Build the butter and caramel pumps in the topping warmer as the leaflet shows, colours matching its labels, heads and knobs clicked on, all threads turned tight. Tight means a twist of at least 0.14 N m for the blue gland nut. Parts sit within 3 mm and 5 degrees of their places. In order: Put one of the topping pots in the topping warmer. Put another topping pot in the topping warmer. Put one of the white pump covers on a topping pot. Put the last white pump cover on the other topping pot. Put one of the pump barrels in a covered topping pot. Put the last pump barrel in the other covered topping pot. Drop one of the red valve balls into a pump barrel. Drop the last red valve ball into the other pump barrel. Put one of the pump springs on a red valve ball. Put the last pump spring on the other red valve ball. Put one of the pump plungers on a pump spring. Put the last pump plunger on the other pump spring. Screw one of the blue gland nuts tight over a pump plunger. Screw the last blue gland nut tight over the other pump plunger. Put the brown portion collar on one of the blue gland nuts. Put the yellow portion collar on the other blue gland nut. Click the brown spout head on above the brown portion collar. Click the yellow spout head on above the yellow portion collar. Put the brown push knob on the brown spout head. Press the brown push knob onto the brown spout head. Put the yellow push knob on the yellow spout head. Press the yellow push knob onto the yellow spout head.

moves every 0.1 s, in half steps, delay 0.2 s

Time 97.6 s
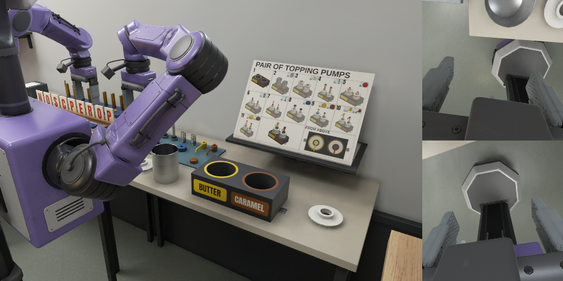C524 R451584480500600500578500438094e494531407 L386597553500600500578500438094e374514475

hold
B505500500
B518500500
B535500500
B548500500
B552500500
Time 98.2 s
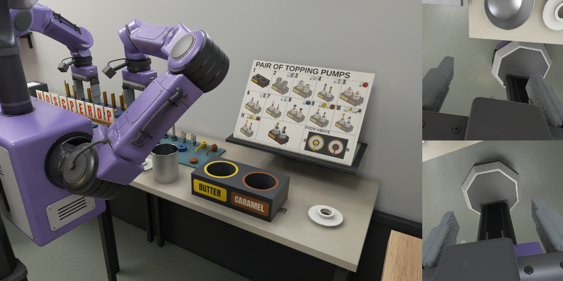C524 R453583482501600501578500438094e495531409 L387596555501600501578500438094e375514477

B547500500
B534500500
hold
hold
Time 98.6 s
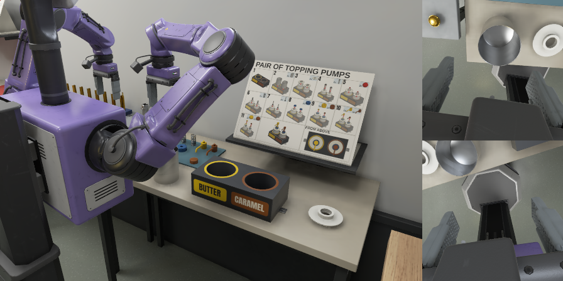C524 R467585499500600500578500438094e507531424 L401597573500600500578500438094e387514492

hold
hold
hold
hold
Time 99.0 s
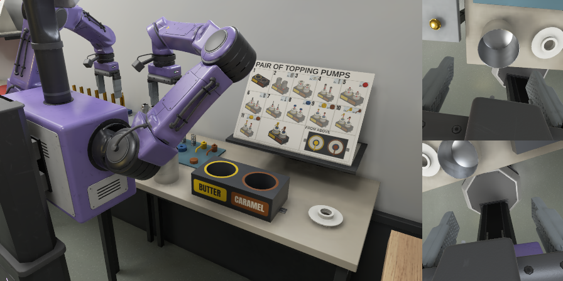C524 R466584499500600500578500438094e510531427 L401596573500600500578500438094e390514495

hold
hold
hold
hold
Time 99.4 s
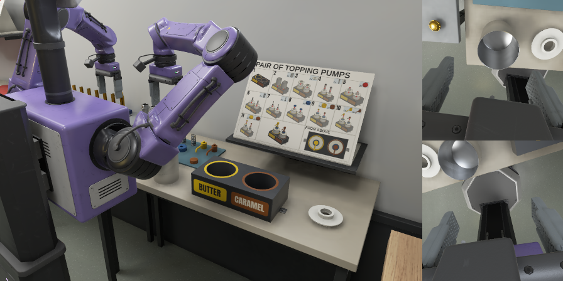C524 R467584500500600500578500438094e510531427 L402597574500600500578500438094e390514495

hold
hold
hold
R495508503500508500500
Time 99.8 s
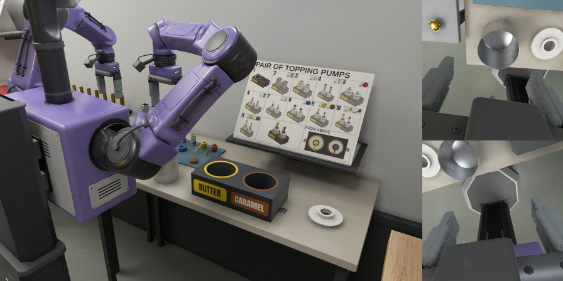C524 R467584500500600500578500438094e510531427 L402597573500600500578500438094e390514495

R490522510500516500500
R484548517500534500500
R481574524500548500500
R479596525500564500500
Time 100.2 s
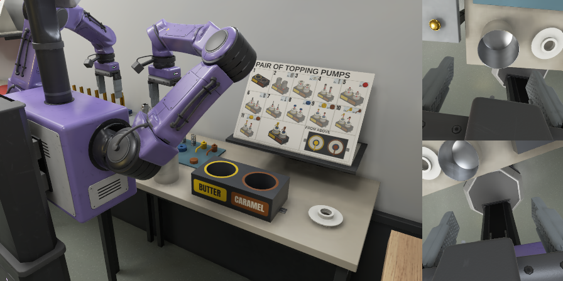C524 R466586500500600500575500433094e510531428 L402597573500600500578500438094e390514495

R479608525500570500500
R481614524500574500500
R481616524503576501460
R483612518503572501460
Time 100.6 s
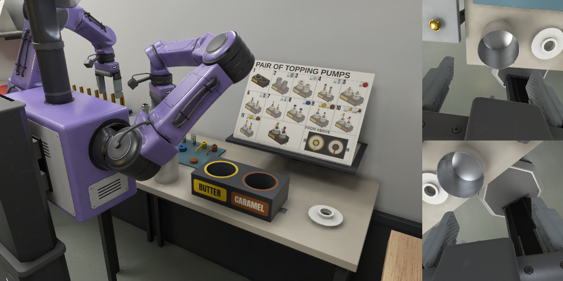C524 R463602505500600499546499411094e510534436 L402597573500600500578500438094e390514495

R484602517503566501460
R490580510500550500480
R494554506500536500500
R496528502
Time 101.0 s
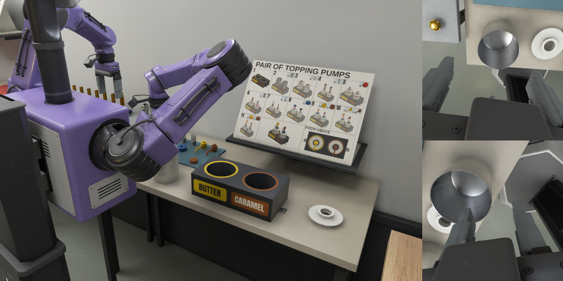C524 R460621508500600500506500400036e510539445 L402597573500600500578500438094e390514495

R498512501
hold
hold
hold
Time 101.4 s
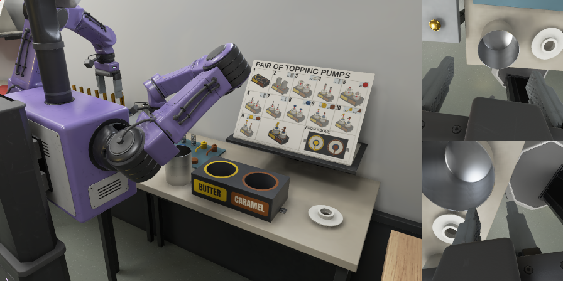C524 R459626509500600500494500400036e510542449 L402597573500600500578500438094e390514495

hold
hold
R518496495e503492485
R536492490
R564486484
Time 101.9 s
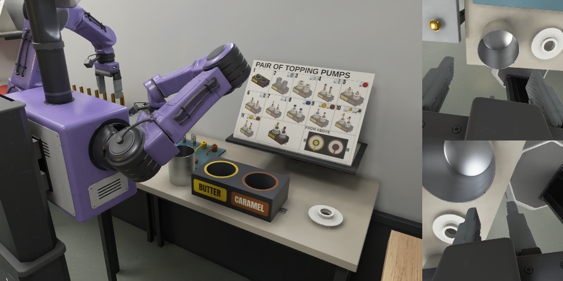C524 R459626509500600500494500400036e510542449 L402597573500600500578500438094e390514495

R579486478
R572496482500502500500
R549512485
R521516493
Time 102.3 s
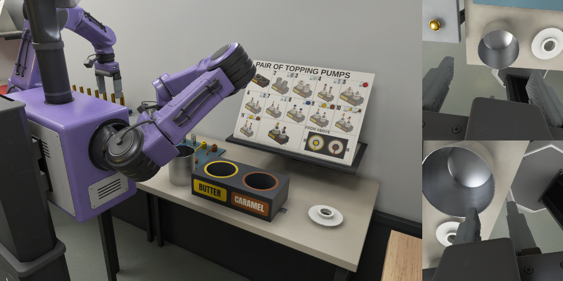C524 R468625506500600500494500400036e513541442 L402597573500600500578500438094e390514495

R506510499
hold
hold
hold
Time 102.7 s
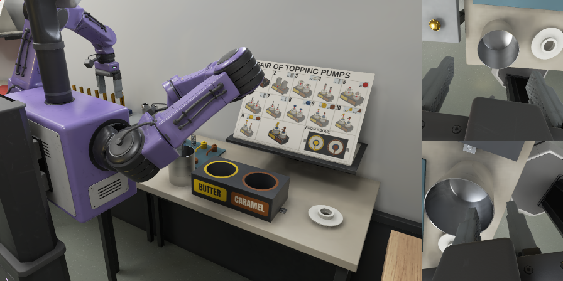C524 R474626505500600500494500400036e516542438 L402597573500600500578500438094e390514495

R502512499
R503526501
R502548499
R500558500
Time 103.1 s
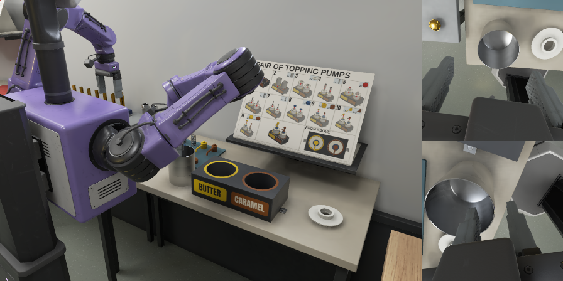C524 R474626505500600500493500400036e516542438 L402597573500600500578500438094e390514495

R500558500
R500546500
R500528500
hold
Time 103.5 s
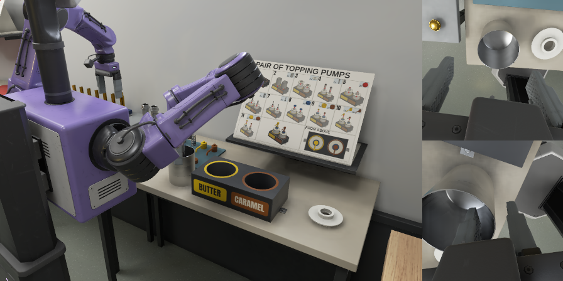C524 R474635505500600500494500400036e517546441 L402597573500600500578500438094e390514495

hold
R499500498500500500464
hold
hold
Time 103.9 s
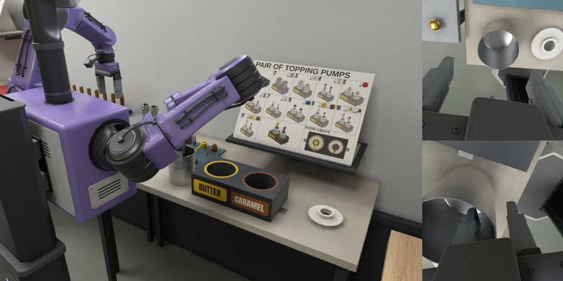C524 R474639505500600500494500400036e517547443 L402597573500600500578500438094e390514495

hold
R500496500
R500486500
R500466500
R503434501
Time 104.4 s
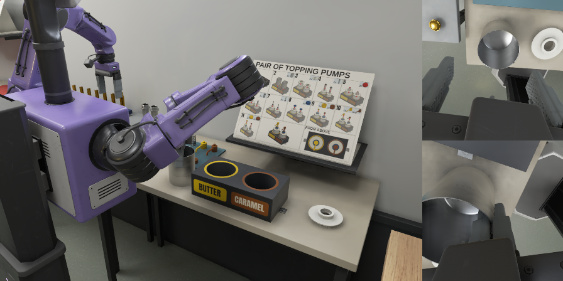C524 R474639505500600500494500400007e517547443 L402597573500600500578500438094e390514495

R504404500
R509380495
R514372492
R526370486
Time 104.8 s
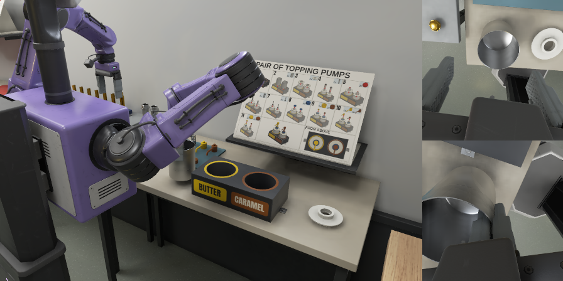C524 R475630505500600499494499400008e516544439 L402597574500600500578500438094e390514495

R541378478
R564394466
R583416456
R601448446
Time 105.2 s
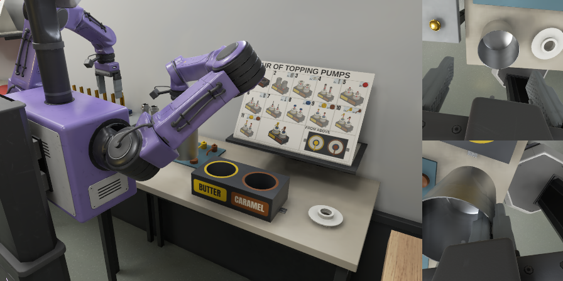C524 R479609503500600499494499400008e515537429 L402597574500600500578500438094e390514495

R611476441
R615502439
R615518439
R615532439
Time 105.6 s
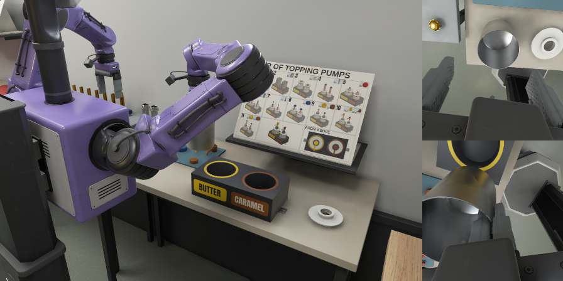C524 R494598494500600500494500400008e517538414 L402597573500600500578500438094e390514495

R613538440
R613542440
R611542441
R609538442
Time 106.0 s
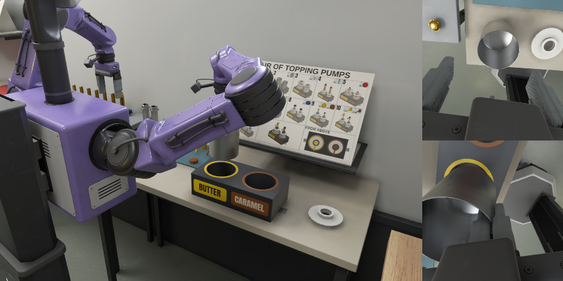C524 R513602484500600500493500400008e521546401 L402597573500600500578500438094e389514495

R602532445
R583520456
R560512468e503532476
R534504482
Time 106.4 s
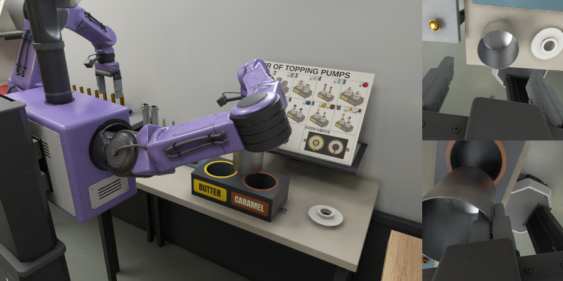C524 R532609474499600500494500400008e522554391 L402597573500600500578500438094e390514495

hold
R504498498
R500498500502500499500
hold
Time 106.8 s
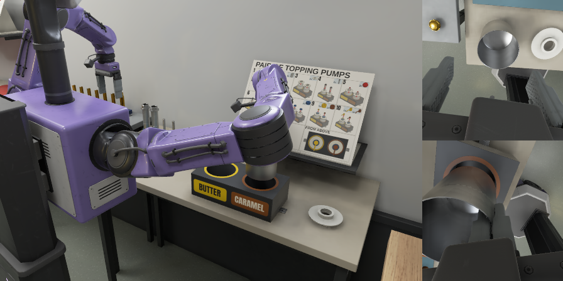C524 R540611470500600499494499400008e522558388 L402597573500600500578500438094e389514495

hold
R497506499505500504500
R495516498508500507500
R495528498
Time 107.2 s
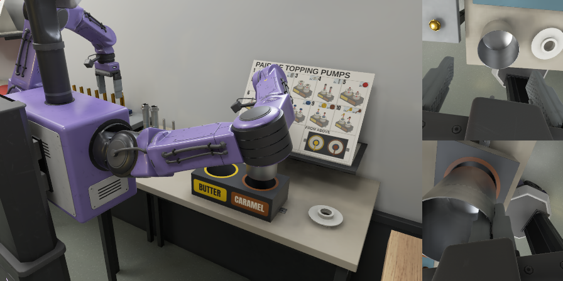C524 R540611470500600500494500400008e522559388 L402597573500600500578500438094e389514495

R496536497505500504500
R497536499
R497532499
R498520501
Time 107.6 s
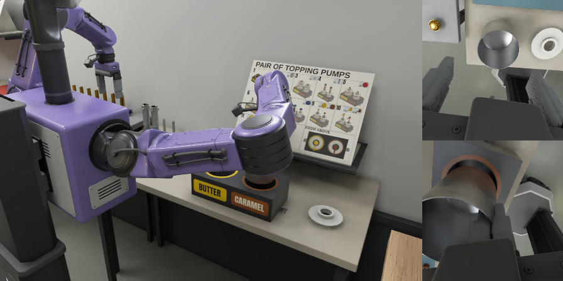C524 R539615470497600503494503400008e523562386 L402597573500600500578500438094e390514495

hold
hold
hold
R500488500
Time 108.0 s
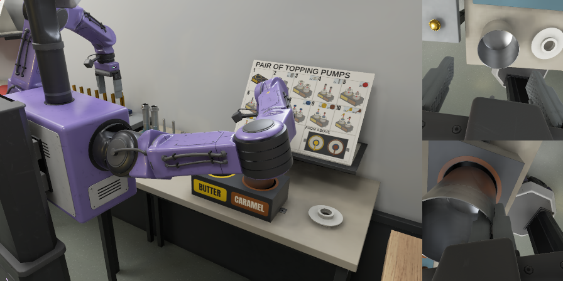C524 R539618469496600504493504400008e523564386 L402597573500600500578500438094e390514495

R500472500499500498500
R502456504497500495500
R502450504495500491500
R502464504
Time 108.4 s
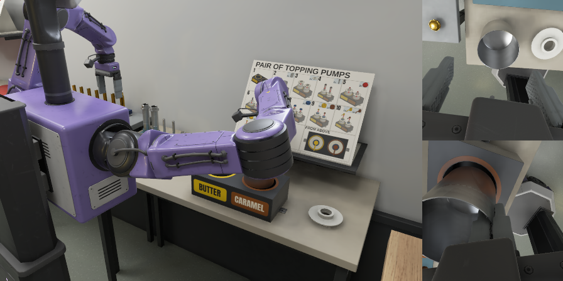C524 R539617469496600503494503400008e523563386 L402597573500600500578500438094e390514495

R501480502
hold
R500496500500500500500
hold
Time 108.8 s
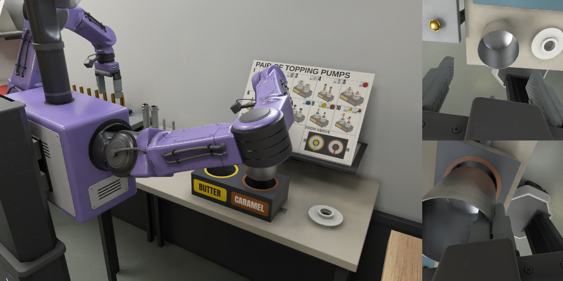C524 R540611470500600500494501400008e522559388 L402597573500600500578500438094e389514495

hold
R499506498503500501500
R498516496504500503500
R500528496
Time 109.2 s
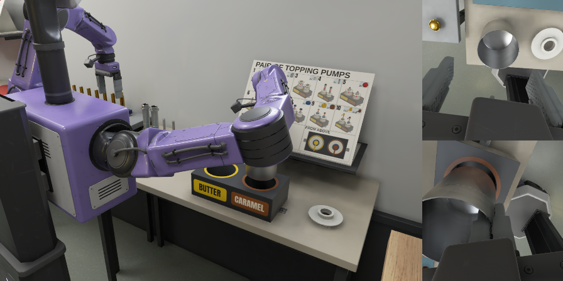C524 R540611470500600500494500400008e522559388 L402597573500600500578500438094e389514495

R498534496
R499534498
R497528499
R500516500
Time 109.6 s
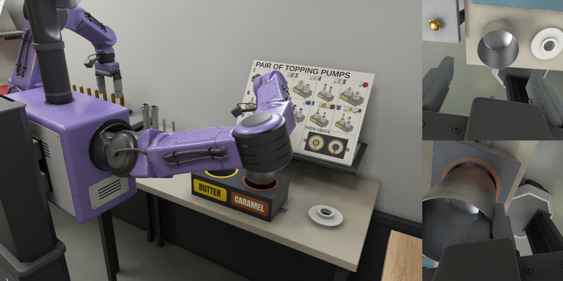C524 R540615469499600501494501400008e523561387 L402597573500600500578500438094e390514495

R500506500
hold
hold
R498498501
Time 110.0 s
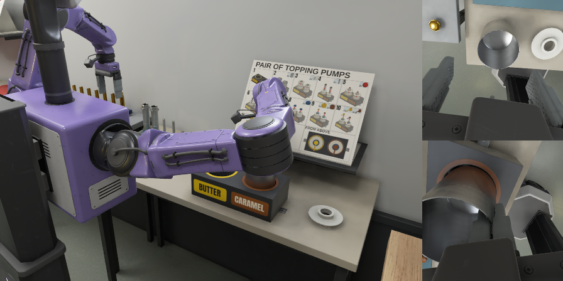C524 R540619469499600501494501400008e523563386 L402597573500600500578500438094e390514495

R498500501
R498508501
R500520500
R500534500
R500546500
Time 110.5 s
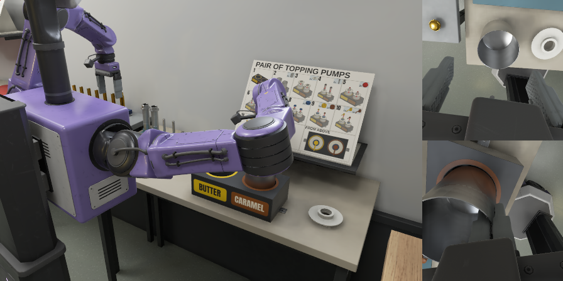C524 R540620469499600501493501400008e523563386 L402597573500600500578500438094e390514495

R498552501
R497552499
R497544499
R499534498
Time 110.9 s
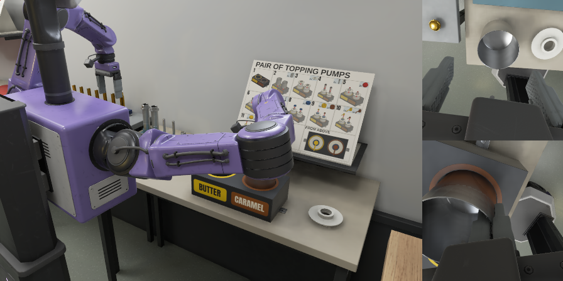C524 R540628470499600501494501400008e524565387 L402597573500600500578500438094e389514495

R500520500
hold
hold
hold
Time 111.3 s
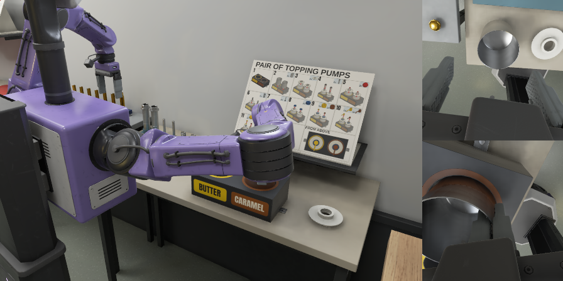C524 R540634469499600501494501400008e524566387 L402597573500600500578500438094e389514495

R500502500501500502518 L490512498500498500500
L480530497500496500500
L468566495500492500500
R498500501500500500500 L460598492500490500500
L458620493500488500500
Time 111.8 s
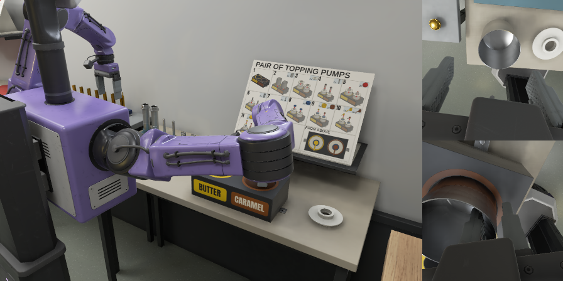C524 R540634469499600502494502400026e524567387 L400598573500600500579500439094e389514495

R498496501 L460622494500488500460e518512554
R500486500 L470600495500490500460
R500468500 L482572496500492500463
R502438499 L492540498
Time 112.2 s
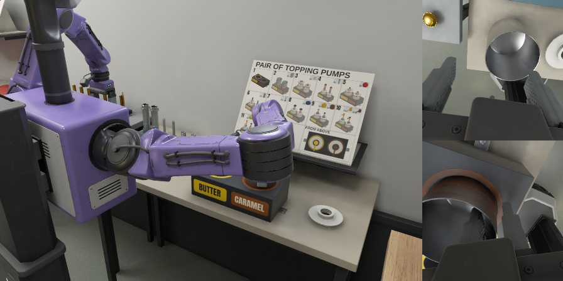C524 R539634469499600502494502400026e524567387 L394617572500600500583500444073e391516502

R502410499
R504398498
R510404497
R535434493498502501500
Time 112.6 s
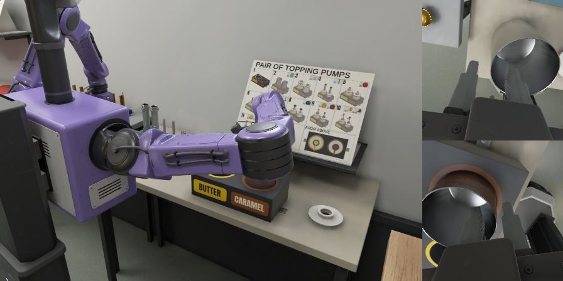C524 R540625469499600502494502400026e524565386 L391626572500600500585500447036e392517508

R562468489497504499500
R589510484497506499500
R604540483499508498538
R610560480499508498500
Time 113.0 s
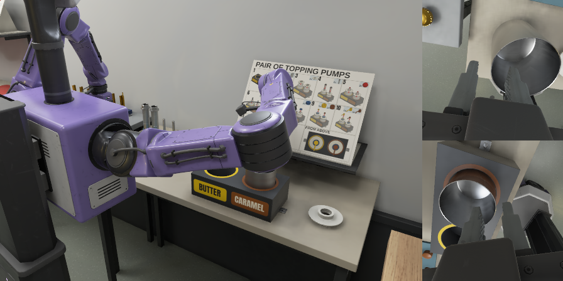C524 R544612468499600502493501400026e523560387 L391626572500600500585500447036e392517508

R608570481499508498500
R605578480499508498500
R602582482499508498500
R597588482499508498500
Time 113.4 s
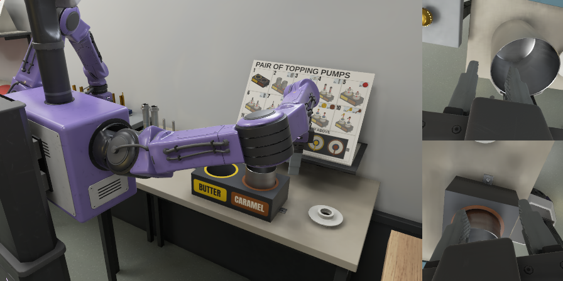C524 R562620465499600501488501401064e524561391 L391626572500600500585500447036e392517508

R594592484499508498500
R583594485501508497500
R570594487501508497500
R550580492501506497500 L500500500
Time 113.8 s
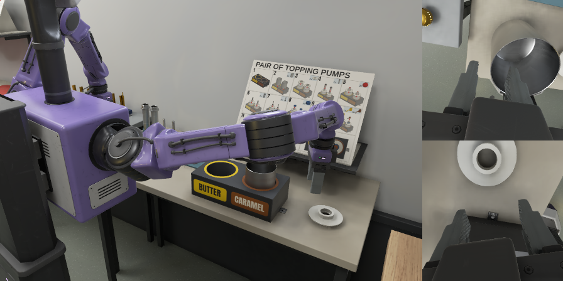C524 R579635462499600500484500401064e528563399 L391626572500600500585500447036e392517508

R528560494
R512534498501502497500
hold
R500504500499502498500
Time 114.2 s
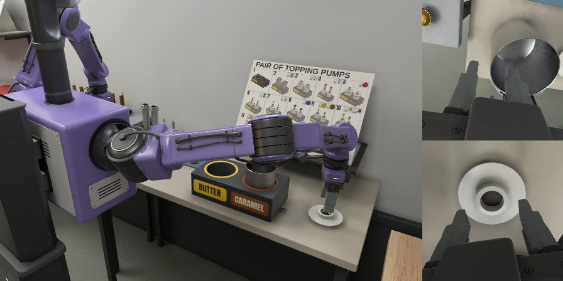C524 R589649461499600500480500402064e530568407 L392626572500600500585500447036e392517508

hold
hold
L501512502
L501528502
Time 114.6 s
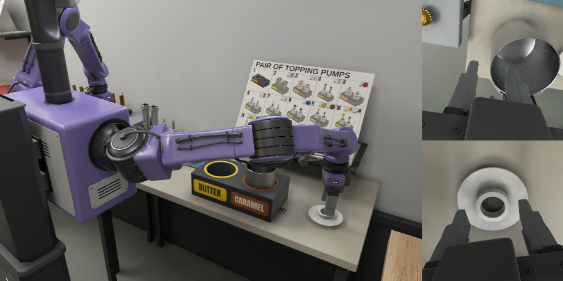C524 R589651461500600500479500402064e530569407 L391626572500600500585500447036e392517508

L500548500
L500560500
L500556500
L500546500
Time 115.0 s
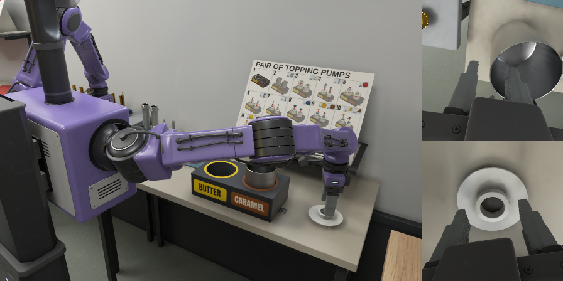C524 R589651461500600500479500402064e530569407 L392630572500600500585500447036e393518510

L500528500
hold
hold
L500498500502500499464
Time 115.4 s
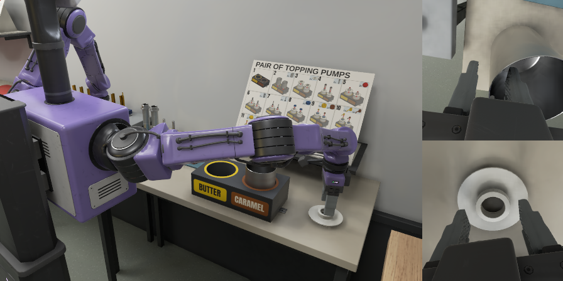C524 R589651461500600500479500402064e530569407 L392639572500600499585500447036e394521517

hold
hold
hold
hold
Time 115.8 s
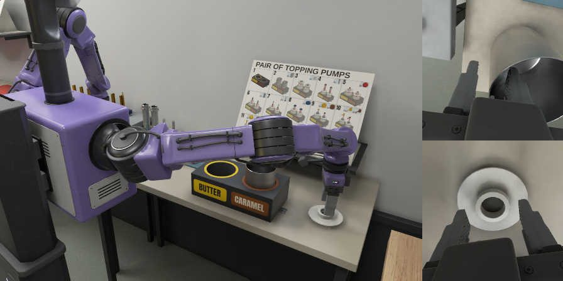C524 R589651461500600500479500402064e530569407 L392639572500600500585500447036e393521517

hold
hold
hold
hold
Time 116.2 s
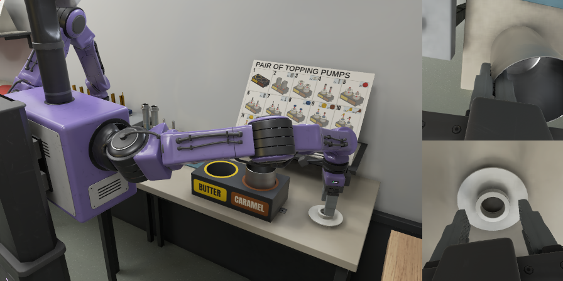C524 R589651461500600500479500402064e530569407 L392639572501600500585500447007e393520517

Le481494508
Le455488517
Le433484527
Le423484530
L500500500500500500500e421488531
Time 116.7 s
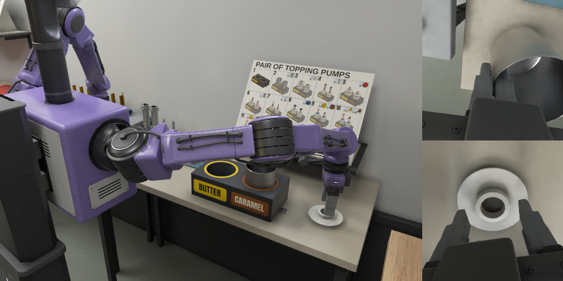C524 R589651461500600500479500402064e530569407 L392639572500600500585500447008e391520518

Le420494529
Le420498529
Le422504528
Le423508530
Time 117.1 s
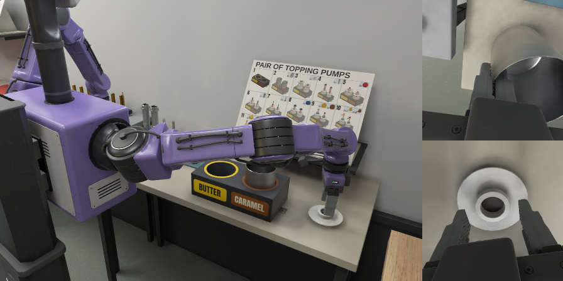C524 R589651461500600500479500402064e530569407 L392639572500600500585500447008e378517522

Le420512529
Le418516530
Le417522531
Le415530532
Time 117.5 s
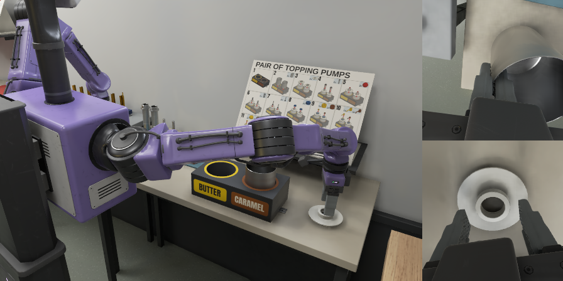C524 R589651461500600500479500402064e530569407 L392639572500600500585500447008e365518527

Le412536531
Le410546532
Le410554532
Le408564531
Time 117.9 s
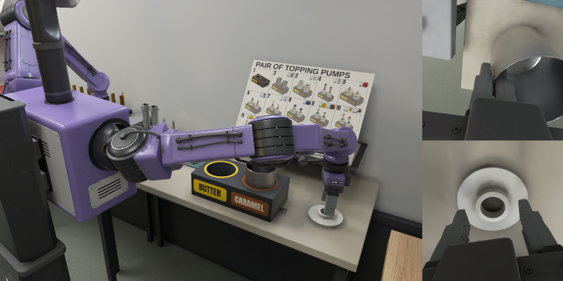C524 R589651461500600500479500402064e530569407 L392639572500600500585500447008e350522532

Le410574532
Le412586531
Le418596528
Le423604525
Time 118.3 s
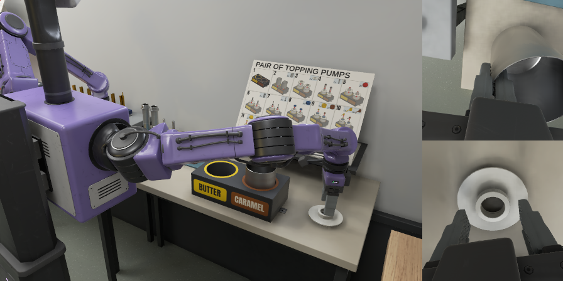C524 R589651461500600500479500402064e530569407 L392639572500600500585500447008e335532537

Le433612522
L504492498e443608517
L505480497e456598512
L526464484e490544512
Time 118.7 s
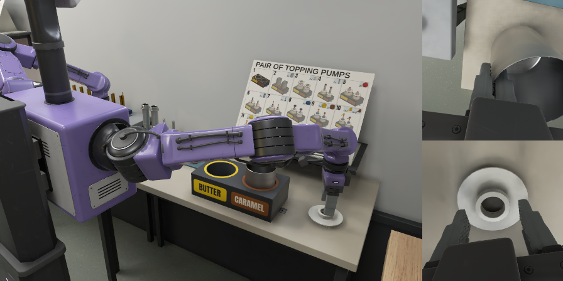C524 R589651461500600500479500402064e530569407 L392639572500600500585500447008e321549542

L551452468e528480514
L580448450e566428517
L600450437e589410518
L613456431e604414517
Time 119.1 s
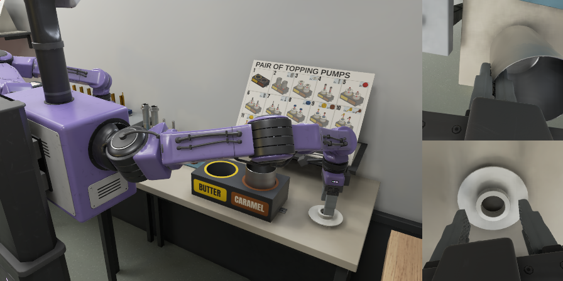C524 R589650461500600500479500402064e530569407 L395634570500600501585501447008e318559544

L616462429e613422512
L615466427e616432506
L615468427e617440499
L617470426e618450491
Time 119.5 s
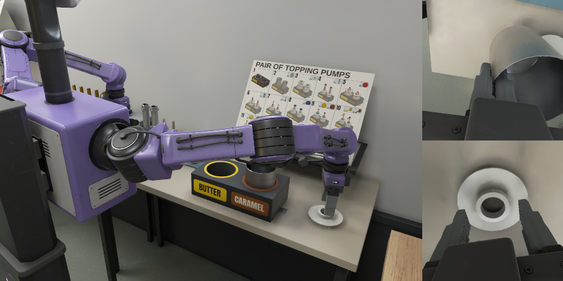C524 R589651461500600500479500402064e530569407 L413627559499600501585501447008e335544547

L617470426e618458487
L618472428e617466481
L616472429e614472475
L616474429e614480471
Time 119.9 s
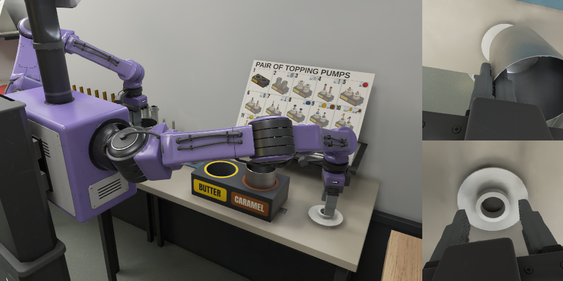C524 R589651461500600500479500402064e530569407 L432622547499600501585501447008e355534546

L618474428e611488466
L618474428e609494462
L618476428e609502458
L618476428e606508452
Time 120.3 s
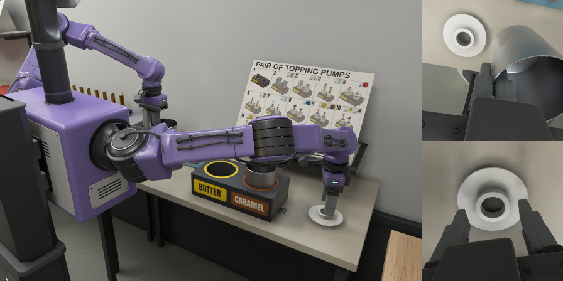C524 R589651461500600500479500402064e530569407 L452617535499600501585501447008e375530542

L618478428e604514449
L618480428e601522444
L618482428e601530439
L615484432e598538437
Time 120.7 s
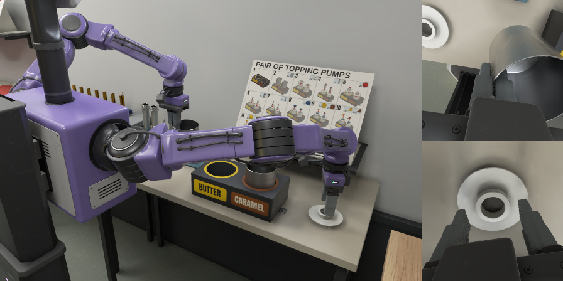C524 R589651461500600500479500402064e530569407 L472614523499600500585501447008e394531534

L612486433
L594490443
L570494458e559542457
L541496476e533530480
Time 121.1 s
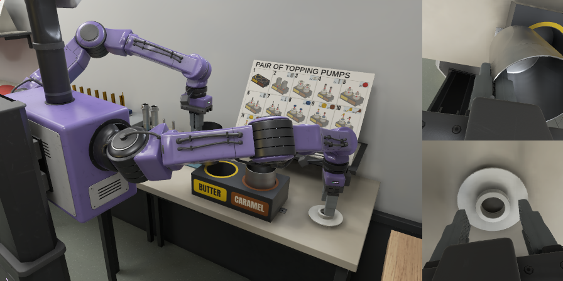C524 R589651461500600500479500402064e530569407 L491611511499600500585501447008e411538523

hold
L506496499
hold
hold
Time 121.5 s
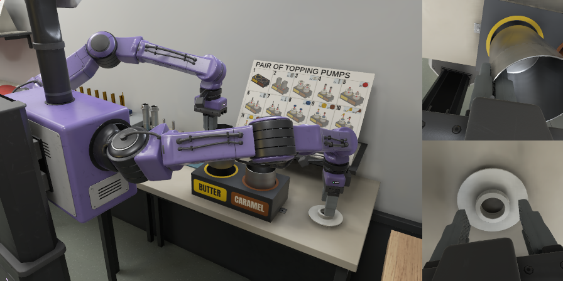C524 R590651461500600500479500402064e530569407 L501611505499600500585501447008e419543518

L500512500498500496500
L500526500498500492500
L498536501
L498536501
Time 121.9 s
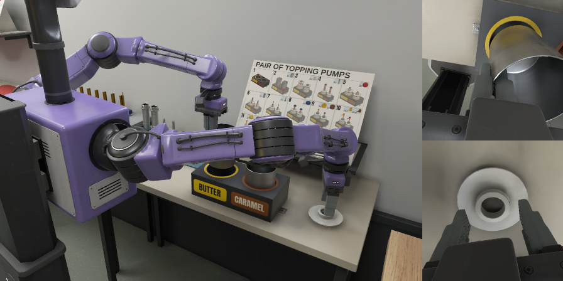C524 R589651461500600500479500402064e530569407 L501611505500600500585500447008e419544518

L499534498
L499534498
L499534498
L500538500
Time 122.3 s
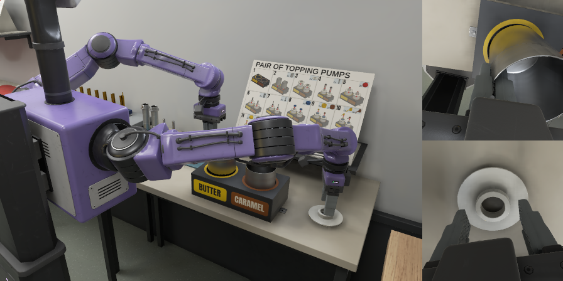C524 R589651461500600500479500402064e530569407 L501617505503600500585497447008e419544519

L503538501
L501534502
L500538500
L500546500e509522509
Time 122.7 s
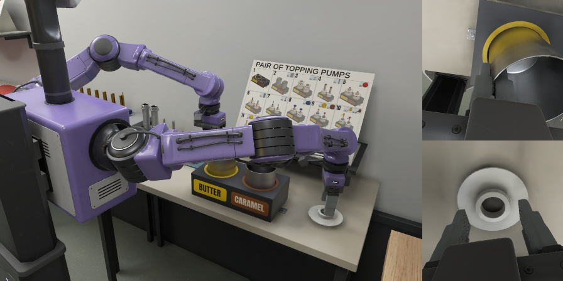C524 R589651461500600500479500402064e530569407 L501624505503600500584498447008e420546520

L500546500
L500536500
L499520498
L499508498499500498500
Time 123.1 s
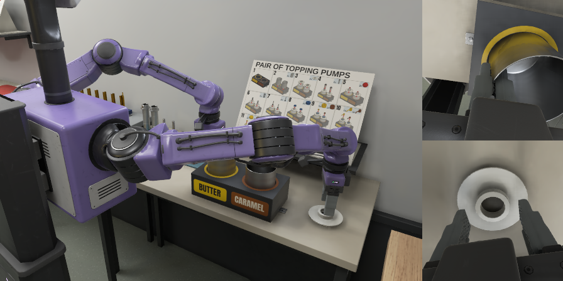C524 R589651461500600500479500402064e530569407 L501631505503600500585498447008e421550521

hold
hold
hold
L500498500
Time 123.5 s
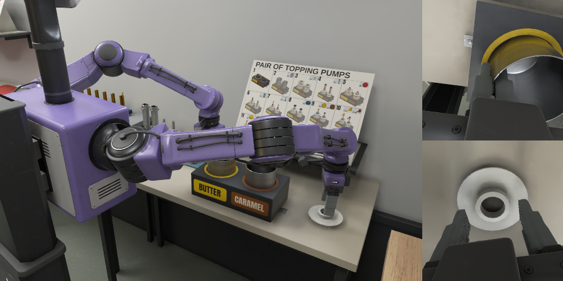C524 R589651461500600500479500402064e530569407 L501634505503600500585497447008e422551521

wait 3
R497510499 L500500500500500500518
R497524499
R497534499
R500536500
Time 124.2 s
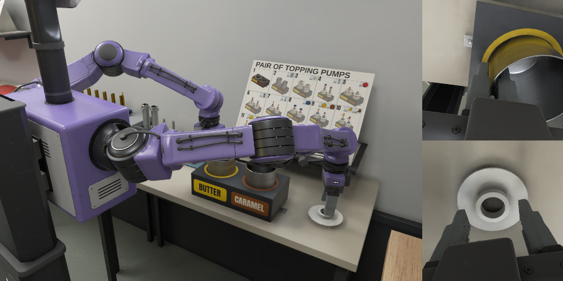C524 R589651461500600500479500402064e530569407 L501634505503600500585497447025e422551521

R500524500
R500512500
hold
R498500501500500500460
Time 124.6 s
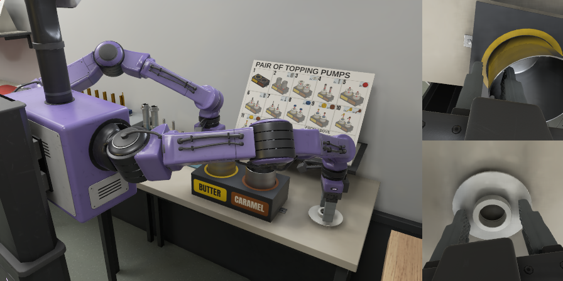C524 R589657461500600500479500402064e531571408 L501634505503600500585497447026e422551521

R498500501500500500460
R500500500500500500460
R500500500500500500490
R500500500500500500490
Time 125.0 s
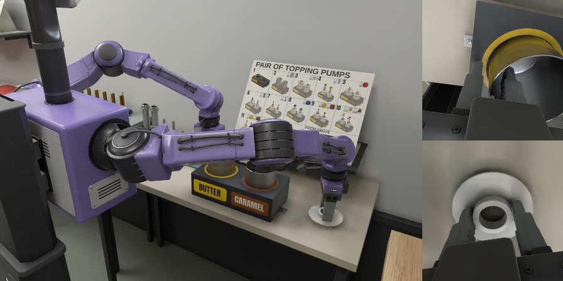C524 R589657461500600500479500402047e531572408 L501634505503600500585497447026e422551521

R500500500500500500490 Le499520523
Le497542545
Le495564559
Le495572555
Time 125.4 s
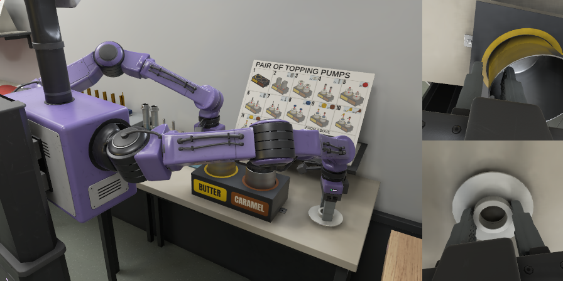C524 R589657461500600500479500402046e531572408 L501634505503600500584497446026e422551521

L500500500e496578548
Le497584540
Le498586530
L501492502e499568519
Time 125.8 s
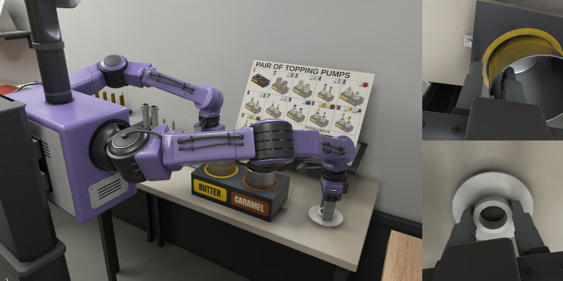C524 R589657461500600500479500402046e531572408 L501634505503600499584497447026e421563531

L501478502e499530507
L500446500e498492501
L499414498e497460495
R500490500 L496384500e494442492
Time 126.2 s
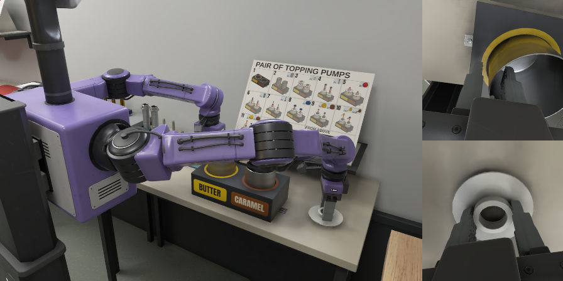C524 R589657461500600500479500402046e531572408 L501632505503600499585497447026e421574535

R500474500 L491370505e490430490
R491446496 L474370514e477430503
R478416489 L452378525e458430520
R456398481 L425396538e438438542
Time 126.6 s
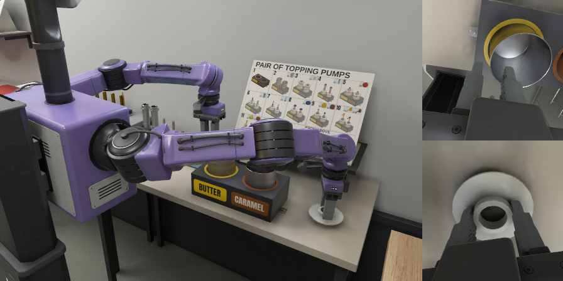C524 R589655461500600500479500402046e531571408 L500613506503600500585497447026e420566534

R432394475 L407412547e421448556
R412402472 L392430553499500503500e409458562
R398410475 L384444555e398466564
R390418481 L377458554e390474561
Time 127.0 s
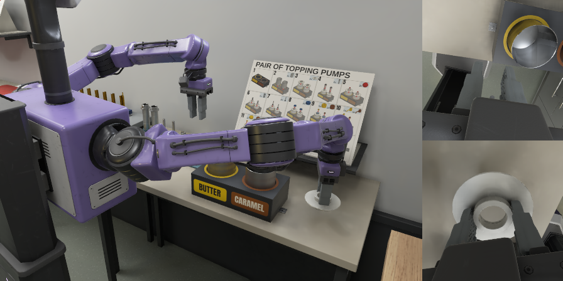C524 R582639457501600500479500402046e528566398 L488595512504600500585497447026e411555540

R384424491e477550431 L374468553e384482555
R380428501e483558450 L372476553e380488548
R379432508e490550469 L369480552e377496541
R382438517 L368486550500500504500e373500534
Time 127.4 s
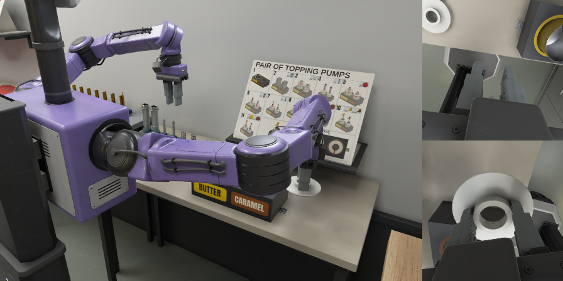C524 R563625454501600500479501402046e523570382 L468587521503600500584497447026e392550550

R385446527 L366490547e371508526
R403464531 L365494545e370512515
R428484527 L364496543e366520508
R458498518 L365500540e366526499
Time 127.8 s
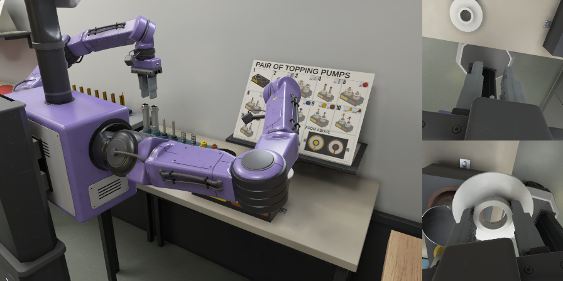C524 R544614458501600500479500402046e521575378 L446585529503600500584498447026e370550557

R480502509501498502500 L366502538e366534490
L365506536e368538478
L364508534500500504500e370546469
L363510532
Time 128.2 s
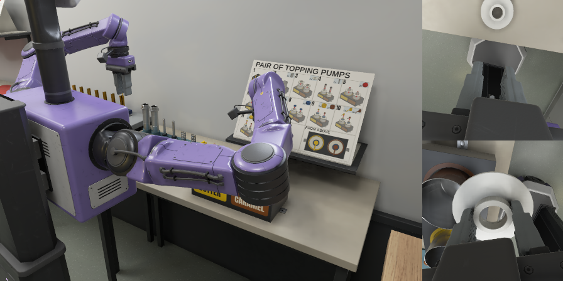C524 R536613461500600500479500402046e522573379 L423584536503600500584498447026e347555557

L362514531
L363516528
L361522524
L388522519
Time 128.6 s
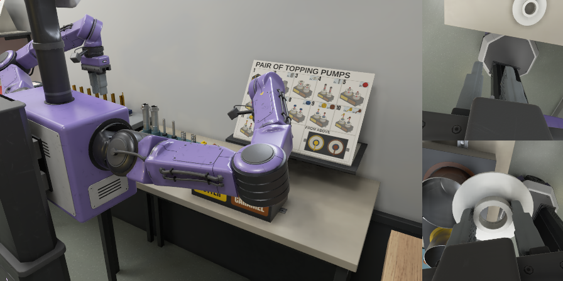C524 R536613461500600500479500402046e522573379 L399586542502600500584499446026e325563551

R500500500 L424518511
L458514506
L475510504
L477510503
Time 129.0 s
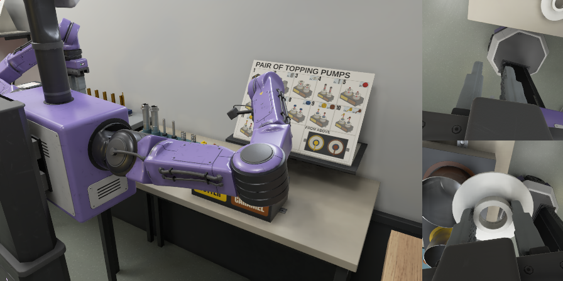C524 R536613461500600500480500402046e522573379 L381589545502600500584498446026e310576541

L476510502
L474510502
L477508503
L477508503
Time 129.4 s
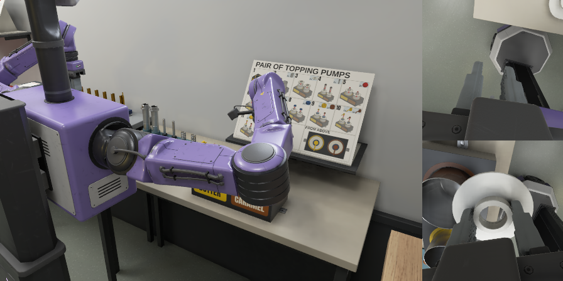C524 R536614461500600500480500402046e522572379 L377590546501600500584499446026e306579537

L477508503
Re498500501 L476514502501500502500e478502467
L474522502e476504463
L479524502e479504466
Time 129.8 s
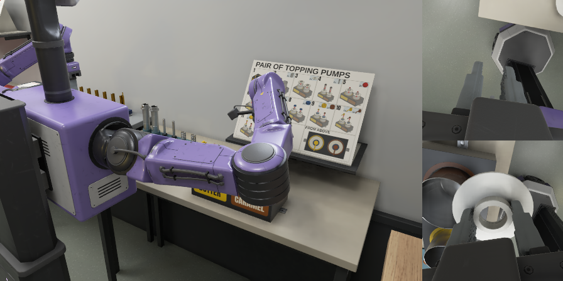C524 R536614461500600500480500402046e522572379 L373592546501600500584499446026e303580533

L487516500
hold
hold
hold
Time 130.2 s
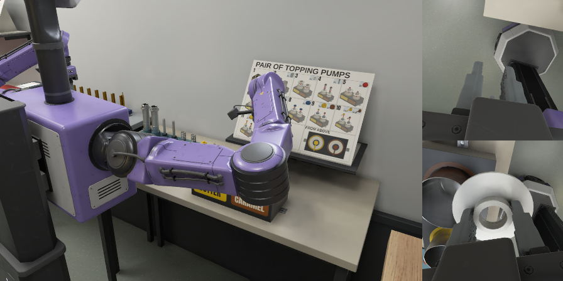C524 R536613461500600500480500402046e522572379 L370595546500600500584500446026e299581527

R502500512
R506500528e509474525
R510500553
R515504576
R517512586
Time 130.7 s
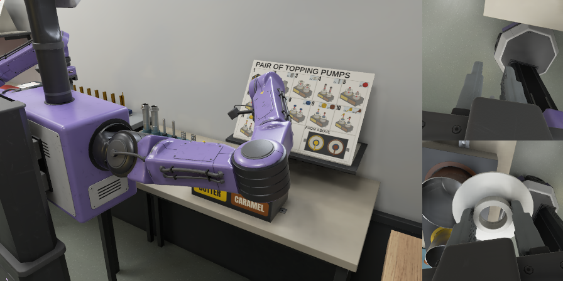C524 R537613462500600500480500402046e522570381 L370595546500600500584500447026e299581527

R517522586
R512530564
R506534537 L500500500
R503532514
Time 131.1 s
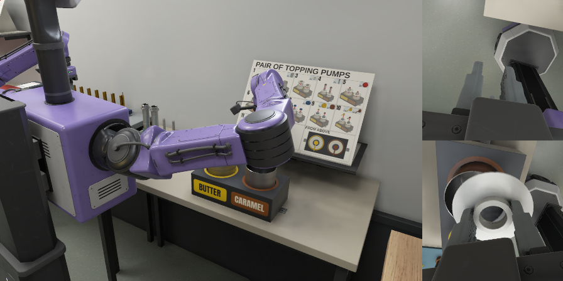C524 R539615476500600499480499402046e525560393 L370595546500600500585500447026e299581527

R501528502
R500524500
R500520500
R500514500
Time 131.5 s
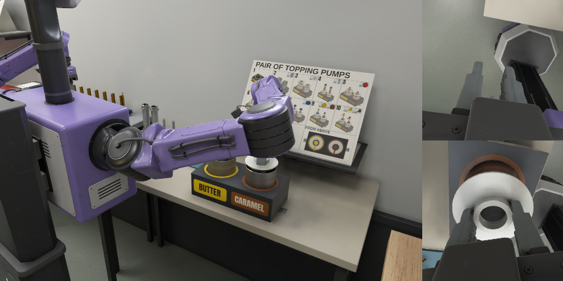C524 R540621480500600500480500402046e526560398 L370595546500600500584500447026e299581527

hold
hold
hold
R500500500500500500514
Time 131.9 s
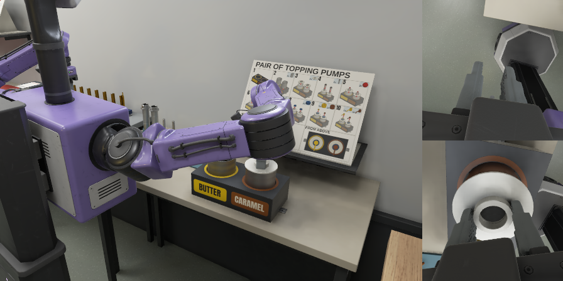C524 R540624480500600500480500402046e527561398 L370595546500600500585500447026e299581527

hold
hold
hold
R500492500
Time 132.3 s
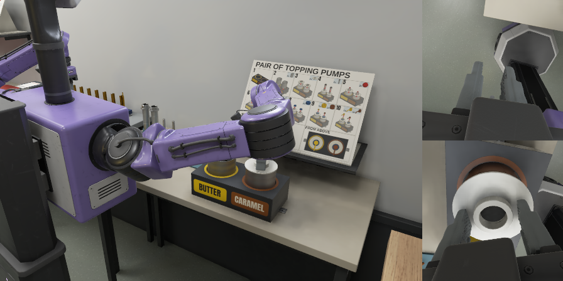C524 R540624480500600500480500402060e527561398 L370595546500600500585500447026e299581527

R500478500
R495454503
R484430508500498500500
R460424523500494500500
R429436540500490500500
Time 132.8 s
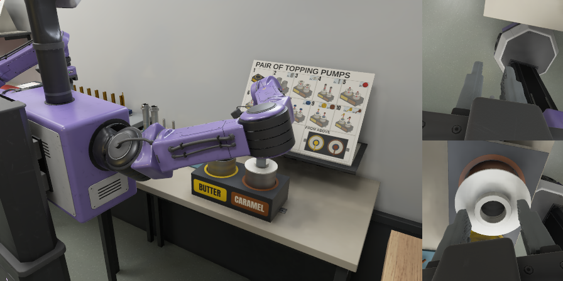C524 R540619480500600500479500402060e526560398 L370595546500600500585500447026e299581527

R403462556500488500500
R389486564500488500500
R384504567500488500504
R384516567500488500500
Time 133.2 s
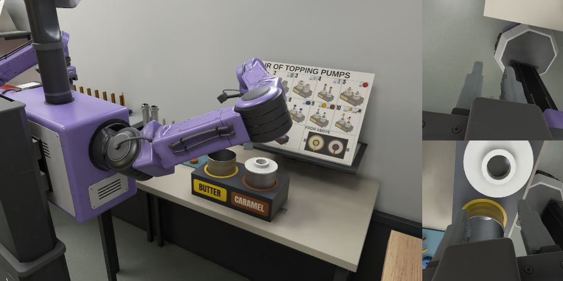C524 R528609487500600500485500401060e525554402 L370595546500600500585500447026e299581527

R384526567500488500500
R384530567501488502500e494494591
R384536567501488502500
R384538567501486502500
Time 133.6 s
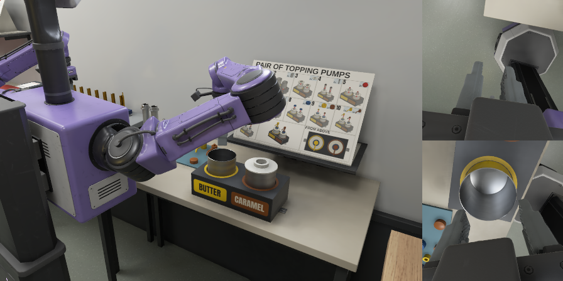C524 R508612499501600499492500400064e524549415 L370595546500600500585500447026e299581527

R385542566501486502500
R385542566501486502500
R387544565501488502500
R387546565503488501500
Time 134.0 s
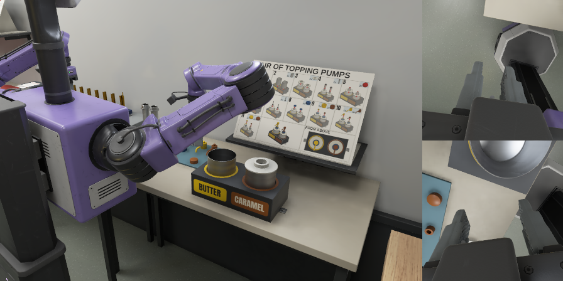C524 R489618510501600499500499400064e521548432 L370595546500600500585500447026e299581527

R388550567503488501500
R388552567503488501500
R389554564501488502500
R391556563501488502500
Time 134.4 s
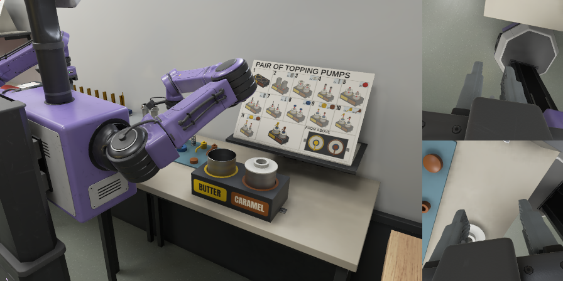C524 R469626521501600499507499400064e514550451 L370595546500600500585500447026e299581527

R392558562503486501500
R395562563503486501500
R399564561503488501500
R403570556501488502500
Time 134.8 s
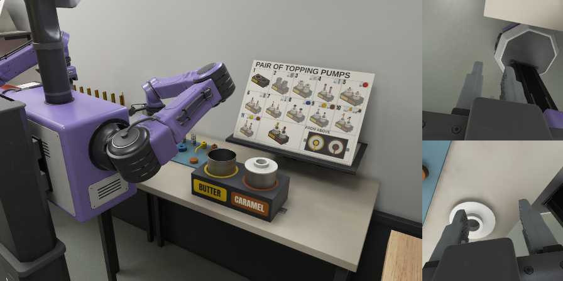C524 R451635532501600499514499401064e503556467 L370595546500600500585500447026e299581527

R422568546503490501500
R447558533503492501500
R474540519
R490522507
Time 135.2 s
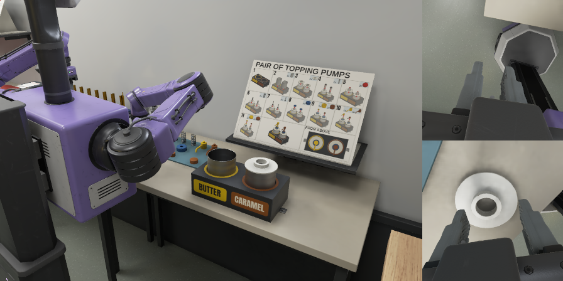C524 R435647541500600499521499402064e488565480 L370595547500600500585500447026e299581527

hold
hold
hold
R500512500
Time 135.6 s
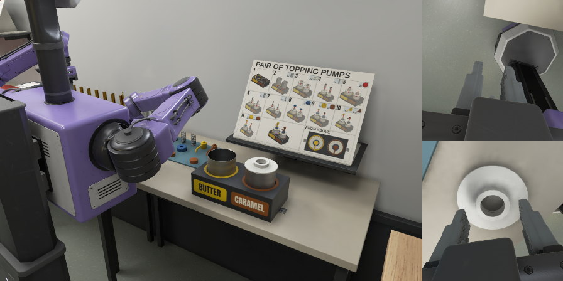C524 R433650542500600500522500402064e485569482 L370595546500600500585500447026e299581527

R502526499
R502536499
R503536501
R500524500
hold
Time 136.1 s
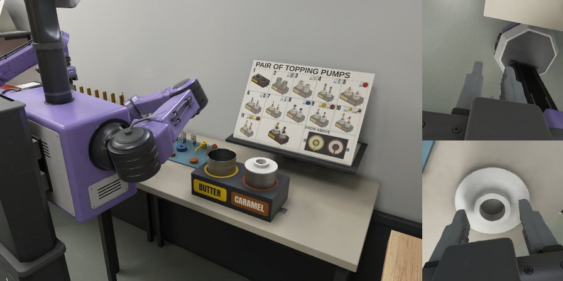C524 R433654542500600500522500402064e485571482 L370595546500600500585500447026e299581527

hold
R500500500500498500460
R500500500500498500460
R500500500500500500460
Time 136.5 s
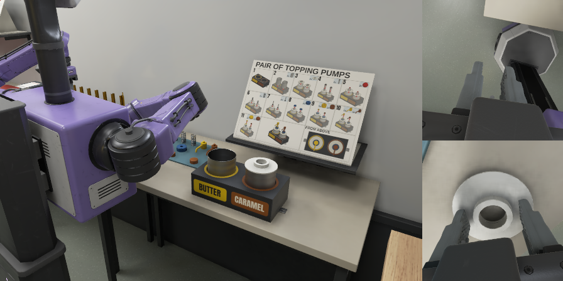C524 R433657542500600500522500402064e485572483 L370595546500600500585500447026e299581527

R500500500500500500490
R502498499500500500490
R504484498500500500490
R510468497
R533444489
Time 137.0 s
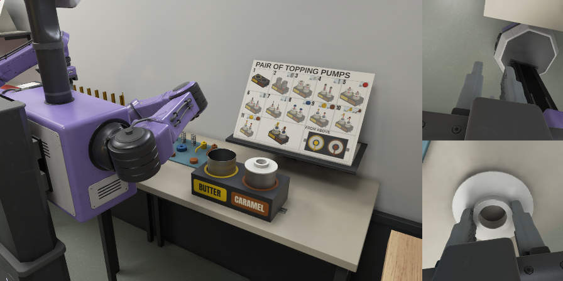C524 R433657542500600500523500403047e485572483 L370595546500600500585500447026e299581527

R562426480
R589416471
R605416467
R610422464
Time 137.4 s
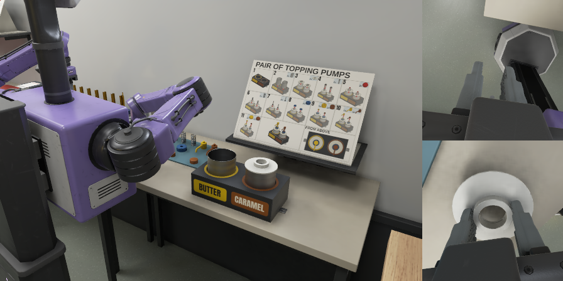C524 R438649541500600501522500403047e489567480 L370595547500600500585500447026e299581527

R614426462
R616430463
R618430462
R620434461
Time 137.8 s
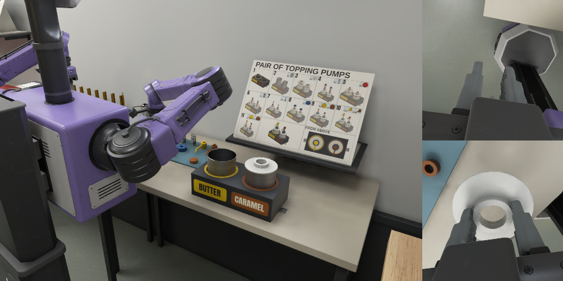C524 R456636535500600501523501403047e503558469 L370595546500600500585500447026e299581527

R620436461
R622440460
R624444461
R623452459
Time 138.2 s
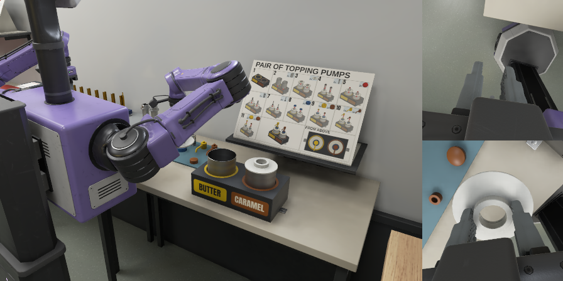C524 R476624528500600501523501403047e513552455 L370595546500600500585500447026e299581527

R618460462
R597474469
R570484478
R539494488
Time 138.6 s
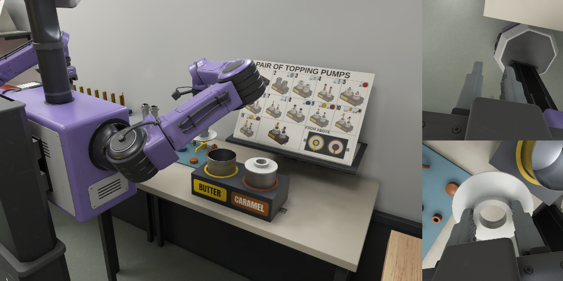C524 R496615522500600501523501403047e519549441 L370595546500600500585500447026e299581527

R518498495
hold
hold
hold
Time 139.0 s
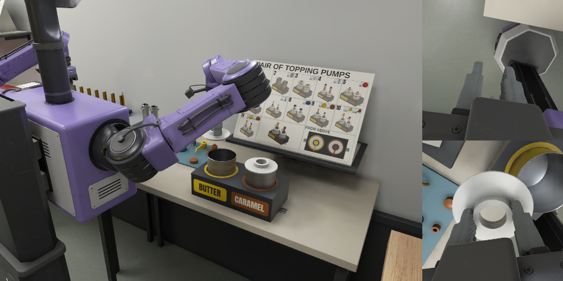C524 R505613519500600500523500403047e520549437 L370595546500600500585500447026e299581527

R502500487
R506500472
R512502446
R517504425
R519512413
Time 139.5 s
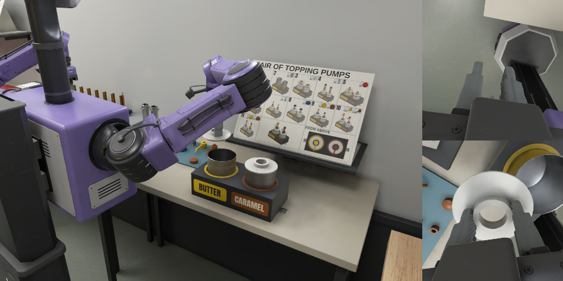C524 R506614517500600500523500403047e521549435 L370595547500600500585500447026e299581527

R518518415
R514528436
R507534462
R503534485
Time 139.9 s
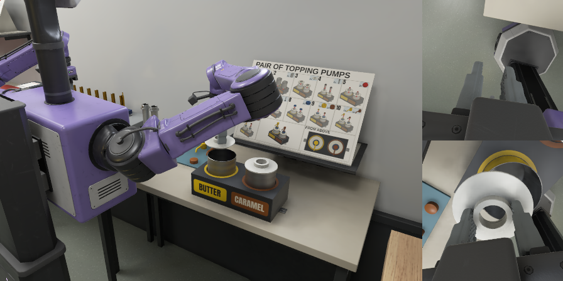C524 R509615504500600501522501403047e525551422 L370595546500600500584500447026e299581527

R501530497
R500524500
R500520500
R500514500
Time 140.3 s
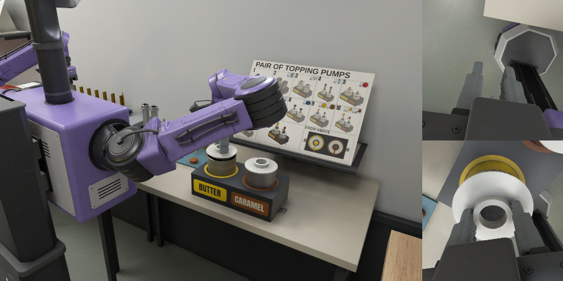C524 R510621499500600500523500403047e526553418 L370595546500600500585500447026e299581527

hold
hold
hold
R499500498500500500513
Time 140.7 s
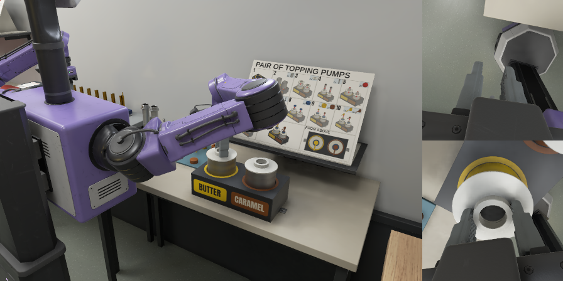C524 R510624499500600500523500403047e526554418 L370595546500600500585500447026e299581527

hold
hold
hold
R500498500
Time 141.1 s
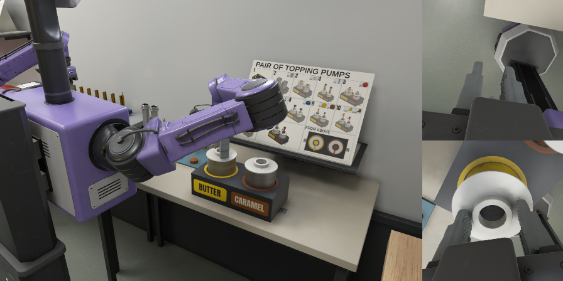C524 R510624499500600500523500403060e526554418 L370595546500600500585500447026e299581527

R500486500
R500468500
R488442499
R473420496500502500500
R442414493500504500500
R415420489500504500500
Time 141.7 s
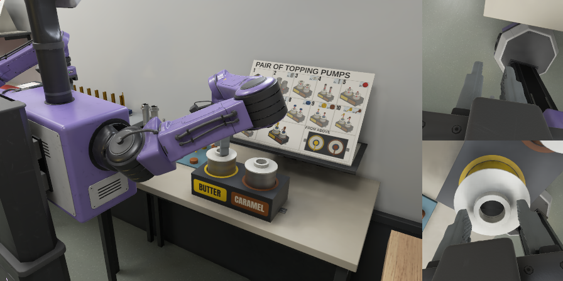C524 R510619499500600500523500403060e526553418 L370595546500600500585500447026e299581527

R393436487500506500500
R383450485498506501500
R376460485498506501500
R373468484498506501500
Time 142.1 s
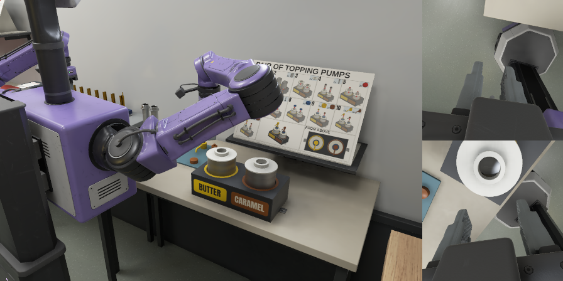C524 R497606498500600501520501402060e523546418 L370595546500600500585500447026e299581527

R371472483
R371476483501506502500
R371480483
R371484483501506502500
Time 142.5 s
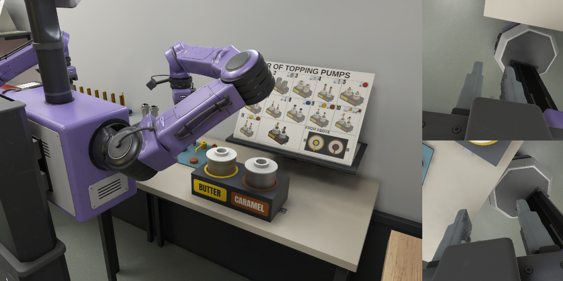C524 R476599495501600500517500401060e519540423 L370595546500600500585500447026e299581527

R373486484499506503500
R382488486
R406492489499504503500
R434498492
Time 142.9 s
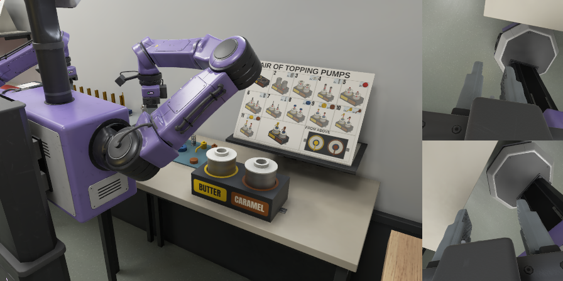C524 R454596492501600500513500401060e512535432 L370595546500600500585500447026e299581527

R465500494
hold
R496500500
hold
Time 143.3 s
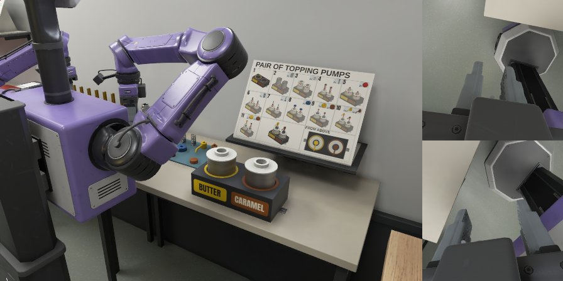C524 R441595491501600500512500401060e507532439 L370595546500600500584500447026e299581527

hold
R500500500
B500500494
B501500484
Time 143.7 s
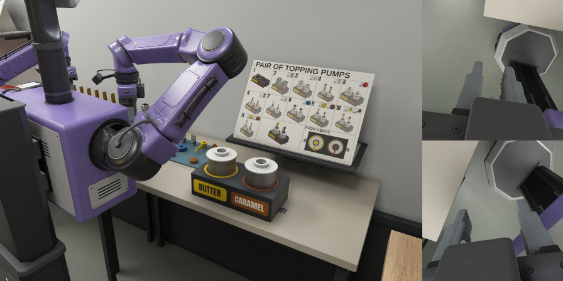C524 R440595491500600500512500401060e507532440 L370595546500600500585500447026e299581527

B501500470
B502500459
L504500500 B502500448
R502500499 B503500438
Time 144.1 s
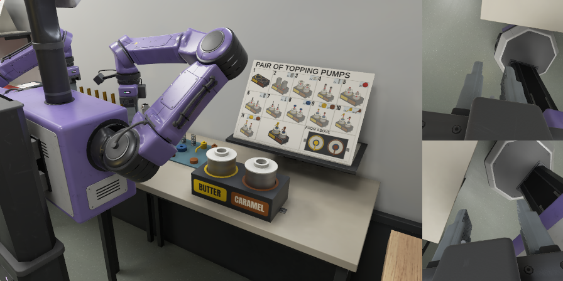C524 R442595489500600500508500400060e507532436 L374595548500600500582500443026e303581531

R502500499 B503500430
B504500424
R502500499500502500500 L503498500 B504500420
B504500416
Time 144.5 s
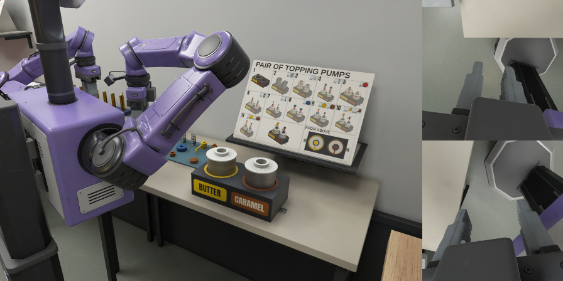C524 R451595482500600500491500400060e505532419 L393595551500600500572500431026e320581547

B503500415
B503500416
L498500499 B504500419
B504500423
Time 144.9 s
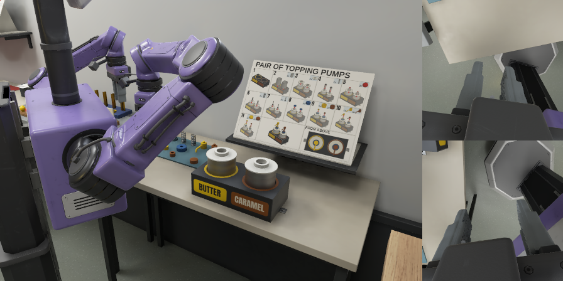C524 R460595470500600500468500405060e499532396 L421595551500600500554500416026e348581564

B503500430
B502500438
B502500448
B502500458
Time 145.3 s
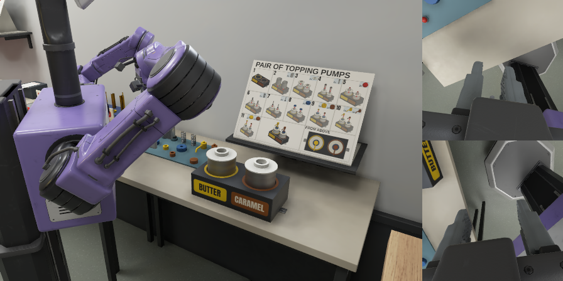C524 R467595458500600500448500415060e488532377 L445595545500600500535500406026e377581573

L497500501 B502500470
B501500482
hold
R498500501500498500500
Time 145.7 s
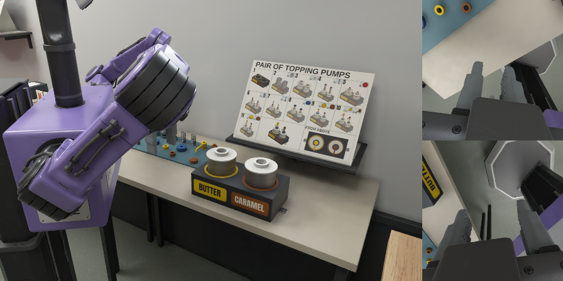C524 R469595450500600500438500422060e480532367 L458595539500600500522500403026e394581575

hold
hold
L500500500
hold
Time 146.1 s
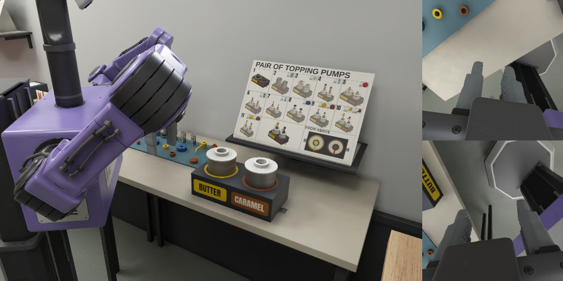C524 R469595449500600500437500422060e479532366 L459595538500600500521500402026e396581575

hold
hold
hold
L496500513500496500500
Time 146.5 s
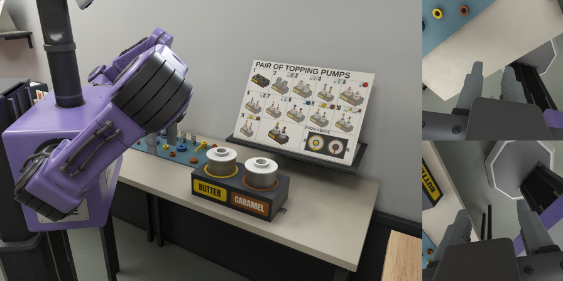C524 R469595449500600500438500422060e479532366 L459595538500600500521500402026e395581575

L491502531500492500500e466500488
L481504563500482500500e438494475
L473508592500474500500e414492466
L466512615500468500500e406490457
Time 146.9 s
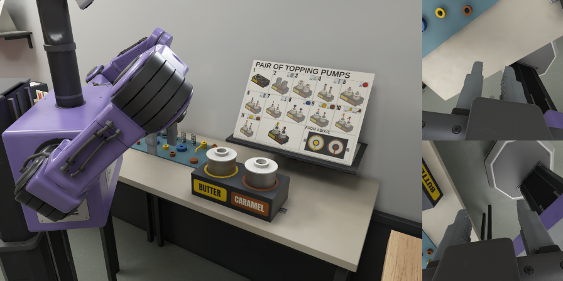C524 R469595449500600500438500422060e479532366 L458595541500600500524500403026e393581575

L463516625500466500516e418484455
L464518627502466501500e430488460
L464520629502464501500e448488466
L464524627502464501500e464494475
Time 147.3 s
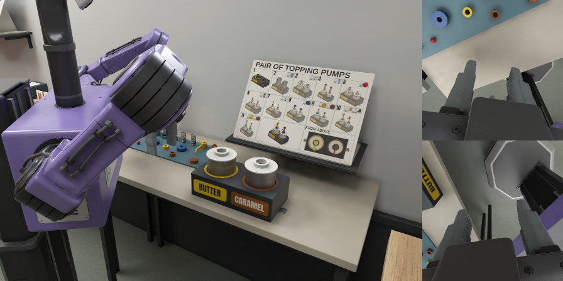C524 R469595449500600500438500422060e479532366 L453598560500600499541499409042e379579568

L464528629502464501500e477508485
L464530627502464501500e490510493
L464532627502464501500e493510496
L465538625502464501500
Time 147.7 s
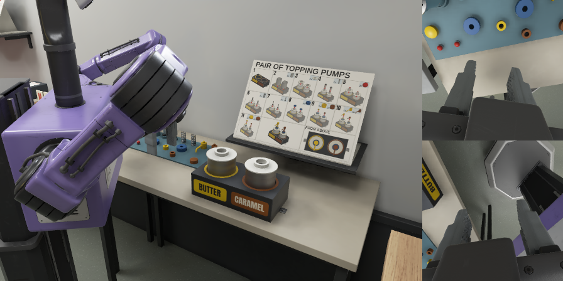C524 R469595449500600500438500422060e479532366 L447602582500600499560500420042e372578564

L465542623502464501500
L468552614502466501500
L472560600502468501500
L481558571502474499500
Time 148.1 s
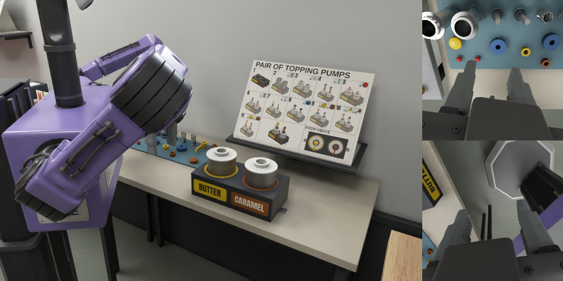C524 R469595449500600500438500422060e479533366 L440608603500600499575500434042e372580564

L490548541502482499500
L497530516502490499500
hold
hold
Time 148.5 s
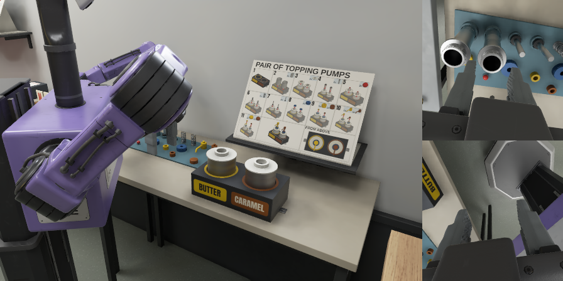C524 R469595449500600500438500422060e479533366 L437617615500600500584500446042e374585565

L502500499500500500500
hold
hold
R500496500 L500500500
R500490500e500488500 Le502502501
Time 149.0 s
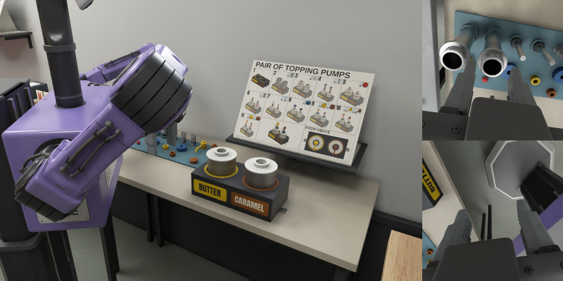C524 R469595449500600500438500422060e479533366 L437618615500600500585500447042e374585565

R500480500e500480500 L500502500e501498498
R500472500e502470501 Le499490498
R500466500e502466501 Le497482495
R501460498e500458500 Le497478495
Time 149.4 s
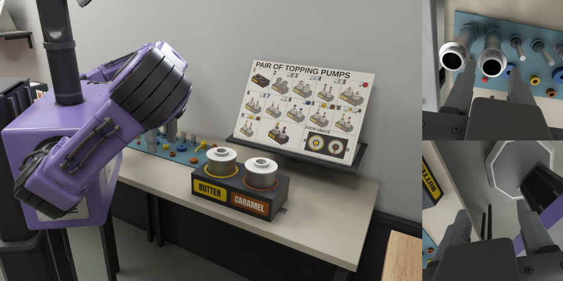C524 R469593449500600500438500422060e479531366 L437619615500600500585500447042e374586565

R501456498e500454500 Le495474494
R500452500e500450500 Le495472494
R498450499e500450500 Le495470494
R500448500e500450500 Le497470495
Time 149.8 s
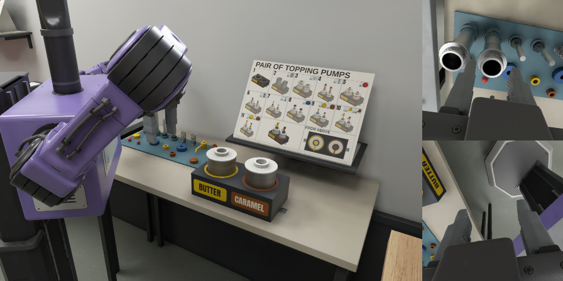C524 R469586449500600500438500422060e479524366 L437619615500600500585500447042e373582564

R500450500e500450500 Le497470495
R500452500e500452500 Le497472495
R500458500e502456501 Le499474496
R500464500e500462500 L500498500e499478496
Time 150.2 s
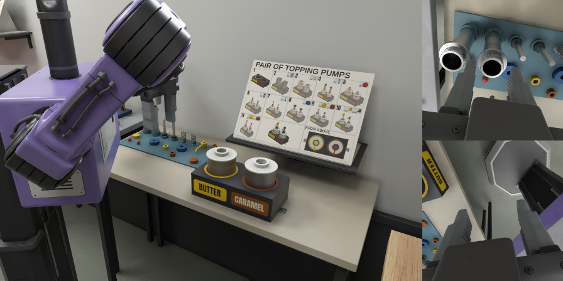C524 R469577449500600500438500422060e479516366 L437619616500600500585500447042e373577563

R500472500e500470500 Le499482496
R501480498e500478500
R501488498
hold
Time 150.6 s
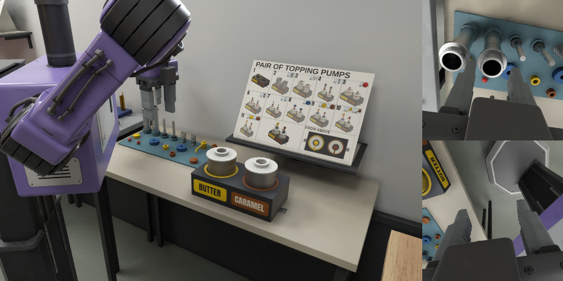C524 R469571449500600500438500422060e479509366 L437619616500600500585500447042e373573563

hold
L499510498
L497522497
L497534497
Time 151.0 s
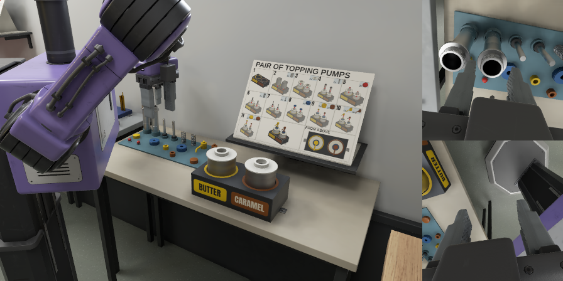C524 R469570449500600500438500422060e479507366 L437619615500600500585500447042e372572562

L499536498
L501526498
hold
L500502500
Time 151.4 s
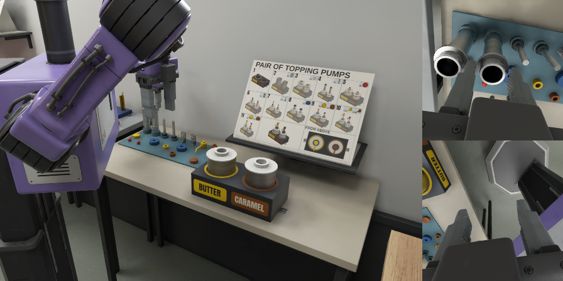C524 R469570449500600500438500422060e479507366 L437624615500600500585500447042e372573562

L500498500500500500460
L500498500500500500460
L500500500500500500469
hold
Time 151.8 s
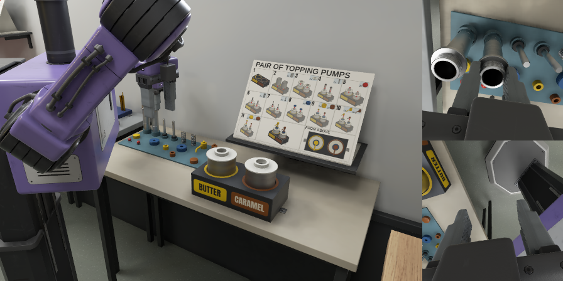C524 R469570449500600500438500422060e479507366 L437625615500600500585500447031e372574562

L500496500
L500484500
L500462500
L500426500e502480507
L501394496500500500500e502468509
L506372485e503456511
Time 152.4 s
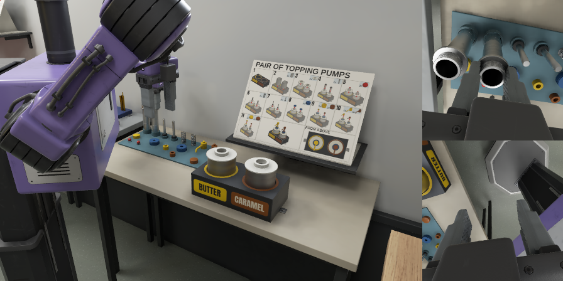C524 R469570449500600500438500422060e479507366 L437623615500600500585500447032e372573562

L515368471e501446511
L526378447
L539392424
L551412405
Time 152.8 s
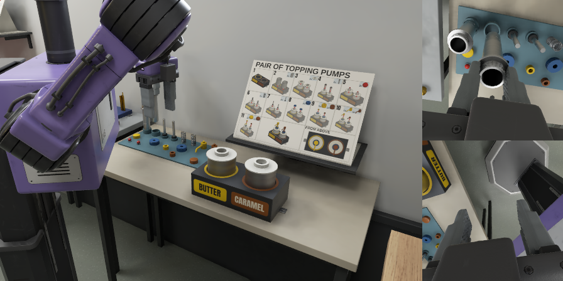C524 R469570449500600500438500422060e479507366 L438604613500600500585500447032e372566563

L559430392
L565448386
L570460383e525468516
L575470380e537478523
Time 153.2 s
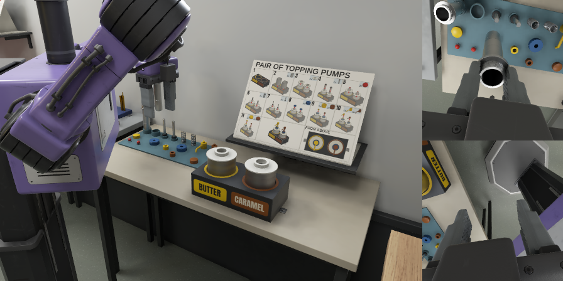C524 R469570449500600500438500422060e479507366 L445588599500600500585500447032e372556564

L577476381
L579480382
L579484382
L581490382
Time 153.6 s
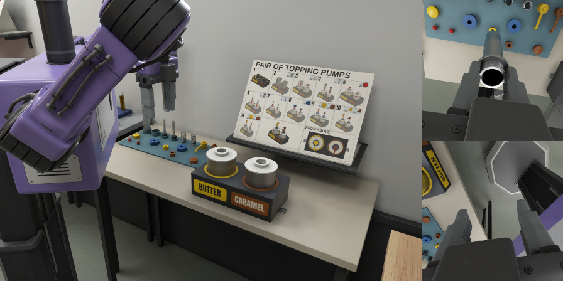C524 R469570449500600500438500422060e479507366 L457582580500600500585500447032e378551568

L583492383
L587496384
L588498386
L590498387
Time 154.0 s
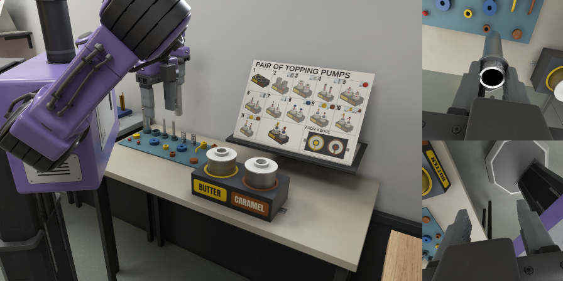C524 R469570449500600500438500422060e479507366 L471581560500600501585501447032e392549574

Re498500499 L590498387e653532506
L590500387e649516490
L591500391e638490478
L593500392e632476468
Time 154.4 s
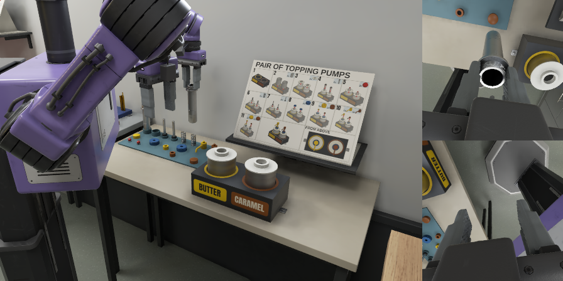C524 R469570449500600500438500422060e479507366 L486581541499600500585501447032e417554578

L593502392e625466458
L594502394e620464448
R498500499 L595504397
L595502397
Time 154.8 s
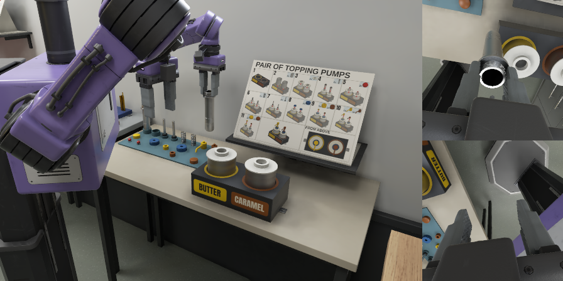C524 R469570449500600500438500422060e479507366 L502581523499600500585501447032e440552573

L595504397
L596504395e604494410
L596502395e596498403
L593502398e587498397
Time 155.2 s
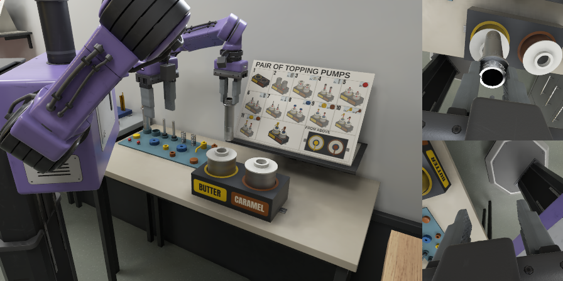C524 R469570449500600500438500422060e479507366 L518582505499600500585501447032e460547562

L587502405e572496398
L567500422e555498412
L548498443
L526496470
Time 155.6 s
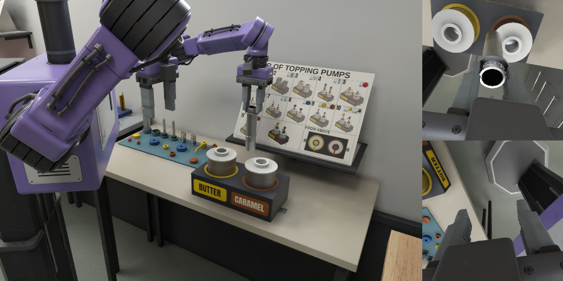C524 R469570449500600500438500422060e479507366 L534583488499600500585501447032e475546545

L512498489
hold
hold
hold
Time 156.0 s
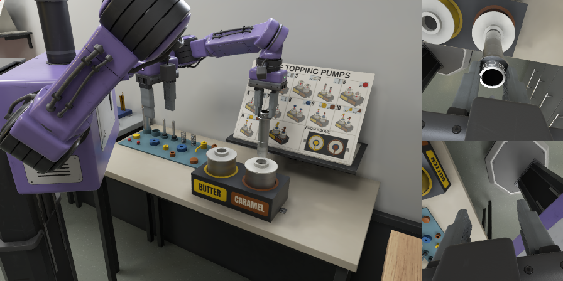C524 R469570449500600500438500422060e479507366 L540583480500600500585500447032e480546536

L498506499498500501500
L497518497495500503500
L496532499
L498538499
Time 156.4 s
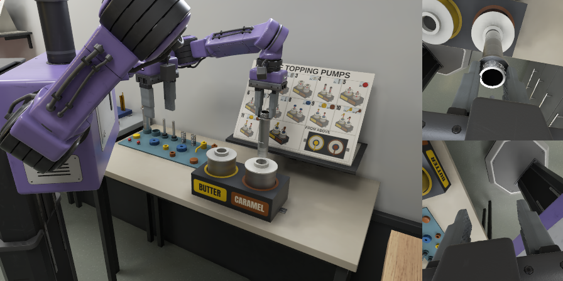C524 R469570449500600500438500422060e479507366 L540584480500600499585500447032e480547536

L500538500e498528508
L498532499
L498520499
hold
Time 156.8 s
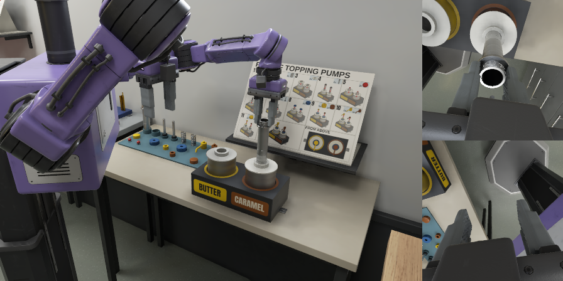C524 R469570449500600500438500422060e479507366 L540590480499600498585500447032e480550537

hold
hold
L500512500
L500532500
L500566500e498538506
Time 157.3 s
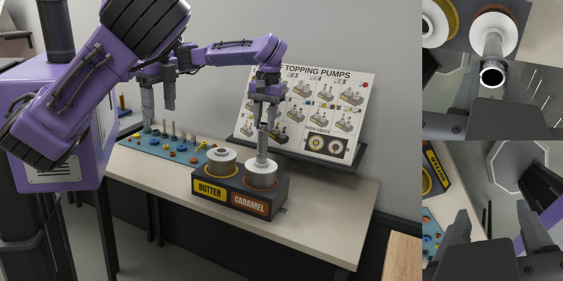C524 R469570449500600500438500422060e479507366 L540593480499600498585500447032e480552538

L502594501e496554505
L502610501e494564505
L500608500e493564502
L498584499e494550500
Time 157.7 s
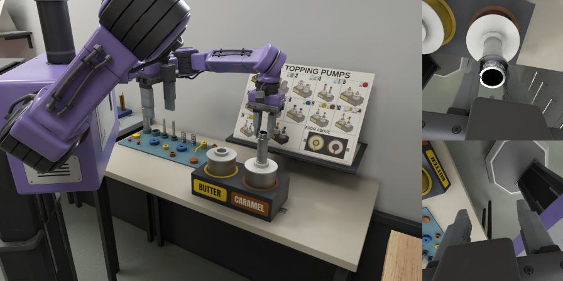C524 R469570449500600500438500422060e479507366 L540602480499600498585500447032e480558538

L498558499500500500500e496532499
L500528500
hold
hold
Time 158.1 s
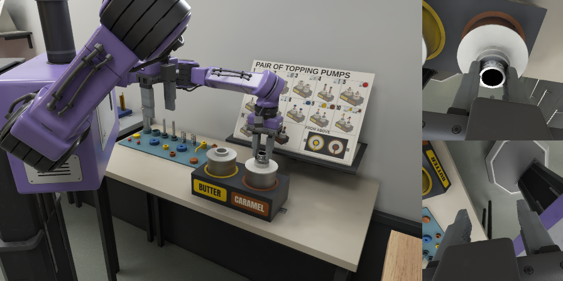C524 R469570449500600500438500422060e479507366 L540618480499600498585500447032e479567538

hold
hold
L498500499500500500510
hold
hold
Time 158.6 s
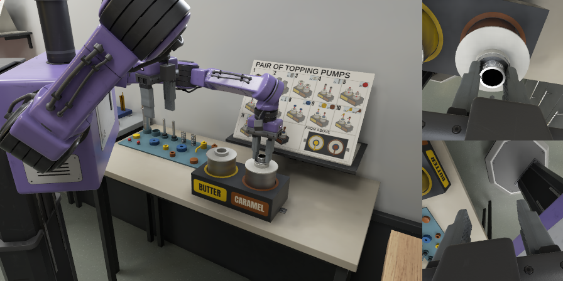C524 R469570449500600500438500422060e479507366 L540619480499600498585500447032e479567538

L500500500
L500492500
L500476500
L498456501
L496442505
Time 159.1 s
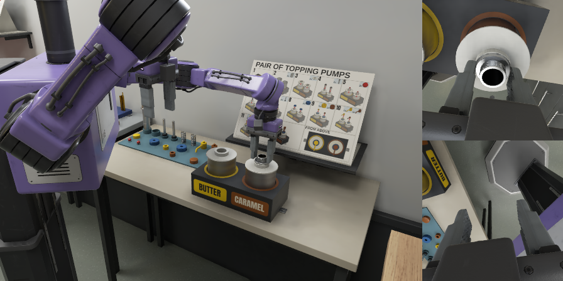C524 R469570449500600500438500422060e479507366 L540619480499600498585500447042e479567538

L481444521e488472528
L460454549e469484554
L437470577e446490584
L423480598e427496597
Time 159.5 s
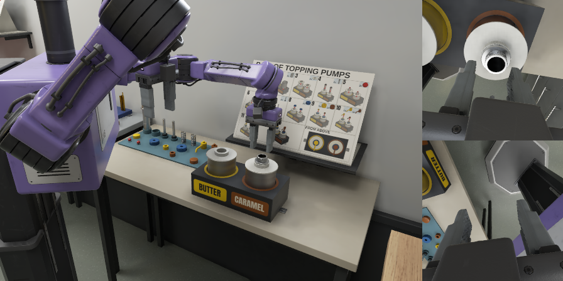C524 R469570449500600500438500422060e479507366 L539610482499600498585499447042e479562540

L414488608e411494603
L411492611e403498596
L409496611
L409498611
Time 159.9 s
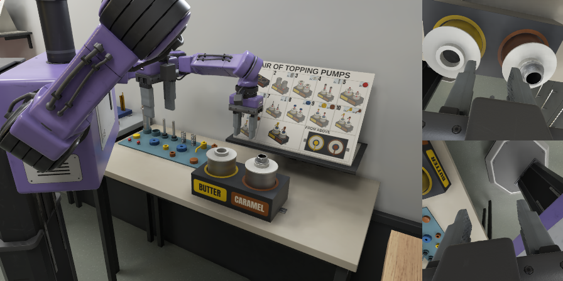C524 R469570449500600500438500422060e479507366 L526606498500600497585499447042e468561555

L409498611
L409498611
L409500611502500501500
L409500611
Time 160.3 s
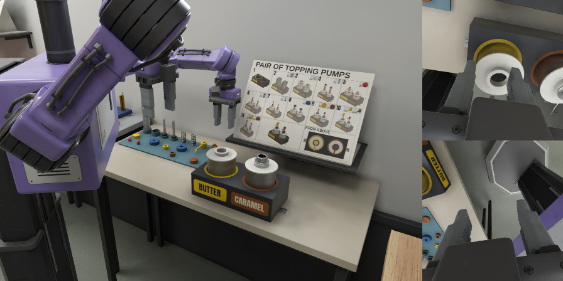C524 R469570449500600500438500422060e479507366 L511606517500600497585499447042e449560570

L408502612
L408502612
L408504612
L409504611
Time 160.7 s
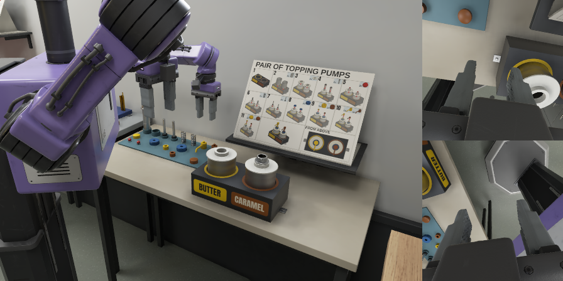C524 R469570449500600500438500422060e479507366 L495606536500600498585499447042e425557577

Re498500499 L409504611e370480480
L408504612
L408504612
L410504613504500501500
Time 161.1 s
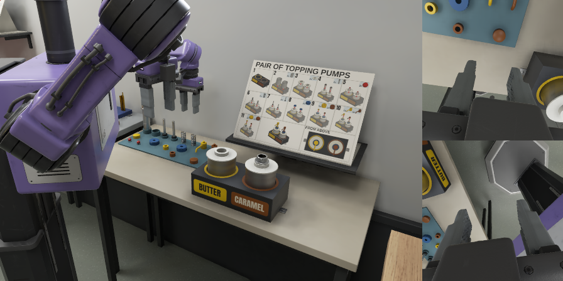C524 R469570449500600500438500422060e479507366 L480606554500600498585499447042e401555577

L411506611
L411508611
L409510609
L409510611
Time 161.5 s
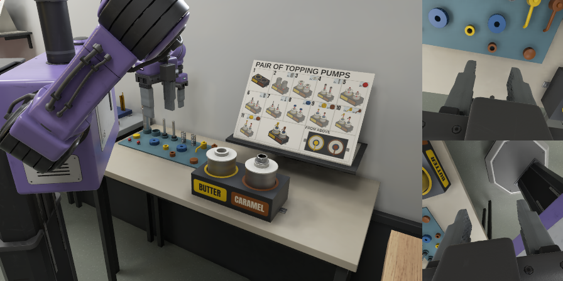C524 R469570449500600500438500422060e479507366 L464607574500600499585499447042e382552570

L411512611
L411512611
L411514609
L411516609e477522485
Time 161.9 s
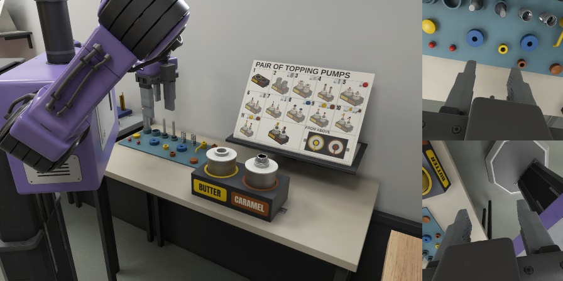C524 R469570449500600500438500422060e479507366 L449609593500600499585499447042e371553563

L412522607e490530491
L417528603e497528497
L431534586e499524498
L450534562
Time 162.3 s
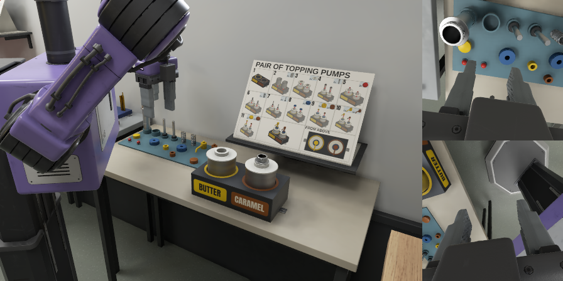C524 R469570449500600500438500422060e479507366 L434612611500600499585499447042e368557560

L473528536
hold
L499506504
hold
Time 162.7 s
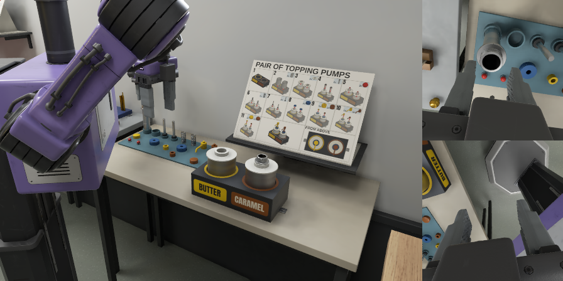C524 R469570449500600500438500422060e479507366 L425618622500600499585500447042e368560561

hold
hold
L501512502
L501526502
L501538502
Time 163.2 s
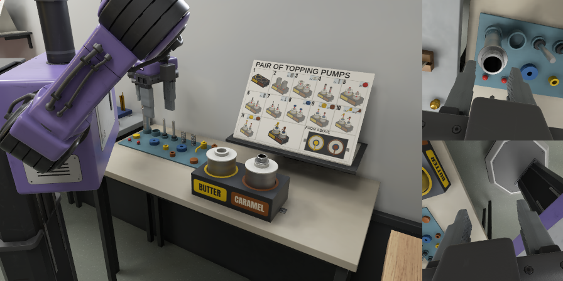C524 R469570449500600500438500422060e479507366 L425618622500600499585500447042e368561561

L502540501
L500528500
L500514500
hold
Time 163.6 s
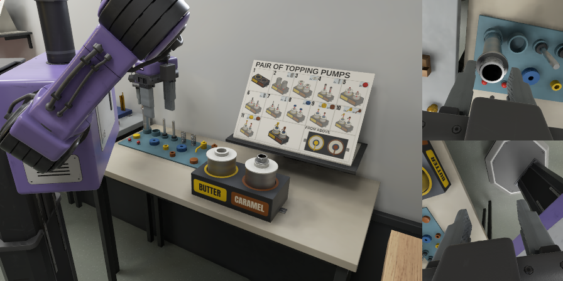C524 R469570449500600500438500422060e479507366 L425623622499600499585500447042e369562561

L500500500502500499460
L500500500502500499460
L500500500500500500469
hold
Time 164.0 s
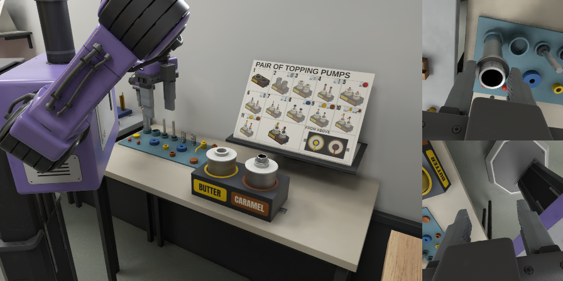C524 R469570449500600500438500422060e479507366 L425625622500600500585500447031e369562561

L500496500500500500500
L500484500
L500464500
L501430498e498486499
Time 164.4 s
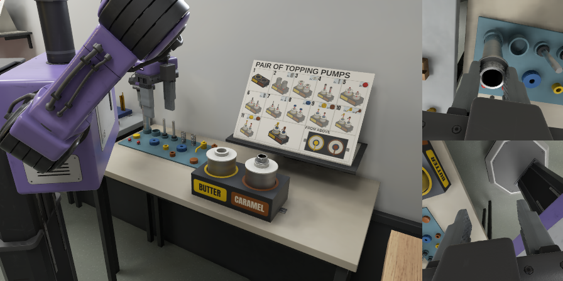C524 R469570449500600500438500422060e479507366 L425625622500600499585500447032e369562561

L502402494
L512394481
L526402462
L547420435
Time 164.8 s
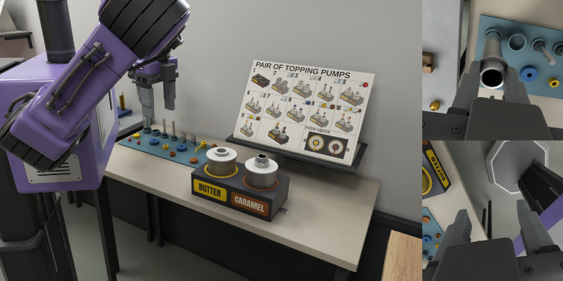C524 R469570449500600500438500422060e479507366 L425616622500600500585500447032e368560561

L562434412e495466494
L573448396e501470498
L575456389e506474502
L578462385
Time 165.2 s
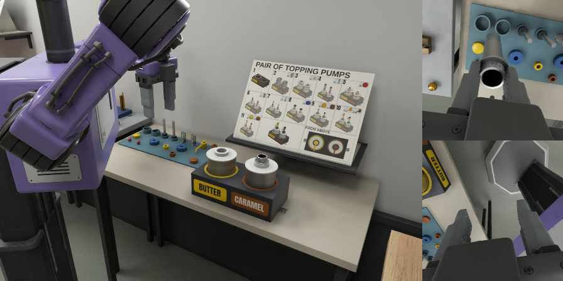C524 R469570449500600500438500422060e479507366 L432601613500600500585500447032e367553560

L576468385
L578472384
L578476384
L580478384
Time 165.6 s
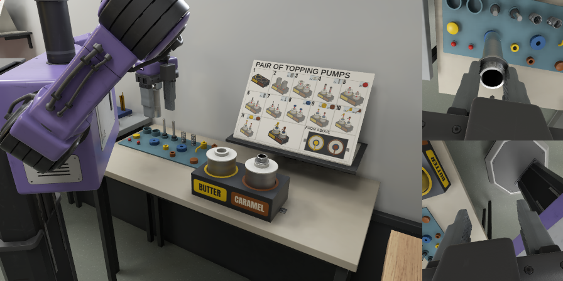C524 R469570449500600500438500422060e479507366 L445595595500600500585500447032e368549561

L578480384
L578480384
L578480384e579500544
L578482384e592514548
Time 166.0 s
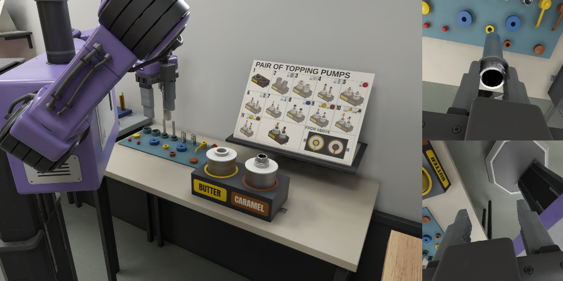C524 R469570449500600500438500422060e479507366 L458591575500600500585500447032e375544565

L578484384e612534550
L578484384e632552548
L578484384e645558539
L580484386e656550523
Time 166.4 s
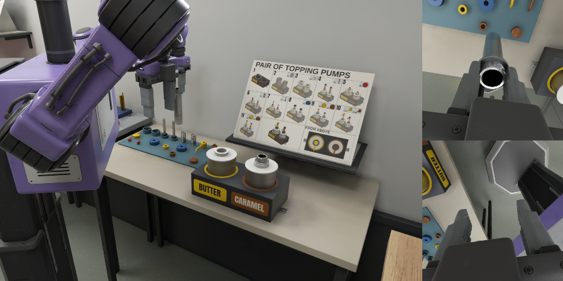C524 R469570449500600500438500422060e479507366 L471588556500600500585501447032e390546573

L578486385e657538505
Re502498501 L578486384e655520492
Re502502501 L578488384e649502477
L578488384e640480464
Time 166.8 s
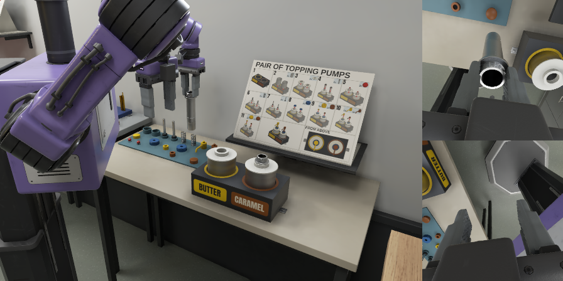C524 R469570449500600500438500422060e479507366 L485586536500600500585501447032e416555578

L578488385e628464457
L575490389e616452447
L571492396e600452444
L556494417e577464450
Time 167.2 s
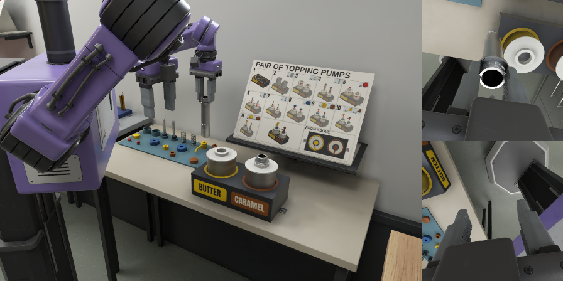C524 R469570449500600500438500422060e479507366 L498584517500600500585501447032e441553573

L540496441e553474462
L522498469e525482480
Le509492492
hold
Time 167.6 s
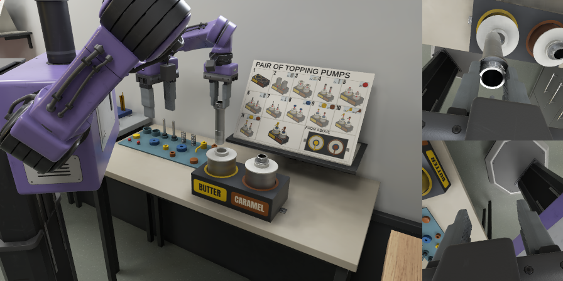C524 R469570449500600500438500422060e479507366 L509583501500600501585500447032e457546564

hold
hold
L500508500
L498520499498500501500
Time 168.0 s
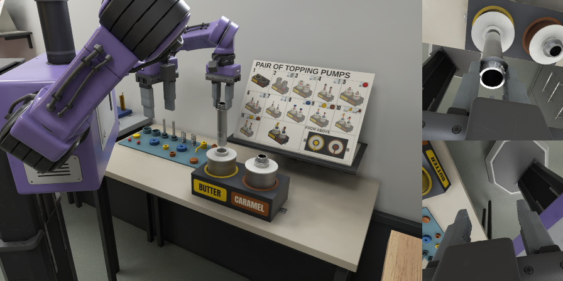C524 R469570449500600500438500422060e479507366 L510583500500600500585500447032e458545563

L498532499
L498538499
L500538500
L498532499
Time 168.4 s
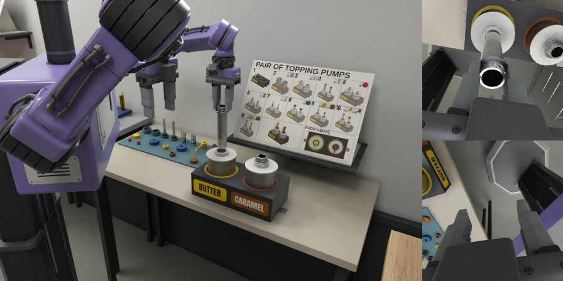C524 R469570449500600500438500422060e479507366 L510586499500600499585500447032e457547563

L498520499
hold
hold
hold
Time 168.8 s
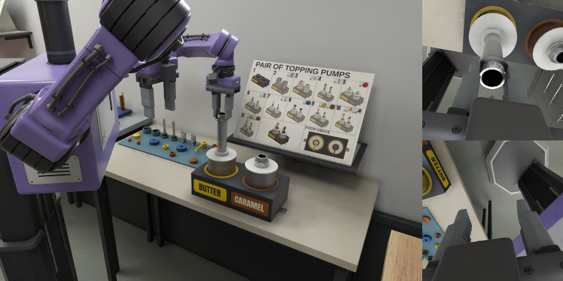C524 R469570449500600500438500422060e479507366 L510592499499600499585500447032e457550564

L500512500
L500532500e499522504
L500566500e498542506
L499592498
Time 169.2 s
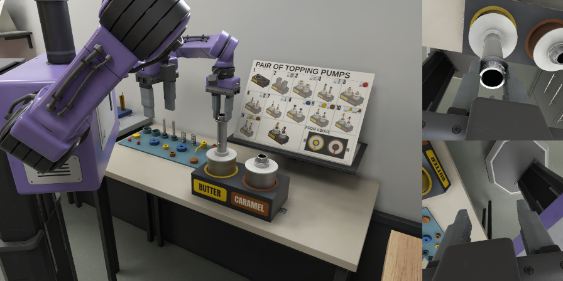C524 R469570449500600500438500422060e479507366 L510594499500600499585500447032e457550564

L499610498
L499608498
L498586499e495538503
L498558499e498530499
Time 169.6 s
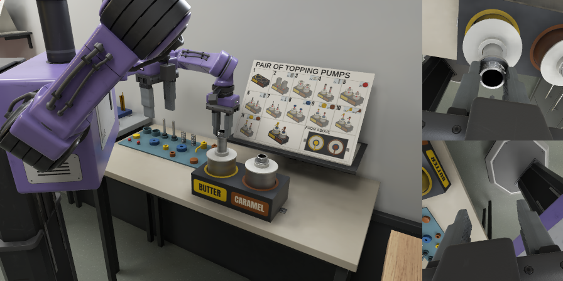C524 R469570449500600500438500422060e479507366 L510609499500600499585500447032e457557565

L498530499
hold
hold
hold
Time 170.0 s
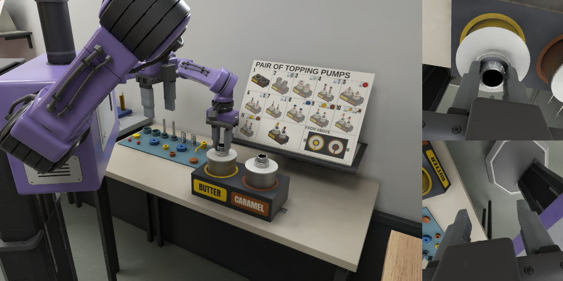C524 R469570449500600500438500422060e479507366 L510620499499600499585500447032e457563565

L498500499500500500510
hold
hold
L500500500
L500498500
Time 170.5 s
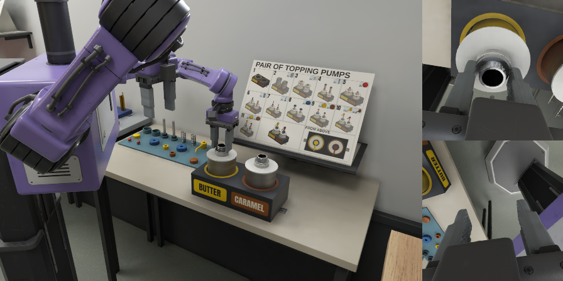C524 R469570449500600500438500422060e479507366 L510620499499600499585500447042e457563565

L500484500
L500466500
L499448504
L493444510
L477458537e461484526
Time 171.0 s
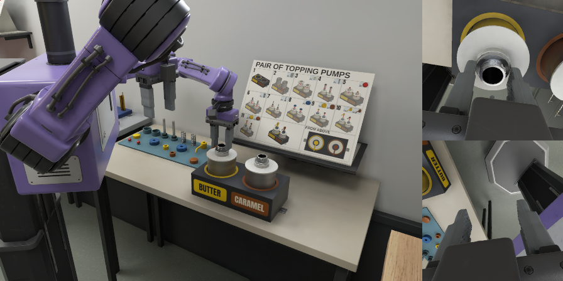C524 R469570449500600500438500422060e479507366 L510617499499600499585500447042e457562565

L458478565e434496539
L437502592
L424516607500500500490
L416524613
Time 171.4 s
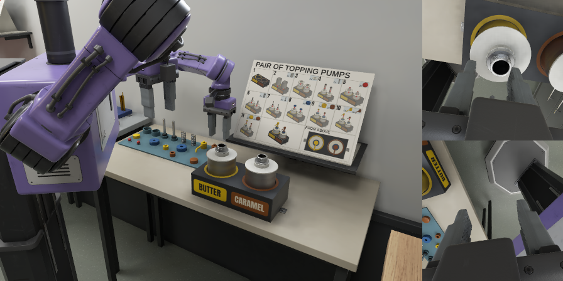C524 R469570449500600500438500422060e479507366 L507610504500600499585500447042e451558568

L415528610
L412532607
L410534607
L408536606e350482493
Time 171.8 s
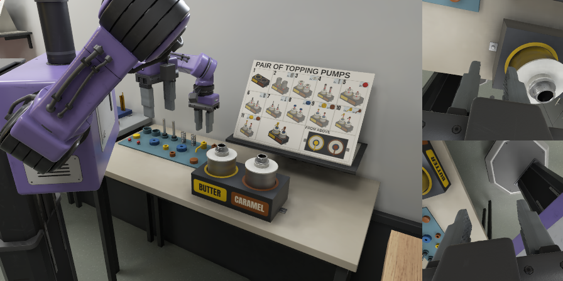C524 R469570449500600500438500422060e479508366 L494613523500600498585499447032e429558577

L407536604e353478481
L405538601502500501500e363474470
L404540599
L404540597
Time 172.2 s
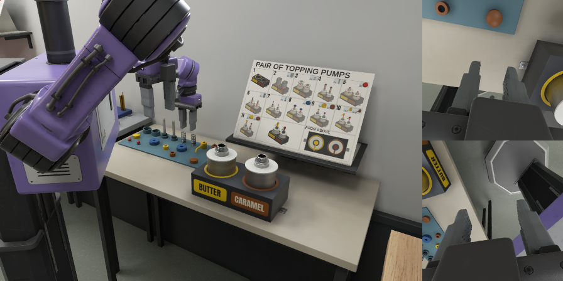C524 R469570449500600500438500422060e479507366 L478619541500600498585499447032e402556577

L401542594
L400542591
L398544591
L398544589
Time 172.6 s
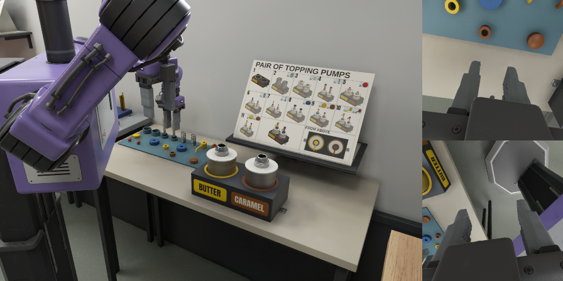C524 R469570449500600500438500422060e479507366 L462626558500600499585499447032e380552569

L397546586
L396550582
L397554580502500501500
L399560574
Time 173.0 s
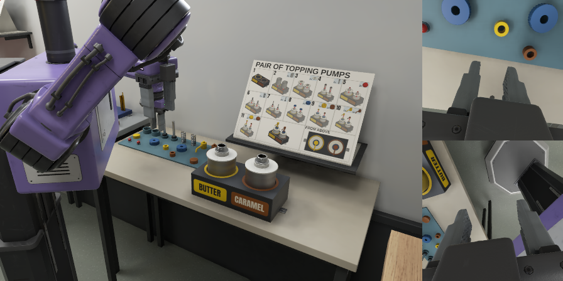C524 R469570449500600500438500422060e479507366 L444634573500600499585499447032e366552559

L408562564e478502475
L429558548e494496492
L455548531e507490506
L479528515e508488509
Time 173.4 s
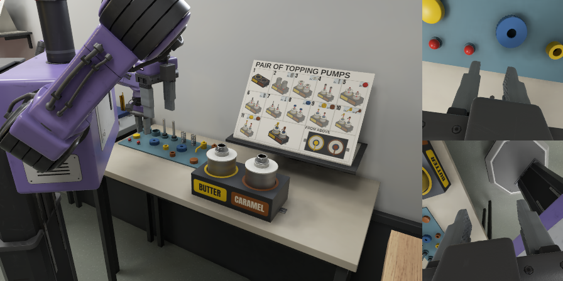C524 R469570449500600500438500422060e479507366 L427644586500600499585499447032e359553552

L493514504e505490506
Le503496503
hold
hold
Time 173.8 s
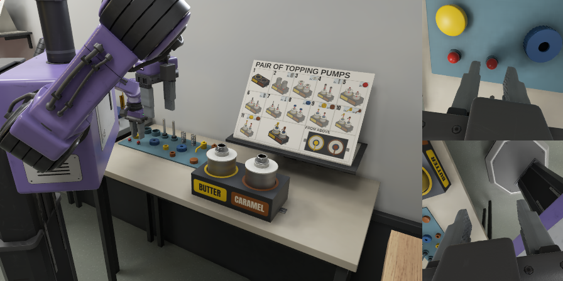C524 R469570449500600500438500422060e479507366 L421650590500600499585500447032e360551552

L500512500
L498526499
L498538499
L500538500
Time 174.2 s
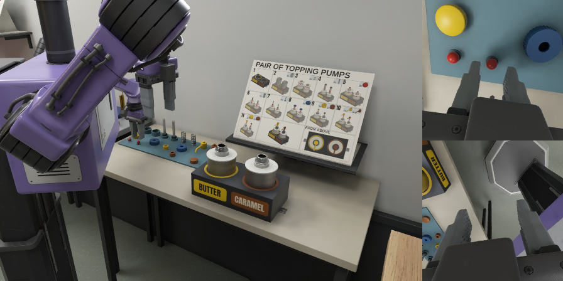C524 R469570449500600500438500422060e479507366 L421650590500600500585500447032e360552553

L500526500
hold
hold
L501500498500500500468
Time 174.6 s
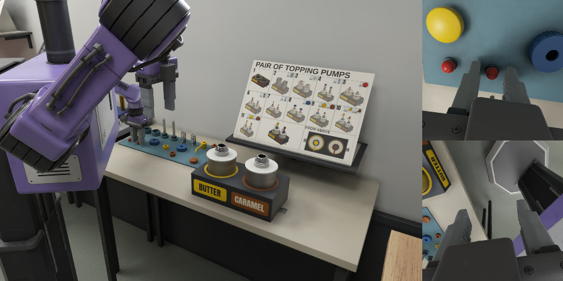C524 R469570449500600500438500422060e479507366 L421657590500600500585500447032e362554555

hold
L500500500
hold
L500496500
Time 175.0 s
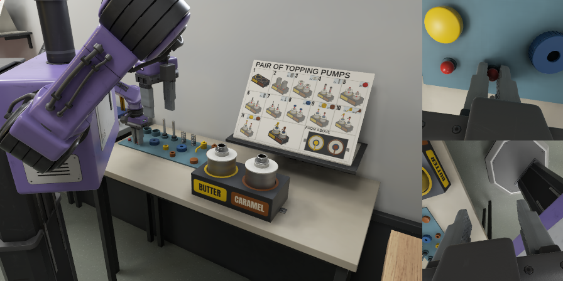C524 R469570449500600500438500422060e479507366 L421657590500600500585500447014e362554555

L500484500
L501466498e488492486
L507436492
L518412482
L538402463
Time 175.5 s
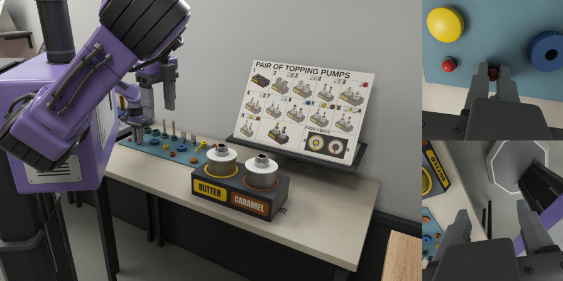C524 R469570449500600500438500422060e479507366 L421655590500600500585500447014e361553554

L560408445e503464497
L577420429e514472510
L588432422e524480524
L592442417e537484536
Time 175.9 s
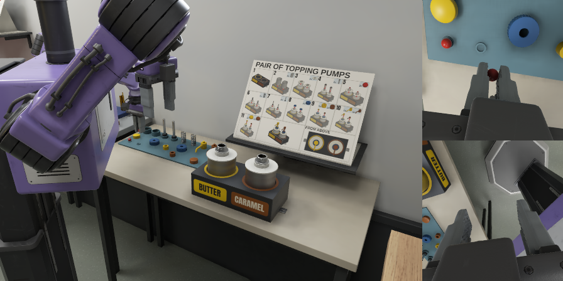C524 R469570449500600500438500422060e479507366 L426640585500600500585500447014e359547551

L595450413500500500500e547490545
L595456411
L596460410
L596464410
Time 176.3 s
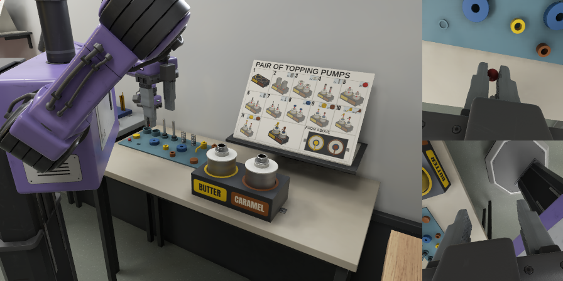C524 R469570449500600500438500422060e479507366 L442629571500600500585500447014e365544556

L596466410
L598468410
L598470410
L598472408
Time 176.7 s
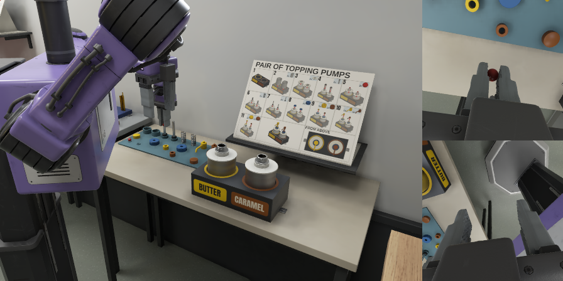C524 R469570449500600500438500422060e479507366 L458622556500600500585501447014e378545567

L600472409
L600474409
L600476409
L598478408
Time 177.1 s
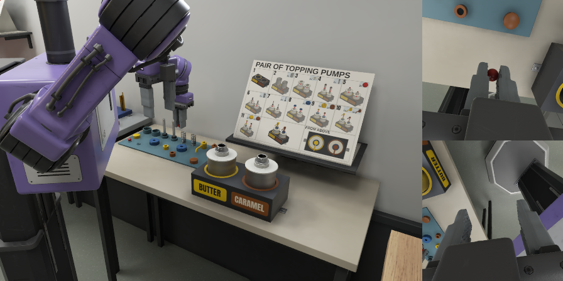C524 R469570449500600500438500422060e479507366 L475617540499600500585501447014e400551576

L598478408
L598480408
L601480407
L601482407e636524444
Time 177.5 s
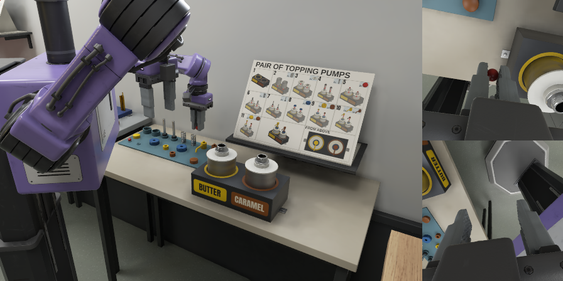C524 R469570449500600500438500422060e479507366 L492613525499600500585501447014e426561577

L601484407e628518434
L601486407e618510427
L601488407e610504418
L598492408e599504413
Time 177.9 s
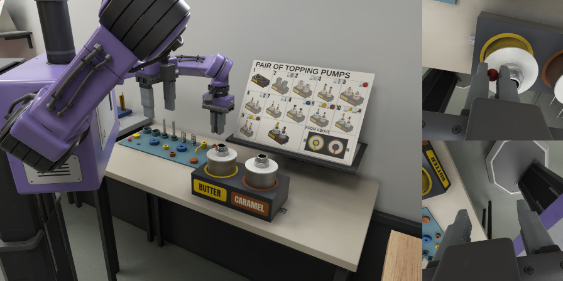C524 R469570449500600500438500422060e479507366 L509610509499600500585501447014e451565568

L598496408e591504406
L598502410e582506399
L593510417
L571524436
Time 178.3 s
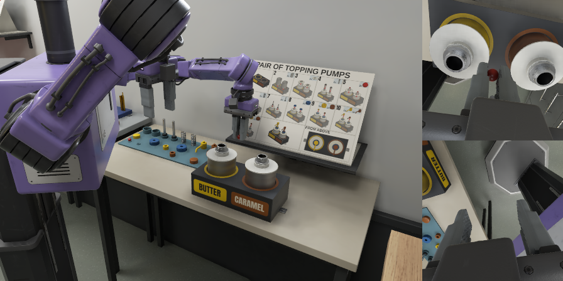C524 R469570449500600500438500422060e479507366 L526608493499600500585501447014e469566553

L548534458
L522538482
L509534497
L501522502
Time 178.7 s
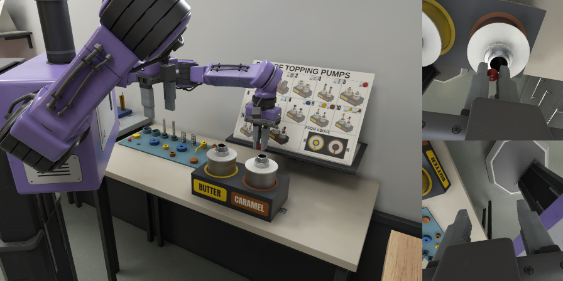C524 R469570449500600500438500422060e479507366 L539611481499600500585501447014e479567538

hold
hold
hold
hold
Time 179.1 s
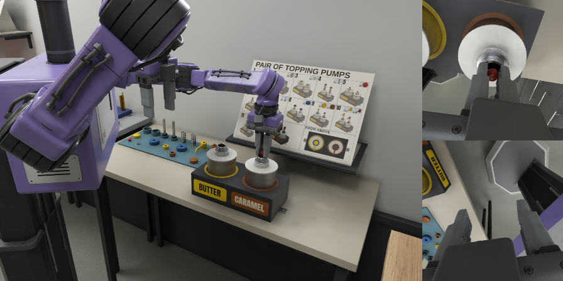C524 R469570449500600500438500422060e479507366 L540615480500600500585500447014e479569537

L500500500500500500512
hold
hold
L500500500
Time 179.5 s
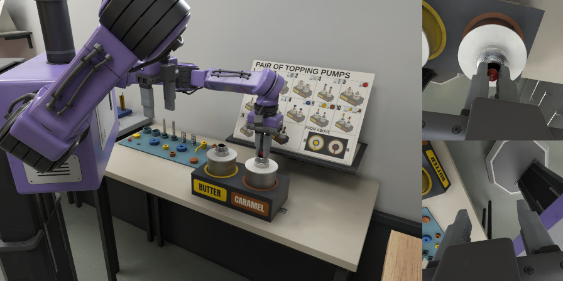C524 R469570449500600500438500422060e479507366 L540616480500600500585500447016e479569537

L500498500e498508499
L499484502
L494466507
L475448522
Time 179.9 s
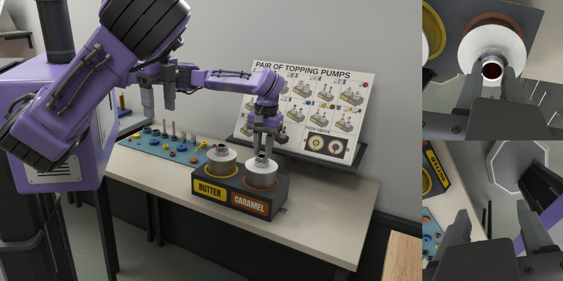C524 R469570449500600500438500422060e479507366 L541616480500600500585500447026e479569537

L450440543e472468558
L423450569e447478588
L406468585500500500506e429490600
L395490594e413496603
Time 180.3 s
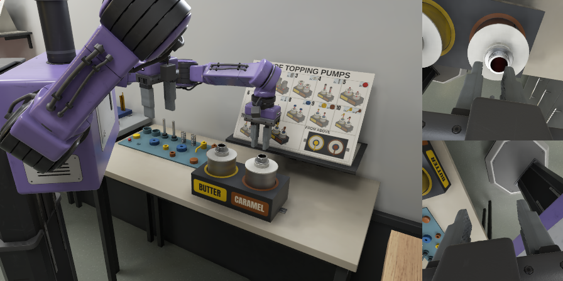C524 R469570449500600500438500422060e479507366 L537608483500600500585500447026e477565541

L392504597e399498601
L392512597e389500594
L392516595
L392520595
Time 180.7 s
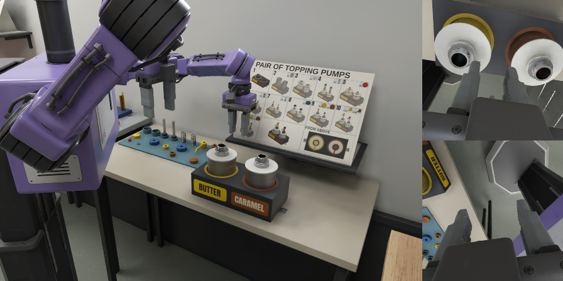C524 R469570449500600500438500422060e479507366 L521605498501600500585499447032e464564559

L390526595
L390528595
L392530595
L392532595
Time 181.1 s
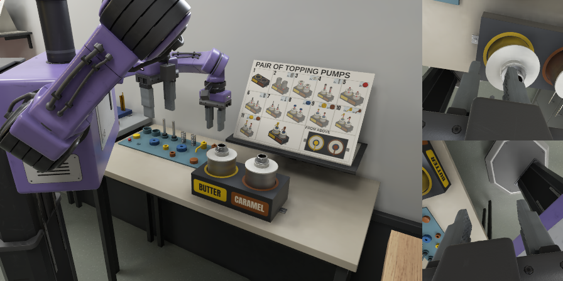C524 R469570449500600500438500422060e479507366 L503608514501600500585499447032e442563572

L392532595
L393534593
L395534592
L395536592e354444459
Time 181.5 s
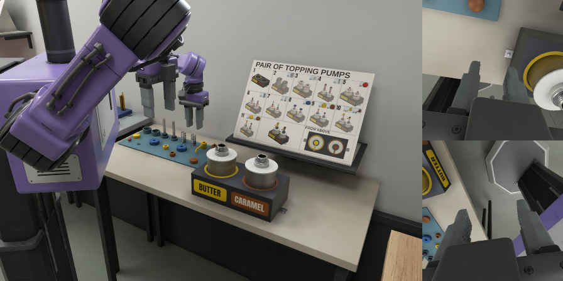C524 R469570449500600500438500422060e479507366 L484613530501600500585499447032e415557578

L395538592
L395538592
L397538593
L398540591
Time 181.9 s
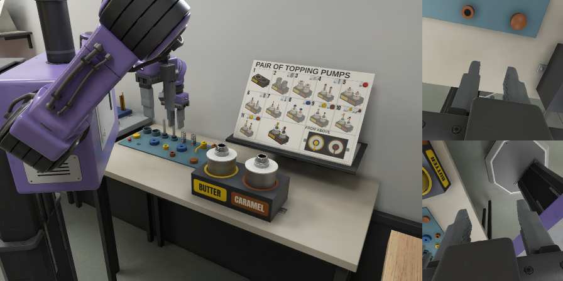C524 R469570449500600500438500422060e479507366 L466619546501600500585499447032e388547572

L398542591
L398544591
L398544591
L398546591
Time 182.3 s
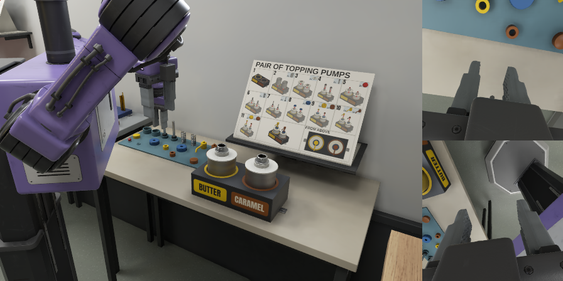C524 R469570449500600500438500422060e479507366 L449626562501600500585499447032e370543560

L398546589
L398550589e467520465
L401554587e481512480
L407558583e504492501
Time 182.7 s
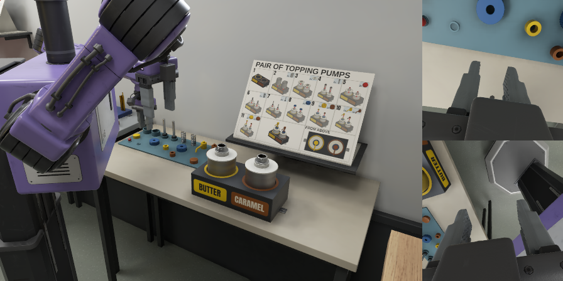C524 R469570449500600500438500422060e479507366 L431634578501600500585499447032e360543551

L415560577e516486515
L435554558e516494517
L458544537e514502517
L480528519e512498514
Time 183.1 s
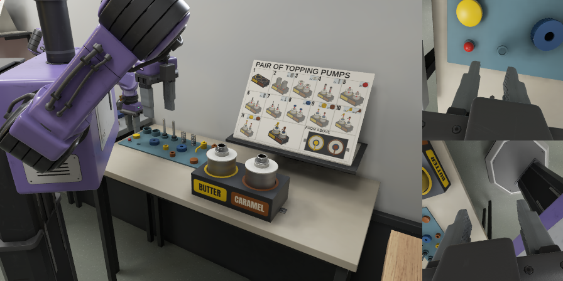C524 R469570449500600500438500422060e479507366 L415644592500600499585499447032e359543550

Le508498509
hold
hold
hold
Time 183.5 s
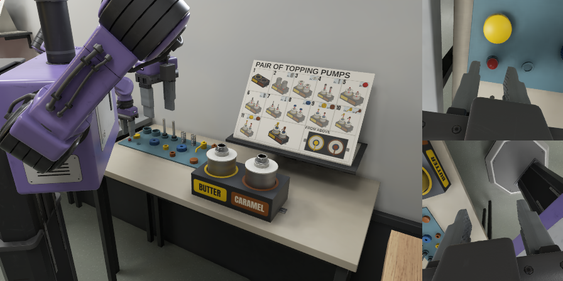C524 R469570449500600500438500422060e479507366 L409650597500600500585500447032e361543552

L500512500
L500526500
L500538500
L502538501
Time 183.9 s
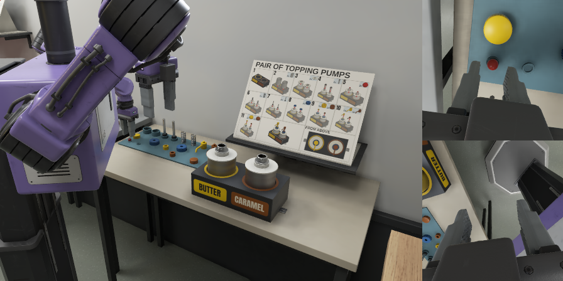C524 R469570449500600500438500422060e479507366 L409651597500600500585500447032e361544552

L500526500
hold
hold
L500500500500500500468
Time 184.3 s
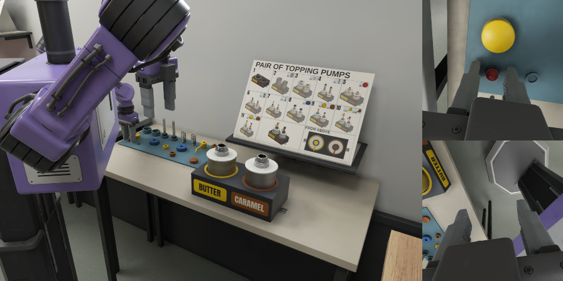C524 R469570449500600500438500422060e479507366 L410657597500600500585500447032e363546555

L500500500
hold
hold
L500498500
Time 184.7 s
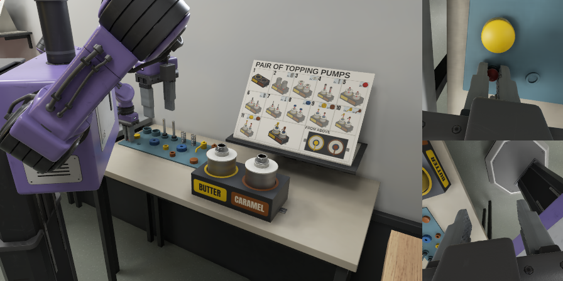C524 R469570449500600500438500422060e479507366 L410657597500600500585500447014e363546555

L500484500
L502464499
L508432494e483472474
L521408485e484460470
L545398469e491454474
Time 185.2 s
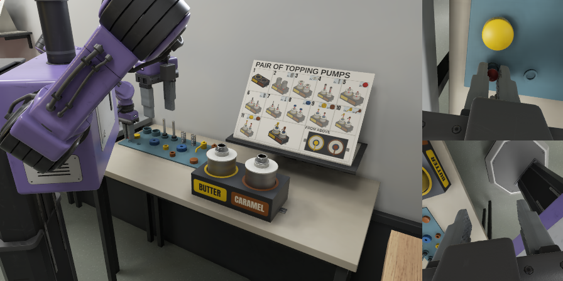C524 R469570449500600500438500422060e479507366 L410654597500600500585500447014e362545554

L566402455e503452484
L587416440e513460498
L595428432e521466508
L602440424e528474519
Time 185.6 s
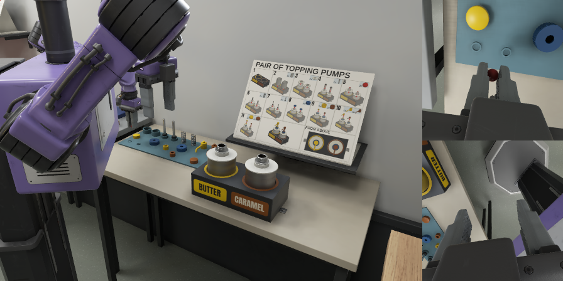C524 R469570449500600500438500422060e479507366 L417637592500600500585500447014e360538550

L603446420e534480527
L602452416
L602456416
L601462413
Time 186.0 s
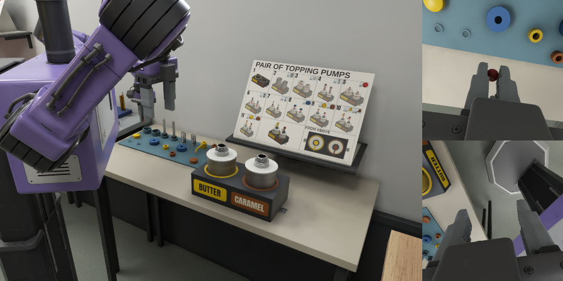C524 R469570449500600500438500422060e479507366 L435626579500600500585500447014e365532552

L601464413
L600466409
L601468407
L599470406
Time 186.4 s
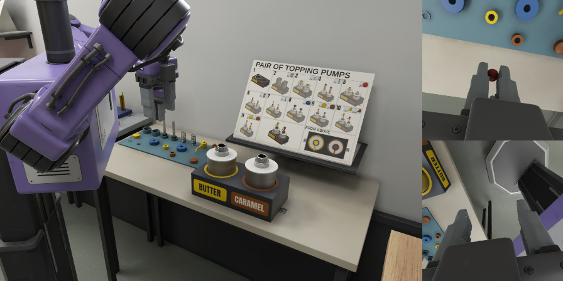C524 R469570449500600500438500422060e479507366 L452619565500600500585500447014e373531559

L597472406
L596474403e611576560
L596476401e623604555
L595478399e640618542
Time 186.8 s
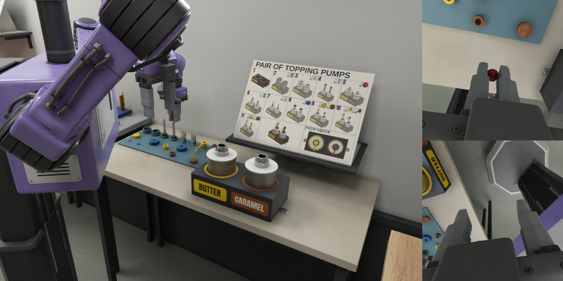C524 R469570449500600500438500422060e479507366 L469614549500600500585500447014e389536570

L595480399e651614524
L592482396e661600500
L590484393e660582481
L588486393e657566463
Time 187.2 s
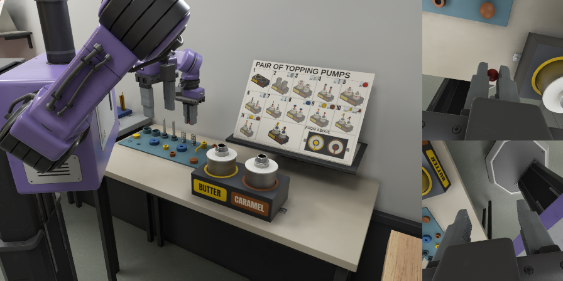C524 R469570449500600500438500422060e479507366 L485610532500600500585500447014e412555578

L587490390e651550449
L583498391e637536441
L575508395e619522437
L557522419e584512450
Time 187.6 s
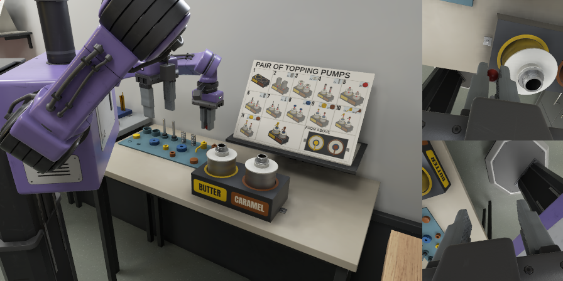C524 R469570449500600500438500422060e479507366 L500608513500600500585500447014e439568573

L537534444
L518538474
L505534491
L500524500
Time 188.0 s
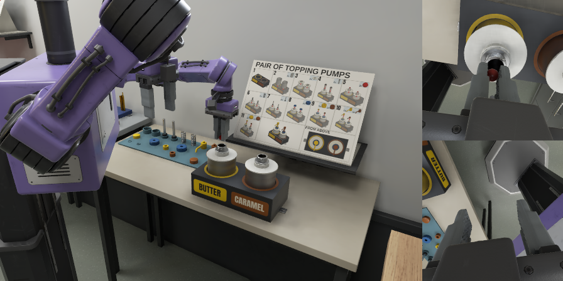C524 R469570449500600500438500422060e479507366 L510612500500600501585500447014e456570564

hold
hold
hold
hold
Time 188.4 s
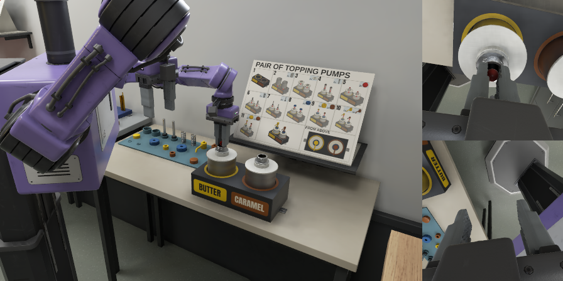C524 R469570449500600500438500422060e479507366 L510616499500600500585500447014e456573563

L498500499500500500512
hold
hold
hold
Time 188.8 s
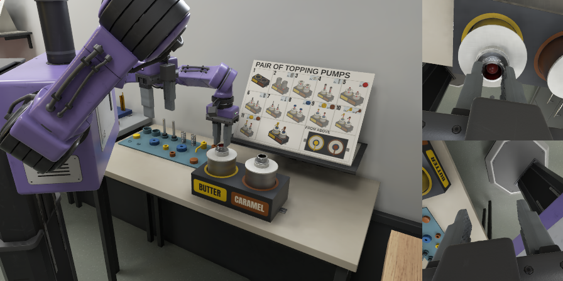C524 R469570449500600500438500422060e479507366 L510616499500600500585500447026e456573563

L500496500
L499484502
L498472506
L492462527
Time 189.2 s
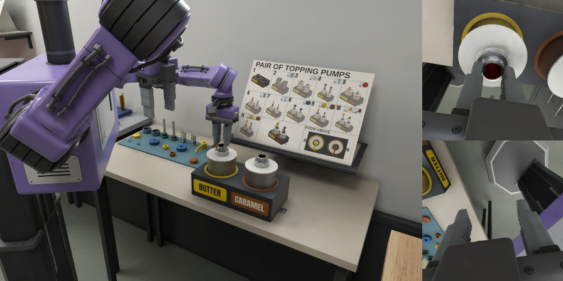C524 R469570449500600500438500422060e479507366 L510616499500600500585500447026e456573563

L484460554e462478528
L474474586e433484543
L466492609e407484552
L462510622e395482550
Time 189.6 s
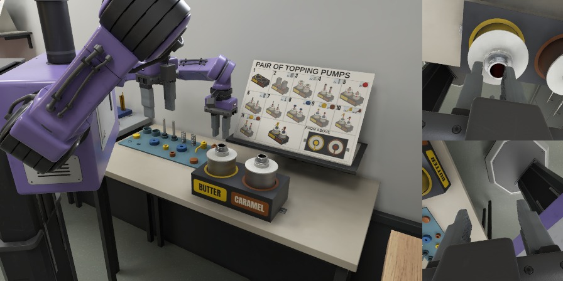C524 R469570449500600500438500422060e479507366 L509609505500600500585500447026e454569565

L460520626499500502512e389480544
L461528624
L462534622
L462536620
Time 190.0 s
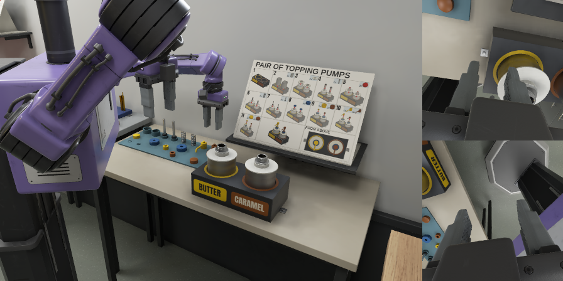C524 R469570449500600500438500422060e479507366 L502611525500600499585499447038e437566574

L460538620
L460542620
L463544618
L463548618
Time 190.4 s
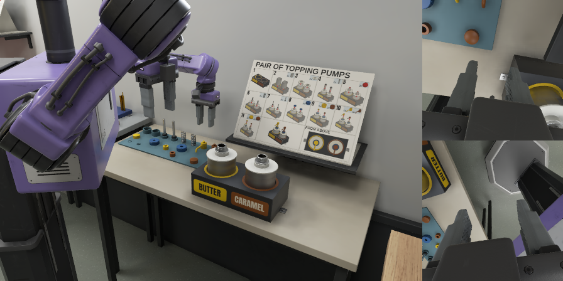C524 R469570449500600500438500422060e479507366 L496617546500600499585500447038e420560578

L463550616
L464554614
L464558613
L467564605
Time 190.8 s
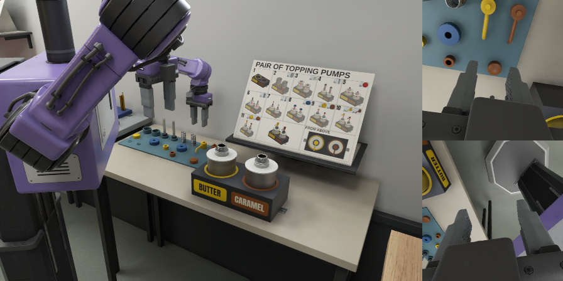C524 R469570449500600500438500422060e479507366 L489626566500600499585500447038e409554578

L471568591
L479560565
L489548538
L495528517
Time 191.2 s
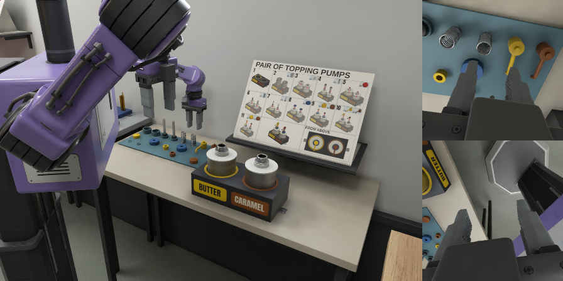C524 R469570449500600500438500422060e479507366 L484637584499600499585500447038e405553577

hold
hold
hold
hold
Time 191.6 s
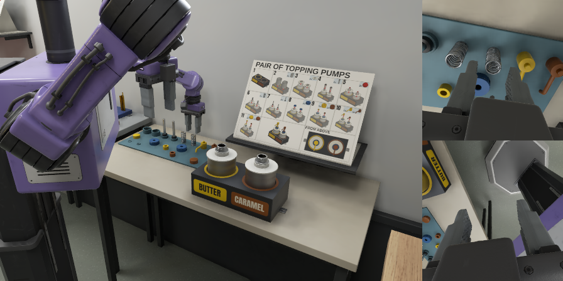C524 R469570449500600500438500422060e479507366 L483642587500600499585500447038e406554577

hold
L501514498
L501528496
L501540496
L501538498
L500526500
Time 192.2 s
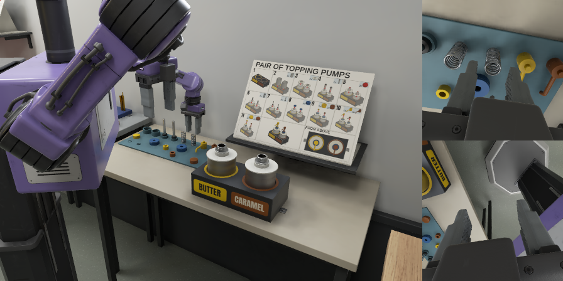C524 R469570449500600500438500422060e479507366 L483644587500600500585500447038e407554577

hold
hold
L500500500501500498479
hold
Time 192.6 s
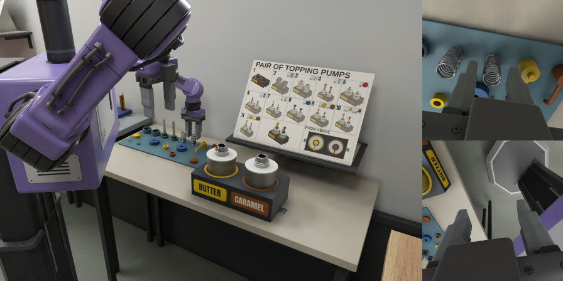C524 R469570449500600500438500422060e479507366 L483649587500600499585500447038e409556578

hold
hold
L500498500
L500486500500500500492
L501466498
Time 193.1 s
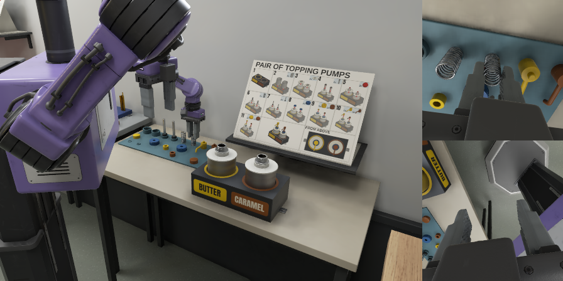C524 R469570449500600500438500422060e479507366 L483649587500600500585499447022e408556578

L501432498
L502402494
L510386480
L523386459
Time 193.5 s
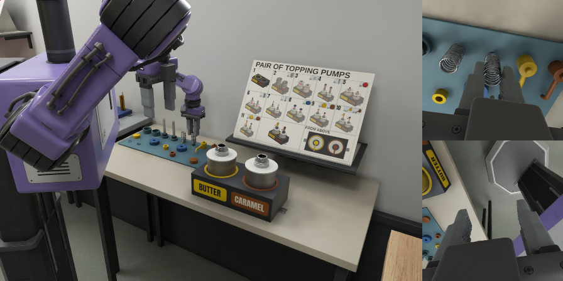C524 R469570449500600500438500422060e479507366 L483644587501600500585499447022e407554577

L537400432499500502500
L549414412
L556432398
L560442390
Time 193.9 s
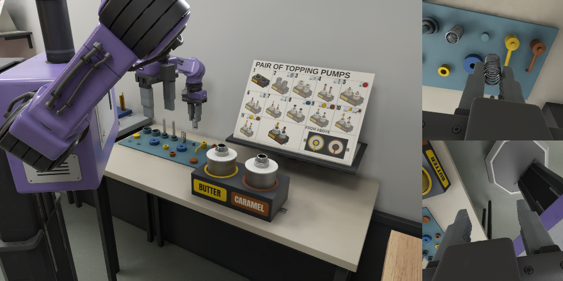C524 R469570449500600500438500422060e479507366 L486625581501600500585499447022e404552577

L561452387
Re500502500 L561458387e584544500
L563464385e593546494
L562470383e600550486
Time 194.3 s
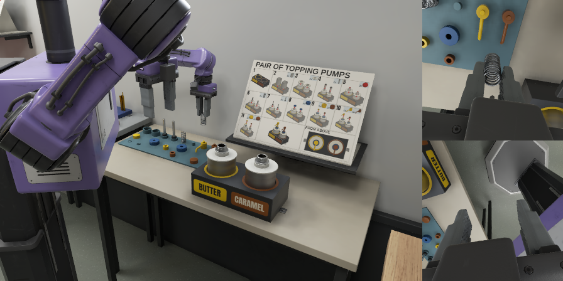C524 R469570449500600500438500422060e479507366 L496614563500600500585500447022e413556578

L564472383e607542478
L564474381e612534469
L564476381e612528460
L563478381e612518452
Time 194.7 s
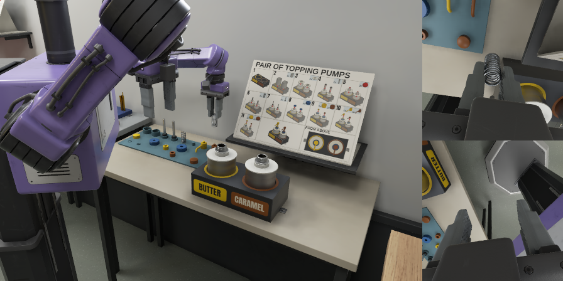C524 R469570449500600500438500422060e479507366 L506608543500600500585500447022e430564576

L563480381e611510443
L564480381e604502439
L564482381e600498432
L564486381e599496421
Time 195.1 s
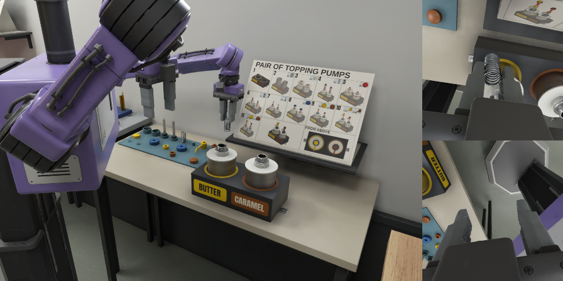C524 R469570449500600500438500422060e479507366 L517605523499600500585500447022e449568568

L563488381e592486417
L563490381e584476412
L561492385e575476410
L559498392e565486409
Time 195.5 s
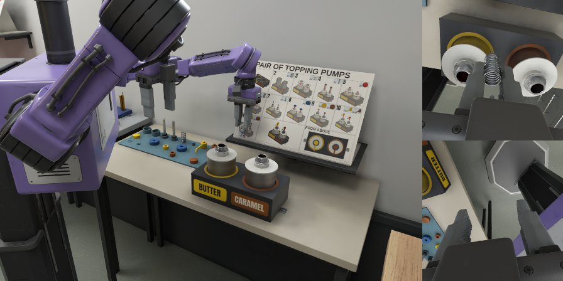C524 R469570449500600500438500422060e479507366 L528602503499600500585501447022e467567555

L546504416e548500422
L532512441e528504448
L517510470e515504471
Le505502489
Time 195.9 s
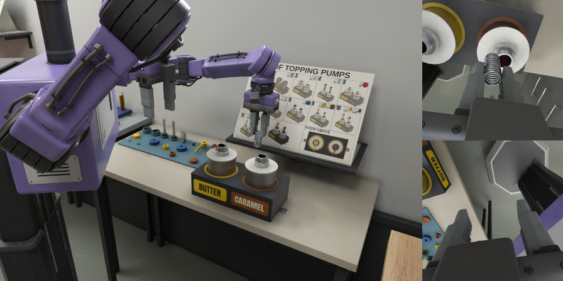C524 R469570449500600500438500422060e479507366 L538601484499600500585501447022e479563540

hold
hold
hold
L499508502
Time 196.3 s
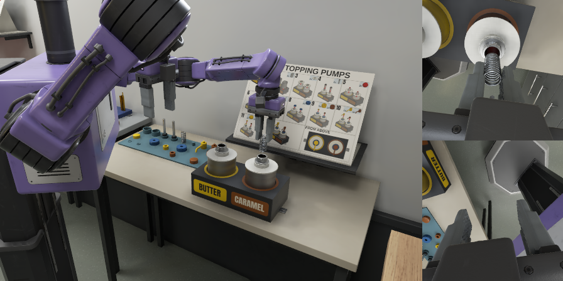C524 R469570449500600500438500422060e479507366 L541603480500600500585500447022e480564536

L499518502
L499528502
L500532500
L500534500e496524501
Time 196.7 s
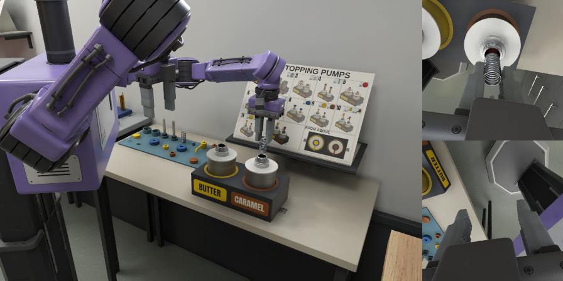C524 R469570449500600500438500422060e479507366 L540604480500600499585500447022e480565537

L500534500e499522498
L500534500e496524499
L500532500e499520496
L500530500
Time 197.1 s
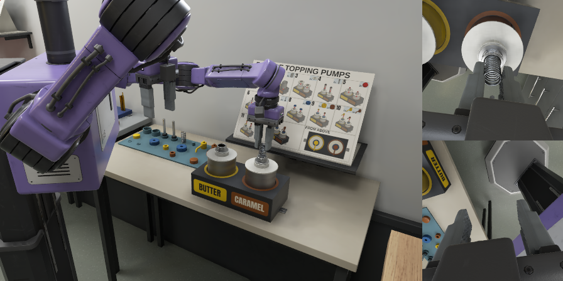C524 R469570449500600500438500422060e479507366 L541610480500600500585500447022e480568537

L500526500
L500518500
hold
hold
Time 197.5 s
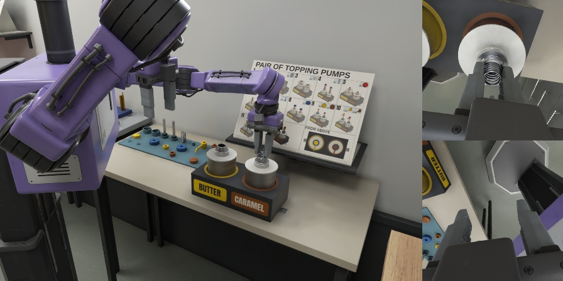C524 R469570449500600500438500422060e479507366 L541615480500600500585500447022e479571536

hold
L498498499500500500511
hold
L500500500
hold
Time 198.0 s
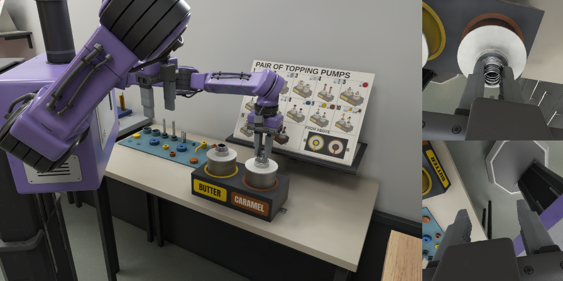C524 R469570449500600500438500422060e479507366 L541616480500600500585500447031e479572536

L500498500
L500484500
L496466505
L487444523e493472525
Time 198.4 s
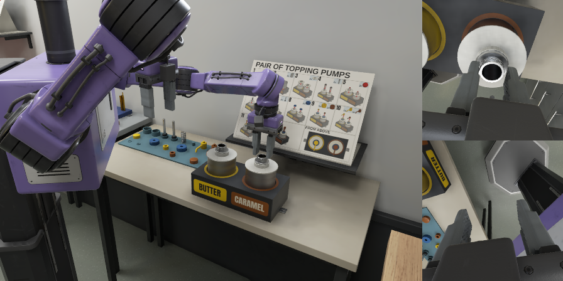C524 R469570449500600500438500422060e479507366 L541616480500600500585500447033e479572536

L472434546e482466545
L454442576e462476570
L439460599e442484589
L428484614e425498597
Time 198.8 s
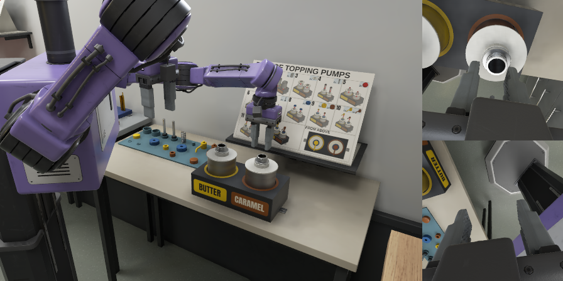C524 R469570449500600500438500422060e479507366 L539608483500600500585500447033e478568540

L427502620501500502505
L425514620
L427520618e396502584
L427524618e387504577
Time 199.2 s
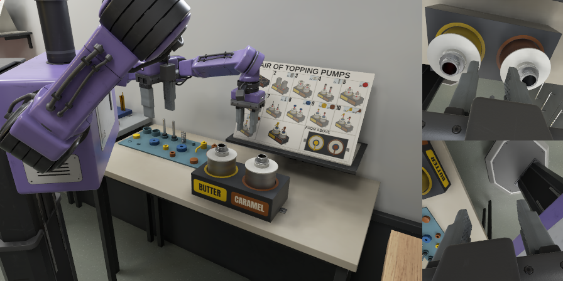C524 R469570449500600500438500422060e479507366 L528603501501600499585499447038e466566556

L427528618e387502564
L427532618e380494558
L427534618e381484548
L428536616e380476539
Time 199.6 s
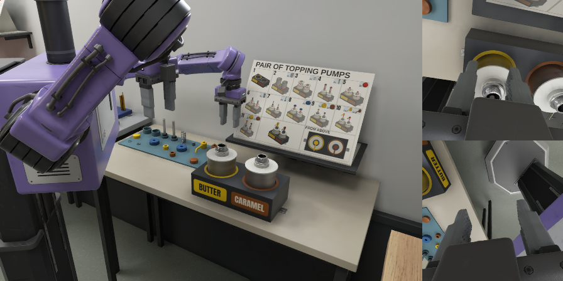C524 R469570449500600500438500422060e479507366 L516607521500600500585500447038e448566569

L428538614
L430540615
L430542615500500500500
L431542613
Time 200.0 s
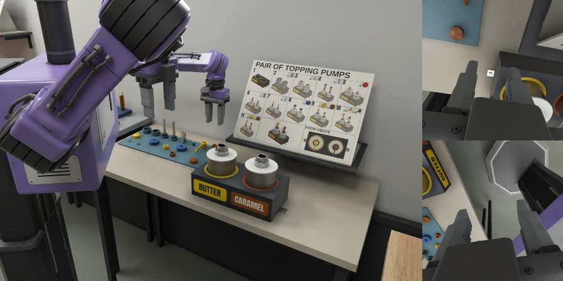C524 R469570449500600500438500422060e479507366 L504613541500600500585500447038e428563577

L431544613
L431546611e423454492
L431550611
L432552609
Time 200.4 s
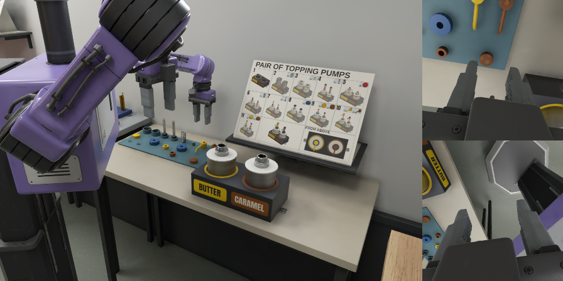C524 R469570449500600500438500422060e479507366 L492621560500600499585500447038e410555578

L435556608
L436562602
L443564594
L457558568
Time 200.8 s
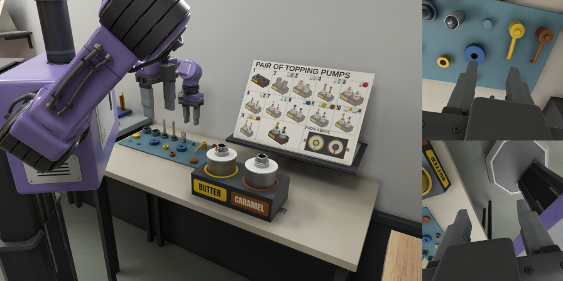C524 R469570449500600500438500422060e479507366 L480630579500600499585500447038e400549576

L473546542
L489528517
L496514507
hold
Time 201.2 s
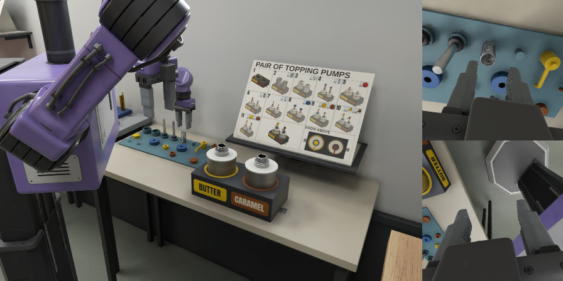C524 R469570449500600500438500422060e479507366 L472640593500600499585500447038e398549576

hold
hold
L500512500
L502526501
L500538500
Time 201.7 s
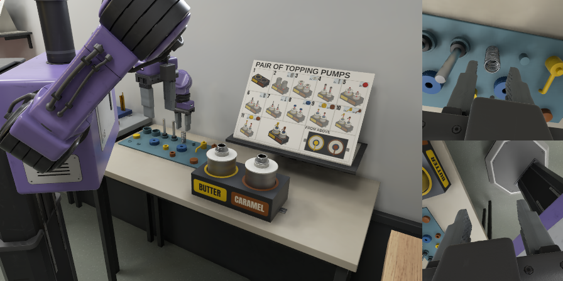C524 R469570449500600500438500422060e479507366 L471642594500600500585500447038e398549576

L500540500
L499528502
L500514500
hold
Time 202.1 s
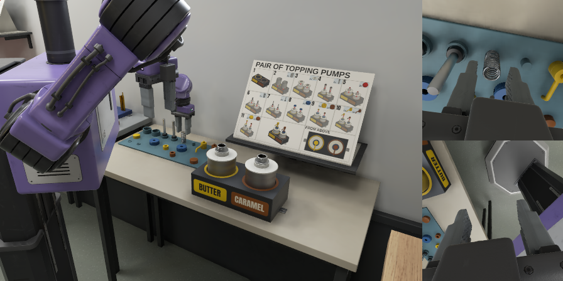C524 R469570449500600500438500422060e479507366 L471647594500600500585500447038e400551576

L498500499500500500479
hold
L500500500
hold
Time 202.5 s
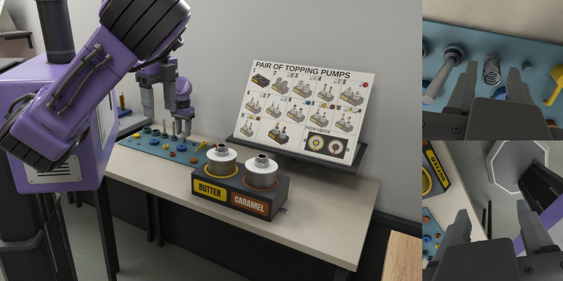C524 R469570449500600500438500422060e479507366 L471649594500600500585500447036e401551576

L500498500
L500484500500500500492
L500464500
L501432498
L502408492
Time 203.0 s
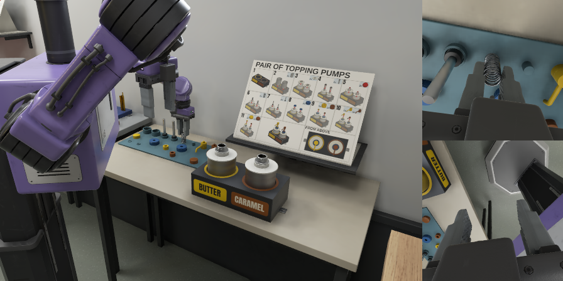C524 R469570449500600500438500422060e479507366 L471648594500600500585500447022e401551576

L512396472
L523402444e483478493
L536414415
L542428396
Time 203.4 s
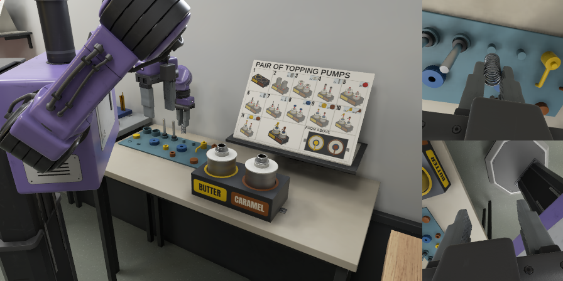C524 R469570449500600500438500422060e479507366 L472635593500600500585500447022e396548575

L547440385
L548448381
L550452379
L551456377
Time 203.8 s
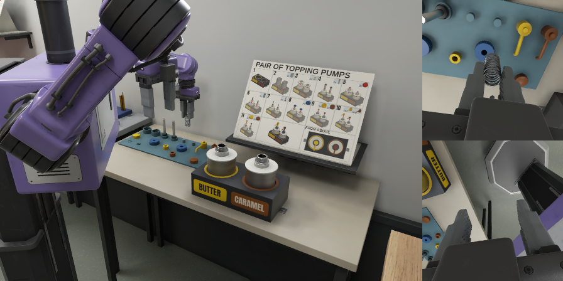C524 R469570449500600500438500422060e479507366 L478621577500600500585500447022e397547575

L552458376
L552462376
L552464376
L552466376
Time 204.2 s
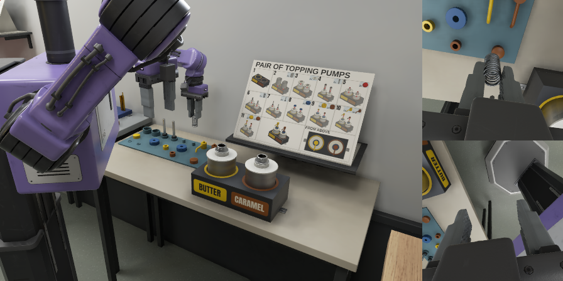C524 R469570449500600500438500422060e479507366 L487614556500600500585500447022e406552577

L550468373
L550468373
L551470371
L552472374e628526455
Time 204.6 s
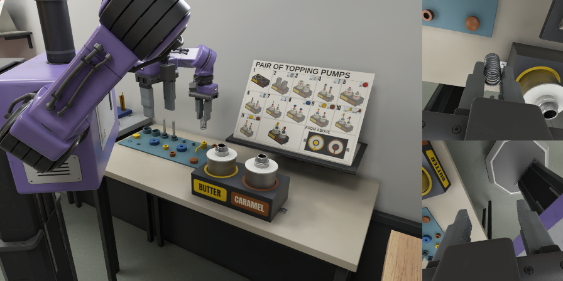C524 R469570449500600500438500422060e479507366 L496607535500600500585500447022e424561577

L552478376
L547484383
L538494407e583492452
L526502435
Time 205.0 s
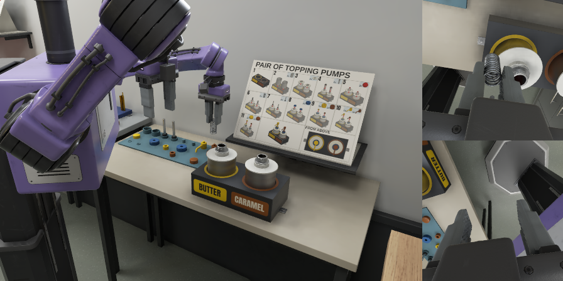C524 R469570449500600500438500422060e479507366 L505603513499600500585501447022e446565570

L512506466
hold
hold
hold
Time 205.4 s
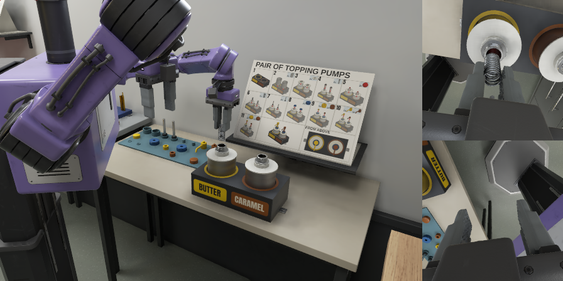C524 R469570449500600500438500422060e479507366 L510602500500600500585500447022e458564563

hold
L500508500
L502518501
L502528501
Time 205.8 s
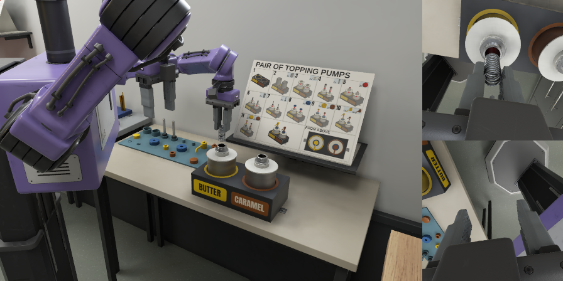C524 R469570449500600500438500422060e479507366 L510603499500600500585500447022e458565563

L502532501
L500532500
L498534499
L500532500
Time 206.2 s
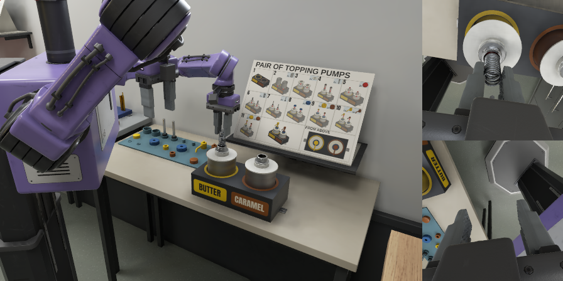C524 R469570449500600500438500422060e479507366 L510607499500600500585500447022e458566563

L500532500e496520499
L500530500e497524497
L500526500
L500518500
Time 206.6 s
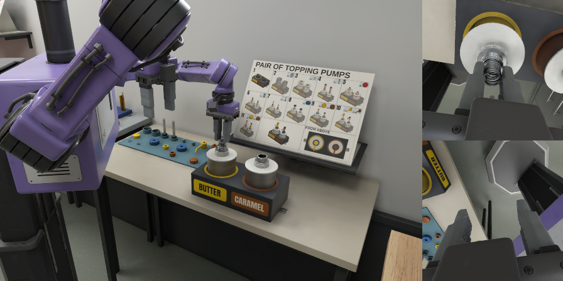C524 R469570449500600500438500422060e479507366 L510613499500600500585500447022e457569563

hold
hold
hold
L498500499500500500511
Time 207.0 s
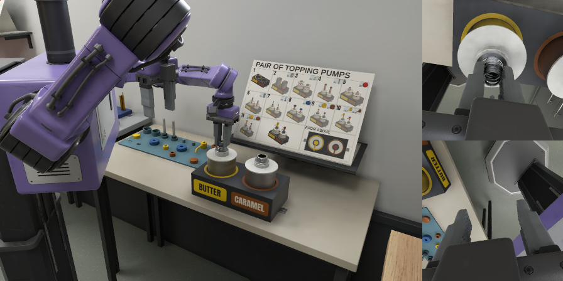C524 R469570449500600500438500422060e479507366 L510616499500600500585500447022e456572563

hold
hold
hold
L500496500
L500482500
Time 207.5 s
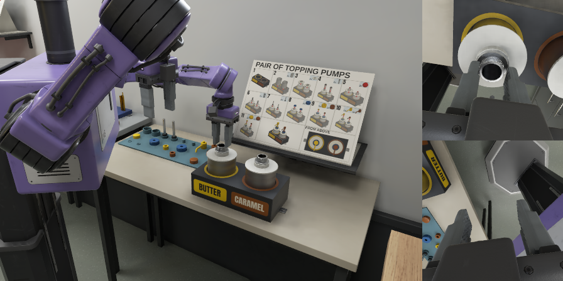C524 R469570449500600500438500422060e479507366 L510616499500600500585500447033e456572563

L498464506
L489442524
L475428549
L460434580e432462547
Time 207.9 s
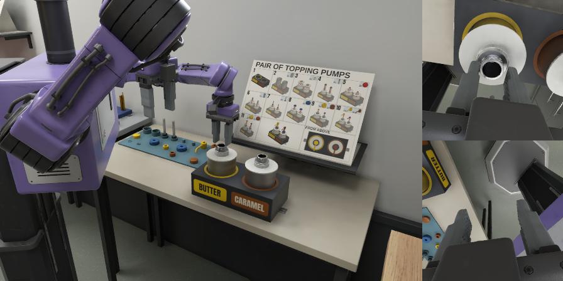C524 R469570449500600500438500422060e479507366 L510613500500600500585500447033e457570563

L446452605500500500495e402470554
L439478622e382478553
L435496629e367474548
L435508629
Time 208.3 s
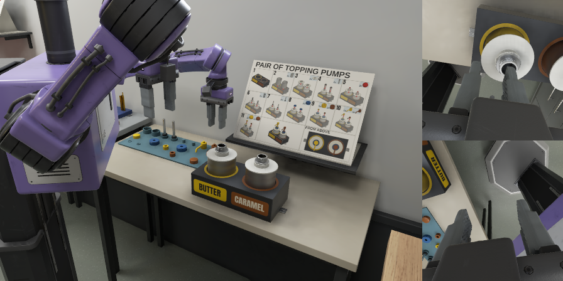C524 R469570449500600500438500422060e479507366 L505603511500600499585499447028e447564570

L435516629
L437520627
L437524627e371458499
L438528625e382454490
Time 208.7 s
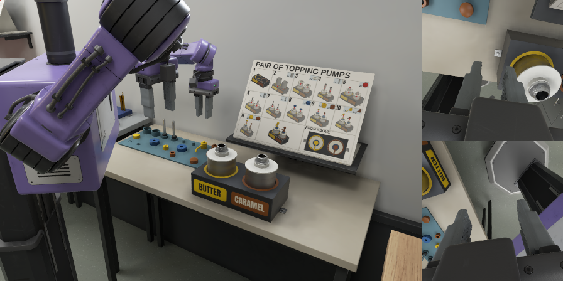C524 R469570449500600500438500422060e479508366 L494603533501600499585499447028e423559577

L436532625
L436536623
L438538624
L439540622
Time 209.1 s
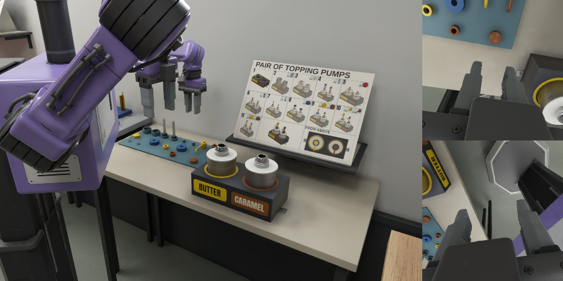C524 R469570449500600500438500422060e479507366 L483608554500600499585499447028e402551577

L439542622
L439546620
L442552618
L444558613
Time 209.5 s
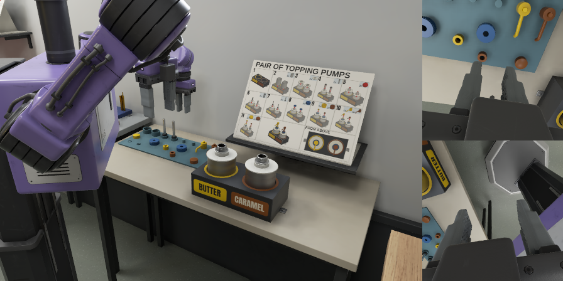C524 R469570449500600500438500422060e479507366 L472614575500600499585499447028e389548573

L449562602
L461558576
L478550546
L492530521
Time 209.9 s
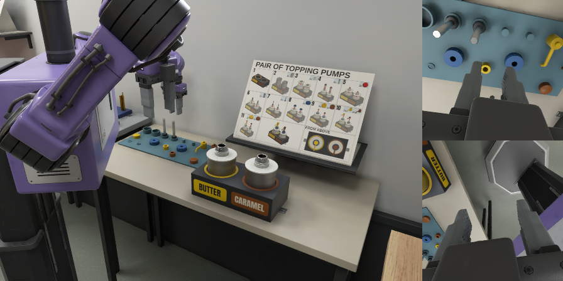C524 R469570449500600500438500422060e479507366 L463624595500600499585499447028e385548571

L498514506
hold
hold
hold
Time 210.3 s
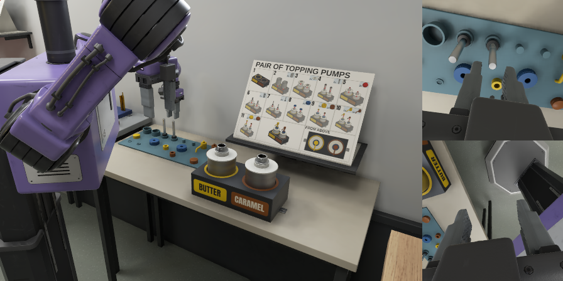C524 R469570449500600500438500422060e479507366 L460631601500600499585500447028e386549571

L500508500
L500520500
L500538500
L502550501
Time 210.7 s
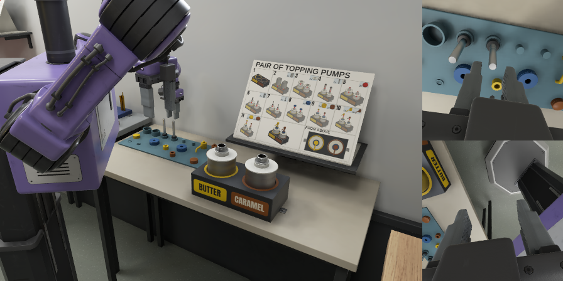C524 R469570449500600500438500422060e479507366 L460631601500600500585500447028e386549571

L500550500
L500540500
L500522500
hold
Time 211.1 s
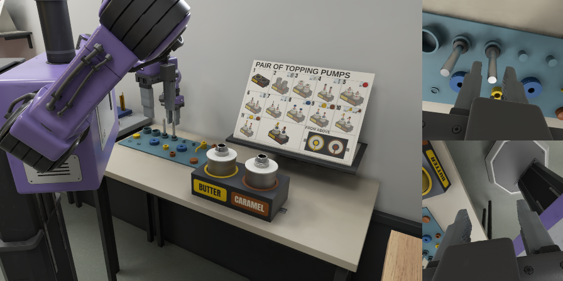C524 R469570449500600500438500422060e479507366 L460639601500600499585500447028e388551573

hold
L501500498500500500472
hold
hold
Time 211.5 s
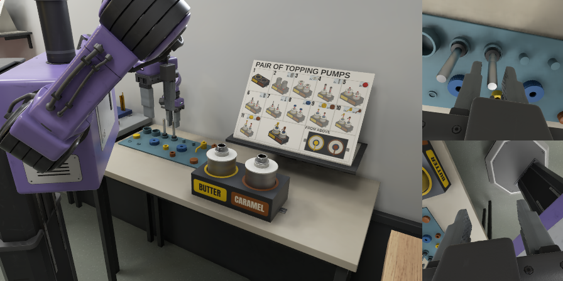C524 R469570449500600500438500422060e479507366 L460641601500600500585500447028e389551573

hold
L500498500
L500486500
L500468500
L500438500
L502414494
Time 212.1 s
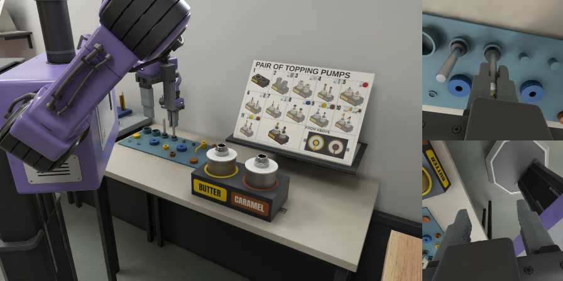C524 R469570449500600500438500422060e479507366 L460641601500600500585500447011e389551573

L516406475
L531412451
L549428425
L563440408
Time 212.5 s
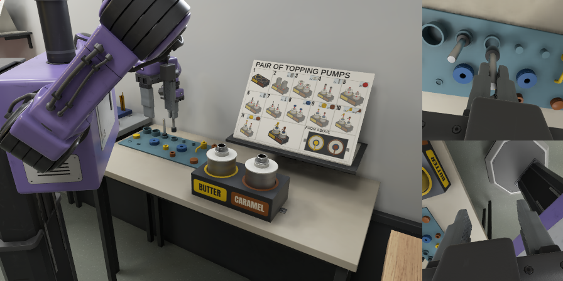C524 R469570449500600500438500422060e479507366 L460628600500600500585500447011e385549571

L570450398
L571454394
L570460391
L570464391500500500500
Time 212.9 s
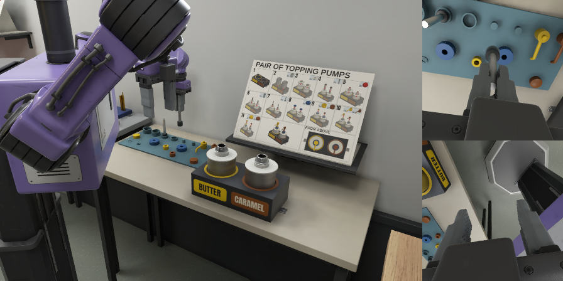C524 R469570449500600500438500422060e479507366 L470617586500600500585500447011e388549572

L572466392
L574468393
L574470391
L574470391
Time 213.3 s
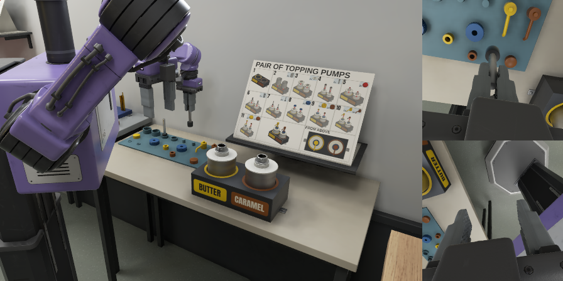C524 R469570449500600500438500422060e479507366 L482611567500600500585500447011e399551576

L573472388
L572472390
L573474388e622536482
L574474391
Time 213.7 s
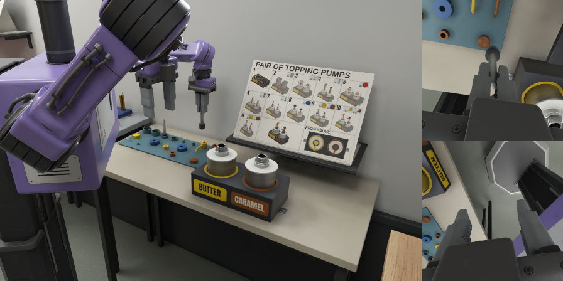C524 R469570449500600500438500422060e479507366 L495605549500600500585500447011e417557578

L573476388
L573476388
L573476388
L573478388e610500439
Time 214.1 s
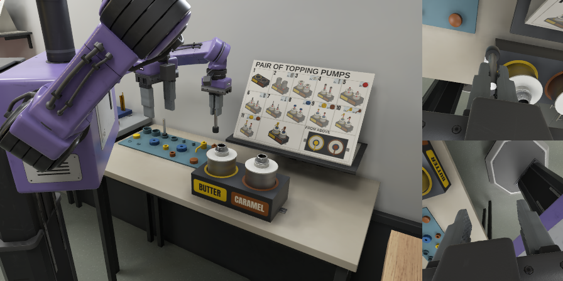C524 R469570449500600500438500422060e479507366 L507601530499600500585501447011e438562574

L573478388e610498426
L573480388
L575482389e594474415
L574484391e585470411
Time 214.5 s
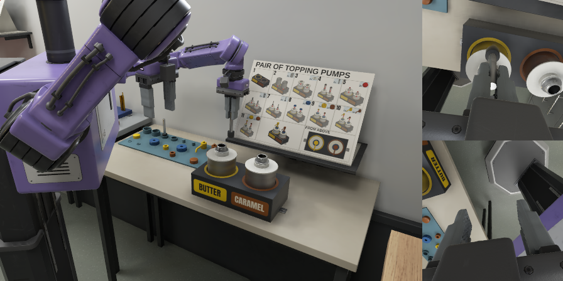C524 R469570449500600500438500422060e479507366 L520597511499600500585501447011e458562564

L572488392e575474408
L568490399e566486405
L553500420e548496422
L539504447e532502443
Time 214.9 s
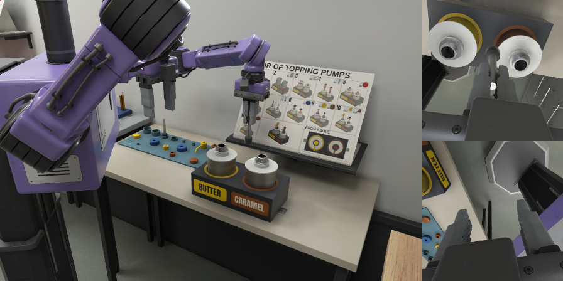C524 R469570449500600500438500422060e479507366 L533594492499600500585501447011e474557548

L520506475
L509504492
hold
hold
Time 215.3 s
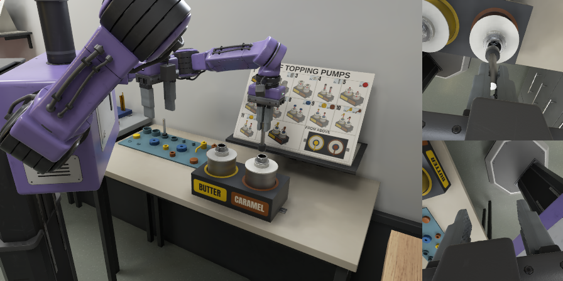C524 R469570449500600500438500422060e479507366 L540595480499600500585501447011e481557537

hold
L500510500
L500520500
L498530499
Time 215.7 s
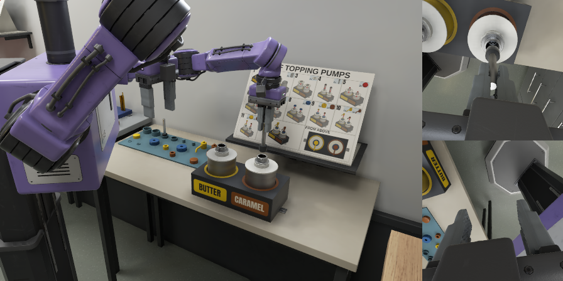C524 R469570449500600500438500422060e479507366 L541595480500600500585500447011e481557536

L500534500
L500536500
L500536500e498526501
L500538500
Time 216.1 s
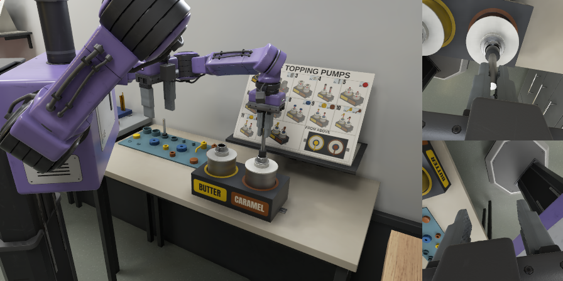C524 R469570449500600500438500422060e479507366 L541600480500600500585500447011e480559537

L500544500
L500550500
L500550500
L500548500
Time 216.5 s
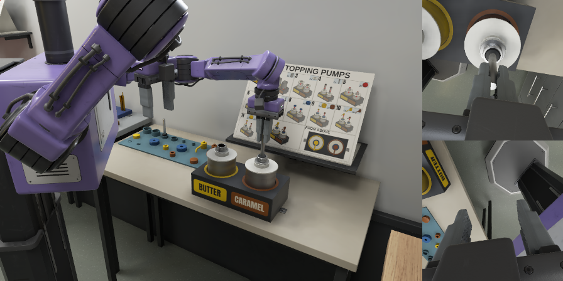C524 R468570449500600500438500422060e479507366 L540604480501600500585500447011e480562537

L500542500e496530499
L500532500e496526499
L500524500e498516499
hold
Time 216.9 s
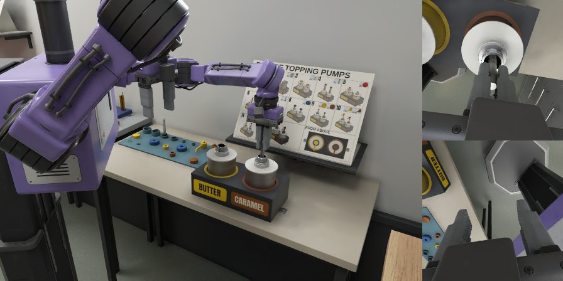C524 R468570449500600500438500422060e479507366 L540610480501600500585499447011e480565537

hold
hold
L500510500
L500502500499500502517
L500500500
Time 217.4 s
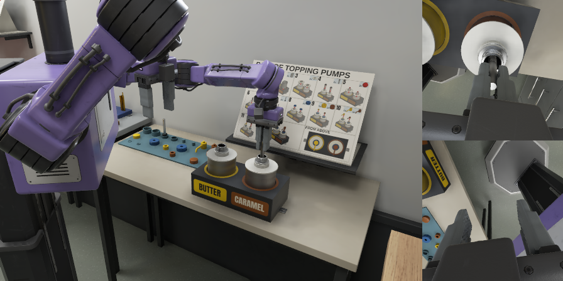C524 R468570449500600500438500422060e479507366 L540610480501600500585499447011e480566537

hold
hold
L498494499
L500482500
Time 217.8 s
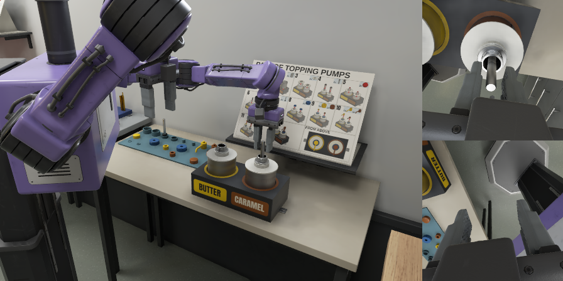C524 R469570449500600500438500422060e479507366 L541610480500600500585500447028e480566537

L502466501
L500438500e505468497
L496420505e501460502
L481420522e492460521
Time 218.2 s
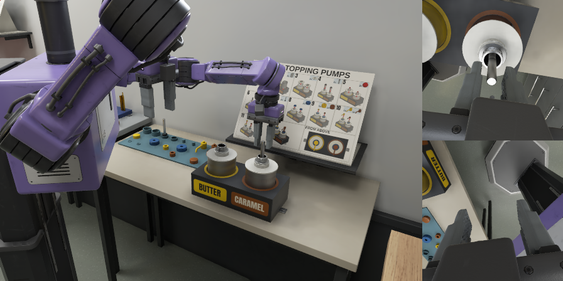C524 R469570449500600500438500422060e479507366 L541607480500600500585500447028e480564537

L465436546e476466547
L446464576e456480577
L431484598e435494593
L421500610e420504601
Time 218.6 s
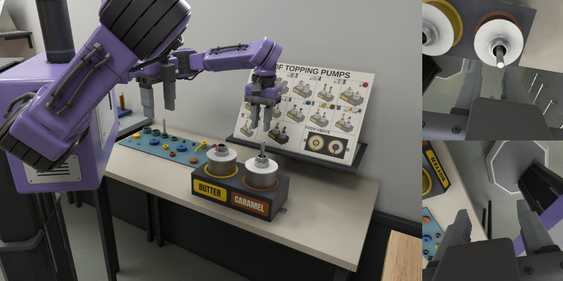C524 R469570449500600500438500422060e479507366 L537594485500600500585500447028e479558540

L418508613e411510597
L416514613e402512590
L418518613e394510583
L418522613e385506576
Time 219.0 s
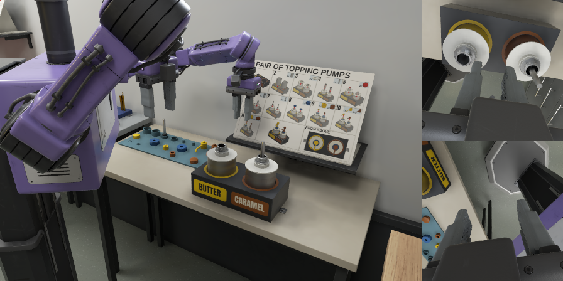C524 R469570449500600500438500422060e479507366 L524594503501600499585499447028e466558557

L419526611e383506563
L419526611e377504555
L417526611
L419528611
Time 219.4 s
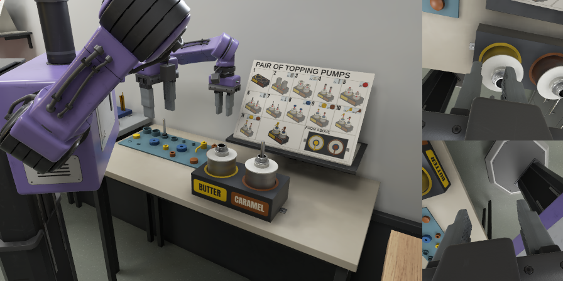C524 R469570449500600500438500422060e479508366 L511597522501600499585499447028e447559570

L419528611
L419530611
L419532610
L419532610
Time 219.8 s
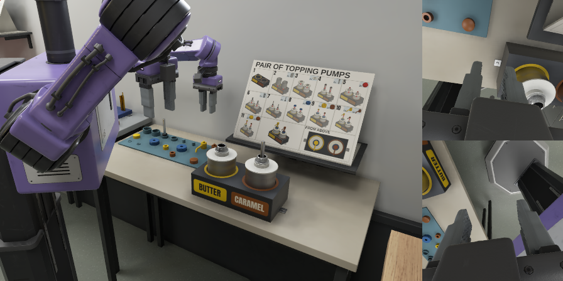C524 R469570449500600500438500422060e479507366 L497602541500600499585499447028e425558577

L420532608
L422532608
L422534608
L422536608
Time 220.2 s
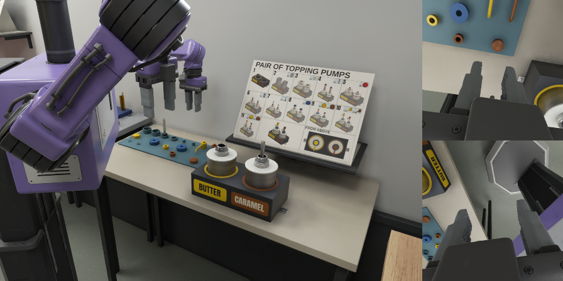C524 R469570449500600500438500422060e479507366 L483607560500600499585499447028e403553577

L422538608e425482471
L422538608
L422540606
L423542604
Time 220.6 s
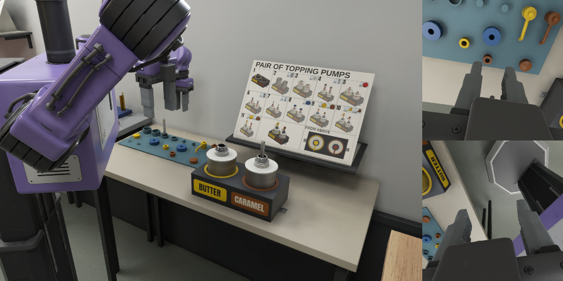C524 R469570449500600500438500422060e479507366 L470614578500600499585499447028e388551572

L425546605
L429552600
L433554591
L451552567
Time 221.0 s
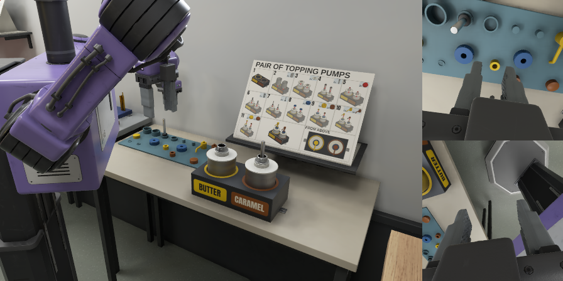C524 R469570449500600500438500422060e479507366 L457621596500600499585500447028e380550569

L468542543
L486526519
hold
hold
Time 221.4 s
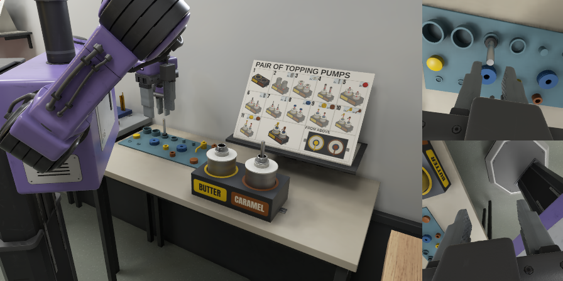C524 R469570449500600500438500422060e479507366 L448630608500600499585500447028e378551568

L500500500
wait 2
L502510501
L502520501
L500538500
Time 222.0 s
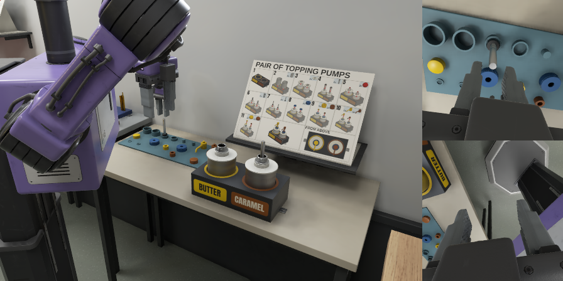C524 R469570449500600500438500422060e479507366 L448631608500600500585500447028e378552568

L501550498
L501550498
L501540498
L500522500
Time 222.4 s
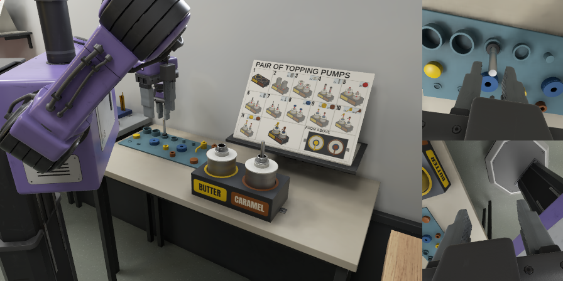C524 R469570449500600500438500422060e479507366 L448636608500600500585500447028e380553569

hold
hold
L500500500500500500472
hold
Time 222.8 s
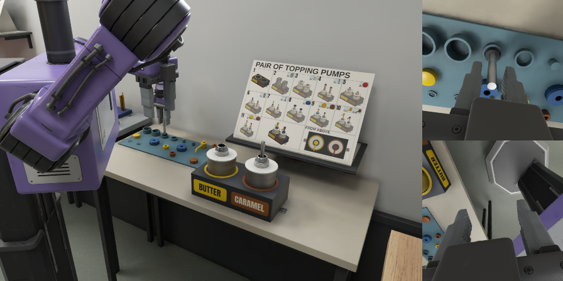C524 R469570449500600500438500422060e479507366 L448641608500600500585500447028e381553570

hold
hold
L500498500
L500484500
L501466498
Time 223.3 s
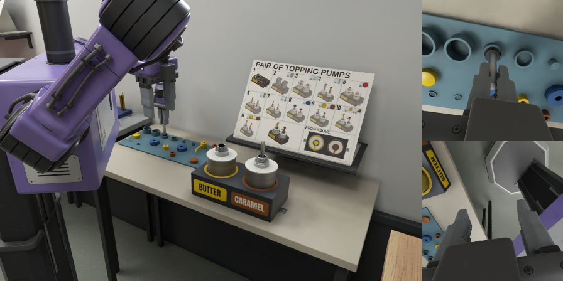C524 R469570449500600500438500422060e479507366 L448641608500600500585500447011e382553570

L501436498
L502412492
L514402473
L531408446
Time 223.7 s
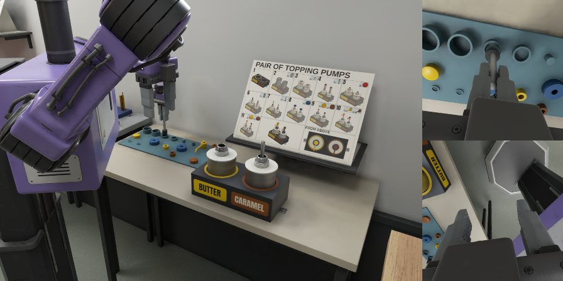C524 R469570449500600500438500422060e479507366 L449635608500600500585500447011e380553569

L545422419
L556434402
L562444391
L565452386
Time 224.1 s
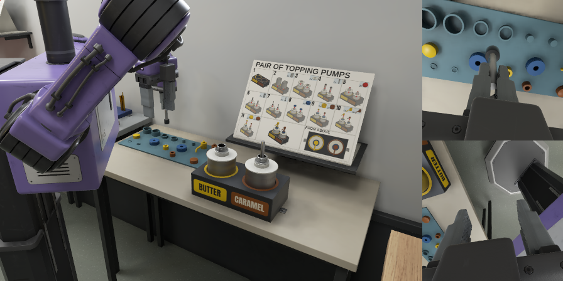C524 R469570449500600500438500422060e479507366 L454619599500600500585500447011e377549567

L566458384
L566460384
L566464384
L566464382
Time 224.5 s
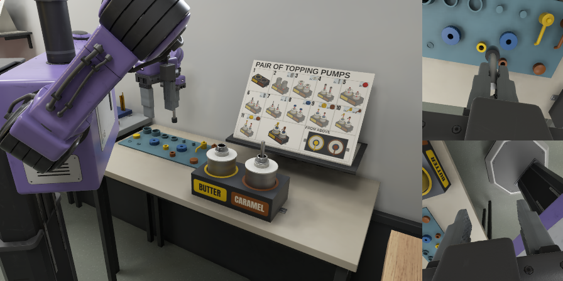C524 R469570449500600500438500422060e479507366 L465611580500600500585500447011e381547569

L566468382
L566468382
L566470382
L566470382
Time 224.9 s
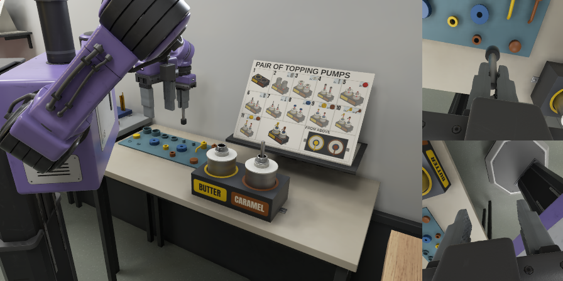C524 R469570449500600500438500422060e479507366 L476605560499600500585500447011e392548574

L566472382
L566474382
L566474382
L566474382
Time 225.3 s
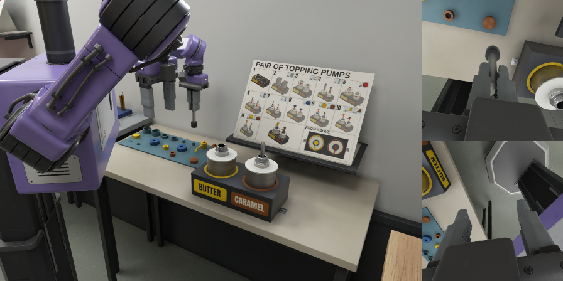C524 R469570449500600500438500422060e479507366 L487600540499600500585500447011e411554578

L566476382
L567478380
L564484381e626484448
L562488391e611474443
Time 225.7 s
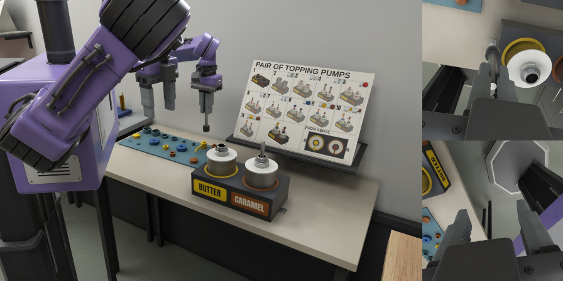C524 R469570449500600500438500422060e479507366 L499596520499600500585501447011e435560575

L548496414
L534502441
L515506469
hold
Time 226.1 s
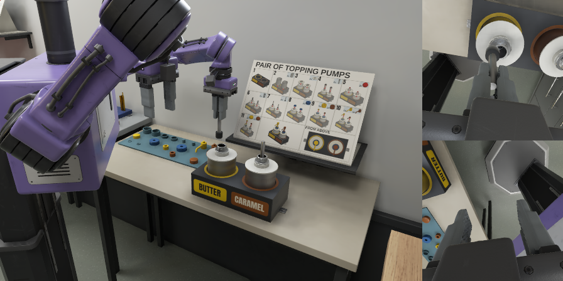C524 R469570449500600500438500422060e479507366 L509594502499600500585501447011e455557566

L501502498
hold
hold
L500510500
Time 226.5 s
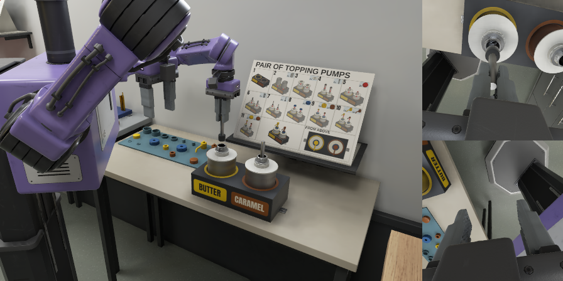C524 R469570449500600500438500422060e479507366 L510595499500600500585500447011e459557563

L499520502
L499532502
L500534500
L500536500
L500536500
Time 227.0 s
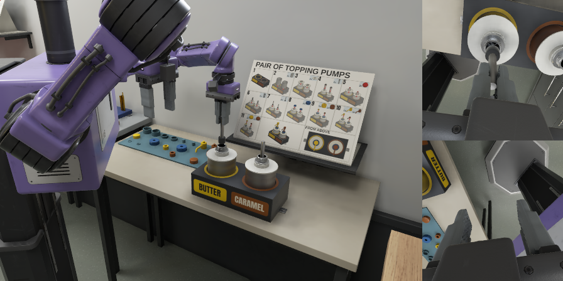C524 R469570449500600500438500422060e479507366 L510598499500600500585500447011e458559564

L500538500
L500542500
L500548500
L500548500
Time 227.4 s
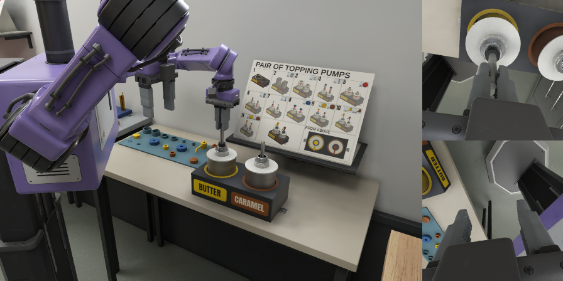C524 R468570449500600500438500422060e479507366 L510603499500600500585500447011e458561564

L500546500
L500540500
L500530500
hold
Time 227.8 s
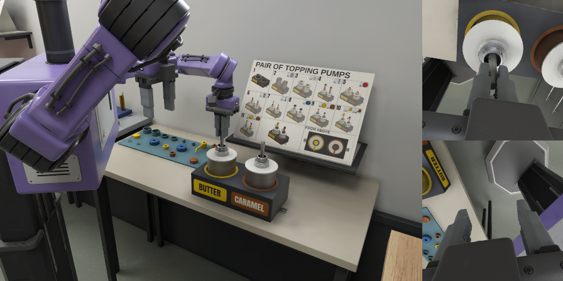C524 R468570449500600500438500422060e479507366 L510609499500600500585500447011e457563564

hold
hold
L500510500
L500502500499500502517e500504500
L500500500e500504500
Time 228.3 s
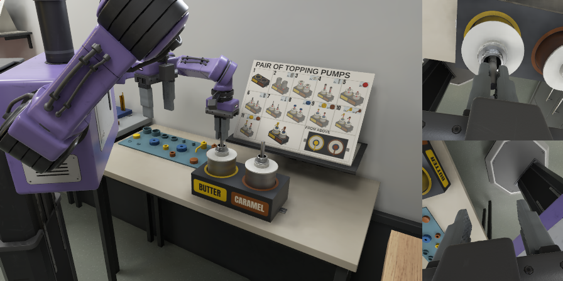C524 R468570449500600500438500422060e479507366 L510610499500600500585500447011e457564564

L500498500500500500500e500502500
hold
L498494499
L500484500
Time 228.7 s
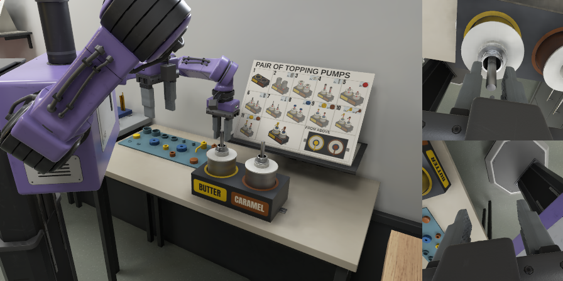C524 R469570449500600500438500422060e479507366 L510610499500600500585500447028e457564564

L502466501
L502442501e504474499
L499428502e504468499
L490438514
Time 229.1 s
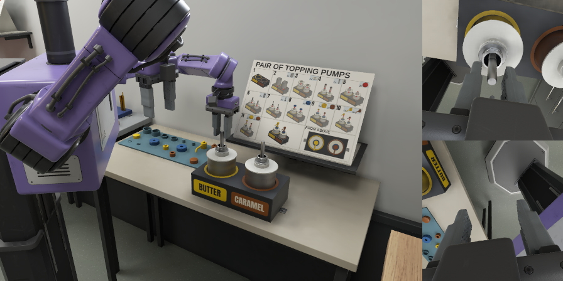C524 R469570449500600500438500422060e479507366 L510607499500600500585500447028e457563564

L481464534
L466500565
L455528589
L444548604e388520552
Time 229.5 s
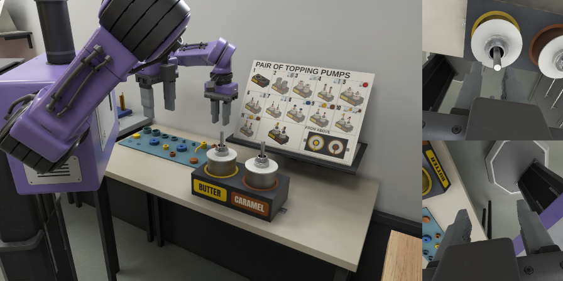C524 R469570449500600500438500422060e479507366 L508598503500600500585500447028e456558565

L440556610500500500532
L440560610
L443564608
L443566606
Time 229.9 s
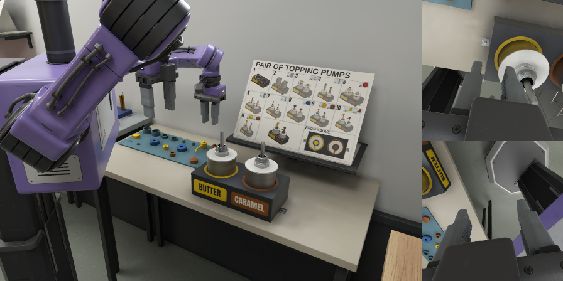C524 R469570449500600500438500422060e479507366 L499605520500600499585499447028e439560574

L443568606
L443568606
L444570604
L444572602
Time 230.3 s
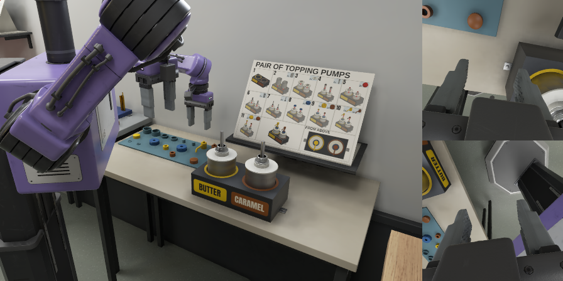C524 R469570449500600500438500422060e479507366 L490617538500600499585499447060e418558578

L447574601
L447578601
L448580597
L452586592
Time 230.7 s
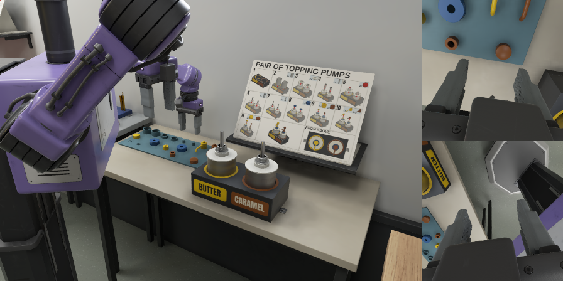C524 R469570449500600500438500422060e479507366 L480629556500600499585500447060e403554577

L457584581
L470574558
L481556534
L492532514
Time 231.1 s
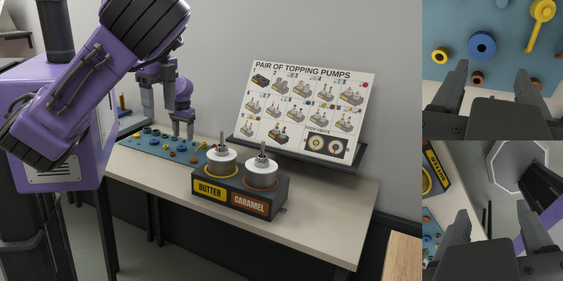C524 R469570449500600500438500422060e479507366 L472644571500600499585500447060e397552576

L496514505
hold
hold
hold
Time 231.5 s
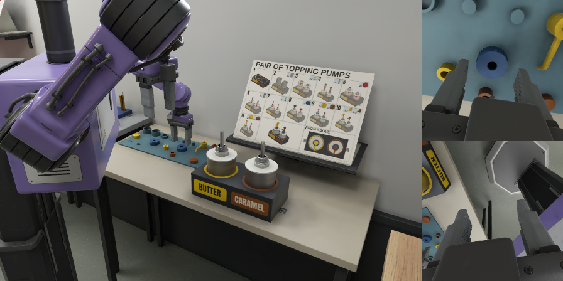C524 R469570449500600500438500422060e479507366 L470650574500600500585500447060e397553576

L500514500
L500528500
L500542500
L500542500
L500530500
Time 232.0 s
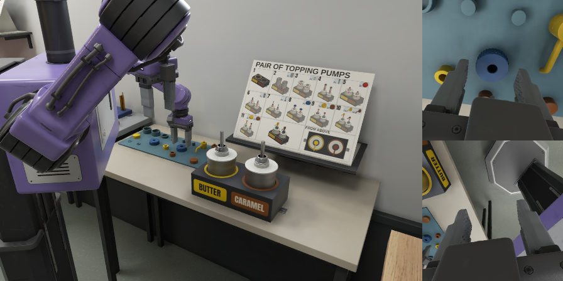C524 R469570449500600500438500422060e479507366 L470652575500600500585500447060e398554576

hold
hold
L500498500500500500460
L500498500500500500460
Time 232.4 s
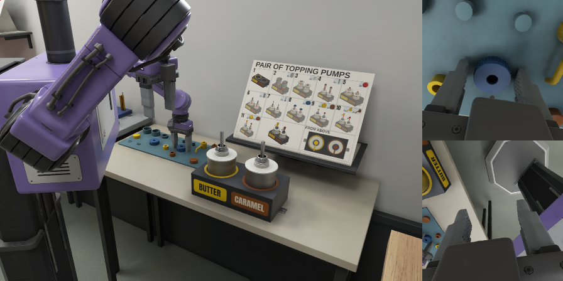C524 R469570449500600500438500422060e479507366 L470657575500600500585500447060e401555577

L500500500500500500460
L500500500500500500490
L501498498500500500490
L501484496500500500490
L506464493
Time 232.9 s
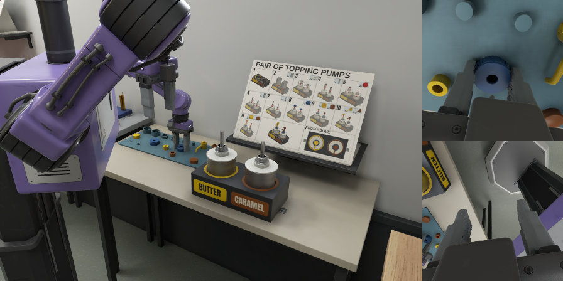C524 R469570449500600500438500422060e479507366 L470657575500600500585500447043e401555577

Re498500499 L518438476500498500500e492486498
L535418454500496500500
L550410431500494500500
L562410418500494500500
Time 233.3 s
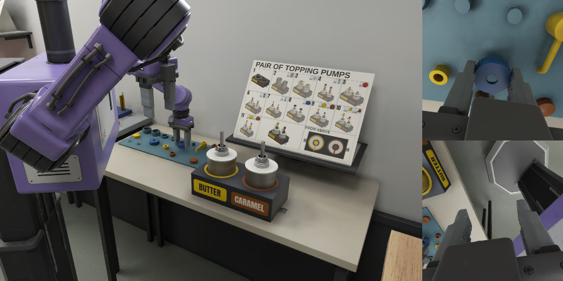C524 R469570449500600500438500422060e479507366 L472651573500600500585500448043e399554576

L567416409499494502500
L570422406499494502500
L571426402500494500500
L573428403500494500500
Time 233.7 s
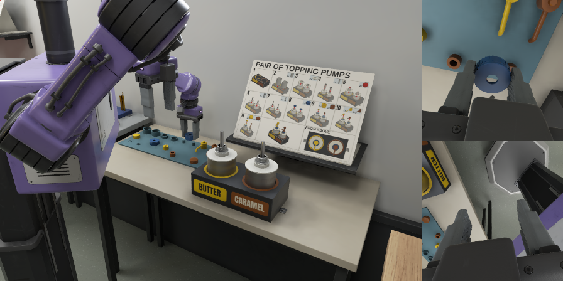C524 R469570449500600500438500422060e479507366 L482635559500600500587500451043e403554577

L573428401500494500500
L573430401500494500500
L574434399500494500500
L574436399500494500500
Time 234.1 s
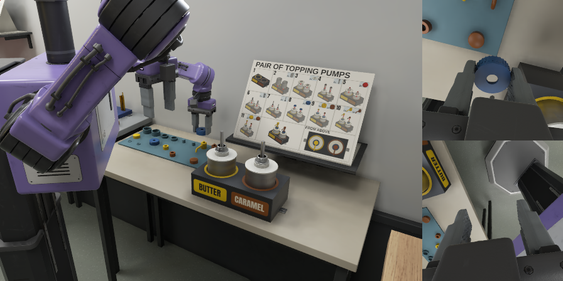C524 R469570449500600500438500422060e479507366 L495623542500600500589500454043e417559578

L576436399500494500500e618508468
L576436399498492499500e619502456
L576436398e618496447
L574438397499494498500e614484438
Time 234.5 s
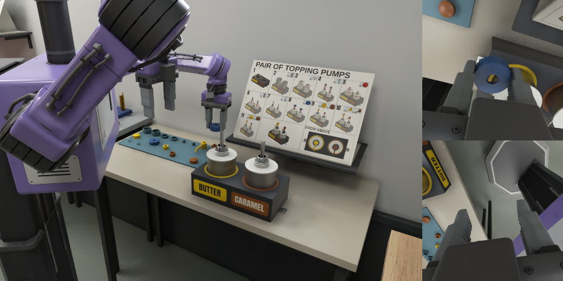C524 R469570449500600500438500422060e479507366 L507612525499600500590501457043e437561574

L574440397501494498500e608476432
L574440397501492498500e601470426
L575442395
L575444395500494500500e586444409
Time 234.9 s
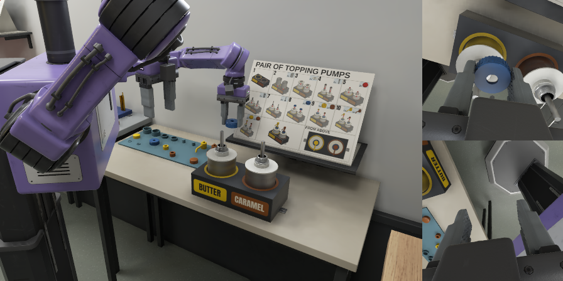C524 R469570449500600500438500422060e479507366 L520601507499600500592501461043e457559565

L576448398501494498500e575430403
L573452403499494498500e563432402
L558468423499496498500e545454419
L541484446499496498500e528468442
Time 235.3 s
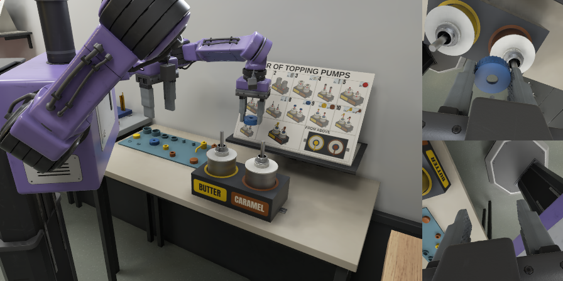C524 R469570449500600500438500422060e479507366 L533592489499600501593501465043e473550549

L523498473e514482469
L509500490
hold
hold
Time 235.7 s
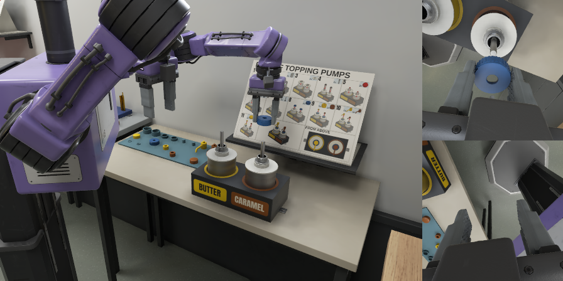C524 R469570449500600500438500422060e479507366 L540589480500600500594500467043e479543537

L500500500
L500502500
L500514500
L500532500
L500560500
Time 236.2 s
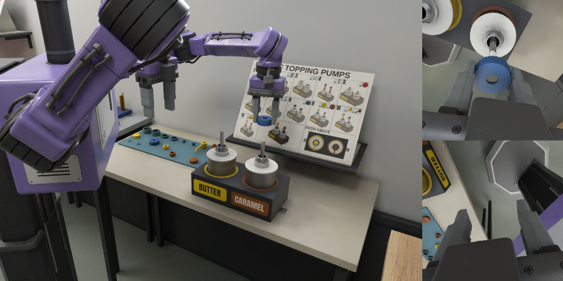C524 R469570449500600500438500422060e479507366 L540589480500600500594500467043e479543537

L500578500e505542506
L500578500e502542507
L500566500e503540505
L500552500
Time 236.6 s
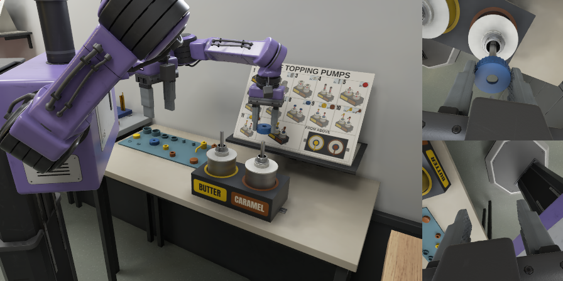C524 R469570449500600500438500422060e479507366 L540597480500600500594500466043e479546537

L500544500
L500546500
L500552500500502500500
L500544500500514500500e502528501
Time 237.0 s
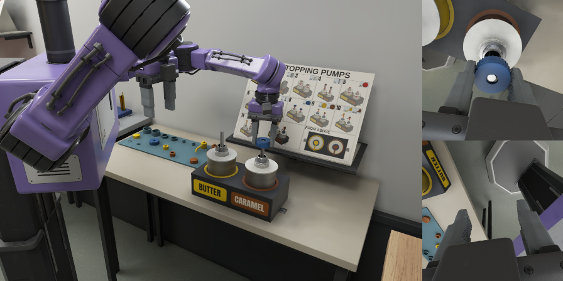C524 R469570449500600500438500422060e479507366 L540607480500600500594500467043e480552538

L500532500500526500500e500528500
L500520500500536500500
L500516500500540500500
L500516500500540500500
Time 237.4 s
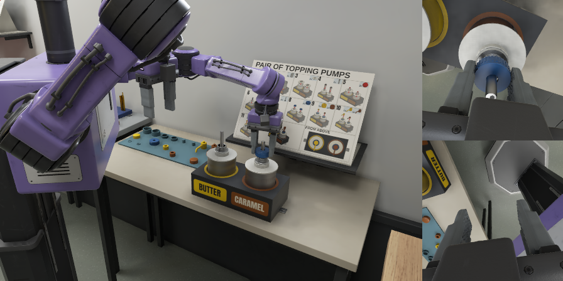C524 R469570449500600500438500422060e479507366 L541615480500600500592500460043e480557538

L500516500500544500500
L500510500500570500500e498522501
L498508499500600500500e498532499
L498508499500626500500e498534499
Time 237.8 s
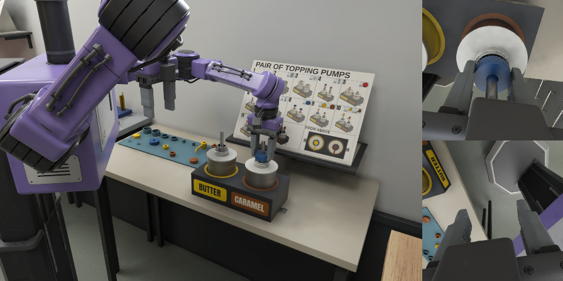C524 R469570449500600500438500422060e479507366 L541617480500600500580500440043e480559538

L498508499500636500500e499534498
L498508499500638500500e499534496
L500508500500638500500e497534497
L500508500500638500500e497532495
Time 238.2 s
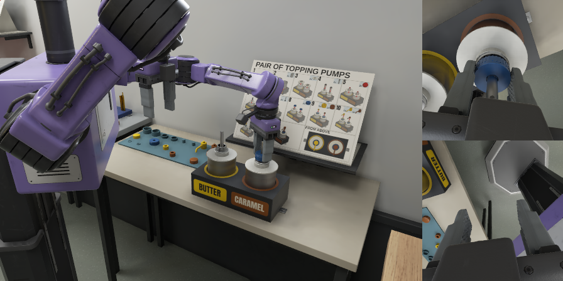C524 R469570449500600500438500422060e479507366 L541618480500600500527500404043e480563538

L500508500500638500500e497530495
L500508500500638500500e495532496
L500508500500638500500e496534493
L500508500500638500500e496534493
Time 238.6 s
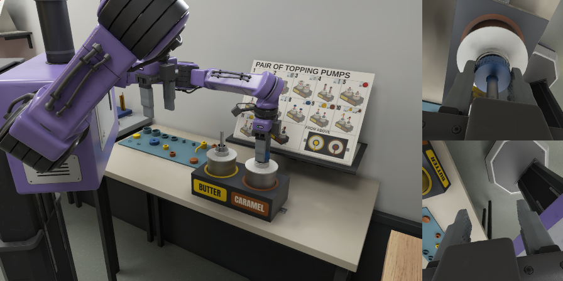C524 R469570449500600500438500422060e479507366 L540618480500600500449500414043e479568537

L500508500500638500500e496530493
L500508500500638500500e494534492
L500508500500640500500e495532490
L500508500500640500500e495532490
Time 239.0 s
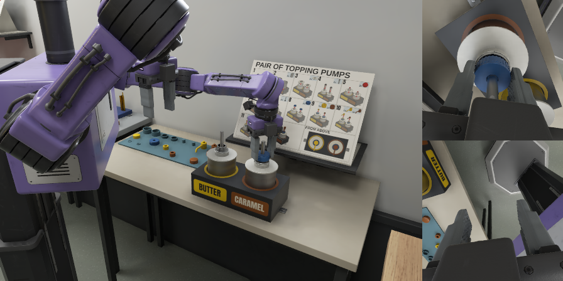C524 R469570449500600500438500422060e479507366 L541618480500600500402500478043e479573536

L500508500500638500500e495530490
L500508500500638500500e496532486
L500508500500638500500e493532488
L500508500500638500500e495528488
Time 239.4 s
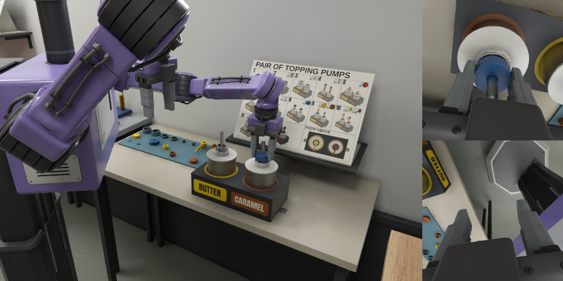C524 R469570449500600500438500422060e479507366 L541618480500600500418500557043e478578534

L500508500500638500500e497514495
L500508500500638500500
L500508500500638500500e499500502
L500508500500638500500e496508499
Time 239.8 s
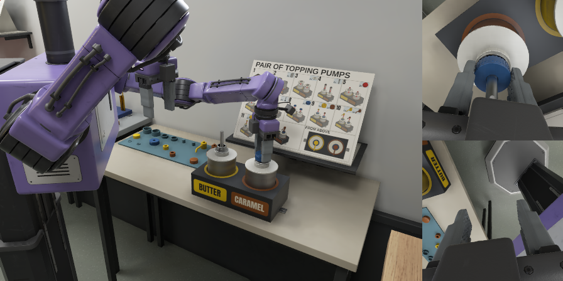C524 R469570449500600500438500422060e479507366 L541618480500600500484500599043e478582532

L500508500500638500500e498502501
L500508500500640500500
L500508500500632500500
L500508500500594500500
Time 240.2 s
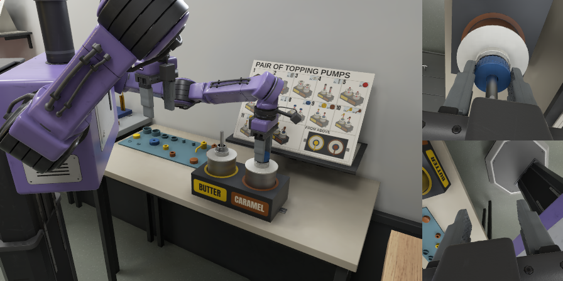C524 R468570449500600500438500422060e479507366 L541618480500600500561500579043e478582532

hold
hold
hold
hold
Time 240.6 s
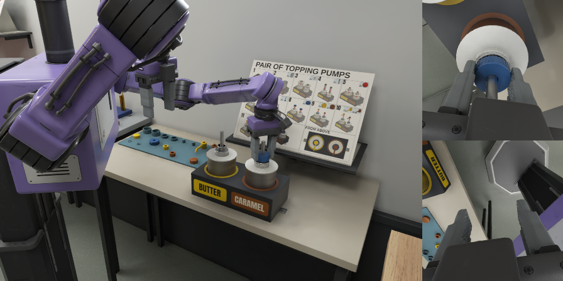C524 R468570449500600500438500422060e479507366 L541618480500600500595500530043e477582532

L500506500500494500513
L500504500500480500500e500504500
L500502500500442500500
L500502500500404500500e502488507
L500502500500378500500
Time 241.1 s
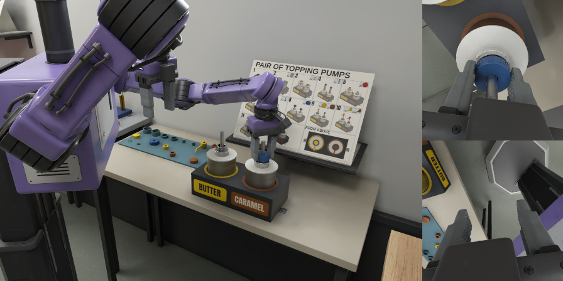C524 R469570449500600500438500422060e479507366 L541618480500600500595500532043e477582532

L500502500500368500500e503476511
L500502500500366500500
L500498500498368499500e503476511
L500498500500368500500
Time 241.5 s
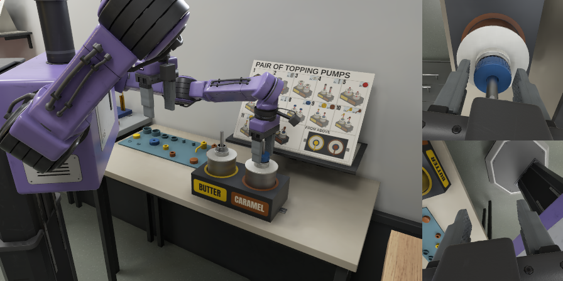C524 R469570449500600500438500422060e479507366 L541618480500600500558500581056e478579534

L500498500500368500500e502478509
L500500500500366500500
L500500500500366500500e502478507
L500498500500368500500
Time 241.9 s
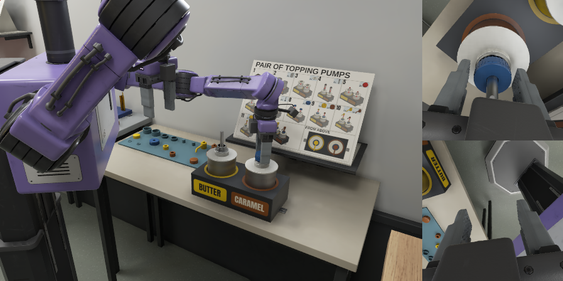C524 R469570449500600500438500422060e479507366 L541618480500600500484500599056e479574535

L499498502500368500500e502474507
L499500502500368500500e503476505
L498500499500368500500
L498500499500368500500e503474503
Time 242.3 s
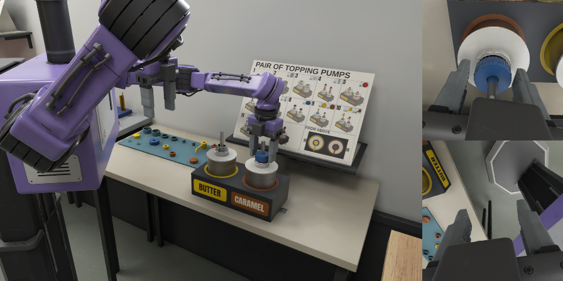C524 R469570449500600500438500422060e479507366 L541618480500600500419500558056e479570537

L500498500500368500500
L500498500500366500500e501478502
L500500500500366500500
L500500500500366500500e499476504
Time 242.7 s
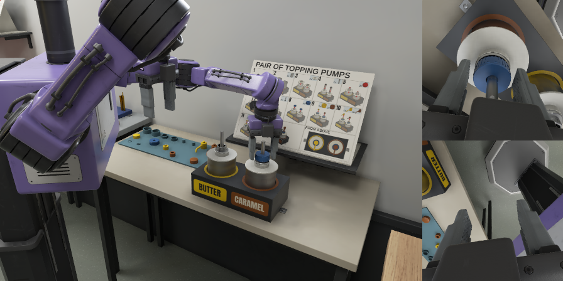C524 R469570449500600500438500422060e479507366 L541618480500600501401500483056e479565538

L500500500500368500500
L500500500498368499500e502476501
L500498500500368500500
L500498500500368500500e498472499
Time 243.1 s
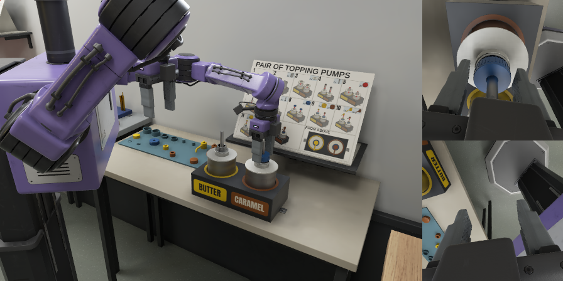C524 R469570449500600500438500422060e479507366 L541618480500600500443500418056e480561538

L500498500500368500500
L500500500500368500500e501476498
L500500500500366500500
L498500499500366500500e499474498
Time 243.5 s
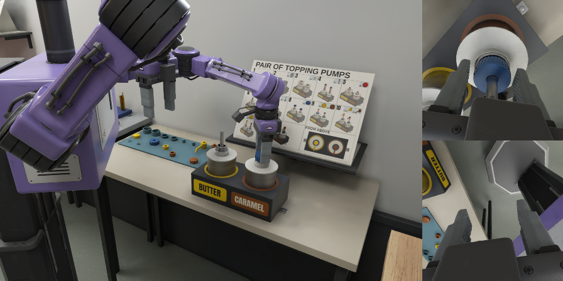C524 R469570449500600500438500422060e479507366 L541618480500600500517500401056e480555538

L499498502500372500460
L498500499500400500460
L500498500500434500460
L501498498500466500490e501496498
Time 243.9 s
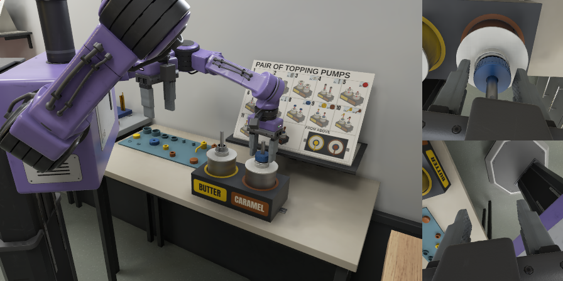C524 R469570449500600500438500422060e479507366 L541618480500600500582500443051e480550537

L500500500500488500490
L500502500500512500490
L499506502501536498500
L500506500500572500500e498522506
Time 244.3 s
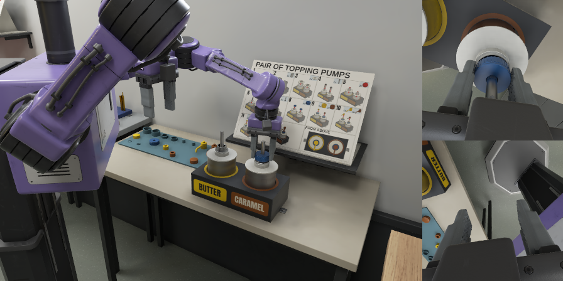C524 R469570449500600500438500422060e479507366 L541618480499600500595501470044e480548536

L500506500500602500500
L500506500500624500500e501532504
L499506502498632499500
L499506502500636500500e500538506
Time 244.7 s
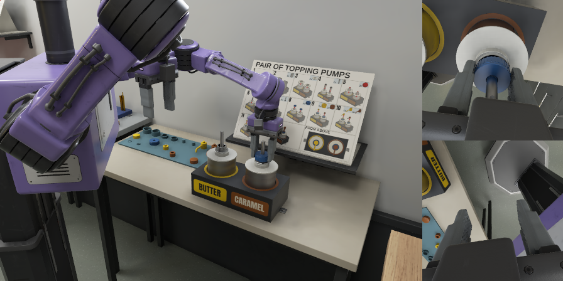C524 R469570449500600500438500422060e479507366 L541618480500600500580501440044e480551537

L499506502500636500500
L499506502500636500500e499540502
L499506502500634500500
L499506502500636500500e497534503
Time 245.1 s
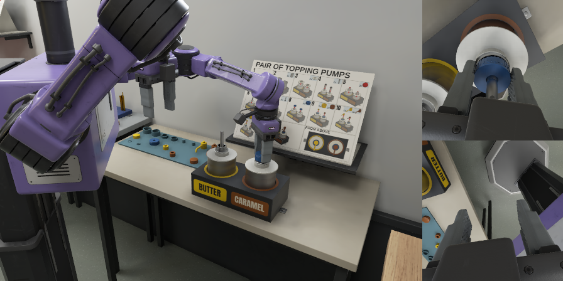C524 R469570449500600500438500422060e479507366 L540618480500600500514500401044e480556538

L499506502500636500500
L499506502499636502500e499538498
L500506500499636502500
L500506500500634500500e499534496
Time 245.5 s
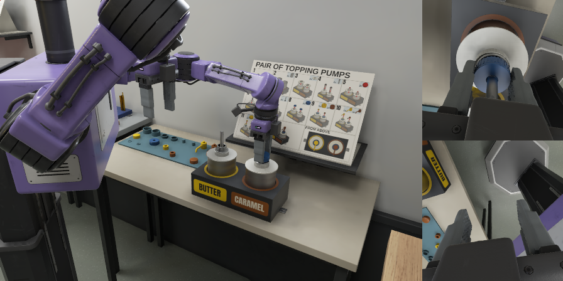C524 R469570449500600500438500422060e479507366 L540618480500600500439500420044e480561538

L500506500500636500500
L500506500500636500500e497532497
L500506500500636500500
L500506500500634500500e498534493
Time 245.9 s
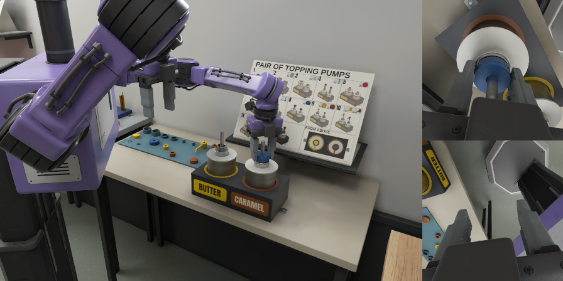C524 R469570449500600500438500422060e479507366 L540618480500600500401500487044e479566538

L500506500500634500500
L500506500502636501500e497536491
L500506500502636501500
L500506500500636500500e497532491
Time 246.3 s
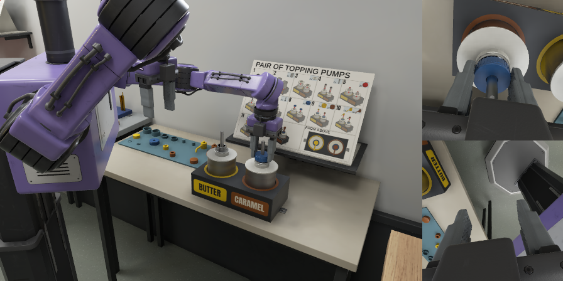C524 R469570449500600500438500422060e479507366 L540618480500600500421500561044e479570537

L500506500500636500500
L500506500500636500500e495532490
L500506500502636501500
L500506500500636500500e493534489
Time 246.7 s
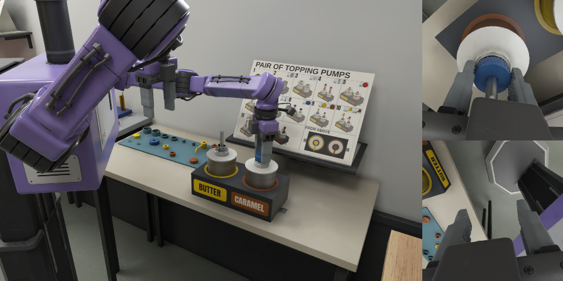C524 R469570449500600500438500422060e479507366 L541618480500600500488500599044e478575536

L500506500500636500500
L500506500500636500500e494534486
L500506500501628498500
L500506500501590498500
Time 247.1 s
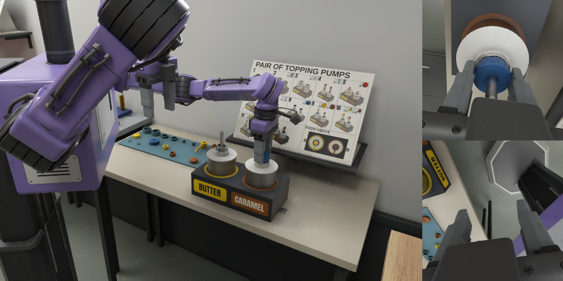C524 R469570449500600500438500422060e479507366 L541618480500600500563500578044e478579534

L500506500500548500500
L500506500500516500500
hold
hold
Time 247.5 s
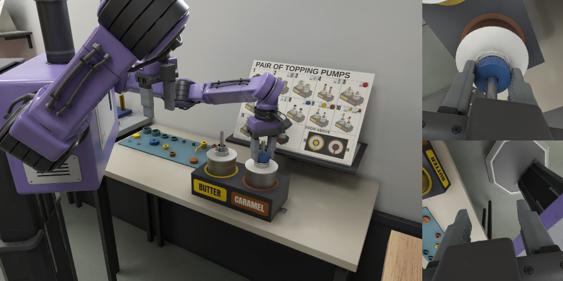C524 R469570449500600500438500422060e479507366 L541619480500600500595500531044e477582532

L500504500500494500512
L500502500500480500500
L500500500500444500500e500492506
L500496500501406498500e502486509
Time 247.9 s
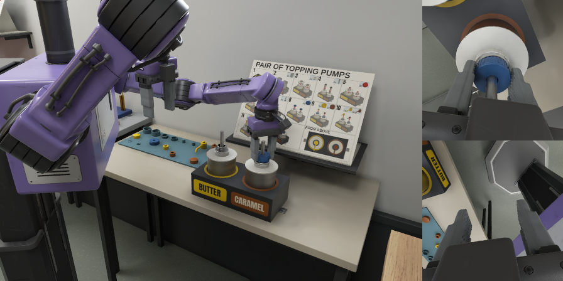C524 R469570449500600500438500422060e479507366 L541619480500600500595500530052e477582532

L498498499501380498500
L498500499500370500500e503476511
L500500500500368500500
L500500500500366500500e503476509
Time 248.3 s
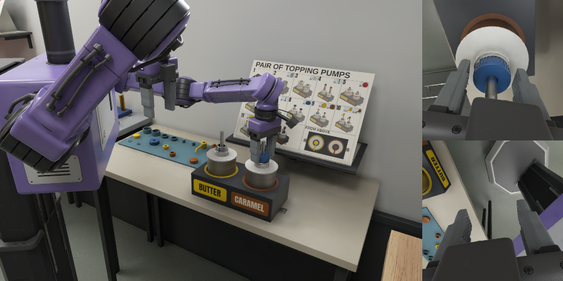C524 R469570449500600500438500422060e479507366 L541619480500600500573500568056e478580534

L500498500500366500500
L500500500500366500500e502478509
L500498500500368500500
L500500500500368500500e503478505
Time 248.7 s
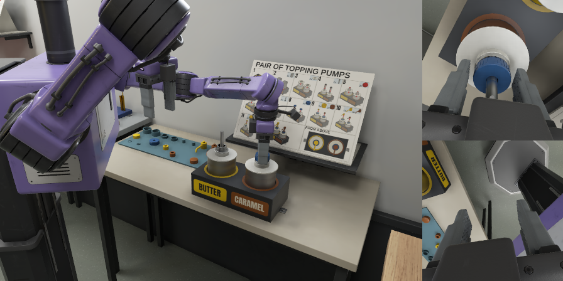C524 R469570449500600500438500422060e479507366 L540619480500600500503500600056e478575535

L500500500500368500500
L500500500500366500500e503478505
L500498500500366500500
L498498499500368500500e503476503
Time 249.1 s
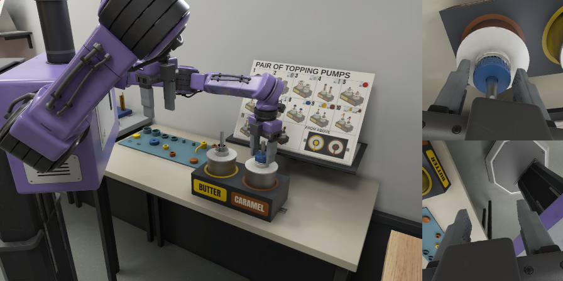C524 R469570449500600500438500422060e479507366 L541619480500600500431500573056e479571537

L500498500500368500500
L500500500500368500500e501478502
L500498500500366500500
L500500500500366500500e502478501
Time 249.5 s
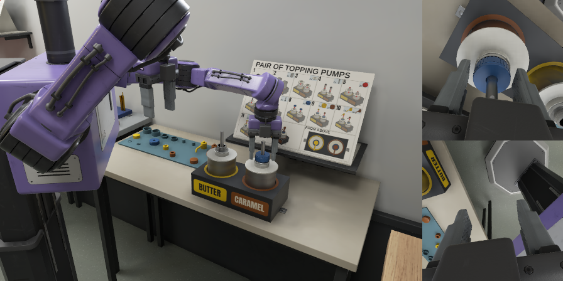C524 R469570449500600500438500422060e479507366 L540619480500600500400500503056e479566537

L499500502500368500500
L500500500500368500500e499474504
L500498500500368500500
L500498500500366500500e499470502
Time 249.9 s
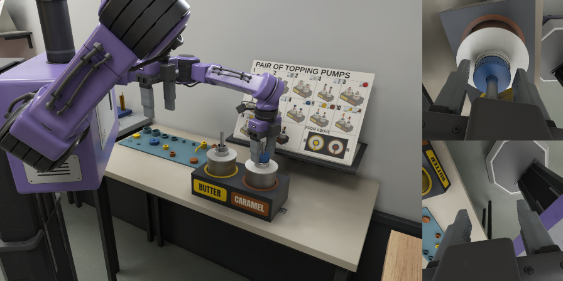C524 R469570449500600500438500422060e479507366 L541619480500600500428500431056e480562538

L500498500500366500500
L500500500500368500500e501476498
L500500500500368500500
L498500499500368500500e498476499
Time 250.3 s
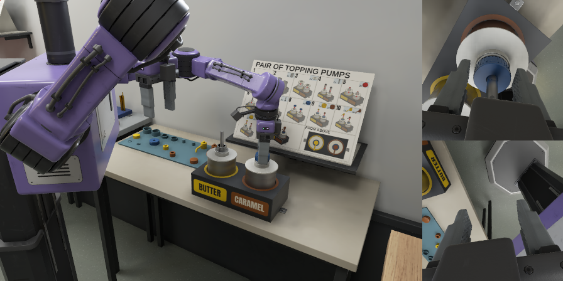C524 R469570449500600500438500422060e479507366 L541618480500600500498500400056e480556538

L500498500500366500500
L498500499500372500460e499472496
L500498500500400500460
L500500500500432500460
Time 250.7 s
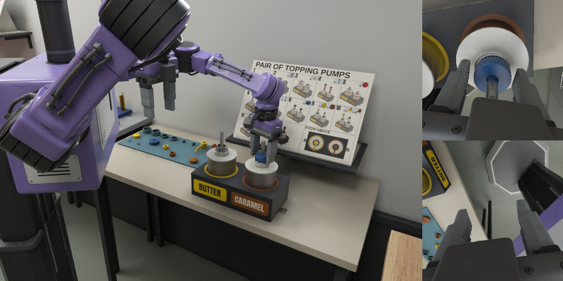C524 R469570449500600500438500422060e479507366 L540619480500600500570501428056e480551537

L501500498500466500490
L500500500501488498490
L500502500501512498490
L500506500498536499500e501516504
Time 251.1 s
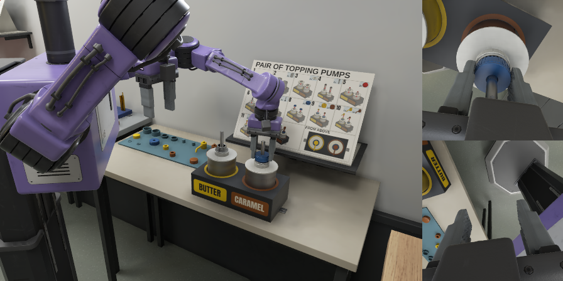C524 R469570449500600500438500422060e479507366 L540618480499600500595501469043e480548536

L500508500500572500500
L500508500500604500500e500532506
L500508500500624500500e500538506
L500508500498632499500e500540508
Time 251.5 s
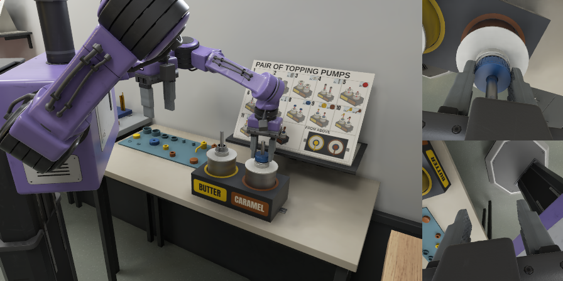C524 R469570449500600500438500422060e479507366 L540618480500600500589500454043e480549536

L500508500498634499500e497538510
L500508500498636499500e500534506
L500508500500636500500e499534502
L500508500500636500500e499532502
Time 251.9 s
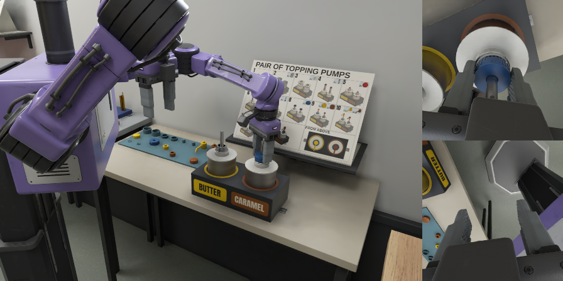C524 R469570449500600500438500422060e479507366 L540619480500600500534500406043e480554538

L500508500499636502500e498536501
L500508500499636502500e498536499
L500508500499636502500e499536498
L500508500499636502500e499530498
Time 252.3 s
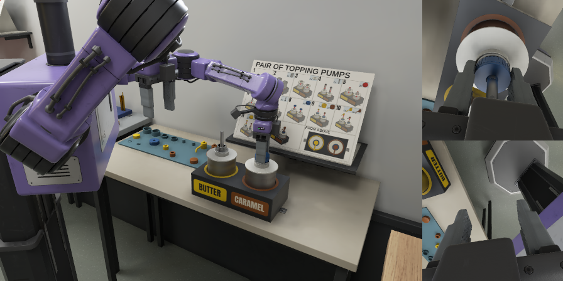C524 R468570449500600500438500422060e479508366 L540619480500600501457501410043e480559538

L500508500499636502500e496534499
L500508500499636502500e497534497
L500508500500636500500e497534497
L500508500500636500500e500528494
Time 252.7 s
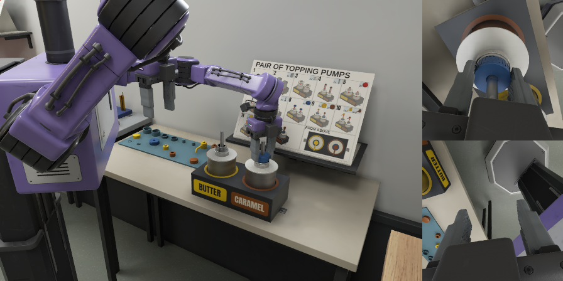C524 R468570449500600500438500422060e479507366 L540619480500600500405500468043e479564538

L500508500502636501500e497528495
L500508500502636501500e498530493
L500508500502634501500e495530494
L500508500502634501500e496530493
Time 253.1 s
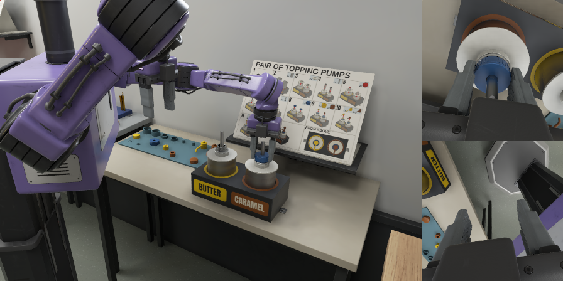C524 R469570449500600500438500422060e479507366 L540619480501600500411501545043e479569537

L500508500502636501500e497530491
L500508500502636501500e497528491
L500508500502636501500e495532490
L500508500500636500500e495530490
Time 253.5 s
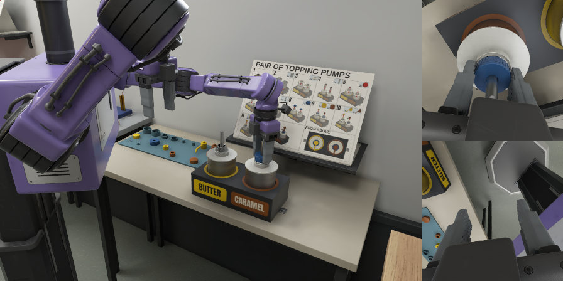C524 R469570449500600500438500422060e479507366 L541619480501600500469500595043e479574536

L500508500500636500500e495530490
L500508500502636501500e495528488
L500508500502636501500e495528488
L500508500500628500500e495528488
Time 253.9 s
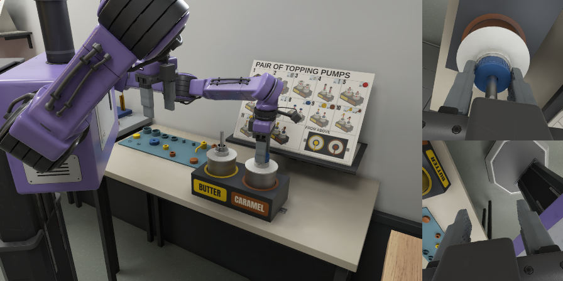C524 R469570449500600500438500422060e479507366 L541619480500600499546501589043e478578535

L499508502500592500500e494522492
hold
hold
hold
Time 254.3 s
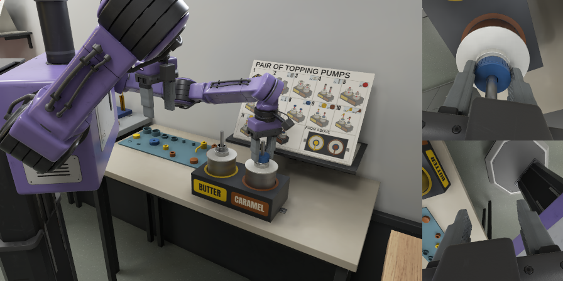C524 R469570449500600500438500422060e479507366 L540619480500600499593501535043e478582533

hold
L500504500501494498513
L500502500501480498500
L500502500501442498500
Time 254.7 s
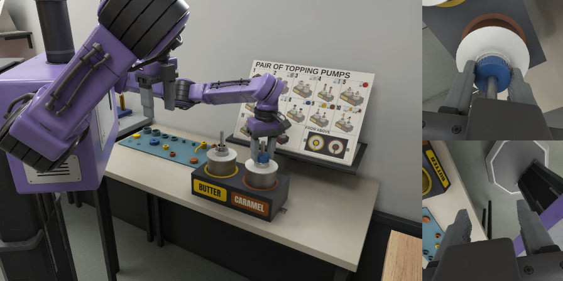C524 R469570449500600500438500422060e479507366 L540619480500600499596501529043e477582532

L500498500500402500500e503480509
L500498500500374500500
L500498500500364500500e503478509
L501498502500364500500
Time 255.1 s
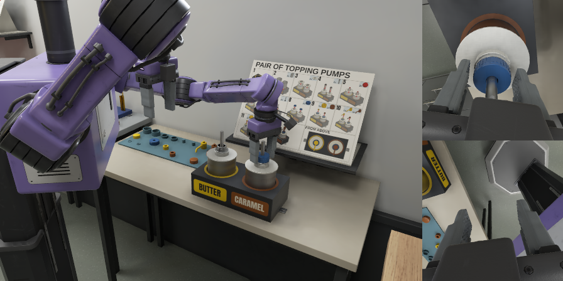C524 R469570449500600500438500422060e479507366 L540619480500600500578500562056e478580534

L500500500500364500500e504478507
L500498500500362500500
L500498500500362500500e505476506
L499498502500362500500
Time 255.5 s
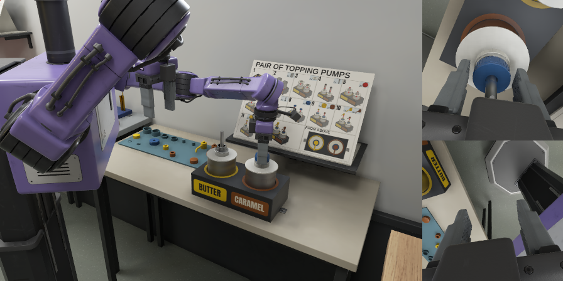C524 R469570449500600500438500422060e479507366 L541619480500600500509500600056e478576535

L500500500500362500500e502476507
L500500500500362500500
L500500500500362500500e503478503
L500498500500362500500
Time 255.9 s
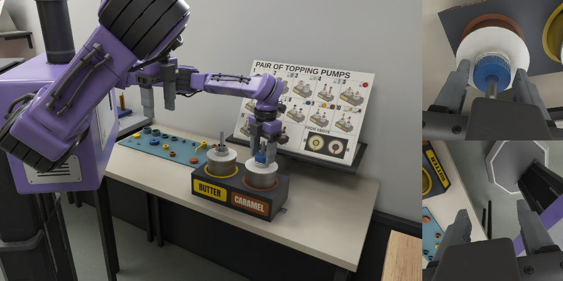C524 R469570449500600500438500422060e479507366 L541619480500600500433500575056e479571537

L498498499500362500500e501476504
L500498500500362500500
L500500500500362500500e501476502
L500500500500362500500
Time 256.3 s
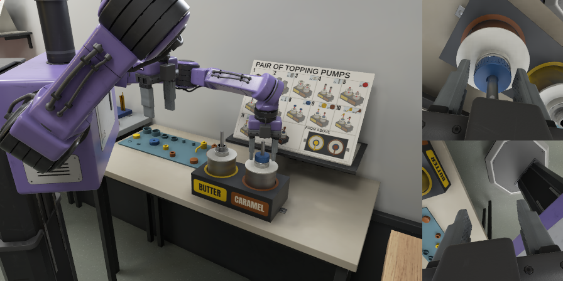C524 R469570449500600500438500422060e479507366 L541619480500600501400500502056e479567537

L500500500500370500500e502478501
L500498500500408500500
L498500499500452500500
hold
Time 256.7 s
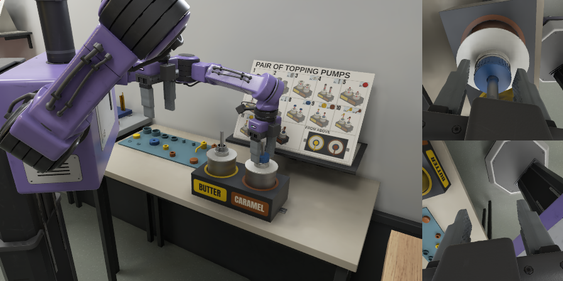C524 R469570449500600500438500422060e479507366 L541619480500600501428500430056e480562538

L500500500500498500460
L500500500500500500460
L500500500500500500460
L500500500500500500490
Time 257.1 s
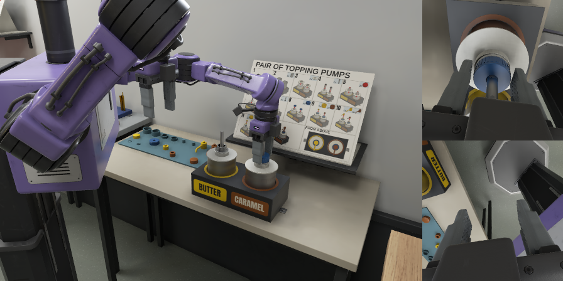C524 R469570449500600500438500422060e479507366 L541619480500600500438500422043e480561538

L500502500498504499490
L500510500500516500490
L500520500500536500500
L500522500500572500500e498524499
L500522500499604502500e496534501
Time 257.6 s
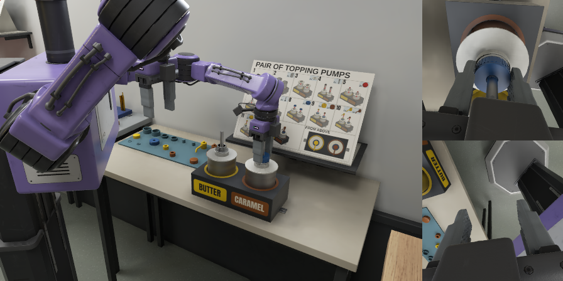C524 R469570449500600500438500422060e479507366 L541619480500600501434500425043e480561538

L500522500499626502500e496540499
L500522500499634502500e497540497
L500522500499636502500e497534497
L500522500500636500500e497534497
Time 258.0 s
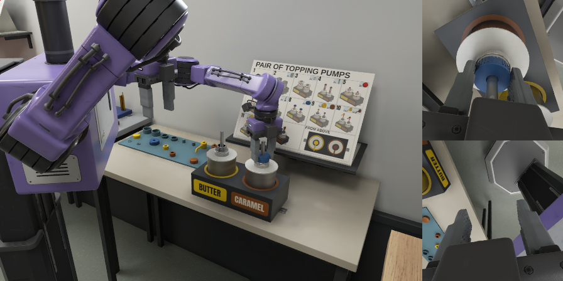C524 R468570449500600500438500422060e479507366 L541619480500600500403500474043e480564538

L500522500500636500500e494534498
L500522500499638502500e495534496
L500522500500638500500e495536494
L500520500500638500500e496538493
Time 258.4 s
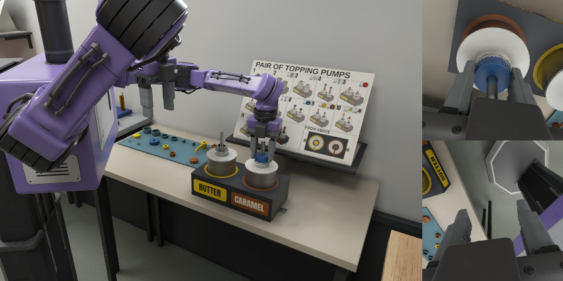C524 R468570449500600500438500422060e479507366 L541619480501600500414501551043e479568537

L500520500502636501500e494538492
L500520500502636501500e494536492
L500520500502636501500e494534492
L500520500500638500500e494534492
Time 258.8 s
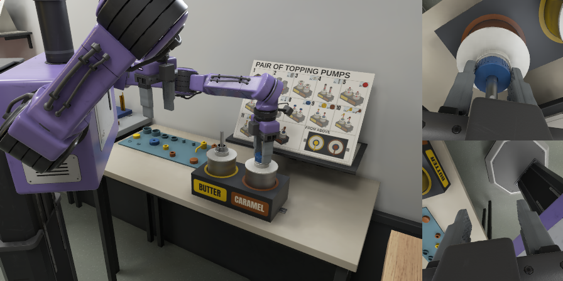C524 R468570449500600500438500422060e479507366 L540619480500600500477500597043e479573536

L500520500500638500500e495534490
L500520500502638501500e493534489
L500520500502638501500e493532489
L499520502502630501500e493532489
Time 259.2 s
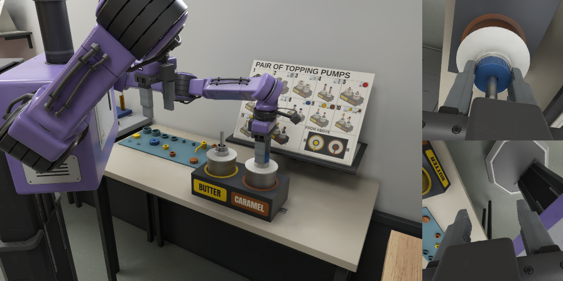C524 R468570449500600500438500422060e479507366 L540619480500600499554500584043e478577535

L499520502500594500500
hold
hold
hold
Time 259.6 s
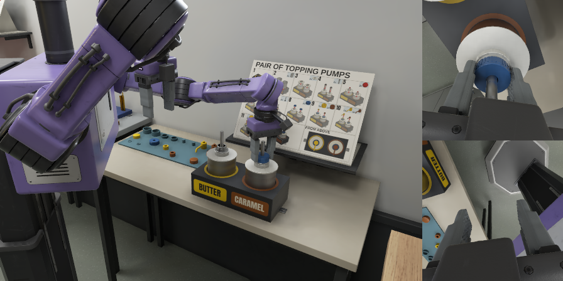C524 R468570449500600500438500422060e479507366 L540619480500600499595500532043e478581533

hold
L502510501
L501502502502502501513
L501500502
hold
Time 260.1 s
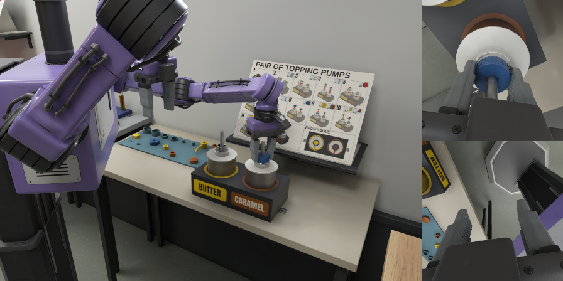C524 R468570449500600500438500422060e479507366 L540619480500600499596500530043e478581533

hold
L499494498
L499482498
L500464500
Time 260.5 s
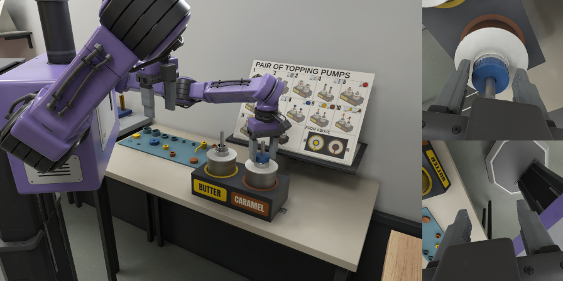C524 R469570449500600500438500422060e479507366 L541619480500600500596500529056e478581533

L496434505500492500500e507462511
L492412514500476500500e503446524
L473414542500442500500e491436552
L454432572500408500500e467438584
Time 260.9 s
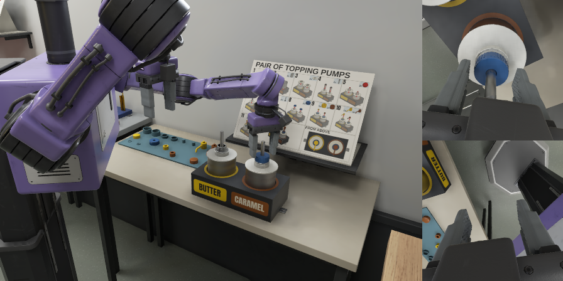C524 R469570449500600500438500422060e479507366 L540614480500600500596500530056e478577534

L435462598500382500500e440446610
L425486611498368499504e422456615
L418506615498364501500e406468612
L413516616499362502500e394474604
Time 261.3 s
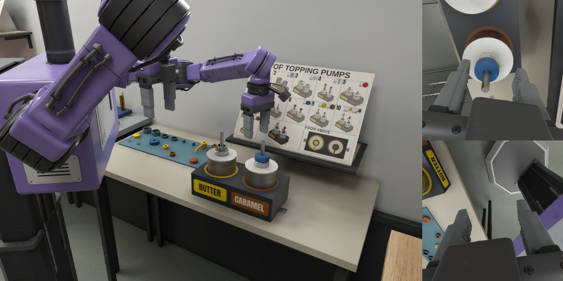C524 R469570449500600500438500422060e479507366 L534601490501600500573499568056e474567546

L410526613499362502500e387480592
L411530611499360502500e380480581
L411536609499360502500e375484569
L409536609499362502500e370484557
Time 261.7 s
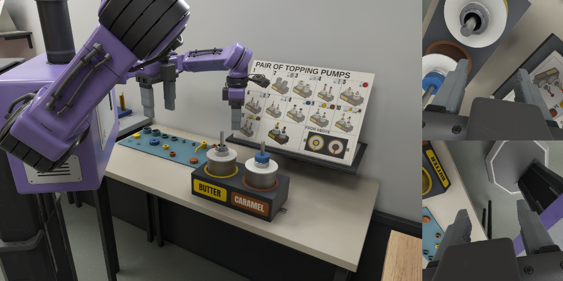C524 R469570449500600500438500422060e479507366 L520603510501600500502500600060e457562564

L408540606499362502500e367484546
L407542604499362502500e363486534
L407544604499362502500
L405546601499362502500
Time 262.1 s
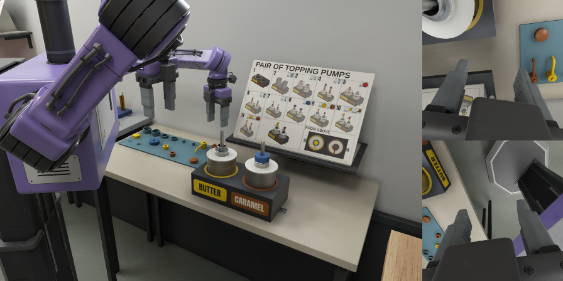C524 R469570449500600500438500422060e479507366 L505609528501600500428501570060e435559575

L406546599499362502500
L404548597499362502500
L404548597501364502500e380474481
L403550594501364502500e391466474
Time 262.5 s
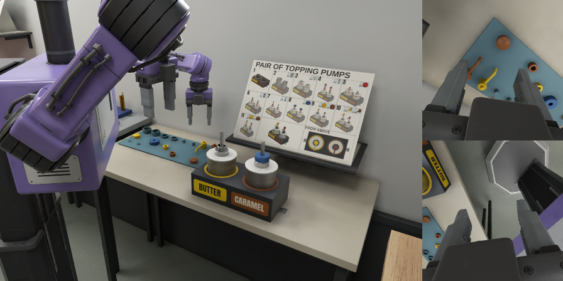C524 R469570449500600500438500422060e479507366 L489616546501600500400501495060e411557578

L403552594501364502500
L402552592500364500500
L402554590500364500500
L401556587500362500500
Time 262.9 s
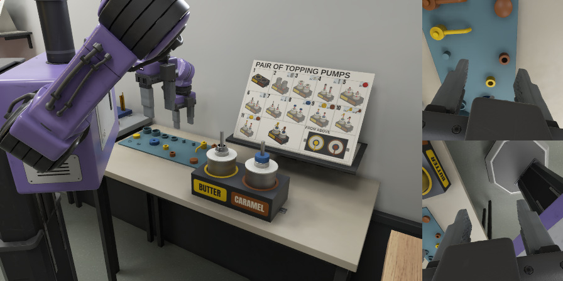C524 R469570449500600500438500422060e479507366 L472625562500600500435500424060e392552574

L400560583499362502500
L401562581502364501500
L407566575502370501500
L415566567502378501500
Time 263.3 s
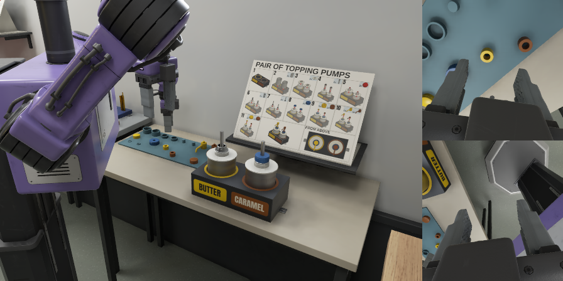C524 R469570449500600500438500422060e479507366 L456635577500600499512499401060e379547568

L438558548500404500500
L460546530500432500500
L481528513500464500500
hold
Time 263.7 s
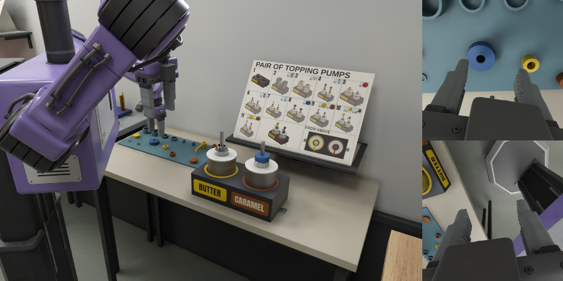C524 R469570449500600500438500422060e479507366 L441646589500600500575500434060e375545565

hold
hold
L500500500500500500500
L500500500
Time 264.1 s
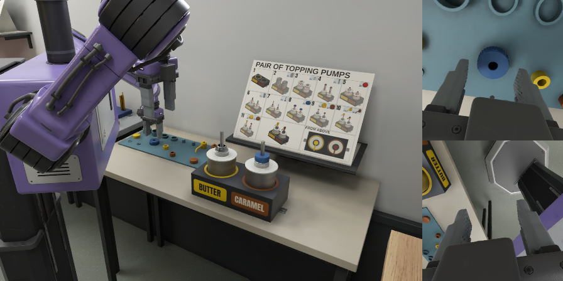C524 R469570449500600500438500422060e479507366 L438650591500600500585500447060e375545565

L502508501
L502522499
L502534499
L500542500
L500536500
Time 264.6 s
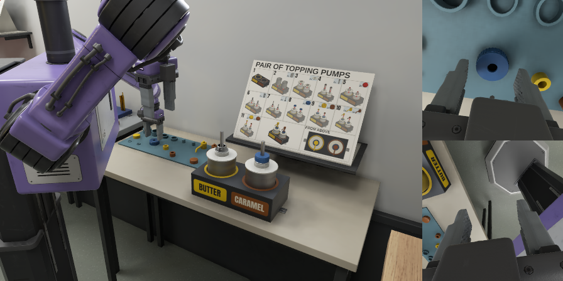C524 R469570449500600500438500422060e479507366 L439652590500600500585500447060e376546566

L500522500
hold
hold
L500500500500500500460
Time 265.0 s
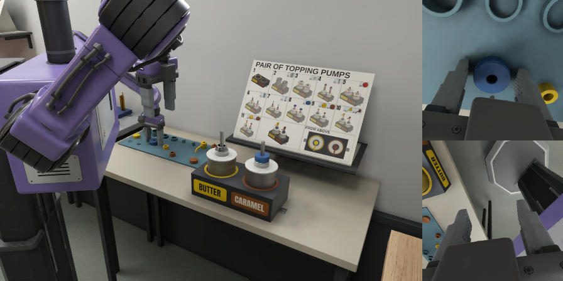C524 R469570449500600500438500422060e479507366 L439657591500600500585500447060e379548568

L500500500500500500460
L500500500500500500460
L500500500500500500490
L501492498500500500490
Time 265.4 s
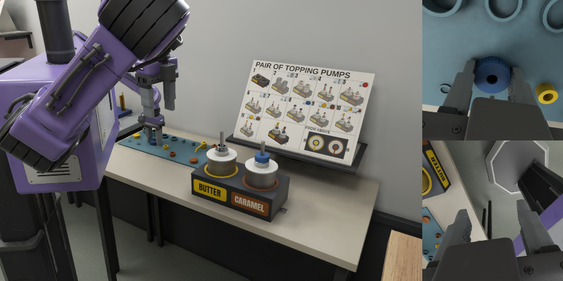C524 R469570449500600500438500422060e479507366 L439657591500600500585500447044e379548568

L503478497500500500490
L514458481
L531440459500498500500
L549428435
L561422420500496500500
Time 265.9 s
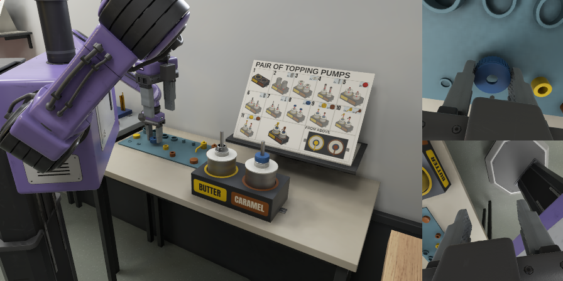C524 R469570449500600500438500422060e479507366 L440653589500600500585500447044e378547567

L568422412
L571424408500496500500
L572426407
L574428405499496502500
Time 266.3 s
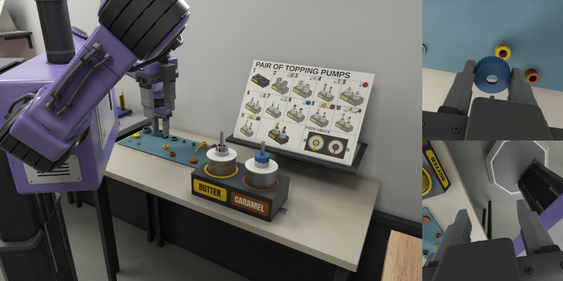C524 R469570449500600500438500422060e479507366 L450640576500600500586500449044e377544566

L574430405
L574430405498496499500
L574432405
L575432403498496499500
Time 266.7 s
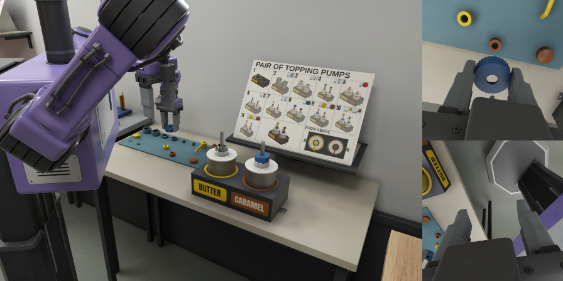C524 R469570449500600500438500422060e479507366 L463627560499600500587501451044e383544570

L575432403
L575432403500496500500
L577432404
L577434404500496500500
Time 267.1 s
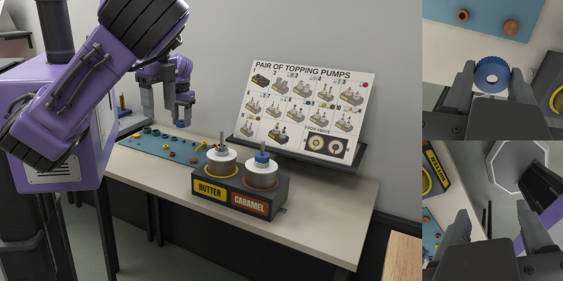C524 R469570449500600500438500422060e479507366 L475615543500600500588500452044e397549575

L577434404
L575436401500496500500
L575436401
L576438399499496498500
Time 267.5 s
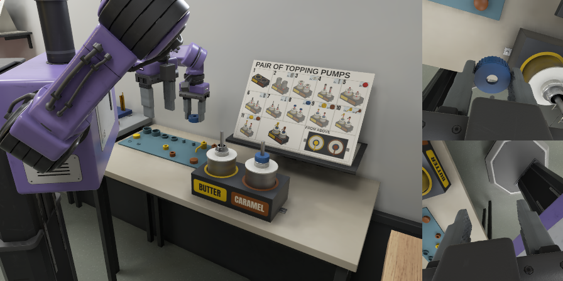C524 R469570449500600500438500422060e479507366 L488604527499600500589501454044e419558578

L575440401499496498500e631470451
Re499500502 L575444403e614444446
L564454417500496500500e590434450
L549472435e563444458
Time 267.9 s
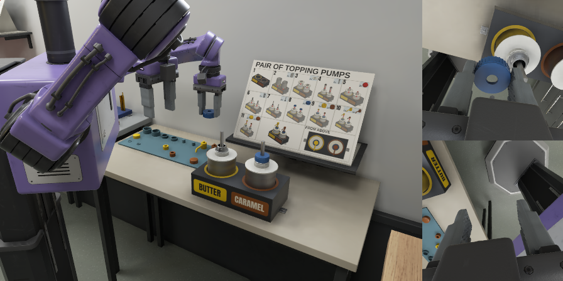C524 R469570449500600500438500422060e479507366 L502594510500600500590500456044e444560572

L530488461e535464473
hold
hold
L500502500
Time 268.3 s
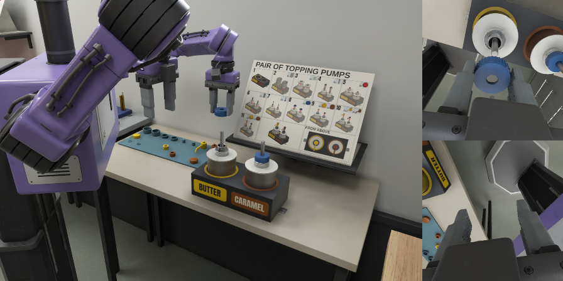C524 R469570449500600500438500422060e479507366 L510589499499600500590501457044e458550564

hold
hold
L500514500e498498501
L500532500e494502505
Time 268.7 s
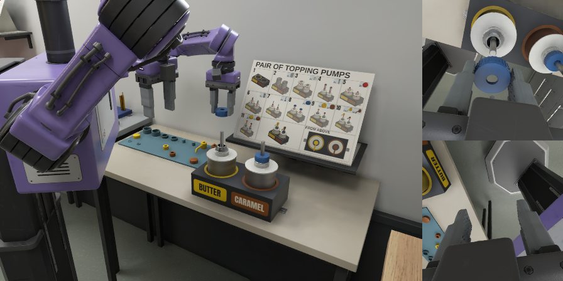C524 R469570449500600500438500422060e479507366 L510589499500600500590500457044e458549563

L499560502
L500578500
L500578500
L500566500
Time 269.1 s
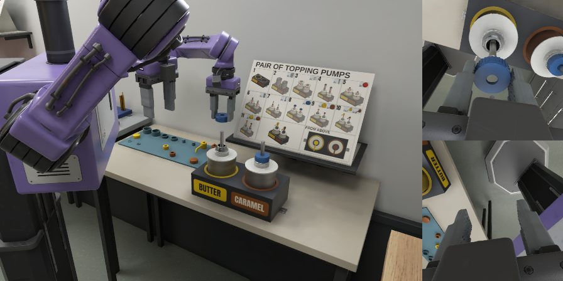C524 R469570449500600500438500422060e479507366 L510595499499600500590500457044e458550564

L500550500501500498500
L500544500e499524504
L500546500e498530501
L500552500500502500500
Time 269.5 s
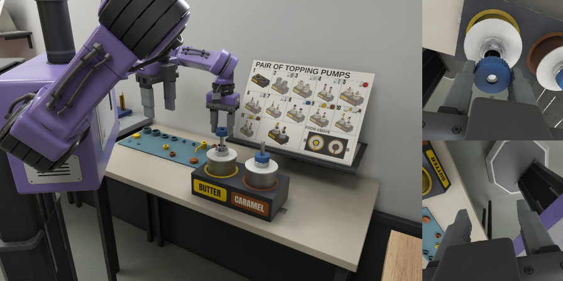C524 R469570449500600500438500422060e479507366 L510606499500600500590500457044e457554564

L500546500500514500500
L500532500500526500500
L500520500500536500500
L500516500500540500500
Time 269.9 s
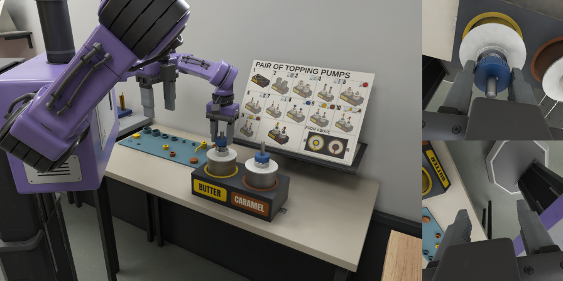C524 R469570449500600500438500422060e479507366 L510615499500600500589500454044e457559564

L500516500500540500500
L500514500500544500500e498516501
L500510500500570500500e498522499
L498508499500602500500e499528498
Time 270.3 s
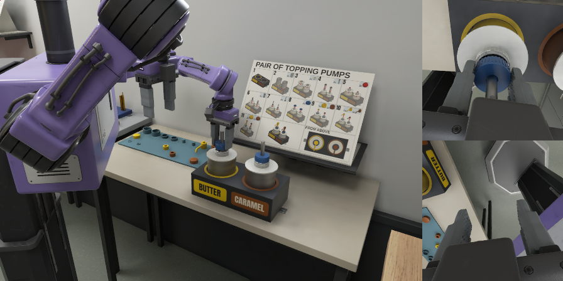C524 R469570449500600500438500422060e479507366 L510617499500600500576500434044e457561564

L498508499500628500500e499524498
L498508499500638500500e499524498
L500508500500642500500e499522498
L500508500500642500500e499526496
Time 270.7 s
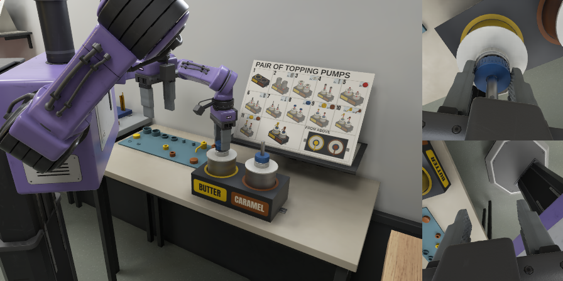C524 R469570449500600500438500422060e479507366 L510618499500600500526500404044e457564564

L498508499500642500500e497528497
L498508499500640500500e497530495
L498508499500640500500e497530495
L498508499500640500500e497528495
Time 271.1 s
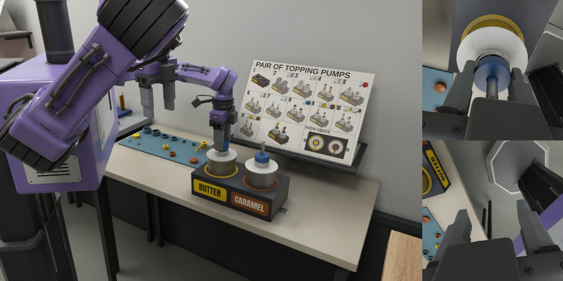C524 R469570449500600500438500422060e479507366 L510618499500600500446500416044e457568564

L498508499500642500500e497526495
L498508499500642500500e498530491
L498508499500642500500e496532493
L498508499500642500500e496532493
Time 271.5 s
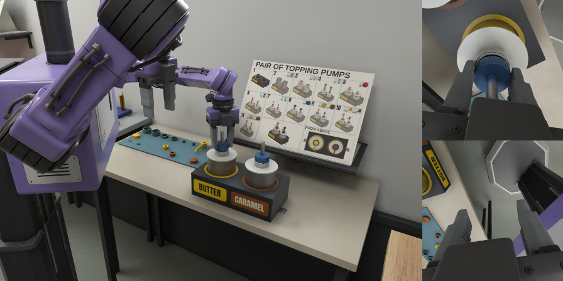C524 R469570449500600500438500422060e479507366 L510618499500600500401500483044e456572563

L498508499500642500500e496530493
L498508499500642500500e494534492
L498508499500642500500e495536490
L498508499500642500500
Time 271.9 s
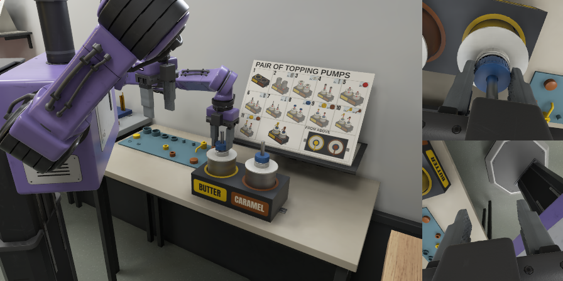C524 R469570449500600500438500422060e479507366 L510618499500600500421500562044e456577562

L498508499500640500500
L498508499500640500500e497514495
L498508499500640500500e496506499
L498508499500642500500e498498501
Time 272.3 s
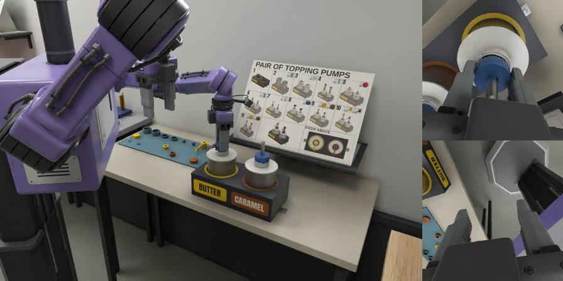C524 R469570449500600500438500422060e479507366 L510618499500600500492500600044e456581560

L498508499500642500500e498502501
L500508500500642500500e497514497
L500508500500642500500e497526491
L500508500500634500500e496534486
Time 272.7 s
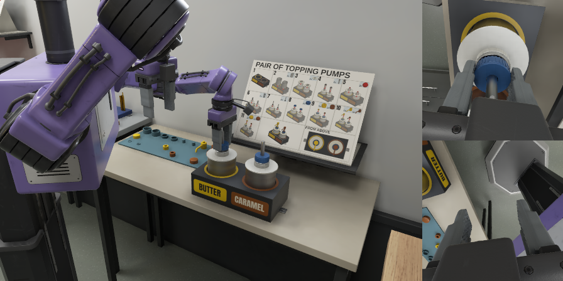C524 R469570449500600500438500422060e479507366 L510618499500600500568500573044e455581560

L500508500500596500500
hold
hold
hold
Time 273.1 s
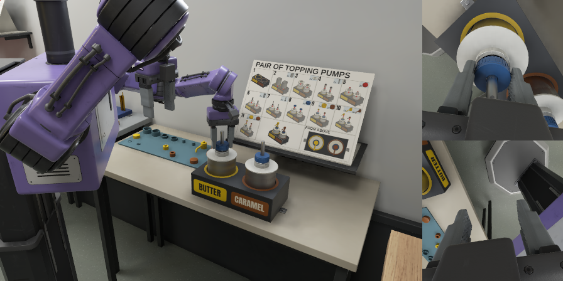C524 R469570449500600500438500422060e479507366 L510618499500600500599500511044e455585559

hold
L500506500500492500512
L500504500500480500500
L500500500500442500500
L500496500500406500500e501476511
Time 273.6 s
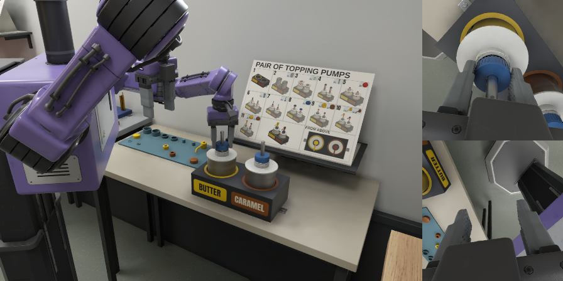C524 R469570449500600500438500422060e479507366 L510618499500600500600500509054e455586558

L498496499500378500500
L498498499500368500500e501472511
L500500500500366500500
L500500500500366500500e501474511
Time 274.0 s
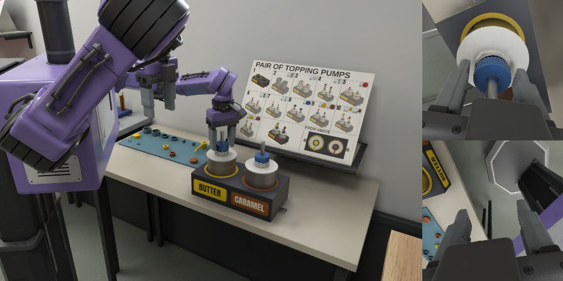C524 R469570449500600500438500422060e479507366 L510618499500600500586500552056e455582560

L500500500500366500500
L500498500500368500500e502478507
L500498500500368500500
L500500500500368500500
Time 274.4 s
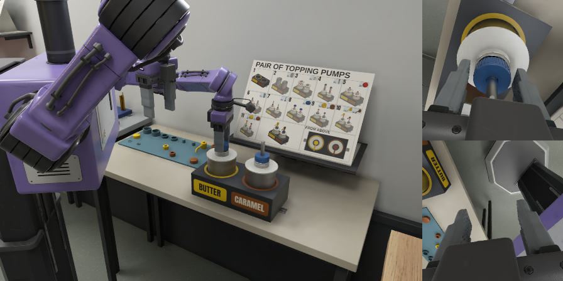C524 R469570449500600500438500422060e479507366 L510618499500600500523500597056e456577562

L499500502500366500500e503474505
L500500500500366500500
L500500500500366500500e503478503
L500500500500366500500
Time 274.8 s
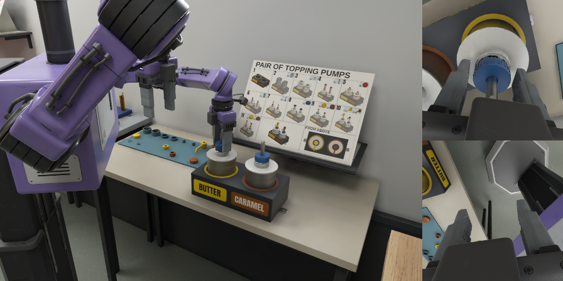C524 R469570449500600500438500422060e479507366 L510618499500600500447500585056e456572563

L500500500500366500500e501480504
L500498500500366500500
L500498500500366500500e501482502
L500498500500366500500
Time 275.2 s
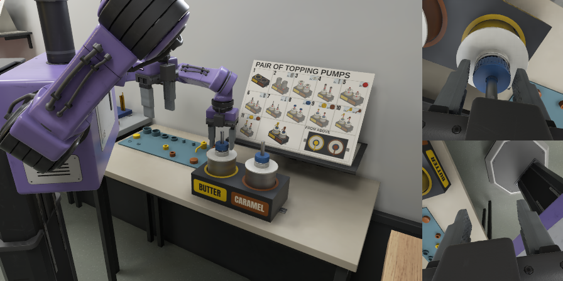C524 R469570449500600500438500422060e479507366 L510618499500600500402500522056e457568564

L498500499500368500500e502484501
L498500499500368500500
L500500500500368500500
L500500500498366499500e499482502
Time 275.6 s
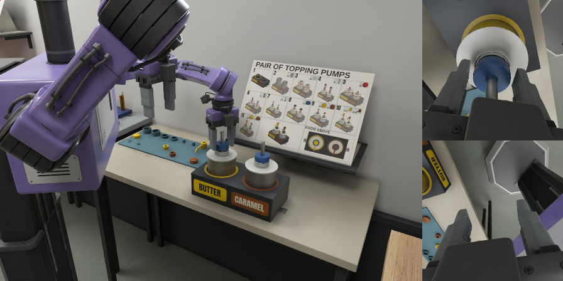C524 R469570449500600500438500422060e479507366 L510618499500600500416500446056e457565564

L500500500498366499500
L498500499500366500500
L500498500500366500500e502482499
L500498500500366500500
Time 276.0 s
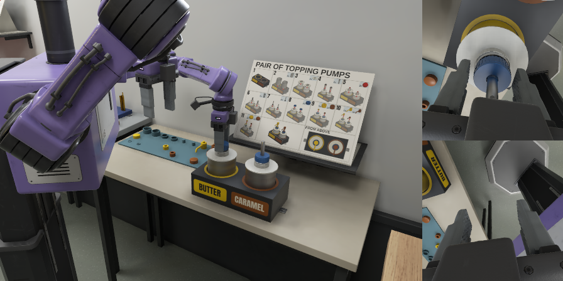C524 R469570449500600500438500422060e479507366 L510618499500600500479500402056e457561564

L501498498498366499500
L500500500500372500460e498478499
L500500500500400500460
L500500500500432500460
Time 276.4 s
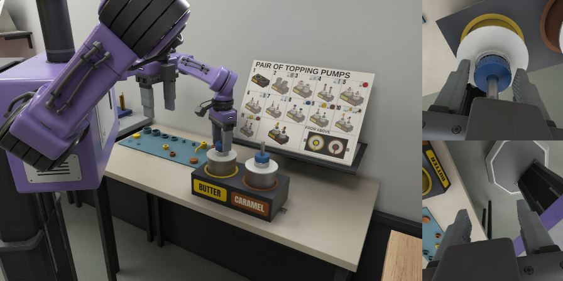C524 R469570449500600500438500422060e479506366 L510618499500600500555500417056e457557564

L500500500500466500490
L500500500500488500490
L500504500500512500490
L500508500500536500500e499514502
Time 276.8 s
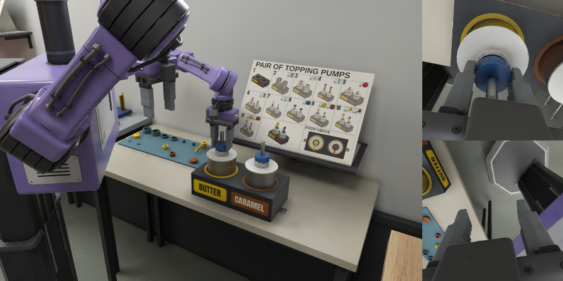C524 R469570449500600500438500422060e479507366 L510618499500600500588500452043e457555564

L500508500500572500500e499518502
L500508500500604500500e498526499
L500508500500626500500e498524501
L500508500500634500500e498524501
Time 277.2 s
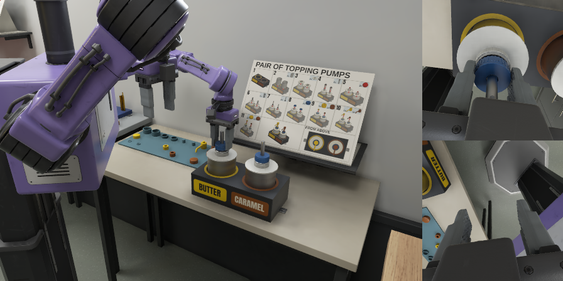C524 R468570449500600500438500422060e479507366 L510618499500600500579500438043e457556564

L500508500500636500500e498526499
L500508500500636500500e498526499
L500508500500636500500e498524499
L500508500500636500500e498522499
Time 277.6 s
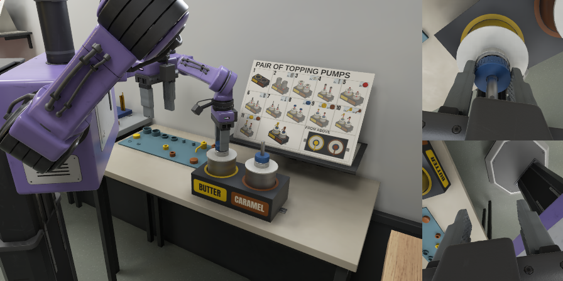C524 R468570449500600500438500422060e479507366 L510618499500600500516500401043e457560564

L500508500500636500500e499526498
L500508500500638500500e499526498
L500508500500638500500e499524498
L500508500500638500500e499528496
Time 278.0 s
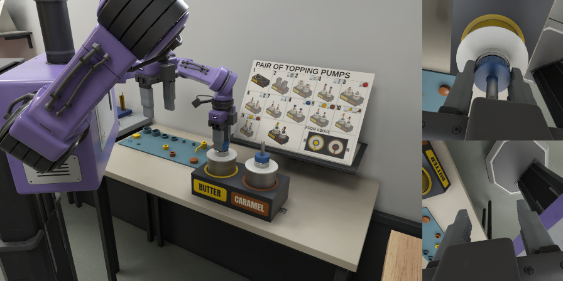C524 R469570449500600500438500422060e479507366 L510618499500600500441500419043e457563564

L500508500500636500500e499526496
L500508500500636500500e500528494
L500508500500636500500e500526494
L498508499500636500500e497526495
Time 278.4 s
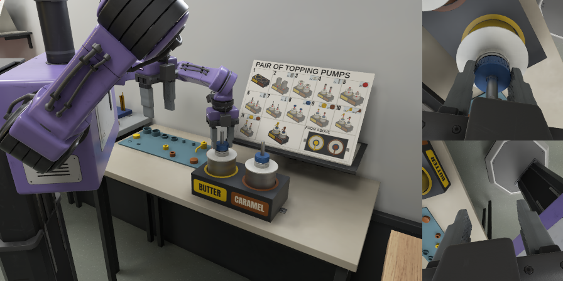C524 R469570449500600500438500422060e479507366 L510618499500600500401500487043e457567564

L498508499500636500500e497526495
L498508499500636500500e497526495
L498508499500638500500e497526495
L498508499500638500500e498528493
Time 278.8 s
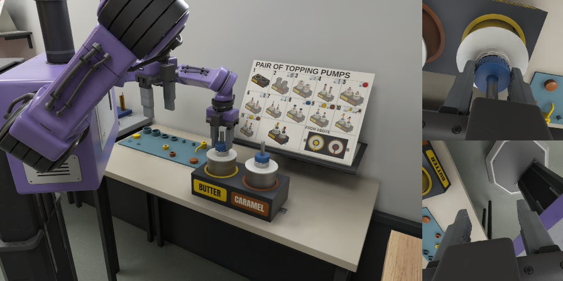C524 R469570449500600500438500422060e479507366 L510618499500600500421500561043e456571563

L498508499500638500500e496532493
L498508499500636500500e496532493
L498508499500636500500e496530493
L498508499500636500500e497530491
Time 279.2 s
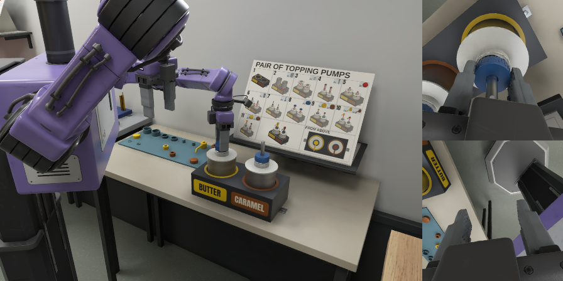C524 R469570449500600500438500422060e479507366 L510618499500600500489500599043e456575562

L498508499500636500500e495532490
L498508499500636500500e495534490
L498508499500636500500e495534488
L500508500500630500500e495534488
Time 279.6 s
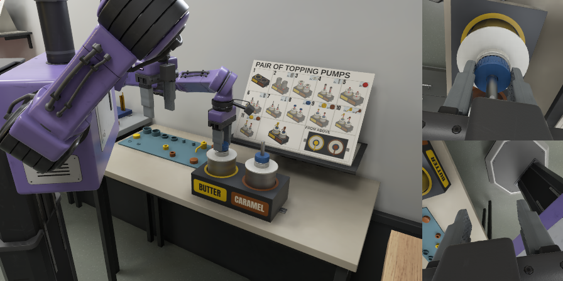C524 R469570449500600500438500422060e479507366 L510618499500600500563500578043e456579561

L500508500500594500500
hold
hold
hold
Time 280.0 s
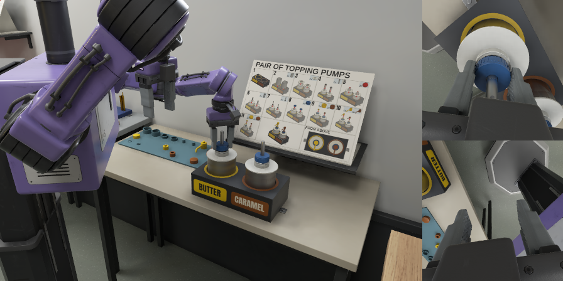C524 R469570449500600500438500422060e479507366 L510618499500600500599500515043e455584559

L500508500500502500500
hold
L500508500500500500513
L500506500500494500500
L500500500500480500500
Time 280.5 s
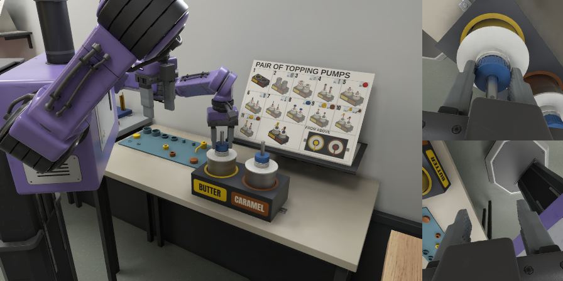C524 R469570449500600500438500422060e479507366 L510618499500600500600500508043e455585559

L500494500500444500500
L498496499500406500500e502478509
L500498500500378500500
L500500500500368500500e502476509
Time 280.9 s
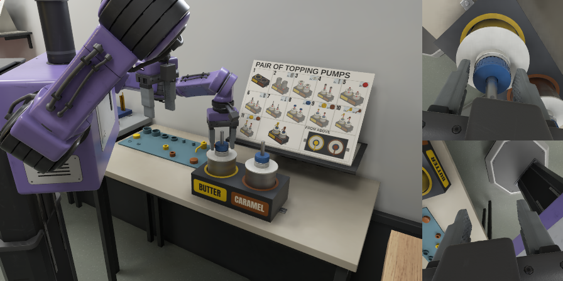C524 R469570449500600500438500422060e479507366 L510619499500600500598500520056e455584559

L502500501501366498500
L500500500500366500500e502474509
L498500499500366500500
L498498499500366500500e502476507
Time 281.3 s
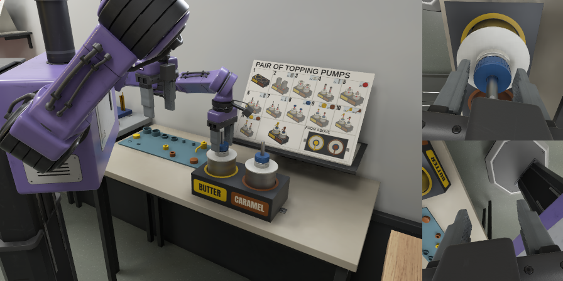C524 R469570449500600500438500422060e479507366 L510619499500600500559500581056e456579561

L500498500500366500500
L500500500500366500500e500480506
L500500500500366500500
L500500500500366500500e500478506
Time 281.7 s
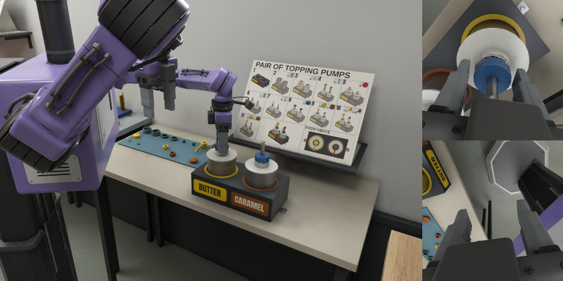C524 R469570449500600500438500422060e479507366 L510619499500600500484500599056e456574563

L500498500500366500500
L500498500500366500500e501480504
L500498500500366500500
L500500500500368500500e501482502
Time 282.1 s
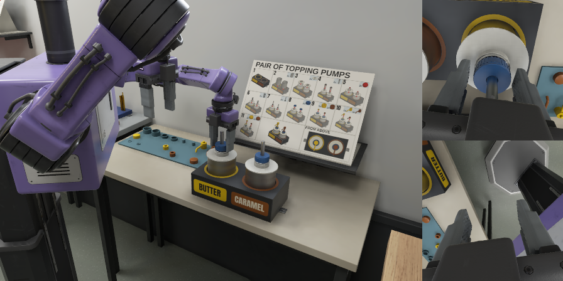C524 R469570449500600500438500422060e479507366 L510619499500600500418500557056e456570563

L500500500500368500500
L500500500500366500500e501480502
L500498500500366500500
L500500500500366500500e502484501
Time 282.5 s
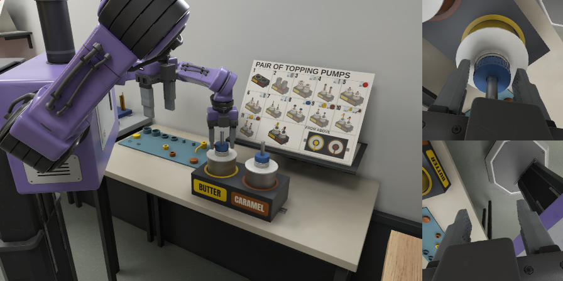C524 R469570449500600500438500422060e479507366 L510619499500600500402500482056e457566564

L500500500500366500500
L500500500500366500500
L500498500500366500500e502478501
L500498500500366500500
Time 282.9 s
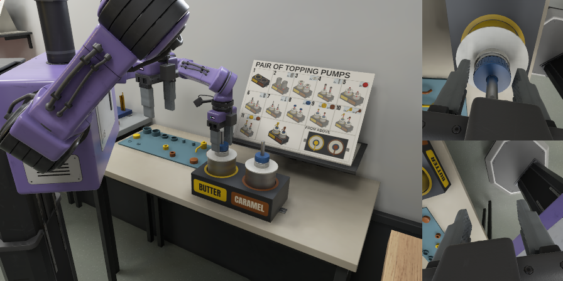C524 R469570449500600500438500422060e479507366 L510619499500600500444500417056e457563564

L498500499500366500500e499482502
L500500500498366499500
L498500499498366499500e500484500
L500500500498372499460
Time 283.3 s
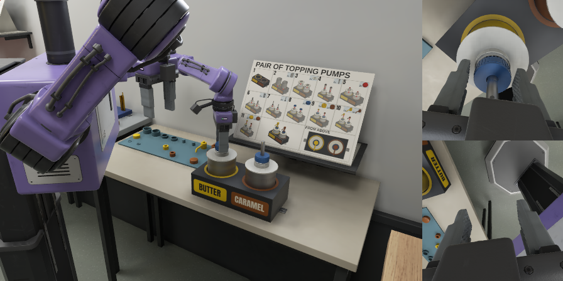C524 R469570449500600500438500422060e479507366 L510618499500600501520501402056e457559564

L500500500500400500460
L501500498500432500460
L501500498500466500490
L501500498500488500490e499508502
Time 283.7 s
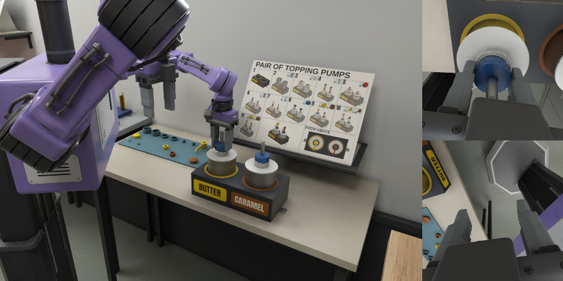C524 R469570449500600500438500422060e479507366 L510618499500600500581500441044e457555564

L500504500500512500490
L500506500500534500500
L500508500500572500500
L500508500500604500500e498516501
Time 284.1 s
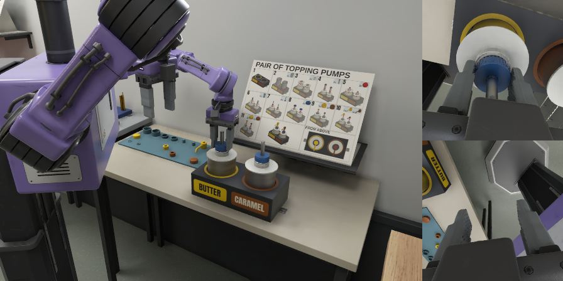C524 R469570449500600500438500422060e479507366 L510618499500600500588500453044e458555564

L500508500500626500500e498524501
L500508500500634500500e498526501
L500508500500636500500e498528499
L500508500500638500500e498526499
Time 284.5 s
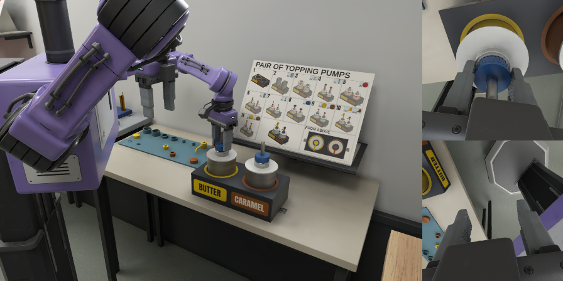C524 R468570449500600500438500422060e479507366 L510618499500600500554500416044e457557564

L500508500500638500500e498524499
L500508500500638500500e498524499
L500508500500636500500e498522499
L500508500500636500500e499526498
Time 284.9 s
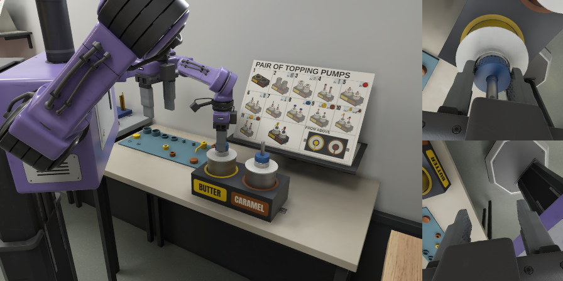C524 R469570449500600500438500422060e479507366 L510619499500600500477500403044e457561564

L500508500500636500500e499524498
L500508500500638500500e499528496
L500508500500638500500e499526496
L500508500500638500500e499524496
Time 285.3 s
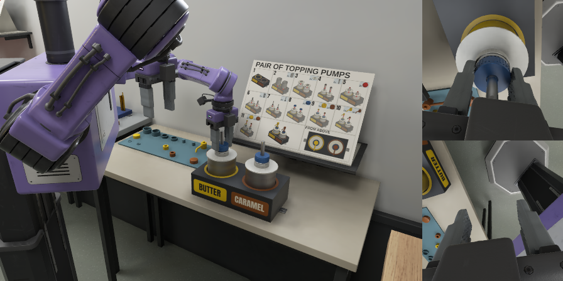C524 R469570449500600500438500422060e479507366 L510619499500600500415500448044e457565564

L500508500500636500500e496522499
L498508499500636500500e497524497
L498508499500636500500e497524497
L498508499500638500500e497528495
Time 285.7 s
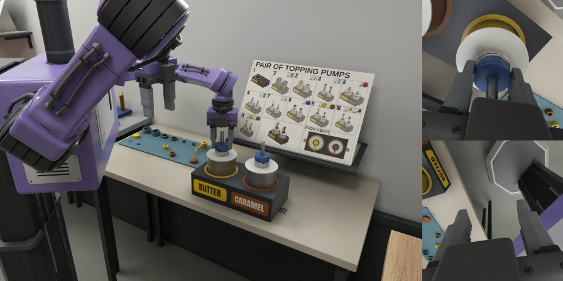C524 R469570449500600500438500422060e479507366 L510619499500600500403500525044e457568564

L498508499500638500500e497528495
L498508499500638500500e495530494
L498508499500638500500e495528494
L498508499500638500500e495528494
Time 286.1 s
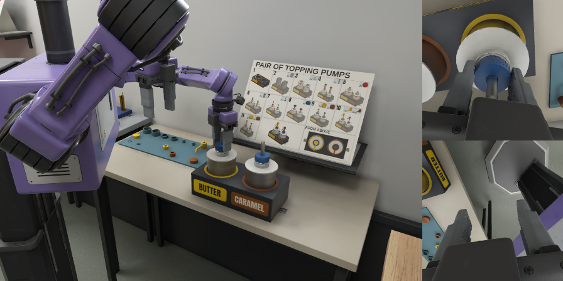C524 R469570449500600500438500422060e479507366 L510619499500600500450500587044e456572563

L498508499500636500500e495530494
L498508499500636500500e497532491
L498508499500636500500e494532492
L498508499500638500500e495532490
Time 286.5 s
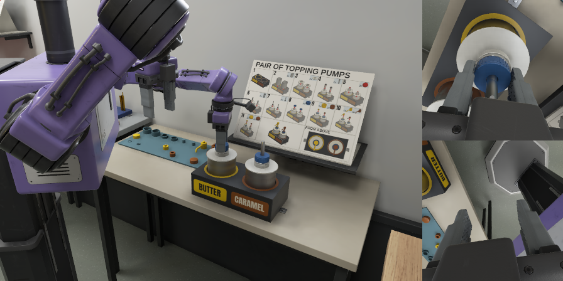C524 R469570449500600500438500422060e479507366 L510619499500600500528500596044e456576562

L500508500500638500500e495532490
L500508500500630500500e495532490
L500508500500592500500e496522493
L500508500500550500500e497514495
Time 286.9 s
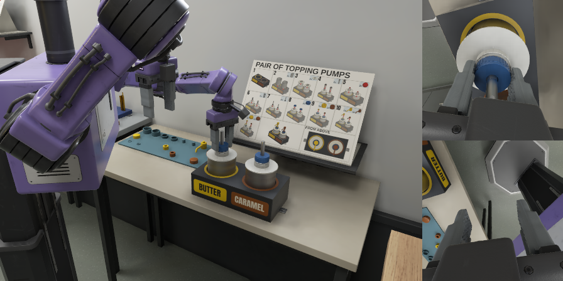C524 R469570449500600500438500422060e479507366 L510619499500600500588500547044e455581561

Le496510499
hold
hold
L500506500500494500512
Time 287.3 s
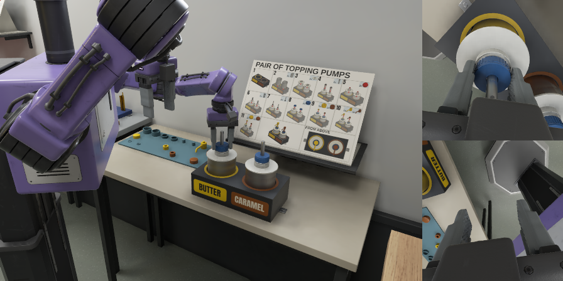C524 R469570449500600500438500422060e479507366 L510619499500600500600500509044e455583560

L500502500500480500500
L500500500500444500500
L500496500500408500500e502478509
L498498499500382500500
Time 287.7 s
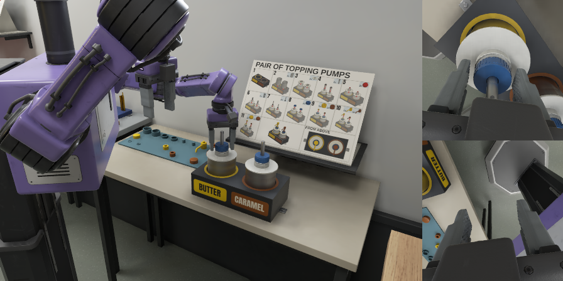C524 R469570449500600500438500422060e479507366 L510620499500600500599500512056e455584560

L500498500500372500500e502476509
L500498500500368500500
L500500500500368500500e502474509
L500500500500368500500
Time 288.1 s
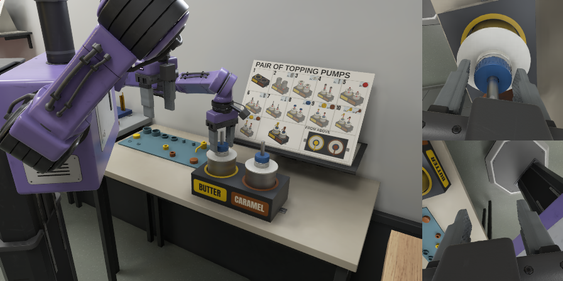C524 R469570449500600500438500422060e479507366 L510619499500600500575500566056e456579561

L500500500500370500500e500478508
L500498500500370500500
L500498500500370500500e501482504
L500498500500370500500
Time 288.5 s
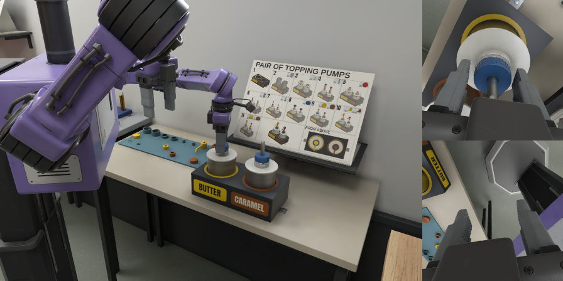C524 R469570449500600500438500422060e479507366 L510619499500600500506500600056e456574563

L500500500500370500500e501480504
L500500500500370500500
L500500500500368500500e501480504
L500498500500368500500
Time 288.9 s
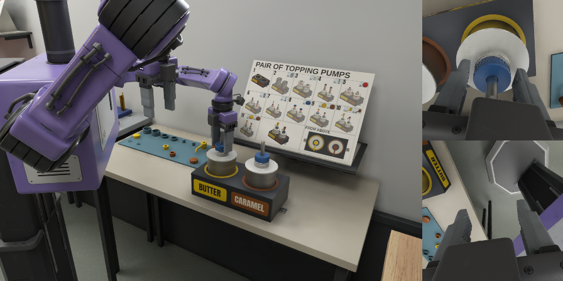C524 R469570449500600500438500422060e479507366 L510619499500600500435500576056e456571563

L500500500500368500500e501482502
L500500500500370500500
L500500500500376500500e502486501
L500498500500412500500
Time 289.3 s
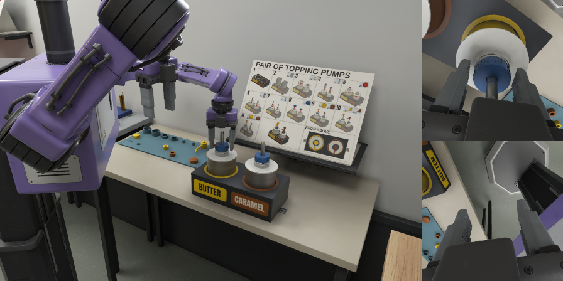C524 R469570449500600500438500422060e479507366 L510619499500600500400500508056e457567564

hold
hold
L500500500499498502460
L500500500500500500460
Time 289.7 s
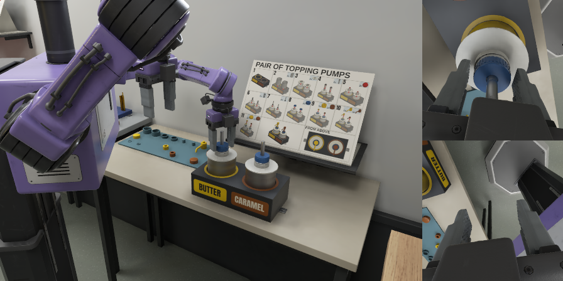C524 R469570449500600500438500422060e479507366 L510619499500600500412500453056e457565564

L500500500500500500460
L500500500500500500490
L500502500500504500490
L500510500500516500490
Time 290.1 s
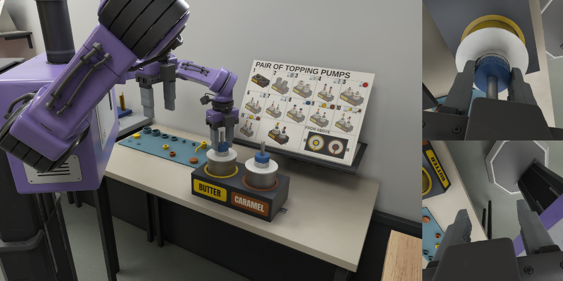C524 R469570449500600500438500422060e479507366 L510619499500600500412500452043e457565564

L500520500500536500500
L500522500500568500500
L500522500500600500500e496526499
L500522500501620502500e496530499
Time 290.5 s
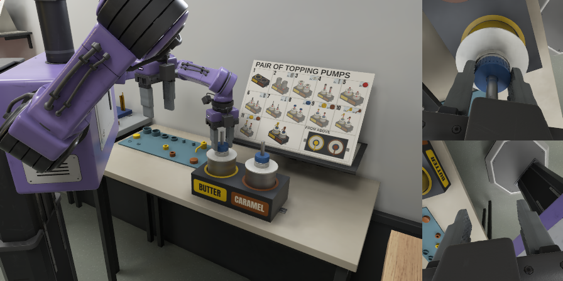C524 R468570449500600500438500422060e479507366 L510619499500600500407500463043e457565564

L500522500501628502500e497532497
L500520500501630502500e497528497
L500520500500630500500e494528498
L500520500500630500500e495530496
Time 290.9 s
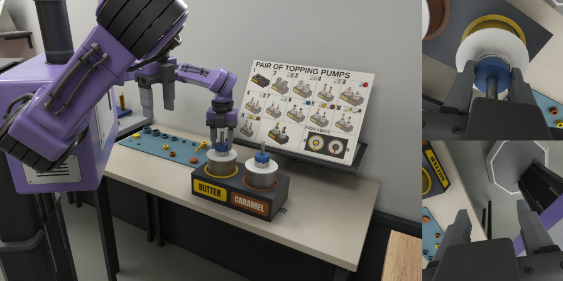C524 R468570449500600500438500422060e479507366 L510619499500600500404500529043e457568564

L500520500500630500500e495530496
L500520500500630500500e495530494
L500520500500630500500e493532496
L500520500500630500500e496530493
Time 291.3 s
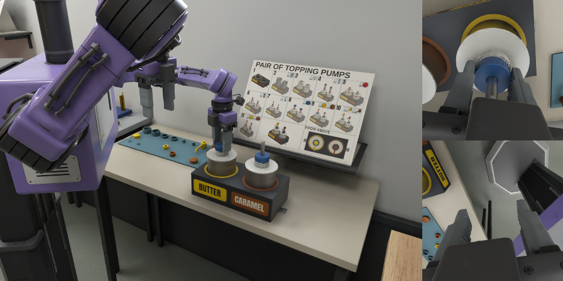C524 R468570449500600500438500422060e479507366 L510619499501600500451500587043e456571563

L500520500500630500500e496530493
L500518500500630500500e496528493
L500518500502630501500e496530493
L498518499501630502500e493532494
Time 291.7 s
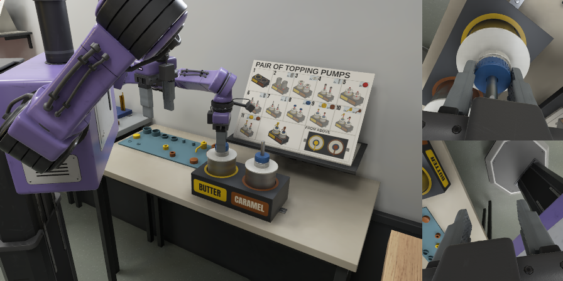C524 R468570449500600500438500422060e479507366 L510619499501600500524500597043e456575563

L498518499501626502500e494532492
L498518499501604502500e496526493
L498518499502576501500e495522494
L498518499502554501500e495520494
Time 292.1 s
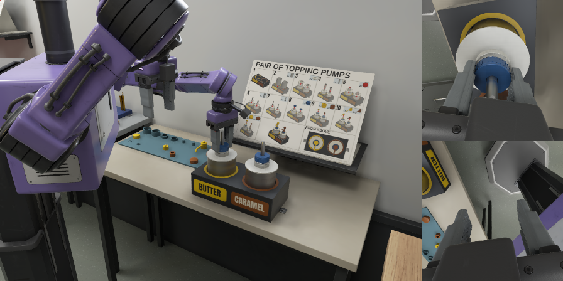C524 R468570449500600500438500422060e479507366 L510619499501600499583500555043e455579561

L498518499502548501500
L502502501500494500500
hold
hold
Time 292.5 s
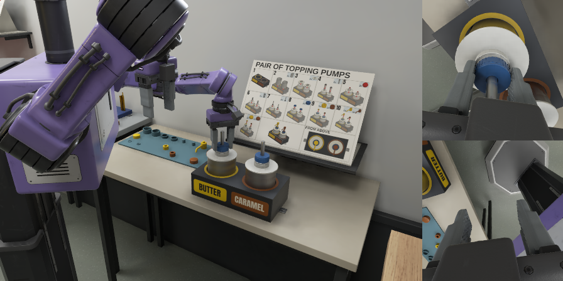C524 R468570449500600500438500422060e479507366 L510619499501600500597500525043e455581561

hold
hold
L502502501500500500513
hold
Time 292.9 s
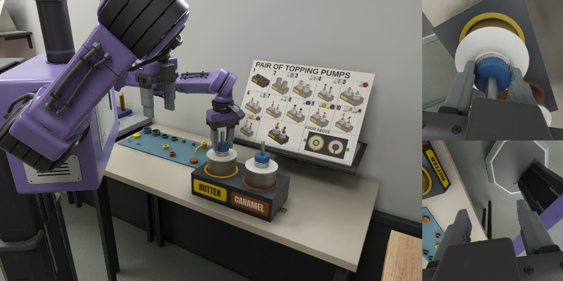C524 R469570449500600500438500422060e479507366 L510619499500600499593500536043e455580561

hold
hold
L498496499
L498484499
L498466501500496500500
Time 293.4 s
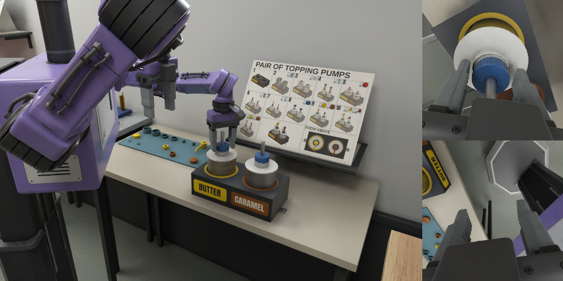C524 R469570449500600500438500422060e479507366 L511620499500600499593500536056e455580561

L496442505500476500500e508466507
L491424510500450500500
L479428527500414500500
L466444544499386502500e461436541
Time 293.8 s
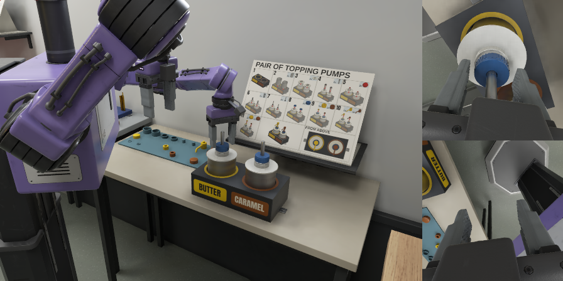C524 R469570449500600500438500422060e479507366 L510615500501600499592500540056e456577562

L453474559499368502500e438450546
L447496566499362502500e424464546
L447514568499360502500
L447524566499360502483
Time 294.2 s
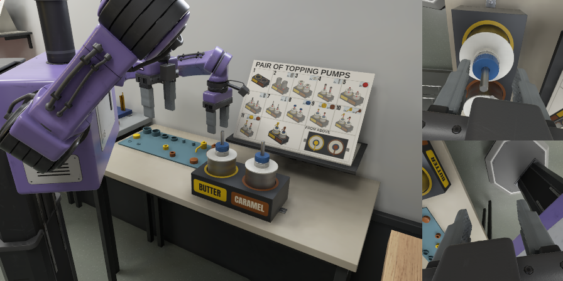C524 R469570449500600500438500422060e479507366 L506604506501600500554500584056e451567568

L450530564499360502500
L450536564499360502500
L450538562499360502500
L450542562499360502500
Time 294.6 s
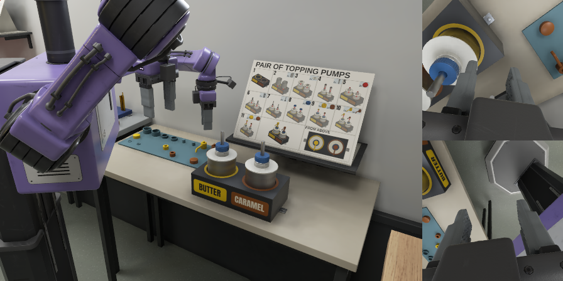C524 R469570449500600500438500422060e479507366 L497608517500600499474501597039e436562575

L451544560501360502500
L451544560501360502500
L453546559501360502500
L453546559500360500500
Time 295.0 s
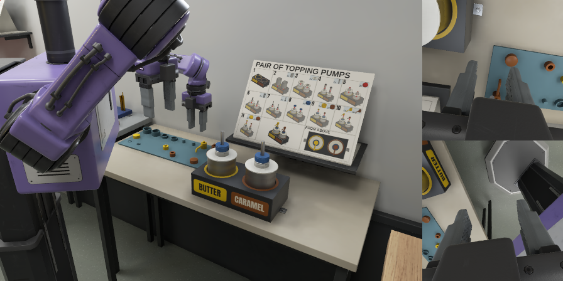C524 R469570449500600500438500422060e479507366 L488615528500600499411501546039e420558578

Re499500502 L454548557500362500500e429476493
L454550557500362500500e434472491
L454550555499362502500e447470488
L456552556499360502500
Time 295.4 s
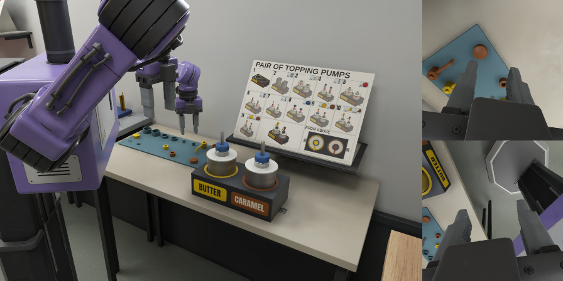C524 R469570449500600500438500422060e479507366 L480623538500600499406500465039e406555577

L456554556500360500500
L457556554502360501500
L459556553502360501500
L460558551500360500500
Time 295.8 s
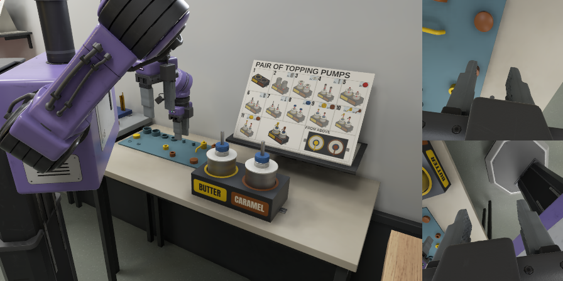C524 R469570449500600500438500422060e479507366 L472632548500600499462499407039e397551576

L463562547500362500500
L467564542500368500500
L476556531500390500500
L486544519500418500500
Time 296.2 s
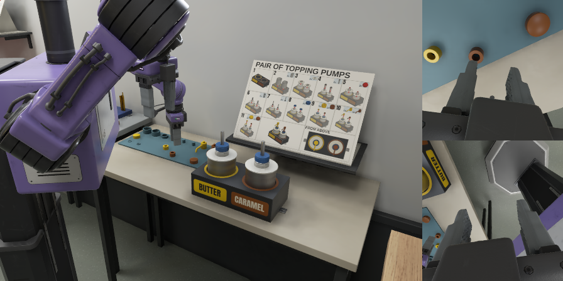C524 R469570449500600500438500422060e479507366 L465642557500600500543500410039e393549574

L495526509500454500500
L498512501
hold
hold
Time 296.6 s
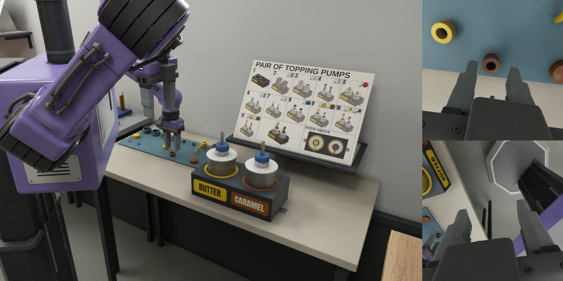C524 R469570449500600500438500422060e479507366 L462650561500600500584500445039e393549574

hold
L498512499
L498524499
L498536499
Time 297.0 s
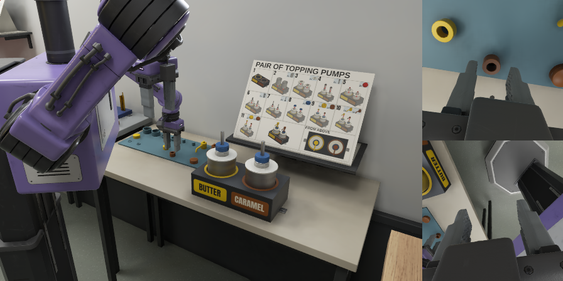C524 R469570449500600500438500422060e479507366 L462651561500600500585500447039e393549574

L500536500
L500526500
hold
hold
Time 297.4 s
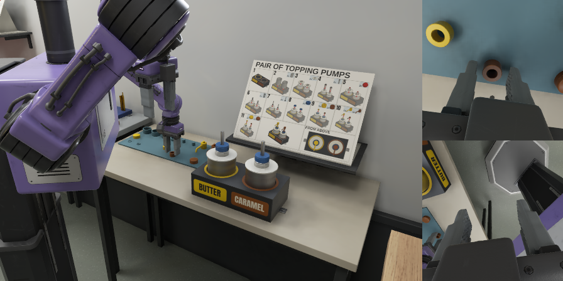C524 R469570449500600500438500422060e479507366 L462656561500600500585500447039e396551575

L501500498500500500461
hold
hold
L500500500
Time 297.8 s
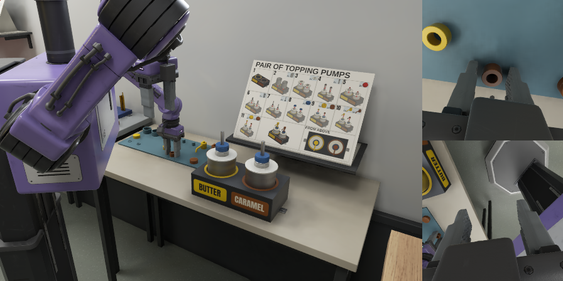C524 R469570449500600500438500422060e479507366 L462657561500600500585500447024e397551575

L500498500
L502486499
L510470495e494488498
L530450482e502494501
L551438467e517502505
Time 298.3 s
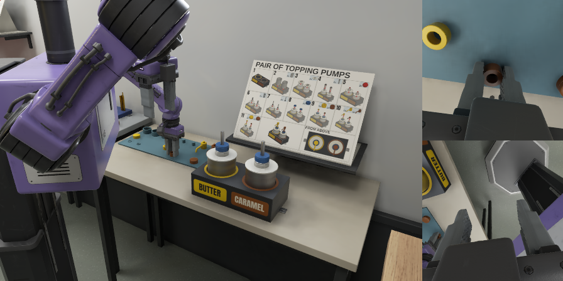C524 R469570449500600500438500422060e479507366 L462656561500600500585500447023e396551575

L574430449
L587426440
L591428433
L592428429
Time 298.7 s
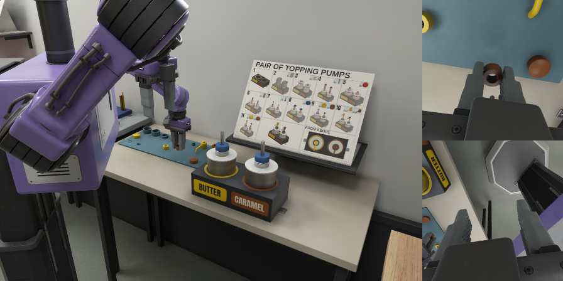C524 R469570449500600500438500422060e479507366 L471646555500600500585500447023e399551576

L591430427
L591432425
L588434422
L587434419
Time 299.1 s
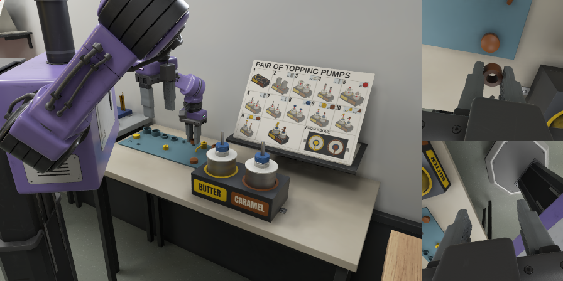C524 R469570449500600500438500422060e479507366 L487633543500600500585500447023e411557578

L585434417
L585434417e615522470
L584436414
L583436412
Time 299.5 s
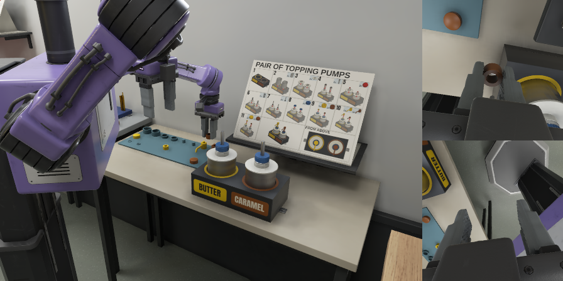C524 R469570449500600500438500422060e479507366 L502622529500600500585500447023e430562576

L581438409
L579438409
L578438406501500498500e602480432
L574438405e598478423
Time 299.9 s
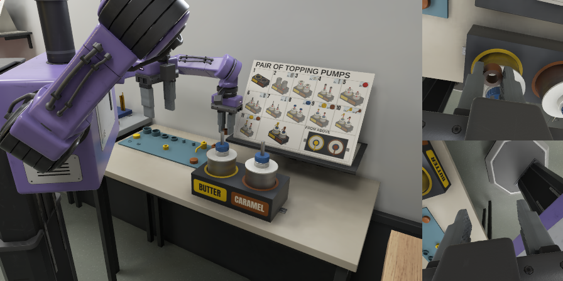C524 R469570449500600500438500422060e479507366 L516611514499600500585500447023e449564569

L573440403e592474417
L571442402e584468412
L569448402e576470406
Re502500501 L561454406e565470407
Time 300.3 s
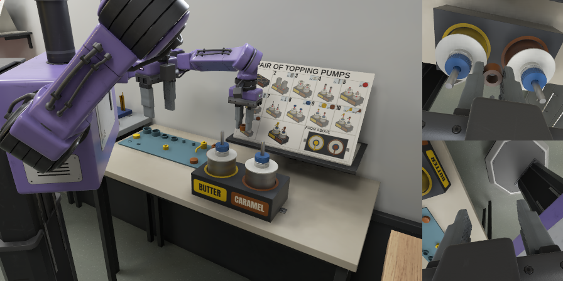C524 R469570449500600500438500422060e479507366 L529601498500600500585501447023e467559556

L548470422e545480426
L533486445e528488448
L517498472e515498471
L507500490
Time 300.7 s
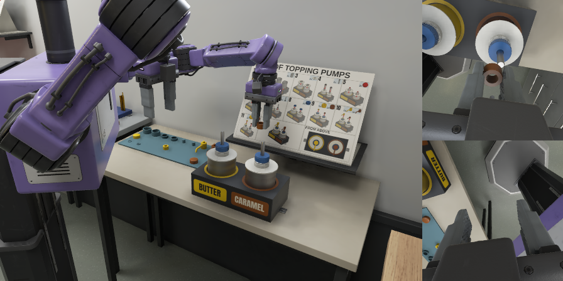C524 R469570449500600500438500422060e479507366 L539593482500600500585501447023e479554540

hold
hold
hold
L499516498
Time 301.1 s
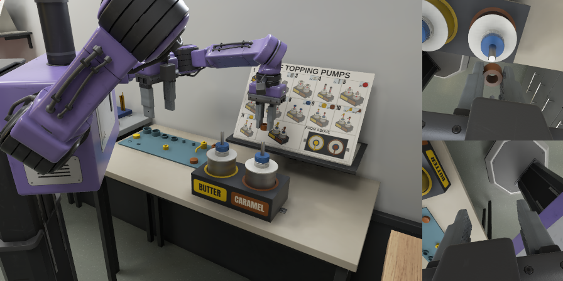C524 R469570449500600500438500422060e479508366 L541593480500600500585500447023e480554537

L499534498
L498548499
Re500498500 L498550499e499532504
L498546499
L498542499
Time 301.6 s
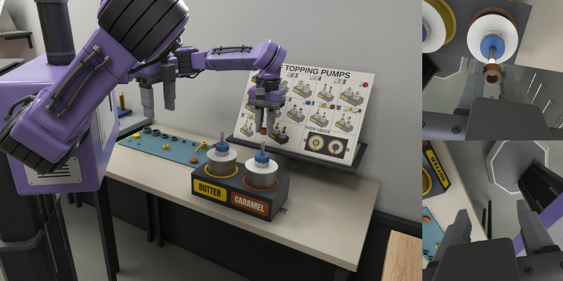C524 R469570449500600500438500422060e479508366 L540598480500600500585500447023e480556537

L499538502
L499538502
L501538502
L501538502e498526499
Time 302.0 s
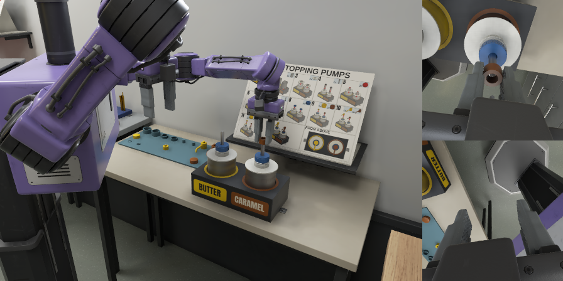C524 R469570449500600500438500422060e479507366 L540605480500600500585500447023e480560538

L501538502
L501534502
L501522502
hold
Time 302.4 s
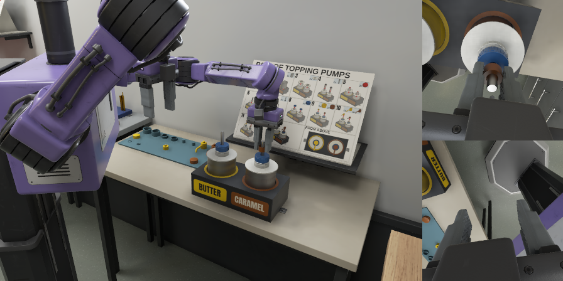C524 R469570449500600500438500422060e479507366 L540612480500600500585500447023e480564538

L499502502
hold
hold
L499500502500500500513
hold
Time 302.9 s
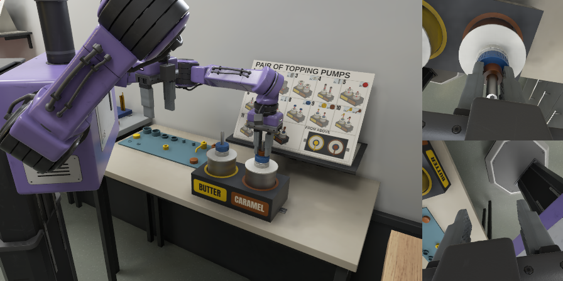C524 R469570449500600500438500422060e479507366 L540615480500600500585500447023e479566538

hold
hold
L501492498
L501476498
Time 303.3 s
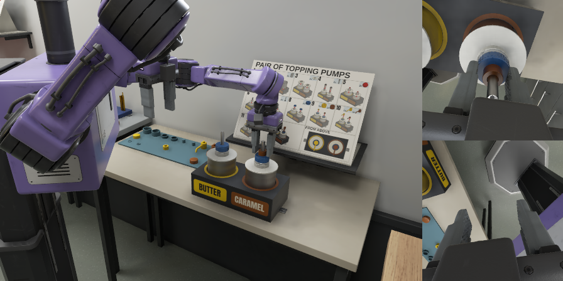C524 R469570449500600500438500422060e479507366 L540615481500600500585500447036e479566538

L500446500e502474501
L499412502e504454499
L490388512e499442510
L476380526e489432524
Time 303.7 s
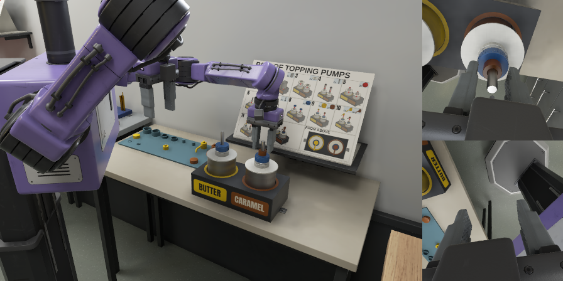C524 R469570449500600500438500422060e479507366 L541609481500600500585500447036e479564538

L454394549e471444550
L432422574
L416456592499500502503
L407484602e413494602
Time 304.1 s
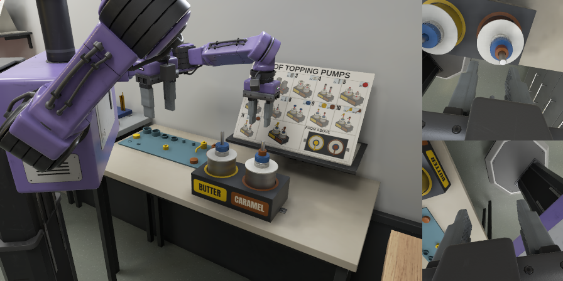C524 R469570449500600500438500422060e479506366 L536590486501600500585499447036e478553542

L404506605e404506597
L405520603501500502500e395520592
L407530604e390522582
L407536602e382522573
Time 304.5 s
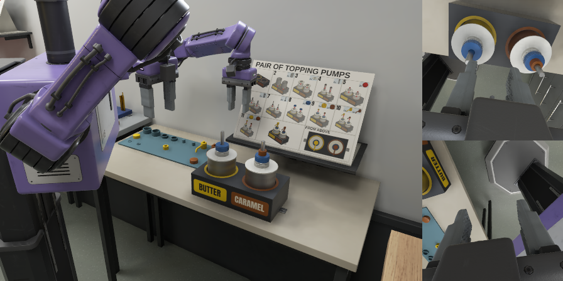C524 R469570449500600500438500422060e479507366 L521587503501600499585499447039e464551558

L407542602e374522565
L408548600
L408552598
L411556597
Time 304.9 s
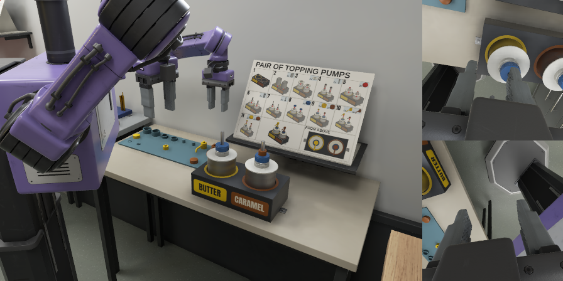C524 R469570449500600500438500422060e479507366 L505593520501600500585499447039e444555572

L411558597
L413560595
L414562593
L416566592
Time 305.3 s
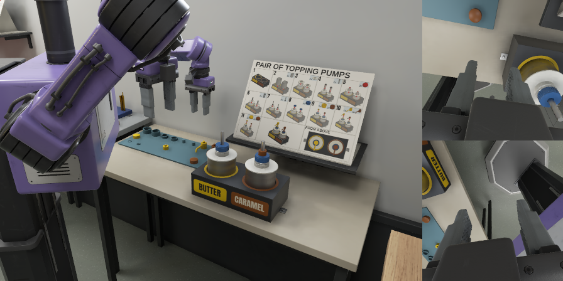C524 R469570449500600500438500422060e479507366 L490602537501600500585499447039e420556578

L417570590
L419572589
L420576587e401484467
L422580585
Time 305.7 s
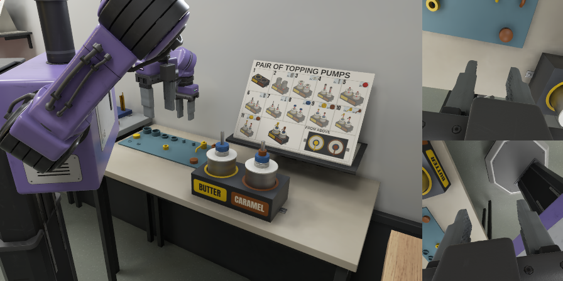C524 R469570449500600500438500422060e479507366 L476614552500600500585500447039e397554576

L425588582
L431594578
L438600567
L448606555
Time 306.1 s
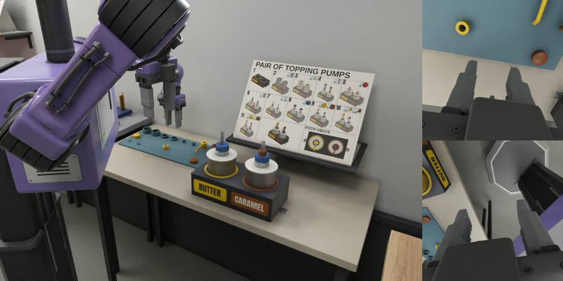C524 R469570449500600500438500422060e479507366 L462628567500600500585500447039e382552570

L463598541
L478580525
L490552512
hold
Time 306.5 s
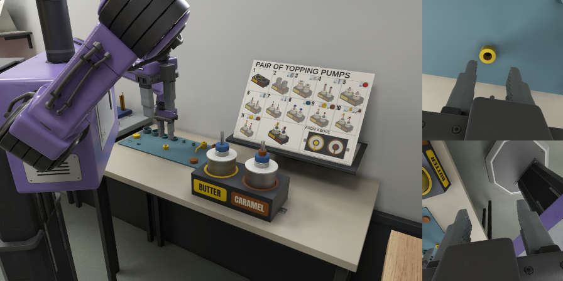C524 R469570449500600500438500422060e479507366 L454646576500600500585500447039e379554568

hold
hold
hold
hold
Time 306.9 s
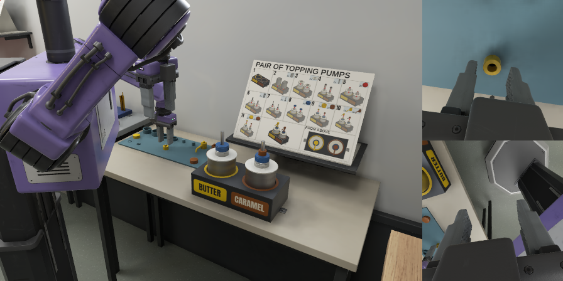C524 R469570449500600500438500422060e479507366 L453651577500600500585500447039e380554569

L500514500
L499526498
L499536498
L498536499
L500526500
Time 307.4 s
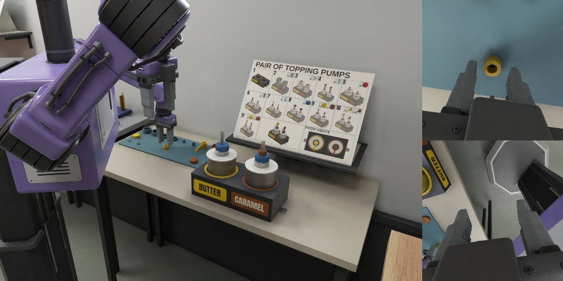C524 R469570449500600500438500422060e479507366 L453652577500600500585500447039e381555570

hold
hold
L500500500500500500461
hold
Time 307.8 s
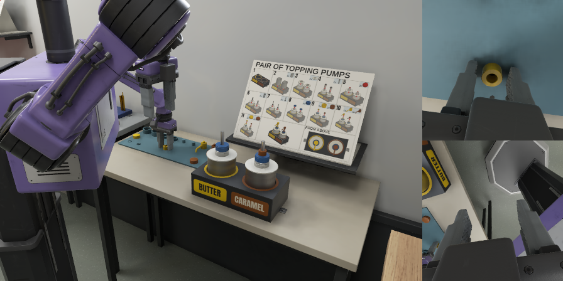C524 R469570449500600500438500422060e479507366 L453657577500600500585500447039e384555571

hold
hold
L500496500
L501486498
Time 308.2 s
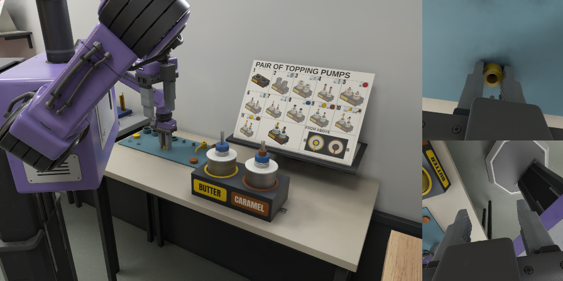C524 R469570449500600500438500422060e479507366 L453657577500600500585500447024e384555571

L504470493
L518450474
L533434453
L549424433
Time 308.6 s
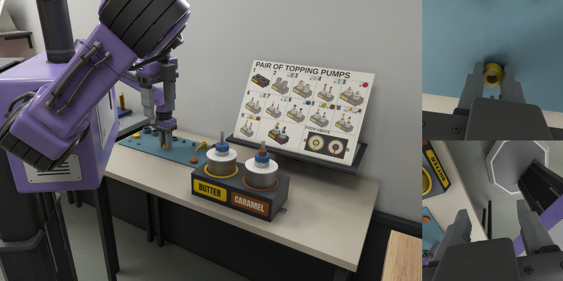C524 R469570449500600500438500422060e479507366 L453654577500600500585500447024e383555570

L557420421
L563422414
L564422412
L566424413
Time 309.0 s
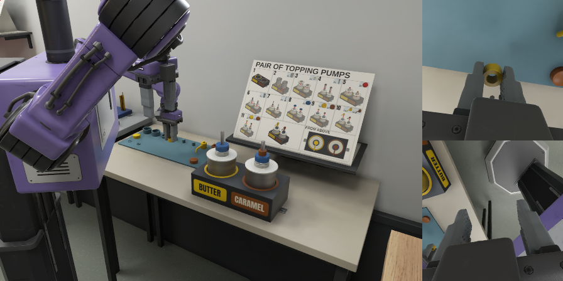C524 R469570449500600500438500422060e479507366 L462642565500600500585500447024e383554571

L566426411
L567428409
L567430409
L567430409
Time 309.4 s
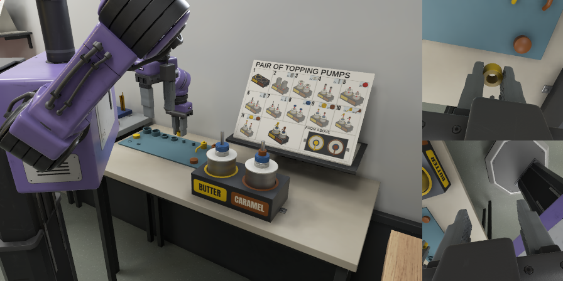C524 R469570449500600500438500422060e479507366 L473628550500600500585500447024e393555575

L566430411
L567430409
L567430409
L567432407
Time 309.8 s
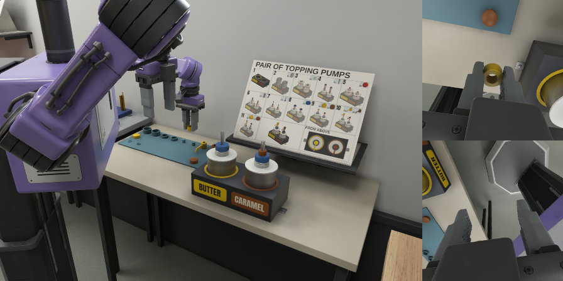C524 R469570449500600500438500422060e479507366 L484616535500600500585500447024e410556578

L567434407e623492478
L569434408e622486468
L567436407e619482458
L567438409
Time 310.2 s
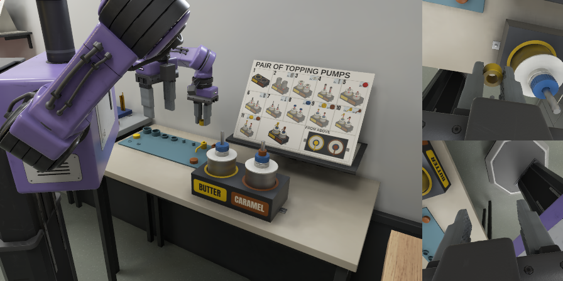C524 R469570449500600500438500422060e479507366 L496605519500600500585500447024e431555576

L563446414
L550464429
L535482452
L518496474
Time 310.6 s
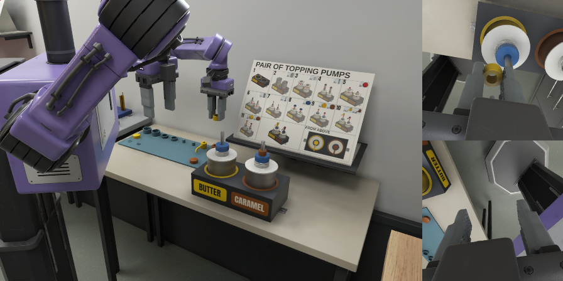C524 R469570449500600500438500422060e479507366 L507595504499600500585501447024e451551568

hold
hold
hold
hold
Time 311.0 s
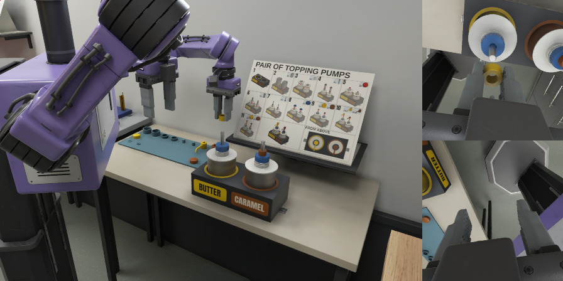C524 R469570449500600500438500422060e479507366 L510593499500600500585500447024e458549564

L501516498
L501532498e499520504
L498548499e499528504
L500550500e499532504
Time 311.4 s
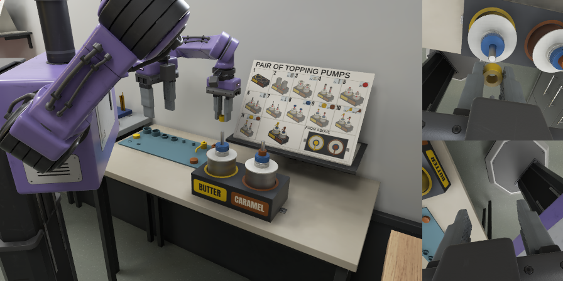C524 R469570449500600500438500422060e479507366 L510594499500600500585500447024e458549564

L500546500
L500542500
L498538499
L498538499
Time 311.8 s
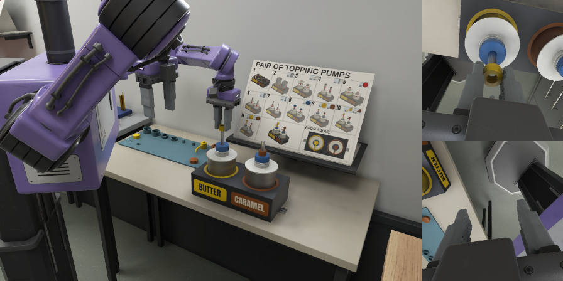C524 R469570449500600500438500422060e479507366 L511603499500600500585500447024e458554564

L496538501
L496538501
L496536501
L496532501
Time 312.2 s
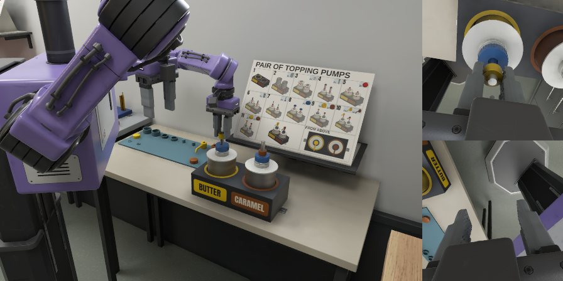C524 R469570449500600500438500422060e479507366 L510609499500600500585500447024e457557564

L498522501
hold
hold
hold
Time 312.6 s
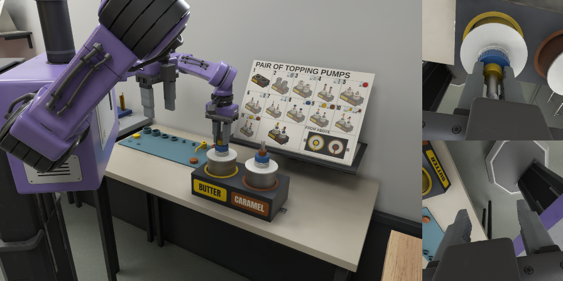C524 R469570449500600500438500422060e479507366 L510614499500600500585500447024e457559565

L498500499500500500512
hold
hold
hold
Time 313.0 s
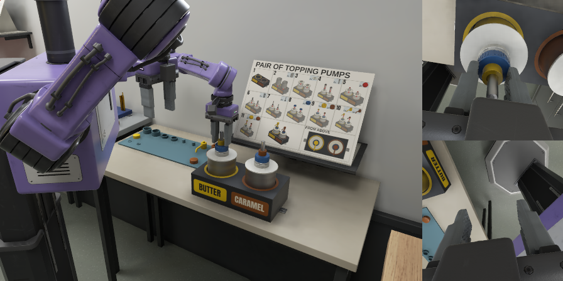C524 R469570449500600500438500422060e479507366 L510615499500600500585500447036e457559565

L500496500e500504500
L500482500
L500462500
L500426500e500470500
L498400506e498460501
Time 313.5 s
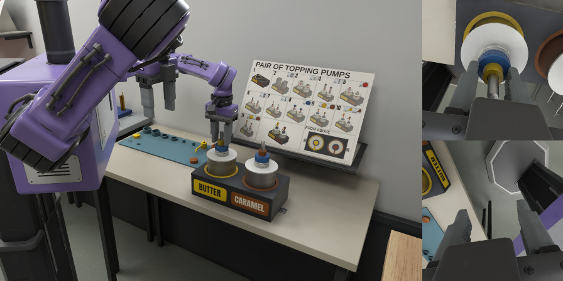C524 R469570449500600500438500422060e479507366 L509614499500600500585500447036e457559565

L491396522
L482416545
L471458577
L467498605
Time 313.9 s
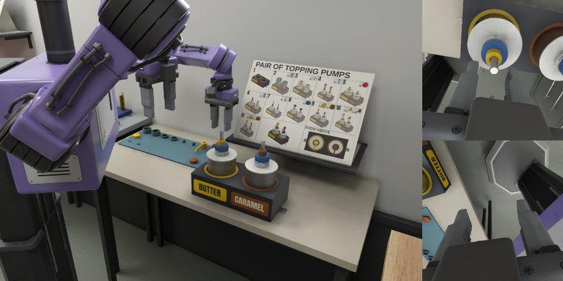C524 R469570449500600500438500422060e479507366 L509600500500600500585500447036e456553565

L466536621e398526549
L471558625500498500505e398532541
L478572623e407532533
L486578619
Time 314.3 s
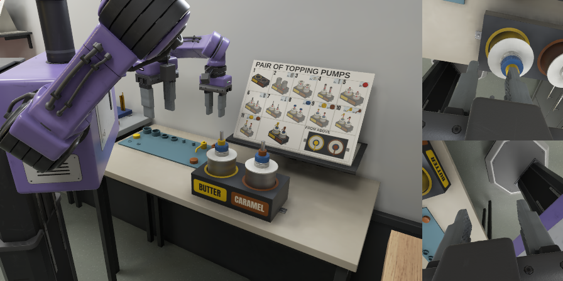C524 R469570449500600500438500422060e479507366 L504596516500600499585499447036e443552572

L492582617
L497586614502500501500
L502590613
L505592610
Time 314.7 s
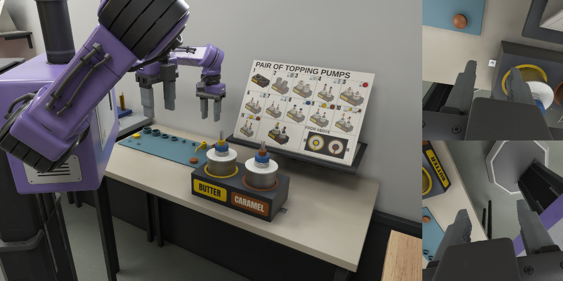C524 R469570449500600500438500422060e479507366 L501609537500600499585499448041e427557577

L510594605
L515598603
L520602594
L521600583
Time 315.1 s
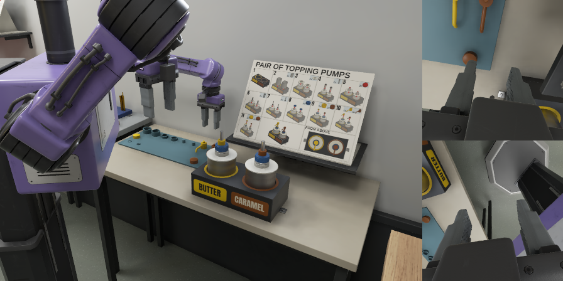C524 R469570449500600500438500422060e479507366 L502625556500600499585500448041e422559578

L518584560
L513564535
L507536512
hold
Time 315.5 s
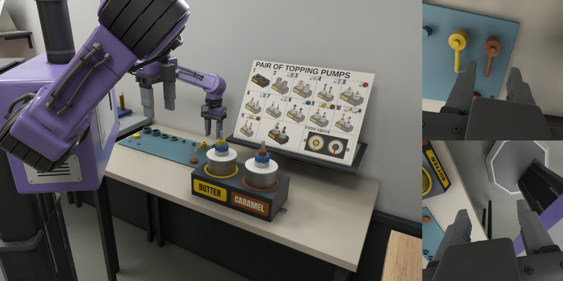C524 R469570449500600500438500422060e479507366 L505641571500600500585500448041e425561577

hold
hold
hold
hold
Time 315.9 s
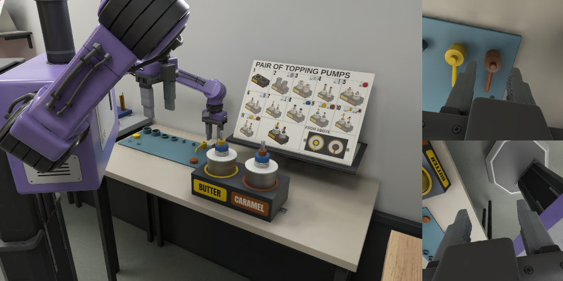C524 R469570449500600500438500422060e479507366 L505646572500600500585500448041e427562577

hold
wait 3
L501510498
L501522498500502500500
L501540498e509516497
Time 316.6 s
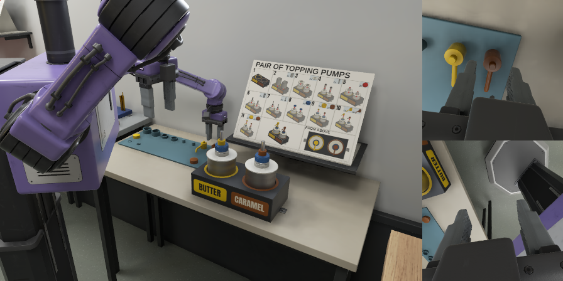C524 R469570449500600500438500422060e479507366 L506646572500600500585500448041e427562577

L500550500
L500550500
R500500500 L500540500
L500524500
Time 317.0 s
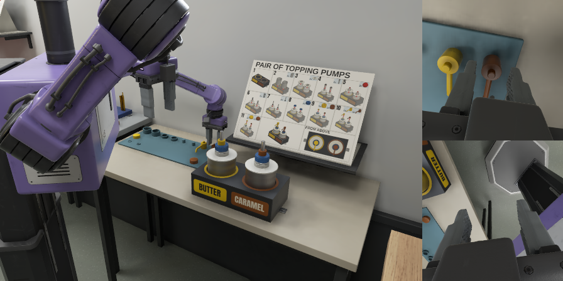C524 R469570449500600500438500422060e479507366 L506653572500600500585500447041e428564576

hold
hold
L500498500500500500460
hold
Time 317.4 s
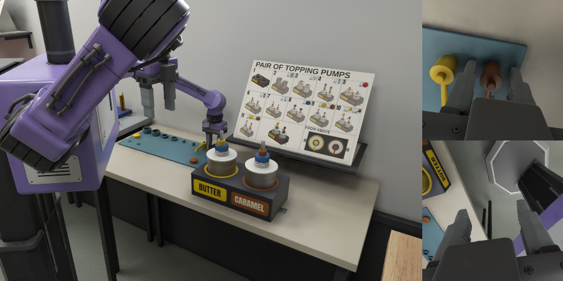C524 R469570449500600500438500422060e479507366 L506657572500600500585500447041e430566576

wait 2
L501498498
L501484498
L501464498
L499428498
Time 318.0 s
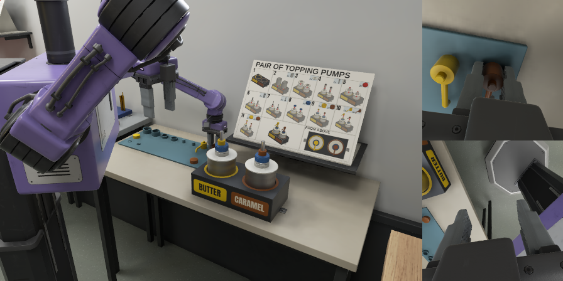C524 R469570449500600500438500422060e479507366 L506657572500600500585500447025e430566576

L498398493
L494374484
L491366474
L487368459
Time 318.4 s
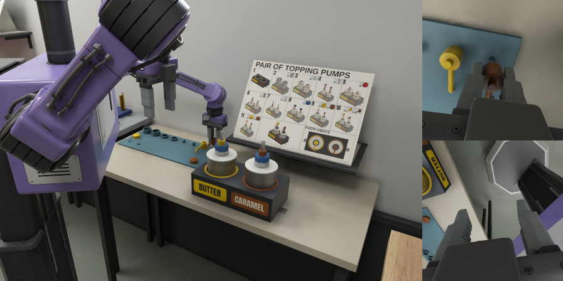C524 R469570449500600500438500422060e479507366 L506647572501600500585500447025e427563577

L485372445
L486382427
L488390413
L495404398
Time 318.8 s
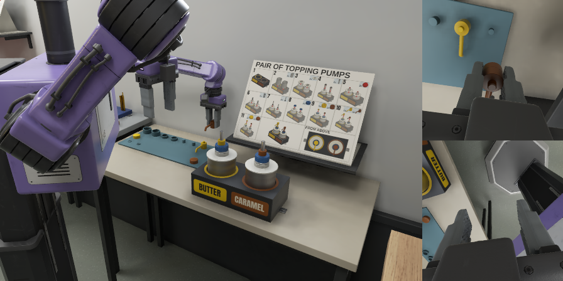C524 R469570449500600500438500422060e479507366 L504625566501600500585499447025e421558578

L500414387
L511428380e561492493
L521440375e577494487
L532452372e594494478
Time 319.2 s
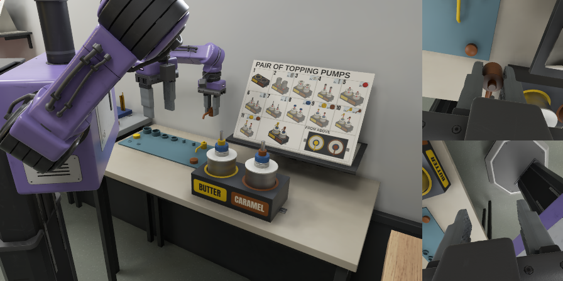C524 R469570449500600500438500422060e479507366 L503607550501600500585500447025e423556577

L543460371e605490469
L555470372
L564476375
L573482380
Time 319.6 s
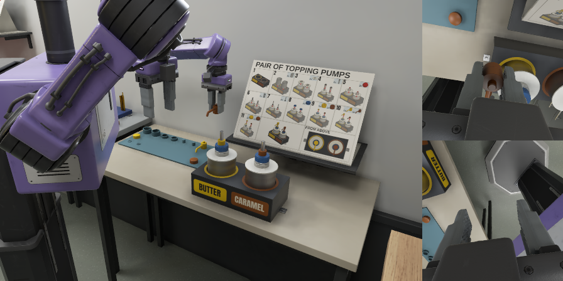C524 R469570449500600500438500422060e479507366 L507598528500600500585500447025e438555574

L580486384e610482424
L586488388e607488413
L589492391e599494406
L588494395e590492400
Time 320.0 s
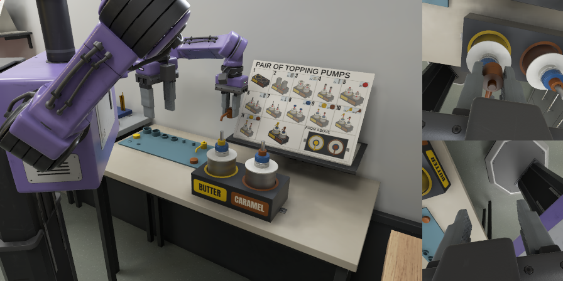C524 R469570449500600500438500422060e479507366 L519594508499600500585501447025e458551564

L582496399e575494401
L564498417e556494417
L543498440e537500440
L522500467
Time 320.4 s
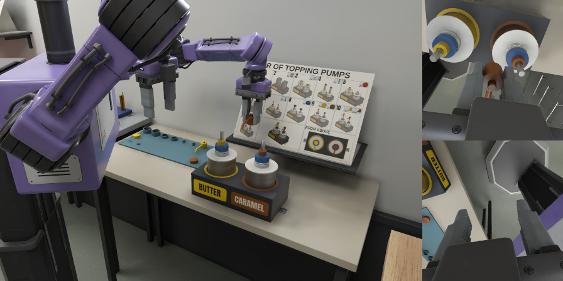C524 R469570449500600500438500422060e479507366 L534593489499600500585501447025e474549547

hold
hold
hold
hold
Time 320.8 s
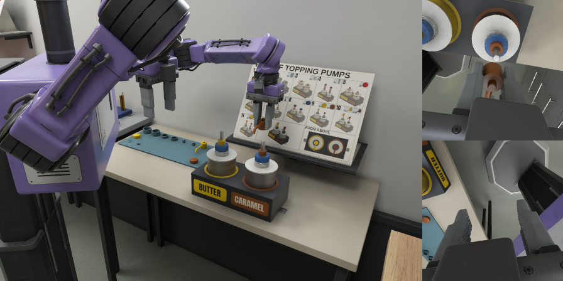C524 R469570449500600500438500422060e479507366 L539593481500600500585500447025e479549539

L506510495500498500500
L509522492
L509538492
L505546497
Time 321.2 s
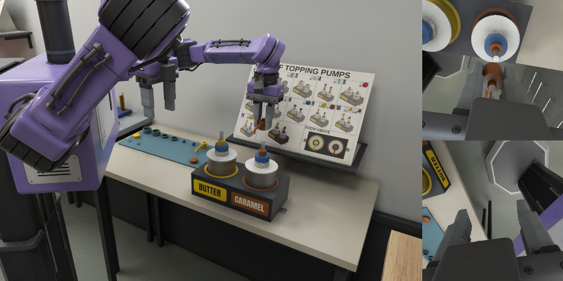C524 R469570449500600500438500422060e479507366 L539593481500600500585500447025e479550539

L502544501e502524501
L499536502e498528506
L500528500e499522502
L500526500
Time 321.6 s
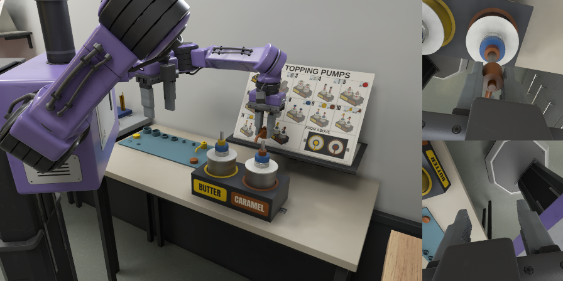C524 R469570449500600500438500422060e479507366 L541600480500600500585500448025e480553538

L500528500
L500530500
L500534500
L500540500
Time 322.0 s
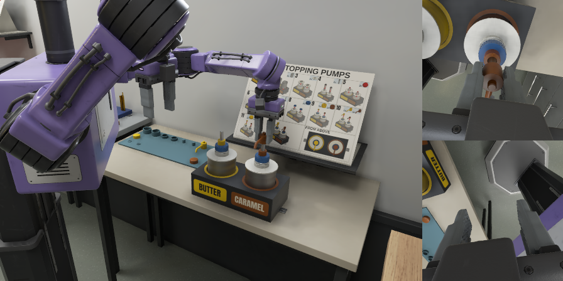C524 R468570449500600500438500422060e479507366 L541604480501600500585500448025e480556538

hold
hold
hold
L500514500
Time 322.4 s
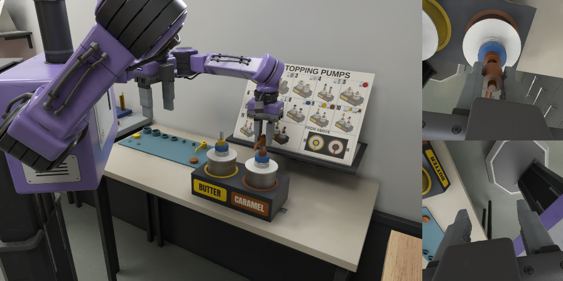C524 R468570449500600500438500422060e479507366 L540606480501600500585499448025e480556538

L500502500499500502513
L500500500e502502499
hold
hold
L498492499
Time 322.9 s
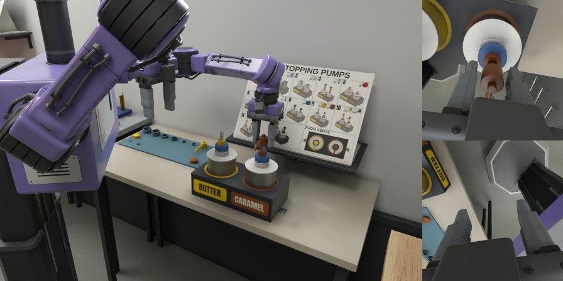C524 R469570449500600500438500422060e479507366 L541606480501600500585499448038e480556538

L500482500
L502466501
L499442502
L493426504e498464501
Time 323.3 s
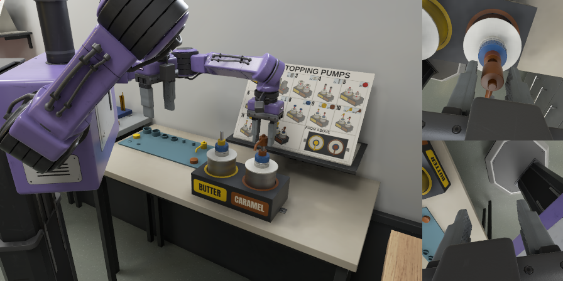C524 R469570449500600500438500422060e479507366 L540605480501600500585499448038e480556538

L472430519
L449454537
L425486561
L413510583e432506595
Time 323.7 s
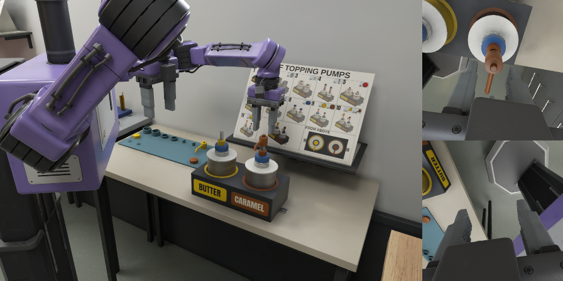C524 R469570449500600500438500422060e479507366 L539594481501600500585499448038e479550539

L408528594501500502500e421518598
L410540598501500502503e411528595
L416548600e405534587
L421552604
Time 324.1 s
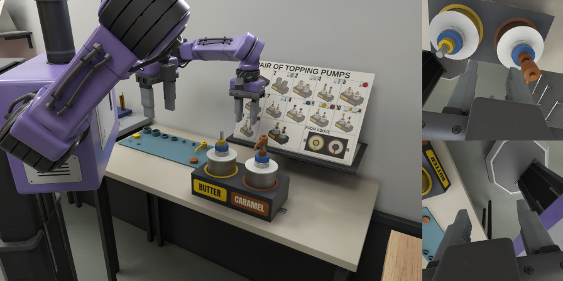C524 R469570449500600500438500422060e479507366 L526594493501600500585499448038e469550554

L426554607
L432558609
L438560611
L444562613
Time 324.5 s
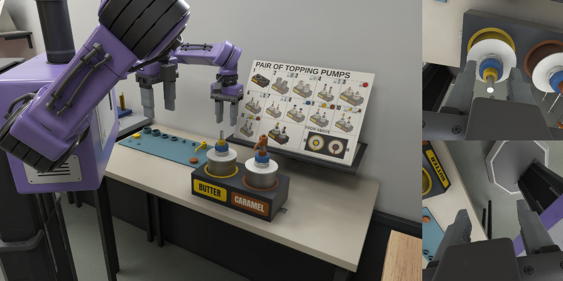C524 R469570449500600500438500422060e479507366 L512602510501600500585499448041e451555568

L449562614
L456562614
L461564616
L466564615
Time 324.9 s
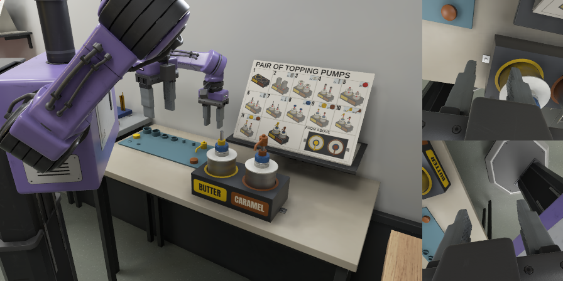C524 R469570449500600500438500422060e479507366 L503612530501600500585499448041e432558576

L472568617
L477568618500502500500
L484570618
L489572616
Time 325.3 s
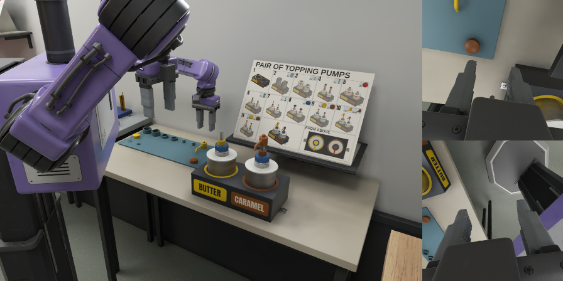C524 R469570449500600500438500422060e479507366 L496623549500600500585500448041e418558578

L495576609
L500576598
L502566571
L503550545
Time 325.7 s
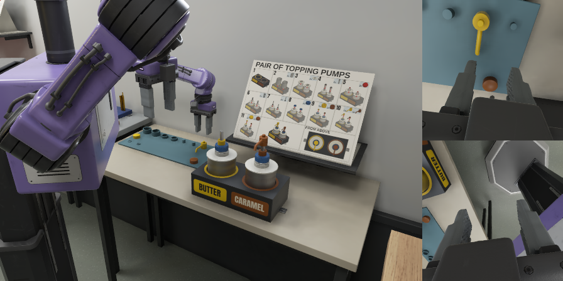C524 R469570449500600500438500422060e479507366 L494636569500600499585500447041e413558578

L503530520
hold
hold
hold
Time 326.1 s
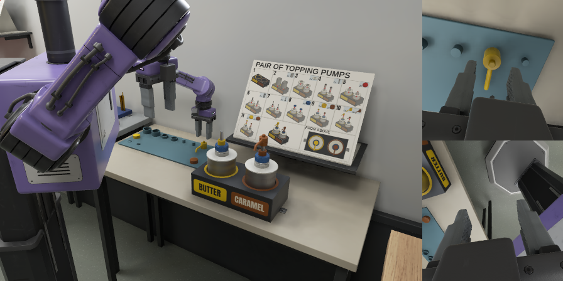C524 R469570449500600500438500422060e479507366 L494646579500600499585500447041e416560578

hold
L501510498
L501522498
L499540498
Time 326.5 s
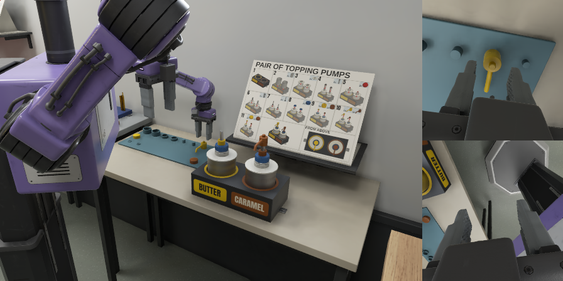C524 R469570449500600500438500422060e479507366 L494646579500600500585500447041e416560578

L500550500
L500548500
L500540500
hold
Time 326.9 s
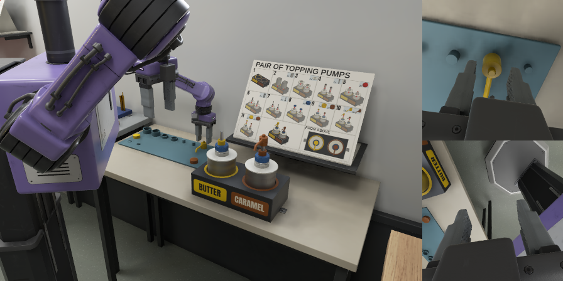C524 R469570449500600500438500422060e479507366 L494652579500600500585500447041e418561578

L498510499
hold
L501500498500500500460
hold
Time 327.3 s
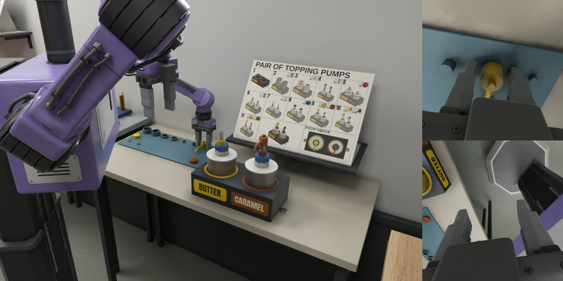C524 R469570449500600500438500422060e479507366 L494657579500600500585500447041e420562578

hold
hold
L500496500
L500484500
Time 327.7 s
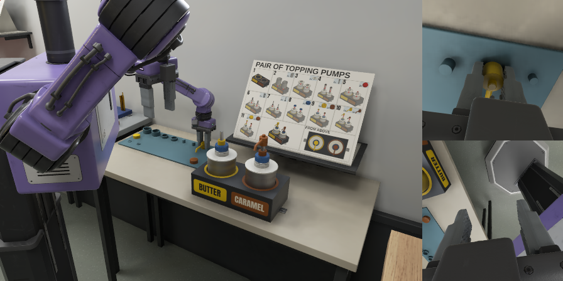C524 R469570449500600500438500422060e479507366 L494657579500600500585500447025e420562578

L500466500
L501434498
L502404494
L503386476
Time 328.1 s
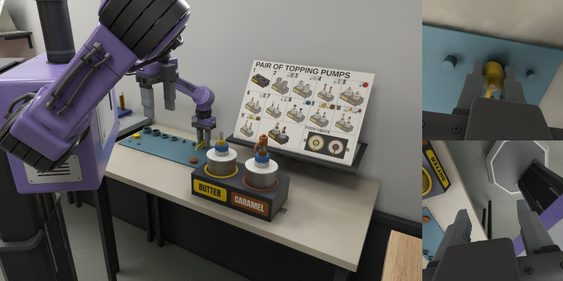C524 R469570449500600500438500422060e479507366 L494654579500600500585500447025e419561578

L508384452
L512392426
L516400411
L518408399
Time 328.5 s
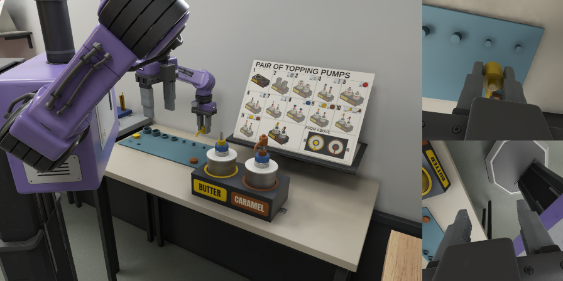C524 R469570449500600500438500422060e479507366 L495635574501600500585499447025e414559578

L519414393
L521420387e544500499
Re498506499 L520426385e553502497
Re498504499 L520430383e562502494
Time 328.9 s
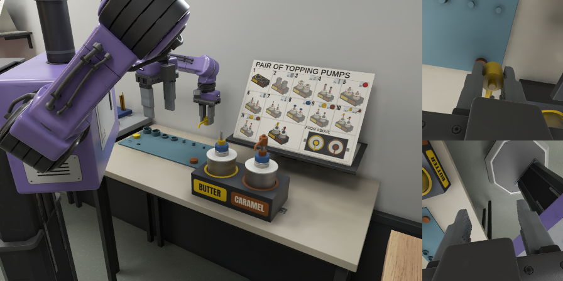C524 R469570449500600500438500422060e479507366 L498619558500600500585500447025e416557578

L520432383e571494492
L521434381e579490488
L521438379e587490480
L522442377
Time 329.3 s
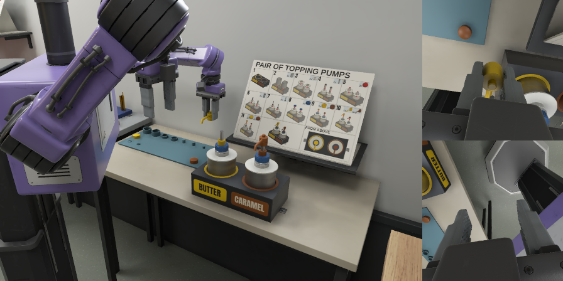C524 R469570449500600500438500422060e478507366 L502607538500600500585500447025e426557577

L523446375
L522452377
L520462383e591478454
L515476406
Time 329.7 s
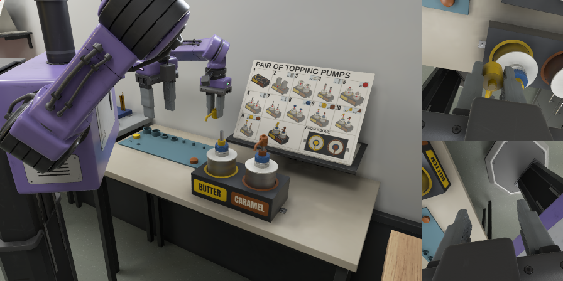C524 R469570449500600500438500422060e479507366 L506597517500600500585500447025e441555573

L512486433
L506494464
hold
hold
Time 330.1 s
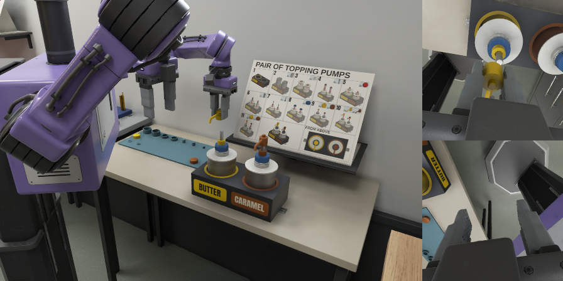C524 R469570449500600500438500422060e479507366 L508593501500600500585500447025e455551566

L500500500
hold
L501502498
L506510495500498500500
L509522492
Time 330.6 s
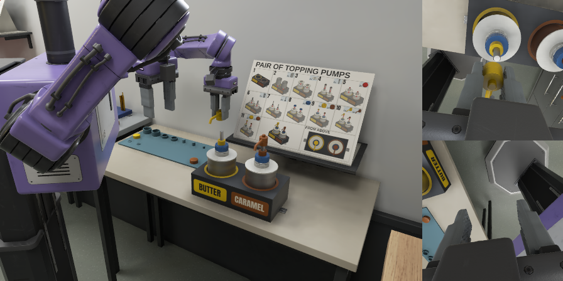C524 R469570449500600500438500422060e479507366 L508593500500600500585500447025e456551565

L509536492
L506546495e504528499
L502544499
L500536500
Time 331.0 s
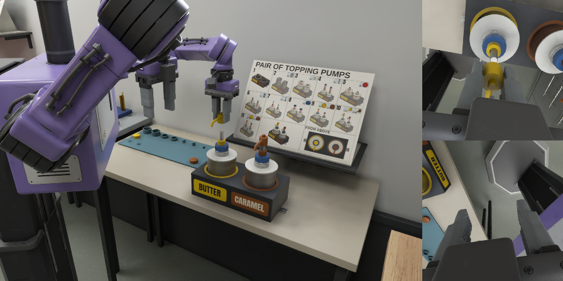C524 R469570449500600500438500422060e479507366 L509596499500600500585500448025e457552564

L500530500
L500528500
L500528500
L500530500
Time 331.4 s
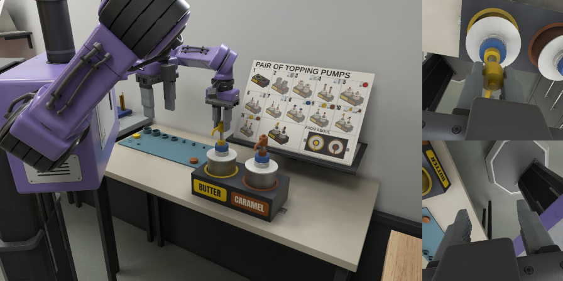C524 R469570449500600500438500422060e479507366 L510603499500600500585500448025e457556564

L500534500
L500538500
L500536500
hold
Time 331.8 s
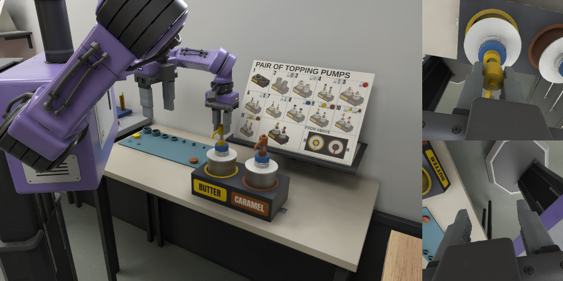C524 R468570449500600500438500422060e479507366 L510605499501600500585499448025e457557564

hold
hold
L499512502
L499502502499500502513e500502500
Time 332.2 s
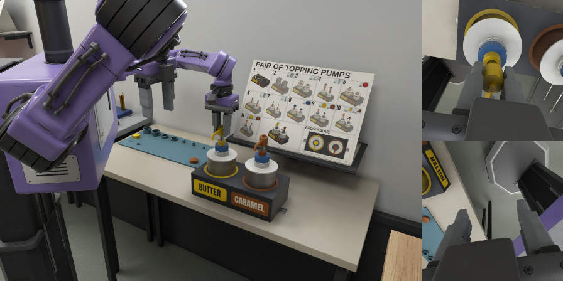C524 R468570449500600500438500422060e479507366 L510606499501600500585499448025e457557564

L499500502e501504498
hold
hold
L499494498
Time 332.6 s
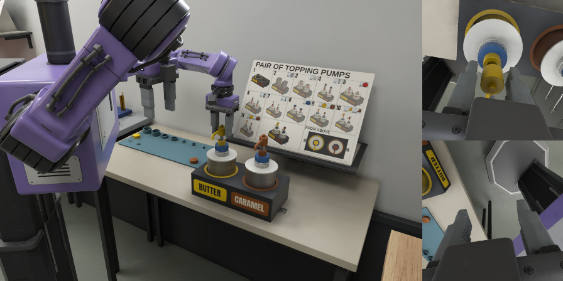C524 R469570449500600500438500422060e479507366 L510607499500600500585500448038e457558564

L501480498
L502462501
L501436502
L500420508e501462496
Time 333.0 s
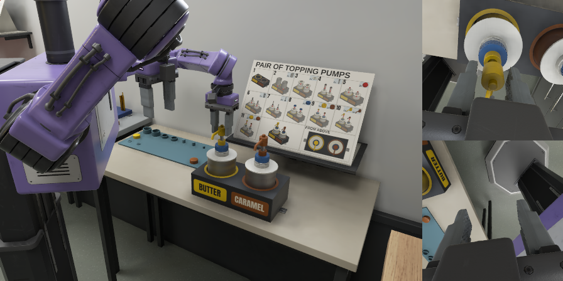C524 R469570449500600500438500422060e479507366 L510605499501600500585499448038e457557564

L496434526e488476507
L496466549
L489516578
L483554599
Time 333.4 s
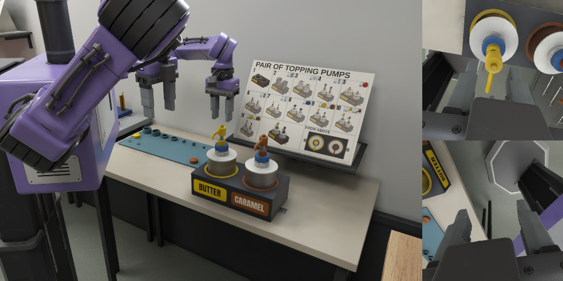C524 R469570449500600500438500422060e479507366 L510593501501600500585499448038e457552565

L473582605
L466592600502500501510
L460600592e409532531
L455602587e407530526
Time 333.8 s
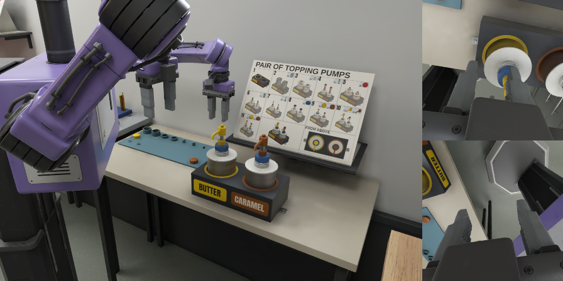C524 R469570449500600500438500422060e479507366 L507602517501600499585499448041e445555571

L450606583
L447606578
L443608573500500500500
L441610566
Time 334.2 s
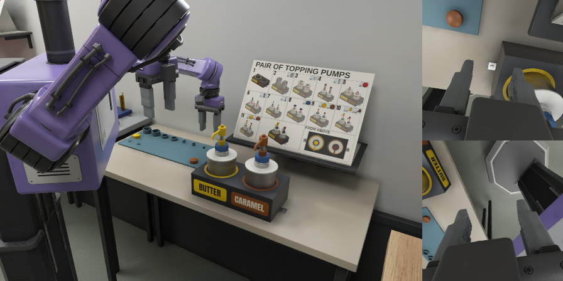C524 R469570449500600500438500422060e479507366 L499620532500600500585500448048e430560576

L441612558
L446608547
L459590532
L474566517
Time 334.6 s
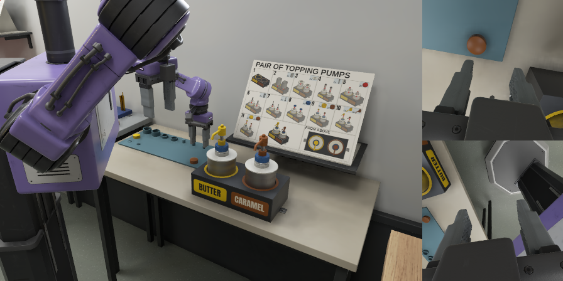C524 R469570449500600500438500422060e479507366 L489639544500600500585500447048e417560578

L489538507
hold
L500504500
hold
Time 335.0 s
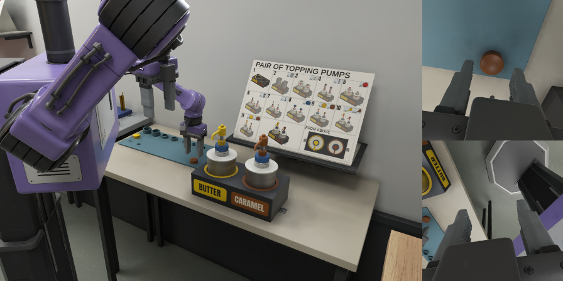C524 R469570449500600500438500422060e479507366 L485650547500600500585500447048e415560578

hold
L498512499
L499526498
L499538498
L501538498
L500528500
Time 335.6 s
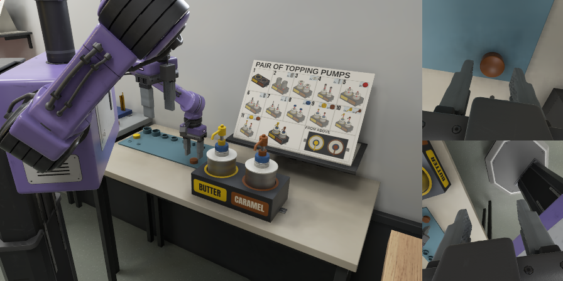C524 R469570449500600500438500422060e479507366 L485652547500600500585500448048e415561578

hold
hold
L500500500500502500460
L500500500500502500460
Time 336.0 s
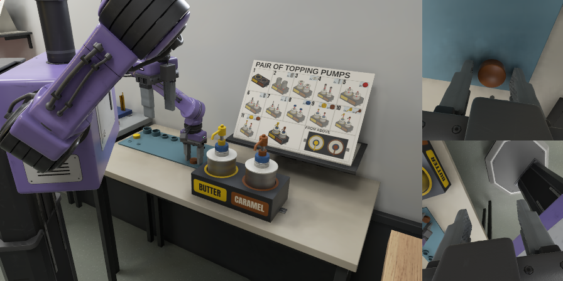C524 R469570449500600500438500422060e479507366 L485657547500600500585500447048e417562578

L500500500500500500467
hold
L500498500
L500486500
L502466499
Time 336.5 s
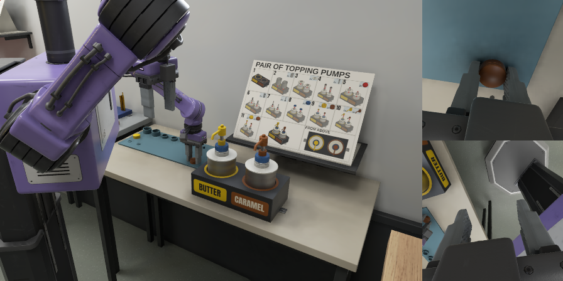C524 R469570449500600500438500422060e479507366 L485657547500600500585500447033e417562578

L512436495
L522410488
L538394478
L550390467
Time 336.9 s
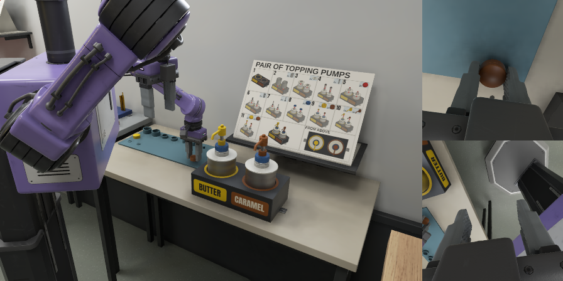C524 R469570449500600500438500422060e479507366 L485653546500600500585500447033e416561578

L563394458
L569398450
L573404443e581506489
L573410436e588504484
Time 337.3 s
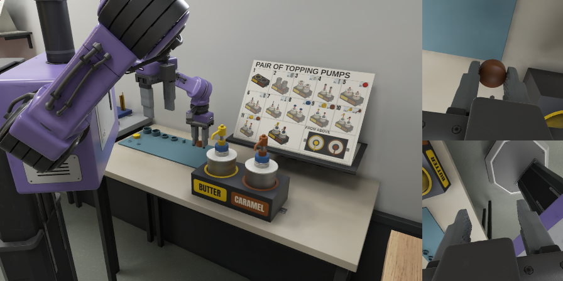C524 R469570449500600500438500422060e479507366 L493634542500600500585500447033e419560578

L573416430e594502478
L573418424e598496471
L572422419
L571424415
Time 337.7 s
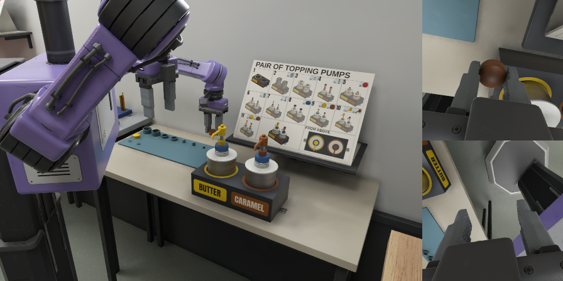C524 R469570449500600500438500422060e479507366 L505618531500600500585500447033e434560575

L568428412
L565430407
L562434404e590470435
L561438401e586470428
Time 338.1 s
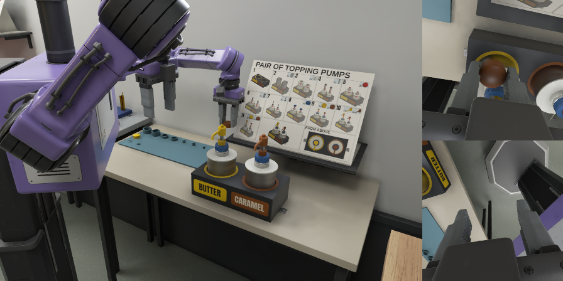C524 R469570449500600500438500422060e479507366 L518605517500600500585500447033e451557568

L560442397e582472420
L560446395e579466411
L560454397e572468407
L556464402e561472408
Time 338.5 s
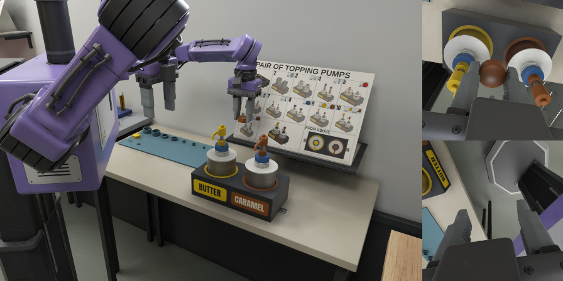C524 R469570449500600500438500422060e479507366 L528594501500600500585500447033e467552556

L546478422e546486424
L536488444
L521496471
hold
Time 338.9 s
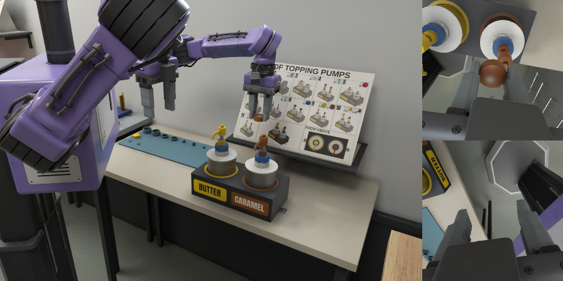C524 R469570449500600500438500422060e479507366 L538587484499600500585501447033e478547540

hold
hold
hold
hold
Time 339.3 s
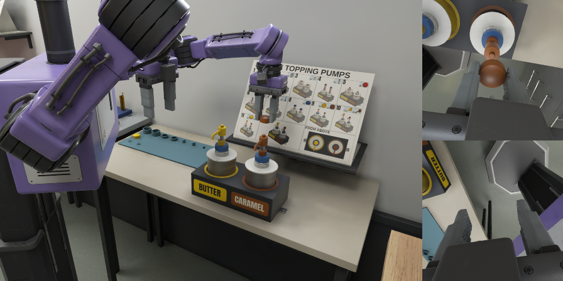C524 R469570449500600500438500422060e479507366 L541587480500600500585500447033e480547536

hold
L499500502
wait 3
L498512499
L498526499
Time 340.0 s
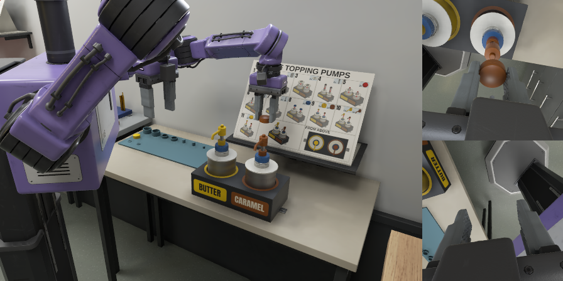C524 R469570449500600500438500422060e479507366 L540587480500600500585500447033e480547536

L498542499
L500548500e500532506
L500544500
L498536499
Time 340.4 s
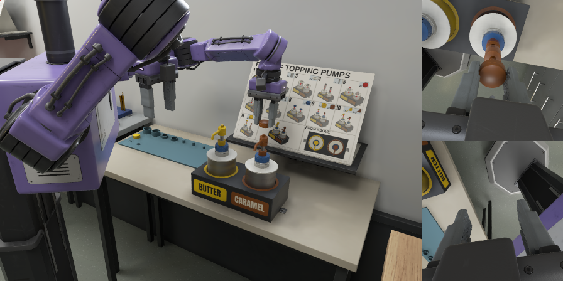C524 R469570449500600500438500422060e479507366 L540592480500600500585500447033e480548537

L498528499
L500524500
L500524500
L500526500
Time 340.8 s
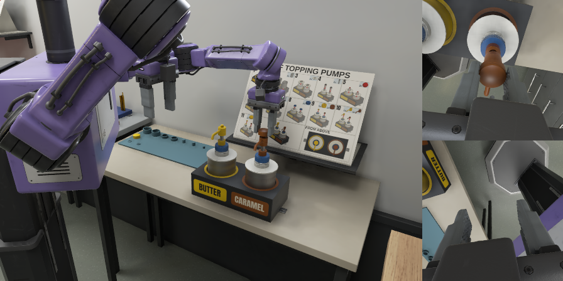C524 R469570449500600500438500422060e479507366 L540598480500600500585500447033e480552538

L500526500
L500532500
L500534500
hold
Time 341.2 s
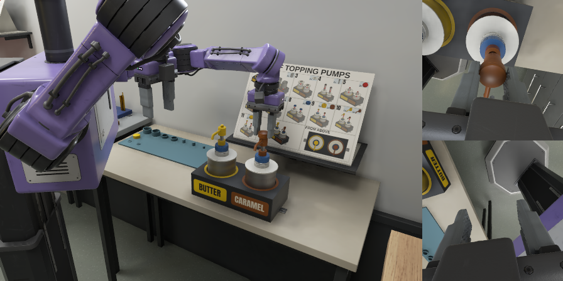C524 R468570449500600500438500422060e479506366 L540599480501600500585499447033e480553538

hold
hold
hold
L501514502
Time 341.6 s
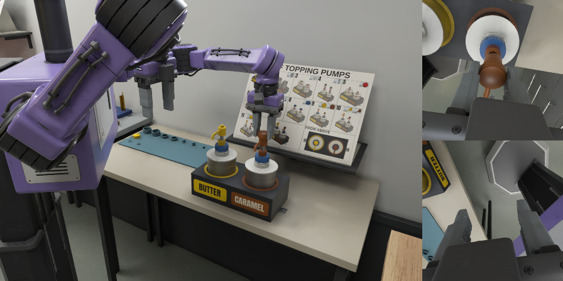C524 R468570449500600500438500422060e479507366 L540600480502600500585499447033e480554538

L501504502501500502513e500506500
L501500502
L502500501499500502500
hold
L498494499
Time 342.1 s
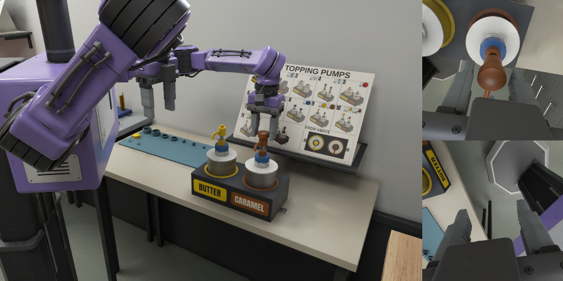C524 R469570449500600500438500422060e479506366 L540601480500600500585500447046e480554538

L498486499
L500476500
L502466501
L500464500
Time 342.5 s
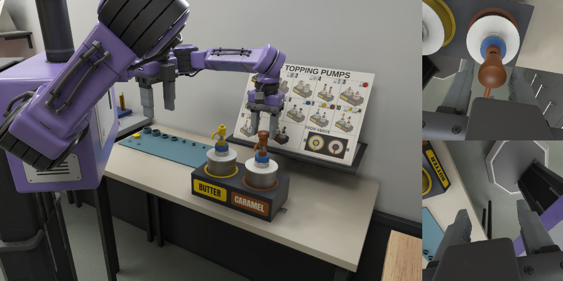C524 R469570449500600500438500422060e479506366 L540599480500600500585500447046e480554538

L498474499
hold
L500498500
L502500501500500500460
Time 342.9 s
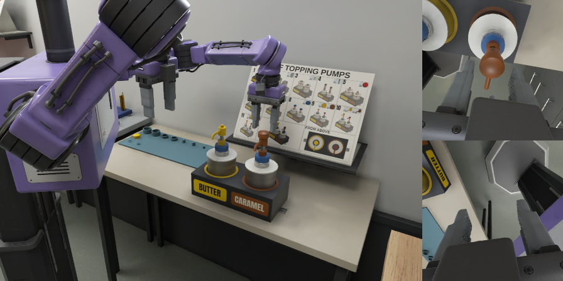C524 R469570449500600500438500422060e479506366 L540594480500600500585500447046e480550538

L502500501500500500460
L500500500500500500460
L498500499500500500487
L498502499
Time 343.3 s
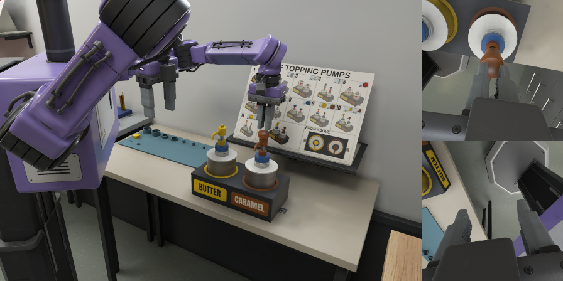C524 R469570449500600500438500422060e479506366 L540594480500600500585500447000e480550537

L500508500
L500516500
L500524500e502518499
L500526500e502522499
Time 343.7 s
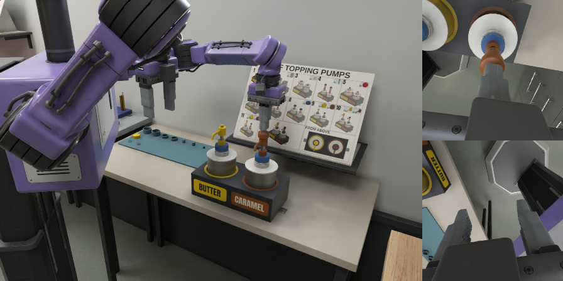C524 R469570449500600500438500422060e479506366 L540594480500600500585500447000e480550538

L500526500
L500532500
L500534500
hold
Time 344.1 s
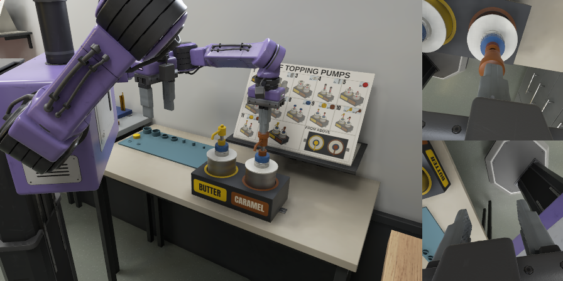C524 R468570449500600500438500422060e479507366 L540596480501600500585499447000e480552538

hold
hold
L501516502
L502502501
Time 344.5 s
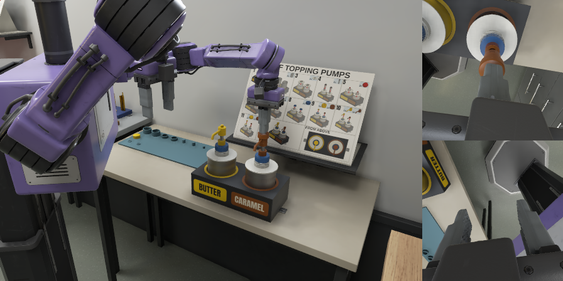C524 R468570449500600500438500422060e479507366 L540596480502600500585498447000e480552538

L502484501
L499468502e501480496
L486452512e492480512
L469448526
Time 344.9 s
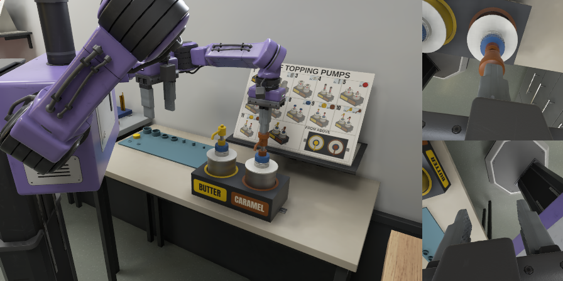C524 R469570449500600500438500422060e478507366 L541595480500600500585500447000e480551538

L444466554
L425488578
L411510597e424506602
L401522600499500502540e410522605
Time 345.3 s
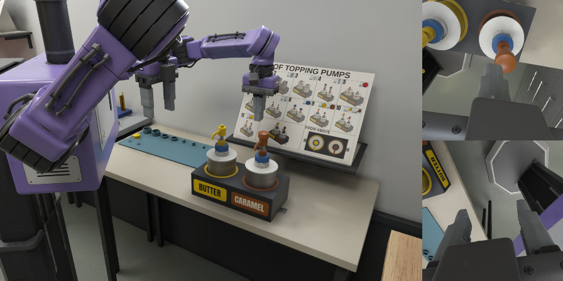C524 R469570449500600500438500422060e479507366 L535588485501600500585499447000e477548542

L399528601499500502540e399526599
L399534599501500502540e392524591
L402536598501500502520e387524579
L402540598e376526572
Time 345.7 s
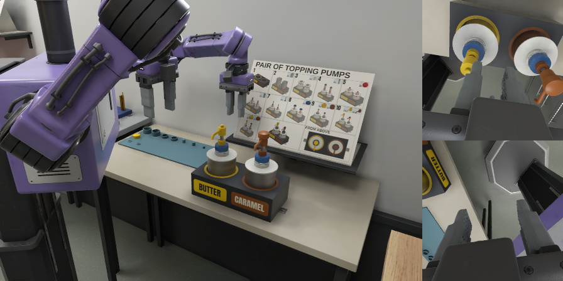C524 R469570449500600500438500422060e479507366 L519591502501600499585499447039e462550560

L401542600
L401544600
L402544598
L402544598
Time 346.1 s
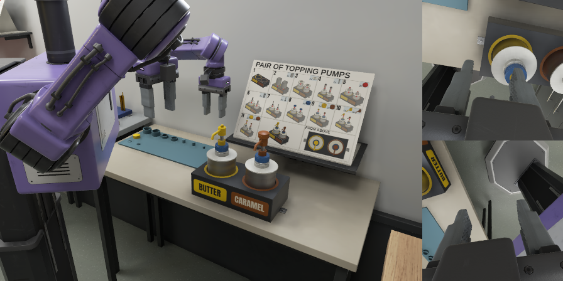C524 R469570449500600500438500422060e479507366 L502598519501600500585499447048e442554573

L404544599
L404546599
L404548597
L404548597
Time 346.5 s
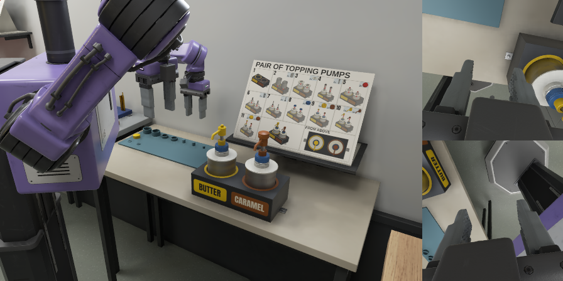C524 R469570449500600500438500422060e479507366 L486605536501600500585499447048e416556578

L404548597
L405548595e373496450
L405548595
L405550595
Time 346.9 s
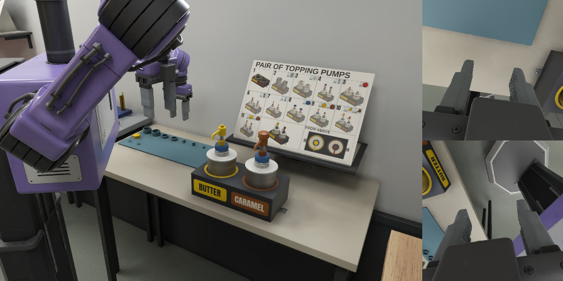C524 R469570449500600500438500422060e479507366 L469613553500600500585499447048e390556574

L407550595
L407552595
L407552595
L408554594e446528449
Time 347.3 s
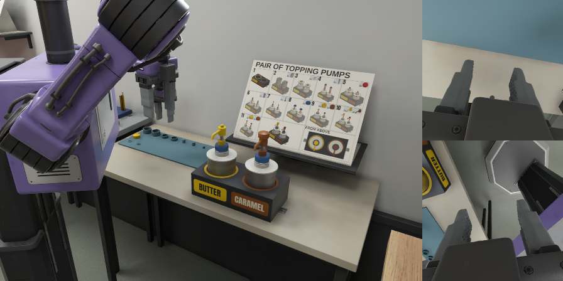C524 R469570449500600500438500422060e479507366 L453622569500600500585499447048e372557564

L408554594
L407556594
L407558594
L411562590
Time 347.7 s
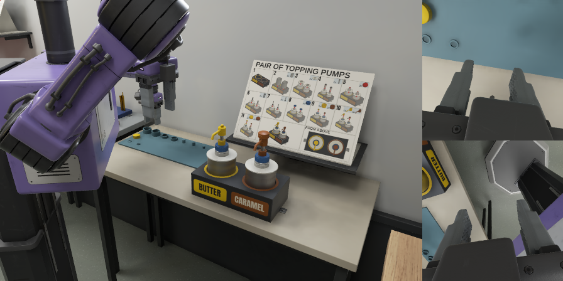C524 R469570449500600500438500422060e479507366 L437631585500600500585499447048e362561555

L416566588e495504494
L422568579e506492508
L442560562e512486516
L463548539
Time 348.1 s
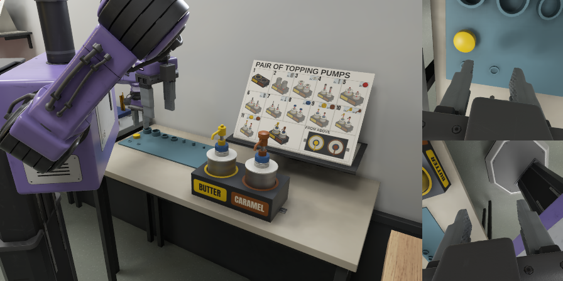C524 R469570449500600500438500422060e479507366 L422642601500600499585499447048e359564551

L484528520
hold
hold
hold
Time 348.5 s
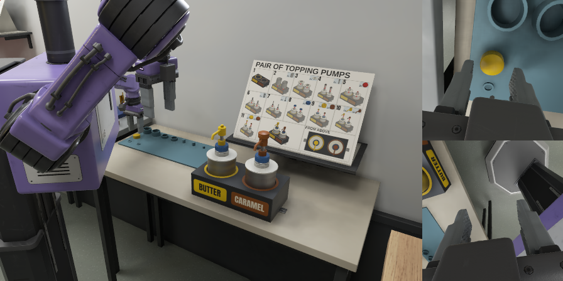C524 R469570449500600500438500422060e479507366 L415650608500600500585500447048e360563553

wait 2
L500514500
L501526498
L501538498
L500538500
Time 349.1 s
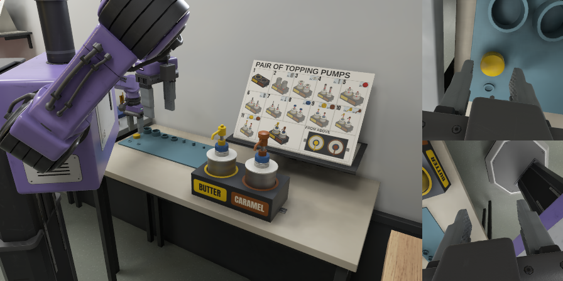C524 R469570449500600500438500422060e479507366 L415651608500600500585500447048e360563553

L500528500
hold
hold
L501498498500500500460
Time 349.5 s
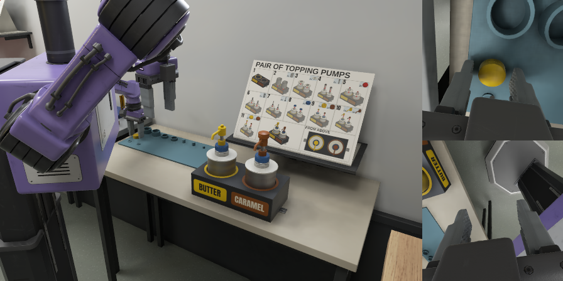C524 R469570449500600500438500422060e479507366 L416657608500600500585500447048e362565554

L500498500500500500460
L500500500500500500467
hold
L501498498
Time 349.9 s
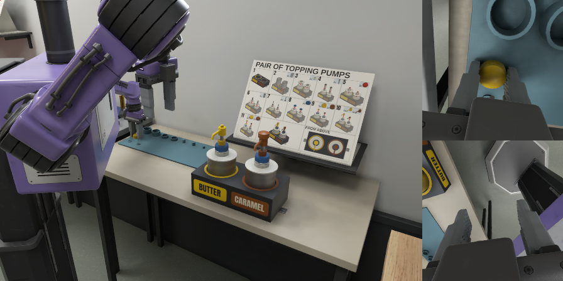C524 R469570449500600500438500422060e479507366 L416657608500600500585500447033e362565554

L503486497e495502494
L507470490
L526452470
L545438447
L564430425e493466496
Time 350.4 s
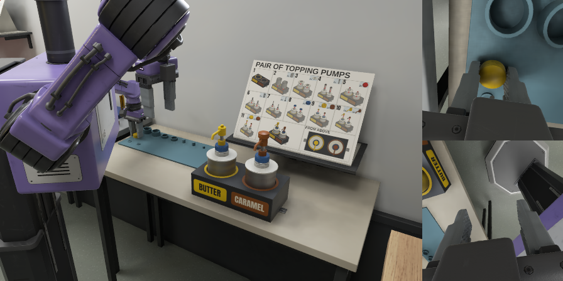C524 R469570449500600500438500422060e479507366 L416656607500600500585500447033e361565554

L574428413e496468499
L579430409
L582434406
L583436404
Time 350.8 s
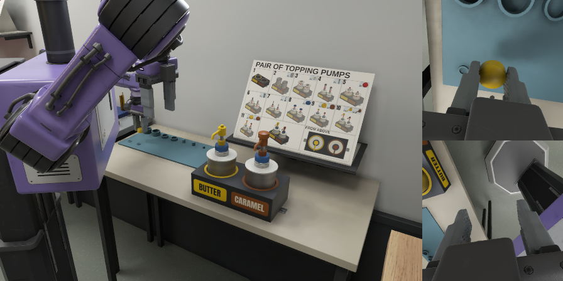C524 R469570449500600500438500422060e479507366 L425644596500600501585500447033e360560553

L583436404
L585438404e532486532
L583438404e542486540
L583440404e555494546
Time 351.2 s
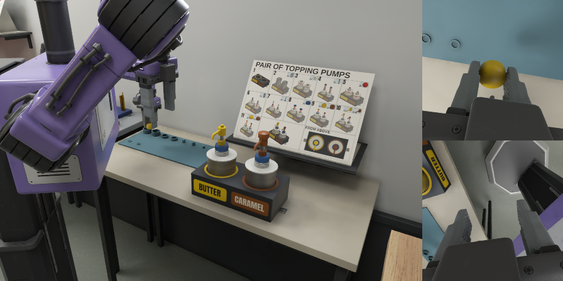C524 R469570449500600500438500422060e479507366 L439633580500600501585500447033e362554556

L583438404e566488551
L583442404
L585440404
L583442404
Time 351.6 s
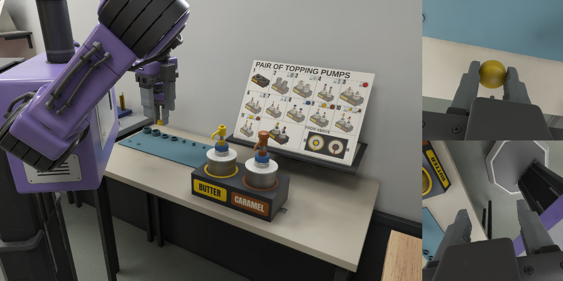C524 R469570449500600500438500422060e479507366 L453622564500600500585500447033e371552563

L585442402
L583442402
L585442402
L585442404
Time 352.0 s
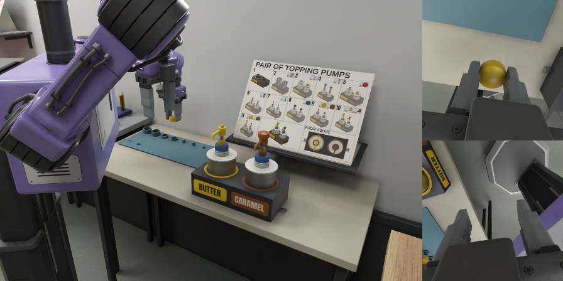C524 R469570449500600500438500422060e479507366 L468612548500600500585500447033e388552573

L585442402
L583444402
L584444400
L586446400
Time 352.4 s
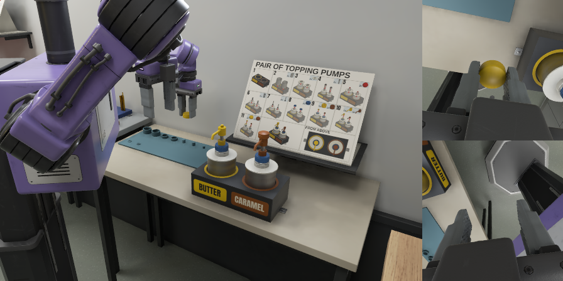C524 R469570449500600500438500422060e479507366 L482602531500600500585500447033e413556578

L586446400
L583452402
L578456406e611462443
L562472425e582460449
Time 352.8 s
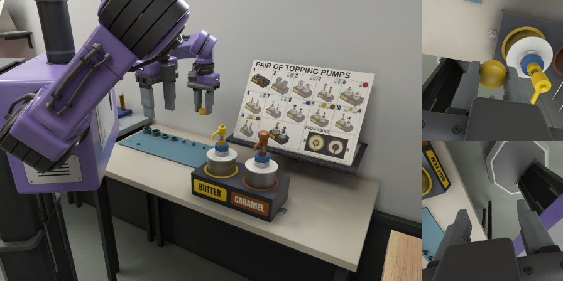C524 R469570449500600500438500422060e479507366 L497593514499600500585501447033e441556573

L545484449e553466462
L524496474
hold
hold
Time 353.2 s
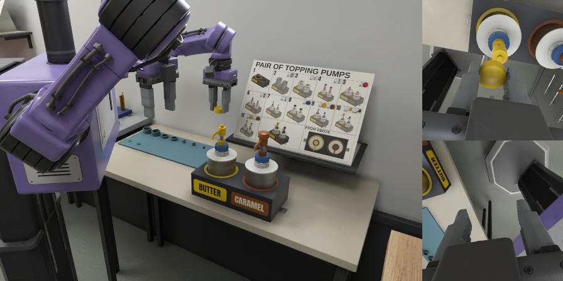C524 R469570449500600500438500422060e479507366 L508587500499600501585501447033e457550564

hold
hold
L501514498
L500528500
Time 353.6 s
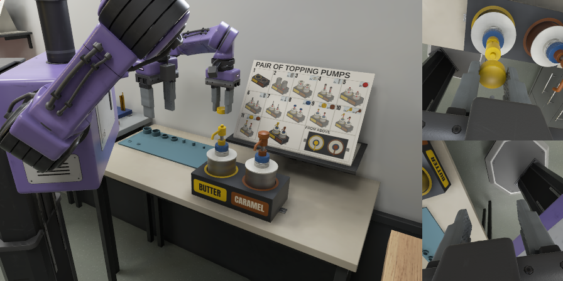C524 R469570449500600500438500422060e479507366 L510587499500600500585500447033e458549563

L500544500
L501548502
L500544500
L500534500
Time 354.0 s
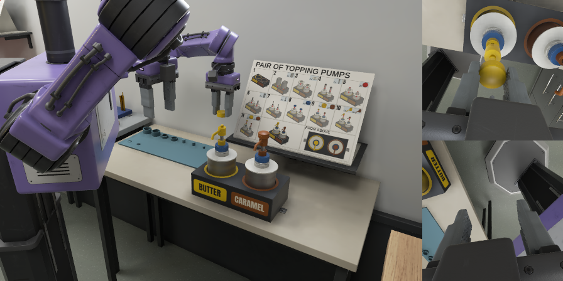C524 R469570449500600500438500422060e479507366 L510591499500600500585500447033e458551563

L500528500e499522502
L500522500
L500516500
hold
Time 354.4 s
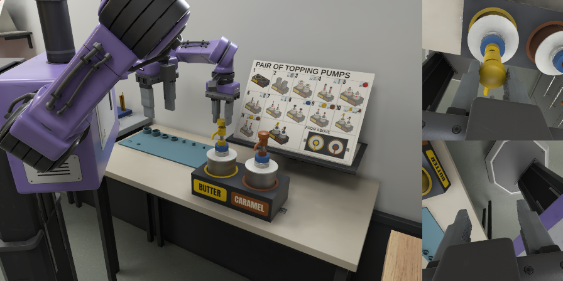C524 R469570449500600500438500422060e479507366 L510597499500600500585500447033e458554564

hold
hold
hold
L499500502500500500513
hold
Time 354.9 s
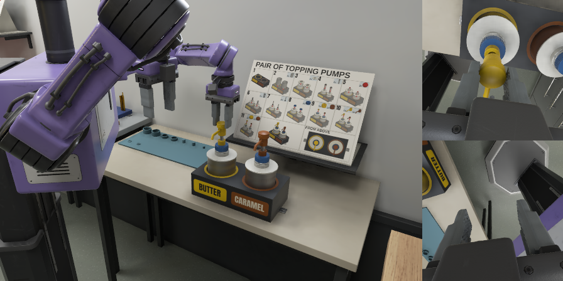C524 R469570449500600500438500422060e479507366 L510599499500600500585500447033e458556564

hold
hold
hold
L500488500
L500478500
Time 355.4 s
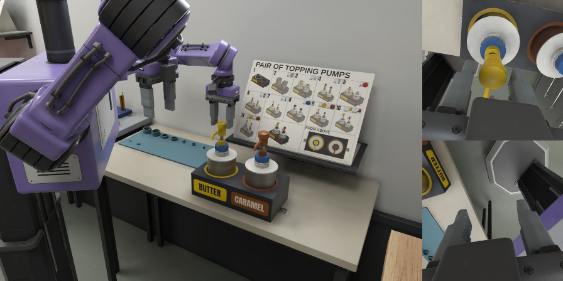C524 R469570449500600500438500422060e479507366 L510599499500600500585500447046e458556564

L500470500
L499470498
L501478498
L500488500
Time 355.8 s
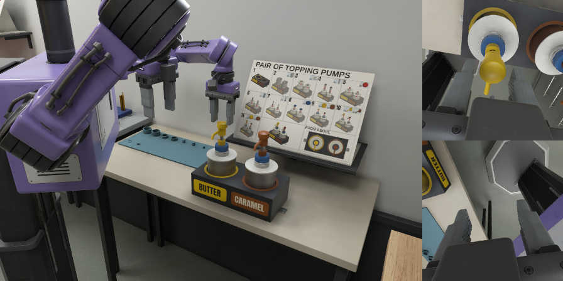C524 R469570449500600500438500422060e479507366 L510596499500600500585500447046e458554564

hold
L500500500500500500460
L500500500500500500460
L500500500500500500460
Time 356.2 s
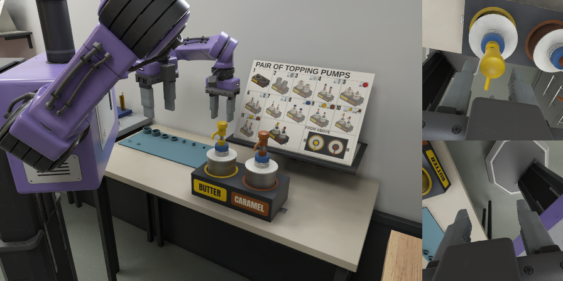C524 R469570449500600500438500422060e479507366 L510594499500600500585500447046e458552564

L500500500500500500487
hold
L500508500
L500516500
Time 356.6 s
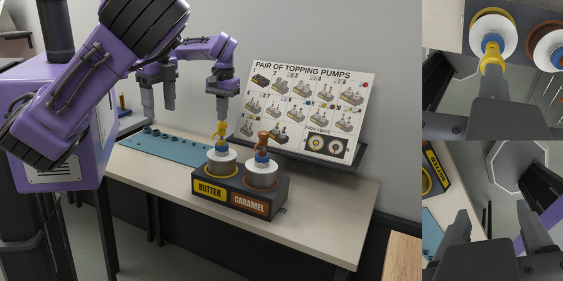C524 R469570449500600500438500422060e479507366 L510594499500600500585500447000e458552564

L500524500
L500526500
L498526499
L498534499e499524502
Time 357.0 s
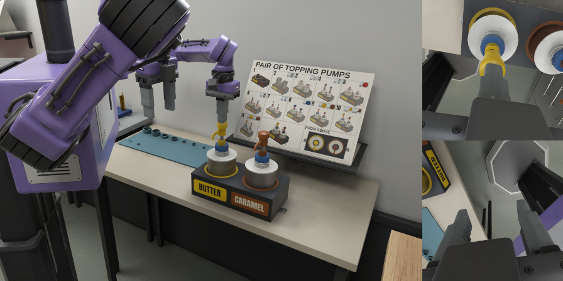C524 R469570449500600500438500422060e479507366 L510596499500600500585500447000e458553564

hold
hold
hold
hold
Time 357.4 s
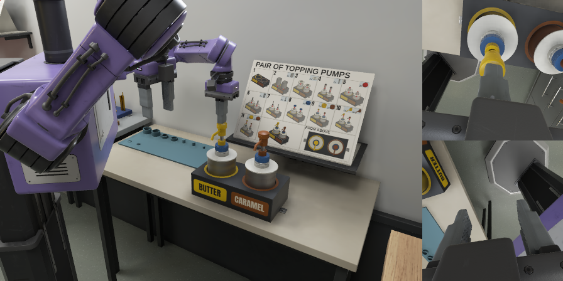C524 R468570449500600500438500422060e479507366 L510596499502600500585498447000e458554564

L501516502
L501502502
L502488501
L501474498
L502446492
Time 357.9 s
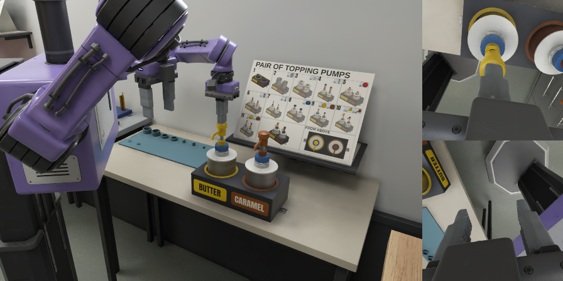C524 R468570449500600500438500422060e479507366 L510596499501600500585499447000e458554564

L507422483
L521412465e527428466
L535414446e538416449
L545426432e543412433
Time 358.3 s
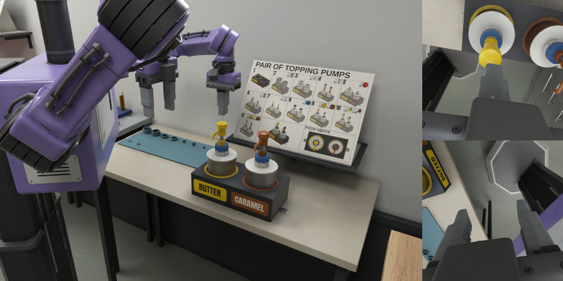C524 R469570449500600500438500422060e479507366 L511587498500600500585500447000e459549563

L546438428500500500540e542426429
L539460441500500500540e532448441
L528476456500500500540e523468457
L515490477501500498523
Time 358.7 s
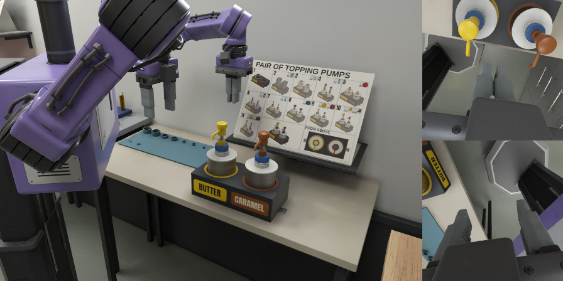C524 R469570449500600500438500422060e479507366 L518574487500600500585500447022e466535553

hold
hold
L500500500498500499500
hold
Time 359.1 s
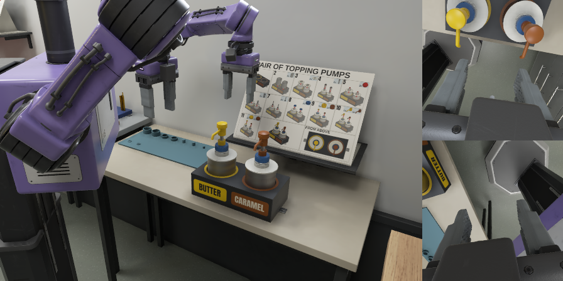C524 R469570449500600500438500422060e479507366 L521572483500600501585500447060e469531547

hold
hold
hold
hold
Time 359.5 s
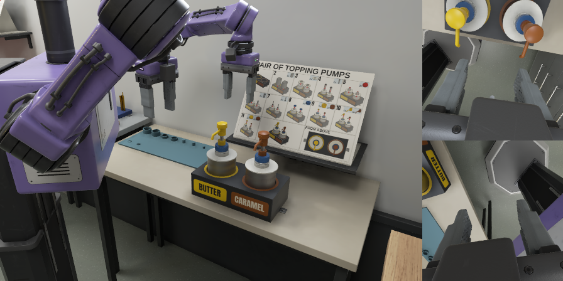C524 R469570449500600500438500422060e479507366 L521572482500600500585500447060e469531547

hold
hold
hold
hold
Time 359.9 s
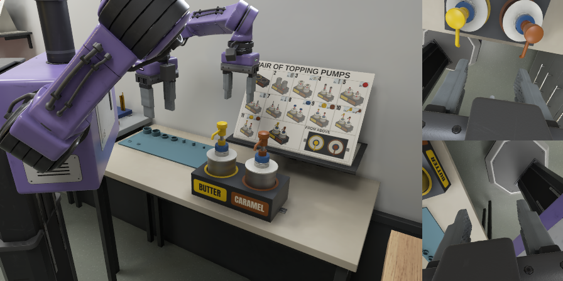C524 R469570449500600500438500422060e479507366 L521572482500600500585500447060e469531547

hold
hold
hold
hold
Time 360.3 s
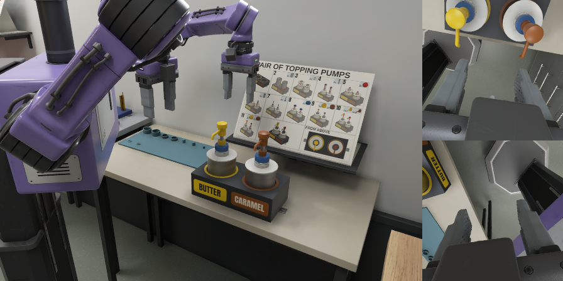C524 R469570449500600500438500422060e479507366 L521572482500600500585500447060e469531547

done
